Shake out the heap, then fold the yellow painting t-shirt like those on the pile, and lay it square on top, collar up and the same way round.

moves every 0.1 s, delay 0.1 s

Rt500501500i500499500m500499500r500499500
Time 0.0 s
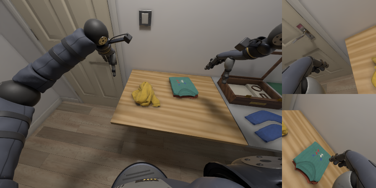C547 R594567347500600500484500599096t515488623i521606624m504606625r487607622l472604602e634522251 L466571366500600500516500401096t515512623i521394624m504394625r487393622l472396602e408554300

R497501500t500509501i500491501m500491500r500491500l500493504
R493503501t500512501i500487501m500488500r500488500l500491505
R485507502t500508501i500492501m500488500r500488500l501491504
R476511503t500506500i500495500m500495500r500495500l501496502
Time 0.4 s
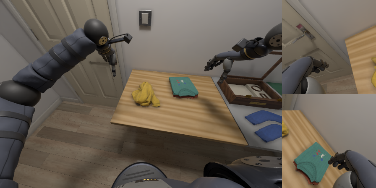C547 R592568348500600500484500599082t515498624i521595625m504596625r487596622l472597606e634522252 L466571366500600500516500401096t515512623i521394624m504394625r487393622l472396602e408554300

R470514504t500501500i500500499m500501500r500496500l500497501
R466516505t500511501i500495500m500499500r500498500
R464517505t500502500i500499500m500499500l500499500
R464517505t500513500i500493501m500495500
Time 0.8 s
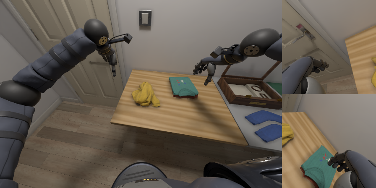C547 R578575350500600500484500599072t515505625i521591625m504593625r488591622l472593608e630518260 L466571366500600500516500401096t515512623i521394624m504394625r487393622l472396602e408554300

R464517505t500498500i500499500m500499500
R464517505t500496500i500501500m500499500
R464516505l500500501
R464517504
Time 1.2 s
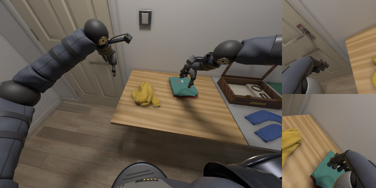C547 R562582352500600500484500599071t515505625i521590626m504591625r488591622l472593607e622508272 L466571366500600500516500401096t515512623i521394624m504394625r487393622l472396602e408554300

R464517504
R464517505e475498533
R465516505e483510533
R469515505e489517530
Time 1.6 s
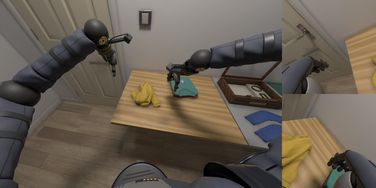C547 R546590354500600500484500599073t515503625i521590626m504591625r488591622l472593608e610504286 L467571366500600500516500401096t515512623i521394624m504394625r487393622l472396602e409554300

R476511503e492516523
R484507501e495511515
R492503501e498506508
hold
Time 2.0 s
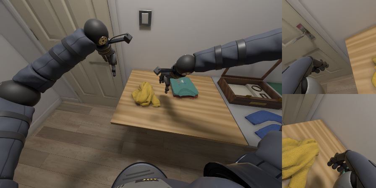C547 R537595355500600500484500599073t515503625i521590626m504591625r488591622l472593608e605510297 L467571366500600500516500401096t515512623i521394624m504394625r487393622l472396602e409554300

R500500500
hold
Rt500499500m500499500l500498501
R499501502500501500500t500507500i500492500m500491500r500491500l500491501
R498504505500502500500t500510500i500489500m500488500r500489500l500492501
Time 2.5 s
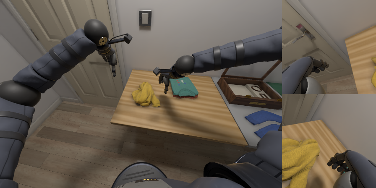C547 R536595356500600500484500599072t515503625i521590626m504590625r488591622l472592608e605511297 L467571366500600500516500401096t515512623i521394624m504394625r487393622l472396602e408554300

R496509510500505500500m500495500r500495500l500494500
R493515515500508500500t500502500m500496500r500496500l500497500e485508517
R492518518500510500500t500502500e485517522
R492521518500511500500t500502500e484517522
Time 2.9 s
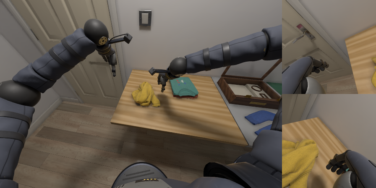C547 R534600361500600500493500600054t515511625i521580626m504581625r488582622l472583609e601512302 L466571366500600500516500401096t515512623i521394624m504394625r487393622l472396602e409554300

R492522515500511500500t500499500e480513521
R492523512500511500500t500506499i500496499m500497499
R493523509501511500500t500500499i500499500m500499500
R494524506501510500500t500507499i500497500m500498500e486519515
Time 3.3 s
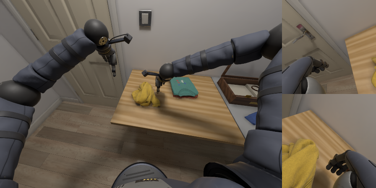C547 R531610367500600500510501599048t515515624i521577625m504578625r488580622l472582609e592519312 L467571366500600500516500401096t515512623i521394624m504394625r487393622l472396602e408554300

R495524503500507500500t500499500i500502500m500501500e494526513
R497520501m500501500e498520509
R500510500
hold
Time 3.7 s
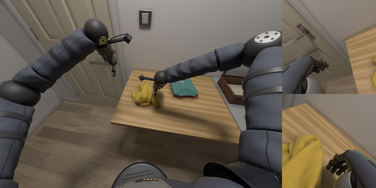C547 R529619368500600500519500598048t515515624i521579625m504579625r488580622l472582609e588528317 L466571366500600500516500401096t515512623i521394624m504394625r487393622l472396602e408554300

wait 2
R500500500
L500501500
R500499500e501502498 L500504499e500504500
Re502504497 L500508499e500509500
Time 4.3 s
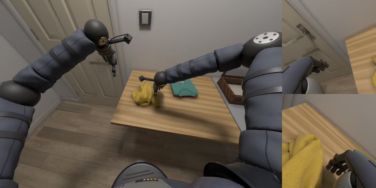C547 R529619368500600500518500598049t515515624i521579625m504579625r488580622l472582609e588528317 L466571366500600500516500401096t515512623i521394624m504394625r487393622l472396602e408554300

Re503505496 L500511500e500512500
Re503506496 L500514501e500514500
Re503508495 L500517500e500517500
Re503509494 L500518500e500519500
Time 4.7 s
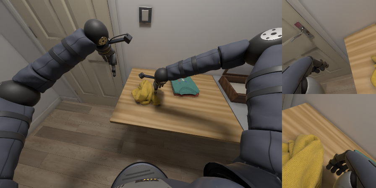C547 R529614369500600500518500598049t515515624i521579625m504579625r488580622l472582609e589525316 L466571366500600500516500401096t515512623i521394624m504394625r487393622l472396602e408554300

Re504509494 L500518500e500519500
Re503509494 L500518500e500519500
Re503509494 L500517499e500518500
Re503509495 L500516499e500516500
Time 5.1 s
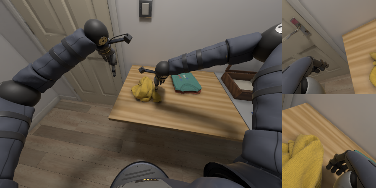C547 R529605368500600500518500598049t515515624i521579625m504579625r488580622l472582609e591521313 L466571366500600500516500401096t515512623i521394624m504394625r487393622l472396602e408554300

Re502507496 L500512500e500513500
R500500500 L500510500e500510500
R500501500 L500506500e500507500
Le500502500
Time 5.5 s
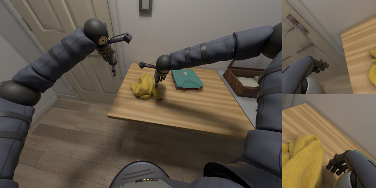C547 R529599368500600500518500598049t515515624i521579625m504579625r488580622l472582609e592518312 L466571366500600500516500401096t515512623i521394624m504394625r487393622l472396602e409554300

hold
hold
hold
R497503500
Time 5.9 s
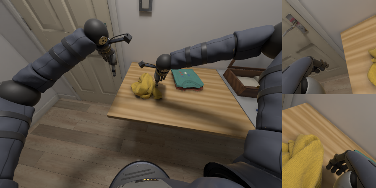C547 R529599369500600500518500598049t515515624i521579625m504579625r488580622l472582609e592518311 L466571366500600500516500401096t515512623i521394624m504394625r487393622l472396602e408554300

R495507499
R495511500
R496513500
R498514500
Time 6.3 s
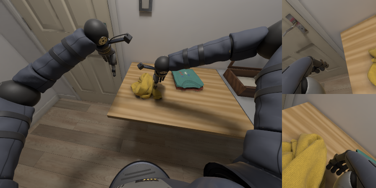C547 R528602368500600500518500598049t515515624i521579625m504579625r488580622l472582609e590519313 L466571366500600500516500401096t515512623i521394624m504394625r487393622l472396602e409554300

R500514500
R500512500
R500509500
R500506500e501506502
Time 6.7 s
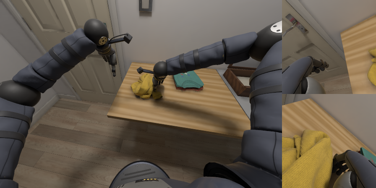C547 R527607369500600500518500598049t515515624i521579625m504579625r488580622l472582609e588522315 L466571366500600500516500401096t515512623i521394624m504394625r487393622l472396602e408554300

hold
hold
hold
Rt501499501
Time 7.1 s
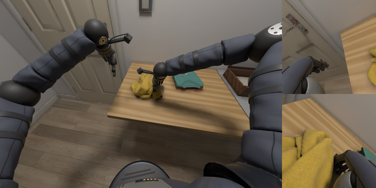C547 R527608369500600500518501598049t515515624i521579625m504579625r488580622l472582609e589523315 L466571366500600500516500401096t515512623i521394624m504394625r487393622l472396602e408554300

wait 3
Rt501504500i500495500m500495500r500495500l500495500
hold
R501503500t500505500i500495500m500495500r500495500l500495500
Ri500496500m500495500r500495500l500495500
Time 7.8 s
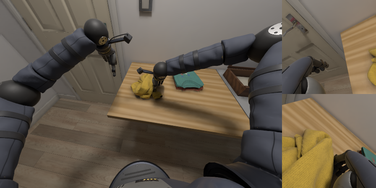C547 R527608369500600499518501598044t515516624i521575625m504575625r488576622l472577609e589523315 L466571366500600500516500401096t515512623i521394624m504394625r487393622l472396602e409554300

Rt500505500i500496500m500495500r500495500l500495500
Ri500496500m500495500r500495500l500495500
Rt501506500i500496500m500495500r500495500l500495500
Rt501506500i500496500m500495500r500495500l500495500
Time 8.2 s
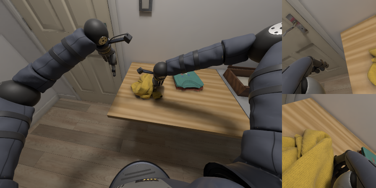C547 R527608369500600499518501598037t514517625i521570625m504569625r488570622l472571609e589522315 L467571366500600500516500401096t515512623i521394624m504394625r487393622l472396602e409554300

Rt501506500i500496500m500495500r500495500l500495500
Rt501507499i500496500m500495500r500494500l500495500
Rt500508499i500496500m500495500r500495500l500495500
Ri500495500m500495500r500494500l500495500
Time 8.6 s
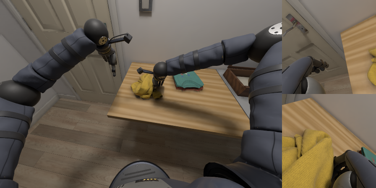C547 R527608369500600499518501598028t515521625i521566625m504562625r488563622l472565609e589522315 L467571366500600500516500401096t515512623i521394624m504394625r487393622l472396602e409554300

Rt500506500i500495500m500495500r500494500l500495500
Rt501501500i500495500m500495500r500494500l501495500
Ri500494500m500495500r500494500l501494500
Ri500494500m500495500r500494500l500495500
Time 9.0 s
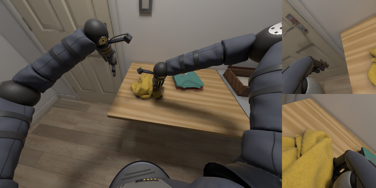C547 R527608369500600500518501598021t514522625i521562626m504556625r488556622l472559609e589523315 L467571366500600500516500401096t515512623i521394624m504394625r487393622l472396602e409554300

Ri500493499m500495500r500494500l500495500
Ri500492499m500495500r500494499l500495500
Ri500492499m500495500l500495500
Ri500493499m500496500
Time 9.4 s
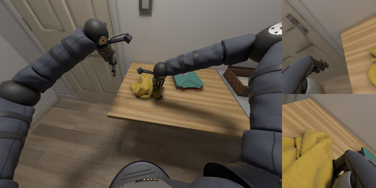C547 R527608369500600500518500598016t515522624i521556626m504550626r488548622l472552609e589522315 L466571366500600500516500401096t515512623i521394624m504394625r487393622l472396602e409554300

Ri500493499r500499500
Rt501509499i499496498m500498499
Rt502523495i498489496m500495497
Rt504536488i498482492m501491495
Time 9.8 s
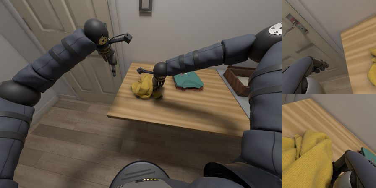C547 R527608369500600500518500598011t515523624i521551626m504546625r488547621l472549609e589522315 L466571366500600500516500401096t515512623i521394624m504394625r487393622l472396602e409554300

Rt505539484i498479490m501491494
Rm501491495
Rt505536484i498479490
Rt505537484
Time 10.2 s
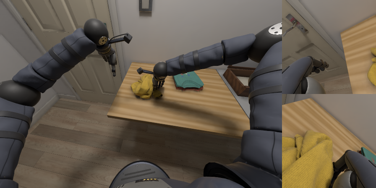C547 R527608369500600500518500598003t515529624i521549625m506547625r488547621l472549609e589522315 L466571366500600500516500401096t515512623i521394624m504394625r487393622l472396602e409554300

Rm499490494
Rt504538484i497479489
hold
Rt505538483
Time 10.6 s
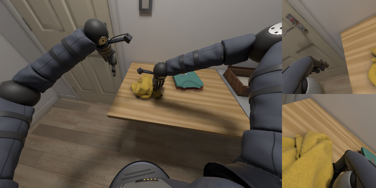C547 R527608369500600500518500598003t515530624i521549625m504547626r488547621l472549609e589522315 L466571366500600500516500401096t515512623i521394624m504394625r487393622l472396602e409554300

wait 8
R501501501
R501496500
R502489500500499500500
R502482500501497500500
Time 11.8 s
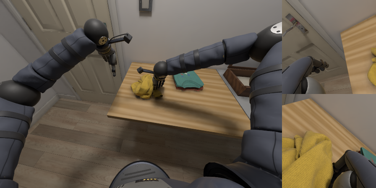C547 R527606368500600500518500598003t514530624i521550625m504547626r488547621l472549609e589522315 L466571366500600500516500401096t515512623i521394624m504394625r487393622l472396602e409554300

R503477499502497500500
R503475499503497500500
R502475499505496499500
R502476498506496499500
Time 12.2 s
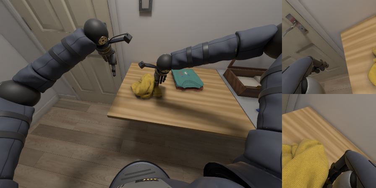C547 R528596369500600504513497599003t515531624i521550625m504547626r488547621l472549609e592518311 L466571366500600500516500401096t515512623i521394624m504394625r487393622l472396602e408554300

R503476498507496500500
R503476497507496500500
R503476497507497499500
R502476498507497499500e511496490
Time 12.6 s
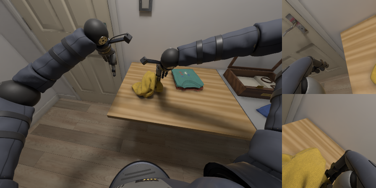C547 R530586368500599514507486599003t515531624i521550626m504548626r488547621l472549609e597513306 L466571366500600500516500401096t515512623i521394624m504394625r487393622l472396602e408554300

R502477498507496500500e512498490
R503480498506496500500
R502485497505498500500
R501491498503499500500
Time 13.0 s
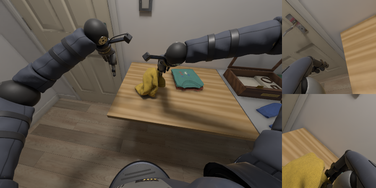C547 R531576367500597524502476597003t515531624i521551626m503548626r488547621l472549609e601511301 L466571366500600500516500401096t515512623i521394624m504394625r487393622l472396602e408554300

R500496500
R500499500
hold
hold
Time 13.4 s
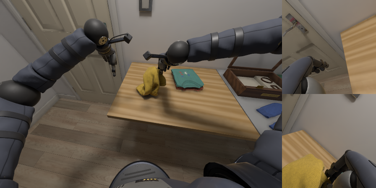C547 R531575367500597526501474597003t515531624i521551626m503548626r488547621l472549609e602511300 L466571366500600500516500401096t515512623i521394624m504394625r487393622l472396602e409554300

hold
hold
hold
hold
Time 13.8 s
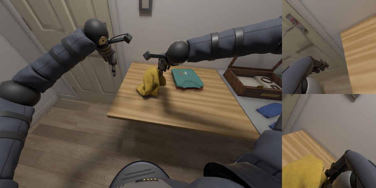C547 R531575367500597526501474597003t515531624i521551626m503548626r488547621l472549609e602511300 L466571366500600500516500401096t515512623i521394624m504394625r487393622l472396602e409554300

hold
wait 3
R500499500 L500499500
R500496500e500496500 L500496500e500496500
R500490500e500491500 L500491499e500491500
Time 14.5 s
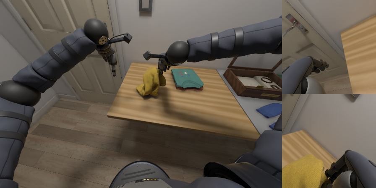C547 R531575367500597525502475597003t515531624i521551626m503548626r488547621l472549609e602511300 L466571366500600500516500401096t515512623i521394624m504394625r487393622l472396602e409554300

R500485500e500486500 L500486499e500486500
R500481499e500482500 L500481499e500482500
R500477499e500479499 L500477500e500478500
R500475500e501478498 L500475500e501477500
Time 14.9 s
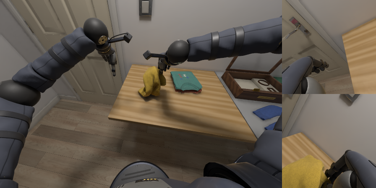C547 R531574367500597525502475597003t515531624i521551626m503548626r488547621l472549609e602512300 L467570366500600500516500401096t515512623i521394624m504394625r487393622l472396602e409555300

R500478500e500480499 L500478500e501480500
R500480500e500481500 L500480500e500481500
R500480500e500481500 L500481500e500481500
R500481500e500481500 L500481499e500481500
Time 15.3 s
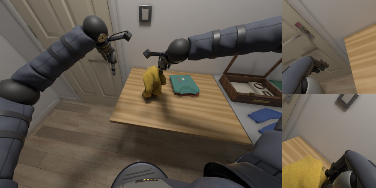C547 R531573367500597526501474597003t515531624i521551626m503548626r488547621l472549609e602511299 L466569366500600500516500401096t515512623i521394624m504394625r487393622l472396602e409554300

R500482499e500482501 L500482499e500482500
R500481499e500480500 L500481500e500481500
R500479500e500479500 L500479500e500480500
R500478500e500479500 L500478500e500479500
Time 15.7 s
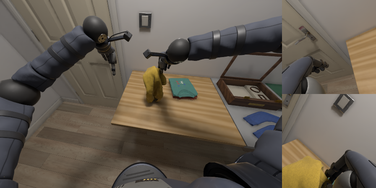C547 R531573367500597526502474597003t515531624i521551626m503548626r488547621l472549609e602511299 L466569366500600500516500401096t515512623i521394624m504394625r487393622l472396602e409554300

R500480500e500480500 L500480500e499479500
R500480499e500480500 L500481499e500480500
R500479500e500479500 L500480499e500480500
R500479500e500479500 L500479500e500479500
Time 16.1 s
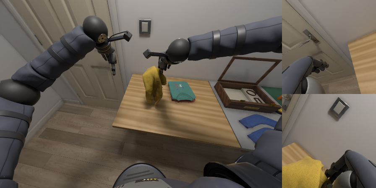C547 R531573367500597525501475597003t515531624i521551626m503548626r488547621l472549609e602512299 L467569366500600500516500401096t515512623i521394624m504394625r487393622l472396602e409554300

R500480500e500480500 L500480500e500480500
R500479499e500480500 L500480500e500480500
R500479499e500480500 L500480500e500480500
R500480500e500480500 L500479500e500480500
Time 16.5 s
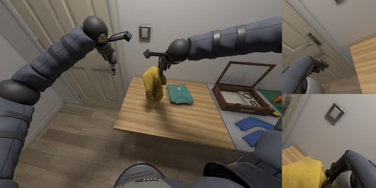C547 R531573367500597526501474597003t515531624i521551626m503548626r488547621l472549609e602511299 L467569366500600500516500401096t515512623i521394624m504394625r487393622l472396602e409554300

R500480500e500480500 L500480499e500480500
R500480500e500480501 L500481499e499480500
R499484500e500481502 L499484500e499481499
R500489499e499486502 L499489500e499486499
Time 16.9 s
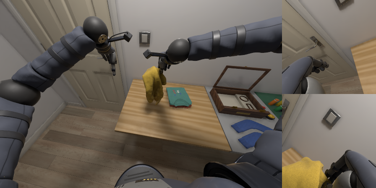C547 R531573367500597526502474597003t515531624i521551626m503548626r488547621l472549609e602512300 L467570366500600500516500401096t515512623i521394624m504394625r487393622l472396602e409554300

R500494499e500492501 L500494500
hold
hold
hold
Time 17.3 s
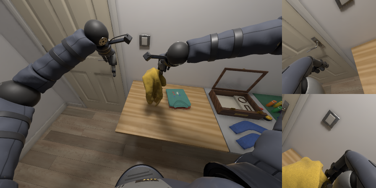C547 R531575367500597525501475597003t515531624i521551626m503548626r488547621l472549609e602511300 L466571366500600500516500401096t515512623i521394624m504394625r487393622l472396602e408554300

hold
hold
R500499500
hold
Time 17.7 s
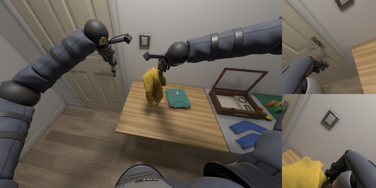C547 R531575367500597526501474597003t515531624i521551626m503548626r488547621l472549609e602511300 L466571366500600500516500401096t515512623i521394624m504394625r487393622l472396602e408554300

hold
R499495498502498500500
R498488496505497500500
R497479494508495501500
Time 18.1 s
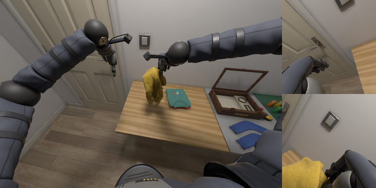C547 R531574367500596528500472596003t515531624i521551626m503548626r488547621l472549609e603511300 L467571366500600500516500401096t515512623i521394624m504394625r487393622l472396602e408554300

R497473492510493502500
R496469491511492502500
R496468491512492502500
R496468491512492502500
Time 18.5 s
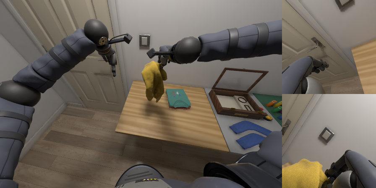C547 R529561364494591542491458590002t515532624i521551626m503548626r488547621l472549609e608510295 L466571366500600500516500401096t515512623i521394624m504394625r487393622l472396602e408554300

R496468491512492502500
R496468491512492502500
R496469491512492502500e514508489
R496470492512492503500
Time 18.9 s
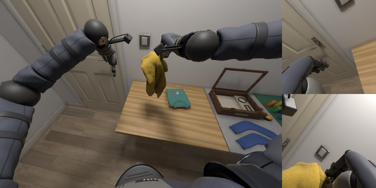C547 R527547361485581557482442579002t516532624i521551626m503548626r488547621l472549609e614511288 L467571366500600500516500401096t515512623i521394624m504394625r487393622l472396602e408554300

R496471493511493502500
R497478494509494501500
R498486496506496501500
Rt503535484
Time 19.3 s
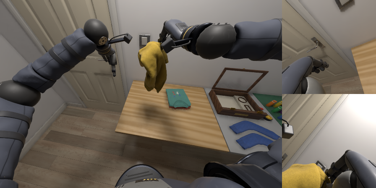C547 R525536358477571566476430567002t516533624i521552626m503548626r488547621l472549609e618514284 L466571366500600500516500401096t515512623i521394624m504394625r487393622l472396602e408554300

R500498500
R500500500
hold
hold
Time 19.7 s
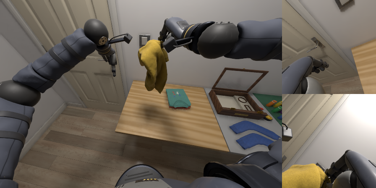C547 R525535358477571567476429566002t516533624i521552626m503548626r488547621l472549609e619514284 L466571366500600500516500401096t515512623i521394624m504394625r487393622l472396602e408554300

hold
hold
hold
hold
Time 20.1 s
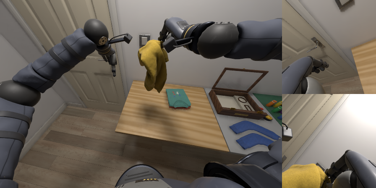C547 R525535358477571567476429566002t516533624i521552626m503548626r488547621l472549609e619514284 L466571366500600500516500401096t515512623i521394624m504394625r487393622l472396602e408554300

hold
hold
hold
hold
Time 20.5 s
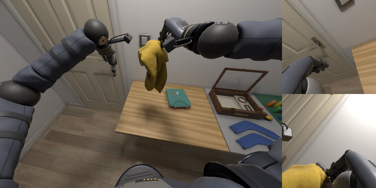C547 R525535358477571567476429566002t516533624i521552626m503548626r488547621l472549609e619514284 L466571366500600500516500401096t515512623i521394624m504394625r487393622l472396602e408554300

hold
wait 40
R504491500504500490500
R509483501508500480500
R511480501509500476500
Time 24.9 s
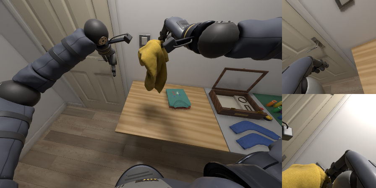C547 R526533358481570569472429565002t517534624i521552626m503548626r488547621l472549609e619513283 L466571366500600500516500401096t515512623i521394624m504394625r487393622l472396602e408554300

R511480500508500476500
R511480501509500476500
R512481501509500476500e497489489
R512482502508500476500
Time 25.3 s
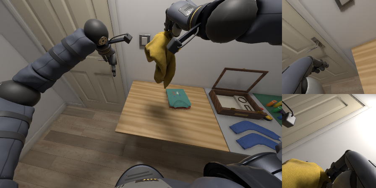C547 R532524359506563578447436556001t517534624i521553626m503548626r488547621l472549609e617505277 L467571366500600500516500401096t515512623i521394624m504394625r487393622l472396602e408554300

R511492502508500477500
R507543501505500485500
R502590501502500495500
R500537501e503515515
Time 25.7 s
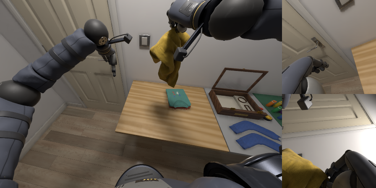C547 R537527360524550583429450550000t518535623i521554627m504546625r488547621l472549609e617504276 L467571366500600500516500401096t515512623i521394624m504394625r487393622l472396602e409554301

R500441501e498482477
R499432496
R497518492
R499580498
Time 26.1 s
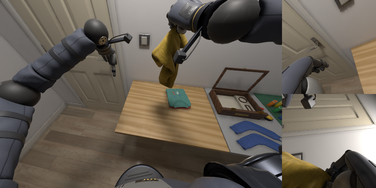C547 R537522360524549584429450549000t517536623i522554627m504544624r488547621l472549609e616503274 L466571366500600500516500401096t515512623i521394624m504394625r487393622l472396602e408554300

R502522506
R502431506e496476473
R498446496
R495539489
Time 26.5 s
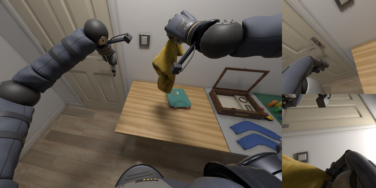C547 R537526361524550583429450550000t517536623i522554627m504544624r488547621l472549609e616504273 L466572366500600499516499401096t515512623i521394624m504394625r487393622l472396602e408554298

R499576497
R502502506
R503424506e495473469
R498451495e497485481
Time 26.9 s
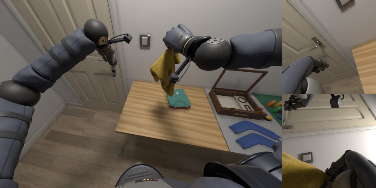C547 R537535360524549584429450550000t517536623i522554627m504544624r488547621l472549609e617507278 L466571366500600500516500401096t515512623i521394624m504394625r487393622l472396602e408554299

R495529489e503512512
R498552497
R502527506
hold
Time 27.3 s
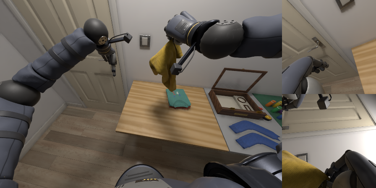C547 R537533360524549584429450549000t517536623i522554627m504544624r488547621l472549609e618506279 L467570367500600500516500401096t515512623i521394624m504394625r487393622l472396602e409554301

R500500498
hold
hold
hold
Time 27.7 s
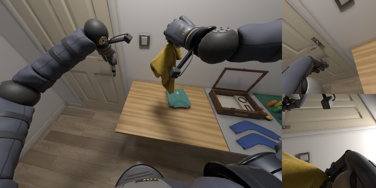C547 R537535360524549584429450549000t517536623i522554627m504544624r488547621l472549609e617507279 L467571366500600500516500401096t515512623i521394624m504394625r487393622l472396602e409554300

hold
hold
hold
hold
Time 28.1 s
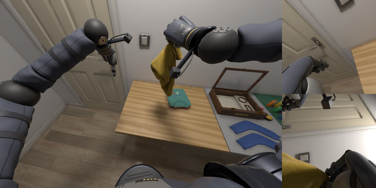C547 R537535360524550584429450550000t517536623i522554627m504544624r488547621l472549609e617507278 L466571366500600500516500401096t515512623i521394624m504394625r487393622l472396602e408554300

hold
hold
hold
hold
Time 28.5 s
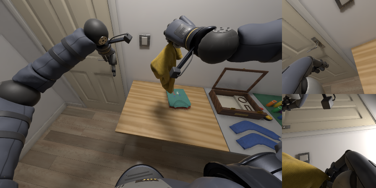C547 R537535360524549584429450550000t517536623i522554627m504544624r488547621l472549609e617507279 L467571366500600500516500401096t515512623i521394624m504394625r487393622l472396602e409554300

hold
hold
hold
hold
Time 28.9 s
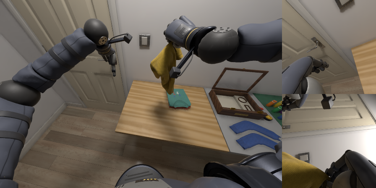C547 R537535360524549584429450550000t517536623i522554627m504544624r488547621l472549609e617507279 L467571366500600500516500401096t515512623i521394624m504394625r487393622l472396602e409554300

hold
hold
hold
hold
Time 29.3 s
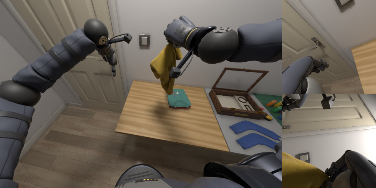C547 R537535360524549584429450550000t517536623i522554627m504544624r488547621l472549609e617507278 L466571366500600500516500401096t515512623i521394624m504394625r487393622l472396602e408554300

hold
hold
R502499502500498501500e503501496
R504499504499496503500e506502492
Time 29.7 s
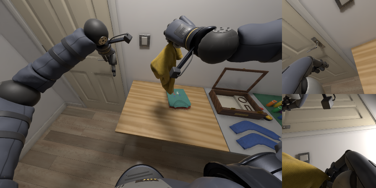C547 R537535360524549584429450550000t517536623i522554627m504544624r488547621l472549609e617507278 L466571366500600500516500401096t515512623i521394624m504394625r487393622l472396602e408554300

R507500506498495505500e509503488
R511501507498493506500e511505483
R513502506497490506500e513507480
R514503504496489507500e515509479
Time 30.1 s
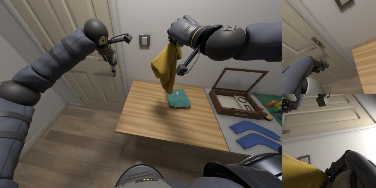C547 R539535362514552584429446545000t517536623i522554627m504544624r488547621l472549609e621508273 L466571366500600500516500401096t515512623i521394624m504394625r487393622l472396602e408554300

R514505501495488508500e514510480
R514507499495489507500e512511482
R512507497495490506500e510510485
R508507496496492505500e508508489
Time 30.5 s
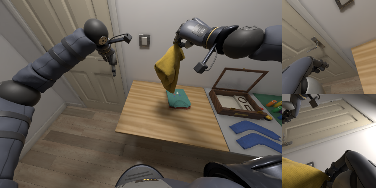C547 R545537363493558581428441536000t518536623i522554627m504544624r488547621l472549609e627513265 L466571366500600500516500401096t515512623i521394624m504394625r487393622l472396602e408554300

R505505496497494503500e505506493
Re503503496
R501500500499499501500
R499500500
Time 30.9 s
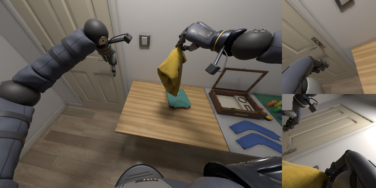C547 R547540362483561577428439532000t518537623i522554627m504543624r488547621l472549609e629516261 L466571366500600500516500401096t515512623i521394624m504394625r487393622l472396602e408554300

R499500500500500500500
hold
hold
R500500499
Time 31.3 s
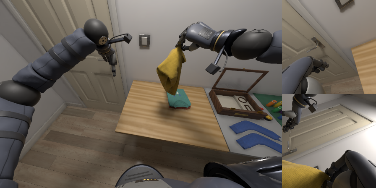C547 R547540362482561577428439532000t518537623i522554627m504543624r488547621l472549609e629516261 L466571366500600500516500401096t515512623i521394624m504394625r487393622l472396602e408554300

hold
hold
hold
hold
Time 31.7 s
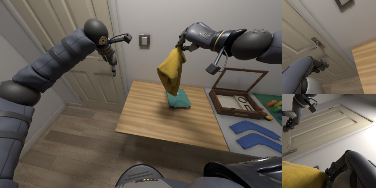C547 R547540362482561577428439532000t518537623i522554627m504543624r488547621l472549609e629516261 L466571366500600500516500401096t515512623i521394624m504394625r487393622l472396602e408554300

hold
hold
hold
hold
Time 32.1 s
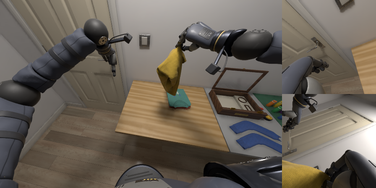C547 R547540362482561577428439532000t518537623i522554627m504543624r488547621l472549609e629516261 L466571366500600500516500401096t515512623i521394624m504394625r487393622l472396602e408554300

hold
hold
hold
hold
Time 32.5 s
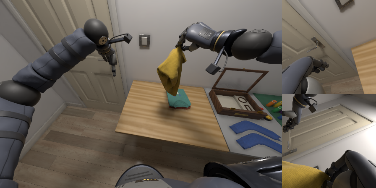C547 R547540362482561577428439532000t518537623i522554627m504543624r488547621l472549609e629516261 L466571366500600500516500401096t515512623i521394624m504394625r487393622l472396602e408554300

hold
hold
hold
L500500500500501500500
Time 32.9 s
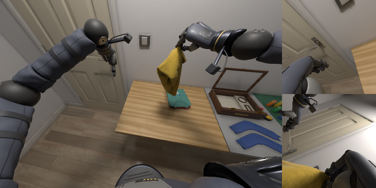C547 R547540362482561577428439532000t518537623i522554627m504543624r488547621l472549609e629516261 L466571366500600500516500401096t515512623i521394624m504394625r487393622l472396602e408554300

L500500500501502499500
L500500500502503498500
L501501500503505498500
L502501500504507498500
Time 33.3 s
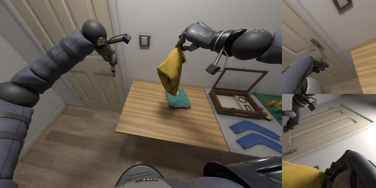C547 R547540362482561577428439532000t518537623i522554627m504543624r488547621l472549609e629516261 L467571367502600502513502401096t515512623i521394624m504394625r487393622l472396602e407554299

L502501500505508497500
L502501501506510496500
L502502501506512495500
L502503501507513495500
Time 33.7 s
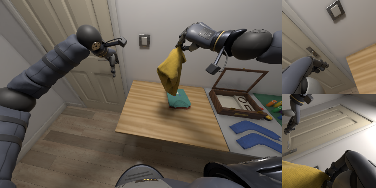C547 R547540362482561577428439532000t518537623i522554627m504543624r488547621l472549609e629516261 L468571367507599509499509400096t515512623i521394624m504394625r487393622l472396602e403558297

L503502501507513495500
L503502501507512495500
L502502502507512495500
L503502502507513495500
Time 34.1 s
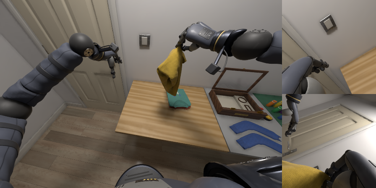C547 R547540362482561577428439532000t518537623i522554627m504543624r488547621l472549609e629516261 L470572368517597517481521404096t515512623i521394624m504394625r487393622l472396602e398564293

L503502501507513495500
L503503501507513494500
L502503502507513494500
L502503502507513495500
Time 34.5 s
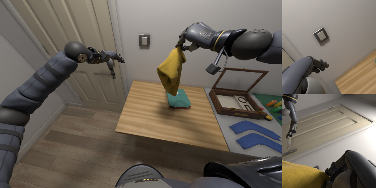C547 R547540362482561577428439532000t518537623i522554627m504543624r488547621l472549609e629516261 L471573369529593523464533413096t515512623i521394624m504394625r487393622l472396602e394570289

L502503502507513495500
L502503502507513495500
L503503502507512495500
L503502502507512495500
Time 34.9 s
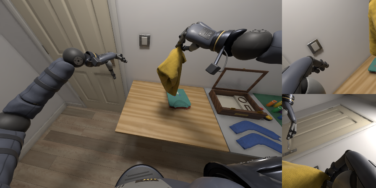C547 R547540362482561577428439532000t518537623i522554627m504543624r488547621l472549609e629516261 L473574370541588526451545425096t515512623i521394624m504394625r487393622l472396602e393575286

L503502502507513495500
L503503503507513495500
L502503503508513495500
L502503502508513495500
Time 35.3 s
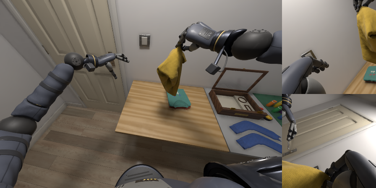C547 R547540362482561577428439532000t518537623i522554627m504543624r488547621l472549609e629516261 L475575371552581526442556441096t515512623i521394624m504394625r487393622l472396602e395581285

L503503502507513495500
L503503503507513495500
L503503503507513495500
L503503503507512496500e515505508
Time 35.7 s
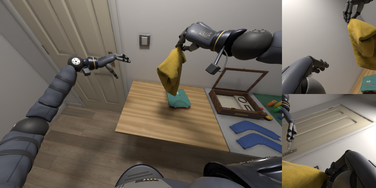C547 R547540362482561577428439532000t518537623i522554627m504543624r488547621l472549609e629516261 L476576372563574523437567460096t515512623i521394624m504394625r487393622l472396602e401587287

L503503502507512496500
L502502502506511496500
L502502502505509496500
L502501502505507497500
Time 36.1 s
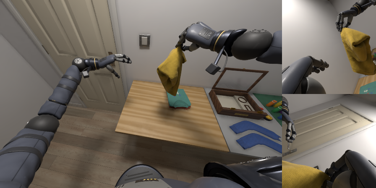C547 R547540362482561577428439532000t518537623i522554627m504543624r488547621l472549609e629516261 L478577373572567518436574478096t515512623i521394624m504394625r487393622l472396602e408589290

L502501501504506498500
L501500500502504499500
L500500500501502500500
L500500500
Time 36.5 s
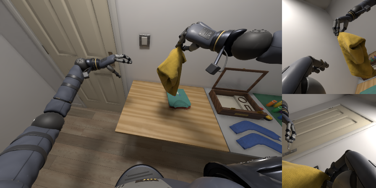C547 R547540362482561577428439532000t518537623i522554627m504543624r488547621l472549609e629516261 L478577374575564516437577487096t515512623i521394624m504394625r487393622l472396602e412589293

hold
hold
R505510497497502500500
R511522493493505501500e500497492
R514529491490507502500
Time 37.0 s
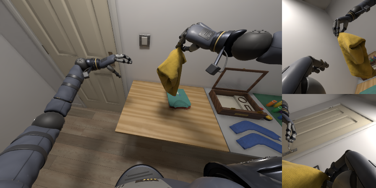C547 R548542361483563576428439534000t518537623i522554627m504543624r488547621l472549609e630516261 L479577374575564515437576487096t515512623i521394624m504394625r487393622l472396602e413588293

R516533490488508502500
R515531491489508502500
R512525493491507501500
R506515495
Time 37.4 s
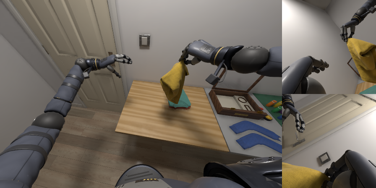C547 R555556357489574567435444551000t517537623i522554627m504543624r488547621l472549609e630516257 L479577374575564515437576487096t515512623i521394624m504394625r487393622l472396602e412588293

R502504498498501500500
hold
hold
hold
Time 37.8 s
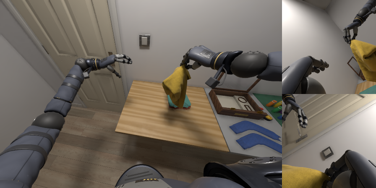C547 R556560356491577563437446556000t517537623i522554627m504543624r488547621l472549609e630515256 L479578374575565515437576487096t515512623i521394624m504394625r487393622l472396602e412588293

R500500500
hold
Re505512501
Re509521503
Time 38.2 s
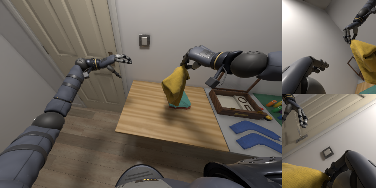C547 R556560356491577563437446556000t517537623i522554627m504543624r488547621l472549609e630515256 L479578374575565515437576487096t515512623i521394624m504394625r487393622l472396602e412588293

Re510523503
Re509525504
Re509528504
Re508532506
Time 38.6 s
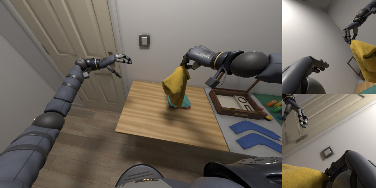C547 R556560356491577563437446556000t517537623i522554627m504543624r488547621l472549609e634526257 L479577374575565515437576487096t515512623i521394624m504394625r487393622l472396602e412588293

Re508536507
Re506540509
Re504543510
Re501535509
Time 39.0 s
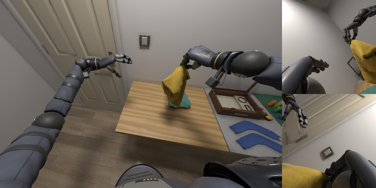C547 R556560356491577563437446556000t517537623i522554627m504543624r488547621l472549609e638541260 L479577374575564515437576487096t515512623i521394624m504394625r487393622l472396602e413588293

Re500519505
hold
hold
hold
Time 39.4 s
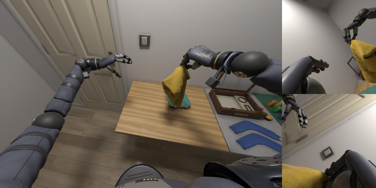C547 R556560356491577563437446556000t517537623i522554627m504543624r488547621l472549609e638551263 L479577374575565515437576487096t515512623i521394624m504394625r487393622l472396602e412588293

hold
hold
hold
hold
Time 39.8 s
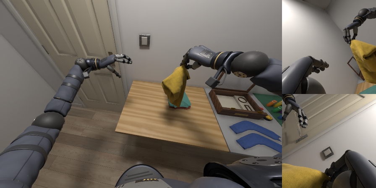C547 R556560356491577563437446556000t517537623i522554627m504543624r488547621l472549609e638551263 L479577374575565515437576487096t515512623i521394624m504394625r487393622l472396602e412588293

hold
hold
Re500494499
hold
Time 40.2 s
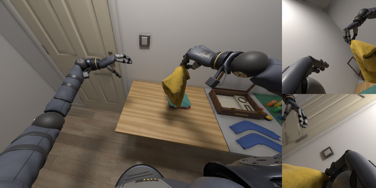C547 R556560356491577563437446556000t517537623i522554627m504543624r488547621l472549609e638551263 L479577374575565515437576487096t515512623i521394624m504394625r487393622l472396602e412588293

hold
hold
hold
hold
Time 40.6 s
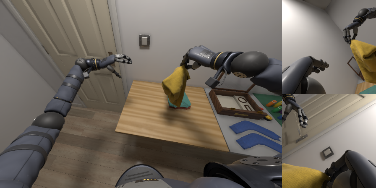C547 R556560356491577563437446556000t517537623i522554627m504543624r488547621l472549609e638550263 L479578374575565515437576487096t515512623i521394624m504394625r487393622l472396602e413588293

hold
hold
hold
hold
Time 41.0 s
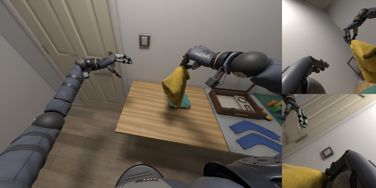C547 R556560356491577563437446556000t517537623i522554627m504543624r488547621l472549609e638550263 L479578374575565515437576487096t515512623i521394624m504394625r487393622l472396602e412588293

hold
hold
hold
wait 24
R500502499500502500500e500516503 L498500499
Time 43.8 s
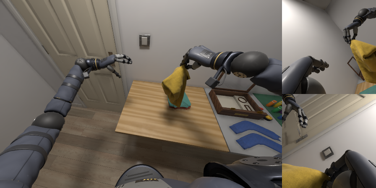C547 R556560356491577563437446556000t517537623i522554627m504543624r488547621l472549609e638550263 L479578374575565515437576487096t515512623i521394624m504394625r487393622l472396602e412588293

R498505499499503500500 L497500497499499501500
R494510498499504500500 L494500495499498502500
R490514497498506500500 L491500493499497502500
R487519496497509501500 L487500490498495503500
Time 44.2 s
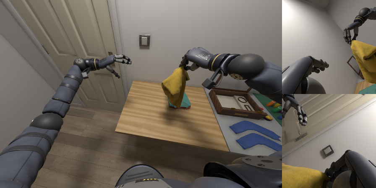C547 R555562355493577563440446559000t517537623i522554627m504543624r488547621l472549609e636561267 L477577372574566516436575486096t515512623i521394624m504394625r487393622l472396602e410589292

R484523495497511501500 L484500487498494505500
R482528496496513501500 L482500485498493506500
R480530496496514502500 L482501484497493506500
R479531497496514502500 L483503484497493506500
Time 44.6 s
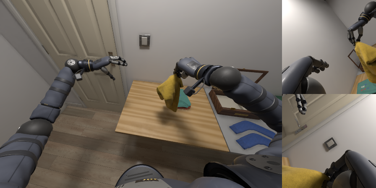C547 R549573354502580559451449571000t517537623i522554627m504543624r488547621l472549609e628579278 L470578368567571521432570478096t515512623i521394624m504394625r487393622l472396602e401590285

R479532498496513502500 L483503484497493506500
R478532500497509502500 L484503484497492506500
R477532504499505501500 L485502485498492506500
R477532511500503502500 L487503485498493506500e479491481
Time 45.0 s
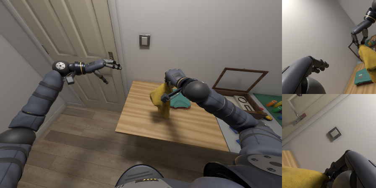C547 R540587353509584554467451581000t517537623i522554627m504543624r488547621l472549609e614595288 L463579361557578524429562466096t515512623i521394624m504394625r487393622l472396602e391589276

R476532516499503502500 L488504485497493506500
R474532520499502502500 L489504486497492506500
R473532522500502502500 L490505487497492506500
R474532522500502503500e474516504 L491505487496493506500
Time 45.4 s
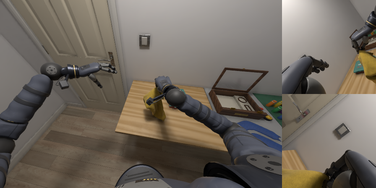C547 R529601360509584553472451583000t517537623i522554627m504543624r488547621l472549609e602606290 L457581354547584528429554456096t515512623i521394624m504394625r487393622l472396602e383585268

R474531522500502503500e475513505 L492505487496493506500
R474530521500502502500 L493507487495493506500
R475531520 L494508488495493505500
R475531519500501501500 L494509488495493505500
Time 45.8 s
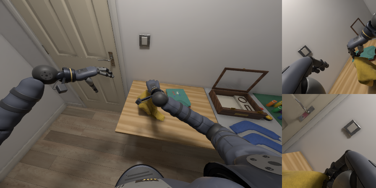C547 R517615369508585552476451584000t517537623i522554627m504543624r488547621l472549609e590613292 L452584349536590527430545445096t515512623i521394624m504394625r487393622l472396602e377581262

R474531518 L494510487495493505500
R474530518 L495511488495493506500
R475530518 L496514488494493506500
R475530518e475502506 L496514489494493505500
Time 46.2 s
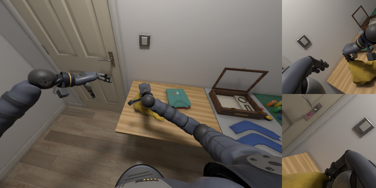C547 R506629378508585552477451584000t517537623i522554627m504543624r488547621l472549609e578617293 L450589343525594523433534434096t515512623i521394624m504394625r487393622l472396602e374578258

R475530518 L497514489495493505500
R477526518 L498514490496493505500
R479524515e477496507 L499513491496494504500
R484519512e482495508 L500510493496496503500
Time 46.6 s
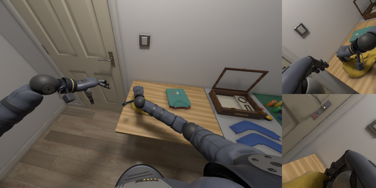C547 R495642386508585552477451584000t517537623i522554627m504543624r488547621l472549609e565618296 L448595338516597518439524424096t515512623i521394624m504394625r487393622l472396602e373577256

R488514509 L500508495497497503500
R492510506 L501505497498498502500
R495506504 L501503498499499501500
hold
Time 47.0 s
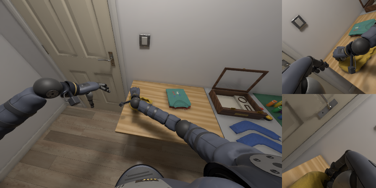C547 R489649390507585552477450584000t517537623i522554627m504543624r488547621l472549609e558616298 L447599336511598514442518420096t515512623i521394624m504394625r487393622l472396602e373578256

R499500500
hold
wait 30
Rt503530486r500501500
Rt501518492i498486494m500505500r499509502l498508502
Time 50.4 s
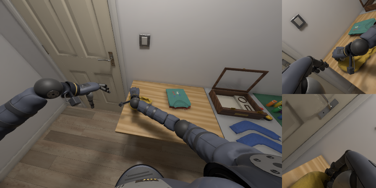C547 R488650391507585552477450584000t517537623i522554627m504543624r488547621l472549609e557616299 L447599336511598514442518420096t515512623i521394624m504394625r487393622l472396602e373578256

Rt499494500i500510500m499525504r498524503l497523502
Rt498475502i499525499m500535503r499533501l500531500
Rt500470502i499524499m501529501r500522499
Ri499520498m501514498r502509498l502512498
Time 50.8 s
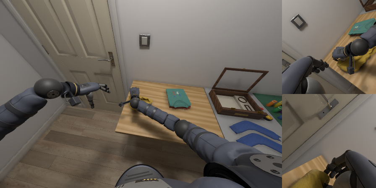C547 R488650391507585552477450584032t515524624i521570627m504571627r486574624l470576611e557616299 L447599336511598514442518420096t515512623i521394624m504394625r487393622l472396602e373578256

Rt500492500m500508499r501506498l502507499
Rt500497500i500503500r501505499l501504499
hold
Rt500499499
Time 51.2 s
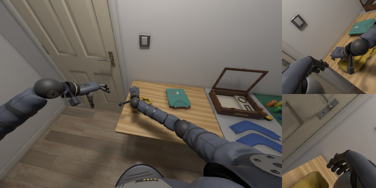C547 R488650391507585552477450584058t515510625i521583626m504583625r488583622l472585609e557616299 L447599336511598514442518420096t515512623i521394624m504394625r487393622l472396602e373578256

Rt500500499
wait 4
R502496500499500500500t500500501
R504490499498500500500
R508481499497500499500 L500500499
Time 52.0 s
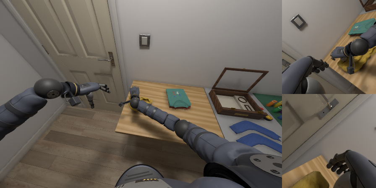C547 R489649391507585552477451584058t515510624i521583626m504583625r488583622l472585609e558616299 L447599336511598514442518420096t515512623i521394624m504394625r487393622l472396602e373578256

R512474498496501499500t500501500
R518471497494500499500
R522472495492498499500e525489509
R526475494492496500500
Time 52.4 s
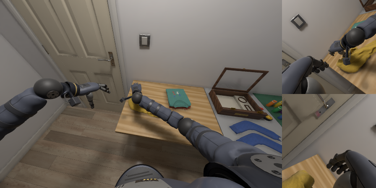C547 R494639389508588546477457587057t515511624i521583626m504583625r488583622l472585609e563614301 L447599335511598514442518420096t515512623i521394624m504394625r487393622l472396602e373578256

R528479492492494500500
R529481490491493500500
R531481488491493500500
R533483487492493500500
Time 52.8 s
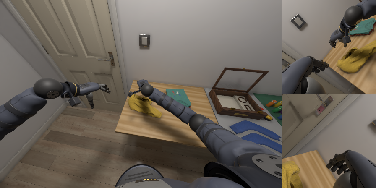C547 R505629385505594535470468590057t515511624i521583626m504583625r488583622l472585609e577609303 L447599335511598514442518420096t515512623i521394624m504394625r487393622l472396602e373578256

R534485486492493500500
R536486484491493500500
R538487482491493500500e539480492
R540489480491493500500 L500500500
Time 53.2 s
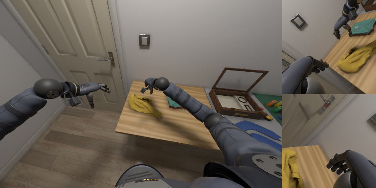C547 R520622378502597524460479589057t515511624i521583626m504583625r488583622l472585609e593603301 L447599335511598514442518420096t515512623i521394624m504394625r487393622l472396602e373578256

R542490479491494500500
R544492477491494500500
R544493477491493500500
R540496478492494500500
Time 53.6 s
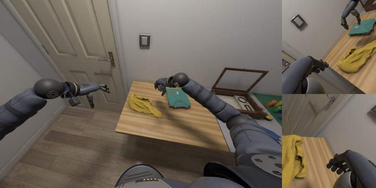C547 R539618368501599511451491587057t515511624i521583626m504583625r488583622l472585609e611594293 L447600336511598514442518420096t515512623i521394624m504394625r487393622l472396602e373578256

R534498481494495500500
R524499487495497500500
R515499493497498499500
R507500497
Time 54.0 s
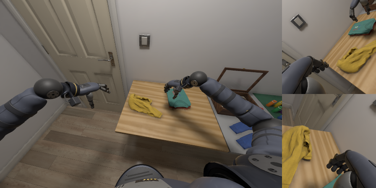C547 R554617360500600502444499583057t515511624i521583626m504583625r488583622l472585609e623585284 L447599336511598514442518420096t515512623i521394624m504394625r487393622l472396602e373578256

hold
hold
hold
R499500500
R498500501 L501500500 B500500498
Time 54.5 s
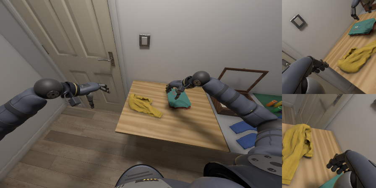C547 R555617359501600501443500582057t515511624i521583626m504583625r488583622l472585609e624584283 L447600336511598514442518420096t515512623i521394624m504394625r487393622l472396602e373578256

R498500501 L502500501 B500500495
R497500501500499500500 L503500502 B500500492
R496500501 L505500502500501501500 B500500490
R494500502500499501500 L505500502 B500500488
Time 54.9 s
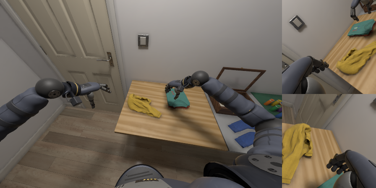C547 R554617359501600501443500582057t515511624i521583626m504583625r488583622l472585609e623585284 L448600336510598514442517420096t515512623i521394624m504394625r487393622l472396602e374578256

R492500503500498501500 L504499502500501500500 B500500486
R490500504500498500500 L504499502 B500500484
R487500504500497499500 L503500502500501500500 B500500483
R485500504500497500500 L503500501500501500500 B500500481
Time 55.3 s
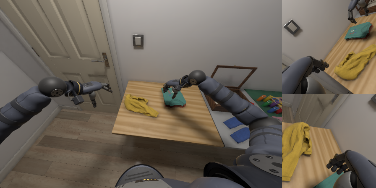C547 R550617361500600501441500580057t515511624i521583626m504583625r488583622l472585609e621586287 L450599337510599514441517421096t515512623i521394624m504394625r487393622l472396602e375579258

R484500505500497500500 L503500501 B500500480
R483500505500497500500 L503500501500501500500 B500500479
R481499505500496500500 L502500501 B500500478
R480500505500496500500 L502500501 B500500477
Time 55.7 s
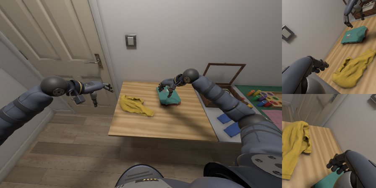C547 R543617363501600500437500577057t515511624i521583626m504583625r488583622l472585609e615589292 L451599338510599514440517422096t515512623i521394624m504394625r487393622l472396602e375579259

R479500505500496500500 B500500477
R478500504500496500500 L501500500 B500500477
R477499504500495500500 B500500477
R477499504500495500500 B500500477
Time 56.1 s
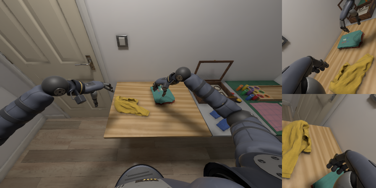C547 R533617365501600500432500573057t515511624i521583626m504583625r488583622l472585609e608592298 L452600338510599514440517422096t515512623i521394624m504394625r487393622l472396602e376579260

R478500503500496500500 B500500478
R478500503501496501500 L499500500 B500500479
R478500503501496500500 L498500499 B500500480
R479500502500496500500 L498500498 B500500482
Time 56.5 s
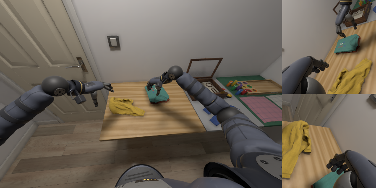C547 R523617367500600501427500568057t515511624i521583626m504583625r488583622l472585609e601593303 L452600338510599514440517422096t515512623i521394624m504394625r487393622l472396602e376579260

R480499501500496500500 L497500498 B500500484
R481500501500496500500 L497500499500499500500 B500500485
R484500501500497500500 L497499499 B500500487
R486500501500497500500 L497499498 B500500489
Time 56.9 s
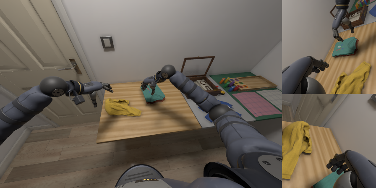C547 R515617367501600501423500564057t515511624i521583626m504583625r488583622l472585609e594594307 L451600337510599514440517422096t515512623i521394624m504394625r487393622l472396602e375579259

R487500500 L497500498500499500500 B500500491
R489500500500498500500 L496500498 B500500494
R490499500 L495500498500499500500 B500500496
R492499500500499501500 L495500497500499500500
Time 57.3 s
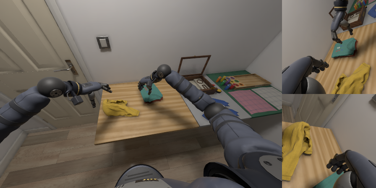C547 R509617368501600500421500561057t515511624i521583626m504583625r488583622l472585609e590594309 L449599336510599514441517421096t515512623i521394624m504394625r487393622l472396602e374579258

R495500500500499501500 L496500498
R497500500500499500500 L497500498500499500500
R498500500
hold
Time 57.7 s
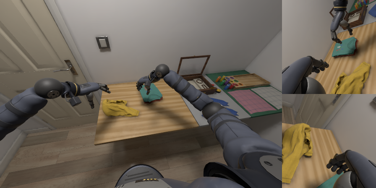C547 R507617368500600500420500560057t515511624i521583626m504583625r488583622l472585609e588594310 L447600335510599514442517420096t515512623i521394624m504394625r487393622l472396602e373578256

R499500500
L500499500
hold
L500500500
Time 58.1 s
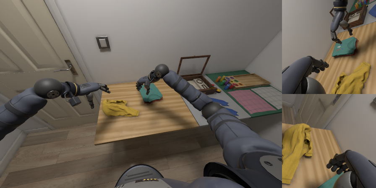C547 R507617368500600500420500560057t515511624i521583626m504583625r488583622l472585609e588594310 L447599335510599514442517420096t515512623i521394624m504394625r487393622l472396602e373578256

hold
R500501499t500504500i500497500m500496500r500496500l500495500 L500500500
R497505495500497500500t500505500i500496500m500495500r500495500
R494512489500494500500i500496500m500495500r500495500l500495500
R491521483500490500500t500504500i500495500m500495500r500496500l500496500
R489529479500487500500t500503500i500497500m500499500
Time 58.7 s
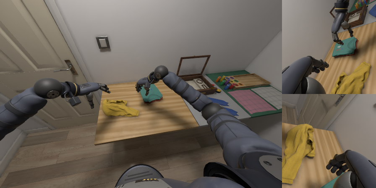C547 R506620365500600500417500556049t515515624i521579626m504578625r488579622l472580609e588596309 L447600336510599514442517420096t515512623i521394624m504394625r487393622l472396602e373578256

R488533479500486500500t501515498i500491499m500496499l500499500
R489535482500485500500t500504499i500496499m500498499
R490537487499486500500t499498500i500500499m500499500
R492538492499488501500i500503500
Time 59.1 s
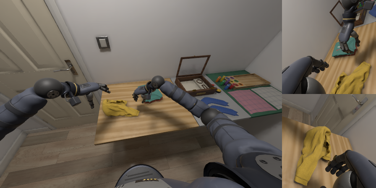C547 R501634357501600501407500537033t516525623i521572625m504574625r488576622l472578609e587601305 L447599336510599514442517420096t515512623i521394624m504394625r487393622l472396602e373578256

R493539494500493501500
R494538497
R496531498
R498521500500500500500
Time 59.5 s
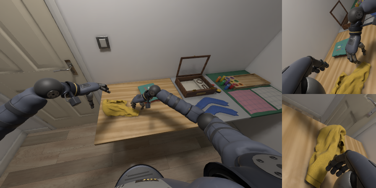C547 R497651354500600500404500527041t515519624i521575625m504575625r488576622l472578609e584607302 L447599336510599514442517420096t515512623i521394624m504394625r487393622l472396602e373578256

R499511501
hold
hold
hold
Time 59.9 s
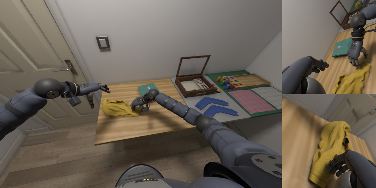C547 R496657354500600500404500527041t515519624i521575625m504575625r488576622l472578609e582609301 L447599336510599514442517420096t515512623i521394624m504394625r487393622l472396602e373578256

hold
R500504500
R499509500
R498513500
R498514500
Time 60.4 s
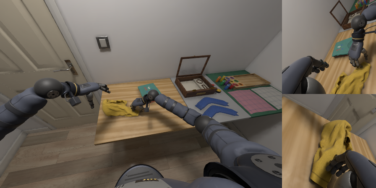C547 R496659354500600500404500527041t515519624i521575625m504575625r488576622l472578609e582609301 L447599336510599514442517420096t515512623i521394624m504394625r487393622l472396602e373578256

R499513500
R499510500
R499506500
hold
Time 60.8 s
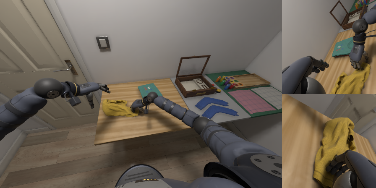C547 R495663355499600500404499527040t515519624i521573625m504574625r488576622l472578609e580611300 L447599336510599514442517420096t515512623i521394624m504394625r487393622l472396602e373578256

Ri500502501
Ri501503501m500502501
Rt500504500i500498501m500497501r500496500l500495500
Rt500505500i500497500m500496500r500495500
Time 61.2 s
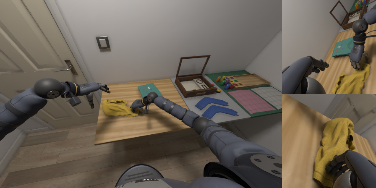C547 R495663355499600500404499527040t515519624i521573625m504574625r488576622l472578609e580611300 L447599336510599514442517420096t515512623i521394624m504394625r487393622l472396602e373578256

Rt500505500i500496500m500495500r500495500l500495500
Rt500504500i500495500m500495500r500495500l500495500
Rt500504500m500495500r500495500l500495500
Rt500504500i500496500m500495500r500495500l500495500
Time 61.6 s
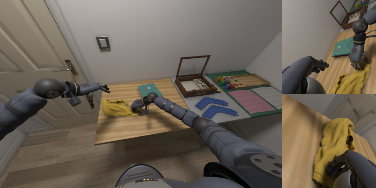C547 R495663355499600500404499527030t515524624i521569625m504569625r488569622l472570609e580611300 L447599336510599514442517420096t515512623i521394624m504394625r487393622l472396602e373578256

Rt500504500i500495500m500495500r500495500l500495500
Rt500504500m500495500r500495500l500495500
Rt500504500i500495500m500495500r500495500l500495500
Rt500504500i500495500m500495500r500495500l500495500
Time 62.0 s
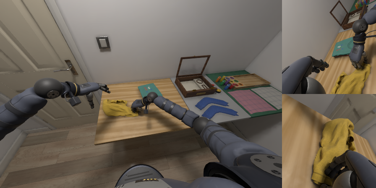C547 R495663355499600500404499527020t515529624i521565625m504563625r488563622l472564609e580611300 L447599336510599514442517420096t515512623i521394624m504394625r487393622l472396602e373578256

Rt500504500i500495500m500495500r500495500l500495500
Rt500504500i500495500m500494500r500495500l500495500
Rt500504500i500495500m500494500r500495500l500495500
Rt500505500i500495500m500494500r500495500l500495500
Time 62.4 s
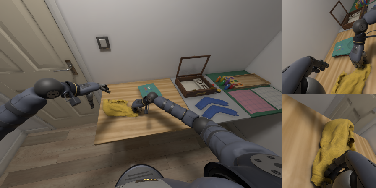C547 R495663355499600500404499527010t515534624i521560625m504557626r488557622l472558609e580611300 L447599336510599514442517420096t515512623i521394624m504394625r487393622l472396602e373578256

Rt500505500i500495500m500494500r500495500l500495500
Rt500505500i500495500m500494500r500495500l500495500
Rt500505500i500495500m500494499r500495500l500495500
Rt500506499i500494499m500494499r500496500
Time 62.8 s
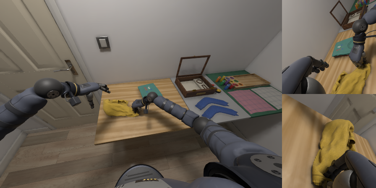C547 R495663355499600500404499527001t515537625i521555626m504552626r488550622l472552609e580611300 L447599336510599514442517420096t515512623i521394624m504394625r487393622l472396602e373578256

Rt500507500m500498499
Rt501518494i500491497m501494497
Rt503531486i499484493m501490495
Rt505541478i498478490m501486493
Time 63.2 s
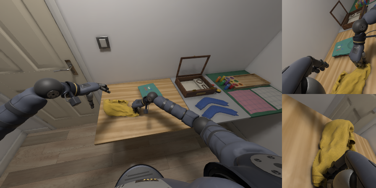C547 R495663355499600500404499527000t515538626i521553626m504551626r488547622l472549609e580611300 L447599336510599514442517420096t515512623i521394624m504394625r487393622l472396602e373578256

hold
Rt504539479
hold
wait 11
R502500499
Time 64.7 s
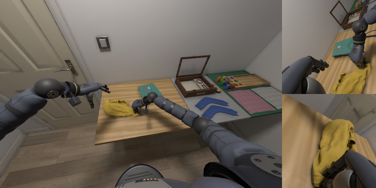C547 R495663355499600500404499527000t516540625i521553626m505549626r488547622l472549609e580611300 L447599336510599514442517420096t515512623i521394624m504394625r487393622l472396602e373578256

R503493499500501499500
R504482498500502499500
R505473496500503500500
R508472494500507500500
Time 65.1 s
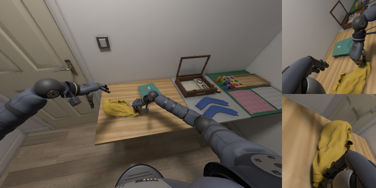C547 R496658354500600500404500529000t516540625i521553626m505549626r488547622l472549609e582610300 L447599335510599514442517420096t515512623i521394624m504394625r487393622l472396602e373578256

R510475491500511500500
R513477489500512500500
R515478487500512500500
R518480484500513500500
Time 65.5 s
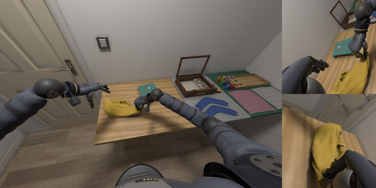C547 R501647350500600500410500543000t516540625i521553626m505549626r488547622l472549609e589608298 L447599336510599514442517420096t515512623i521394624m504394625r487393622l472396602e373578256

R519483483499513500500
R517487486499510500500
R512492490500506500500
R506497495 L500500500
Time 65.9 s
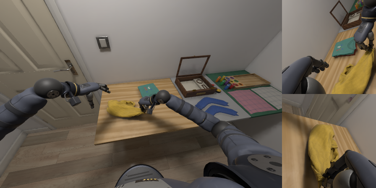C547 R509640343500600500419500558000t516540625i521553626m505549626r488547622l472549609e597608293 L447599336510599514442517420096t515512623i521394624m504394625r487393622l472396602e373578256

R501499499
hold
hold
hold
hold
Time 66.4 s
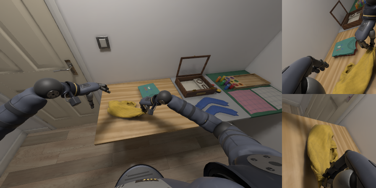C547 R510639342500600500419500559000t516540625i521553626m505549626r488547622l472549609e599607292 L447599335510599514442517420096t515512623i521394624m504394625r487393622l472396602e373578256

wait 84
L501500500t500499500i500501500m500501500r500501500
L503502503500501500500t500491501i500509501m500509500r500509500l500507504
L507505508499502501500t500488501i500513501m500512500r500512500l500509505
L514510516498504502500t500485501i500514501m500512500r500512500l501509504
L521515522497506503500t500487500i500512500m500512500r500512500l501510504
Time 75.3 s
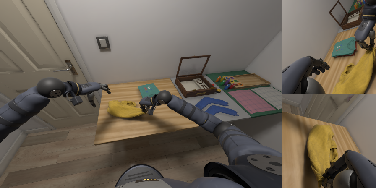C547 R510639342500600500419500559000t516540625i521553626m505549626r488547622l472549609e599607292 L449600337510599513441516421087t515504624i521403625m504402625r488401622l472401605e375579258

L525519525497506503500t500488500i500511500m500512500r500512500l500508502
L527521526497507503500t500494500i500504500m500511500r500511500l500509502
L527523526497507503500t500495500i500505500m500505500r500505500l500506500
L526524525497507503500i500502500m500500499r500503500l500504500
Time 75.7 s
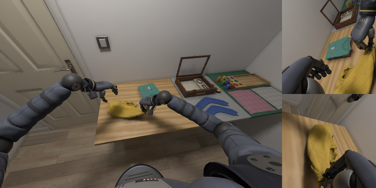C547 R510639342500600500419500559000t516540625i521553626m505549626r488547622l472549609e599607292 L459609347506600507433510426058t515490624i521417626m504417625r488416622l472413609e385584272

L526524524498507503500t500485498i500508499m500502499
L526525523498508503500t500497500i500502500m500502500
L525527521498508503500t501487498i500508499m500506500
L525527520498508502500t500507501i500497500m500500501
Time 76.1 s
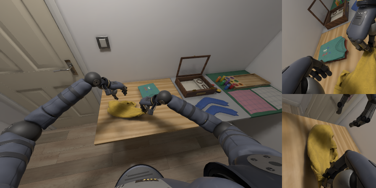C547 R510639342500600500419500559000t516540625i521553626m505549626r488547622l472549609e599607292 L470620358502600502425503434044t515480624i521423625m504419625r488419622l472417609e398587285

L524529518499508501500
L523530517500508500500
L521530515501508500500
L518526513501508500500
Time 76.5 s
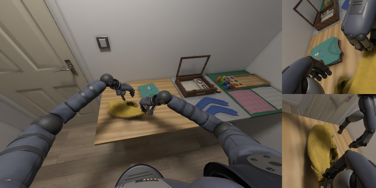C547 R510639342500600500419500559000t516540625i521553626m505549626r488547622l472549609e599607292 L481633366500600499417500444051t515486625i521420625m504420626r488419622l472417609e412590292

L513519509501505500500
L508512505501503500500
L503506502
hold
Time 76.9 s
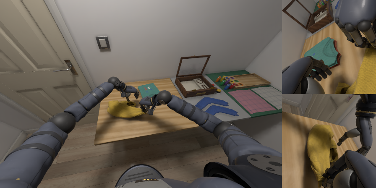C547 R509639342500600500419500559000t516540625i521553626m505549626r488547622l472549609e598607292 L487642371500600500412500452052t515487625i521420625m504420626r488419622l472417609e422592295

hold
hold
hold
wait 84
L502503501500501500500t500494500i500505500m500505500r500505500l500505500
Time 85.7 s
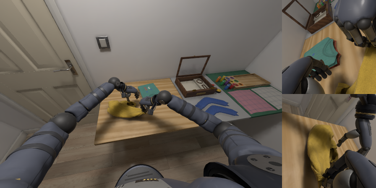C547 R510639342500600500419500559000t516540625i521553626m505549626r488547622l472549609e599607292 L487642371500600500412500452052t515487625i521420625m504420626r488419622l472417609e422592295

L504507503500503500500
L507512506500505500500i500505500m500505500r500505500l500505500
L509516507500507500500t500496499i500502500m500501499
L507518507500508500500t501487497i500506499m500504499
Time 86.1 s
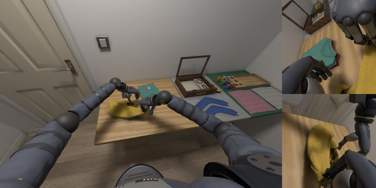C547 R510639342500600500419500559000t516540625i521553626m505549626r488547622l472549609e599607292 L489645372500600500410500456042t515481625i521425625m504424626r488424622l472422609e426593296

L505519505500507500500t500497500i500501500m500502500
L503520503500505500500t499503501m500500501
L502521502500503500500
L501521502m500499500
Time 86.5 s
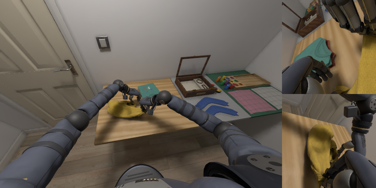C547 R510639342500600500419500559000t516540625i521553626m505549626r488547622l472549609e599607292 L492654374500600500406500465035t515476624i521427625m504427625r488425622l472423609e436593298

L502520502500501500500t500502500e516497503
L501516501500502500500e514494504
L500510501
L499505500
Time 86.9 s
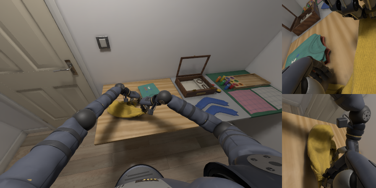C547 R510639342500600500419500559000t516540625i521553626m505549626r488547622l472549609e599607292 L492662375500600499405500468039t515480625i521426625m504426625r488425622l472423609e443592299

L500501500501500500500
hold
hold
hold
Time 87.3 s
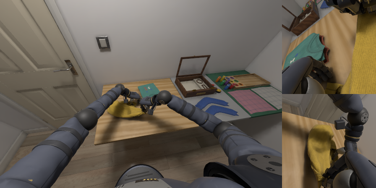C547 R510639342500600500419500559000t516540625i521553626m505549626r488547622l472549609e599607292 L492663375500600500405500468040t515481624i521426625m504426625r488425622l472423609e444592300

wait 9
Lt500499500
hold
hold
hold
hold
hold
hold
L500501500t500496500i500503500m500504500r500504500l500504500
L500502500t500495500i500504500m500505500r500505500l500505500
Lt500495500i500504500m500505500r500505500l500505500
Lt500495500i500504500m500505500r500505500l500505500
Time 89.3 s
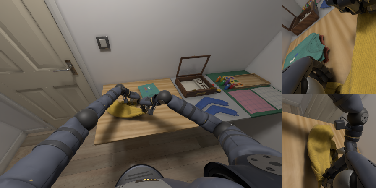C547 R510639342500600500419500559000t516540625i521553626m505549626r488547622l472549609e599607292 L492663376500600500405500468033t515478625i521430625m504430625r488429622l472427609e445592300

Lt500495500i500504500m500505500r500505500l500505500
Lt500495500i500504500m500505500r500505500l500505500
Lt500495500i500504500m500505500r500505500l500505500
Lt500494500i500504500m500505500r500505500l500505500
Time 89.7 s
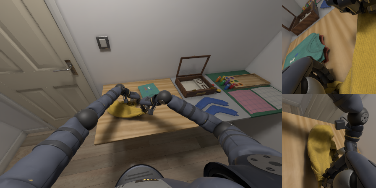C547 R510639342500600500419500559000t516540625i521553626m505549626r488547622l472549609e599607292 L492663376500600500405500468024t515474625i521434625m504436625r488435622l472433609e445592300

Lt500494500i500504500m500505500r500505500l500505500
Lt500494500i500504500m500505500r500505500l500505500
Lt500493499i500504500m500505500r500505500l500505500
Lt500493499i500504500m500505500r500505500l500506500
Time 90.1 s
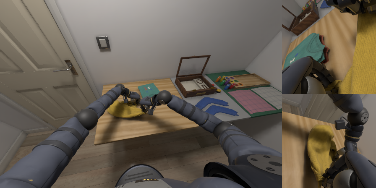C547 R510639342500600500419500559000t516540625i521553626m505549626r488547622l472549609e599607292 L492663376500600500405500468013t515469625i521439625m504442626r488441622l472440609e445592300

Lt500493499i500505500m500506499r500505500l500506500
Lt500495500i500505500m500506500r500505500l501506500
Lt500495500i500505500m500506500r500506500l501506500
Lt500494500i500505500m500506500r500506500
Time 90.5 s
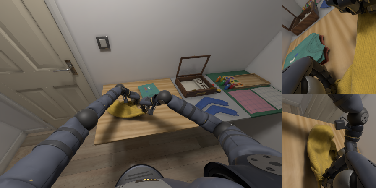C547 R510639342500600500419500559000t516540625i521553626m505549626r488547622l472549609e599607292 L492663376500600500405500468003t515464625i521445626m504447626r488448622l472447609e445592300

Lt500496500i500506500m500506499l500503500
Lt500498499i500506499
Lt501493498i500503499m500504498
Lt502478493i499509496m501507496
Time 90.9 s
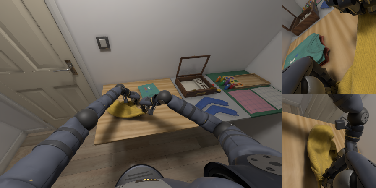C547 R510639342500600500419500559000t516540625i521553626m505549626r488547622l472549609e599607292 L492663376500600500405500468000t515464626i521449626m504450627r488453622l472451610e444592300

Lt504465485i498516493m501511494
Lt505458478i498520490m502513492
hold
Lt504464480m503511494
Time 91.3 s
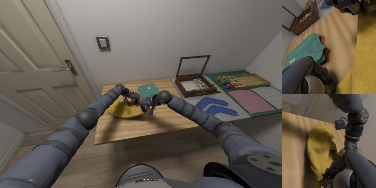C547 R510639342500600500419500559000t516540625i521553626m505549626r488547622l472549609e599607292 L492663376500600500405500468000t515458624i523448626m502452626r488453622l472451610e445592300

hold
hold
Lm500513492
hold
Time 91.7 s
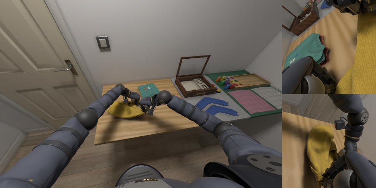C547 R510639342500600500419500559000t516540625i521553626m505549626r488547622l472549609e599607292 L492663376500600500405500468000t516457624i522447626m506450627r488453622l472451610e445592300

hold
hold
R500499500 L499500500m502513493
R500497500 L498497500e493496502
R500493500501501501500 L498492500500499500500
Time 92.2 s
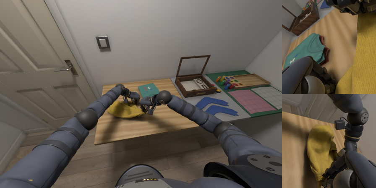C547 R510639342500600500419500559000t516540625i521553626m505549626r488547622l472549609e599607292 L492663375500600500405500468000t515457624i521447626m503451626r488453622l472451610e444592300

R500489500 L497486500
R499486499501500502500 L496481499500498500500
R499482499502500503500 L495477499
R499478500503500503500 L493472498500498500500
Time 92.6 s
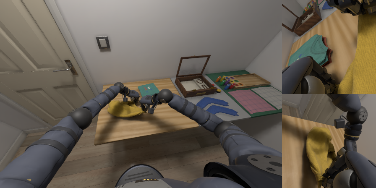C547 R509635342498600501419497559000t516540625i521553626m505549626r488547622l472549609e599606292 L491658375500600500406500466000t515457624i521447626m503451626r488453622l472451610e437590300

R498476500503500504500 L491468497500497499500
R496474500503501505500 L488467496501495497500
R495473501504501506500 L486466495502494495500
R494472502504501506500 L483466494503494494500
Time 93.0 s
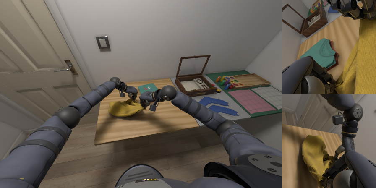C547 R508624342492599506420490560000t516540625i521553626m505549626r488547622l472549609e600605293 L487645374502600501408502462000t514457624i521447626m503451626r488453622l472451610e425588298

R493472502504501505500 L481467493504494494500e463493487
R492472503504501505500 L480468492504493493500e463492485
R492472503505501506500 L478468491504493493500
R492472503505501506500 L477469490503494493500
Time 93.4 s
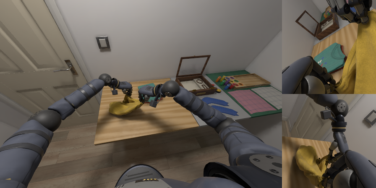C547 R505612344484598513422479560000t516540625i521553626m505549626r488547622l472549609e599603296 L479630371511599508413513453000t514457624i521447626m503451626r488453622l472451610e408585293

R493473503504500506500 L477468490503494494500
R494473504504500505500 L478468490503493494500
R494473504504501505500 L479468490504493494500
R494472504503501504500 L480468490504494493500
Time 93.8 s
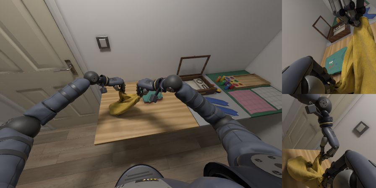C547 R502600346475595520425469558000t516540625i521553626m505549626r488547622l472549609e597602299 L470615367519597515420524445000t514457624i521447626m503451626r488453622l472451610e395582284

R494472504503501503500 L481468490503494493500
R494472505503501503500 L483468491503494495500
R495472504502500503500 L485467491503494496500
R496472504502500503500 L486465491503494497500
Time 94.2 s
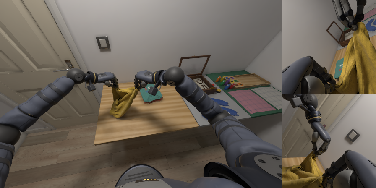C547 R499587348471592524428462558000t516540625i521553626m505549626r488547622l472549609e594599304 L462601363526594522428534440000t514456624i521447626m503451627r488453622l472451610e386580276

R495472504502501503500 L486465491503494497500e485484487
R494472504502501503500 L487465491503495497500
R495472505503500503500 L487466491503495497500
R495473505503500503500 L488465491503494497500
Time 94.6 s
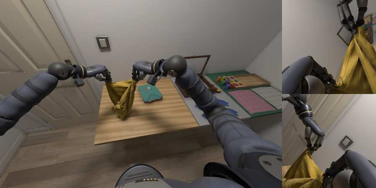C547 R496575350467590527430457557000t516540625i521553626m505549626r488547622l472549609e589594310 L455586360528591529435541436000t515456624i521447626m503451627r488453622l472451610e379573270

R495472505502501503500 L488464491503494497500
R496472504502501503500 L489464491504494498500
R495472504503500503500 L489464490504494498500
R495472505503500503500 L490464490503495497500
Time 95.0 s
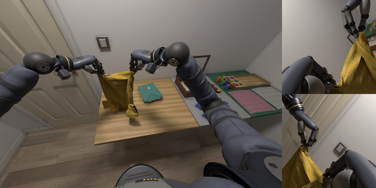C547 R494562352463588531432452556000t516540625i521553626m505549626r488547622l472549609e585588314 L450570356529588537443547432000t515456624i521447626m503451627r488453622l472451610e375568265

R496472505503501503500 L491464491503495497500
R496474505502501503500 L491465491503495497500
R497475505502501503500 L492468492503495498500
R497478505502500503500 L494471493503495498500e497487496
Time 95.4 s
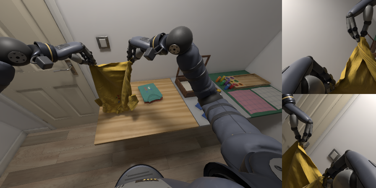C547 R492550355459585534435447554000t516540625i521553626m505549626r488547622l472549609e581582319 L446554352530585543451553430000t515455624i521447626m503450627r488453622l472451610e373563262

R497482504502500502500 L495476494502496498500e497489496
R498486503 L497481495501497498500
R499489502501500501500 L498485496501498499500i498522489
R499492501 L498490497
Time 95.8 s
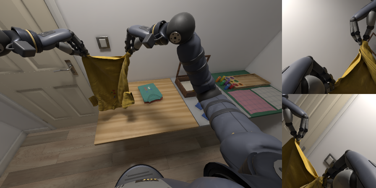C547 R490542357457583536437444553000t516540625i521553626m505549626r488547622l472549609e578577321 L443543350529583548457556429000t515454623i521447626m503451627r488453622l472451610e371559261

R499496501 L499494498501499500500
R500498500500501501500
L500499500t505469482
hold
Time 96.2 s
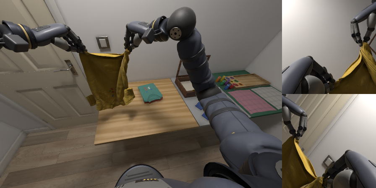C547 R490540357456582537438443553000t516540625i521553626m505549626r488547622l472549609e577576322 L443540349529582550458557429000t515453623i521445627m503451627r488453622l472451610e371558260

hold
hold
R500500500
hold
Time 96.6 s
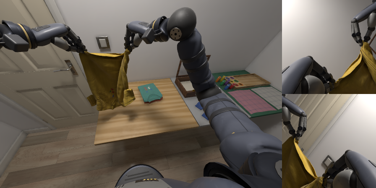C547 R490540357456582537438442553000t516540625i521553626m505549626r488547622l472549609e577576322 L443540349529582550458557429000t515453623i521445627m503451627r488453622l472451610e371558260

hold
hold
hold
hold
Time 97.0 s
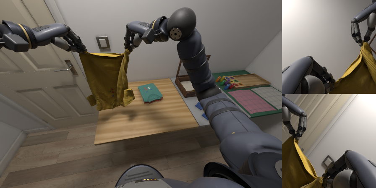C547 R490540357456582537438443553000t516540625i521553626m505549626r488547622l472549609e577576322 L443540349529582550458557429000t515453623i521445627m503451627r488453622l472451610e371558261

hold
hold
hold
hold
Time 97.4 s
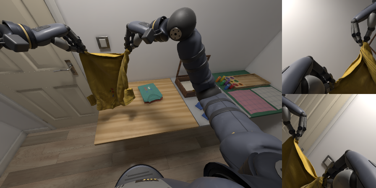C547 R490540357456582537438443553000t516540625i521553626m505549626r488547622l472549609e577576322 L443540349529582550458557429000t515453623i521445627m503451627r488453622l472451610e371558261

hold
hold
hold
hold
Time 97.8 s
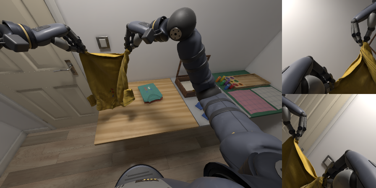C547 R490540357456582537438443553000t516540625i521553626m505549626r488547622l472549609e577576322 L443540349529582550458557429000t515453623i521445627m503451627r488453622l472451610e371558261

hold
hold
hold
hold
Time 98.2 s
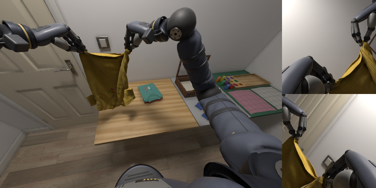C547 R490540357456582537438443553000t516540625i521553626m505549626r488547622l472549609e577576322 L443540349529582550458557429000t515453623i521445627m503451627r488453622l472451610e371558261

hold
hold
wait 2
R499507500497499500500 L501496501
R498514501494499501500 L502491502501500499500
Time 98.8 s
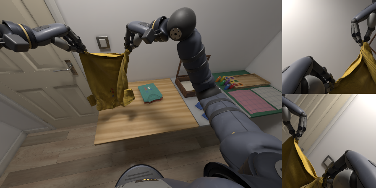C547 R490540357456582537438443553000t516540625i521553626m505549626r488547622l472549609e577576322 L443540349529582550458557429000t515453623i521445627m503451627r488453622l472451610e371558261

R495522503491500502500 L504485503502500498500
R492526503489500503500 L505481504503500499500
R489527503488501504500 L505480505503500499500
R486525502488502504500 L505480505502500498500
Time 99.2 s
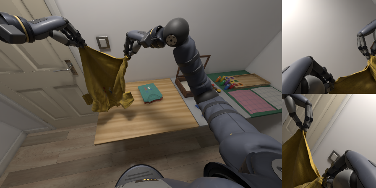C547 R488549357454585526439448560000t516540625i521553626m505549626r488547622l472549609e576582320 L444534350530580552459560431000t515453623i521445627m503451627r488453622l472451610e373556264

R482523501488503503500 L505480504502500498500
R480521501489504503500 L504481504503500499500
R481516500491503503500 L503484503503500499500
R486511500494502502500 L503489502
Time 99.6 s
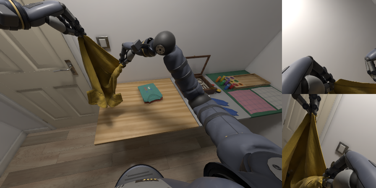C547 R480559358450586513444457571000t516540625i521553626m505549626r488547622l472549609e571588319 L446525353532578554461563433000t515453623i521445627m503451627r488453622l472451610e375554268

R493505500497501501500 L502494501
hold
hold
hold
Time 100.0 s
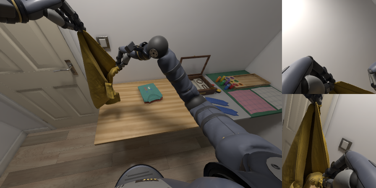C547 R476562358448585508447460574000t516540625i521553626m505549626r488547622l472549609e568589318 L447522353532577555461564434000t515453623i521445627m503451627r488453622l472451610e376553270

R500500500
hold
hold
Rt503527487i499487494m499497497r499507502l498507502
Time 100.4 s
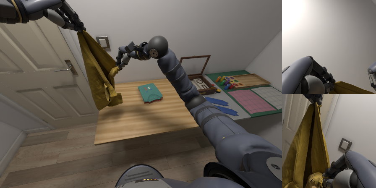C547 R476562358448585508446460574000t516540625i521553626m505549626r488547622l472549609e568589319 L447522353532577555461564434000t515453623i521445627m503451627r488453622l472451610e376553270

Rt500496499i500514502m498521502r498522503l498518503
Rt499469500i499529500m499537500r498538501l498535501
Rt499460500i499532499m500539499r500535498l501531498
Rt500466500i499521498m500523498r502521497l502520497
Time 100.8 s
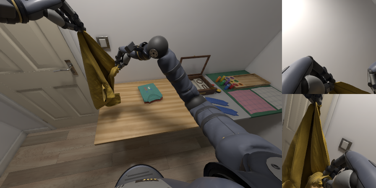C547 R476562358448585508446460574017t516535625i522566628m504568628r486569625l469568613e568589319 L447522353532577555461564434000t515453623i521445627m503451627r488453622l472451610e376553270

Rt500485498i500512498r502509498l502511497
Rt500496499l502506498
hold
hold
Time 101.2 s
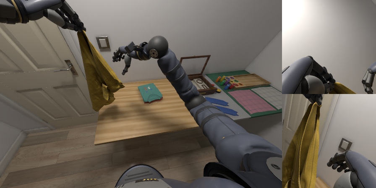C547 R476562358448585508446460574072t515503624i521590625m504591626r488591622l472591609e568589319 L447522353532577555461564434000t515453623i521445627m503451627r488453622l472451610e376553270

Rl500501500
hold
hold
hold
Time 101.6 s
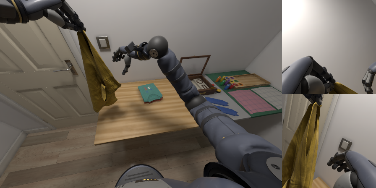C547 R476562358448585508446460574073t515503624i521591625m504591626r488591622l473592608e568589319 L447522353532577555461564434000t515453623i521445627m503451627r488453622l472451610e376553270

hold
R502500500499501500500
R503499500497502501500
R507498500495503503500
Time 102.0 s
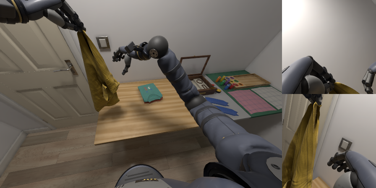C547 R476562358448585508447460575073t515503624i521591625m504591626r488591622l473591608e568589319 L447522353532577555461564434000t515453623i521445627m503451627r488453622l472451610e376553270

R510498500493504505500
R513499500492506507500
R514499500490507508500
R515499500490507508500
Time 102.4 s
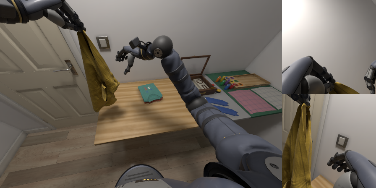C547 R480562358442582504455465582073t515503624i521591625m504591626r488591622l473591608e570591317 L447522353532577555461564434000t515453623i521445627m503451627r488453622l472451610e376553270

R515500500490507507500
R515500500489507507500
R515500499489507508500
R515501499490507509500
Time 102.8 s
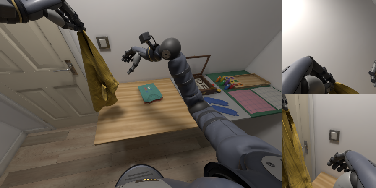C547 R486561358433574498468474591073t515503624i521591625m504591626r488591622l473591608e572595314 L447522353532577555461564434000t515453623i521445627m503451627r488453622l472451610e376553270

R515502499491507509500
R515505499493507510500
R515508499494507511500
R514511499494507512500
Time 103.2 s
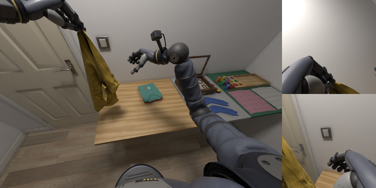C547 R493562357423563496481483597073t515503624i521591625m504591626r488591622l473591608e576601310 L447522353532577555461564434000t515453623i521445627m503451627r488453622l472451610e376553270

R514514498494506512500
R513515498495506511500
R511514499496506509500
R508510499497504507500
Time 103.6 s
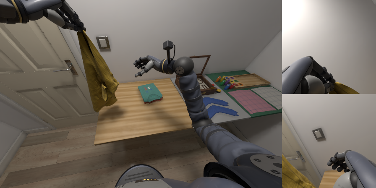C547 R498567357412548500494489599073t515503624i521591625m504591626r488591622l473591608e578612299 L447522353532577555461564434000t515453623i521445627m503451627r488453622l472451610e376553270

R505506499498502504500
R502503499499501502500
hold
hold
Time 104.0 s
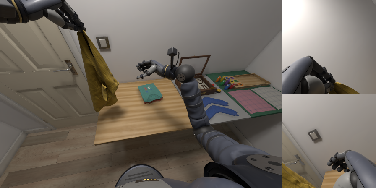C547 R501570356409542502499492600073t515503624i521591625m504591626r488591622l473591608e579616294 L447522353532577555461564434000t515453623i521445627m503451627r488453622l472451610e376553270

hold
hold
hold
R500501500t500507500i500494500m500495499r500496500l500495501 L500500500500501500500
R499503500499499500500t500514500i500487500m500488499r500489500l500488501 L500499501500503500500
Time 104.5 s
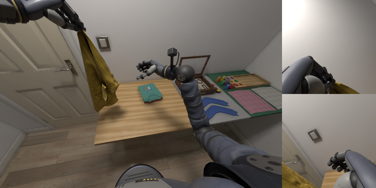C547 R501570356409542502499492600072t515503624i521590625m504591626r488591622l473591609e579616294 L447522353532577555461564434000t515453623i521445627m503451627r488453622l472451610e376553270

R498506500499498501500t500513500i500487500m500488500r500489500l500489500 L499499502500507500500
R498508499499497502500t500501500i500499500m500497500l500497499 L499500503500509500500
R498510499499497502500t500509500i500496500m500499500r500494500l499498499 L499500504500511500500
R497512500499496501500t500501500m500497500r500497500 L499499504500513499500
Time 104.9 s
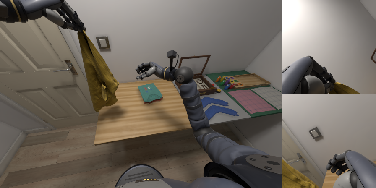C547 R500573356408540499496494600051t515514624i521580625m504581625r488580622l473580609e579617292 L447522354538577551454564438000t515453623i521445627m503451627r488453622l472451610e377554271

R497512500499496502500t500504500r500497500 L498500504500514499500
R497512499498496502500i500499500m500499500 L498500504500514500500
R497512499498496502500t501514498i500493499m500498500 L499500504500514500500
R497512499499496502500t500501500i500499500m500498500 L499500504500514500500e509500512
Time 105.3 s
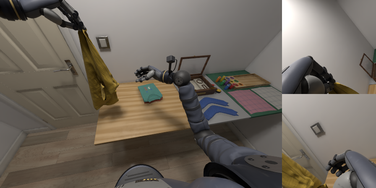C547 R498578356408538492490496599043t515519624i521575625m504578625r488576622l472578609e580619289 L447522356549577542442564450000t514453623i521445626m503450627r488453622l472451610e380556275

R497513499499496502500t500508499i500495500m500496500 L499500504500513500500
R497512499498496501500t499493501i500503500m500499500 L499499504501513500500
R497511499498496501500i500503500 L499499505500514500500
R497512499499496502500 L498500505500514501500
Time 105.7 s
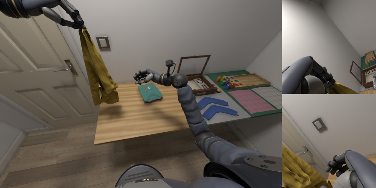C547 R497583355408535485484498599036t515523624i521573625m504575625r488576622l472578609e580620287 L446522357557576532433565463000t514452623i521445627m503450627r488453622l472451610e384556281

R497513499499496502500 L499500505500513501500
R497513499498496501500 L499500504500513500500
R497510499499496501500 L499499504500512500500
R498509500499497502500 L500499503500510500500
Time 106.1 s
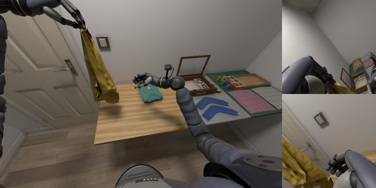C547 R495588354408533479477500597042t514518624i521575625m504575625r488576622l472578609e579622285 L446522359562576519427565477000t514452622i521447626m502449628r488453622l472451610e392553288

R499506500 L500500502500507500500
R499504500500499500500 L500500501500504501500
R499501499500499500500 L500500500500502501500
hold
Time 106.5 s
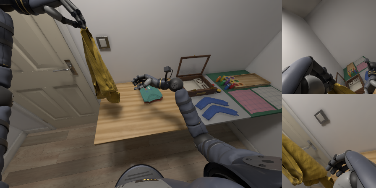C547 R495591354408531476475500597042t514518624i521575625m504575625r488576622l472578609e579622284 L446522360563577513425564484000t514452622i521447626m502449628r488453622l472451610e396550292

hold
L500499500
hold
hold
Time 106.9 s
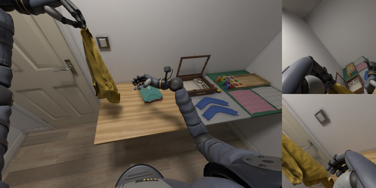C547 R495591354408531476475500597042t514518624i521575625m504575625r488576622l472578609e579622285 L446522360563577513425564485000t514452622i521447626m502449628r488453622l472451610e397550292

hold
hold
hold
hold
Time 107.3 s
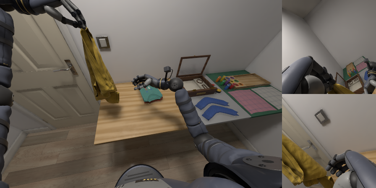C547 R495591354408531476475500597042t514518624i521575625m504575625r488576622l472578609e579622285 L446522360563577513425564485000t514452622i521447626m502449628r488453622l472451610e397550293

hold
hold
hold
hold
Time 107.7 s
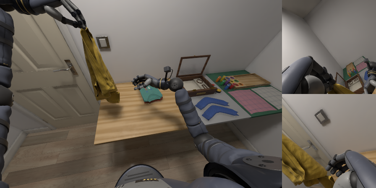C547 R495591354408531476475500597042t514518624i521575625m504575625r488576622l472578609e579622285 L446522360563577513425564485000t514452622i521447626m502449628r488453622l472451610e397550293

hold
hold
hold
hold
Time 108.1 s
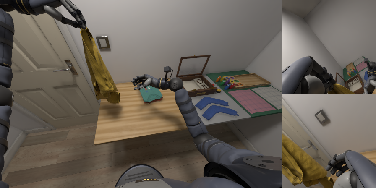C547 R495591354408531476475500597042t514518624i521575625m504575625r488576622l472578609e579622285 L446522360563577513425564485000t514452622i521447626m502449628r488453622l472451610e397550292

hold
hold
hold
hold
hold
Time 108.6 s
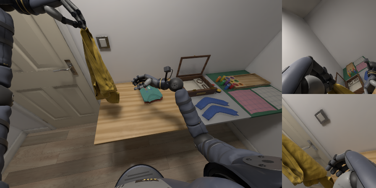C547 R495591354408531476475500597042t514518624i521575625m504575625r488576622l472578609e579622285 L446522360563577513425564484000t514452622i521447626m502449628r488453622l472451610e397550292

hold
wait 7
R494499499
R487498498
R478498498
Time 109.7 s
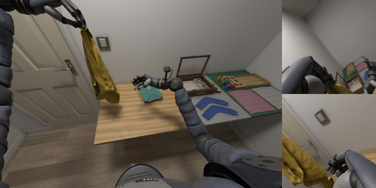C547 R494591354408531476475500597042t514518624i521575625m504575625r488576622l472578609e578622285 L446522360563577513425564485000t514452622i521447626m502449628r488453622l472451610e397550293

R471498497
R468498496
R467498496
R467499496e483497506
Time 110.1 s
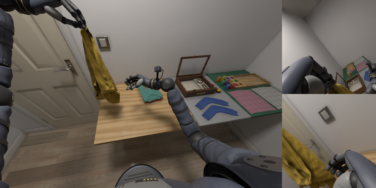C547 R482590353408531476475500597042t514518624i521575625m504575625r488576622l472578609e571623287 L446522360563577513425564484000t514452622i521447626m502449628r488453622l472451610e397550292

R468500495e491494509
R469502494e493495509
R470503494e494494510
R476503496e496494508
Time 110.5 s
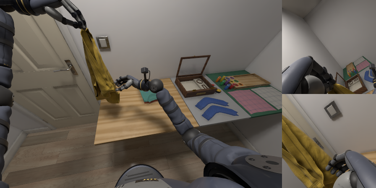C547 R468590351408531476475500597042t514518624i521575625m504575625r488576622l472578609e565621291 L446522360563577513425564485000t514452622i521447626m502449628r488453622l472451610e397550292

R485502497e497496506
R493501498
hold
hold
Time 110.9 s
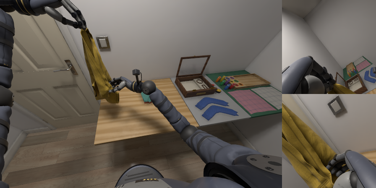C547 R460591350408531476475500597042t514518624i521575625m504575625r488576622l472578609e564620293 L446522360563577513425564484000t514452622i521447626m502449628r488453622l472451610e397550292

hold
hold
hold
hold
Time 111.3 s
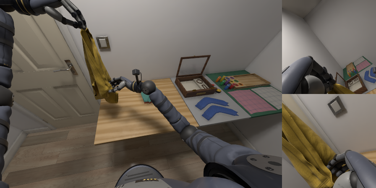C547 R460591350408531476475500597042t514518624i521575625m504575625r488576622l472578609e564620293 L446522360563577513425564484000t514452622i521447626m502449628r488453622l472451610e397550292

hold
hold
hold
hold
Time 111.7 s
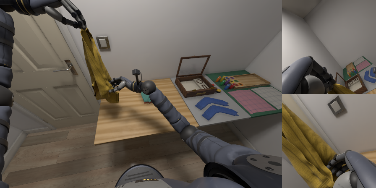C547 R460591350408531476475500597042t514518624i521575625m504575625r488576622l472578609e564620293 L446522360563577513425564485000t514452622i521447626m502449628r488453622l472451610e397550292

hold
hold
hold
hold
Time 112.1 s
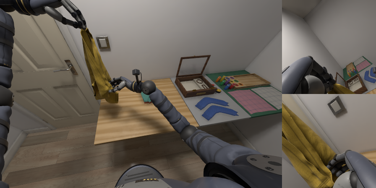C547 R460591350408531476475500597042t514518624i521575625m504575625r488576622l472578609e564620293 L446522360563577513425564485000t514452622i521447626m502449628r488453622l472451610e397550292

hold
hold
hold
hold
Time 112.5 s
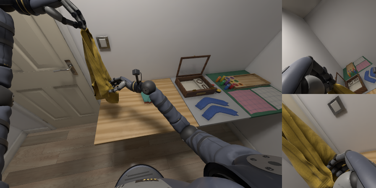C547 R460591350408531476475500597042t514518624i521575625m504575625r488576622l472578609e564620293 L446522360563577513425564485000t514452622i521447626m502449628r488453622l472451610e397550292

hold
hold
Rt501505500i500496500m500495500r500494500l500494500
hold
Rt500505500i500496500m500495500r500494500l500495500
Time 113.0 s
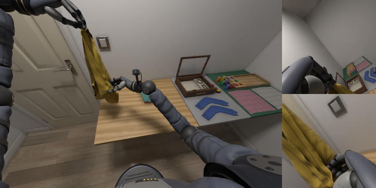C547 R460591350408531476475500597037t515521624i521573625m504573625r488573622l472574609e564620293 L446522360563577513425564485000t514452622i521447626m502449628r488453622l472451610e397550292

Rt500504500i500496500m500495500r500494500l500495500
Rt500504500i500496500m500495500r500494500l500495500
Rt500504500i500496500m500495500r500494500l500495500
Rt500504500i500496500m500495500r500494500l500495500
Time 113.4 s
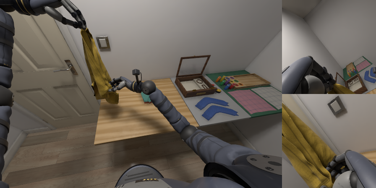C547 R460591350408531476475500597026t515526624i521568625m504566625r488565622l472568609e564620293 L446522360563577513425564485000t514452622i521447626m502449628r488453622l472451610e397550292

Rt500505500i500496500m500495500r500494500l500495500
Rt500505500i500496500m500495500r500494500l501495500
Rt500505500i500496500m500495500r500494500l501495500
Rt500505500i500496500m500495500r500494500l500495500
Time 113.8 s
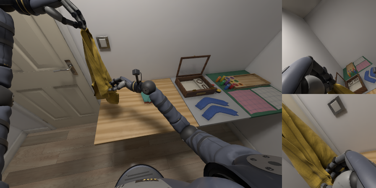C547 R460591350408531476475500597015t515531624i521563625m504560625r488558622l472562609e564620293 L446522360563577513425564485000t514452622i521447626m502449628r488453622l472451610e397550292

Rt500505500i500496500m500495500r500494499l500495500
Rt500505500i500496500m500495500r500494499l500495500
Rt500505500i500495500m500495500r500494500l500495500
Rt500505500i500495500m500495500l500495500
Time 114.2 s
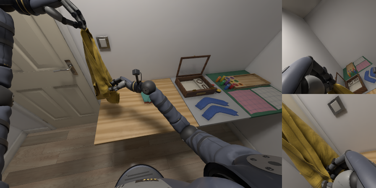C547 R460591350408531476475500597004t515537625i521558625m504554625r488550621l472555609e564620293 L446522360563577513425564485000t514452622i521447626m502449628r488453622l472451610e397550292

Rt500505500i500495500m500495500l500495500
Rt500506500i500495500m500494500l500496500
Rt500508499i500494499
Rt500504499i500493499
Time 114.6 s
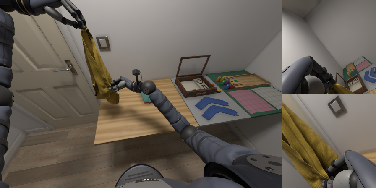C547 R460591350408531476475500597000t515538626i522555626m503550627r488547622l472550609e564620293 L446522360563577513425564485000t514452622i521447626m502449628r488453622l472451610e397550292

Ri499492498
Rt501519493i498491496m501493496
Rt503533486i498485493m501490494
Rt504543478i498480490m502488493
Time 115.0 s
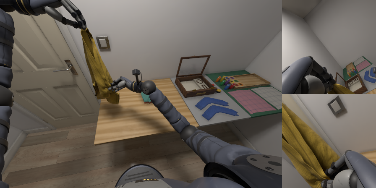C547 R460591350408531476475500597000t516539626i521552626m503548627r488547622l472549609e564620293 L446522360563577513425564485000t514452622i521447626m502449628r488453622l472451610e397550292

hold
hold
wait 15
R502499500501500499500
R504498500 L499500499500498500500
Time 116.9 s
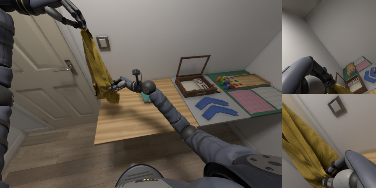C547 R460591350408531476475500597000t516542625i521554626m502546625r488547622l472549609e564620293 L446522360563577513425564485000t514452622i521447626m502449628r488453622l472451610e397550292

R508497501503500498500 L498500498500496500500
R511496502504501496500 L497501498500495500500
R515493502506501494500 L496502497499494500500
R518492502508500493500 L495502497499492500500
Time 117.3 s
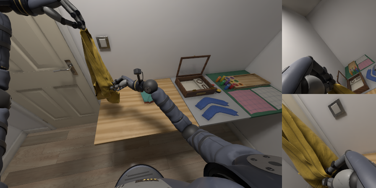C547 R463590350409535478475497597000t516542625i521554626m502546625r488547622l472549609e566619294 L445522360562577516426564481000t514452622i521447626m502449628r488453622l472451610e394552291

R520489503509500493500 L494501496500490500500
R522487504509501492500 L494502496500489501500
R522485504510501491500 L494502495499489501500
R521483504510501491500 L494503495499489501500
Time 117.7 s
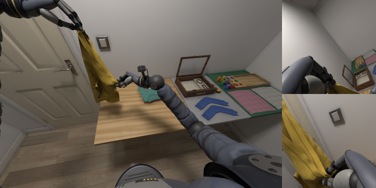C547 R472586352414548484475487596000t516542625i521554626m502546625r488547622l472549609e573615298 L442523358558577524429563470000t514452622i521447626m502449628r488453622l472451610e388555285

R520483504510501491500 L493502496500489501500e485502483
R519482504510500491500 L493502496500489500500e485499483
R517480504510500491500 L494502495499489500500e486501482
R516479504510501491500 L494503495499489501500e489502485
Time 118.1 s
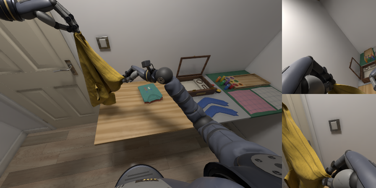C547 R481580354421561494474476594000t516542625i521554626m502546625r488547622l472549609e580608302 L439525357553578533434562458000t514452622i521447626m502449628r488453622l472451610e382557278

R515478504510501491500 L494502496499489501500e490500486
R515478504510501491500 L494502496499489500500
R513477503510501492500 L494501496500489501500
R512475504510501492500 L494502496500489501500
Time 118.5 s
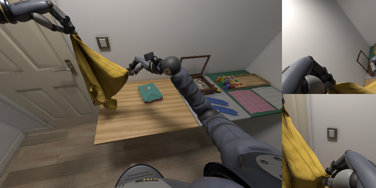C547 R489570356431572505471466589000t516542625i521554626m502546625r488547622l472549609e584599308 L436526355546579540442561446000t514451622i521447626m502449628r488453622l472451610e377556271

R510475504510501491500 L494502496500489501500
R509474504510501491500 L493503496499489501500
R508473504510501491500 L493502496499489500500
R507472503510501491500 L494502496499489500500
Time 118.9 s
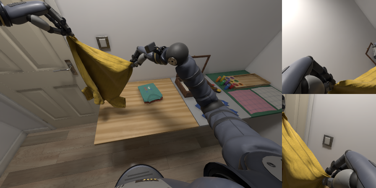C547 R494559359441579518467456584000t516543625i521555627m502546625r488547622l472549609e586589314 L433527354537580547451560436000t514451622i521447626m502449628r488453622l472451610e374555265

R505471503510500491500 L494502496499489501500
R503471503509500491500 L494502497500488501500
R501471503509501491500 L494502497500488501500
R500470503510501492500 L494502496499489501500
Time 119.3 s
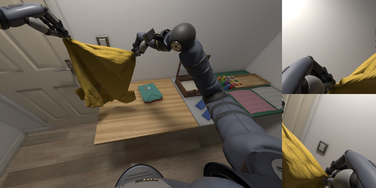C547 R497547361452583530461450577000t516543625i521555627m502547625r488547622l472549609e585578319 L430528353528581552463559428000t514451622i521447626m502449628r488453622l472451610e371554261

R500472502510501492500 L495502496499490501500
R499475502508501493500 L496502497499491501500
R498480502506501495500 L496501498500493501500
R497484501505500496500 L497501499500495500500i498522490
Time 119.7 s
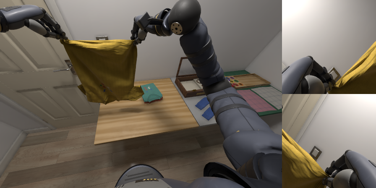C547 R497535362463583542456445571000t516543625i521555627m502547625r488547622l472549609e582567323 L427529352519582554474558423000t513450622i521447626m502447628r488453622l472451610e370553259

R498489501504500497500 L498501499499496500500
R499494500503500498500 L499501499
R500498500
hold
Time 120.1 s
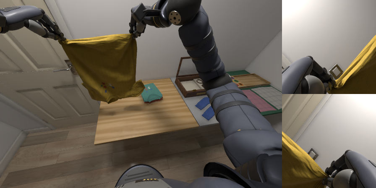C547 R496530363467582547453443567000t516543625i521555627m502547625r488547622l472549609e580562324 L426529351515582555478557421000t512450622i521448626m502447629r488453622l472451610e370552258

hold
hold
hold
Lt507473484
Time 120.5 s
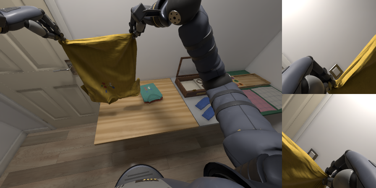C547 R496530363467582547453442567000t516543625i521555627m502547625r488547622l472549609e580562324 L426529351515582555478557421000t512450622i521448626m502446629r488453622l472451610e370553258

hold
hold
hold
hold
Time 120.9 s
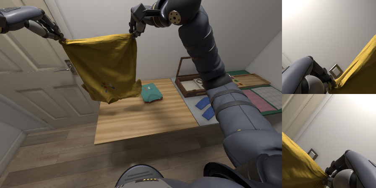C547 R496530363467582547453442567000t516543625i521555627m502547625r488547622l472549609e580562324 L426529351515582555478557421000t512450621i521449626m502446629r488453622l472451610e370553258

hold
hold
hold
hold
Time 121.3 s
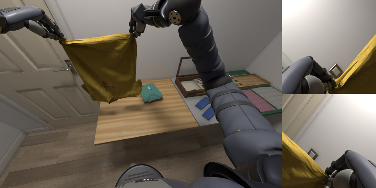C547 R496530363467582547453442567000t516543625i521555627m502547625r488547622l472549609e580562324 L426530351515582555478557421000t512450621i521449626m502446629r488453622l472451610e370553258

hold
hold
hold
hold
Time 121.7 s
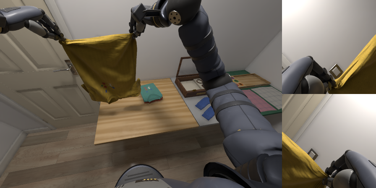C547 R496530363467582547453442567000t516543625i521555627m502547625r488547622l472549609e580562324 L426530351515582555478557421000t512450621i521449626m502446629r488453622l472451610e370553258

hold
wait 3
R500500502 L500500502
R499501506 L499502506
R498504512 L498504512
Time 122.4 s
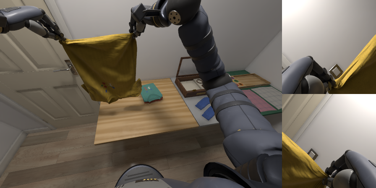C547 R496530364467582548453442567000t516543625i521555627m502547625r488547622l472549609e580562324 L426530352515582555478557421000t512450621i521449626m502446629r488453622l472451610e370553258

R496506518 L496506518
R495508524 L495508525e504502510
R495509529 L495509529e506501513
R495510531 L494509530501499500500
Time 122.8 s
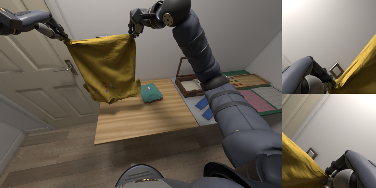C547 R494533373468582547453443567000t516543625i521555627m502547625r488547622l472549609e578564324 L424533361516582555478557421000t512450621i521449626m502446629r488453622l472451610e372554262

R494510531 L494510530
R493510530 L494510531
R494510530 L494509531500500500500
R494510531 L494509531
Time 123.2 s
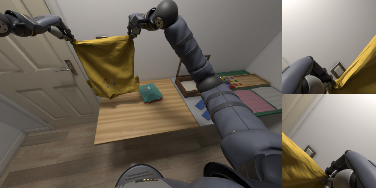C547 R491537386468582547453443567000t516543625i521555627m502547625r488547622l472549609e575566325 L422537375515582555478557421000t512450621i521449626m502446629r488453622l472451610e376555269

R494509531 L494510530
R494509530 L494510530
R494509530 L494509530
R494509531 L494509531
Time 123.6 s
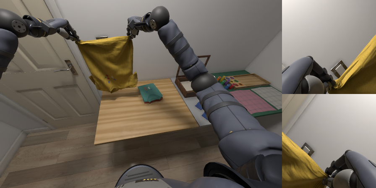C547 R489542400467582547453443567000t516543625i521555627m502547625r488547622l472549609e569566326 L419542388515582555478557421000t512450621i521449626m502446629r488453622l472451610e381557277

R494509531 L494509531
R494510530 L494510530
R494510530 L494509530
R494509530 L494509530
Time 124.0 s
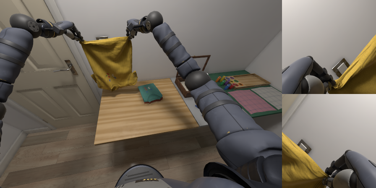C547 R486547414467582547453443567000t516543625i521555627m502547625r488547622l472549609e562563327 L416546402515582555478557421000t512450621i521449626m502446629r488453622l472451610e389557286

R494508528 L494508529
R496507524 L495508525
R497505520 L496506520
R497504513 L497504513
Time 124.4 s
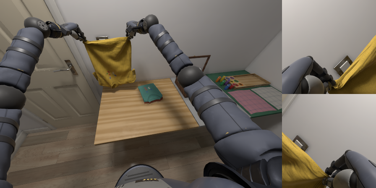C547 R484550426467582547453443567000t516543625i521555627m502547625r488547622l472549609e553558327 L414550414516582555478557421000t512450621i521449626m502446629r488453622l472451610e400554295

R498502507 L499502507
R500500503 L499500503
hold
hold
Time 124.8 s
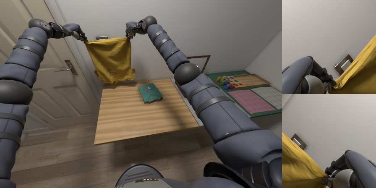C547 R483551429467582547453443567000t516543625i521555627m502547625r488547622l472549609e548555327 L413551417515582555478557421000t512450621i521449626m502446629r488453622l472451610e405552298

hold
hold
hold
R500502500 L500502499
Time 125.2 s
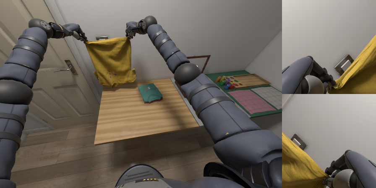C547 R483551429467582547453442567000t516543625i521555627m502547625r488547622l472549609e548555327 L413551417515582555478557421000t512450621i521449626m502446629r488453622l472451610e405552298

R500505500 L500504499
R500509499 L500509499
R500513498 L500513499
R501519497 L501518498e492511494
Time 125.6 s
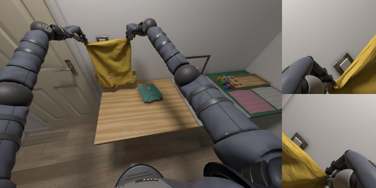C547 R483554429467582547453442567000t516543625i521555627m502547625r488547622l472549609e549557327 L413554417515582555478557421000t512450621i521449626m502446629r488453622l472451610e404554298

R501522496 L501522496
R502525493e514520499 L501525493
R502527490 L501527490
R503528484 L503528484
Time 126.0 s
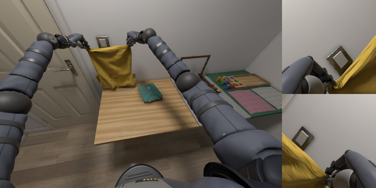C547 R483564427468582548453442567000t516543625i521555627m502547625r488547622l472549609e553565327 L414564415515582555478557421000t512450621i521449626m502446629r488453622l472451610e400560294

R504527478 L504528478
R505526471 L505526471
R506524466 L506524466
R507524464 L506524463
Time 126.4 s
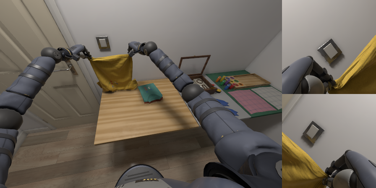C547 R485576416468582548453442567000t516543625i521555627m502547625r488547622l472549609e562578323 L416576404515582555478557421000t512449621i521449626m502446629r488453622l472451610e391570285

R507524464 L506524463e477513467
R506525466 L506524466
R505525468 L506525468
R505526469499500500500 L506526469
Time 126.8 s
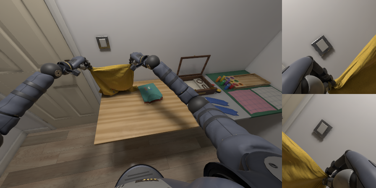C547 R488587401467582548453442567000t516543625i521555627m502547625r488547622l472549609e572592317 L418587389515582556478558421000t512449621i521449626m502446629r488453622l472451610e381577271

R505526469e517520481 L506526469
R506525468 L506525468
R506525468 L506525468
R506526469 L505526469
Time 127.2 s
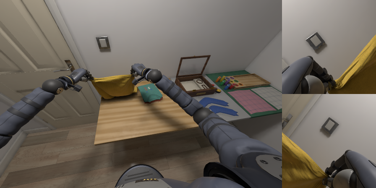C547 R490599387467582547454442567000t516543625i521555627m502547625r488547622l472549609e579602308 L421599375515582556478558421000t512449621i521449626m502446629r488453622l472451610e376583258

R505526469 L505526469
R505526469 L506526469
R505526469 L505526469
R506526469 L506526469
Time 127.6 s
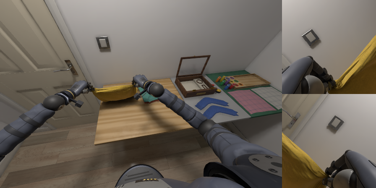C547 R492610373467582547454442567000t516543625i521555627m502547625r488547622l472549609e585611297 L423610361515582555478557421000t512449621i521449626m502446629r488453622l472451610e374588245

R506526469 L506526469
R505526470 L505527470
R505527470 L505527470
R505527470 L505527470499500500500
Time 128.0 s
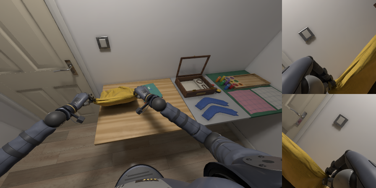C547 R495622359467582547454442567000t516543625i521555627m502547625r488547622l472549609e589619284 L425622347515582555478557421000t512449621i521449626m502446629r488453622l472451610e374593233

R505527470499500499500e510509472 L506527470
R505528470 L506528471499500500500
R505528471499500499500 L505528471
R505527471 L505528471499500501500
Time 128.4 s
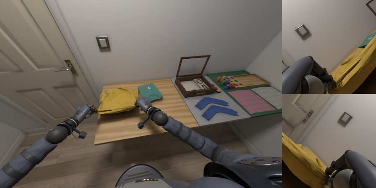C547 R497634346468583547453444568000t516543625i521555627m502547625r488547622l472549609e593623270 L428634334515582555478557421000t512449621i521449626m502446629r488453622l472451610e378599220

R505528471499499499500 L505528471498500501500
R505528471 L505528471
R505528472499500499500 L505527472499500500500
R505526474 L505525474499500500500
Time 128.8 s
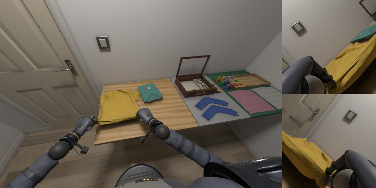C547 R499647333469583545452445568000t516543625i521555627m502547625r488547622l472549609e595626255 L430647321515583553478555420000t512449621i521449626m502446629r488453622l472451610e384603207

R505523476499500500500 L505523477499500500500
R504520480498500500500 L504520480
R503517483 L503517483499500501500
R502513487500500499500 L502514487
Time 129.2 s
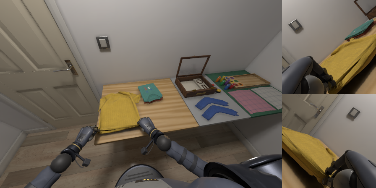C547 R501656323469584544452446569000t516543625i521555627m502547625r488547622l472549609e595627242 L432656311515584552478554419000t512449621i521449626m502446629r488453622l472451610e391606196

R502510490 L501511490499500500500
R501507493 L501507493
R500504496499500500500 L501504496
R500502499
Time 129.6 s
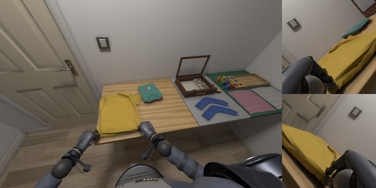C547 R502660319470585544452447569000t516543625i521555627m502547625r488547622l472549609e594627235 L432660307514585551477553418000t512448621i521453624m502445629r488453622l472451610e394607192

hold
hold
hold
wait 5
R501500496 L501500496
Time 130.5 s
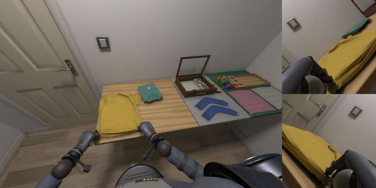C547 R502661319470585543452447570000t516543625i521555627m502547625r488547622l472549609e594627235 L432661307514585551477553418000t512448621i521453624m502445629r488453622l472451610e394607192

R502500492e502498493 L501501492
R502500489e502498490 L502501489
R502501488e501497489 L502500489
R502501490e500497489 L502500490
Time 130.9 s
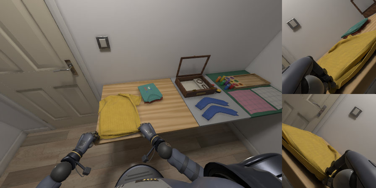C547 R502661316470585543451447570000t516543625i521555627m502547625r488547622l472549609e594626232 L433661304514585551477553418000t512448621i521453624m502445629r488453622l472451610e396606189

R502501492e500498490 L502501491
R501500495e500499495
Re500500499
hold
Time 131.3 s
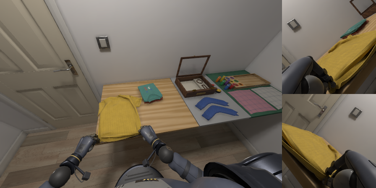C547 R503661313470585543452447570000t516543625i521555627m502547625r488547622l472549609e594625228 L433661301514585551477553418000t512448621i521453624m502445629r488453622l472451610e397605186

hold
hold
R500500500
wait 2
Rt503534482i498479490m503492495r500502500l500501500 Lt507478487i499513493m503516491r500498500l500498500
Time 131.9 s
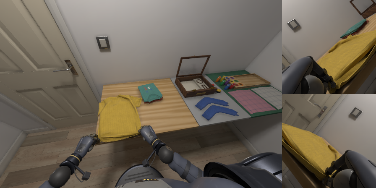C547 R503661312470585543452447570000t516543625i521555627m502547625r488547622l472549609e595625228 L433661301514585551477553418000t512448621i521453624m502445629r488453622l472451610e397605186

Rt501515493i499493496m502504499r499507500l498508501 Lt505496497i500499499m502504495r499489501l498491501
Rt499489499i500510499m500518500r499521501l499519501 Lt504520503i501482502m502489497r499480501l498478501
Rt497477500i499515500m499520500r499523500l500521500 Lt504530504i501477502m502486498r500477501l500478500
Rt497474500i499516499m499518500r501517500l501514499 Lt504535505i501479501m502486498r501487499
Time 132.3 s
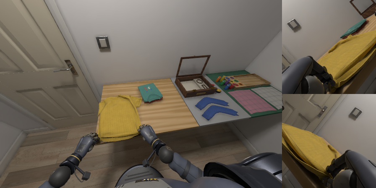C547 R503661313470585543452447570003t517541624i521560626m504558626r487561623l471562610e594625228 L433661301514585551477553418000t512454621i521446624m503439627r487438623l470436611e397605186

Rt499484500i500510499m499511499r501508499l501507499 Lt502519502i500487500m501490499r501493499l502493499
Rt500495500i500503499m499505499l501505499 Lt500506500i500495500m501495499r500497499l501497499
Rm500502500 Lm500499499
hold
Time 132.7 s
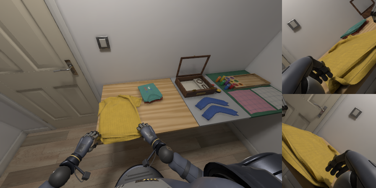C547 R503661313470585543452447570036t515522624i521573625m504573625r487573622l472574609e594625228 L433661301514585551477553418036t516478624i521427626m504427626r488427622l472425609e397605186

hold
hold
Rt500498500
hold
Lt499502501
Rt500497501
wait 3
Lt499503500
hold
R501501499t500496500 L499501498
R504501495 L498500494t499503500
R508499490 L496498488
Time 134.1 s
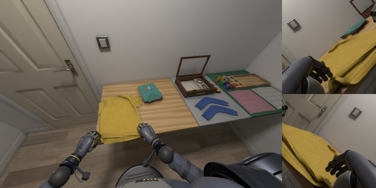C547 R503661312470585543451447570036t515522625i521573625m504573625r487573622l473575609e595625228 L433661300514585551477553418036t515478624i521427626m504428625r487427622l472425609e397605186

R513495484t500498500 L493494481t500500499
R513487485499500499500t500502500 L493487481498500501500t500499500
R508477493496501497500 L496477490494500502500t500498500
R502468501493501495500e519496535 L498468500491500502500
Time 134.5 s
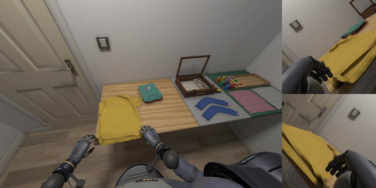C547 R508658307471585543451448570039t515519624i521573625m504573625r487573622l473575609e599621223 L430658294514585550477552418038t515480624i521427626m504428625r487427622l472425609e396599180

R500461506491500494500e513500546 L497461505489500503500
R500461507490500494500 L498460507489499503500e459462529
R499466506491501494500 L500466508491498502500e467469531
R499471509493502495500 L501471511492497501500
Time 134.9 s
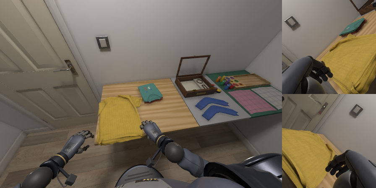C547 R509643307478592532448461576037t515520625i521573625m504573625r487573622l473575609e604621239 L429642294510593537476538411037t515479624i521427626m504428625r487427622l472425609e380584188

R498474515493503496500 L501473516493497501500
R498476520493503496500 L500476521493497501500
R497479522494503497500 L500480523494497501500e489499534
R497482522495503497500 L500481523495497502500e498516526
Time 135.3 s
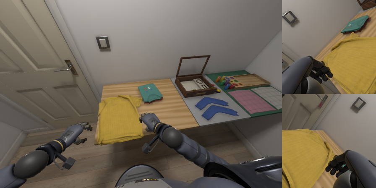C547 R508631313485596522449473582037t515521625i521573625m504573625r487573622l473575609e595626255 L430631300507596526479527406037t515479624i521427626m504428625r487427622l472425609e370575204

R497483523496503497500 L501482524495497501500e506532526
R497483526496503497500 L502483527495498501500e513544530
R496485531495503497500 L503484532495498501500e520551539
R494485538494503497500 L504484540494497501500e523546553
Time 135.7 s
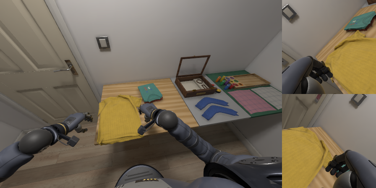C547 R507623324490598516452481586037t515521625i521573625m504573625r487573622l473575609e585627271 L430623311504598518483518403037t515479624i521427626m504428625r487427622l472425609e372588217

R493485544494503497500 L504484547493497501500e522531565
R493486549494503497500 L504486551493497501500
R493489549494503497500 L504488551494497502500
R494492544495503497500 L505491546495497502500
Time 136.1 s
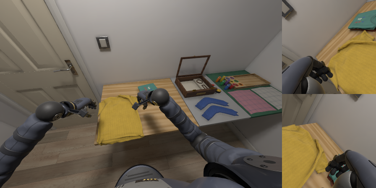C547 R505617342496600507455492589037t515521625i521573625m504573625r487573622l473575609e573621289 L432617329502600507487507401037t515479624i521427626m504428625r487427622l472425609e382602243

R496495536497502497500 L504494537496498501500
R497498524498501498500 L502497525498499500500
R497499514 L501498515499499500500
R499499506500501500500 L501499506
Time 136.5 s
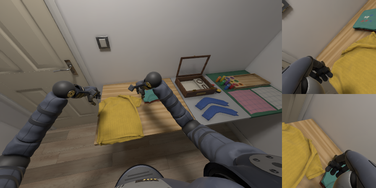C547 R502615357500600500457500591037t515521625i521573625m504573625r487573622l473575609e566614299 L433615346500600500490500401037t515479624i521427626m504428625r487427622l472425609e390602261

hold
L500500500
R500500499
B502500502
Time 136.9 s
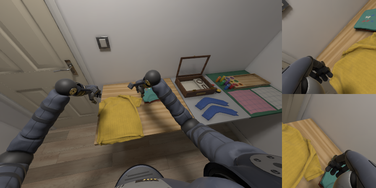C547 R502615359500600500458500591037t515521625i521573625m504573625r487573622l473575609e565614300 L433615348500600500490500400037t515479624i521427626m504428625r487427622l472425609e391602264

B511500513
B525501529
R498502503 L497502502 B536501543
R496503505 B538501544
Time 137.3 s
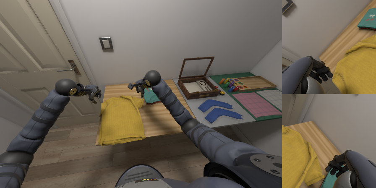C547 R502614360500600501458499591037t515521625i521573625m504573625r487573622l473575609e564614302 L433614348500600500490500400037t515479624i521427626m504428625r487427622l472425609e390602265

B530501534
L501498498 B514500518
R504496494 L504495494
hold
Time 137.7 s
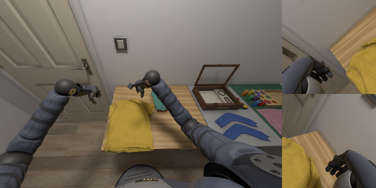C548 R502616358501600499458501591037t515521625i521573625m504573625r487573622l473575609e566614297 L433616346501600499490499400037t515479624i521427626m504428625r487427622l472425609e392602260

hold
hold
hold
hold
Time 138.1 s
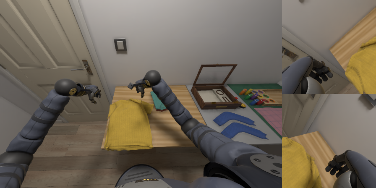C547 R502614360500600500458500591037t515521625i521573625m504573625r487573622l473575609e565614302 L433614348500600500490500400037t515479624i521427626m504428625r487427622l472425609e390602265

hold
hold
hold
hold
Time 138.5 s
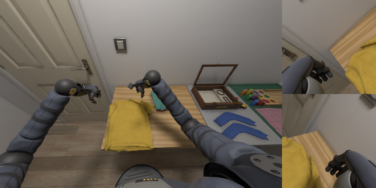C547 R502614360500600500458500591037t515521625i521573625m504573625r487573622l473575609e565614301 L433614348500600500490500400037t515479624i521427626m504428625r487427622l472425609e390602264

R500505501e500504500 L499505501e500504500
R500511500e500511500 L500511500e500511500
R500518499e500518500 L501518499e500518500
R500524500e501522499 L500524500e500522499
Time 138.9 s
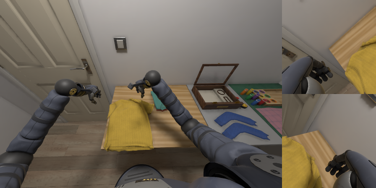C547 R502615359500600500458500591037t515521625i521573625m504573625r487573622l473575609e565614300 L433615347500600500490500400037t515479624i521427626m504428625r487427622l472425609e391602263

R500527501e501523498 L500526501e500523498
R500524500e500522498 L500524500e500522499
R500520499e500521500 L500521499e500521500
R500519499e500520501 L500519499e500521500
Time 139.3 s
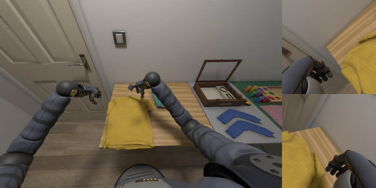C547 R502617359500600500458500591037t515521625i521573625m504573625r487573622l473575609e566615299 L433616347500600500490500400037t515479624i521427626m504428625r487427622l472425609e391602262

R500519500e500520500 L500519500e500520500
R500516501e499519501 L500517500e500519501
R500510500e498514503 L500510500e500514503
hold
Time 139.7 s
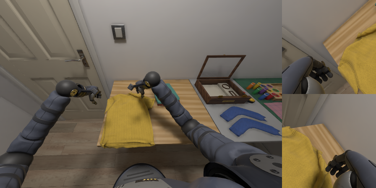C547 R502616359500600500458500591037t515521625i521573625m504573625r487573622l473575609e565614300 L433616347500600500490500400037t515479624i521427626m504428625r487427622l472425609e391602263

hold
hold
hold
hold
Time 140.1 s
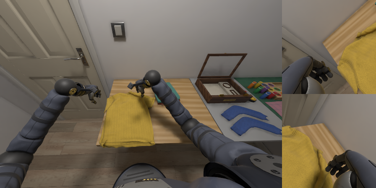C547 R502615359500600500458500591037t515521625i521573625m504573625r487573622l473575609e565614301 L433614348500600500490500400037t515479624i521427626m504428625r487427622l472425609e391602264

R503505507500503500500t500499500i500501500m500501500r500502500l500502500 L503505510t500502500i500499500m500498501r500499500l500499500
R506510515500507500500 L507510521500499500500
R509514521500510500500 L511515531m500499500r500499500
R510517525500512500500 L513518537500499500500l500499500
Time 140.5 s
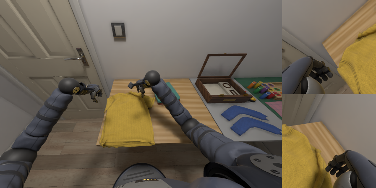C547 R503617363500600500463500593038t515520625i521573625m504574625r487574622l473577609e565614301 L435617352500600500491500400039t515480624i521427626m504426626r487426622l472424609e393602267

R511518527500513500500 L513518539501498500500
R510517526501513500500 L512517538
R508514521501511500500 L511515532501499501500
R506511516500508500500 L509511524
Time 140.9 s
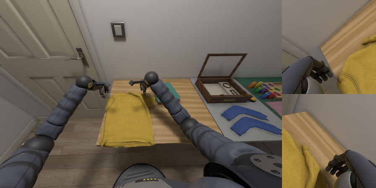C547 R508624374500600500481500598039t515520625i521574625m504574625r487575622l473577609e564614301 L440624368500600500493500400039t514481624i521426626m504426625r487426622l472423609e404603277

R504506509 L505506513501499500500
R502501503501501500500 L501502504
hold
R500500499
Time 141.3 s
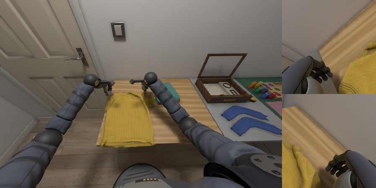C547 R510627378500600500488500599039t515520625i521574625m504574625r487575622l473577609e563613301 L443628375500600500494500400039t515481624i521426626m504426625r487426622l472423609e408602281

hold
R500504501 L501503500
R500507501500501500500 L501507501500499500500
R500511502 L502512501
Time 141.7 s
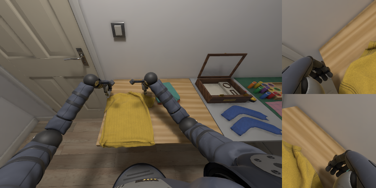C547 R510628379500600500489500599039t515520625i521574625m504574625r487575622l473577609e563614301 L443628375500600500494500400039t515481624i521426626m504426625r487426622l472423609e409602281

R500515503500501500500 L503515502
R500517503 L504517502500499500500
R500517502500501500500 L503517502
R501516502e506500500 L503516502500499500500
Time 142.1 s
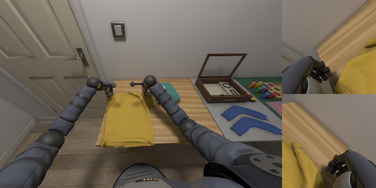C547 R510634380500600500490500599039t515520625i521574625m504574625r487575622l473577609e563615299 L444634376500600500496500400039t515481624i521426626m504426625r487426622l472423609e410605280

R501515503500501500500e510497503 L503515501
R501512503e507498502 L503513501500499500500
R500509501500501500500e502500499 L502509501
R500505501 L501504501500499500500
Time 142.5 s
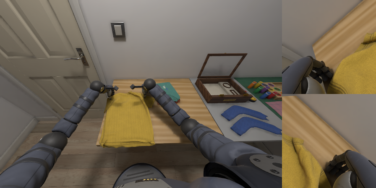C547 R510640381500600500491500600039t515520625i521574625m504574625r487575622l473577609e565615300 L445641377500600500497500400039t514481624i521426626m504426625r487426622l472423609e412606280

R500502500 L500502500
Lt501500500
hold
Rt500505500i500497500m500496500r500496500l500495500 Lt502496500i500505500m500504500r500505500l500505500
Rt500506500i500496500m500495500r500495500l500494500 Lt501495500i500506500m500505500
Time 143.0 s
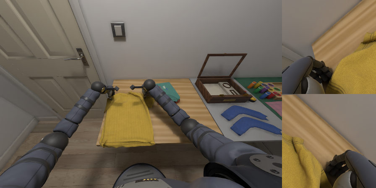C547 R510641381500600500492500600039t515519624i521574625m504574625r487575622l473577609e565615300 L445642377500600500498500400040t514481624i521426626m504426625r487426622l472423609e413607280

Ri500496500m500495500r500495500l500494500 Li500506500m500505500r500505500l500505500
Rt500505500i500496500m500495500r500495500l500495500 Lt501495500i500506500m500505500r500505500l500505500
Rt500505500i500496500m500495500r500495500l500495500 Li500506500m500505500r500505500l500505500
Rt500505500i500496500m500495500r500495500l500495500 Lt501495500i500506500m500505500r500505500l500505500
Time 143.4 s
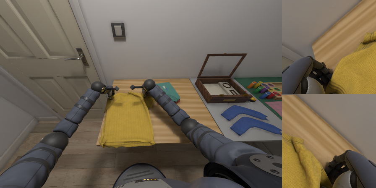C547 R510641381500600500492500600030t515524625i521569625m504568625r487569622l472570609e565615300 L445642377500600500498500400030t514478624i521434626m504432625r487432622l472430609e413607280

Rt500506500i500496500m500495500r500495500l500495500 Lt501495500i500507500m500505500r500505500l500505500
Rt500506500i500496500m500495500r500495500l500495500 Lt500495500i500507500m500505500r500505500l500505500
Rt500506500i500496500m500495500r500495500l500496500 Lt500494500i500507499m500505500r500506500l500505500
Rt500507499i500496500m500495500r500495500l500496500 Lt500494500i500507499m500505500r500506500l500505500
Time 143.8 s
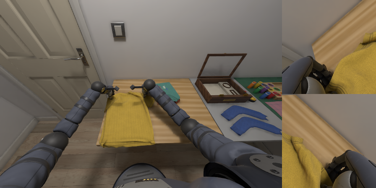C547 R510641381500600500492500600019t515528625i521564625m504561625r487562622l472563609e565615300 L445641377500600500498500400019t515474625i521442626m504439625r487438622l472436609e413607280

Rt500507499i500496500m500495500r500495500l500496500 Lt501494500i500506500m500505500r500506500l500505500
Rt501506500i500496500m500495500r500495500l500496500 Lt501493500i499505500m500505500r500506500l501505500
Rt501505500i500495500m500494500r500495500l500496500 Lt501493500i499506499m500505500r500506500l501505500
Rt501505500i500495500m500494500r500495500l500496500 Lt500493500m500505500r500506500l500505500
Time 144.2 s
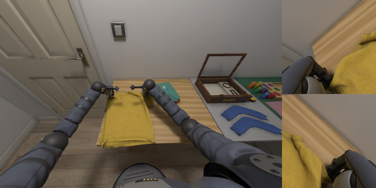C547 R510641381500600500492500600007t514535625i521559625m504555626r487556622l472558609e565615300 L445641377500600500498500400007t515468625i521449626m504445625r487446622l472443609e413607280

Rt500506500i500495500m500494500r500495500l500496500 Lt500492499i500503499m500505500r500505500l500505500
Rt500506500i500495500m500495500r500495500l500495500 Lt500497499m500506500l500505500
Rt500508499i500495500m500496499r500495500l500495500 Lt501488496i500505498m500502498
Rt500503499i500494499l500496500 Lt503474490i498513494m501505496
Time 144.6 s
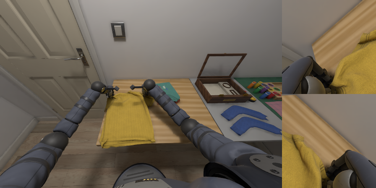C547 R510641381500600500492500600000t515538626i521554626m504550627r487550622l472553609e565615300 L445641377500600500498500400000t514465626i521450625m504451626r487452622l472449609e413607280

Rt500506498i500497499 Lt505462482i497519491m501508495
Rt502520493i499491496m501493496 Lt506460480i498522489m501509495
Rt504533486i498485493m501490495
Rt505542478i498480490m501488493
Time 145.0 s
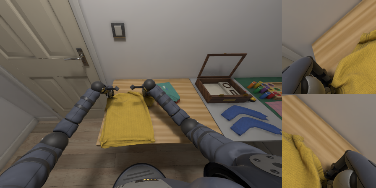C547 R510641382500600500492500600000t515537626i521550626m504549626r487547622l472549609e565615300 L445641377500600500498500400000t514462625i521450626m504451625r487453622l472451609e413607280

Li497522489
hold
hold
hold
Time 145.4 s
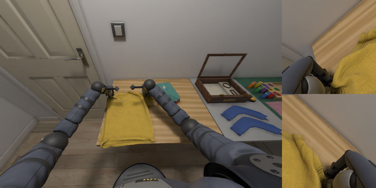C547 R510641381500600500492500600000t516540625i521551626m507550627r487547622l472549609e565615300 L445642377500600500498500400000t514461625i521449626m505450625r487453622l472451609e413607280

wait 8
R500499500 L499498500
R501494500 L499493500
R502486500 L498486501
R503480499 L498480500
R503478500 L498477499
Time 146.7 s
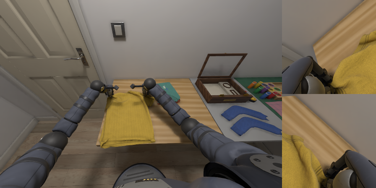C547 R511638381500600500492500600000t516540625i521551626m507550627r487547622l472549609e565614300 L445638377500600500498500400000t514461624i521449626m505450625r487453622l472451609e412606280

R503477501 L499477500
R503477502 L498478502
R503479502 L498479503
R503479503 L498478503
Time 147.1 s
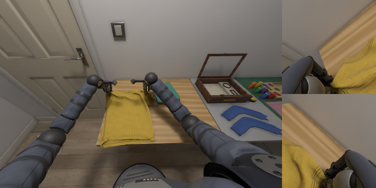C547 R512628381500600500492500600000t516540625i521551626m507550627r487547622l472549609e566611303 L444629377500600500498500400000t514461624i521449626m505450625r487453622l472451609e411603283

R503479503 L498479503
R503483503 L498483503
R502489502 L498489502
hold
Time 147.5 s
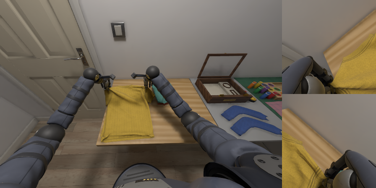C547 R513620383500600500492500600000t516540625i521551626m507550627r487547622l472549609e565608306 L443620379500600500498500400000t514461624i521449626m505450625r487453622l472451609e411599286

hold
R500500500 L500500500
hold
hold
hold
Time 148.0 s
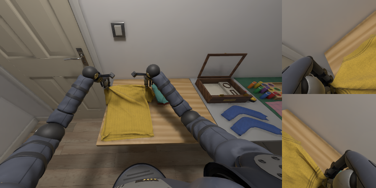C547 R514619383500600500492500600000t516540625i521551626m507550627r487547622l472549609e565607307 L443619379500600500498500400000t514461624i521449626m505450625r487453622l472451609e411598286

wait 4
R500502501 L500502501
R500505502 L500505503
R500510505 L500510505
R500514507 L500514507
R499516507 L500516508
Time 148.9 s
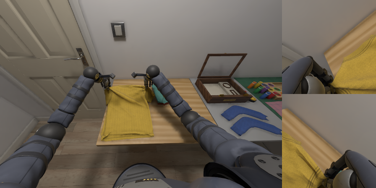C547 R514621384500600500492500600000t516540625i521551626m507550627r487547622l472549609e565608307 L443621380500600500498500400000t514461624i521449626m505450625r487453622l472451609e412598286

R499517506 L500516507
R499517504 L499516505
R500517503 L499517504
R500517503 L500517504
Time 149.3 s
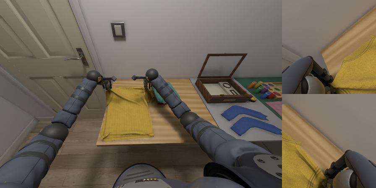C547 R513628387501600500492500600000t516540625i521551626m507550627r487547622l472549609e564609305 L443628383500600500498500400000t514461624i521449626m505450625r487453622l472451609e414600286

R500517503 L500518503
R500517502 L500517502
R500516501 L500516502
R499512501 L500512502e500501499
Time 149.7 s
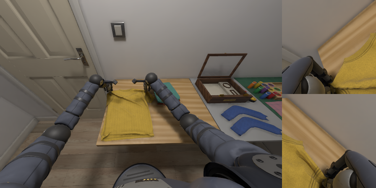C547 R513636388501600500492500600000t516540625i521551626m507550627r487547622l472549609e564611304 L443636385500600500498500400000t514461624i521449626m505450625r487453622l472451609e416602286

R499508501 L500508500
L500503500
hold
hold
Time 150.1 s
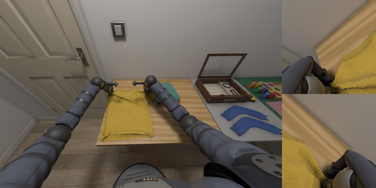C547 R513640389501600500492500600000t516540625i521551626m507550627r487547622l472549609e564612303 L443640385500600500498500400000t514461624i521449626m505450625r487453622l472451609e416602286

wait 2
Rt503535482i498483491m498489493r500503500l500502501 Lt505468484i498519491m500507496r500498500l499498500
Rt501515493i499498498m498502498r500508500l498510502 Lt503487494i499503498m499495499r500492500l498492501
Rt500489499i500514500m498514500r499524502l499520501 Lt501510500i500485500m499482501r499482500l499480501
Rt499479500i500519500m500518500r499523500l500521500 Lt502518500i500480499m500478501r500481500l500479500
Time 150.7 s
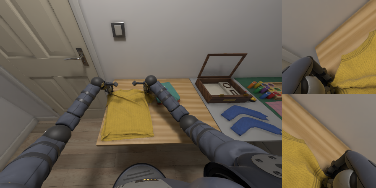C547 R513640389500600500492500600000t515542624i521555626m504552626r487552622l471555611e564612303 L443640385500600500498500400000t513460624i521447626m504447625r487448622l471446610e416602286

Rt500476500i500518499m500522499r501516500l501513499 Lt502522501i500480499m500483500r501487500
Rt499486500i500510499m500512499r501506499l502507499 Lt500513500i500489499r501490500l501492499
Rt500496500i500503500m500505500l501504499 Lt500504500i500497500m500498500l501496499
hold
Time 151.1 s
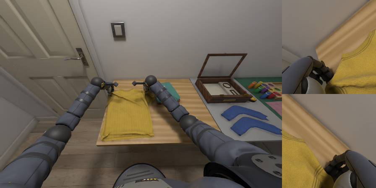C547 R513640389500600500492500600038t515520624i521573625m504573625r488572622l472573610e564612303 L443640385500600500498500400038t515480624i521427625m504427625r488429622l472426609e416602286

Rt500501500i500499500m500499500
Rt500501500 Lt500499500m500501500
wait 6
R500497500 L500498500
R500492500 L499493501
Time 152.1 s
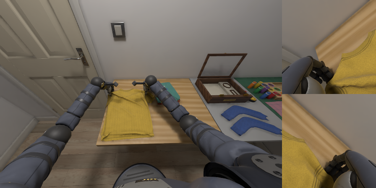C547 R513640389501600500492500600036t515521624i521572625m504573625r488573622l472575609e564612303 L443640385500600500498500400037t515479624i521427625m504428626r488427622l472425609e416602286

R501484500 L499486502
R502475501e504491508 L499478502
R503471501500497500500 L499473500500502500500
R504472500500491500500 L500472498500506500500
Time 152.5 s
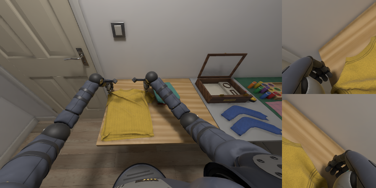C547 R513631389500600500492500600036t515521624i521572625m504573625r488573622l472575609e564609305 L442633386500600500497500400037t515479624i521427625m504428626r488427622l472425609e415600287

R505475498500486500500 L501474495500510500500
R507475496500484500500 L502475491500512500500
R509477494500484500500 L504475486500512500500
R510477492500484501500 L505476482500512500500
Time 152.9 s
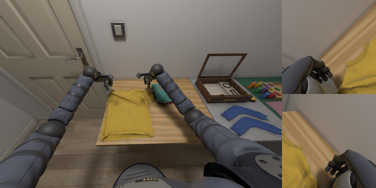C547 R516620388501600500471500596036t515521624i521572625m504573625r488573622l472575609e569605308 L443621383500600500482500402037t515479624i521427625m504428626r488427622l472425609e412596288

R511479490500484501500 L507479477500512500500
R513482488500485500500 L509480473499512500500
R515484486499485500500 L511482469499513500500
R516487485499484500500 L511483466500513500500
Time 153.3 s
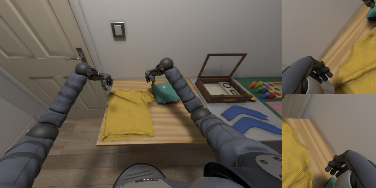C547 R521611383500600501449499586036t515521624i521572625m504573625r488573622l472575609e577603308 L446611372499600500464500407037t515479624i521427625m504428626r488427622l472425609e406596285

R517490484500485500500 L512486463500512499500
R517494483500486500500 L513489462499511499500
R514496486499489500500 L511492468499508500500
R510498491499493500500 L507495478499505500500
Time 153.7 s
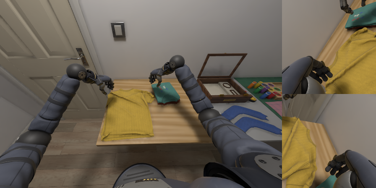C547 R528607376500600501431500572036t515521624i521572625m504573625r488573622l472575609e585602306 L452606356500600501448501414037t515479624i521427625m504428626r488427622l472425609e401597280

R505500495500496500500 L504498489499503500500
L502500496
hold
hold
hold
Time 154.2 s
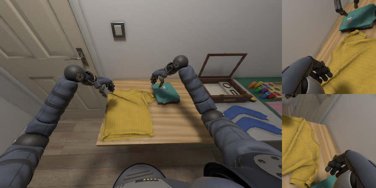C547 R530607374500600500427500569036t515521624i521572625m504573625r488573622l472575609e588602305 L453605352500600500445500416037t515479624i521427625m504428626r488427622l472425609e399598278

R500501499t500503500i500499500r500499500l500498500 L503500496500502499500t500498500i500501500m500501500r500502500l500502500
R499502499500499500500t501511498i500495499m500497499 L507500492500503500500t500490498i500505499m500503499
R498504499500498500500t500504500i500498500m500499500 L514500485500506500500t500496500i500502500m500502500
R498506498500497500500t501510498i500495499m500496499 L522501479500509500500t501490498i500505499m500504499
R497508497500497500500t499495501i500502501m500500501 L528502473500511500500t500505501i500499501m500499500
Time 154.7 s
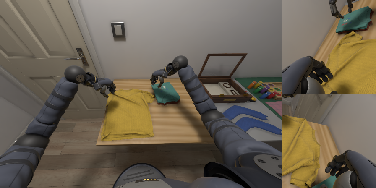C547 R530608374500600500426500568027t516528623i521569625m504571625r488572622l472574609e588602304 L457605348500600500441500419028t515473623i521430625m504430625r488429622l472427609e399599277

R497509497500497500500 L532503470500513500500
R496510497500496500500 L534505469500514500500
R496510497500496500500 L534505471500514500500i500499500
R496510497500496500500 L534506473499514500500
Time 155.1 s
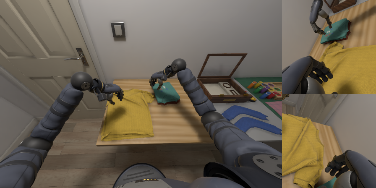C547 R528612373500600500423500564032t515524624i521571626m504571626r488572622l472574609e588603303 L470606335500600501427500432032t515477624i521430626m504429625r488429622l472427609e402602276

R496510498500496500500 L534507474499514500500
R496510498500496500500 L534509475500514499500
R496510497500496500500 L534509476500514499500
R496510498500496500500 L533510478500514500500
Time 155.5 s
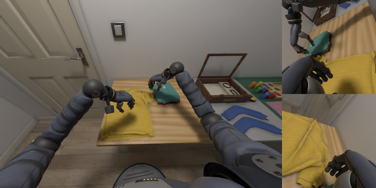C547 R527617371500600500419500559032t515523624i521571626m504571626r488572622l472574609e587605302 L485610324500600500414500449033t515477624i521429625m504429625r488429622l472427609e408605278

R496510499500496500500 L533510479500513500500
R496510498 L533511480499513500500
R496510497500499500500 L533513482500513500500
R496510498500499500500 L533518484500511500500
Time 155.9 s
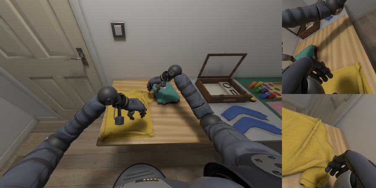C547 R525621371500600500416500555032t515523624i521571626m504571626r488572622l472574609e587606301 L500614314500600500405500468033t515477624i521429625m504429625r488429622l472427609e416608280

R496510499500498500500 L532522485500510499500
R496509499 L528522488500508499500
R497508499500499500500 L523519492500506500500
R498505499 L516514494500505500500
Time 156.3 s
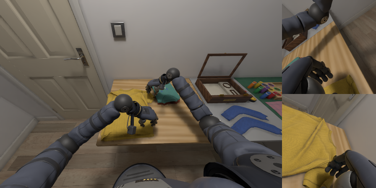C547 R523626370500600500415500553032t515523624i521571626m504571626r488572622l472574609e586608300 L514623308500600500401500483033t515477624i521429625m504429625r488429622l472427609e425612280

R499503499 L510508496500503499500
L504504499
hold
L500500500500500500500
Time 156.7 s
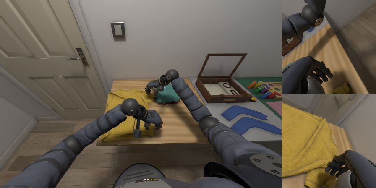C547 R522627370500600500415500552032t515523624i521571626m504571626r488572622l472574609e586609299 L519627306500600500401500488033t515477624i521429625m504429625r488429622l472427609e428613280

hold
R500500500
R500503500 L500503500
R500507500 L499507500
R500512499 L499512500
R501515499 L499515501
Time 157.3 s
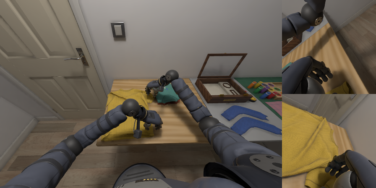C547 R523629370500600500415500553032t515523624i521571626m504571626r488572622l472574609e586609299 L519629306500600500401500488033t515477624i521429625m504429625r488429622l472427609e428614279

R501516499 L499516501
R501517499 L499516501
R501517499 L500516501
R501516499 L500516500
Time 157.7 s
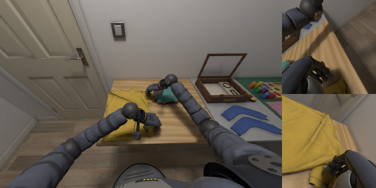C547 R523636369500600500415500552032t515523624i521571626m504571626r488572622l472574609e586611296 L518636307500600500401500488033t515477624i521429625m504429625r488429622l472427609e427616277

R500512499 L499513500
R500508499 L499509501
R500505500
L500502500
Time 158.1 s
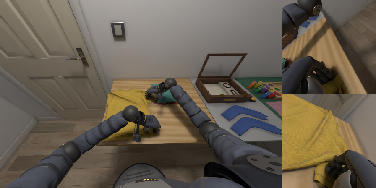C547 R523641369500600500415500552032t515523624i521571626m504571625r488572622l472574609e586613294 L518641307500600500401500488033t516477624i521429625m504429625r488429622l472427609e426617274

Rm500501500
Lt499500500
Rt500504500i500496500m500496500r500495500l500496500 Lt500497500i500504500m500504500r500505500l500505500
Rt500505500i500495500r500494500l500495500 Lt500496500i500505500r500506500
Rt500505500i500495500m500495500r500494500l500495500 Li500505500m500505500r500506500l500505500
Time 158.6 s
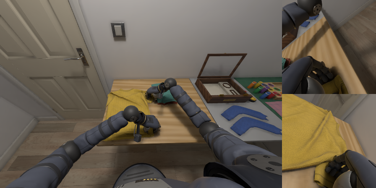C547 R523641369500600501415499552031t515524624i521570625m504570625r488571622l472573609e586613295 L518641307500600500401500488033t515477624i521430625m504430625r488430622l472428609e426617275

Rt500504500i500495500m500495500r500494500l500495500 Lt500496500i500505500m500505500r500506500l500505500
Rt500504500i500495500m500495500r500494500l500495500 Lt500496500i500505500r500506500l500505500
Rt500504500i500494500m500495500r500494499l500495500 Lt500496500i500505500m500505500r500506500l500505500
Rt500504500i500494500m500495500r500494499l500495500 Lt500495500i500506500m500505500r500506499l501505500
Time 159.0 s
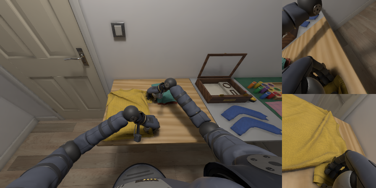C547 R523641369500600501415499552019t515530624i521564626m504563625r488562622l472566609e586613295 L518641307500600500401500488023t515475624i521437626m504436625r488438622l472435609e426617275

Rt500504500i500494500m500495500r500494500l500495500 Lt500495500i500506500m500505500r500506499l501505500
Rt500504500i500494500m500495500l500494500 Lt500494500i500506500m500505500r500506500l500504500
Rt500505500i500494500m500495500r500495500l500494500 Lt500494500i500506500m500505500l500504500
Rt500505500i500493500m500495500r500494500l500494500 Lt500494500i500506500m500505500r500505500l500504500
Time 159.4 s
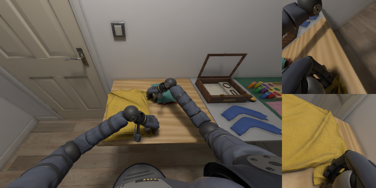C547 R523641369500600501415499552008t515534624i521558626m504557625r487555622l472559609e586613295 L518641307500600500401500488014t515471625i521443626m504442625r488446622l473441609e426617275

Rt500505500i500493499m500495500r500494500l501494500 Lt500493500i500507499m500505500r500506500l500504500
Rt500506500i500492498m500495500r500495500l501494500 Lt500493499i500507498m500505500l500504500
Rt500507500m500494500 Lt500492499m500505500l500504500
Rt500506499i499496499m500496499 Lt500497499m500506500l500505500
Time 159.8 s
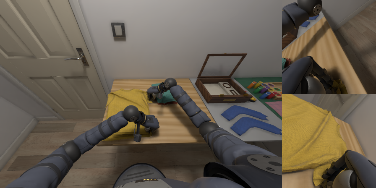C547 R523641369500600501415500552000t515537625i522552626m504552626r487549622l472552610e586613295 L518641307500600500401500488003t515467625i521450626m504448625r487452622l472446609e426617275

Rt502519493i498490496m500495497l500499500 Lt501483495i499507497m501503498
Rt504532486i498483493m501491495 Lt503470488i498515494m501507496
Rt506542478i497478489m501488494 Lt505460480i497520490m501509494
Rt506541478 L500503500
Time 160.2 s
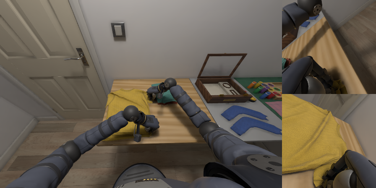C547 R523641369500600501415500552000t514538626i520550625m504551626r487547622l473549610e586613295 L518641307500600500401500488000t515465625i521451625m504450626r488453622l472451609e426617275

Li498521489
hold
R501503500t506540479i496479489 Lt505462480i497522489
hold
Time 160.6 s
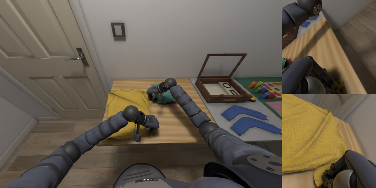C547 R523641369500600500415500552000t514541625i522549625m502550626r487547622l473549610e586613295 L518641307500600500401500488000t515464625i522450625m502450625r488453622l472451609e426617275

hold
Ri496478489m503489494
hold
hold
hold
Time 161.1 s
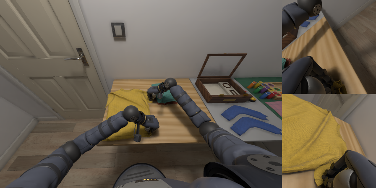C547 R523641369500600501415500552000t515543625i522550626m506551626r487547622l473549610e586613295 L518641307500600500401500488000t515464625i521450625m502450625r488453622l472451609e426617275

hold
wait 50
R500501500499499500500 L500501500
R499498500 L499499500
R497492500500498500500 L498495500500500498500
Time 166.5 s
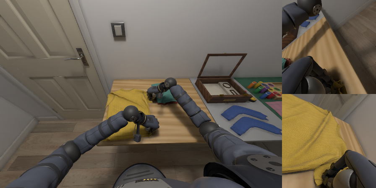C547 R523641369500600500415500552000t516543625i523551626m507552627r487547622l473549610e586613295 L518641307500600500401500488000t515464625i521450625m502450625r488453622l472451609e426617275

R495485499500497500500 L496491500
R493479499500497500500 L495488499500500497500
R490477499500496500500 L494486499500500496500
R487478500500495500500 L493488499501500496500
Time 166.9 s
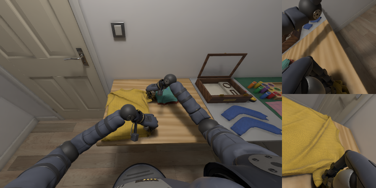C547 R521634369500600500412500548000t516543625i522551626m507552627r487547622l473549610e585611297 L517637307504600500401504488000t515464625i521450625m502450625r488453622l472451609e424617274

R485480499499494499500 L492490499501500495500
R481482499499492498500 L490493498501500494500
R478484499499491497500 L488494498501500494500
R475486498499490497500 L488494498500500494500
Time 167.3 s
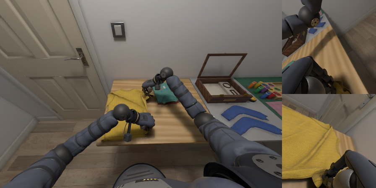C547 R513625369502600499408502539000t516543625i522551626m507553627r487547622l473549610e581607303 L513633306512599502401512488000t515464625i521450625m502450625r488453622l472451609e419617271

R474488498499490497500 L487496499500500494500
R474492498499490497500 L487497499501500494500
R474495498499491497500 L487498499501500494500
R475499497499491496500 L488500498500500495500
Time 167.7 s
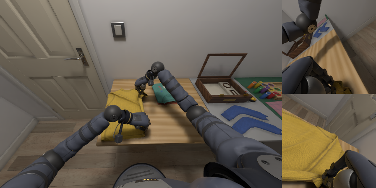C547 R502621368507600498403508524000t516543625i522551626m507553627r487547622l473549610e571602310 L508631306521598503403521488000t515464625i521450625m502450625r488453622l472451609e412617266

R476502497500491496500 L489500498501500494500
R477506497500491496500 L490502499501500494500
R477510497500491496500 L490503499500501494500
R477512497500491495500 L490504498500501494500
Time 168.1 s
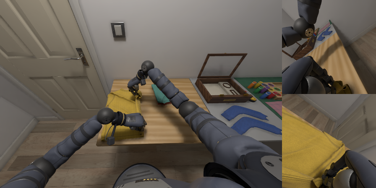C547 R492622367514599499402514511000t516544625i522551626m507553627r487547622l473549610e562598314 L503631305530595504405530489000t515464625i521450625m502450625r488453622l472451609e406617260

R477513497500491495500 L490505499501500494500
R477513497500491496500 L490506499501500494500t505462481
R478514497500491497500 L489506499501500494500
R480516498500492497500 L489507499500500495500
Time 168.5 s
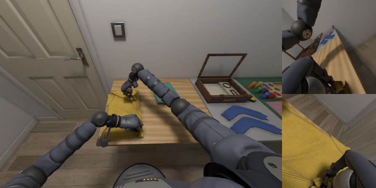C547 R482628365521598501402521497000t516544625i522551626m507553627r487547622l473549610e551595316 L499633305538592504408539490000t515464625i521450625m502450625r488453622l472451609e402617253

R482517498500492497500 L490508498500500495500
R485516498500493498500 L492509499501499495500
R488512498501495499500 L493508499
R492508499501497499500 L495505499500500498500
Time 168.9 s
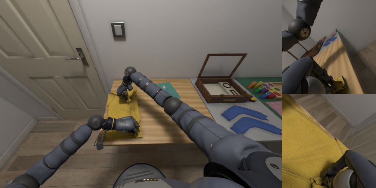C547 R475635365525597503404525486000t516544625i522551626m507553627r487547622l473549610e542592316 L495637304545589506412546489000t515463625i521450626m502450625r488453622l472451609e398617246

R495505499 L498503500
R498503500 L499502500
L500501500
hold
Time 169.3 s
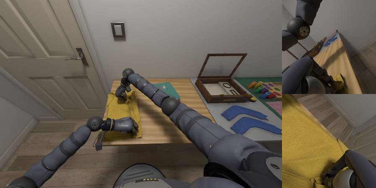C547 R473637365526597504405526485000t516544625i522551626m507553627r487547622l473549610e539592315 L494638304546588505412547490000t515463625i521450626m502450625r488453622l472451609e398617244

hold
hold
R502500500500499500500e504498502
R505500500 L501500500
R507500501 L502500500
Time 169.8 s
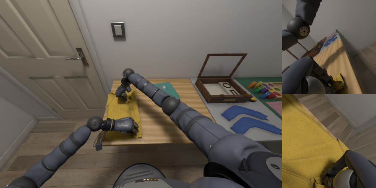C547 R473637365526597505405526484000t516544625i522551626m507553627r487547622l473549610e540592316 L494638304546589505412547490000t515463625i521450626m502450625r488453622l472451609e398617244

R508501501 L502500500
R507501501 L502500500
R506501500
L501500500
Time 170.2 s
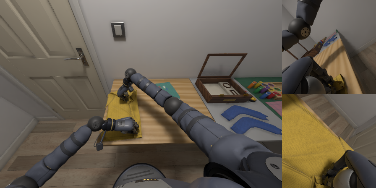C547 R476638365525597505405526484000t516544625i522551626m507553627r487547622l473549610e543592316 L495638304546589505412547490000t515463625i521450626m502450625r488453622l472451609e398618245

hold
hold
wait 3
Rt504532483i496481491m498487493r500501500l499501500 L500499500t504466484i498519491m503508495r500498500l500499501
R499500500t501513493i498496498m497497496r500508500l499508501 Lt502483493i499505497m502498498r500493500l498492501
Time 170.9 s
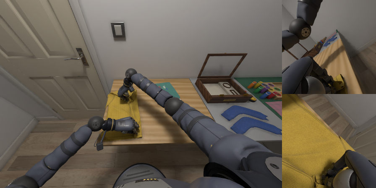C547 R477638365525597505405526484000t516544625i522551626m507553627r487547622l473549610e543593316 L495638304546589505412547490000t515463625i521450626m502450625r488453622l472451609e398618245

R498500500t499489500i499511500m497511499r499518500l498516501 Lt501504499i500489501m501487500r499483500l499483501
R498499500t500482501i500516500m498514500r500515500l500516500 L500499500t500512500i500484501m500488500r500481500l500482500
R497499500t500478501i499517499m499515499r501508499l501510499 Lt500515501i500482500m500485500r500487500
R497499499t500488500i499510499m500507499r501506500l501506499 L499499500t500510501i500490499m500492500r501494500l501494499
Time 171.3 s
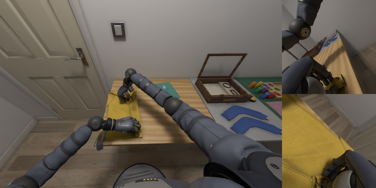C547 R476638365526597505405526484016t515532625i522562626m504564626r487563622l471565610e543593316 L495638304546588505412547490016t515469624i521438626m504438625r487435622l471433610e398618245

R497499499t500496500i499503500r500505500l501504499 L499498500t500503500i500497499m500496500r500498500l501498499
R497499499t500501500m500499500
Rt500501500 Lt500499500i500501500
R498500500i500499500l500501500 L499499499
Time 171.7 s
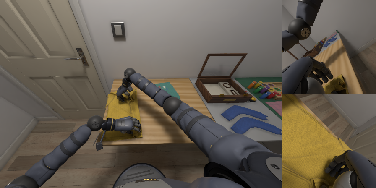C547 R475637365525597505405526484028t515525624i521568626m504568625r488568621l473570609e542592316 L495637304546588505412547490028t515475624i521432625m504432625r487432622l472430609e398617245

R496497500 L497497499
R493493499500501501500 L493494499500500501500
R492486499499501503500 L488489499500500503500
R492479499499502504500 L484482500499499505500
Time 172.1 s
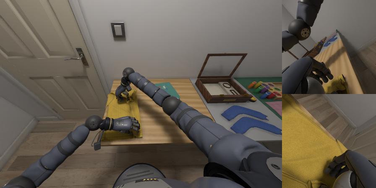C547 R472635364524597504404525484027t515526624i521568626m504568625r487568621l473570609e540591316 L492635304545589505412545490027t515474624i521432625m504432625r487432622l472430609e397616245

R498471498500506505500 L482475503499496507500
R505466498500510505500 L482470505499495508500
R510468497499511505500 L481470507498494509500
R512471496499511505500 L480473509497494509500
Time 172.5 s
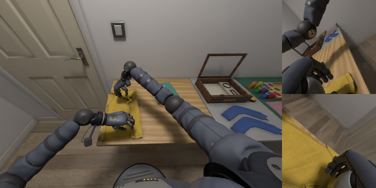C547 R472622364517598502402517495027t515526624i521568626m504568625r487568621l473570609e543591317 L484624306535593506408535484027t515474624i521432625m504432625r487432622l472430609e391610248

R512476495500512505500 L477476510497493508500
R513480493501512504500 L475478510497492507500
R515481491501512503500e525503500 L474480510497492507500
R517482490500512503500e529499501 L473481511498492508500
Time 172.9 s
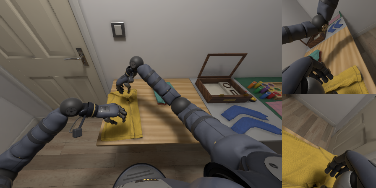C547 R478612361510599500401510513027t515526624i521568626m504568625r487568621l473570609e552594317 L473614310523597505407523472027t515474624i521432625m504432625r487432622l472430609e385602253

R519484488500512503500e528502498 L471483512497491508500
R520486487500512504500 L470484512497491507500
R521488486501512504500 L468486513497492507500
R522490484501512503500 L467488514497492507500
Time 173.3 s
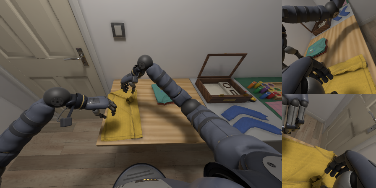C547 R486605355505600499405504531027t515526624i521568626m504568625r487568621l473570609e564595316 L460606315511599504410512459027t515474624i521432625m504432625r487432622l472430609e380594255

R521493485500511502500 L469491513497492507500
R519496487500509502500 L473493511498494506500
R514499490500506502500 L481496508499496504500
R509500493500504501500 L488498505499497502500
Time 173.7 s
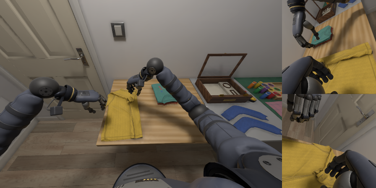C547 R494602349500600500411500545027t515526624i521568626m504568625r487568621l473570609e574599312 L446603321502600500414502449027t515474624i521432625m504432625r487432622l472430609e377588255

R504500497 L494499503
hold
hold
hold
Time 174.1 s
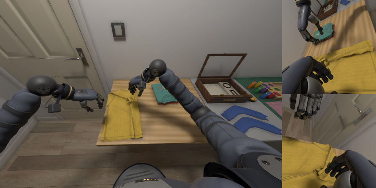C547 R496603348500600500412500548027t515526624i521568626m504568625r487568621l473570609e576600310 L444602322501600500415500448027t515474624i521432625m504432625r487432622l472430609e377586255

R500504507500503500500t500496500i500504500m500504500r500504500l500504500
R499508514500507500500t500495500i500505500m500505500r500505500l500505500
R498513522500510500500i500504500
R498517528500513500500
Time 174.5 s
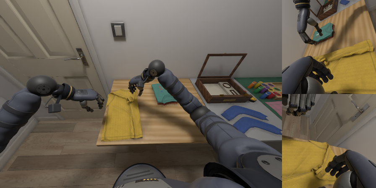C547 R496605352500600500416500554035t515522624i521572626m504572625r487572622l473574609e575601310 L444602322500600500415500448027t515474624i521432625m504432625r487432622l472430609e376587255

R498518530500514500500
R497518530500514500500
R498518531501514500500
R498517530501514500500
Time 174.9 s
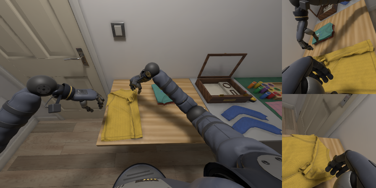C547 R495613366500600499429501570037t515521624i521572626m504573625r487573622l473575609e572602310 L444602322500600500415500448027t515474624i521432625m504432625r487432622l472430609e377587255

R498514524501511500500
R498510517501508500500
R500505509
hold
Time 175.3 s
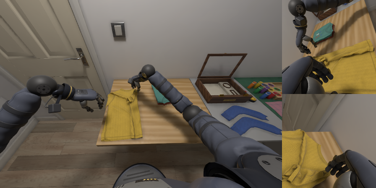C547 R494619375500600500440500580037t515521624i521572626m504573625r487573622l473575609e567602311 L444603322501600500415500448027t515474624i521432625m504432625r487432622l472430609e377587255

hold
hold
R497501496500499500500t500501500m500499500r500499500l500499500
R494502491500498500500
R490504484500495500500
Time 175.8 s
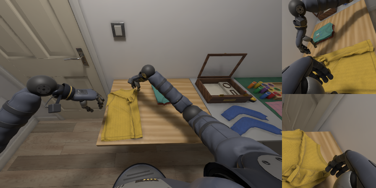C547 R494619375500600500440500580036t515521624i521572626m504573625r487573622l473575609e567602311 L444603322501600500415500448027t515474624i521432625m504432625r487432622l472430609e377587255

R488507480500493500500
R488510480500492500500
R489512483500491500500
R491513487499491500500
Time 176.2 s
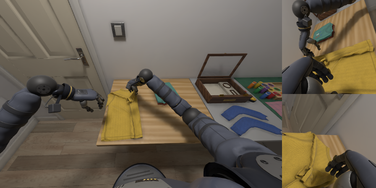C547 R489622367500600501433500574035t515522624i521572626m504572625r487573622l473574609e567605309 L444603322501600500415500448027t515474624i521432625m504432625r487432622l472430609e377587255

R494514491499492500500
R496516495500495500500
R498519498500497500500
R499521499
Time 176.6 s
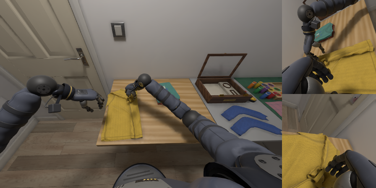C547 R486628363501600500425500566035t515522624i521572626m504572625r487573622l473574609e567607307 L444603322501600500415500448027t515474624i521432625m504432625r487432622l472430609e377587255

R499521500
R500517500
R500511500
hold
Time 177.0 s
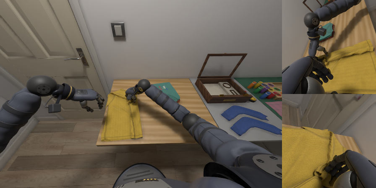C547 R485637363500600500424500565035t515522624i521572626m504572625r487573622l473574609e567610304 L444603322501600500415500448027t515474624i521432625m504432625r487432622l472430609e377587255

hold
R500500500i500499500
hold
Rt500504500i500495500m500497500r500496500l500495500
Ri500495500m500496500r500495500
Rt500504500i500494500m500496500r500495500l500495500
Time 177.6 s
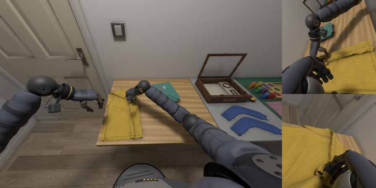C547 R485638363500600500424500565033t515523624i521571626m504571625r487572622l473573609e567611304 L444603322501600500415500448027t515474624i521432625m504432625r487432622l472430609e377587255

Rt500504500i500494500m500496500r500495500l500495500
Rt500504500i500494500m500496500r500495500l500495500
Rt500504500i500494500m500496500r500495500l500495500
Rt500504500i500494500m500496500r500495500l500495500
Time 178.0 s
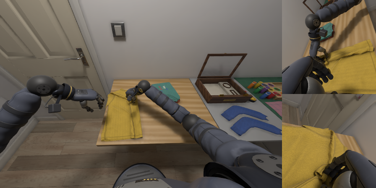C547 R485638363500600500424500565021t515528624i521563626m504566625r487565622l472566609e567611304 L444603322501600500415500448027t515474624i521432625m504432625r487432622l472430609e377587255

Rt500504500i500494499m500496500r500495500l500495500
Rt500504500i500493499m500496500r500495500l500495500
Rt500504500i500494500m500496500r500495500l500495500
Rt500504500m500496500r500495500l500495500
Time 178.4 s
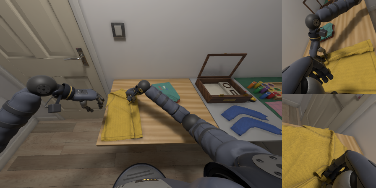C547 R485638363500600500424500565011t515533624i521556625m504561625r487559622l472560609e567611304 L444603322501600500415500448027t515474624i521432625m504432625r487432622l472430609e377587255

Rt500505500i500495500m500496501r500495500l500495500
Rt499505500i500494499m500496500r500495500l500495500
Rt499505500m500495500r500495500l500495500
Rt500507500m500494500r500494500l500495500
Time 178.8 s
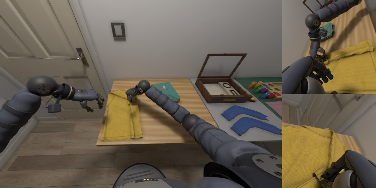C547 R485638363500600500424500565002t515536625i521552626m504556626r487553622l472554609e567611304 L444603322501600500415500448027t515474624i521432625m504432625r487432622l472430609e377587255

Rt500508499m500495500
Rt500504499i499497499m500494500
Rt501512496i499493497m501497498
Rt503526490i498485494m501493496
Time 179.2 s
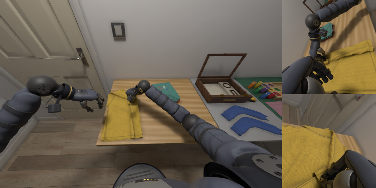C547 R485638363500600500424500565000t515537626i521552626m503551627r487547622l472549609e567611304 L444603322501600500415500448027t515474624i521432625m504432625r487432622l472430609e377587255

Rt505539481i498479490m501491494
Rt505541479i497476489m501489494
hold
hold
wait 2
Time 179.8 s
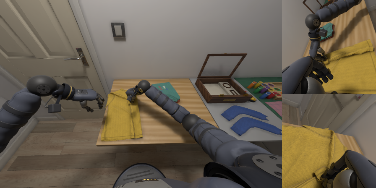C547 R485638363500600500424500565000t515540625i522552626m505552626r487547622l472549609e567611304 L444603322501600500415500448027t515474624i521432625m504432625r487432622l472430609e377587255

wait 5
R500498500
R500495501500499500500
R498490502500498500500
R497486502500496500500
R496485503500495500500
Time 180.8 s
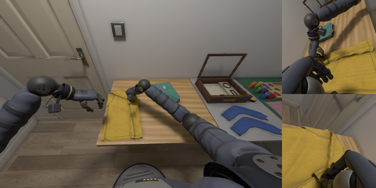C547 R485636363501600500423500564000t515540625i522552626m505552626r487547622l472549609e567610305 L444602322501600500415500448027t515474624i521432625m504432625r487432622l472430609e377587255

R495488505500494500500
R492490507499491499500
R489493509498487497500
R486495510498485496500
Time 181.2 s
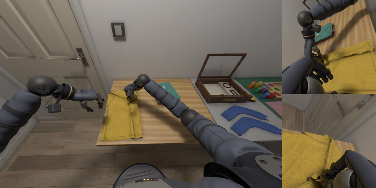C547 R483631366501600500417501555000t515540625i522552626m505552626r487547622l472549609e564605309 L444602322500600500415500448027t515474624i521432625m504432625r487432622l472430609e376587255

R485496510498486496500
R486498509498487495500
R487501508498487495500
R488505507498488495500
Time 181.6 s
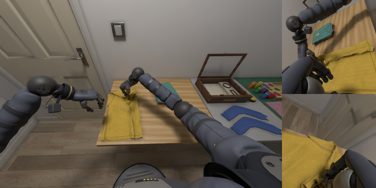C547 R477629370509600497407509536000t515540625i522551626m505552626r487547622l472549609e554597315 L444603322500600500415500448027t515474624i521432625m504432625r487432622l472430609e377587255

R488509507499489495500
R488511506499489495500
R490512504499490495500
R493510502500493497500
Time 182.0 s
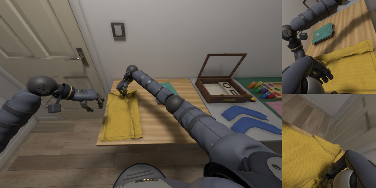C547 R472632373517598497403517518000t515540625i522551626m505552626r487547622l472549609e543589318 L444603322500600500415500448027t515474624i521432625m504432625r487432622l472430609e377587255

R496506502500496498500
Re496495501
hold
hold
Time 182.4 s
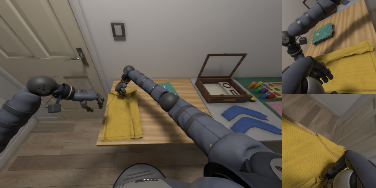C547 R470635374521598497403521511000t515540625i522551626m505552626r487547622l472549609e537586318 L444602322501600500415500448027t515474624i521432625m504432625r487432622l472430609e377587255

R500500500
hold
R498501498500498500500
R496501496500496500500e499495502
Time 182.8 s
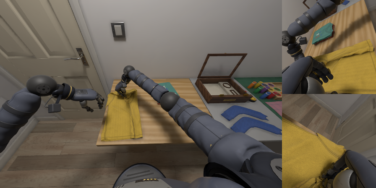C547 R470635374521598498403521511000t515540625i522551626m505552626r487547622l472549609e537586318 L444602322501600500415500448027t515474624i521432625m504432625r487432622l472430609e377586255

R494501495500495499500e497493502
R494502495500494498500e494493500
R493502494500493498500e492494499
R493501494500493499500e492494500
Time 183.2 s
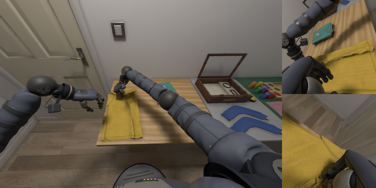C547 R467636372523597500403523502000t514540625i522551626m505552626r487547622l472549609e535583319 L444602322501600500415500448027t515474624i521432625m504432625r487432622l472430609e377587255

R494502494500494499500e494495500
R496501496500495499500e495496499
R498500498e497497500
hold
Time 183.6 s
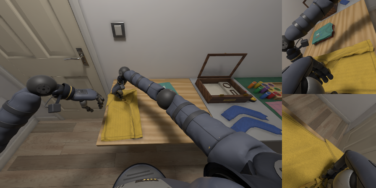C547 R465637370524597501403524494000t514540625i523551626m505552626r487547622l472549609e532581318 L444602322501600500415500448027t515474624i521432625m504432625r487432622l472430609e377586255

hold
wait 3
Rt505534482i496480490m500491494r500502500l500502500 Lt500501500i500499500m500499500r500499500l500499500
R499500500t503516492i498494496m499501497r499511501l498509501
R498500499t501493498i499511500m499511499r499522502l499516501e500496501 Ll500499500
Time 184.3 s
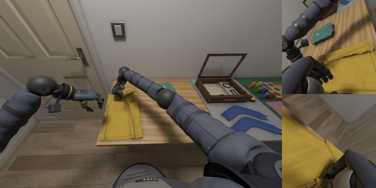C547 R465637370524597501403524494000t514541625i523552626m505552626r487547622l472549609e532581319 L444602322501600500415500448028t515474624i521432625m504432625r487431622l472430609e377586255

R497500499t501483500i499516500m500512499r500515500l500517500e501495501
R498500500t501480501i499518500m500516501r501508499e499496501
R498499500t500488501i499510499m500509501r501505498l501507499e499497500
R498499499i499502499m500504500l501504500e500496501
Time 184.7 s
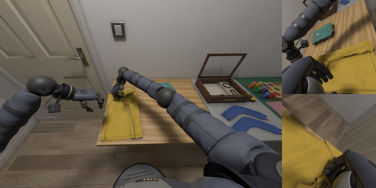C547 R464637369524597501403524494023t515528624i522567626m504565625r487565622l472567610e532579319 L444602322501600500415500448029t515475624i521431625m504431625r487431622l472429609e377586255

R498500499i500499500e500497500
Rt500501500m500499500e500497501
R498499499 L501500500
R497494499500501501500e503494503 L504500499
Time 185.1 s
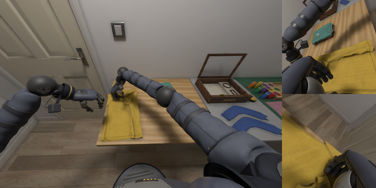C547 R463637369524597501403524494030t515524624i521569625m504569625r488569621l472571610e531578319 L444602322501600500415500448029t515475624i521431625m504431625r487431622l472429609e377586255

R495488498500502502500e506491505 L509500497500499501500
R496483498500505503500e513490506 L518501495500498501500
R498479498500508504500 L526502494500497500500
R504479500501512505500 L531503494500496500500
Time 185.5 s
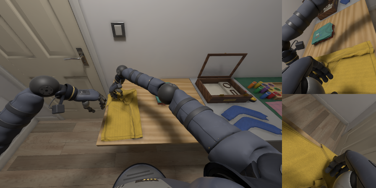C547 R461632368522598501402522498029t515525624i521569625m504569625r488569621l473571610e535574321 L448603320500600500416500446029t515475624i521431625m504431625r487431622l472429609e378587257

R509481503501516505500 L534505493501496500500
R514484504500517505500 L535507493501496500500
R516487505500516505500 L534509493500496500500
R518491505501516505500 L532510495500496500500
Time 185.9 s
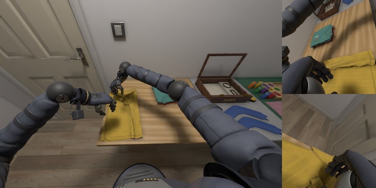C547 R464624369514599498403515520029t515525624i521569625m504569625r488569621l473571610e547574324 L462605317500600500419500441029t515475624i521431625m504431625r487431622l472429609e384592264

R518494505501517504500 L531511496500496500500
R518498505501517503500 L530512496500495499500
R517501505501517503500 L528513497500495499500
R518502505502517502500 L527514498500496500500
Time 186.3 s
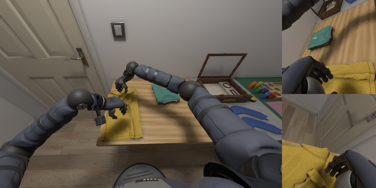C547 R472621371507600497410508544029t515525624i521569625m504569625r488569621l473571610e559575325 L476610315500600500423500436029t515475624i521431625m504431625r487431622l472429609e392598271

R520503506502517502500 L526516499500496500500
R521506506502517502500 L525520500500496500500
R521509506501516502500 L524523500500496500500
R520509506501515502500 L521523501500497500500
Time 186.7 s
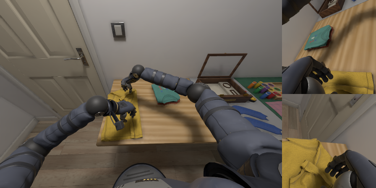C547 R480623374503600499425503566029t515525624i521569625m504569625r488569621l473571610e569577323 L488617315500600500428500431029t515475624i521431625m504431625r487431622l472429609e402604274

R518509505501513502500 L517521501501497500500
R513508503501509501500 L511516501
R507505502501505500500 L506509500500499500500
L502504500
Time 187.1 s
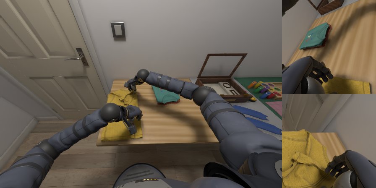C547 R488627376500600500439500579029t515525624i521569625m504569625r488569621l473571610e575580321 L495626315500600500431500428029t515475624i521431625m504431625r487431622l472429609e408609274

R501501500500501500500
L500500500
hold
R499500500 L500501500
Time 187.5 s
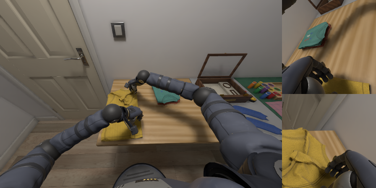C547 R489627377500600500441500581029t515525624i521569625m504569625r488569621l473571610e576581321 L496627315500600500431500428029t515475624i521431625m504431625r487431622l472429609e409610274

R499505500 L500505500
R500510499 L499510500
R500515498 L498515500
R500518498 L498518500
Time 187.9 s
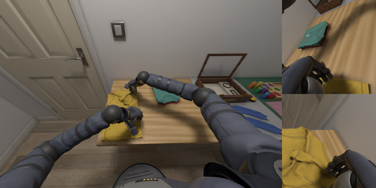C547 R488630376500600500441500580029t515525624i521569625m504569625r488569621l473571610e575582320 L496630316500600500431500428029t515475624i521431625m504431625r487431622l472429609e409610273

R500520498 L498519499
R500519498 L498519499
R500516498 L499516500
R500512499 L499512500
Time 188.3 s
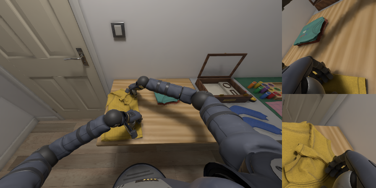C547 R488638376500600500441500580029t515525624i521569625m504569625r488569621l473571610e575586319 L495638315500600500431500428029t515475624i521431625m504431625r487431622l472429609e407613268

R500506499 L499507500
hold
R501503500
L500502500m500501500
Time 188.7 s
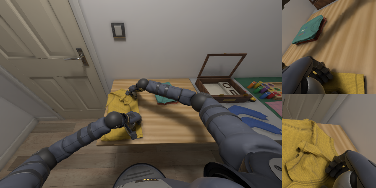C547 R488641375500600500441500580028t515526624i521569625m504569625r488569621l473571610e574587319 L495641316500600500431500428029t515475624i521431625m504431625r487431622l472429609e407614267

hold
Rt500499501
R503503500 L501502500
R506502500t500498501 L504502500t500501500
R510503500500501500500i500499500m501501500 L507502499m500500501
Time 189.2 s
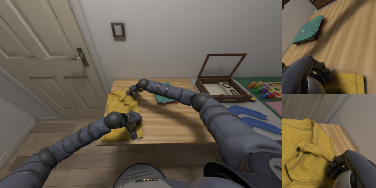C547 R489640375500600500441500580027t516526625i521569625m504569625r488569621l473571610e575587319 L496641316500600500431500428029t515475624i521432625m504431625r487431622l472429609e407614267

R513503500t499497500e510497499 L509502499500501500500i501498501
R514503500500501499500 L510502499
R514503500500501499500 L510502499500501500500
R513502499500501500500t498497500m499500500 L510502499499502500500t501499500i500498500
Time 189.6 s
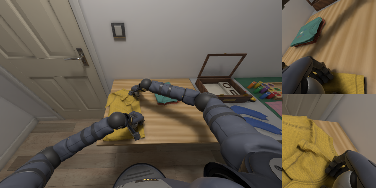C547 R494641375500600501442500581028t516525624i521568625m505569625r488569621l473571610e579586318 L499641315500600501430501428029t514476624i521432626m504432625r487431622l472429609e410614268

R513502499499502500500 L510502500m499499500
R511503500i500501500m499499500 L508502500
R508502500 L506502499t501499500
R505502500 L503502499500501500500i500498500m500498500
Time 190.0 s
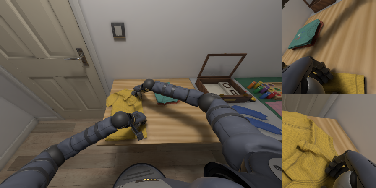C547 R498641375500600500443500582029t515524624i521569625m504569625r488569621l473571610e582586317 L502641315500600500429500429029t515476624i521432625m503432625r487431622l472429609e413615270

Lt501499500
L501502500
Lt501498500
Rm501500501 Lm501499501
hold
Rt499499501
R503502501 L501502500t501499500i500499501
R505502500 L503502500
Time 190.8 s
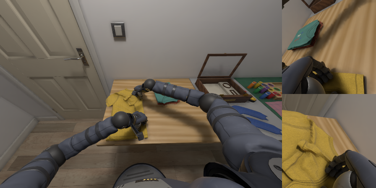C547 R498641375500600500443500582029t515524624i521569625m504569626r488569621l473571610e583586316 L503641315500600500429500430029t515475624i521431625m504431625r487431622l472429609e414615270

R508503500500501500500 L505502500
R510503500 L507502499500501500500t501500500
R512503500500501500500t499498500m499500500 L508502499
R514503499m499500499 L509502499499501500500
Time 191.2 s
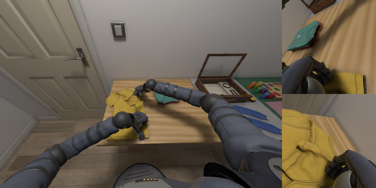C547 R501641375500600500444500583029t515525625i521569625m505569626r488569621l473571610e585586316 L505641315500600501428501430029t515475624i521431626m504431625r487431622l472429609e415615271

R514503499500502499500i500499500 L510502499499501500500i500499500
R513503499t499498500 L509502500m499499500
R512502499 L508502500500501501500
R510502500499501500500 L507502499500502501500
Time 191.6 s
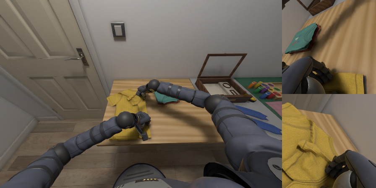C547 R506641374500600501446499584028t515525625i521569625m504569625r488569621l473571610e589586314 L508641315500600500427501431029t515475624i521431626m504431625r487431622l472429609e418616272

R508503500t499498500 L505502499
hold
R502502500 L501502500
Rm501500501 Lm501500501
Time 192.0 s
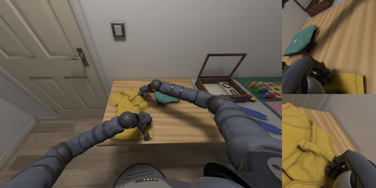C547 R509641374500600500446500584029t515525624i521568625m504569625r488569621l473571610e591586313 L510641315500600501426500432029t515475624i521431626m503431625r487431622l472429609e420616273

Rt499498500 Lt501500500
R501501500t499495500i500503500m501503501r500502500l500502500 L501501500t501502500i501497500m501497501r500498500l500497500
R501499500 L500498500t501503500i501496500m500497500
R501494500i500503500m500504500 L500494500m500497500l500498500
R500487500 L500487500m500498500
R500480500t501500500m499500499 L499480500t499500500i499501500m500500499
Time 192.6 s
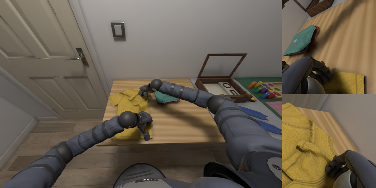C547 R509640374500600500446500584035t514521624i521571625m505571626r488571621l473573610e592585313 L510640314499600500426500432034t516477624i522428625m504429626r487429622l472426609e420616273

R500476500t501502500i500499500 L498476499m500501500
R501474497500499500500 L495475500
R504475491500495500500t500502500m500499500e511486500 L489476500
R509475484500492500500e517484497 L482478501
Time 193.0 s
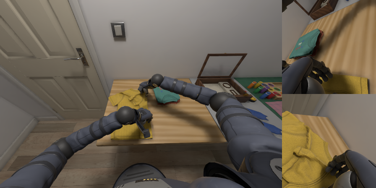C547 R509630374500600500446500584035t515522624i521571625m504572625r488571621l473573610e593581314 L509630314500600500426500432034t515478624i521429625m504429626r487429622l472426609e420613277

R514477474500492500500 L474479501
R517479466500492500500 L467480502
R518482462500492500500 L461481504500501500500
R517485463500492500500 L458484506
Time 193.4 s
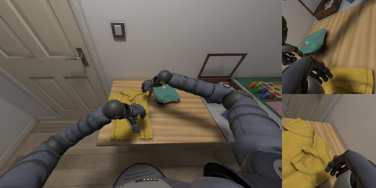C547 R514620363500600500436500577033t515523624i521571625m504571625r488571621l473573610e603576310 L498620315500600500426500432034t515478624i521429625m504429626r487429622l472426609e412608277

R515491467499492500500 L457486507
R511496471499491500500 L458488508
R505498475499491500500 L461491511
R500499477499491500500 L465495513499501500500
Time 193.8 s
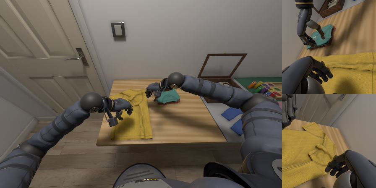C547 R521615348500600501427499568033t515523624i521571625m504571625r488571621l473573610e614573302 L479614318500600501426500433034t515478624i521429625m504429626r487429622l472426609e397602271

R495500477500491500500 L470498515
R491501475500491500500e500497500 L473499518500501500500
R486501474499491500500 L475500520500502500500
R481501473499491500500 L475501521500502500500
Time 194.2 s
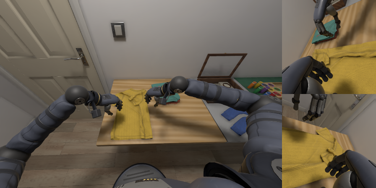C547 R519615338500600501418500558033t515523624i521571625m504571625r488571621l473573610e616572300 L466612325500600500425500434034t515478624i521429625m504429626r487429622l472426609e389597266

R477501472500491500500 L475501524500502500500
R473501472500491500500 L475501526
R469502472500491500500 L476501528500502500500
R465502472500491500500 L476501530
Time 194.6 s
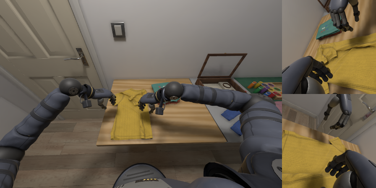C547 R509615325500600500411500546033t515523624i521571625m504571625r488571621l473573610e611574305 L455613335500600500423500436034t515478624i521429625m504429626r487429622l472426609e387594266

R461502472500491500500 L477502532501502501500
R460502473500491500500 L478503532
R461503476500492500500 L481503530500501500500
R465502481500493500500e462506515 L485503528500501500500
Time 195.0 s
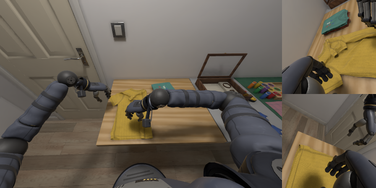C547 R493616313500600500406500533033t515523624i521571625m504571625r488571621l473573610e595580314 L444614349500600500421500439034t515478624i521429625m504429626r487429622l472426609e389592271

R471502485499495500500e467504511 L488502523
R478501489500496501500e475503507 L492502517501501500500
R486501492 L495501511
R492500495500499500500 L497501506
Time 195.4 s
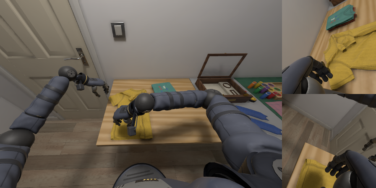C547 R479617306500600500403500525033t515523624i521571625m504571625r488571621l473573610e580582319 L439615360500600500420500440034t515478624i521429625m504429626r487429622l472426609e392590277

hold
R499500500
hold
hold
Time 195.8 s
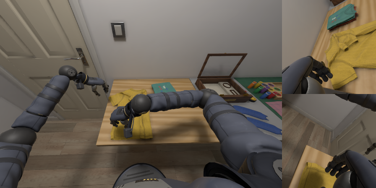C547 R477617305500600500403500524033t515523624i521571625m504571625r488571621l473573610e578582320 L438615361500600500420500440034t515478624i521429625m504429626r487429622l472426609e393590278

R497501499500499500500 L501502502500501500500
R492503499500497500500 L503505505
R486507498500495500500 L505509509500502500500
R481509497500494500500 L507513511500502500500
R480512498500493500500 L507515511500502500500
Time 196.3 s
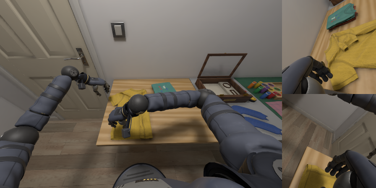C547 R474619305500600500402500520033t515523624i521571625m504571625r488571621l473573610e574583320 L439617363500600500419500442034t515478624i521429625m504429626r487429622l472426609e395590280

R480513498500493501500 L507517511500503500500
R482514498500493501500 L506518510500503500500
R486515498500493500500 L506518508500503500500
R490517499500493500500 L504519505500503500500
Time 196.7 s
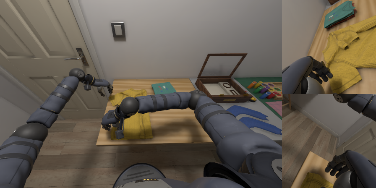C547 R465624304500600500400500509033t515523624i521571625m504571625r488571621l473573610e567586320 L442625368500600500416500445034t515478624i521429625m504429626r487429622l472426609e400591283

R492517499500494501500 L503519503
R495519499 L502519502
R496520500 L502520502
R497521499500500500500 L501520501
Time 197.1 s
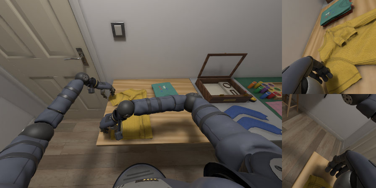C547 R461632303500600500400500501033t515523624i521571625m504571625r488571621l473573610e564589319 L444633370500600500415500447034t515478624i521429625m504429626r487429622l472426609e403594284

R498520500 L501519500
R499515500 L501514500
R500510500 L500508500
L500504500
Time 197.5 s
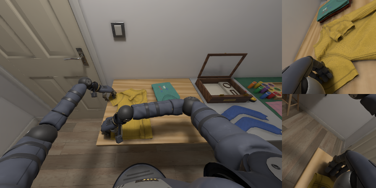C547 R460641303500600500400500501033t515523624i521571625m504571625r488571621l473573610e563593317 L444641370500600500415500447034t515478624i521429625m504429626r487429622l472426609e406597284

hold
hold
hold
Rt501503500i500496500m500496500r500497500l500497500 Lt500496500i500504500m500504500r500505500l500505500
Rt501504500i500495500r500496500l500496500 Lt500495500i500505500m500505500r500506500
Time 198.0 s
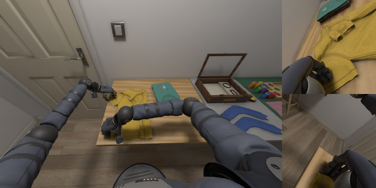C547 R460641304500600500400500501033t514523624i521571625m504571625r488571621l473573610e563594317 L444641371501600501415501447033t515477624i521430625m504430625r487429622l472427609e406597284

Ri500495500m500495500r500496500l500495500 Lt500495500m500505500r500506500l500505500
Rt500504500i500495500m500496500r500496500l500495500 Lt500496500i500505500m500505500r500506500l500505500
Rt500504500i500495500m500496500r500496500l500494500 Lt500496500i500505500m500505500r500506500l500505500
Rt500505500i500495500m500495500r500496500l500494500 Lt500496500i500505500m500505500r500506500l500505500
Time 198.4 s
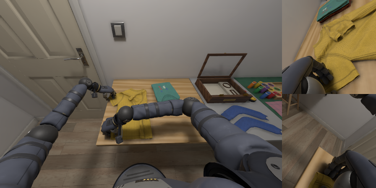C547 R460641304500600500400500501024t515525624i521564625m504565625r488566621l472567610e563594317 L444641371501600501415501447021t515472624i521435625m504437625r487437622l472434609e406597284

Rt500505500i500495500m500495500r500496500l500494500 Lt500496500i500505500m500505500r500506500l500505500
Rt500505500i500495500m500495500r500496500l500494500 Lt500496500i500505500m500505500r500506500l500505500
Rt501506500i500494500m500495500r500496500l500494500 Lt500495500i500505500m500505500r500506500l501505500
Rt501506500i500494500m500495500r500496500l500494500 Lt500495500i500506500m500505500r500506499l501505500
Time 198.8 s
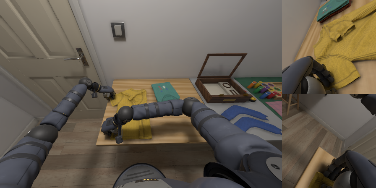C547 R460641304500600500400500501014t514529625i521558626m504559625r488561621l472559610e563594317 L444641371501600501415501447010t515467624i521441626m504443625r487445622l472440609e405597284

Rt501507500i500494500m500495500r500496500l500494500 Lt500495500i500506500m500505500r500506499l500505500
Rt500507499i500494499m500495500r500496500l500494499 Lt500495500i500506500m500505500r500506500l500505500
Rt500507499i500493498m500495500r500496500l500495499 Lt500495500i500507499m500505500l500505500
Rt500507500m500495500r500496500 Lt500494500i500508498m500505500l500505500
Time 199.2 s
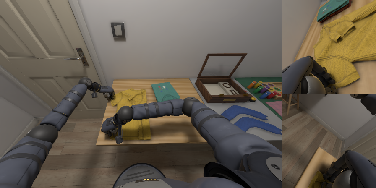C547 R460641304500600500400500501003t514534625i521551626m504553625r488556621l472551609e563594317 L444641371501600501415501447000t515462625i521446626m504448626r487452622l472446609e405597284

Rt501502500m500495500r500496500 Lt500492499m500505499l500504500
Rt502516495i499493498m500496498r500493500 Lt500489496i500508497m500503498
Rt504530487i498485493m501492495 Lt502474489i498515494m500506496
Rt506540480i497480490m501489494 Lt504463481i497522490m501510494
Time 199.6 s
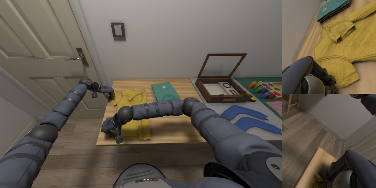C547 R460641304500600500400500501000t514536625i521549625m504549626r487550622l472549609e563594317 L444641371501600501415501447000t515462626i522448626m504450626r487453622l472451609e406597284

Lt505460479i498524489m501511494
hold
Ri497478489
hold
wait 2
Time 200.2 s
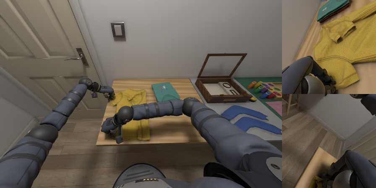C547 R460641304500600500400500501000t515538625i522549625m502547625r488547621l472549609e563594317 L444641371500600500415501447000t515460625i521449626m506450626r487453622l472451609e406597284

Rt505537480
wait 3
R500501500 L499500500
R501499500500500501500 L500497500500501501500
R502495500 L502491500500502501500
R503491500500500502500 L504484500500502500500
R503487500500500503500 L507478501500503500500
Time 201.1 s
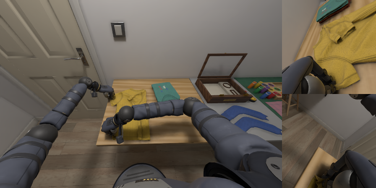C547 R461640303499600500400499501000t515539624i522550625m502546625r488547621l472549609e564593317 L445639371500600500414500449000t515460625i521449626m506450626r487453622l472451609e406596284

R504486500500500504500e510493502 L509476501500504500500
R506488500500500505500 L512477501499504500500
R507491500500500505500 L515479501499505501500
R508493500500500505500 L519481502499507502500
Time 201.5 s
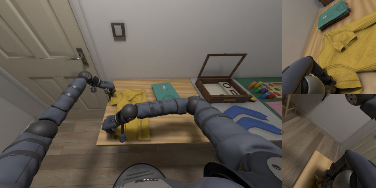C547 R462635303493600500400493501000t515539624i522550625m502546625r488547621l472549609e568592317 L448630371500600500412500453000t515460625i521449626m506450626r487453622l472451609e406592287

R509494500500500506500 L521483502499509503500
R510496501500500506500 L523485502499510503500
R511497500500500506500 L524487502499510503500
R511498500500500506500 L525491502499510503500
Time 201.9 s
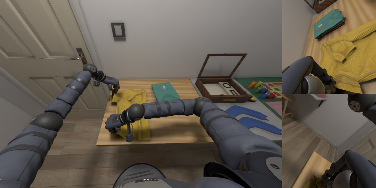C547 R466632304485599501401485501000t515539624i522550625m502546625r488547621l472549609e576592315 L457622372496600499407496465000t515460625i521449626m506450626r487453622l472451609e412587294

R511498500500500506500 L524495502499510503500
R510500500499500506500 L523499502499510504500
R509501500500500506500 L523503502499509505500
R509502500500500506500 L523505502499509505500
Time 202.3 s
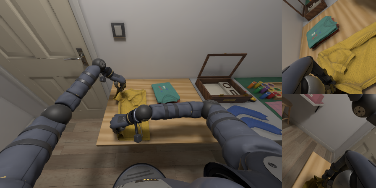C547 R470632304476597500403476501000t515539624i522550625m502546625r488547621l472549609e585593312 L468620373490599498403490480000t515460625i521449626m506450626r487453622l472451609e421583300

R509502500500500506500 L523508501500509505500
R509503500500500506500 L522509501500509504500
R508504499500500506500 L520511501500509504500
R508505499500500506500 L519512501500510504500
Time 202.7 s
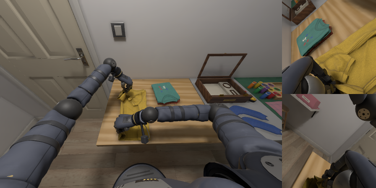C547 R474632304467594501406467501000t515539624i522550625m502546625r488547621l472549609e592594308 L477623373483599499402483493000t515459625i521449626m506450626r487453622l472451609e432579304

R508506500500500506500 L518512501500510504500e525488507
R508507500500500506500 L516513501500509503500e523487506
R508508500499500505500 L513514501501509503500e523490505
R507508500499500504500 L511514500500508502500e523493501
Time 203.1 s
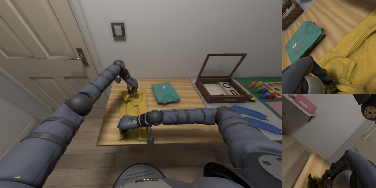C547 R477635304458591501409458501000t515539624i522550625m502546625r488547621l472549609e598595303 L485629374477597502403477508000t515459625i521449626m506450626r487453622l472451609e443575306

R505507501500500503500 L508511500500505501500e519494502
R503505500500500502500 L505507500501503501500
R502503500500500502500 L503504500501503501500
hold
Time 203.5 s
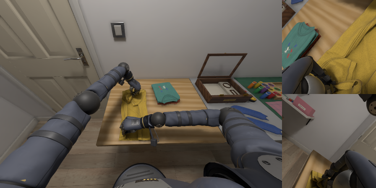C547 R479637304454589500411454501000t515539624i522550625m502546625r488547621l472549609e601594302 L488633374475597505405474516000t514459625i521449626m506450626r487453622l472451609e451572307

hold
hold
hold
L501500500500499500500
L504500499500498500500
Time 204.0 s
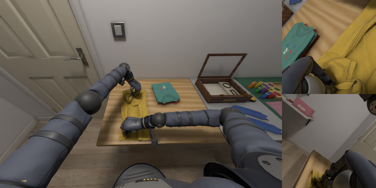C547 R479638304453588500412453501000t515539624i522550625m502546625r488547621l472549609e602594302 L489634374475597505405474518000t514459625i521449626m506450626r487453622l472451609e453572307

L507500498500497500500
L508500498500497500500e497498501
L508501498500497500500e498497501
L508500498500496500500e498499500
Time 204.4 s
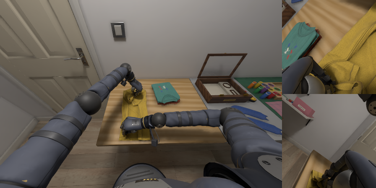C547 R479638304453588500412453501000t515539624i522550625m502546625r488547621l472549609e602594302 L492634374474597504404474514000t514459625i521449626m506450626r487453622l472451609e452572307

L509500497500496500500e498500500
R500501499 L508501497500496500500e498500501
L508501497500496500500e498500501
L508500497500497500500e498500500
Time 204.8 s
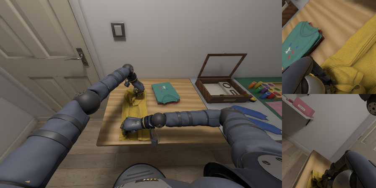C547 R479638304453588500412453501000t515539624i522550625m502546625r488547621l472549609e602594302 L495634373474597503404474508000t514459625i521449626m506450626r487453622l472451609e451572307

L507500498500498499500e500499501
L505500499500498499500e500498501
hold
hold
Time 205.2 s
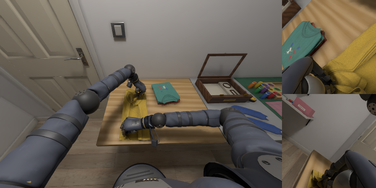C547 R479638304453588500412453501000t515539624i522550625m502546625r488547621l472549609e601594301 L498635372474597501403474504000t514459625i521449626m506450626r487453622l472451609e451571307

hold
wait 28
Rt504533484i497482491m502494496r500502501l500502501 Lt505467483i498520491m499509495r500498500l500498500
R501500500t502515493i499499499m501504499r499510501l499509501 L501500499t503485493i499505497m499498498r500489501l499493501
R502500500t501493499i499512500m500517501r499517501l499518501 L502500499500499500500t501508499i500489501m499490499r500481500l499482501
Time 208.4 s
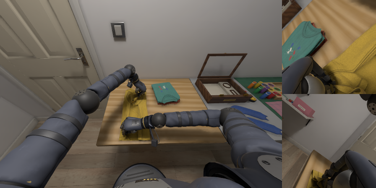C547 R479638304453588500412453501000t515539624i522550626m502547625r487548622l472551609e602594301 L498634372475597501403475504000t514459625i521448626m504450626r487452622l472450609e451571307

R503499500t500485501i499517500m501519501r500518500l501519500 L503500500t501517500i500484500m500486500r500481500l500481500
R503499500t500481501i499517499m501517500 L503500500t501520500i500482500m500485500l501489499
R503500500t500489501i500510500m501509500r501507499l501506499 L503500499t500512501i500490499l501493499
R503500500i500503500m501503500 L503500499500499500500t500503500i500497499m500495500
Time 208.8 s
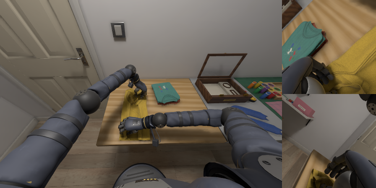C547 R480638304453588500412453501027t515526624i521568625m504568625r487567622l473570610e602593301 L500635371474597501403474503027t515475624i521431626m504434625r487432622l472432609e451571307

R503500500t500500501 L503501499i500501499
Ri500499500 Li500501500
R502500499 L502500500
R504499500500500499500 L503499500
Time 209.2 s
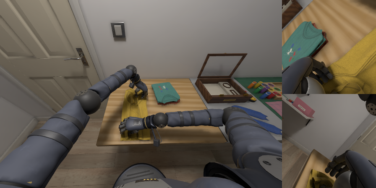C547 R482638304453588500412453501029t515525625i521569626m504569625r488569621l472572609e603592301 L501635371474597501403474502030t515475624i521431625m504431625r487431622l472429609e452571307

R507498500500501498500t500500499 L505498499500499499500
R514495501500502496500 L509498499500498498500
R520492503500503495500 L513498498500498497500
R523487508500505495500 L515496498500498496500
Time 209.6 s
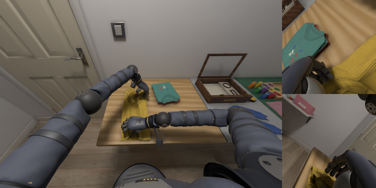C547 R487636304457590501410457503028t515525624i521569626m504569625r488569621l472572609e607591300 L504634371476597500403476501030t515475624i521431625m504431625r487431622l472429609e453571307

R525484513499508494500 L514495499500497495500
R524480518499509494500 L509494500500496495500
R521478522499510494500 L502493500501495496500
R519478525499511494500 L499492501501494497500
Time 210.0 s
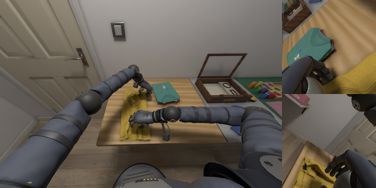C547 R497629311465594505408465514029t515525624i521569626m504569625r488569621l472572609e614584296 L509632370483599499402483496030t515475624i521431625m504431625r487431622l472429609e453572307

R518479527499510494500 L497492501500494497500e484496501
R519482528499510494500 L498491502501494497500e484492502
R521484528499510495500 L497490502501494497500
R522486527499509496500 L496489503500494496500
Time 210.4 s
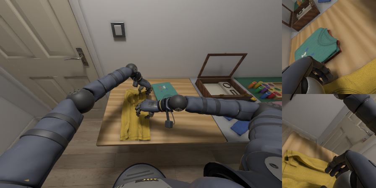C547 R506620323474596508408473530029t515525624i521569626m504569625r488569621l472572609e619577295 L509628371487599499402488486029t515475624i521431625m504431625r487431622l472429609e446570307

R522487527499509498500 L495489504500494496500
R522489527499509498500 L494488505501494497500
R522490528499509498500 L493487506501494498500
R522490529499509498500 L492487508501494497500
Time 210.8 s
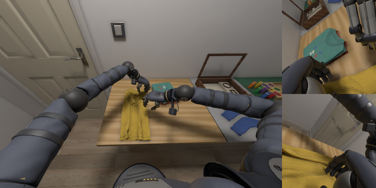C547 R517615335479597509413477543029t515525624i521569626m504569625r488569621l472572609e622571293 L506623373493600499403493477029t515475624i521431625m504431625r487431622l472429609e440569307

R523491529499509498500 L490486509500494497500
R522491529499509498500 L487486509500494497500
R522493529499508498500 L487485509501495497500
R519496525500507498500 L487487509501496498500
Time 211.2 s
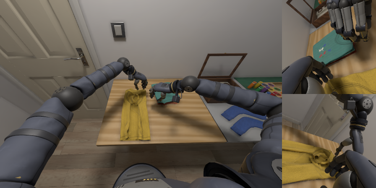C547 R527611348483598510419481555029t515525624i521569626m504569625r488569621l472572609e624567291 L502617377497600499405497468029t515475624i521431625m504431625r487431622l472429609e436567307

R515497520500506498500e500495501 L489489508500496498500
R510498514500504499500e499496502 L492493506
R506499509500502499500e500497501 L495495504500498499500
L498498502
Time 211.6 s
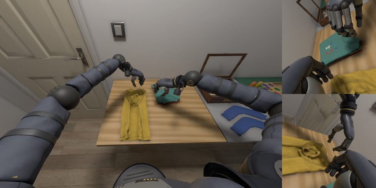C547 R533610356486598511423482561029t515525624i521569626m504569625r488569621l472572609e625566291 L498613380500600500407500464029t515475624i521431625m504431625r487431622l472429609e433566307

hold
hold
hold
R499500500t500495500i500505500m500505500r500505500l500505500 L497499500500499500500t500505500i500495500m500495500r500495499l500495500
R499500501500499500500t500491500i500508500m500508500r500508500l500508500 L494499501500498500500r500494499
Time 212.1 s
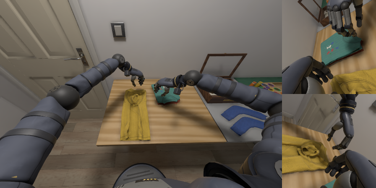C547 R533610356487599511423483561029t515525624i521569626m504569625r488569621l472572609e624565292 L498613381500600500407500463029t515475624i521431625m504431625r487431622l472429609e433566307

R497500502500496499500 L489498503500496500500
R495499503499494499500 L485498505500495500500
R494500505499493498500 L481498507500493500500
R492500506499492497500 L479498507500492500500e485496496
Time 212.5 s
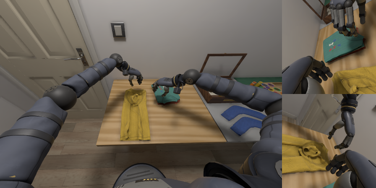C547 R532610357487599509419484557045t515517624i521577626m504577625r488577621l472579609e623566293 L493612382500600500409500458039t515480624i521426625m504426625r487425621l472424609e430565307

R490501506499490497500 L478498506500491500500e484495497
R489502506499489497500 L479499506500491500500e486496497
R488502506499489497500 L481500506500491500500
R487502506499489497500 L483500506500491500500
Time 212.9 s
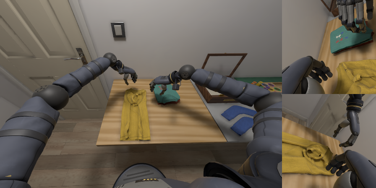C547 R528610360490599506411489545045t515516624i521577626m504577625r488577621l472579609e618567299 L484611385500600500416500446039t515480624i521426625m504426625r487425621l472424609e424563305

R487503506499489497500 L484501505500491500500
R486504506499489497500 L484501505500491500500
R485504506499489497500 L485502505500491500500
R485504506499489497500 L486503505500491500500
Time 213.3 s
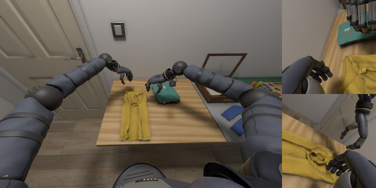C547 R522612362494600503405493529045t515516624i521577626m504577625r488577621l472579609e610568307 L477611387500600500424500435039t515480624i521426625m504426625r487425621l472424609e419563304

R484504506499489497500 L486505504500491500500
R483504506499489497500 L487506503500491501500
R483505506499490497500 L488507503500491500500
R482506505500490496500 L489507504501491500500
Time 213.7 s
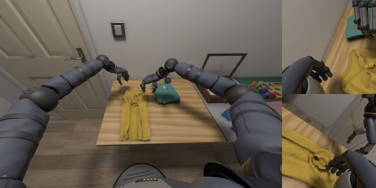C547 R516614365498600501401498512045t515516624i521577626m504577625r488577621l472579609e600570314 L471613389500600500434500425039t515480624i521426625m504426625r487425621l472424609e416563303

R479508505500489495500e471497515 L492507503500493500500
R476509506500490495500 L494506502500494500500
R475511506501490495500 L495505501500495500500
R475514505501490494500 L497503500
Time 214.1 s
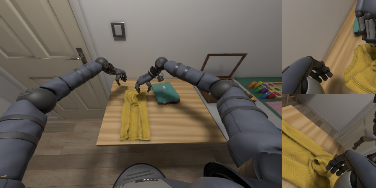C547 R507617368505600500400505496045t515516624i521577626m504577625r488577621l472579609e588569320 L467617391500600500443500418039t515480624i521426625m504426625r487425621l472424609e414564302

R479515503501490494500 L499501500500499500500
R484517502501491496500
R490521501501495498500
R495523499
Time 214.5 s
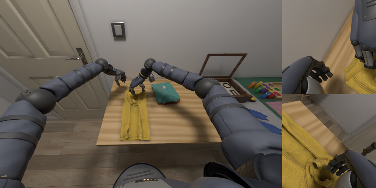C547 R498624370513599503403513481045t515516624i521577626m504577625r488577621l472579609e573571324 L466618391500600500445500416039t515480624i521426625m504426625r487425621l472424609e414564302

R497522499500500500500
R498519499
R499514499
R500508500
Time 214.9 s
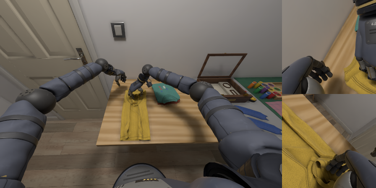C547 R496634369514599503403514480045t515516624i521577626m504577625r488577621l472579609e570576323 L466618391500600500445500416039t515480624i521426625m504426625r487425621l472424609e414564302

hold
hold
hold
R500500500
R501500500
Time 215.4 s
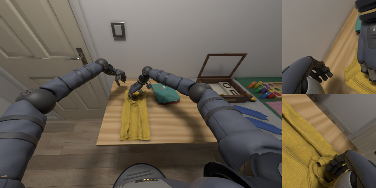C547 R496636369514599503403514480045t515516624i521577626m504577625r488577621l472579609e570577323 L466617391500600500445500416039t515480624i521426625m504426625r487425621l472424609e414564302

R502500501
R505500502
R508500503
R510500504
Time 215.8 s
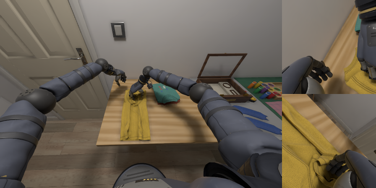C547 R497636370514599503403514480045t515516624i521577626m504577625r488577621l472579609e570577323 L466617391500600500445500416039t515480624i521426625m504426625r487425621l472424609e414564302

R510500504e505495501
R511500504e505496501
R512500505
R511500505
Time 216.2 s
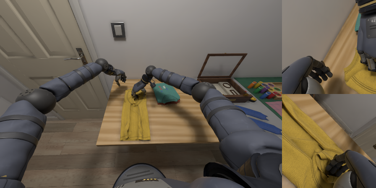C547 R502636372514599503403514480045t515516624i521577626m504577625r488577621l472579609e573576323 L466617391500600500445500416039t515480624i521426625m504426625r487425621l472424609e414564302

R511500505
R511501504
R511501504
R511500504
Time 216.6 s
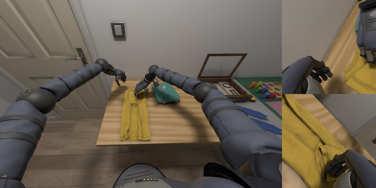C547 R507636374513599503403514480045t515516624i521577626m504577625r488577621l472579609e575576322 L466617391500600500445500416039t515480624i521426625m504426625r487425621l472424609e414564302

R511500504
R508500504
R505500503
R504498502500501500500
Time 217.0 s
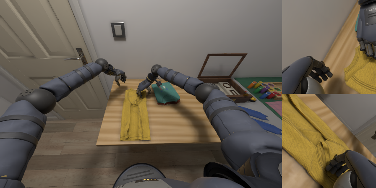C547 R511636376513599503403514480045t515516624i521577626m504577625r488577621l472579609e576576322 L466617391500600500445500416039t515480624i521426625m504426625r487425621l472424609e414564302

R503495502500502501500
R504489504500505502500
R507483507499509503500
R508480509499511504500
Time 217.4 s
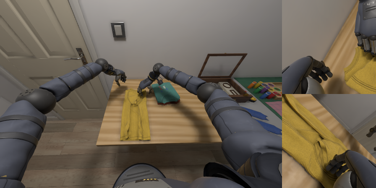C547 R513633377512599502402512486045t515516624i521577626m504577625r488577621l472579609e578575322 L466617391500600500445500416039t515480624i521426625m504426625r487425621l472424609e414564302

R508480509500513504500
R507483508501514503500
R507485508501514502500e514490498
R506486508500514502500
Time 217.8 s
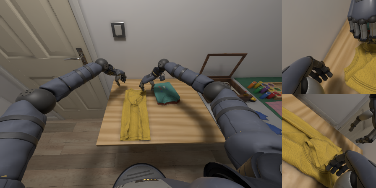C547 R516625381506600500400506506045t515516624i521577626m504577625r488577621l472579609e584573321 L466617391500600500445500416039t515480624i521426625m504426625r487425621l472424609e414564302

R505487507500514502500
R505488507501514502500
R505489507501514502500
R504491506500515502500
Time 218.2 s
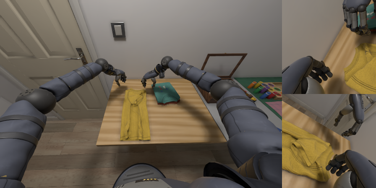C547 R518619384503600500404503527045t515516624i521577626m504577625r488577621l472579609e589569319 L466617391500600500445500416039t515480624i521426625m504426625r487425621l472424609e414564302

R503493505500514501500
R503494505501513501500
R502496504501513501500
R501498502500510501500
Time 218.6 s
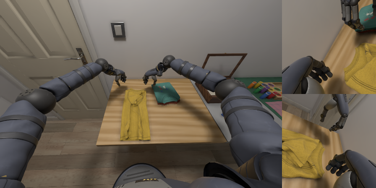C547 R520616387501600500412501547045t515516624i521577626m504577625r488577621l472579609e593568318 L466617391500600500445500416039t515480624i521426625m504426625r487425621l472424609e414564302

R501499501500507501500
hold
hold
R500500500500500500500
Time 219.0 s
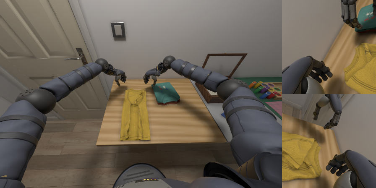C547 R520616387500600500416500555045t515516624i521577626m504577625r488577621l472579609e595567317 L466617391500600500445500416039t515480624i521426625m504426625r487425621l472424609e414564302

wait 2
R498500501500501500500t500501500 L502501501t500503500i500497500m500497500r500498500l500497500
R496500502500503500500 L503502501499499500500
R493500504499505500500 L506505502498498500500
R490501505498507501500 L509507503498497499500
R489504506497509501500 L512510504498496498500
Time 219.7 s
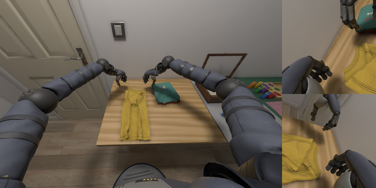C547 R518616388500600499419501558045t515517624i521577626m504577625r488577621l472579609e593567318 L467619391500600498446499416044t515483624i521423626m504423625r487423621l472421609e416565303

R488506506497510500500 L512512504497496498500
R489508506497510500500 L511512504496496499500
R489509506498510501500e488500505 L510512504497496499500
R491511505498510501500e490500504 L508513503497496498500
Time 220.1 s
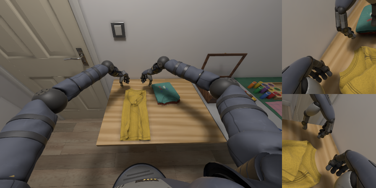C547 R513619391499600494428503569045t515517624i521577626m504577625r488577621l472579609e588568320 L472624393503600494451496413045t515483624i521423626m504423625r487423621l472421609e423567305

R492512504497510501500 L506513503497496498500
R493513504497510501500 L505513502497496499500
R495515503497511500500 L503513502497496499500
R496516502497511500500 L501514501498497499500
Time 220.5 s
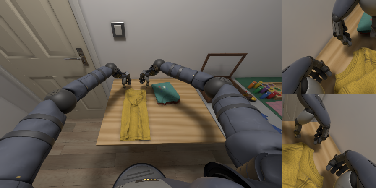C547 R510624393496599491440505580045t515517624i521577626m504577625r488577621l472579609e583568322 L476629394506599489457493410045t515483624i521423626m504423625r487423621l472421609e430570306

R497516502498510501500 L501515500
R498518501498508501500 L500516500500499500500
R499520500498506500500 L500515500
R500522500 L500514499
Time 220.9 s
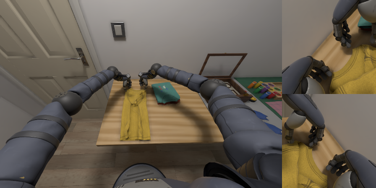C547 R508631394493599487452508588045t515517624i521577626m504577625r488577621l472579609e580571322 L476636394508599487459491409045t515483624i521423626m504423625r487423621l472421609e434573306

R500522500 L500512500
R500518499 L500509500
R500511500 L500506500
hold
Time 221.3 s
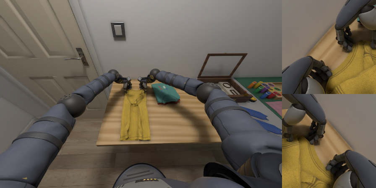C547 R508640394493599487455509589044t515517624i521577626m504576625r488577621l472579609e577576322 L476641394508599488460492409045t515483624i521423625m504424624r487423621l472421609e436575305

R501505499 Lm500499501
hold
Rm499501502
Rt500504501i500495500m499498502r500496500l500495500 Lt500496500i500504500m500503501r500504500l500504500
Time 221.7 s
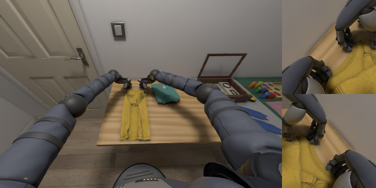C547 R508641394493599488455508589044t515517624i521577626m504576624r488577621l472579609e577576322 L476641395508599488460492409044t515483624i521424625m504424624r487423621l472421609e436576306

Rm500497501r500495500 Lt500495500i500505500m500504501l500505500
Rt500504500i500495500m500496500r500495500l500495500 Li500505500r500504500l500505500
Rt500505500i500494500m500496501r500495500l500495500 Lt500496500i500505500m500504500r500504500l500505500
Rt500505500i500494500m500496501r500495500l500495500 Lt500496500i500505500m500504500r500504500l500505500
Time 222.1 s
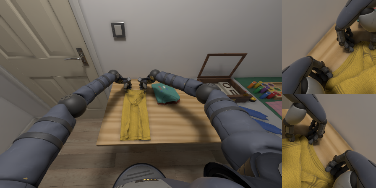C547 R508641394493599488455508589036t515521625i521571626m504572624r488572621l472574609e577576322 L476641395508599488460492409037t515479624i521429625m504427625r487428621l472426609e436576306

Rt500505500i500494500m500497501r500495500l500495500 Lt500496500i500505500m500504500r500504500l500505500
Rt500505500i500494500m500496501r500495500l500495500 Lt500496500i500505500m500504501r500504500l500505500
Rt500506500i500494500m500497501r500495500l500495500 Lt500496500i500505500m500504501r500504500l500505500
Rt499506500i500494500m500497501r500495500l500495500 Lt499495500i500506500m500504501r500504500l501505500
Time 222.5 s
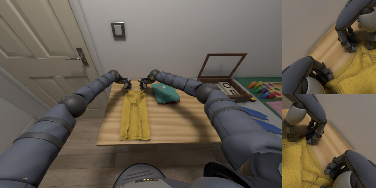C547 R508641394493599487455508589023t516526625i521564626m504566624r488566621l472567609e577576322 L476641395508599488460492409028t516475624i521434626m504431625r487433621l472433609e436576306

Rt499506500i500494500m500496501r500495500l500495500 Lt499495500i500506500m500504500r500504500l501505500
Rt500506500i500493500r500495500l500495500 Lt500495500i500506500m500505500r500504500l500505500
Rt500507499i500493499m500496500r500495500l500495500 Lt500495500i500506500r500504500l500505500
R501504500t500508499i500492499m500496500r500495500l500495500 Lt500494500i500507500m500504501r500504500l500505500
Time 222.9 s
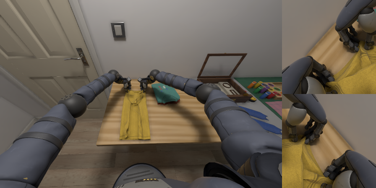C547 R508641394493599487455508589012t515532625i521557626m504561625r488560622l472561609e577576322 L476641395508599488460492409018t515471625i521441626m504437625r487438621l472439609e436576306

Rt500508499i500493499r500495500l500495500 Lt500493499i500507499m500504500r500504500l500505500
Ri500494499m500497501r500495500l500495500 Lt500493499i500508499m500505500r500504500l500505500
Rt499502499i500494498m500496500r500495500l501495500 Lt500493499i500508498m500505500r500504500l500505500
Rm500496500r500495500l501495500 Lm500505500r500504500l500505500
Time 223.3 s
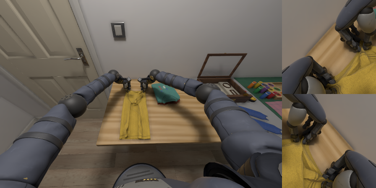C547 R508641394493599487455508589004t516535625i521552626m504557625r488554622l472555609e577576322 L476641395508599488460492409007t516467625i522447626m504442625r487443621l472445609e437576306

Rm500496500r500495500l500495500 Lt499498499m500505500r500504500l500505500
Rm500496500r500496500 Li499502499m500505500r500505500
Rm500496500 Lm500505500r500505500
Rm500496500 Li499501500m500505500r501505500
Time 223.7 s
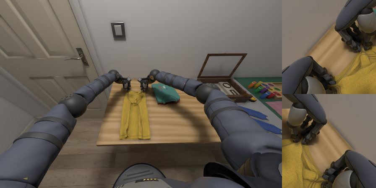C547 R508641394493599487455508589003t516533625i522550625m504553625r488548622l472549609e577576322 L476641395508599488460492409004t515467625i521449626m504448626r487448621l472451609e437576306

Rm500495500
Ri499500500m500495500 Lt501484495i499509497m500503498r500502500
Rt500511497i499497499m500499499 Lt503470489i498516493m501506496
Rt502525491i498489496m500496497 Lt504461481i498521489m501509494r500501500
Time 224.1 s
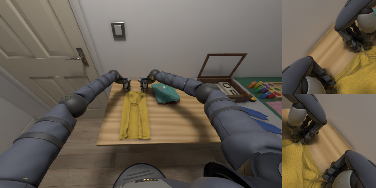C547 R508641394493599487455508589002t516533625i521551625m504549626r488547622l472549609e577576322 L476641395508599488460492409001t515466624i521449626m504451625r487452621l472451609e437576306

Rt504537483i498482491m501493495
Rt504538481i498479490m501491495
L499503500
hold
Ri497477489m500490495
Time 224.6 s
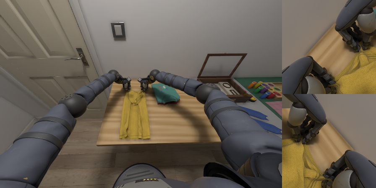C547 R508641394493599487455509589000t516538624i522552626m504550625r488547622l472549609e577576322 L476641395508599488460492409000t516463624i521448626m505449625r488453621l472451609e436576306

hold
hold
Rt504536481i497476489
hold
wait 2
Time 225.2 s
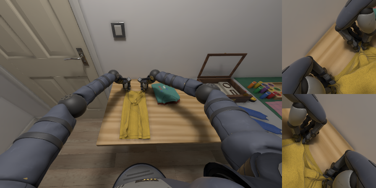C547 R508641394493599487455509589000t516539624i521552626m502548624r488547622l472549609e577576322 L476641395508599488460492409000t516463624i521448626m505449625r488453621l472451609e436576306

R501500499501500500500 L499500499500500500500
R501497499502500500500 L499497499502500500500e487495499
R502492497504500500500 L498491497504500500500m500511494
R502485495505500500500e514489499 L498485495505500500500
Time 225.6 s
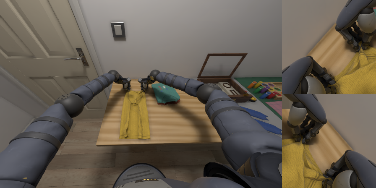C547 R508640393493599489455507589000t516539624i521552626m502548624r488547622l472549609e578576321 L476640394508599490460494409000t516463624i521448626m505449625r488453621l472451609e434575305

R502483493507500500500 L498483493507500500500
R502483492508500500500 L498483491508500500500i497523489m502510495
R502486491507500500500 L498486490507500500500
R502487491507500500500 L498488490507500500500
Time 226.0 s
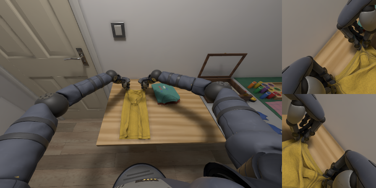C547 R509633391493600500455497589000t516539624i521552626m502548624r488547622l472549609e585573320 L475633391507600500460503409000t516463624i522448626m503451625r488453621l472451609e421571303

R502489490508500500500 L498490489508500501500
R502491488508500500500 L499490488508500501500
R502492488508500500500 L499491488507500500500
R502493488508500501500 L499493487507500500500
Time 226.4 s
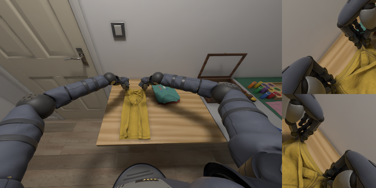C547 R509628386493599512454486588000t516539624i521553626m502548624r488547622l472549609e592572318 L475628387507599512460514410000t517463624i523448626m503450625r488453621l472451609e411569300

R502494487507500501500 L499495486508500500500
R502495486507500500500 L499495485508500500500
R501496484508500500500 L499496484508500501500t503465482
R501496484508500500500 L499496485508500501500
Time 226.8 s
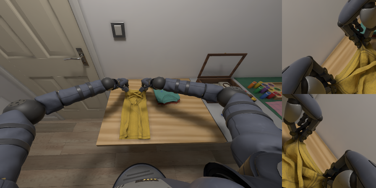C547 R510626381492597524455475586000t516539624i521553626m502548624r488547622l472549609e597574314 L475626381507597524460525412000t517462624i523447626m503450625r488453621l472451609e404571295

R501497485507500500500 L500498485507500500500i496524489m502511495e488508489
R501498487506500500500 L500498487505500500500t503465482
R501499491504500500500 L499499490504500501500m500511494
R501500495502500500500e502499499 L499499495
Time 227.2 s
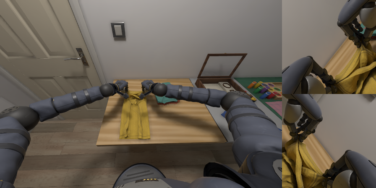C547 R510624375492594533455466583000t516540624i521553626m502548624r488547622l472549609e601578311 L475624375506594534459533415000t518463624i522448626m508450626r488453621l472451609e398574290

L499501498501500500500
R501500499 Lt503464482i497525488m502510495
hold
hold
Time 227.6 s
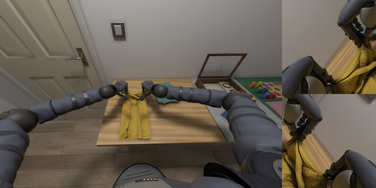C547 R510624374491593535455465582000t516540624i521553626m502548624r488547622l472549609e602577310 L475624374507593536460535416000t518462624i522447627m502453625r488453621l472451609e397576289

hold
Lt502465481
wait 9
B497500500
B487500502
B473500503
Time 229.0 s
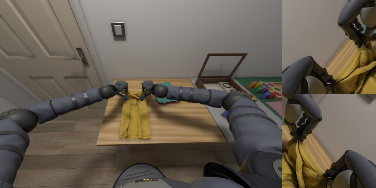C547 R510624374491594534455466582000t516540624i521553626m502548624r488547622l472549609e602577310 L475625374507593535459535415000t518461624i522446627m502453625r488453621l472451609e397576289

B459500503
B449500504
B443500506
B442500506
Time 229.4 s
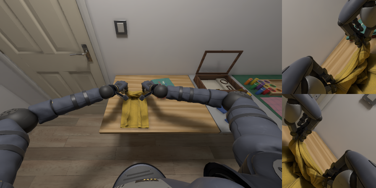C547 R510624374491593535455465582000t516540624i521553626m502548624r488547622l472549609e601577314 L475624374507593536459535416000t518461624i522446627m502453625r488453621l472451609e397576293

B444500507
R500501502 B449500507
B458500506
B470500504
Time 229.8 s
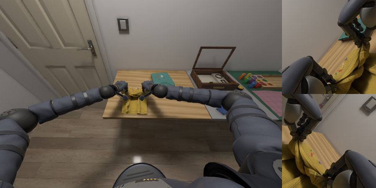C547 R510624374491593535455465582000t516540624i521553626m502548624r488547622l472549609e601577313 L475624374506593536459535416000t518461624i522446627m502453625r488453621l472451609e397576292

B483500503
hold
hold
hold
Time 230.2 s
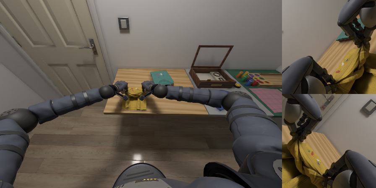C547 R510624374491593535455465582000t516540624i521553626m502548624r488547622l472549609e601577311 L475624374506593536460535416000t518461624i522446627m502453625r488453621l472451609e397576289

hold
hold
hold
hold
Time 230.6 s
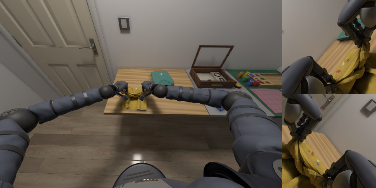C547 R510624374491593535455465582000t516540624i521553626m502548624r488547622l472549609e601577311 L475624374506593536460535416000t518461624i522446627m502453625r488453621l472451609e397576289

hold
L500500500
hold
R500500500 L500500500500500500500
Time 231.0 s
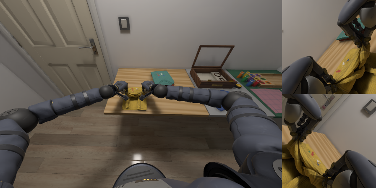C547 R510624374491593535455465582000t516540624i521553626m502548624r488547622l472549609e601577311 L475624374506593536460535416000t518461624i522446627m502453625r488453621l472451609e397576289

R500500500
hold
L499500499
R500500498501500500500 L499500498501500500500
R500501495502501500500 L499501496502501500500
R500502492503501500500 L499502493503501500500
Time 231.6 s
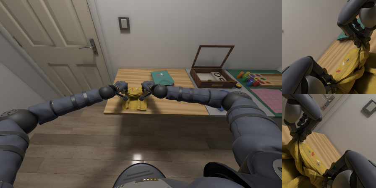C547 R510624374491593535455465582000t516540624i521553626m502548624r488547622l472549609e601578310 L475625374507593536459536416000t518461624i522446627m502453625r488453621l472451609e397576289

R499503490505501500500 L498503490504501500500
R499504488505501500500 L498504488505501500500
R499505487505502500500 L498504488506502500500
R499505487506502500500 L498505488506502501500
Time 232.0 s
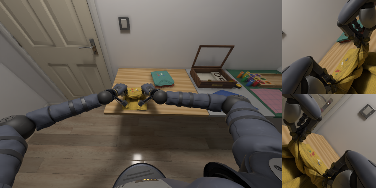C547 R509626369492591542456459580000t516540624i521553626m502548624r488547622l472549609e602581309 L475626369508590542458541419000t518461624i522446627m502453625r488453621l472451609e395580285

R498505487506502499500 L498506488505501501500
R499506487506502499500 L498506488505501500500
R500507487506501500500 L499506488506502500500
R500507487505500500500 L499506488506501500500
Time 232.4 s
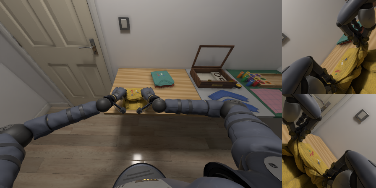C547 R509628364494586550458452577000t516540624i521553626m502548624r488547622l472549609e601587306 L474628364508586550456548424000t518461624i522446627m502453625r488453621l472451609e392586279

R500507488505500500500e500507496 L499507488506500500500
R500507488506500500500 L498508488506500500500e497512487
R499508488506500500500 L498508489505500500500e497511487
R499508489505500500500 L499508489505500500500e499513487
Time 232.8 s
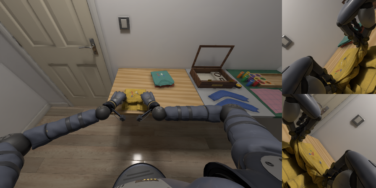C547 R509631359494582557458446573000t516540624i521553626m502548624r488547622l472549609e602590304 L473631359508582557455554429000t518461624i522446627m502453625r488453621l472451609e390592273

R500507490504500500500 L499507491504500500500
R500504493503500500500 L499504494503500500500
R501503496 L500502497
hold
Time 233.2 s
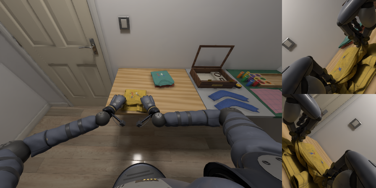C547 R508633355494578562458441570000t516540624i521553626m502548624r488547622l472549609e601594302 L473633356509578562455558432000t518461624i522446627m502453625r488453621l472451609e390597268

hold
hold
hold
R500499501
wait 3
R501500500t504533483i497477489m503493496r500501500l500501500 L499500499t502467483i497525488m502507495r500499500l500499500
Rt502517492i499493497m502501499r499507501l497508501 L499500498t500483492i498511495m502498498r499492501l497492501
Rt499494499i499510500m500516501r499517501l498516501 L499500497t497506499i499493499m500485501r499483501l499484501
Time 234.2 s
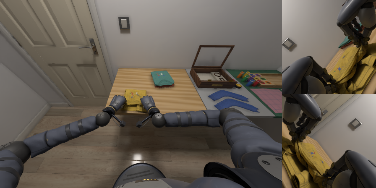C547 R508634355494578562458442570000t516540624i522553627m503548625r488547622l472549609e601594301 L473634356509578562455558432000t518460624i522446627m502453625r488453621l472451609e390597268

R501499499t498482501i499516500m500521501r500520501l501521500 L498500497t497518501i500486500m501478501r498479501l500478500
Rt499478502i499517499m500517500r501513499 L498500497t497520501i500483499m501480500r501487500l502484499
Rt500485501i500511498m501510499r501508499 L500499497i500488499r501491499l501492499
R500500499t500496500i500503499m500503500r500505499l501504499 L501499497t500504500i500496499m501496500l501497499
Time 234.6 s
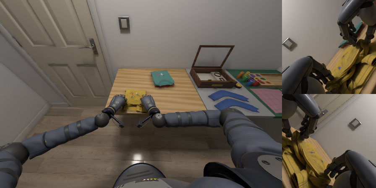C547 R509633355494578562458442570026t515527624i521568626m504568626r487567623l472570610e602594301 L472634355508578562455558432026t515474624i521432626m503432625r486433622l471430610e389597267

R500500498498500500500 L500500498498500500500
R500499498497500500500 L500500498497500500500i500501500
R499498498496500500500 L500499498496500500500m500501500r500499500
R499498498495500500500 L500498498495500500500
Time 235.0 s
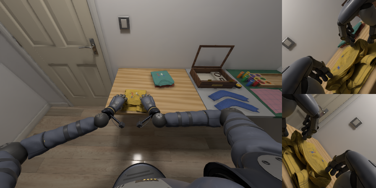C547 R509634354494580560458443571034t515522624i521571625m504572626r487572622l473574609e602594301 L472634354508580560455557431035t515478624i521428625m504428625r487429621l472427609e389596267

R500499498495500500500 L500498498495500500500
R500499498496500500500 L500499498495500500500
R500499497496500500500 L501499497496500500500
R500499498496500500500 L500499498497500500500
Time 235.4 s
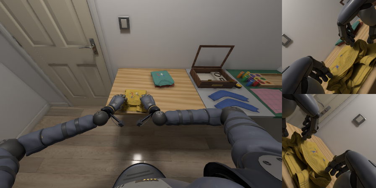C547 R508633353494584554458448575034t515523624i521571625m504572626r487572622l473574609e602593302 L472633352508584554455551427034t515478624i521429625m504429625r487428621l472427609e388593269

R500499499 L500499499497500500500
R500499500499500500500
hold
R500500500
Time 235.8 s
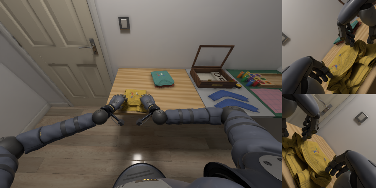C547 R508633352494586551458451577034t515523624i521571625m504572626r487572622l473574609e602592302 L472633352508586550455548425034t515478624i521429625m504429625r487428621l472427609e387591270

hold
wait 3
R500499500499500500500t500494500i500506500m500506500r500506500l500506500 L500499500499500500500t500507500i500493500m500493500r500493500l500493500
R500499500498500500500t500487500i500513500m500513500r500513500l500512500 L500499500498500500500t500513500i500487500m500486500r500487500l500486500
R500497501496500500500i500512500 L500497501496500500500r500488500
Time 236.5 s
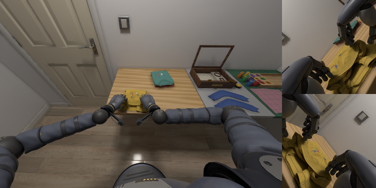C547 R508633352494586550458452577040t515520624i521574626m504575626r487575622l473577609e602592303 L473633352508587549455548424041t515481624i521425626m504425625r487424621l472423609e387591270

R500496502494500500500t500492500l500506500 L501496502494500500500m500493500
R500495502492500500500l500502500 L501495502492500500500
R500495502490500500500l500501500 L501495502490500500500
R500495502489500500500l500501500e500486508 L501495503489500500500
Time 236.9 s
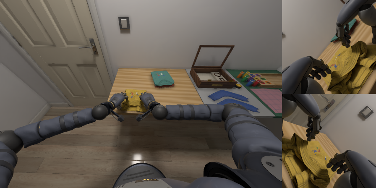C547 R508631353494591541459460582060t515509624i521584625m504584626r487584622l473586609e602589304 L473631352508591540455540420060t515491624i521416625m504416625r487415621l472413609e387587274

R500495503490500500500 L501495504489500501500
R500496504490500500500 L500495504490500501500
R500496504489500501500 L501497503490500500500e504481513
R499497503489500501500 L501497504489500500500
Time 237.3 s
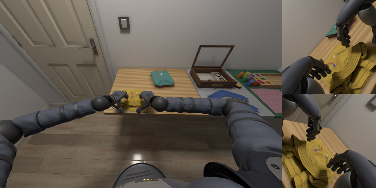C547 R508630353493596526459474587060t515509624i521584625m504584626r487585622l473587609e602584307 L473630353508596525455526414060t515491624i521416625m504416625r487415621l472413609e389579280

R500498504490500500500 L501498505489500500500
R500499505489500500500 L501499506490500500500
R500499506489500500500 L501499506490500500500
R499499506490500500500 L501498506489500500500
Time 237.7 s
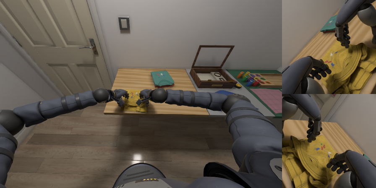C547 R508629355493599509459489590060t515509624i521584625m504584626r487585622l473587609e601580309 L474629355508599509455512411060t515491624i521416625m504416625r487415621l472413609e391572285

R499498506490500500500 L501499506489500500500
R500499505489500500500 L501499506490500500500
R500499505489500500500 L501499506490500501500
R500500504490500500500 L501500504489500501500
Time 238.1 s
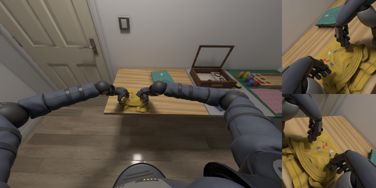C547 R508629357493599493459504591060t515509624i521584625m504584626r487585622l473587609e599577312 L474629357507599493455497411060t515491624i521416625m504416625r487415621l472413609e395568290

R500501503491500500500 L501501503490500500500
R499507502494500500500 L501507502
R499513501e498501501 L501512501499500500500
R499513499e501502499 L501513499
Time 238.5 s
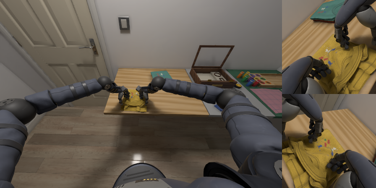C547 R508631357493598481459514590060t515509624i521584625m504584626r487585622l473587609e597577314 L474631358507598482455487412060t515491624i521416625m504416625r487415621l472413609e399567293

R500508499 L500509499500500500500
R500505498 L500505498
R500501497 L500502497
R500500493 L499500493
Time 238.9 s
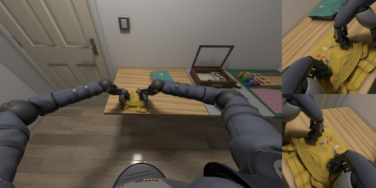C547 R508634357493598482459514590060t515509624i521584625m504584626r487585622l473587609e597578313 L475634357507598482455487412060t515491624i521416625m504416625r487415621l472413609e400569293

R500500490 L499500490
R500500488 L500500489e495497497
R500501488 L500500489e495497497
R500501488 L500500488e494498496
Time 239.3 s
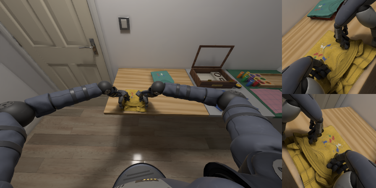C547 R508634353493598482459514590060t515509624i521584625m504584626r487585622l473587609e598578313 L474635353507598482455487412060t515491624i521416625m504415625r487415621l472413609e398569292

R500500488 L500501488
R500500488 L500500489
R500501488 L500500488
R500501488 L500501488
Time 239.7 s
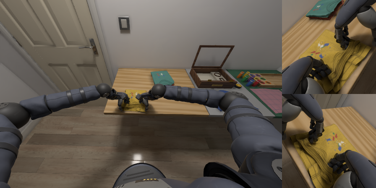C547 R508635347493598482459514590060t515509624i521584625m504585626r487585622l473587609e599579311 L474635348507598482455487412060t515491624i521416625m504415625r487415621l472413609e395569290

R500500488 L500501488
R500500488 L499501489
R500501489 L499500490
R500501492 L500500492
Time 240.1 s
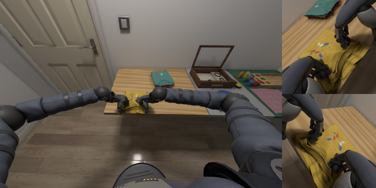C547 R508635342493598482459514590060t515509624i521584625m504585626r487585622l473587609e600580310 L474635343507598482455487412060t515491624i521416625m504415625r487415621l472413609e393569288

R500500496 L500500495
R500500498
hold
hold
hold
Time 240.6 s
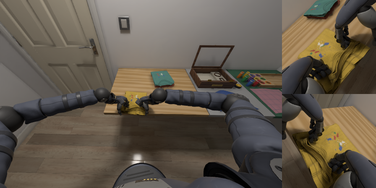C547 R508635340493598482459514590060t515509624i521584625m504585626r487585622l473587609e601580310 L474635341507598482455487412060t515491624i521416625m504415625r487415621l472413609e392569287

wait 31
R500499500
R500498499 L500498499
R500496499 L500496499
R500494499 L500495499
R500493498 L500495498
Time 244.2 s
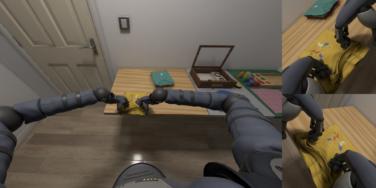C547 R508634340493598482459514590060t515509624i521584625m504585626r487585622l473587609e601580310 L474634341507598482455487412060t515491624i521416625m504415625r487415621l472413609e392569287

R500495495 L500496495
R500497492 L500498492
R501499489 L500499490
R501500488 L499500488
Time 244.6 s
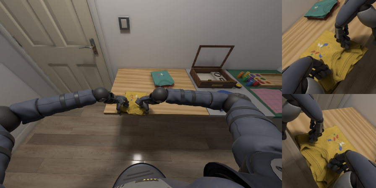C547 R508632338493598482459514590060t515509624i521584625m504585626r487585622l473587609e601579310 L474633339507598482455487412060t515491624i521416625m504415625r487415621l472413609e391568286

R500500488 L499500488
R500500489 L499500490
R500501489e502499499 L499501491
R500502489e502500499 L500501490
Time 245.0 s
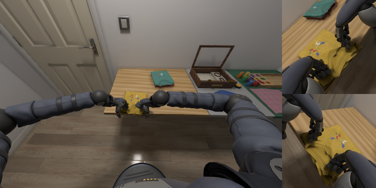C547 R508632333493598482459513590060t515509624i521584625m504585626r487585622l473587609e602580309 L474632334507598482455487412060t515491624i521416625m504415625r487415621l472413609e389569284

R499502489e501502499 L500501490
R499502490e500503499 L500501491
R499502493500500500500e499501500 L499501494
R500502496 L499501496
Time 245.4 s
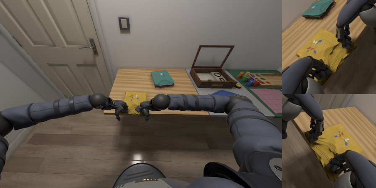C547 R508633329493598482459513590060t515509624i521584625m504585626r487585622l473587609e603581308 L474633330507598482455487412060t515491624i521416625m504415625r487415621l472413609e387569282

hold
hold
hold
R500497501 L500497501
R500494502 L500494503
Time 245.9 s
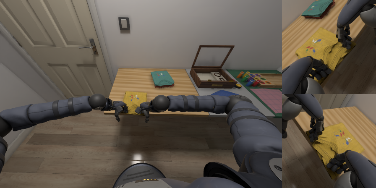C547 R508633327493598482459513590060t515509624i521584625m504585626r487585622l473587609e603581308 L473633329507598482455487412060t515491624i521416625m504415625r487415621l472413609e387569282

R500491505 L501491506
R500490508 L501491509e502491505
R500493513 L501493513
R500497516 L501497516
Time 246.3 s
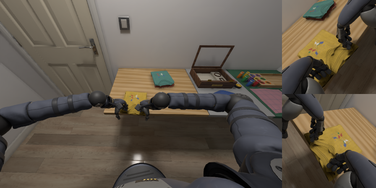C547 R508630330493598482459513590060t515509624i521584625m504585626r487585622l473587609e603579309 L474630332507598482455487412060t515491624i521416625m504415625r487415621l472413609e388567283

R500499518 L501499519
R500499519 L500499520
R499499520 L501499521
R499500520 L501499522
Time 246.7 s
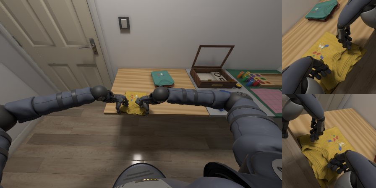C547 R508629337493598482459514590060t515509624i521584625m504585626r487585622l473587609e602578310 L474629340507598482455486412060t515491624i521416625m504415625r487415621l472413609e391566286

R500500520 L501500521
R500501520 L501501521
R500504518 L501504519
R500508514 L500508516
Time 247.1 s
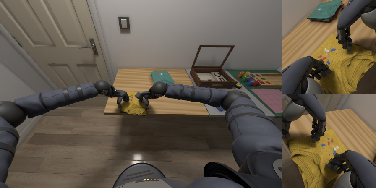C547 R507629346493598482459514590060t515509624i521584625m504585626r487585622l473587609e600577312 L474629349507598482455487412060t515491624i521416625m504415625r487415621l472413609e395566290

R500512508e499502500 L500512509
R501514502e500502499 L500513503
R501511500 L500511500
R500507499 L500508499
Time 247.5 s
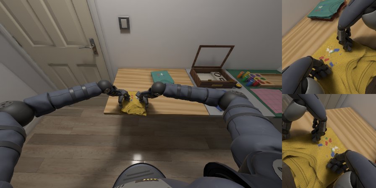C547 R508634350493598482459514590060t515509624i521584625m504585626r487585622l473587609e599578312 L475634354507598481455487412060t515491624i521416625m504415625r487415621l472413609e398569292

R500503499 L500504498
R500501497 L500501496
R500500495 L499500493
R500500493 L499500490e495497497
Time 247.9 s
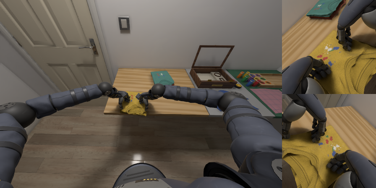C547 R508636350493598482459513590060t515509624i521584625m504585626r487585622l473587609e599579311 L475636353507598482455487412060t515491624i521416625m504415625r487415621l472413609e398570291

R500500492 L500499489
R500500492 L501499490
R501500492 L500500490
R500500492 L500500489
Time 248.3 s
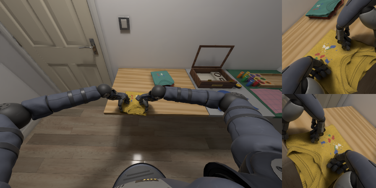C547 R507636347492598482459513590060t515509624i521584625m504585626r487585622l473587609e599580311 L475636349507598482455487412060t515491624i521416625m504415625r487415621l472413609e396569290

R500500492 L500500489
R500500493 L500500490
R500500495 L500500492
R500500496 L500500495
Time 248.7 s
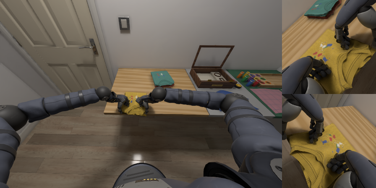C547 R508636343493598482459513590060t515509624i521584625m504585626r487585622l473587609e600580310 L474636344507598482455487412060t515491624i521416625m504415625r487415621l472413609e394570288

hold
hold
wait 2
R500501500 L500502500
R500503500 L500503500
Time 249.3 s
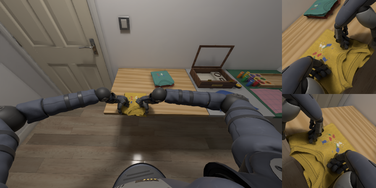C547 R508636342493598482459513590060t515509624i521584625m504585626r487585622l473587609e601580310 L474636343507598482455487412060t515491624i521416625m504415625r487415621l472413609e393570287

R500504499 L500504499
R500504499 L500504499
R500503498 L500503498
R500501496 L500501496
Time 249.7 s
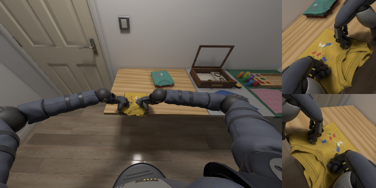C547 R508637342493598482459513590060t515509624i521584625m504585626r487585622l473587609e601581310 L474638343507598482455487412060t515491624i521416625m504415625r487415621l472413609e393571287

R500501494 L500500493
R500501493m500500499 L500500492
R500500492 L500501492
R500500491 L500501491m500501500
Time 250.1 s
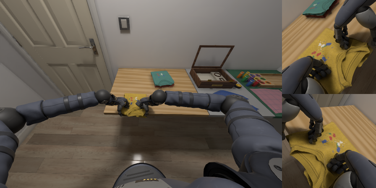C547 R508638340492598482459513590060t515509624i521584625m504585625r487585622l473587609e601582309 L474638340507598482455487412061t515491624i521416625m504415625r487415621l472413609e392571286

R500500492r500501500 L500500491
R500500493 L500500491
R499500494m501499501 L499500493
R500501495 L500500495e499497500
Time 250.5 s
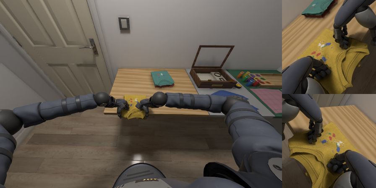C547 R508638337493598482459513590060t515509624i521584625m504585625r487585622l473587609e601582309 L474638336507598482455487412061t515491624i521416625m504415625r487415621l472413609e391571285

R500501497r501500500
L500500500
hold
Rr500499500
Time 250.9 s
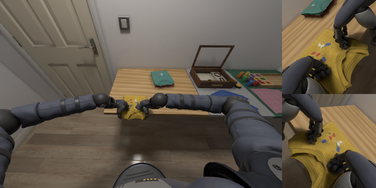C547 R508638335492598482459513590060t515509624i521584625m505584626r488585621l473587609e602582308 L474637335507598482455487412060t515491624i521416625m504415625r487415621l472413609e390570285

Rm499500500
Rr499499500
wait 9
Rm500500499
Rr500500501
hold
Lm499501501
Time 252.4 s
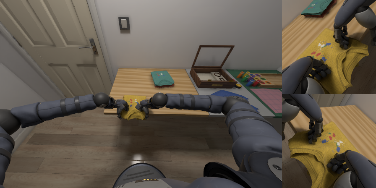C547 R507638335493598482459513590060t515509624i521584625m504585625r487585622l473587609e602582308 L474638335507598482455487412060t515491624i521416625m504415625r487415621l472413609e390570285

Rr501500500
Rm500499501
Rr500500499
Rr500500499
Rm501500500 Lm501500499
hold
hold
hold
hold
Rm499500500r499500500
hold
hold
Rr500500501
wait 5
Rr500500499 Lm499500500
hold
hold
Rm501499501 Lm500500501
hold
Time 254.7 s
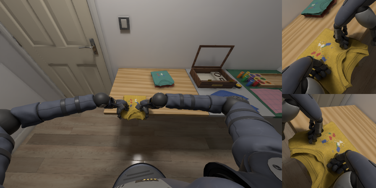C547 R507638335493598482459513590060t515509624i521584625m504584626r487585621l473587609e602582308 L474637335507598482455487412061t515491624i521416625m504415626r487415621l472413609e390570285

R500500500t500497500i500504500m500503501r500504500l500503500 Lt500503500i500497500m500497500r500497500l500497500
R500497498501500500500t500488500i500512500m500513500r500512500l500509497 L500497498501500500500t500512500i500488500m500487500r500489500l501493498
R500493496502500500500t500484500i500516500m500521499r500515500l500512496 L500493496502500500500t500516500i500484500m500479499r500484500l500489496
R500487494505500500500m500520498r500512500 L499487494505500500500m501480499l500491496
R499483491507500500500l499507497e503494501 L499483493507500500500m501492499l499493497
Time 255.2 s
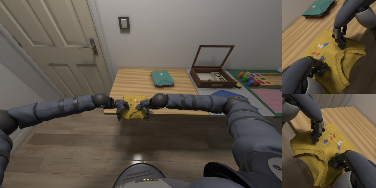C547 R508636334493599485459511590089t515495625i521599626m504601626r487598621l473595607e602582308 L474635334507599484455489411089t515504624i521401626m504399626r487402622l472404606e389570284

R500488490509501501500m500499500 L499488492509499498500m500502500l500498499
R500496490512502503500m500495501 L499497491511498497500m500505500l500499500
R500502491513502504500m500494501 L499502491512497496500
R500504492513502504500 L499503493513497496500m500502500l500499500
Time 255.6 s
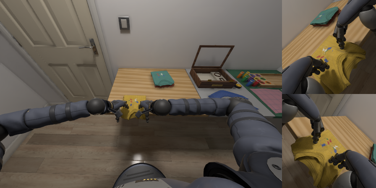C547 R507632331489599501461495592094t515492624i521601625m504603625r487602621l472601604e604582307 L474632331510599500457504410094t515507624i521399625m504398625r487399621l472400604e385571279

R501505492513503503500 L499504493513498496500
R501505493513503504500 L499505494513498495500
R500506494513503504500 L499506495513497495500
R500506495513503504500 L499507495513497496500
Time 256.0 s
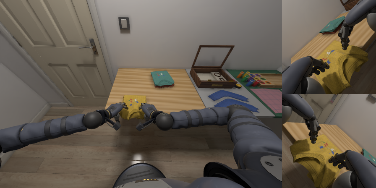C547 R508634328484597521465475590093t515492624i521601625m504601626r487602621l472601604e605589302 L474634329517597520461525411094t515507624i521399625m504399625r487398621l472400605e381580270

R500506496513502504500e500513491 L499507496513498496500
R501506497513502504500 L499506497514498496500
R500507498513502503500 L499506498514498496500e501519480
R500507499514502503500 L499507499513498496500
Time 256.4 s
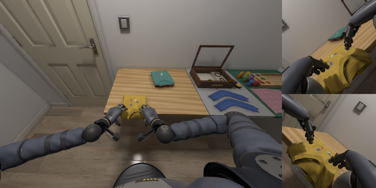C547 R508636327480589540470456585093t515492624i521601625m504601626r487602621l472601604e605595297 L473636328522589539467545417094t515507624i521399625m504399625r487398621l472400605e380590260

R500508499514501504500 L499508500513499496500
R500509500513501504500 L499509500514499496500
R500509500513501503500 L499509501514499496500
R501509501514501503500 L499509501514499496500
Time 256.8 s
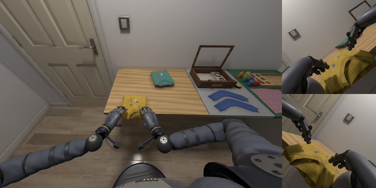C547 R507639328477578558475438574093t515492624i521601625m504601626r487602621l472601604e604602292 L473639329526578557472562427094t515507624i521399625m504399625r487398621l472400605e382598251

R501509502514501503500e494510495 L499509502514498497500
R500509503513501503500 L499509503513498497500
R500508503510501503500 L499508503511499497500
R500507502508501503500 L500506502509500497500
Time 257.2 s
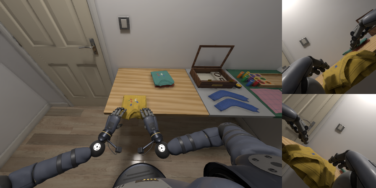C547 R507643329474564573479423560093t515492624i521601625m504601626r487602621l472601604e602606290 L473643330528564571477577440094t515507624i521399625m504399625r487398621l472400605e386606244

R500504502506501502500 L500504502506500498500
R500503501504501501500 L500503501503500499500
hold
L500500500501500500500
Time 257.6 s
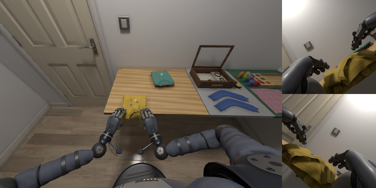C547 R507644330474557578482418554093t515492624i521601625m504601626r487602621l472601604e600609288 L473644331530558576479582446094t515507624i521399625m504399625r487398621l472400605e388609243

hold
hold
R501500500501500500500t500503500i500497500m500497500r500496500l500497501 L500500500501499500500t500496500i500503500m500504500r500504500l500502501
R501501500502500501500t500504500i500495500m500496500r500495500l500497502 L500500500502499499500t500495501m500502500
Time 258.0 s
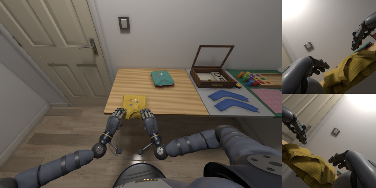C547 R507644330474557578482418554093t515493624i521601626m504601626r487601621l472600604e600609288 L473644331530557576479582447093t515507624i521399625m504399625r487399621l472400605e388609243

R500502500504500501500t500502500i500499500m500501500 L500502500504500499500t500483502i500508501m500505500r500504500
R500503500506500502500t500509502i500496501m500498500 L500503500506500498500t500496500i500501500m500502500
R500504499508500503500t500501500i500499500l500501500 L499504500507500497500t500486501i500507501m500505500
R501505499509500503500t500510501i500495501m500497500l501500500 L499504499509500497500t500507498i500498499m500500501
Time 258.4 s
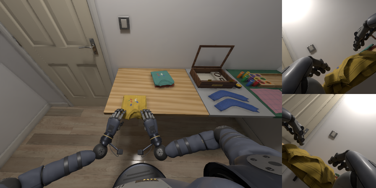C547 R508645330472550582484414548083t515499626i521596626m504598626r487597621l472598606e599610288 L473645331531551581482586453077t515496625i521405626m504404625r487403621l472403606e389611242

R501505499509500503500t501520500i500490501m500495500l500499500 L500504499510500496500t500508499m500499500
R501505499510500503500t501530499i499485501m500492500 L500504499510500496500
R501505500510500504500t500490499i500505499m500501500 L500504500510500496500
R501504500510500504500t499479498e489505501 L500504500509500496500t500501500
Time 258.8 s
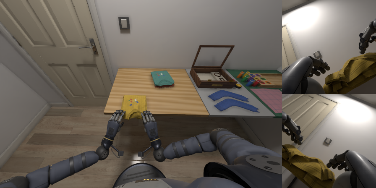C547 R508647330470536588488407534051t516522626i520584627m504591626r487597621l473594607e596613286 L472646331533536587487593466084t515503625i521404625m504403625r487403621l472403606e393614244

R501503500510500503500 L500503500510500496500
R500503500510500503500 L500503500510500497500
R500503500510500503500 L500503500510500497500
R501503501510500504500 L500502501510500496500
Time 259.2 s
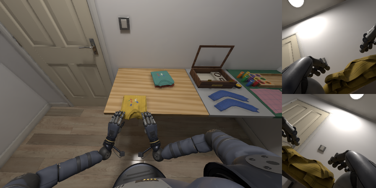C547 R508648330469521593493402519084t514498624i521596626m504596626r487597621l473594607e591616286 L472647331535521591492598481085t515503625i521403625m504403625r487403621l472403606e398617246

R501503501510500504500 L500502501510500496500
R500502501510500503500 L500502501510500496500
R500502502510500503500e488508495 L500502502510500496500
R500502503510500504500e488510491 L500502503509500497500
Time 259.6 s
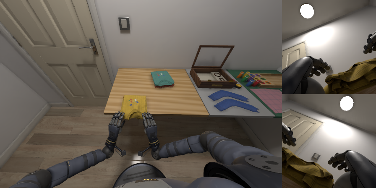C547 R508648331468504595498400504084t515497624i521596626m504596626r487597621l473594607e586619285 L472647332536504593499600496085t515503625i521403625m504403625r487403621l472403606e404621249

R501502505509500503500 L500501504508500497500
R500502508506500502500e490506496 L500501507507500497500
R499500514503500501500e494504497 L502500514
R499499518e496502500 L503500518
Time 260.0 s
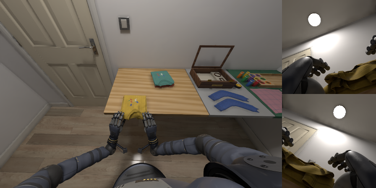C547 R508648334468492594503400492084t515497624i521596626m504596626r487597621l473594607e581623283 L473647334537491593503600508085t515503625i521403625m504403625r487403621l472403606e412623253

R499499516e496500503 L502499515
R499500510e496499504 L501499510
R499500505 L500500505
hold
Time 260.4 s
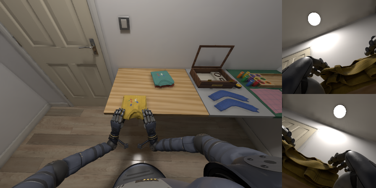C547 R508648340468491594503400492084t515497624i521596626m504596626r487597621l473594607e579623283 L473647340536491593503600508085t515503625i521403625m504403625r487403621l472403606e415623257

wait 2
L500500501
R500499502 L500500502
R501498503 L500499503
R501497504 L500498504
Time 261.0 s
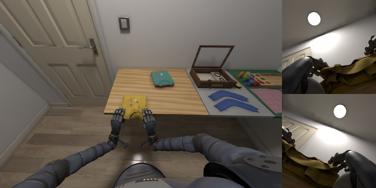C547 R508648340468491594503400492084t515497624i521596626m504596626r487597621l473594607e579623284 L473647341536492593503600508085t515503625i521403625m504403625r487403621l472403606e416623257

R500495502 L500496504
R499493501 L500494502
R500494499 L500493500
R500495498 L500494499
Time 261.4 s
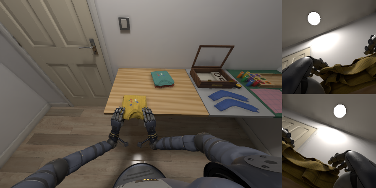C547 R508646341468492594503400492084t515497624i521596626m504596626r487597621l473594607e580622285 L473646342536492593503600508085t515503625i521403625m504403625r487403621l472403606e415623258

R500497495 L500496496
R500497493 L500497494
R500497492 L500498492
R500497492 L500498492
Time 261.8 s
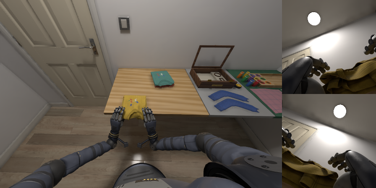C547 R508644340468492594503400492084t515497624i521596626m504596626r487597621l473594607e582622284 L473644341536492593503600508085t515503625i521403625m504403625r487403621l472403606e413622257

R500496493 L500497492
R500496494 L500496493
R500495494 L500496493
R500495494 L500496494
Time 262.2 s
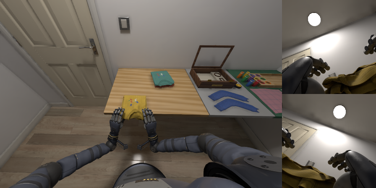C547 R508643336468492594503400492084t515497624i521596626m504596626r487597621l473594607e584621284 L473642337536492593503600508085t515503625i521403625m504403625r487403621l472403606e410622255

R500495495 L500495495
R500494496 L499495496
R500494497 L500495497
R500495499 L500495498
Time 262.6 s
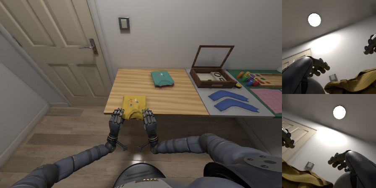C547 R508640334468492594503400492084t515497624i521596626m504596626r487597621l473594607e586621283 L473640335536492593503600508085t515503625i521403625m504403625r487403621l472403606e408621253

R500496499 L500496499
hold
R500499500 L500499500
L500499500
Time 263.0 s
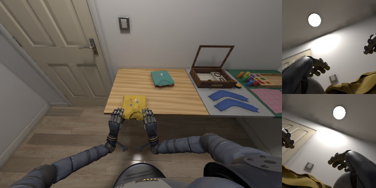C547 R508639334468492594503400492084t515497624i521596626m504596626r487597621l473594607e587620283 L473639334536492593503600508085t515503625i521403625m504403625r487403621l472403606e407621253

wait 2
R500501500t500506501i500497500m500496500r500495500l500495502 Lt500497500i500505500m500505500r500505500l500504502
Rt500507501l500494502 L500501500t500496500i500506500
R500501500t500506500i500497499m500495499r500495500l500494501 L500502500t500496500i500506500m500505500r500505500l500504502
R500501501t500503500i500497500m500495500r500495500l500496500 Lt500496499i500506500m500505500r500505500l500504502
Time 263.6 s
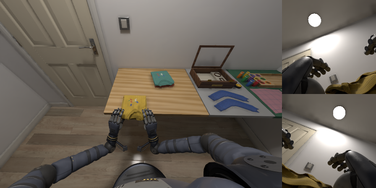C547 R508639334468491594503400492076t515502625i521594626m504593626r487592621l473588609e586620283 L473639335536492593503600508077t515500625i521409625m504408625r487408621l472406608e407621253

R500502501t500503500i500496500m500495500r500495500l500496500 L500501500t500496500i500506500m500505500r500505500l500505501
Rt500504500i500495500m500495500r500495500l500496500 L500501501t500496500i500506500m500505500r500505500l500505501
R500501500i500496500m500495500r500495500l500495500 L500501501t500494500i500506500m500505500r500505500l500505500
R500501500t500503500i500496500m500495500r500495500 L500501500i500506500m500505500r500505500l500505500
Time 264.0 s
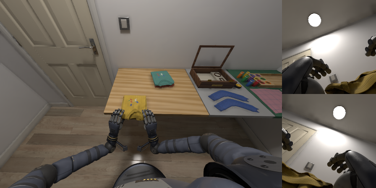C547 R508640334468491594503400492066t515507625i521588625m504587625r487586621l473583609e586621283 L473639335536492593503600508065t515495624i521416625m504414625r487414621l472413609e407621253

R500501500t500504500i500495500m500495500r500495500l499496500 L500502500t500496500i500505500m500505500r500505500l500505500
R500501500t500504500m500495500r500495500l499496500 Lt500495500i500505500m500505500r500505500l500505500
R499502500t500504500i500495500m500495500r500495500l500496500 L501501501t500495500i500505500m500505500r500505500l500505500
Rt500504500i500495500m500495500r500495500l500495500 L501501501t500495500i500505500m500505500r500505500l500505500
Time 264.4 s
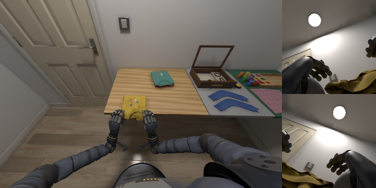C547 R508640334468491594503400492056t515511625i521583625m504580625r487580621l472577609e586621283 L473640335536492593503600508053t515489624i521423625m504420625r488420621l473420609e408621253

R500501501t500504500i500495500m500495500r500495500l500495500 L500501500t500496500i500504500m500505500r500505500l500505500
R500501501t500504500i500495500m500495500r500495500l500495500 L500501500t500495500i500504500m500505500r500505500l500505500
R500501500t500504500i500495500m500495500r500495500l500495500 L500502500i500504500m500505500r500505500l500505500
R500501500t500505500i500495500m499495500r500495500l500495500 Lt500495500i500504500m500505500r500505500l500505500
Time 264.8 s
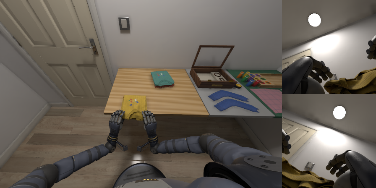C547 R507641334468491594503400492045t515515625i521577625m505574625r487574621l472571609e585621283 L473641335536492593503600508041t515483624i521428625m504426625r488426621l472426609e408621253

R500502500t500505500i500495500m499495500r500495500l500495500 L501501500t500495500i500504500m500505500r500505500l500505500
Rt500505500i500495500m500495500r500495500l500495500 L501501501t500495500i500504500m500505500r500505500l500505500
R500501500t500505500i500495500m500495500r500495500l500494500 L500502501t500495500i500504500m500505500r500505500l500505500
R500501501t500505500i500495500m500495500r500495500l500494500 Lt500495500i500504500m500505500r500505500l500505500
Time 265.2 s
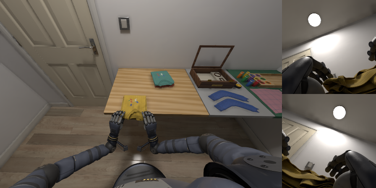C547 R508641334468491594503400492033t515521625i521570625m504568625r487567621l472565609e585621283 L474641335536492593503600508030t515478624i521433625m504433625r488433621l472433609e409622253

R500501501t500506500i500495500m500495500r500495500l500494500 L500501500t500495500i500504500m500505500r500505500l500505500
R500501500t500506500i500495500m500495500r500495500l500494500 L500501500t500495500i500504500m500505500r500505500l500505500
R500501500t500506500i500494500m500495500r500495500l500494500 L500501500t500495500i500504500m500505500r500505500l500505500
R499502500t500506500i500494500m500495500r500495500l500494500 L500501500t500495500i500504500m500505500r500505500l500505500
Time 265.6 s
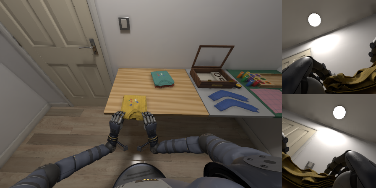C547 R508642335468491594503400492020t515528625i521564626m504561625r487561622l472557609e584621283 L474642335536492593503600508019t515472624i521438625m504439625r488439622l472439609e409622254

Rt500506500i500494500m500495500r500495500l501494500 L500501500t500495500i500505500m500505500r500505500l500505500
R500501500t500506500i500494500m500495500r500495500l501495500 L500502500t500495500i500505500m500505500r500505500l500505500
R501501501t500506500i500494500m500495500r500495500 Lt500494500i500505500m500505500r500505500l500506500
R500501501t500507500i500494500m500494500r500495500 L500501501t499494500i500505500m500505500r500505500l501506500
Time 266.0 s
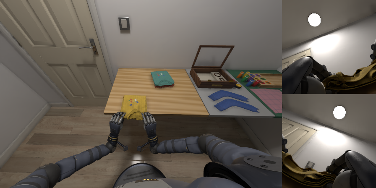C547 R507643335468491594503400492007t515534625i521557626m504556626r487555622l473550610e584622283 L474643336536492593503600508008t516467625i521443626m504445625r488445622l472445609e410622254

Rt500508499i500493499m500494499r500495500 Lt500494500i500506500m500505500r500505500l501505500
Rt500504499i500491498m500493499r500495500 Lt500492499i500507499m500506499r500505500
Rt500512497i500493498m501495498r500496500 Lt500496499i500509498m500507499r500504500
Rt502527490i499486494m501492495 Lt501481494i499511496m500506497
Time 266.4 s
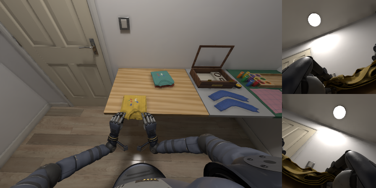C547 R507643335468491594503400492005t515533626i521553627m503552627r487549622l473549609e584622283 L474643336536492593503600508004t515465626i521446627m504448627r487451622l473451609e410622254

Rt504540482i498480491m501489494 Lt503467486i498518492m501510494
Rt505543478i497477489m501487493 Lt505456478i497522489m501512492
hold
hold
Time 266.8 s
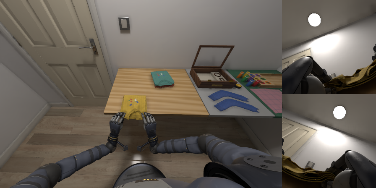C547 R507643335468491594503400492002t515537626i522554626m503554627r487547622l473549609e584622283 L474643336536492593503600508002t515464626i520447626m505448627r487453622l473451609e410622254

Lt505459479
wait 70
Rm502485492
hold
hold
R500499500 L500498500
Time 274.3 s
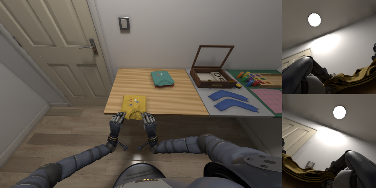C547 R507643335468491594503400492002t516537625i522554627m505554627r487547622l473549609e584622283 L474643336536492593503600508002t515463625i522446627m505447627r487453622l473451609e410622254

R500497499 L500496499
R501492499498500500500 L500492499499500501500
R501487499497500499500 L499488499497500501500
R501484500496500498500 L499485500496500501500
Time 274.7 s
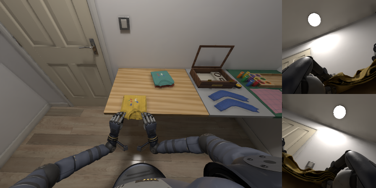C547 R507641335468493594503400493002t516537625i522554627m506554627r487547622l473549609e585621283 L474641335536492593503600507002t515463625i522446627m505447627r487453622l473451609e408621253

R501482500495500498500 L499483501495500502500
R500481502493500498500 L500481502493500503500
R500482505492500497500 L500481504491500503500
R500483508491500497500 L500482507491500504500
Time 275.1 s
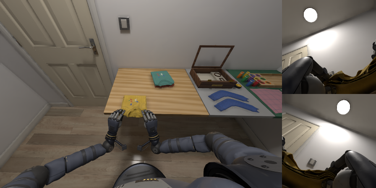C547 R508634335468502595500400502002t516537625i522554627m506554627r487547622l473549609e592617284 L473634336536501593500600499002t515463625i522446627m505447627r487453622l473451609e401617251

R500483509491500497500e514487507 L500483509491500504500
R500482510491500497500 L500483510491500503500
R500482511491500497500 L500482512491500503500
R501482513491500497500 L501482513491500504500
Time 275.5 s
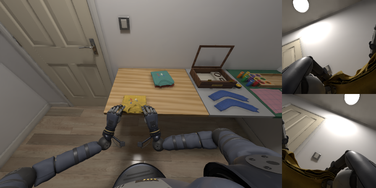C547 R508627339468516593495401516002t516537625i522554626m506554627r487547622l473549609e598612286 L473627340536516592494599485001t515463625i522447627m505447627r487453622l473451609e394613250

R501482516491500496500 L500482515491500504500
R500482518491500496500 L500482517491500504500
R500482518490500497500 L500482518491500504500e494490510
R501482518490500497500 L500482518491500503500e495489512
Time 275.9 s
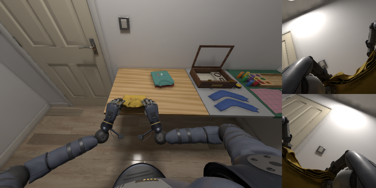C547 R508619346470531590490405529002t516537625i522554626m506554627r487547622l473549609e603606289 L474619347534531589488595471001t515463625i522447627m505447627r487453622l473451609e391609251

R500481519491500497500 L500481519490500503500
R500481520491500497500 L500480520490500504500
R500481521491500497500e502482515 L500480521491500504500
R500480522491500496500 L500480522491500503500
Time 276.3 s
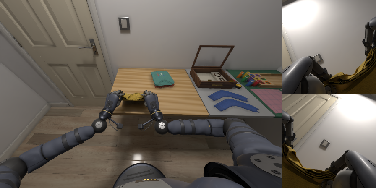C547 R508612354471545584486411543002t516537625i522554626m506554627r487547622l473549609e605600293 L474612355532546583483589457001t515463625i522447627m505448627r487453622l473451609e389604258

R500479521490500496500 L500480521490500503500
R501479518490500497500 L501479518491500504500
R502477515492500497500 L502478514492499504500
R503476511493500497500 L504476511492500503500
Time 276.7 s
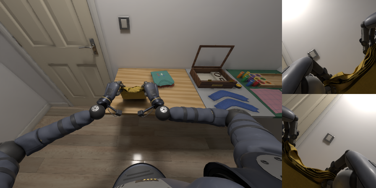C547 R508603363474558577481419555002t516537625i522554626m506554627r487547622l473549609e606592300 L474603364530558576479581446001t515463625i522447626m505448627r487453622l473451609e387593269

R505475509494500498500 L505475510493500502500e499466522
R506475508495500499500 L505476508494500502500
R506477507495500499500e504479507 L505477506495500502500
R505480504496500498500 L505480504496500501500
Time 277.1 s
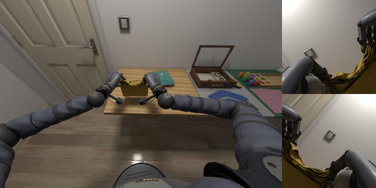C547 R510593367476566571478425563002t515537625i522553626m506554627r487547622l473549609e607584303 L476593368527567570476575438001t515463625i522447626m505448627r487453622l473451609e387579278

R504483503497500498500 L504483503497500501500
R503488502498500499500 L503488502498500501500
R502492501 L502492501
R501496500499500500500
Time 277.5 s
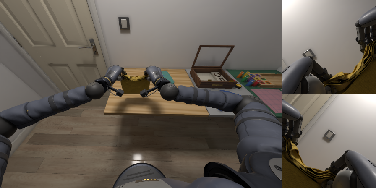C547 R512586369477570568477429566002t515537625i522553626m506554627r487547622l473549609e609577305 L478586369526570566474571435001t515463625i522447626m505448627r487453622l473451609e388571282

L500498500
hold
hold
hold
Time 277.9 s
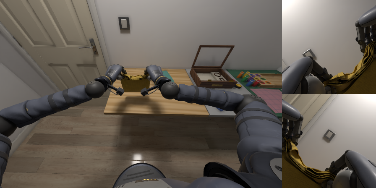C547 R512585369477571567477429567002t515537625i522553626m506554627r487547622l473549609e609576305 L478585370526570566474571434001t515463625i522447626m505448627r487453622l473451609e388571282

hold
hold
hold
hold
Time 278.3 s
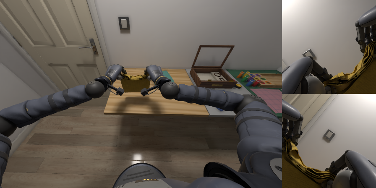C547 R512585369477571567477429567002t515537625i522553626m506554627r487547622l473549609e609577305 L478585370526570566474571435001t515463625i522447626m505448627r487453622l473451609e388571282

hold
hold
hold
hold
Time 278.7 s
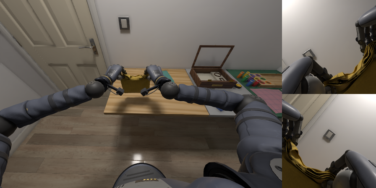C547 R512585369477571567477429567002t515537625i522553626m506554627r487547622l473549609e609577305 L478585370526570566474571435001t515463625i522447626m505448627r487453622l473451609e388571282

hold
hold
hold
hold
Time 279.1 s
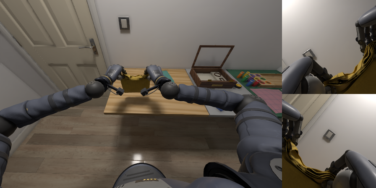C547 R512585369477571567477429567002t515537625i522553626m506554627r487547622l473549609e609577305 L478585370526570566474571434001t515463625i522447626m505448627r487453622l473451609e388571282

hold
hold
hold
hold
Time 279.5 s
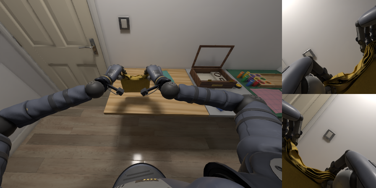C547 R512585369477571567477429567002t515537625i522553626m506554627r487547622l473549609e609577305 L478585370526570566474571435001t515463625i522447626m505448627r487453622l473451609e388571282

hold
hold
hold
hold
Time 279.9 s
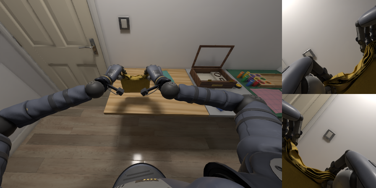C547 R512585369477571567477429567002t515537625i522553626m506554627r487547622l473549609e609577305 L478585370526570566474571435001t515463625i522447626m505448627r487453622l473451609e388571282

hold
hold
hold
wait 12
B506500493
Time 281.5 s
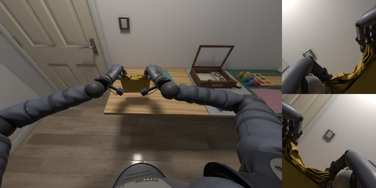C547 R512585369477571567477429567002t515537625i522553626m506554627r487547622l473549609e609577305 L478585370526570566474571435001t515463625i522447626m505448627r487453622l473451609e388571282

B517500478
L501501502499500500500 B530499461
R502503505499501500500 L502503505 B542498446
B549497438
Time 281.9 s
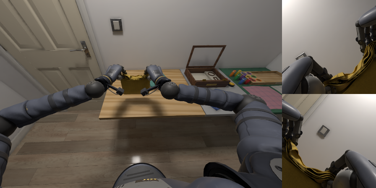C547 R512584369477570567477429567002t515537625i522553626m506554627r487547622l473549609e608577306 L478584370526570566474571434001t515463625i522447626m505448626r487453622l473451609e388571279

R502501502 B552497435
B550497438
L501499498 B545498444
B535498456
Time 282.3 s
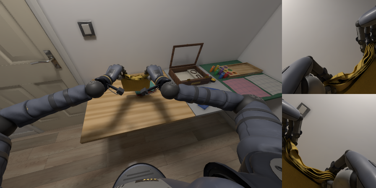C547 R512585369478571567477430567002t515537625i522553626m506555627r487547622l473549609e607577305 L478585369526571566474571434001t515463625i522447626m505448626r487453622l473451609e388571277

B523499471
L499498497 B509499489
R498497496 L497497495
hold
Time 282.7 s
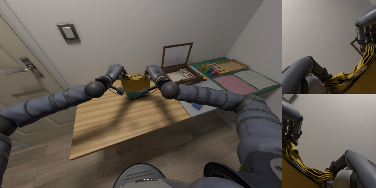C547 R512585368477571567478430567002t514537625i522553626m506555628r487547622l473549609e608576304 L478585369526571565474570434001t515463625i522447627m505448626r487453622l473451609e388571282

hold
hold
hold
hold
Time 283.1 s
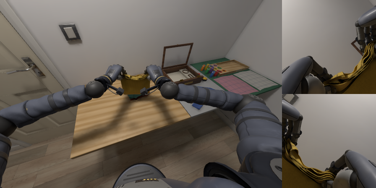C547 R512585369478571567478430567002t514537625i522553626m506555628r487547622l473549609e608577305 L478585369526571566474571434001t515463625i522447627m505448626r487453622l473451609e388571282

hold
hold
L500500501
B500500500
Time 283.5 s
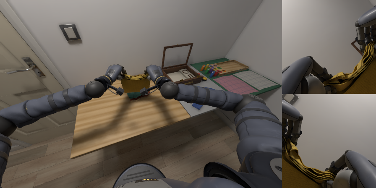C547 R512585369478571567477429567002t514537625i522553626m506555628r487547622l473549609e608577306 L478585369526571566474571434001t515463625i522447627m505448626r487453622l473451609e388571283

hold
hold
L500500499
hold
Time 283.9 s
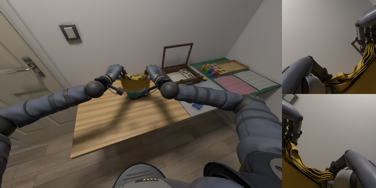C547 R512585369478571567477429567002t514537625i522553626m506555628r487547622l473549609e608577306 L478585370526571566474571434001t515463625i522447627m505448626r487453622l473451609e388571283

hold
hold
hold
hold
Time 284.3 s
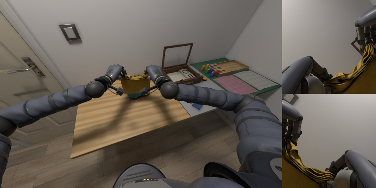C547 R512585369478571567478429567002t514537625i522553626m506555628r487547622l473549609e608577306 L478585369526571566474571434001t515463625i522447627m505448626r487453622l473451609e388571282

hold
hold
R499500502 L499500501
R499500504500499500500 L499500503500499500500
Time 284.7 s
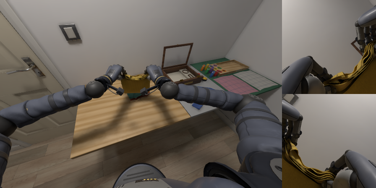C547 R512585369478571567478429567002t514537625i522553626m506555628r487547622l473549609e608577306 L478585369526571566474571434001t515463625i522447627m505448626r487453622l473451609e388571282

R498500508500497500500 L499500506500497500500
R498500512500496500500 L498500508500496500500
R497501517500496500500 L497500511500496500500
R495501520500495500500 L497501513500495500500
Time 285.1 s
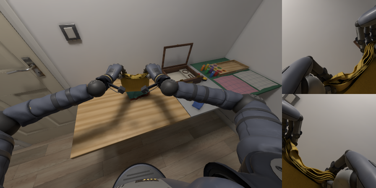C547 R511585373475571566475429566002t514537625i522553626m506555628r487547622l473549609e608576306 L477585373523571567477571433001t515463625i522447627m505448626r487453622l473451609e389571284

R495501522500493500500 L497501515500494500500
R495501523500493500500 L496501516500493500500
R495501523500494500500e497494505 L497501515500493500500
R495501523500494500500e495494506 L497501515500493501500
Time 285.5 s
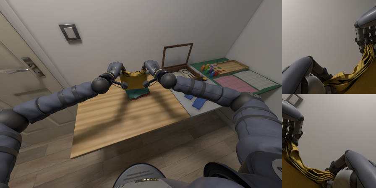C547 R508586383469571563468430564002t514537625i522553626m506555628r487547622l473549609e607575307 L475586379517571569484571431001t515463625i522447626m505448626r487453622l473451609e393573287

R495501523500493500500e494495506 L496501516500494501500
R494501523500493500500e493494507 L496501516500494500500
R494501523501494500500e491494508 L496501515501493500500
R494501523501494500500 L497501515501493500500
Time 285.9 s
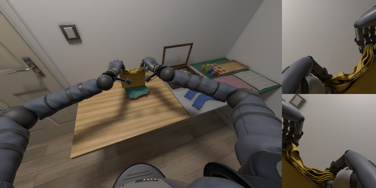C547 R506586394463571560462430560002t514537625i522553626m506555628r487547622l473549609e604572310 L474586386510571570490570430001t515463625i522447626m505448626r487453622l473451609e398573290

R495502523500494500500 L496501516500494500500e510497508
R495501523500493500500 L496501516500494500500
R495501523500493500500 L496500515500493500500
R495501523500494501500 L497502515500493500500
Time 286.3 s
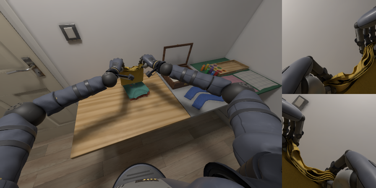C547 R503587404457571556456430556002t514537625i522553626m506555628r487547622l473549609e599569314 L472587394503571571497571429001t515463625i522447626m505448626r487453622l473451609e403573294

R495501523500494500500 L497501516500494500500
R494501523500494500500 L496501515500494500500
R494500523500494500500 L496501515500494500500
R495501521500494500500 L497501514500494500500
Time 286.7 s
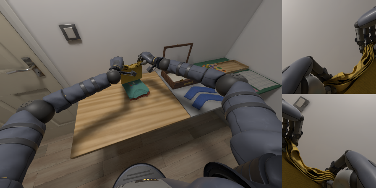C547 R500588414451571551451429552002t514537625i522554626m506555628r487547622l473549609e591562320 L470587401496571571504571429001t515463625i522447626m505448626r487453622l473451609e409574297

R497500518500495500500 L497500512500495500500
R498501514500497500500 L497500509500496500500
R498500509501498500500 L498500506500497500500
R498499505 L499500503
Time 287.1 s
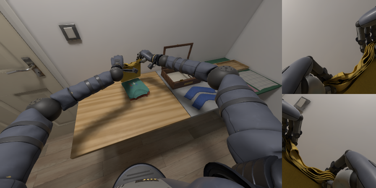C547 R499588421448571548448429548002t515537625i522553626m506555628r487547622l473549609e582556324 L469588406491571570509570430001t515463625i522447627m505448626r487453622l473451609e414574300

R500500502 L500500501501499501500
hold
L500500499500500500500
hold
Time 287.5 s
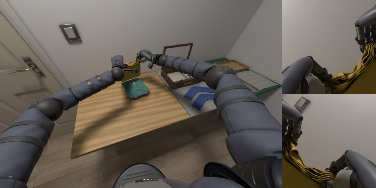C547 R498588422448570548448429547002t515537625i522554626m506555628r487547622l473549609e580557324 L468588406490570570510571430001t515463625i522447627m505448626r487453622l473451609e416574300

hold
hold
hold
hold
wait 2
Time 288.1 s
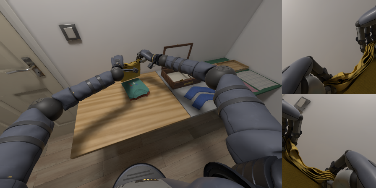C547 R498588422448570548448429547002t515537625i522554626m506555628r487547622l473549609e580557324 L468588406490571570510571430001t515463625i522447627m505448626r487453622l473451609e415574300

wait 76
L500500500
R500501500 L500501500
R500504500 L500504500e499498500
R500508499 L500508499
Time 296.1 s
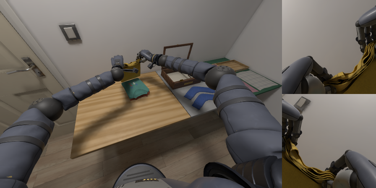C547 R498588422448570548448429547002t515537625i522554626m506555628r487547622l473549609e580557324 L468588406490571570510571430001t515463625i522447627m505448626r487453622l473451609e415575300

R501511499 L500510499
R501514498501499501500 L501514498501500500500
R501516497 L501516496502500500500
R503517495502500502500 L502518494502500500500
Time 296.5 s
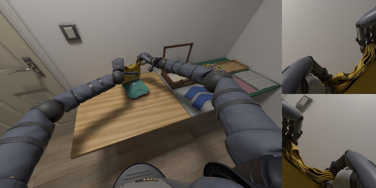C547 R499594422447570548448428547002t515537625i522554626m506555628r487547622l473549609e580561324 L469594406490570571510572431001t515463625i522447627m505448626r487453622l473451609e416576300

R504517492502500503500 L504517492503500501500
R506517488502500502500 L506516489504500501500
R508515486502500502500 L508515486503500500500e500511495
R509515485502500503500 L508516484503500500500e499510495
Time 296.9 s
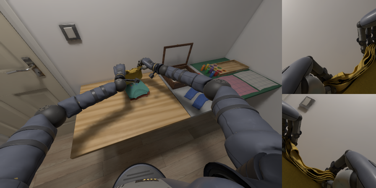C547 R501601418445567550450426545002t515537625i522554626m506555628r487547622l473549609e583570321 L471601402490566574509575434001t515463625i522447627m505448626r487453622l473451609e416582297

R509515484503500503500 L508515483503500501500
R509515483502500502500 L508516483503500501500
R509514484502500502500 L508514484503500500500
R509514485502500503500 L508514485503500500500
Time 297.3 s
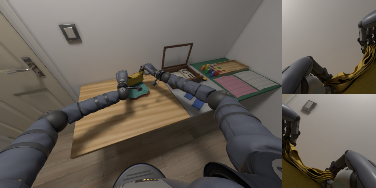C547 R505608411443563552453422542002t515538625i522554627m506555628r487547622l473549609e590581315 L474608395489563577508578438001t515463625i522447627m505448626r487453622l473451609e416588295

R508514485502500502500 L509514485503500501500
R508514485502500502500 L508514485503500501500
R508514485502500502500 L508514484502500500500e503509496
R508514485502500502500 L508513485502500500500e503508496
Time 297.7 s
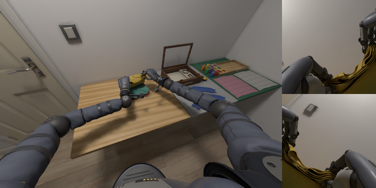C547 R508614404441559554456420540002t515538625i522554627m506555628r487547622l473549609e595590309 L478614388489559580508581442001t515463625i522447627m505448626r487453622l473451609e417593292

R508513485502499502500 L508513485503500500500e504510496
R507514485502499502500 L507515486503500501500e505511495
R506516487502500502500 L507516487e505510495
R506516488501500502500 L506516489502500500500e505509495
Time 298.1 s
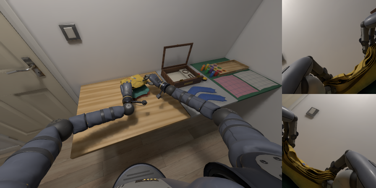C547 R511620398439556556458417537002t515538625i522554627m506555628r487547622l473549609e598597302 L481620382489556582507583445001t515463625i522447627m505448626r487453622l473451609e418598290

R505515490501500502500 L505516489502500500500
R504513492 L504513491502500500500
R503511494501500501500 L503510494
R502507496 L502507496
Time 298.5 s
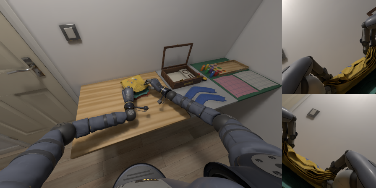C547 R514626394437554557460416536002t515538625i522554627m506556628r487547622l473549609e599602298 L483626378489554584508584447001t515463625i522446627m505448626r487453622l473451609e420602288

R501505497 L501505497
hold
hold
hold
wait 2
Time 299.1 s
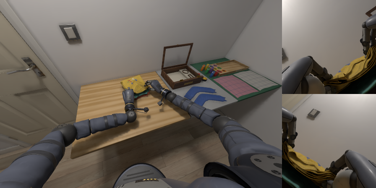C547 R514628393437553557461415536002t515538625i522554627m506556628r487547622l473549609e599603296 L484628377489553584507585447001t515463625i522446627m505448626r487453622l473451609e421603287

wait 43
R500500499
R501500498 L501501499
L502501498
R501500498 L502500497
R501501497 L501500497
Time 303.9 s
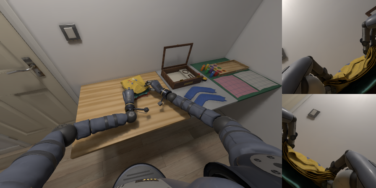C547 R514628392437553557461415536002t515538625i522554627m506556628r487547622l473549609e599603296 L484628376489553584508584447001t515463625i522446627m505448626r487453622l473451609e421603287

R502501498
R501500499 L500500499
hold
hold
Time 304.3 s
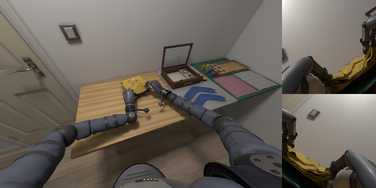C547 R515628392437553557461415536002t515538625i522554627m506556628r487547622l473549609e600603295 L485628376489554584507584447001t515463625i522446627m505448626r487453622l473451609e421603287

L500500500
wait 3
Rt505537481i497479490m499486492r500501500l499501500 Lt504463481i497522490m500512494r500499500l499498500
Rt503520492i498492496m498496496r500508500l498507501 Lt502481491i498508496m500501497r500492500l498492501
Rt501496498i499509499m498511499r499518501l498520501 Lt500504498i499491499m500490498r499482501l498480501
Rt501486500i500514499m499512499r499520500l500520500 Lt500514499i499485499m501485499r500480500l500480500
Rt501483500i500514499m500513498r501514500 Lt500517500i500483499m500485499
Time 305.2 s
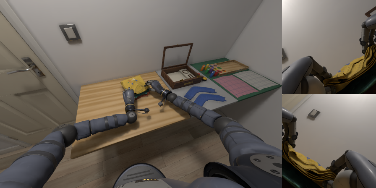C547 R515628392437553557461415536005t515539624i521558626m504559627r487555622l471557611e600603295 L485628376489554584507584447003t515462624i521443626m504444625r487445622l471442610e421603287

Rt500487500i500510499m500507498r501507499l502506499 Li500489499m500490500r501492499l502494499
Ri500503500m500502499l501503499 Lt500507501i500497500m500496501
Rt500494500 Lt500505501i500501500
Rt499494501i500499500r500501500 Lt500505501i500502500m500501500l500499500
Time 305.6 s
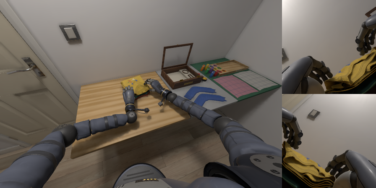C547 R515628392437553557461415536030t515526623i521571625m504571625r488570621l473572609e600603296 L485628376489553584508585447031t515475623i521428625m504429625r488430621l472428609e421603287

Ri500499500
hold
Rt499495501
R501502500 L500501500t499504501
R502502498 L500501498
R504501496t499495501 L501501495
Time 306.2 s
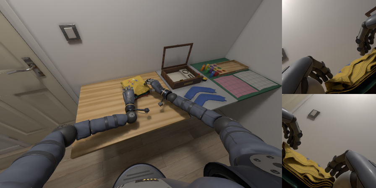C547 R515628392437553557461415536031t515524624i521570625m504570625r488570621l473573609e600603295 L485628375489554584508584447031t516476624i521430625m504430625r488429621l472427609e421603287

R507501494 L502500491
R510501491 L503500488
R513501488499500499500 L503500485t499505500e497502498
R514501486 L504500482499500500500e497502498
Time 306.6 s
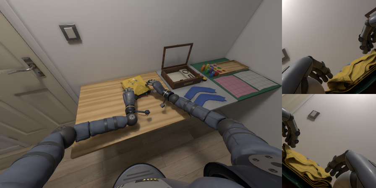C547 R518628388437553557461415536031t515524624i521570625m504570625r488570621l473573609e603603293 L485628371489554584508584447031t515476625i521430625m504430625r488429621l472427609e421604286

R515500486499500499500 L504500481498500500500e497503496
R514498487499500499500t501501500 L503500482t500501500
R512498489499500498500t501504500 L502499484499500500500t501497500
R511498491498500498500 L501498485498500500500t501496500
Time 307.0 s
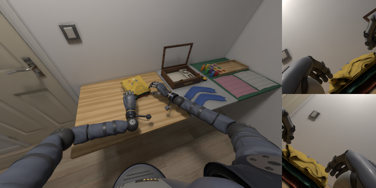C547 R524628382439556556459417538035t515520625i521570625m504570625r488570621l473573609e610601287 L487628363489555583507583445035t514480624i521430625m504430625r488429621l472427609e419606284

R510497492497502497500 L500497487496500499500
R509496493496503496500 L499496488494500499500
R509493493496503496500 L499494488494500499500
R509491494496503496500 L499492489494500499500
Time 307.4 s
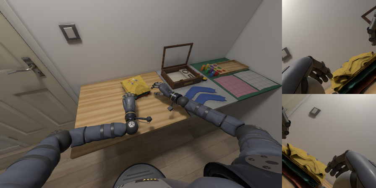C547 R529627379443561555456421543031t515524625i521570625m504570625r488570621l473573609e615598283 L487627357489561579508579440032t515476624i521430625m504430625r488429621l472427609e417606282

R508490494495503496500 L499491490494499499500e496495502
R507490495495503496500 L499489490494499499500
R508488496496503496500 L498488491494500499500
R507487497496502495500 L497487492494500500500
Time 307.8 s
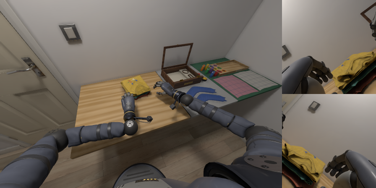C547 R533623376450569553454427550031t515524625i521570625m504570625r488570621l473573609e619595280 L486623352490568572510573433031t515476624i521430625m504430625r488429621l472427609e415605283

R506486498496502495500 L497486492494500500500
R505487499496503496500 L497486493494500499500
R504488500497503497500 L497488495495500499500
R502490500498502498500 L498490497496500500500
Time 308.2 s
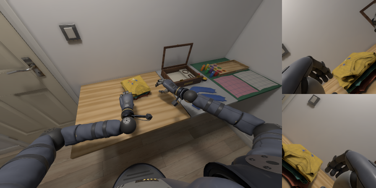C547 R536617375457575550451434557031t515524625i521570625m504570625r488570621l473573609e623589280 L485617349491574566511567426031t515476624i521430625m504430625r488429621l472427609e413603283

R501494500498501499500 L498494498
R501497500 L498497499499500500500
hold
L500499500
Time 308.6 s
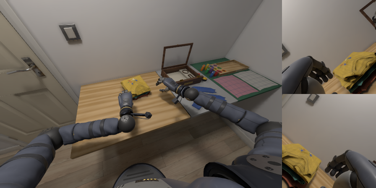C547 R537615376459576549451436559031t515524625i521570625m504570625r488570621l473573609e624587281 L484615348491577564510564424031t515476624i521430625m504430625r488429621l472427609e412602283

hold
hold
R500499500500500499500t500493499i500507500m500507500r500507500l500507500 L499499500t500508500i500492500m500492500r500492500l500492500
R501498500t500485499i500515500m500515500r500513500l500515500 L497499499499500499500t500516500i500484500m500483500r500486501l500484500
R503496499499500499500t500478500i500522500m500521500r500521500l500521498 L495497499498500499500t500523500i500477500m500478500r500478500l500480498e494495501
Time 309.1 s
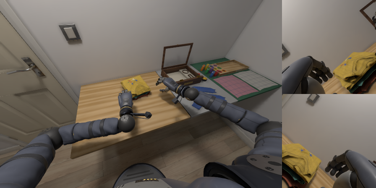C547 R537615376459577549451436559039t515520624i521574626m504574625r488574622l473577609e624586281 L484615348491577564510564424040t515480625i521426625m504426625r488425621l472423610e412602283

R504495499498500499500t500474500i500525500m500525500r500522501l500521495 L493495498498501500500t500523500i500475500m500475500r500479501l500482495
R505494499498500498500t500479499i500521498m500522500r500523500l500516493 L490493497498501500500t500520499m500480500r500478499l501487494
R506493499497500498500t500487498 L487493496497501500500t500513498i500492499m500487500l500492496
R506492498497500498500 L487492497496501500500i500496499l499493496
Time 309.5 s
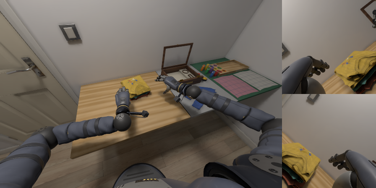C547 R539613375461579547449439560096t515491624i521603625m504603626r487603622l473600604e626582281 L480612347492579561510562422096t515508624i521397625m504397625r488397622l473401605e408600283

R506492498497501498500l499504498 L487492497496501499500
R507492499497501498500 L487492496497501499500
R507491499498500498500 L486492496497501500500
R507492499498500497500 L486492497496501500500e486489497
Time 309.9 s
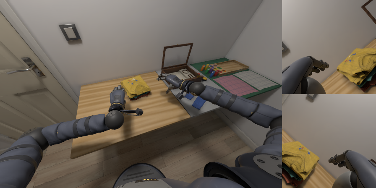C547 R542609375464582544448443564096t515488623i521602626m504606625r487607622l472604603e628576282 L475609345494582557509557418096t515512623i521395625m504394625r488393621l472398604e402597281

R507492498497500497500 L487492497496501500500e487488497
R506492498497500498500 L487492497497501500500e488490496
R507492499497500498500 L487491497497501499500
R506492499497500498500 L487492496496501499500
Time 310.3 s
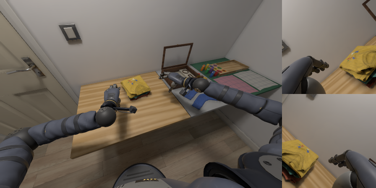C547 R545606374467585541446448566096t515488623i521602626m504606625r487607622l472604602e630570282 L469605344495585552508553415096t515512623i521395625m504394625r488393621l472398604e396592279

R507492499497501498500 L487492496496501500500
R507492498497501498500 L487492497497501500500
R507492498497500497500 L487491497497501500500
R506492499498500497500 L487492497496501500500
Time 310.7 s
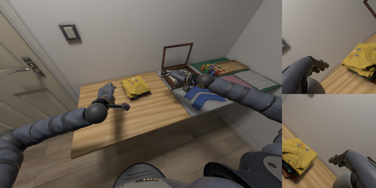C547 R548602373470588537445452569096t515488623i521602626m504606625r487607622l472604602e631566281 L463602342496588548507548412096t515512623i521395625m504394625r488393621l472398604e390588276

R506492499498500498500 L487493497496501499500
R505493499498500498500 L489494497
R504495499498500499500 L492495497498500500500
R503497499499500499500 L494496498498500500500
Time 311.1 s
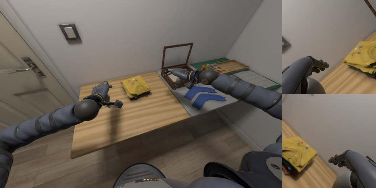C547 R551599372473590534443457570096t515488623i521602626m504606625r487607622l472604602e631564280 L458599340497590544506544410096t515512623i521395625m504394625r488393621l472398604e386585273

R503498500499501499500 L496497500
hold
hold
hold
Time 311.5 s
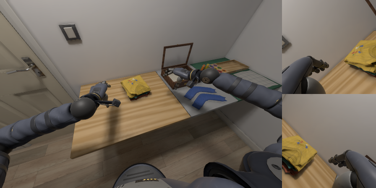C547 R552598372474591533444458571096t515488623i521602626m504606625r487607622l472604602e632563280 L457598340498591542506542410096t515512623i521395625m504394625r488393621l472398604e384583272

hold
hold
hold
hold
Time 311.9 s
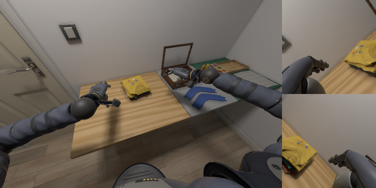C547 R552598372474591533444458571096t515488623i521602626m504606625r487607622l472604602e632563280 L457598340497591542506542410096t515512623i521395625m504394625r488393621l472398604e384583272

hold
hold
hold
hold
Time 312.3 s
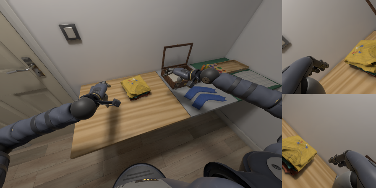C547 R552598372474591533444458571096t515488623i521602626m504606625r487607622l472604602e632563280 L457598340497591542506542410096t515512623i521395625m504394625r488393621l472398604e384583272

done
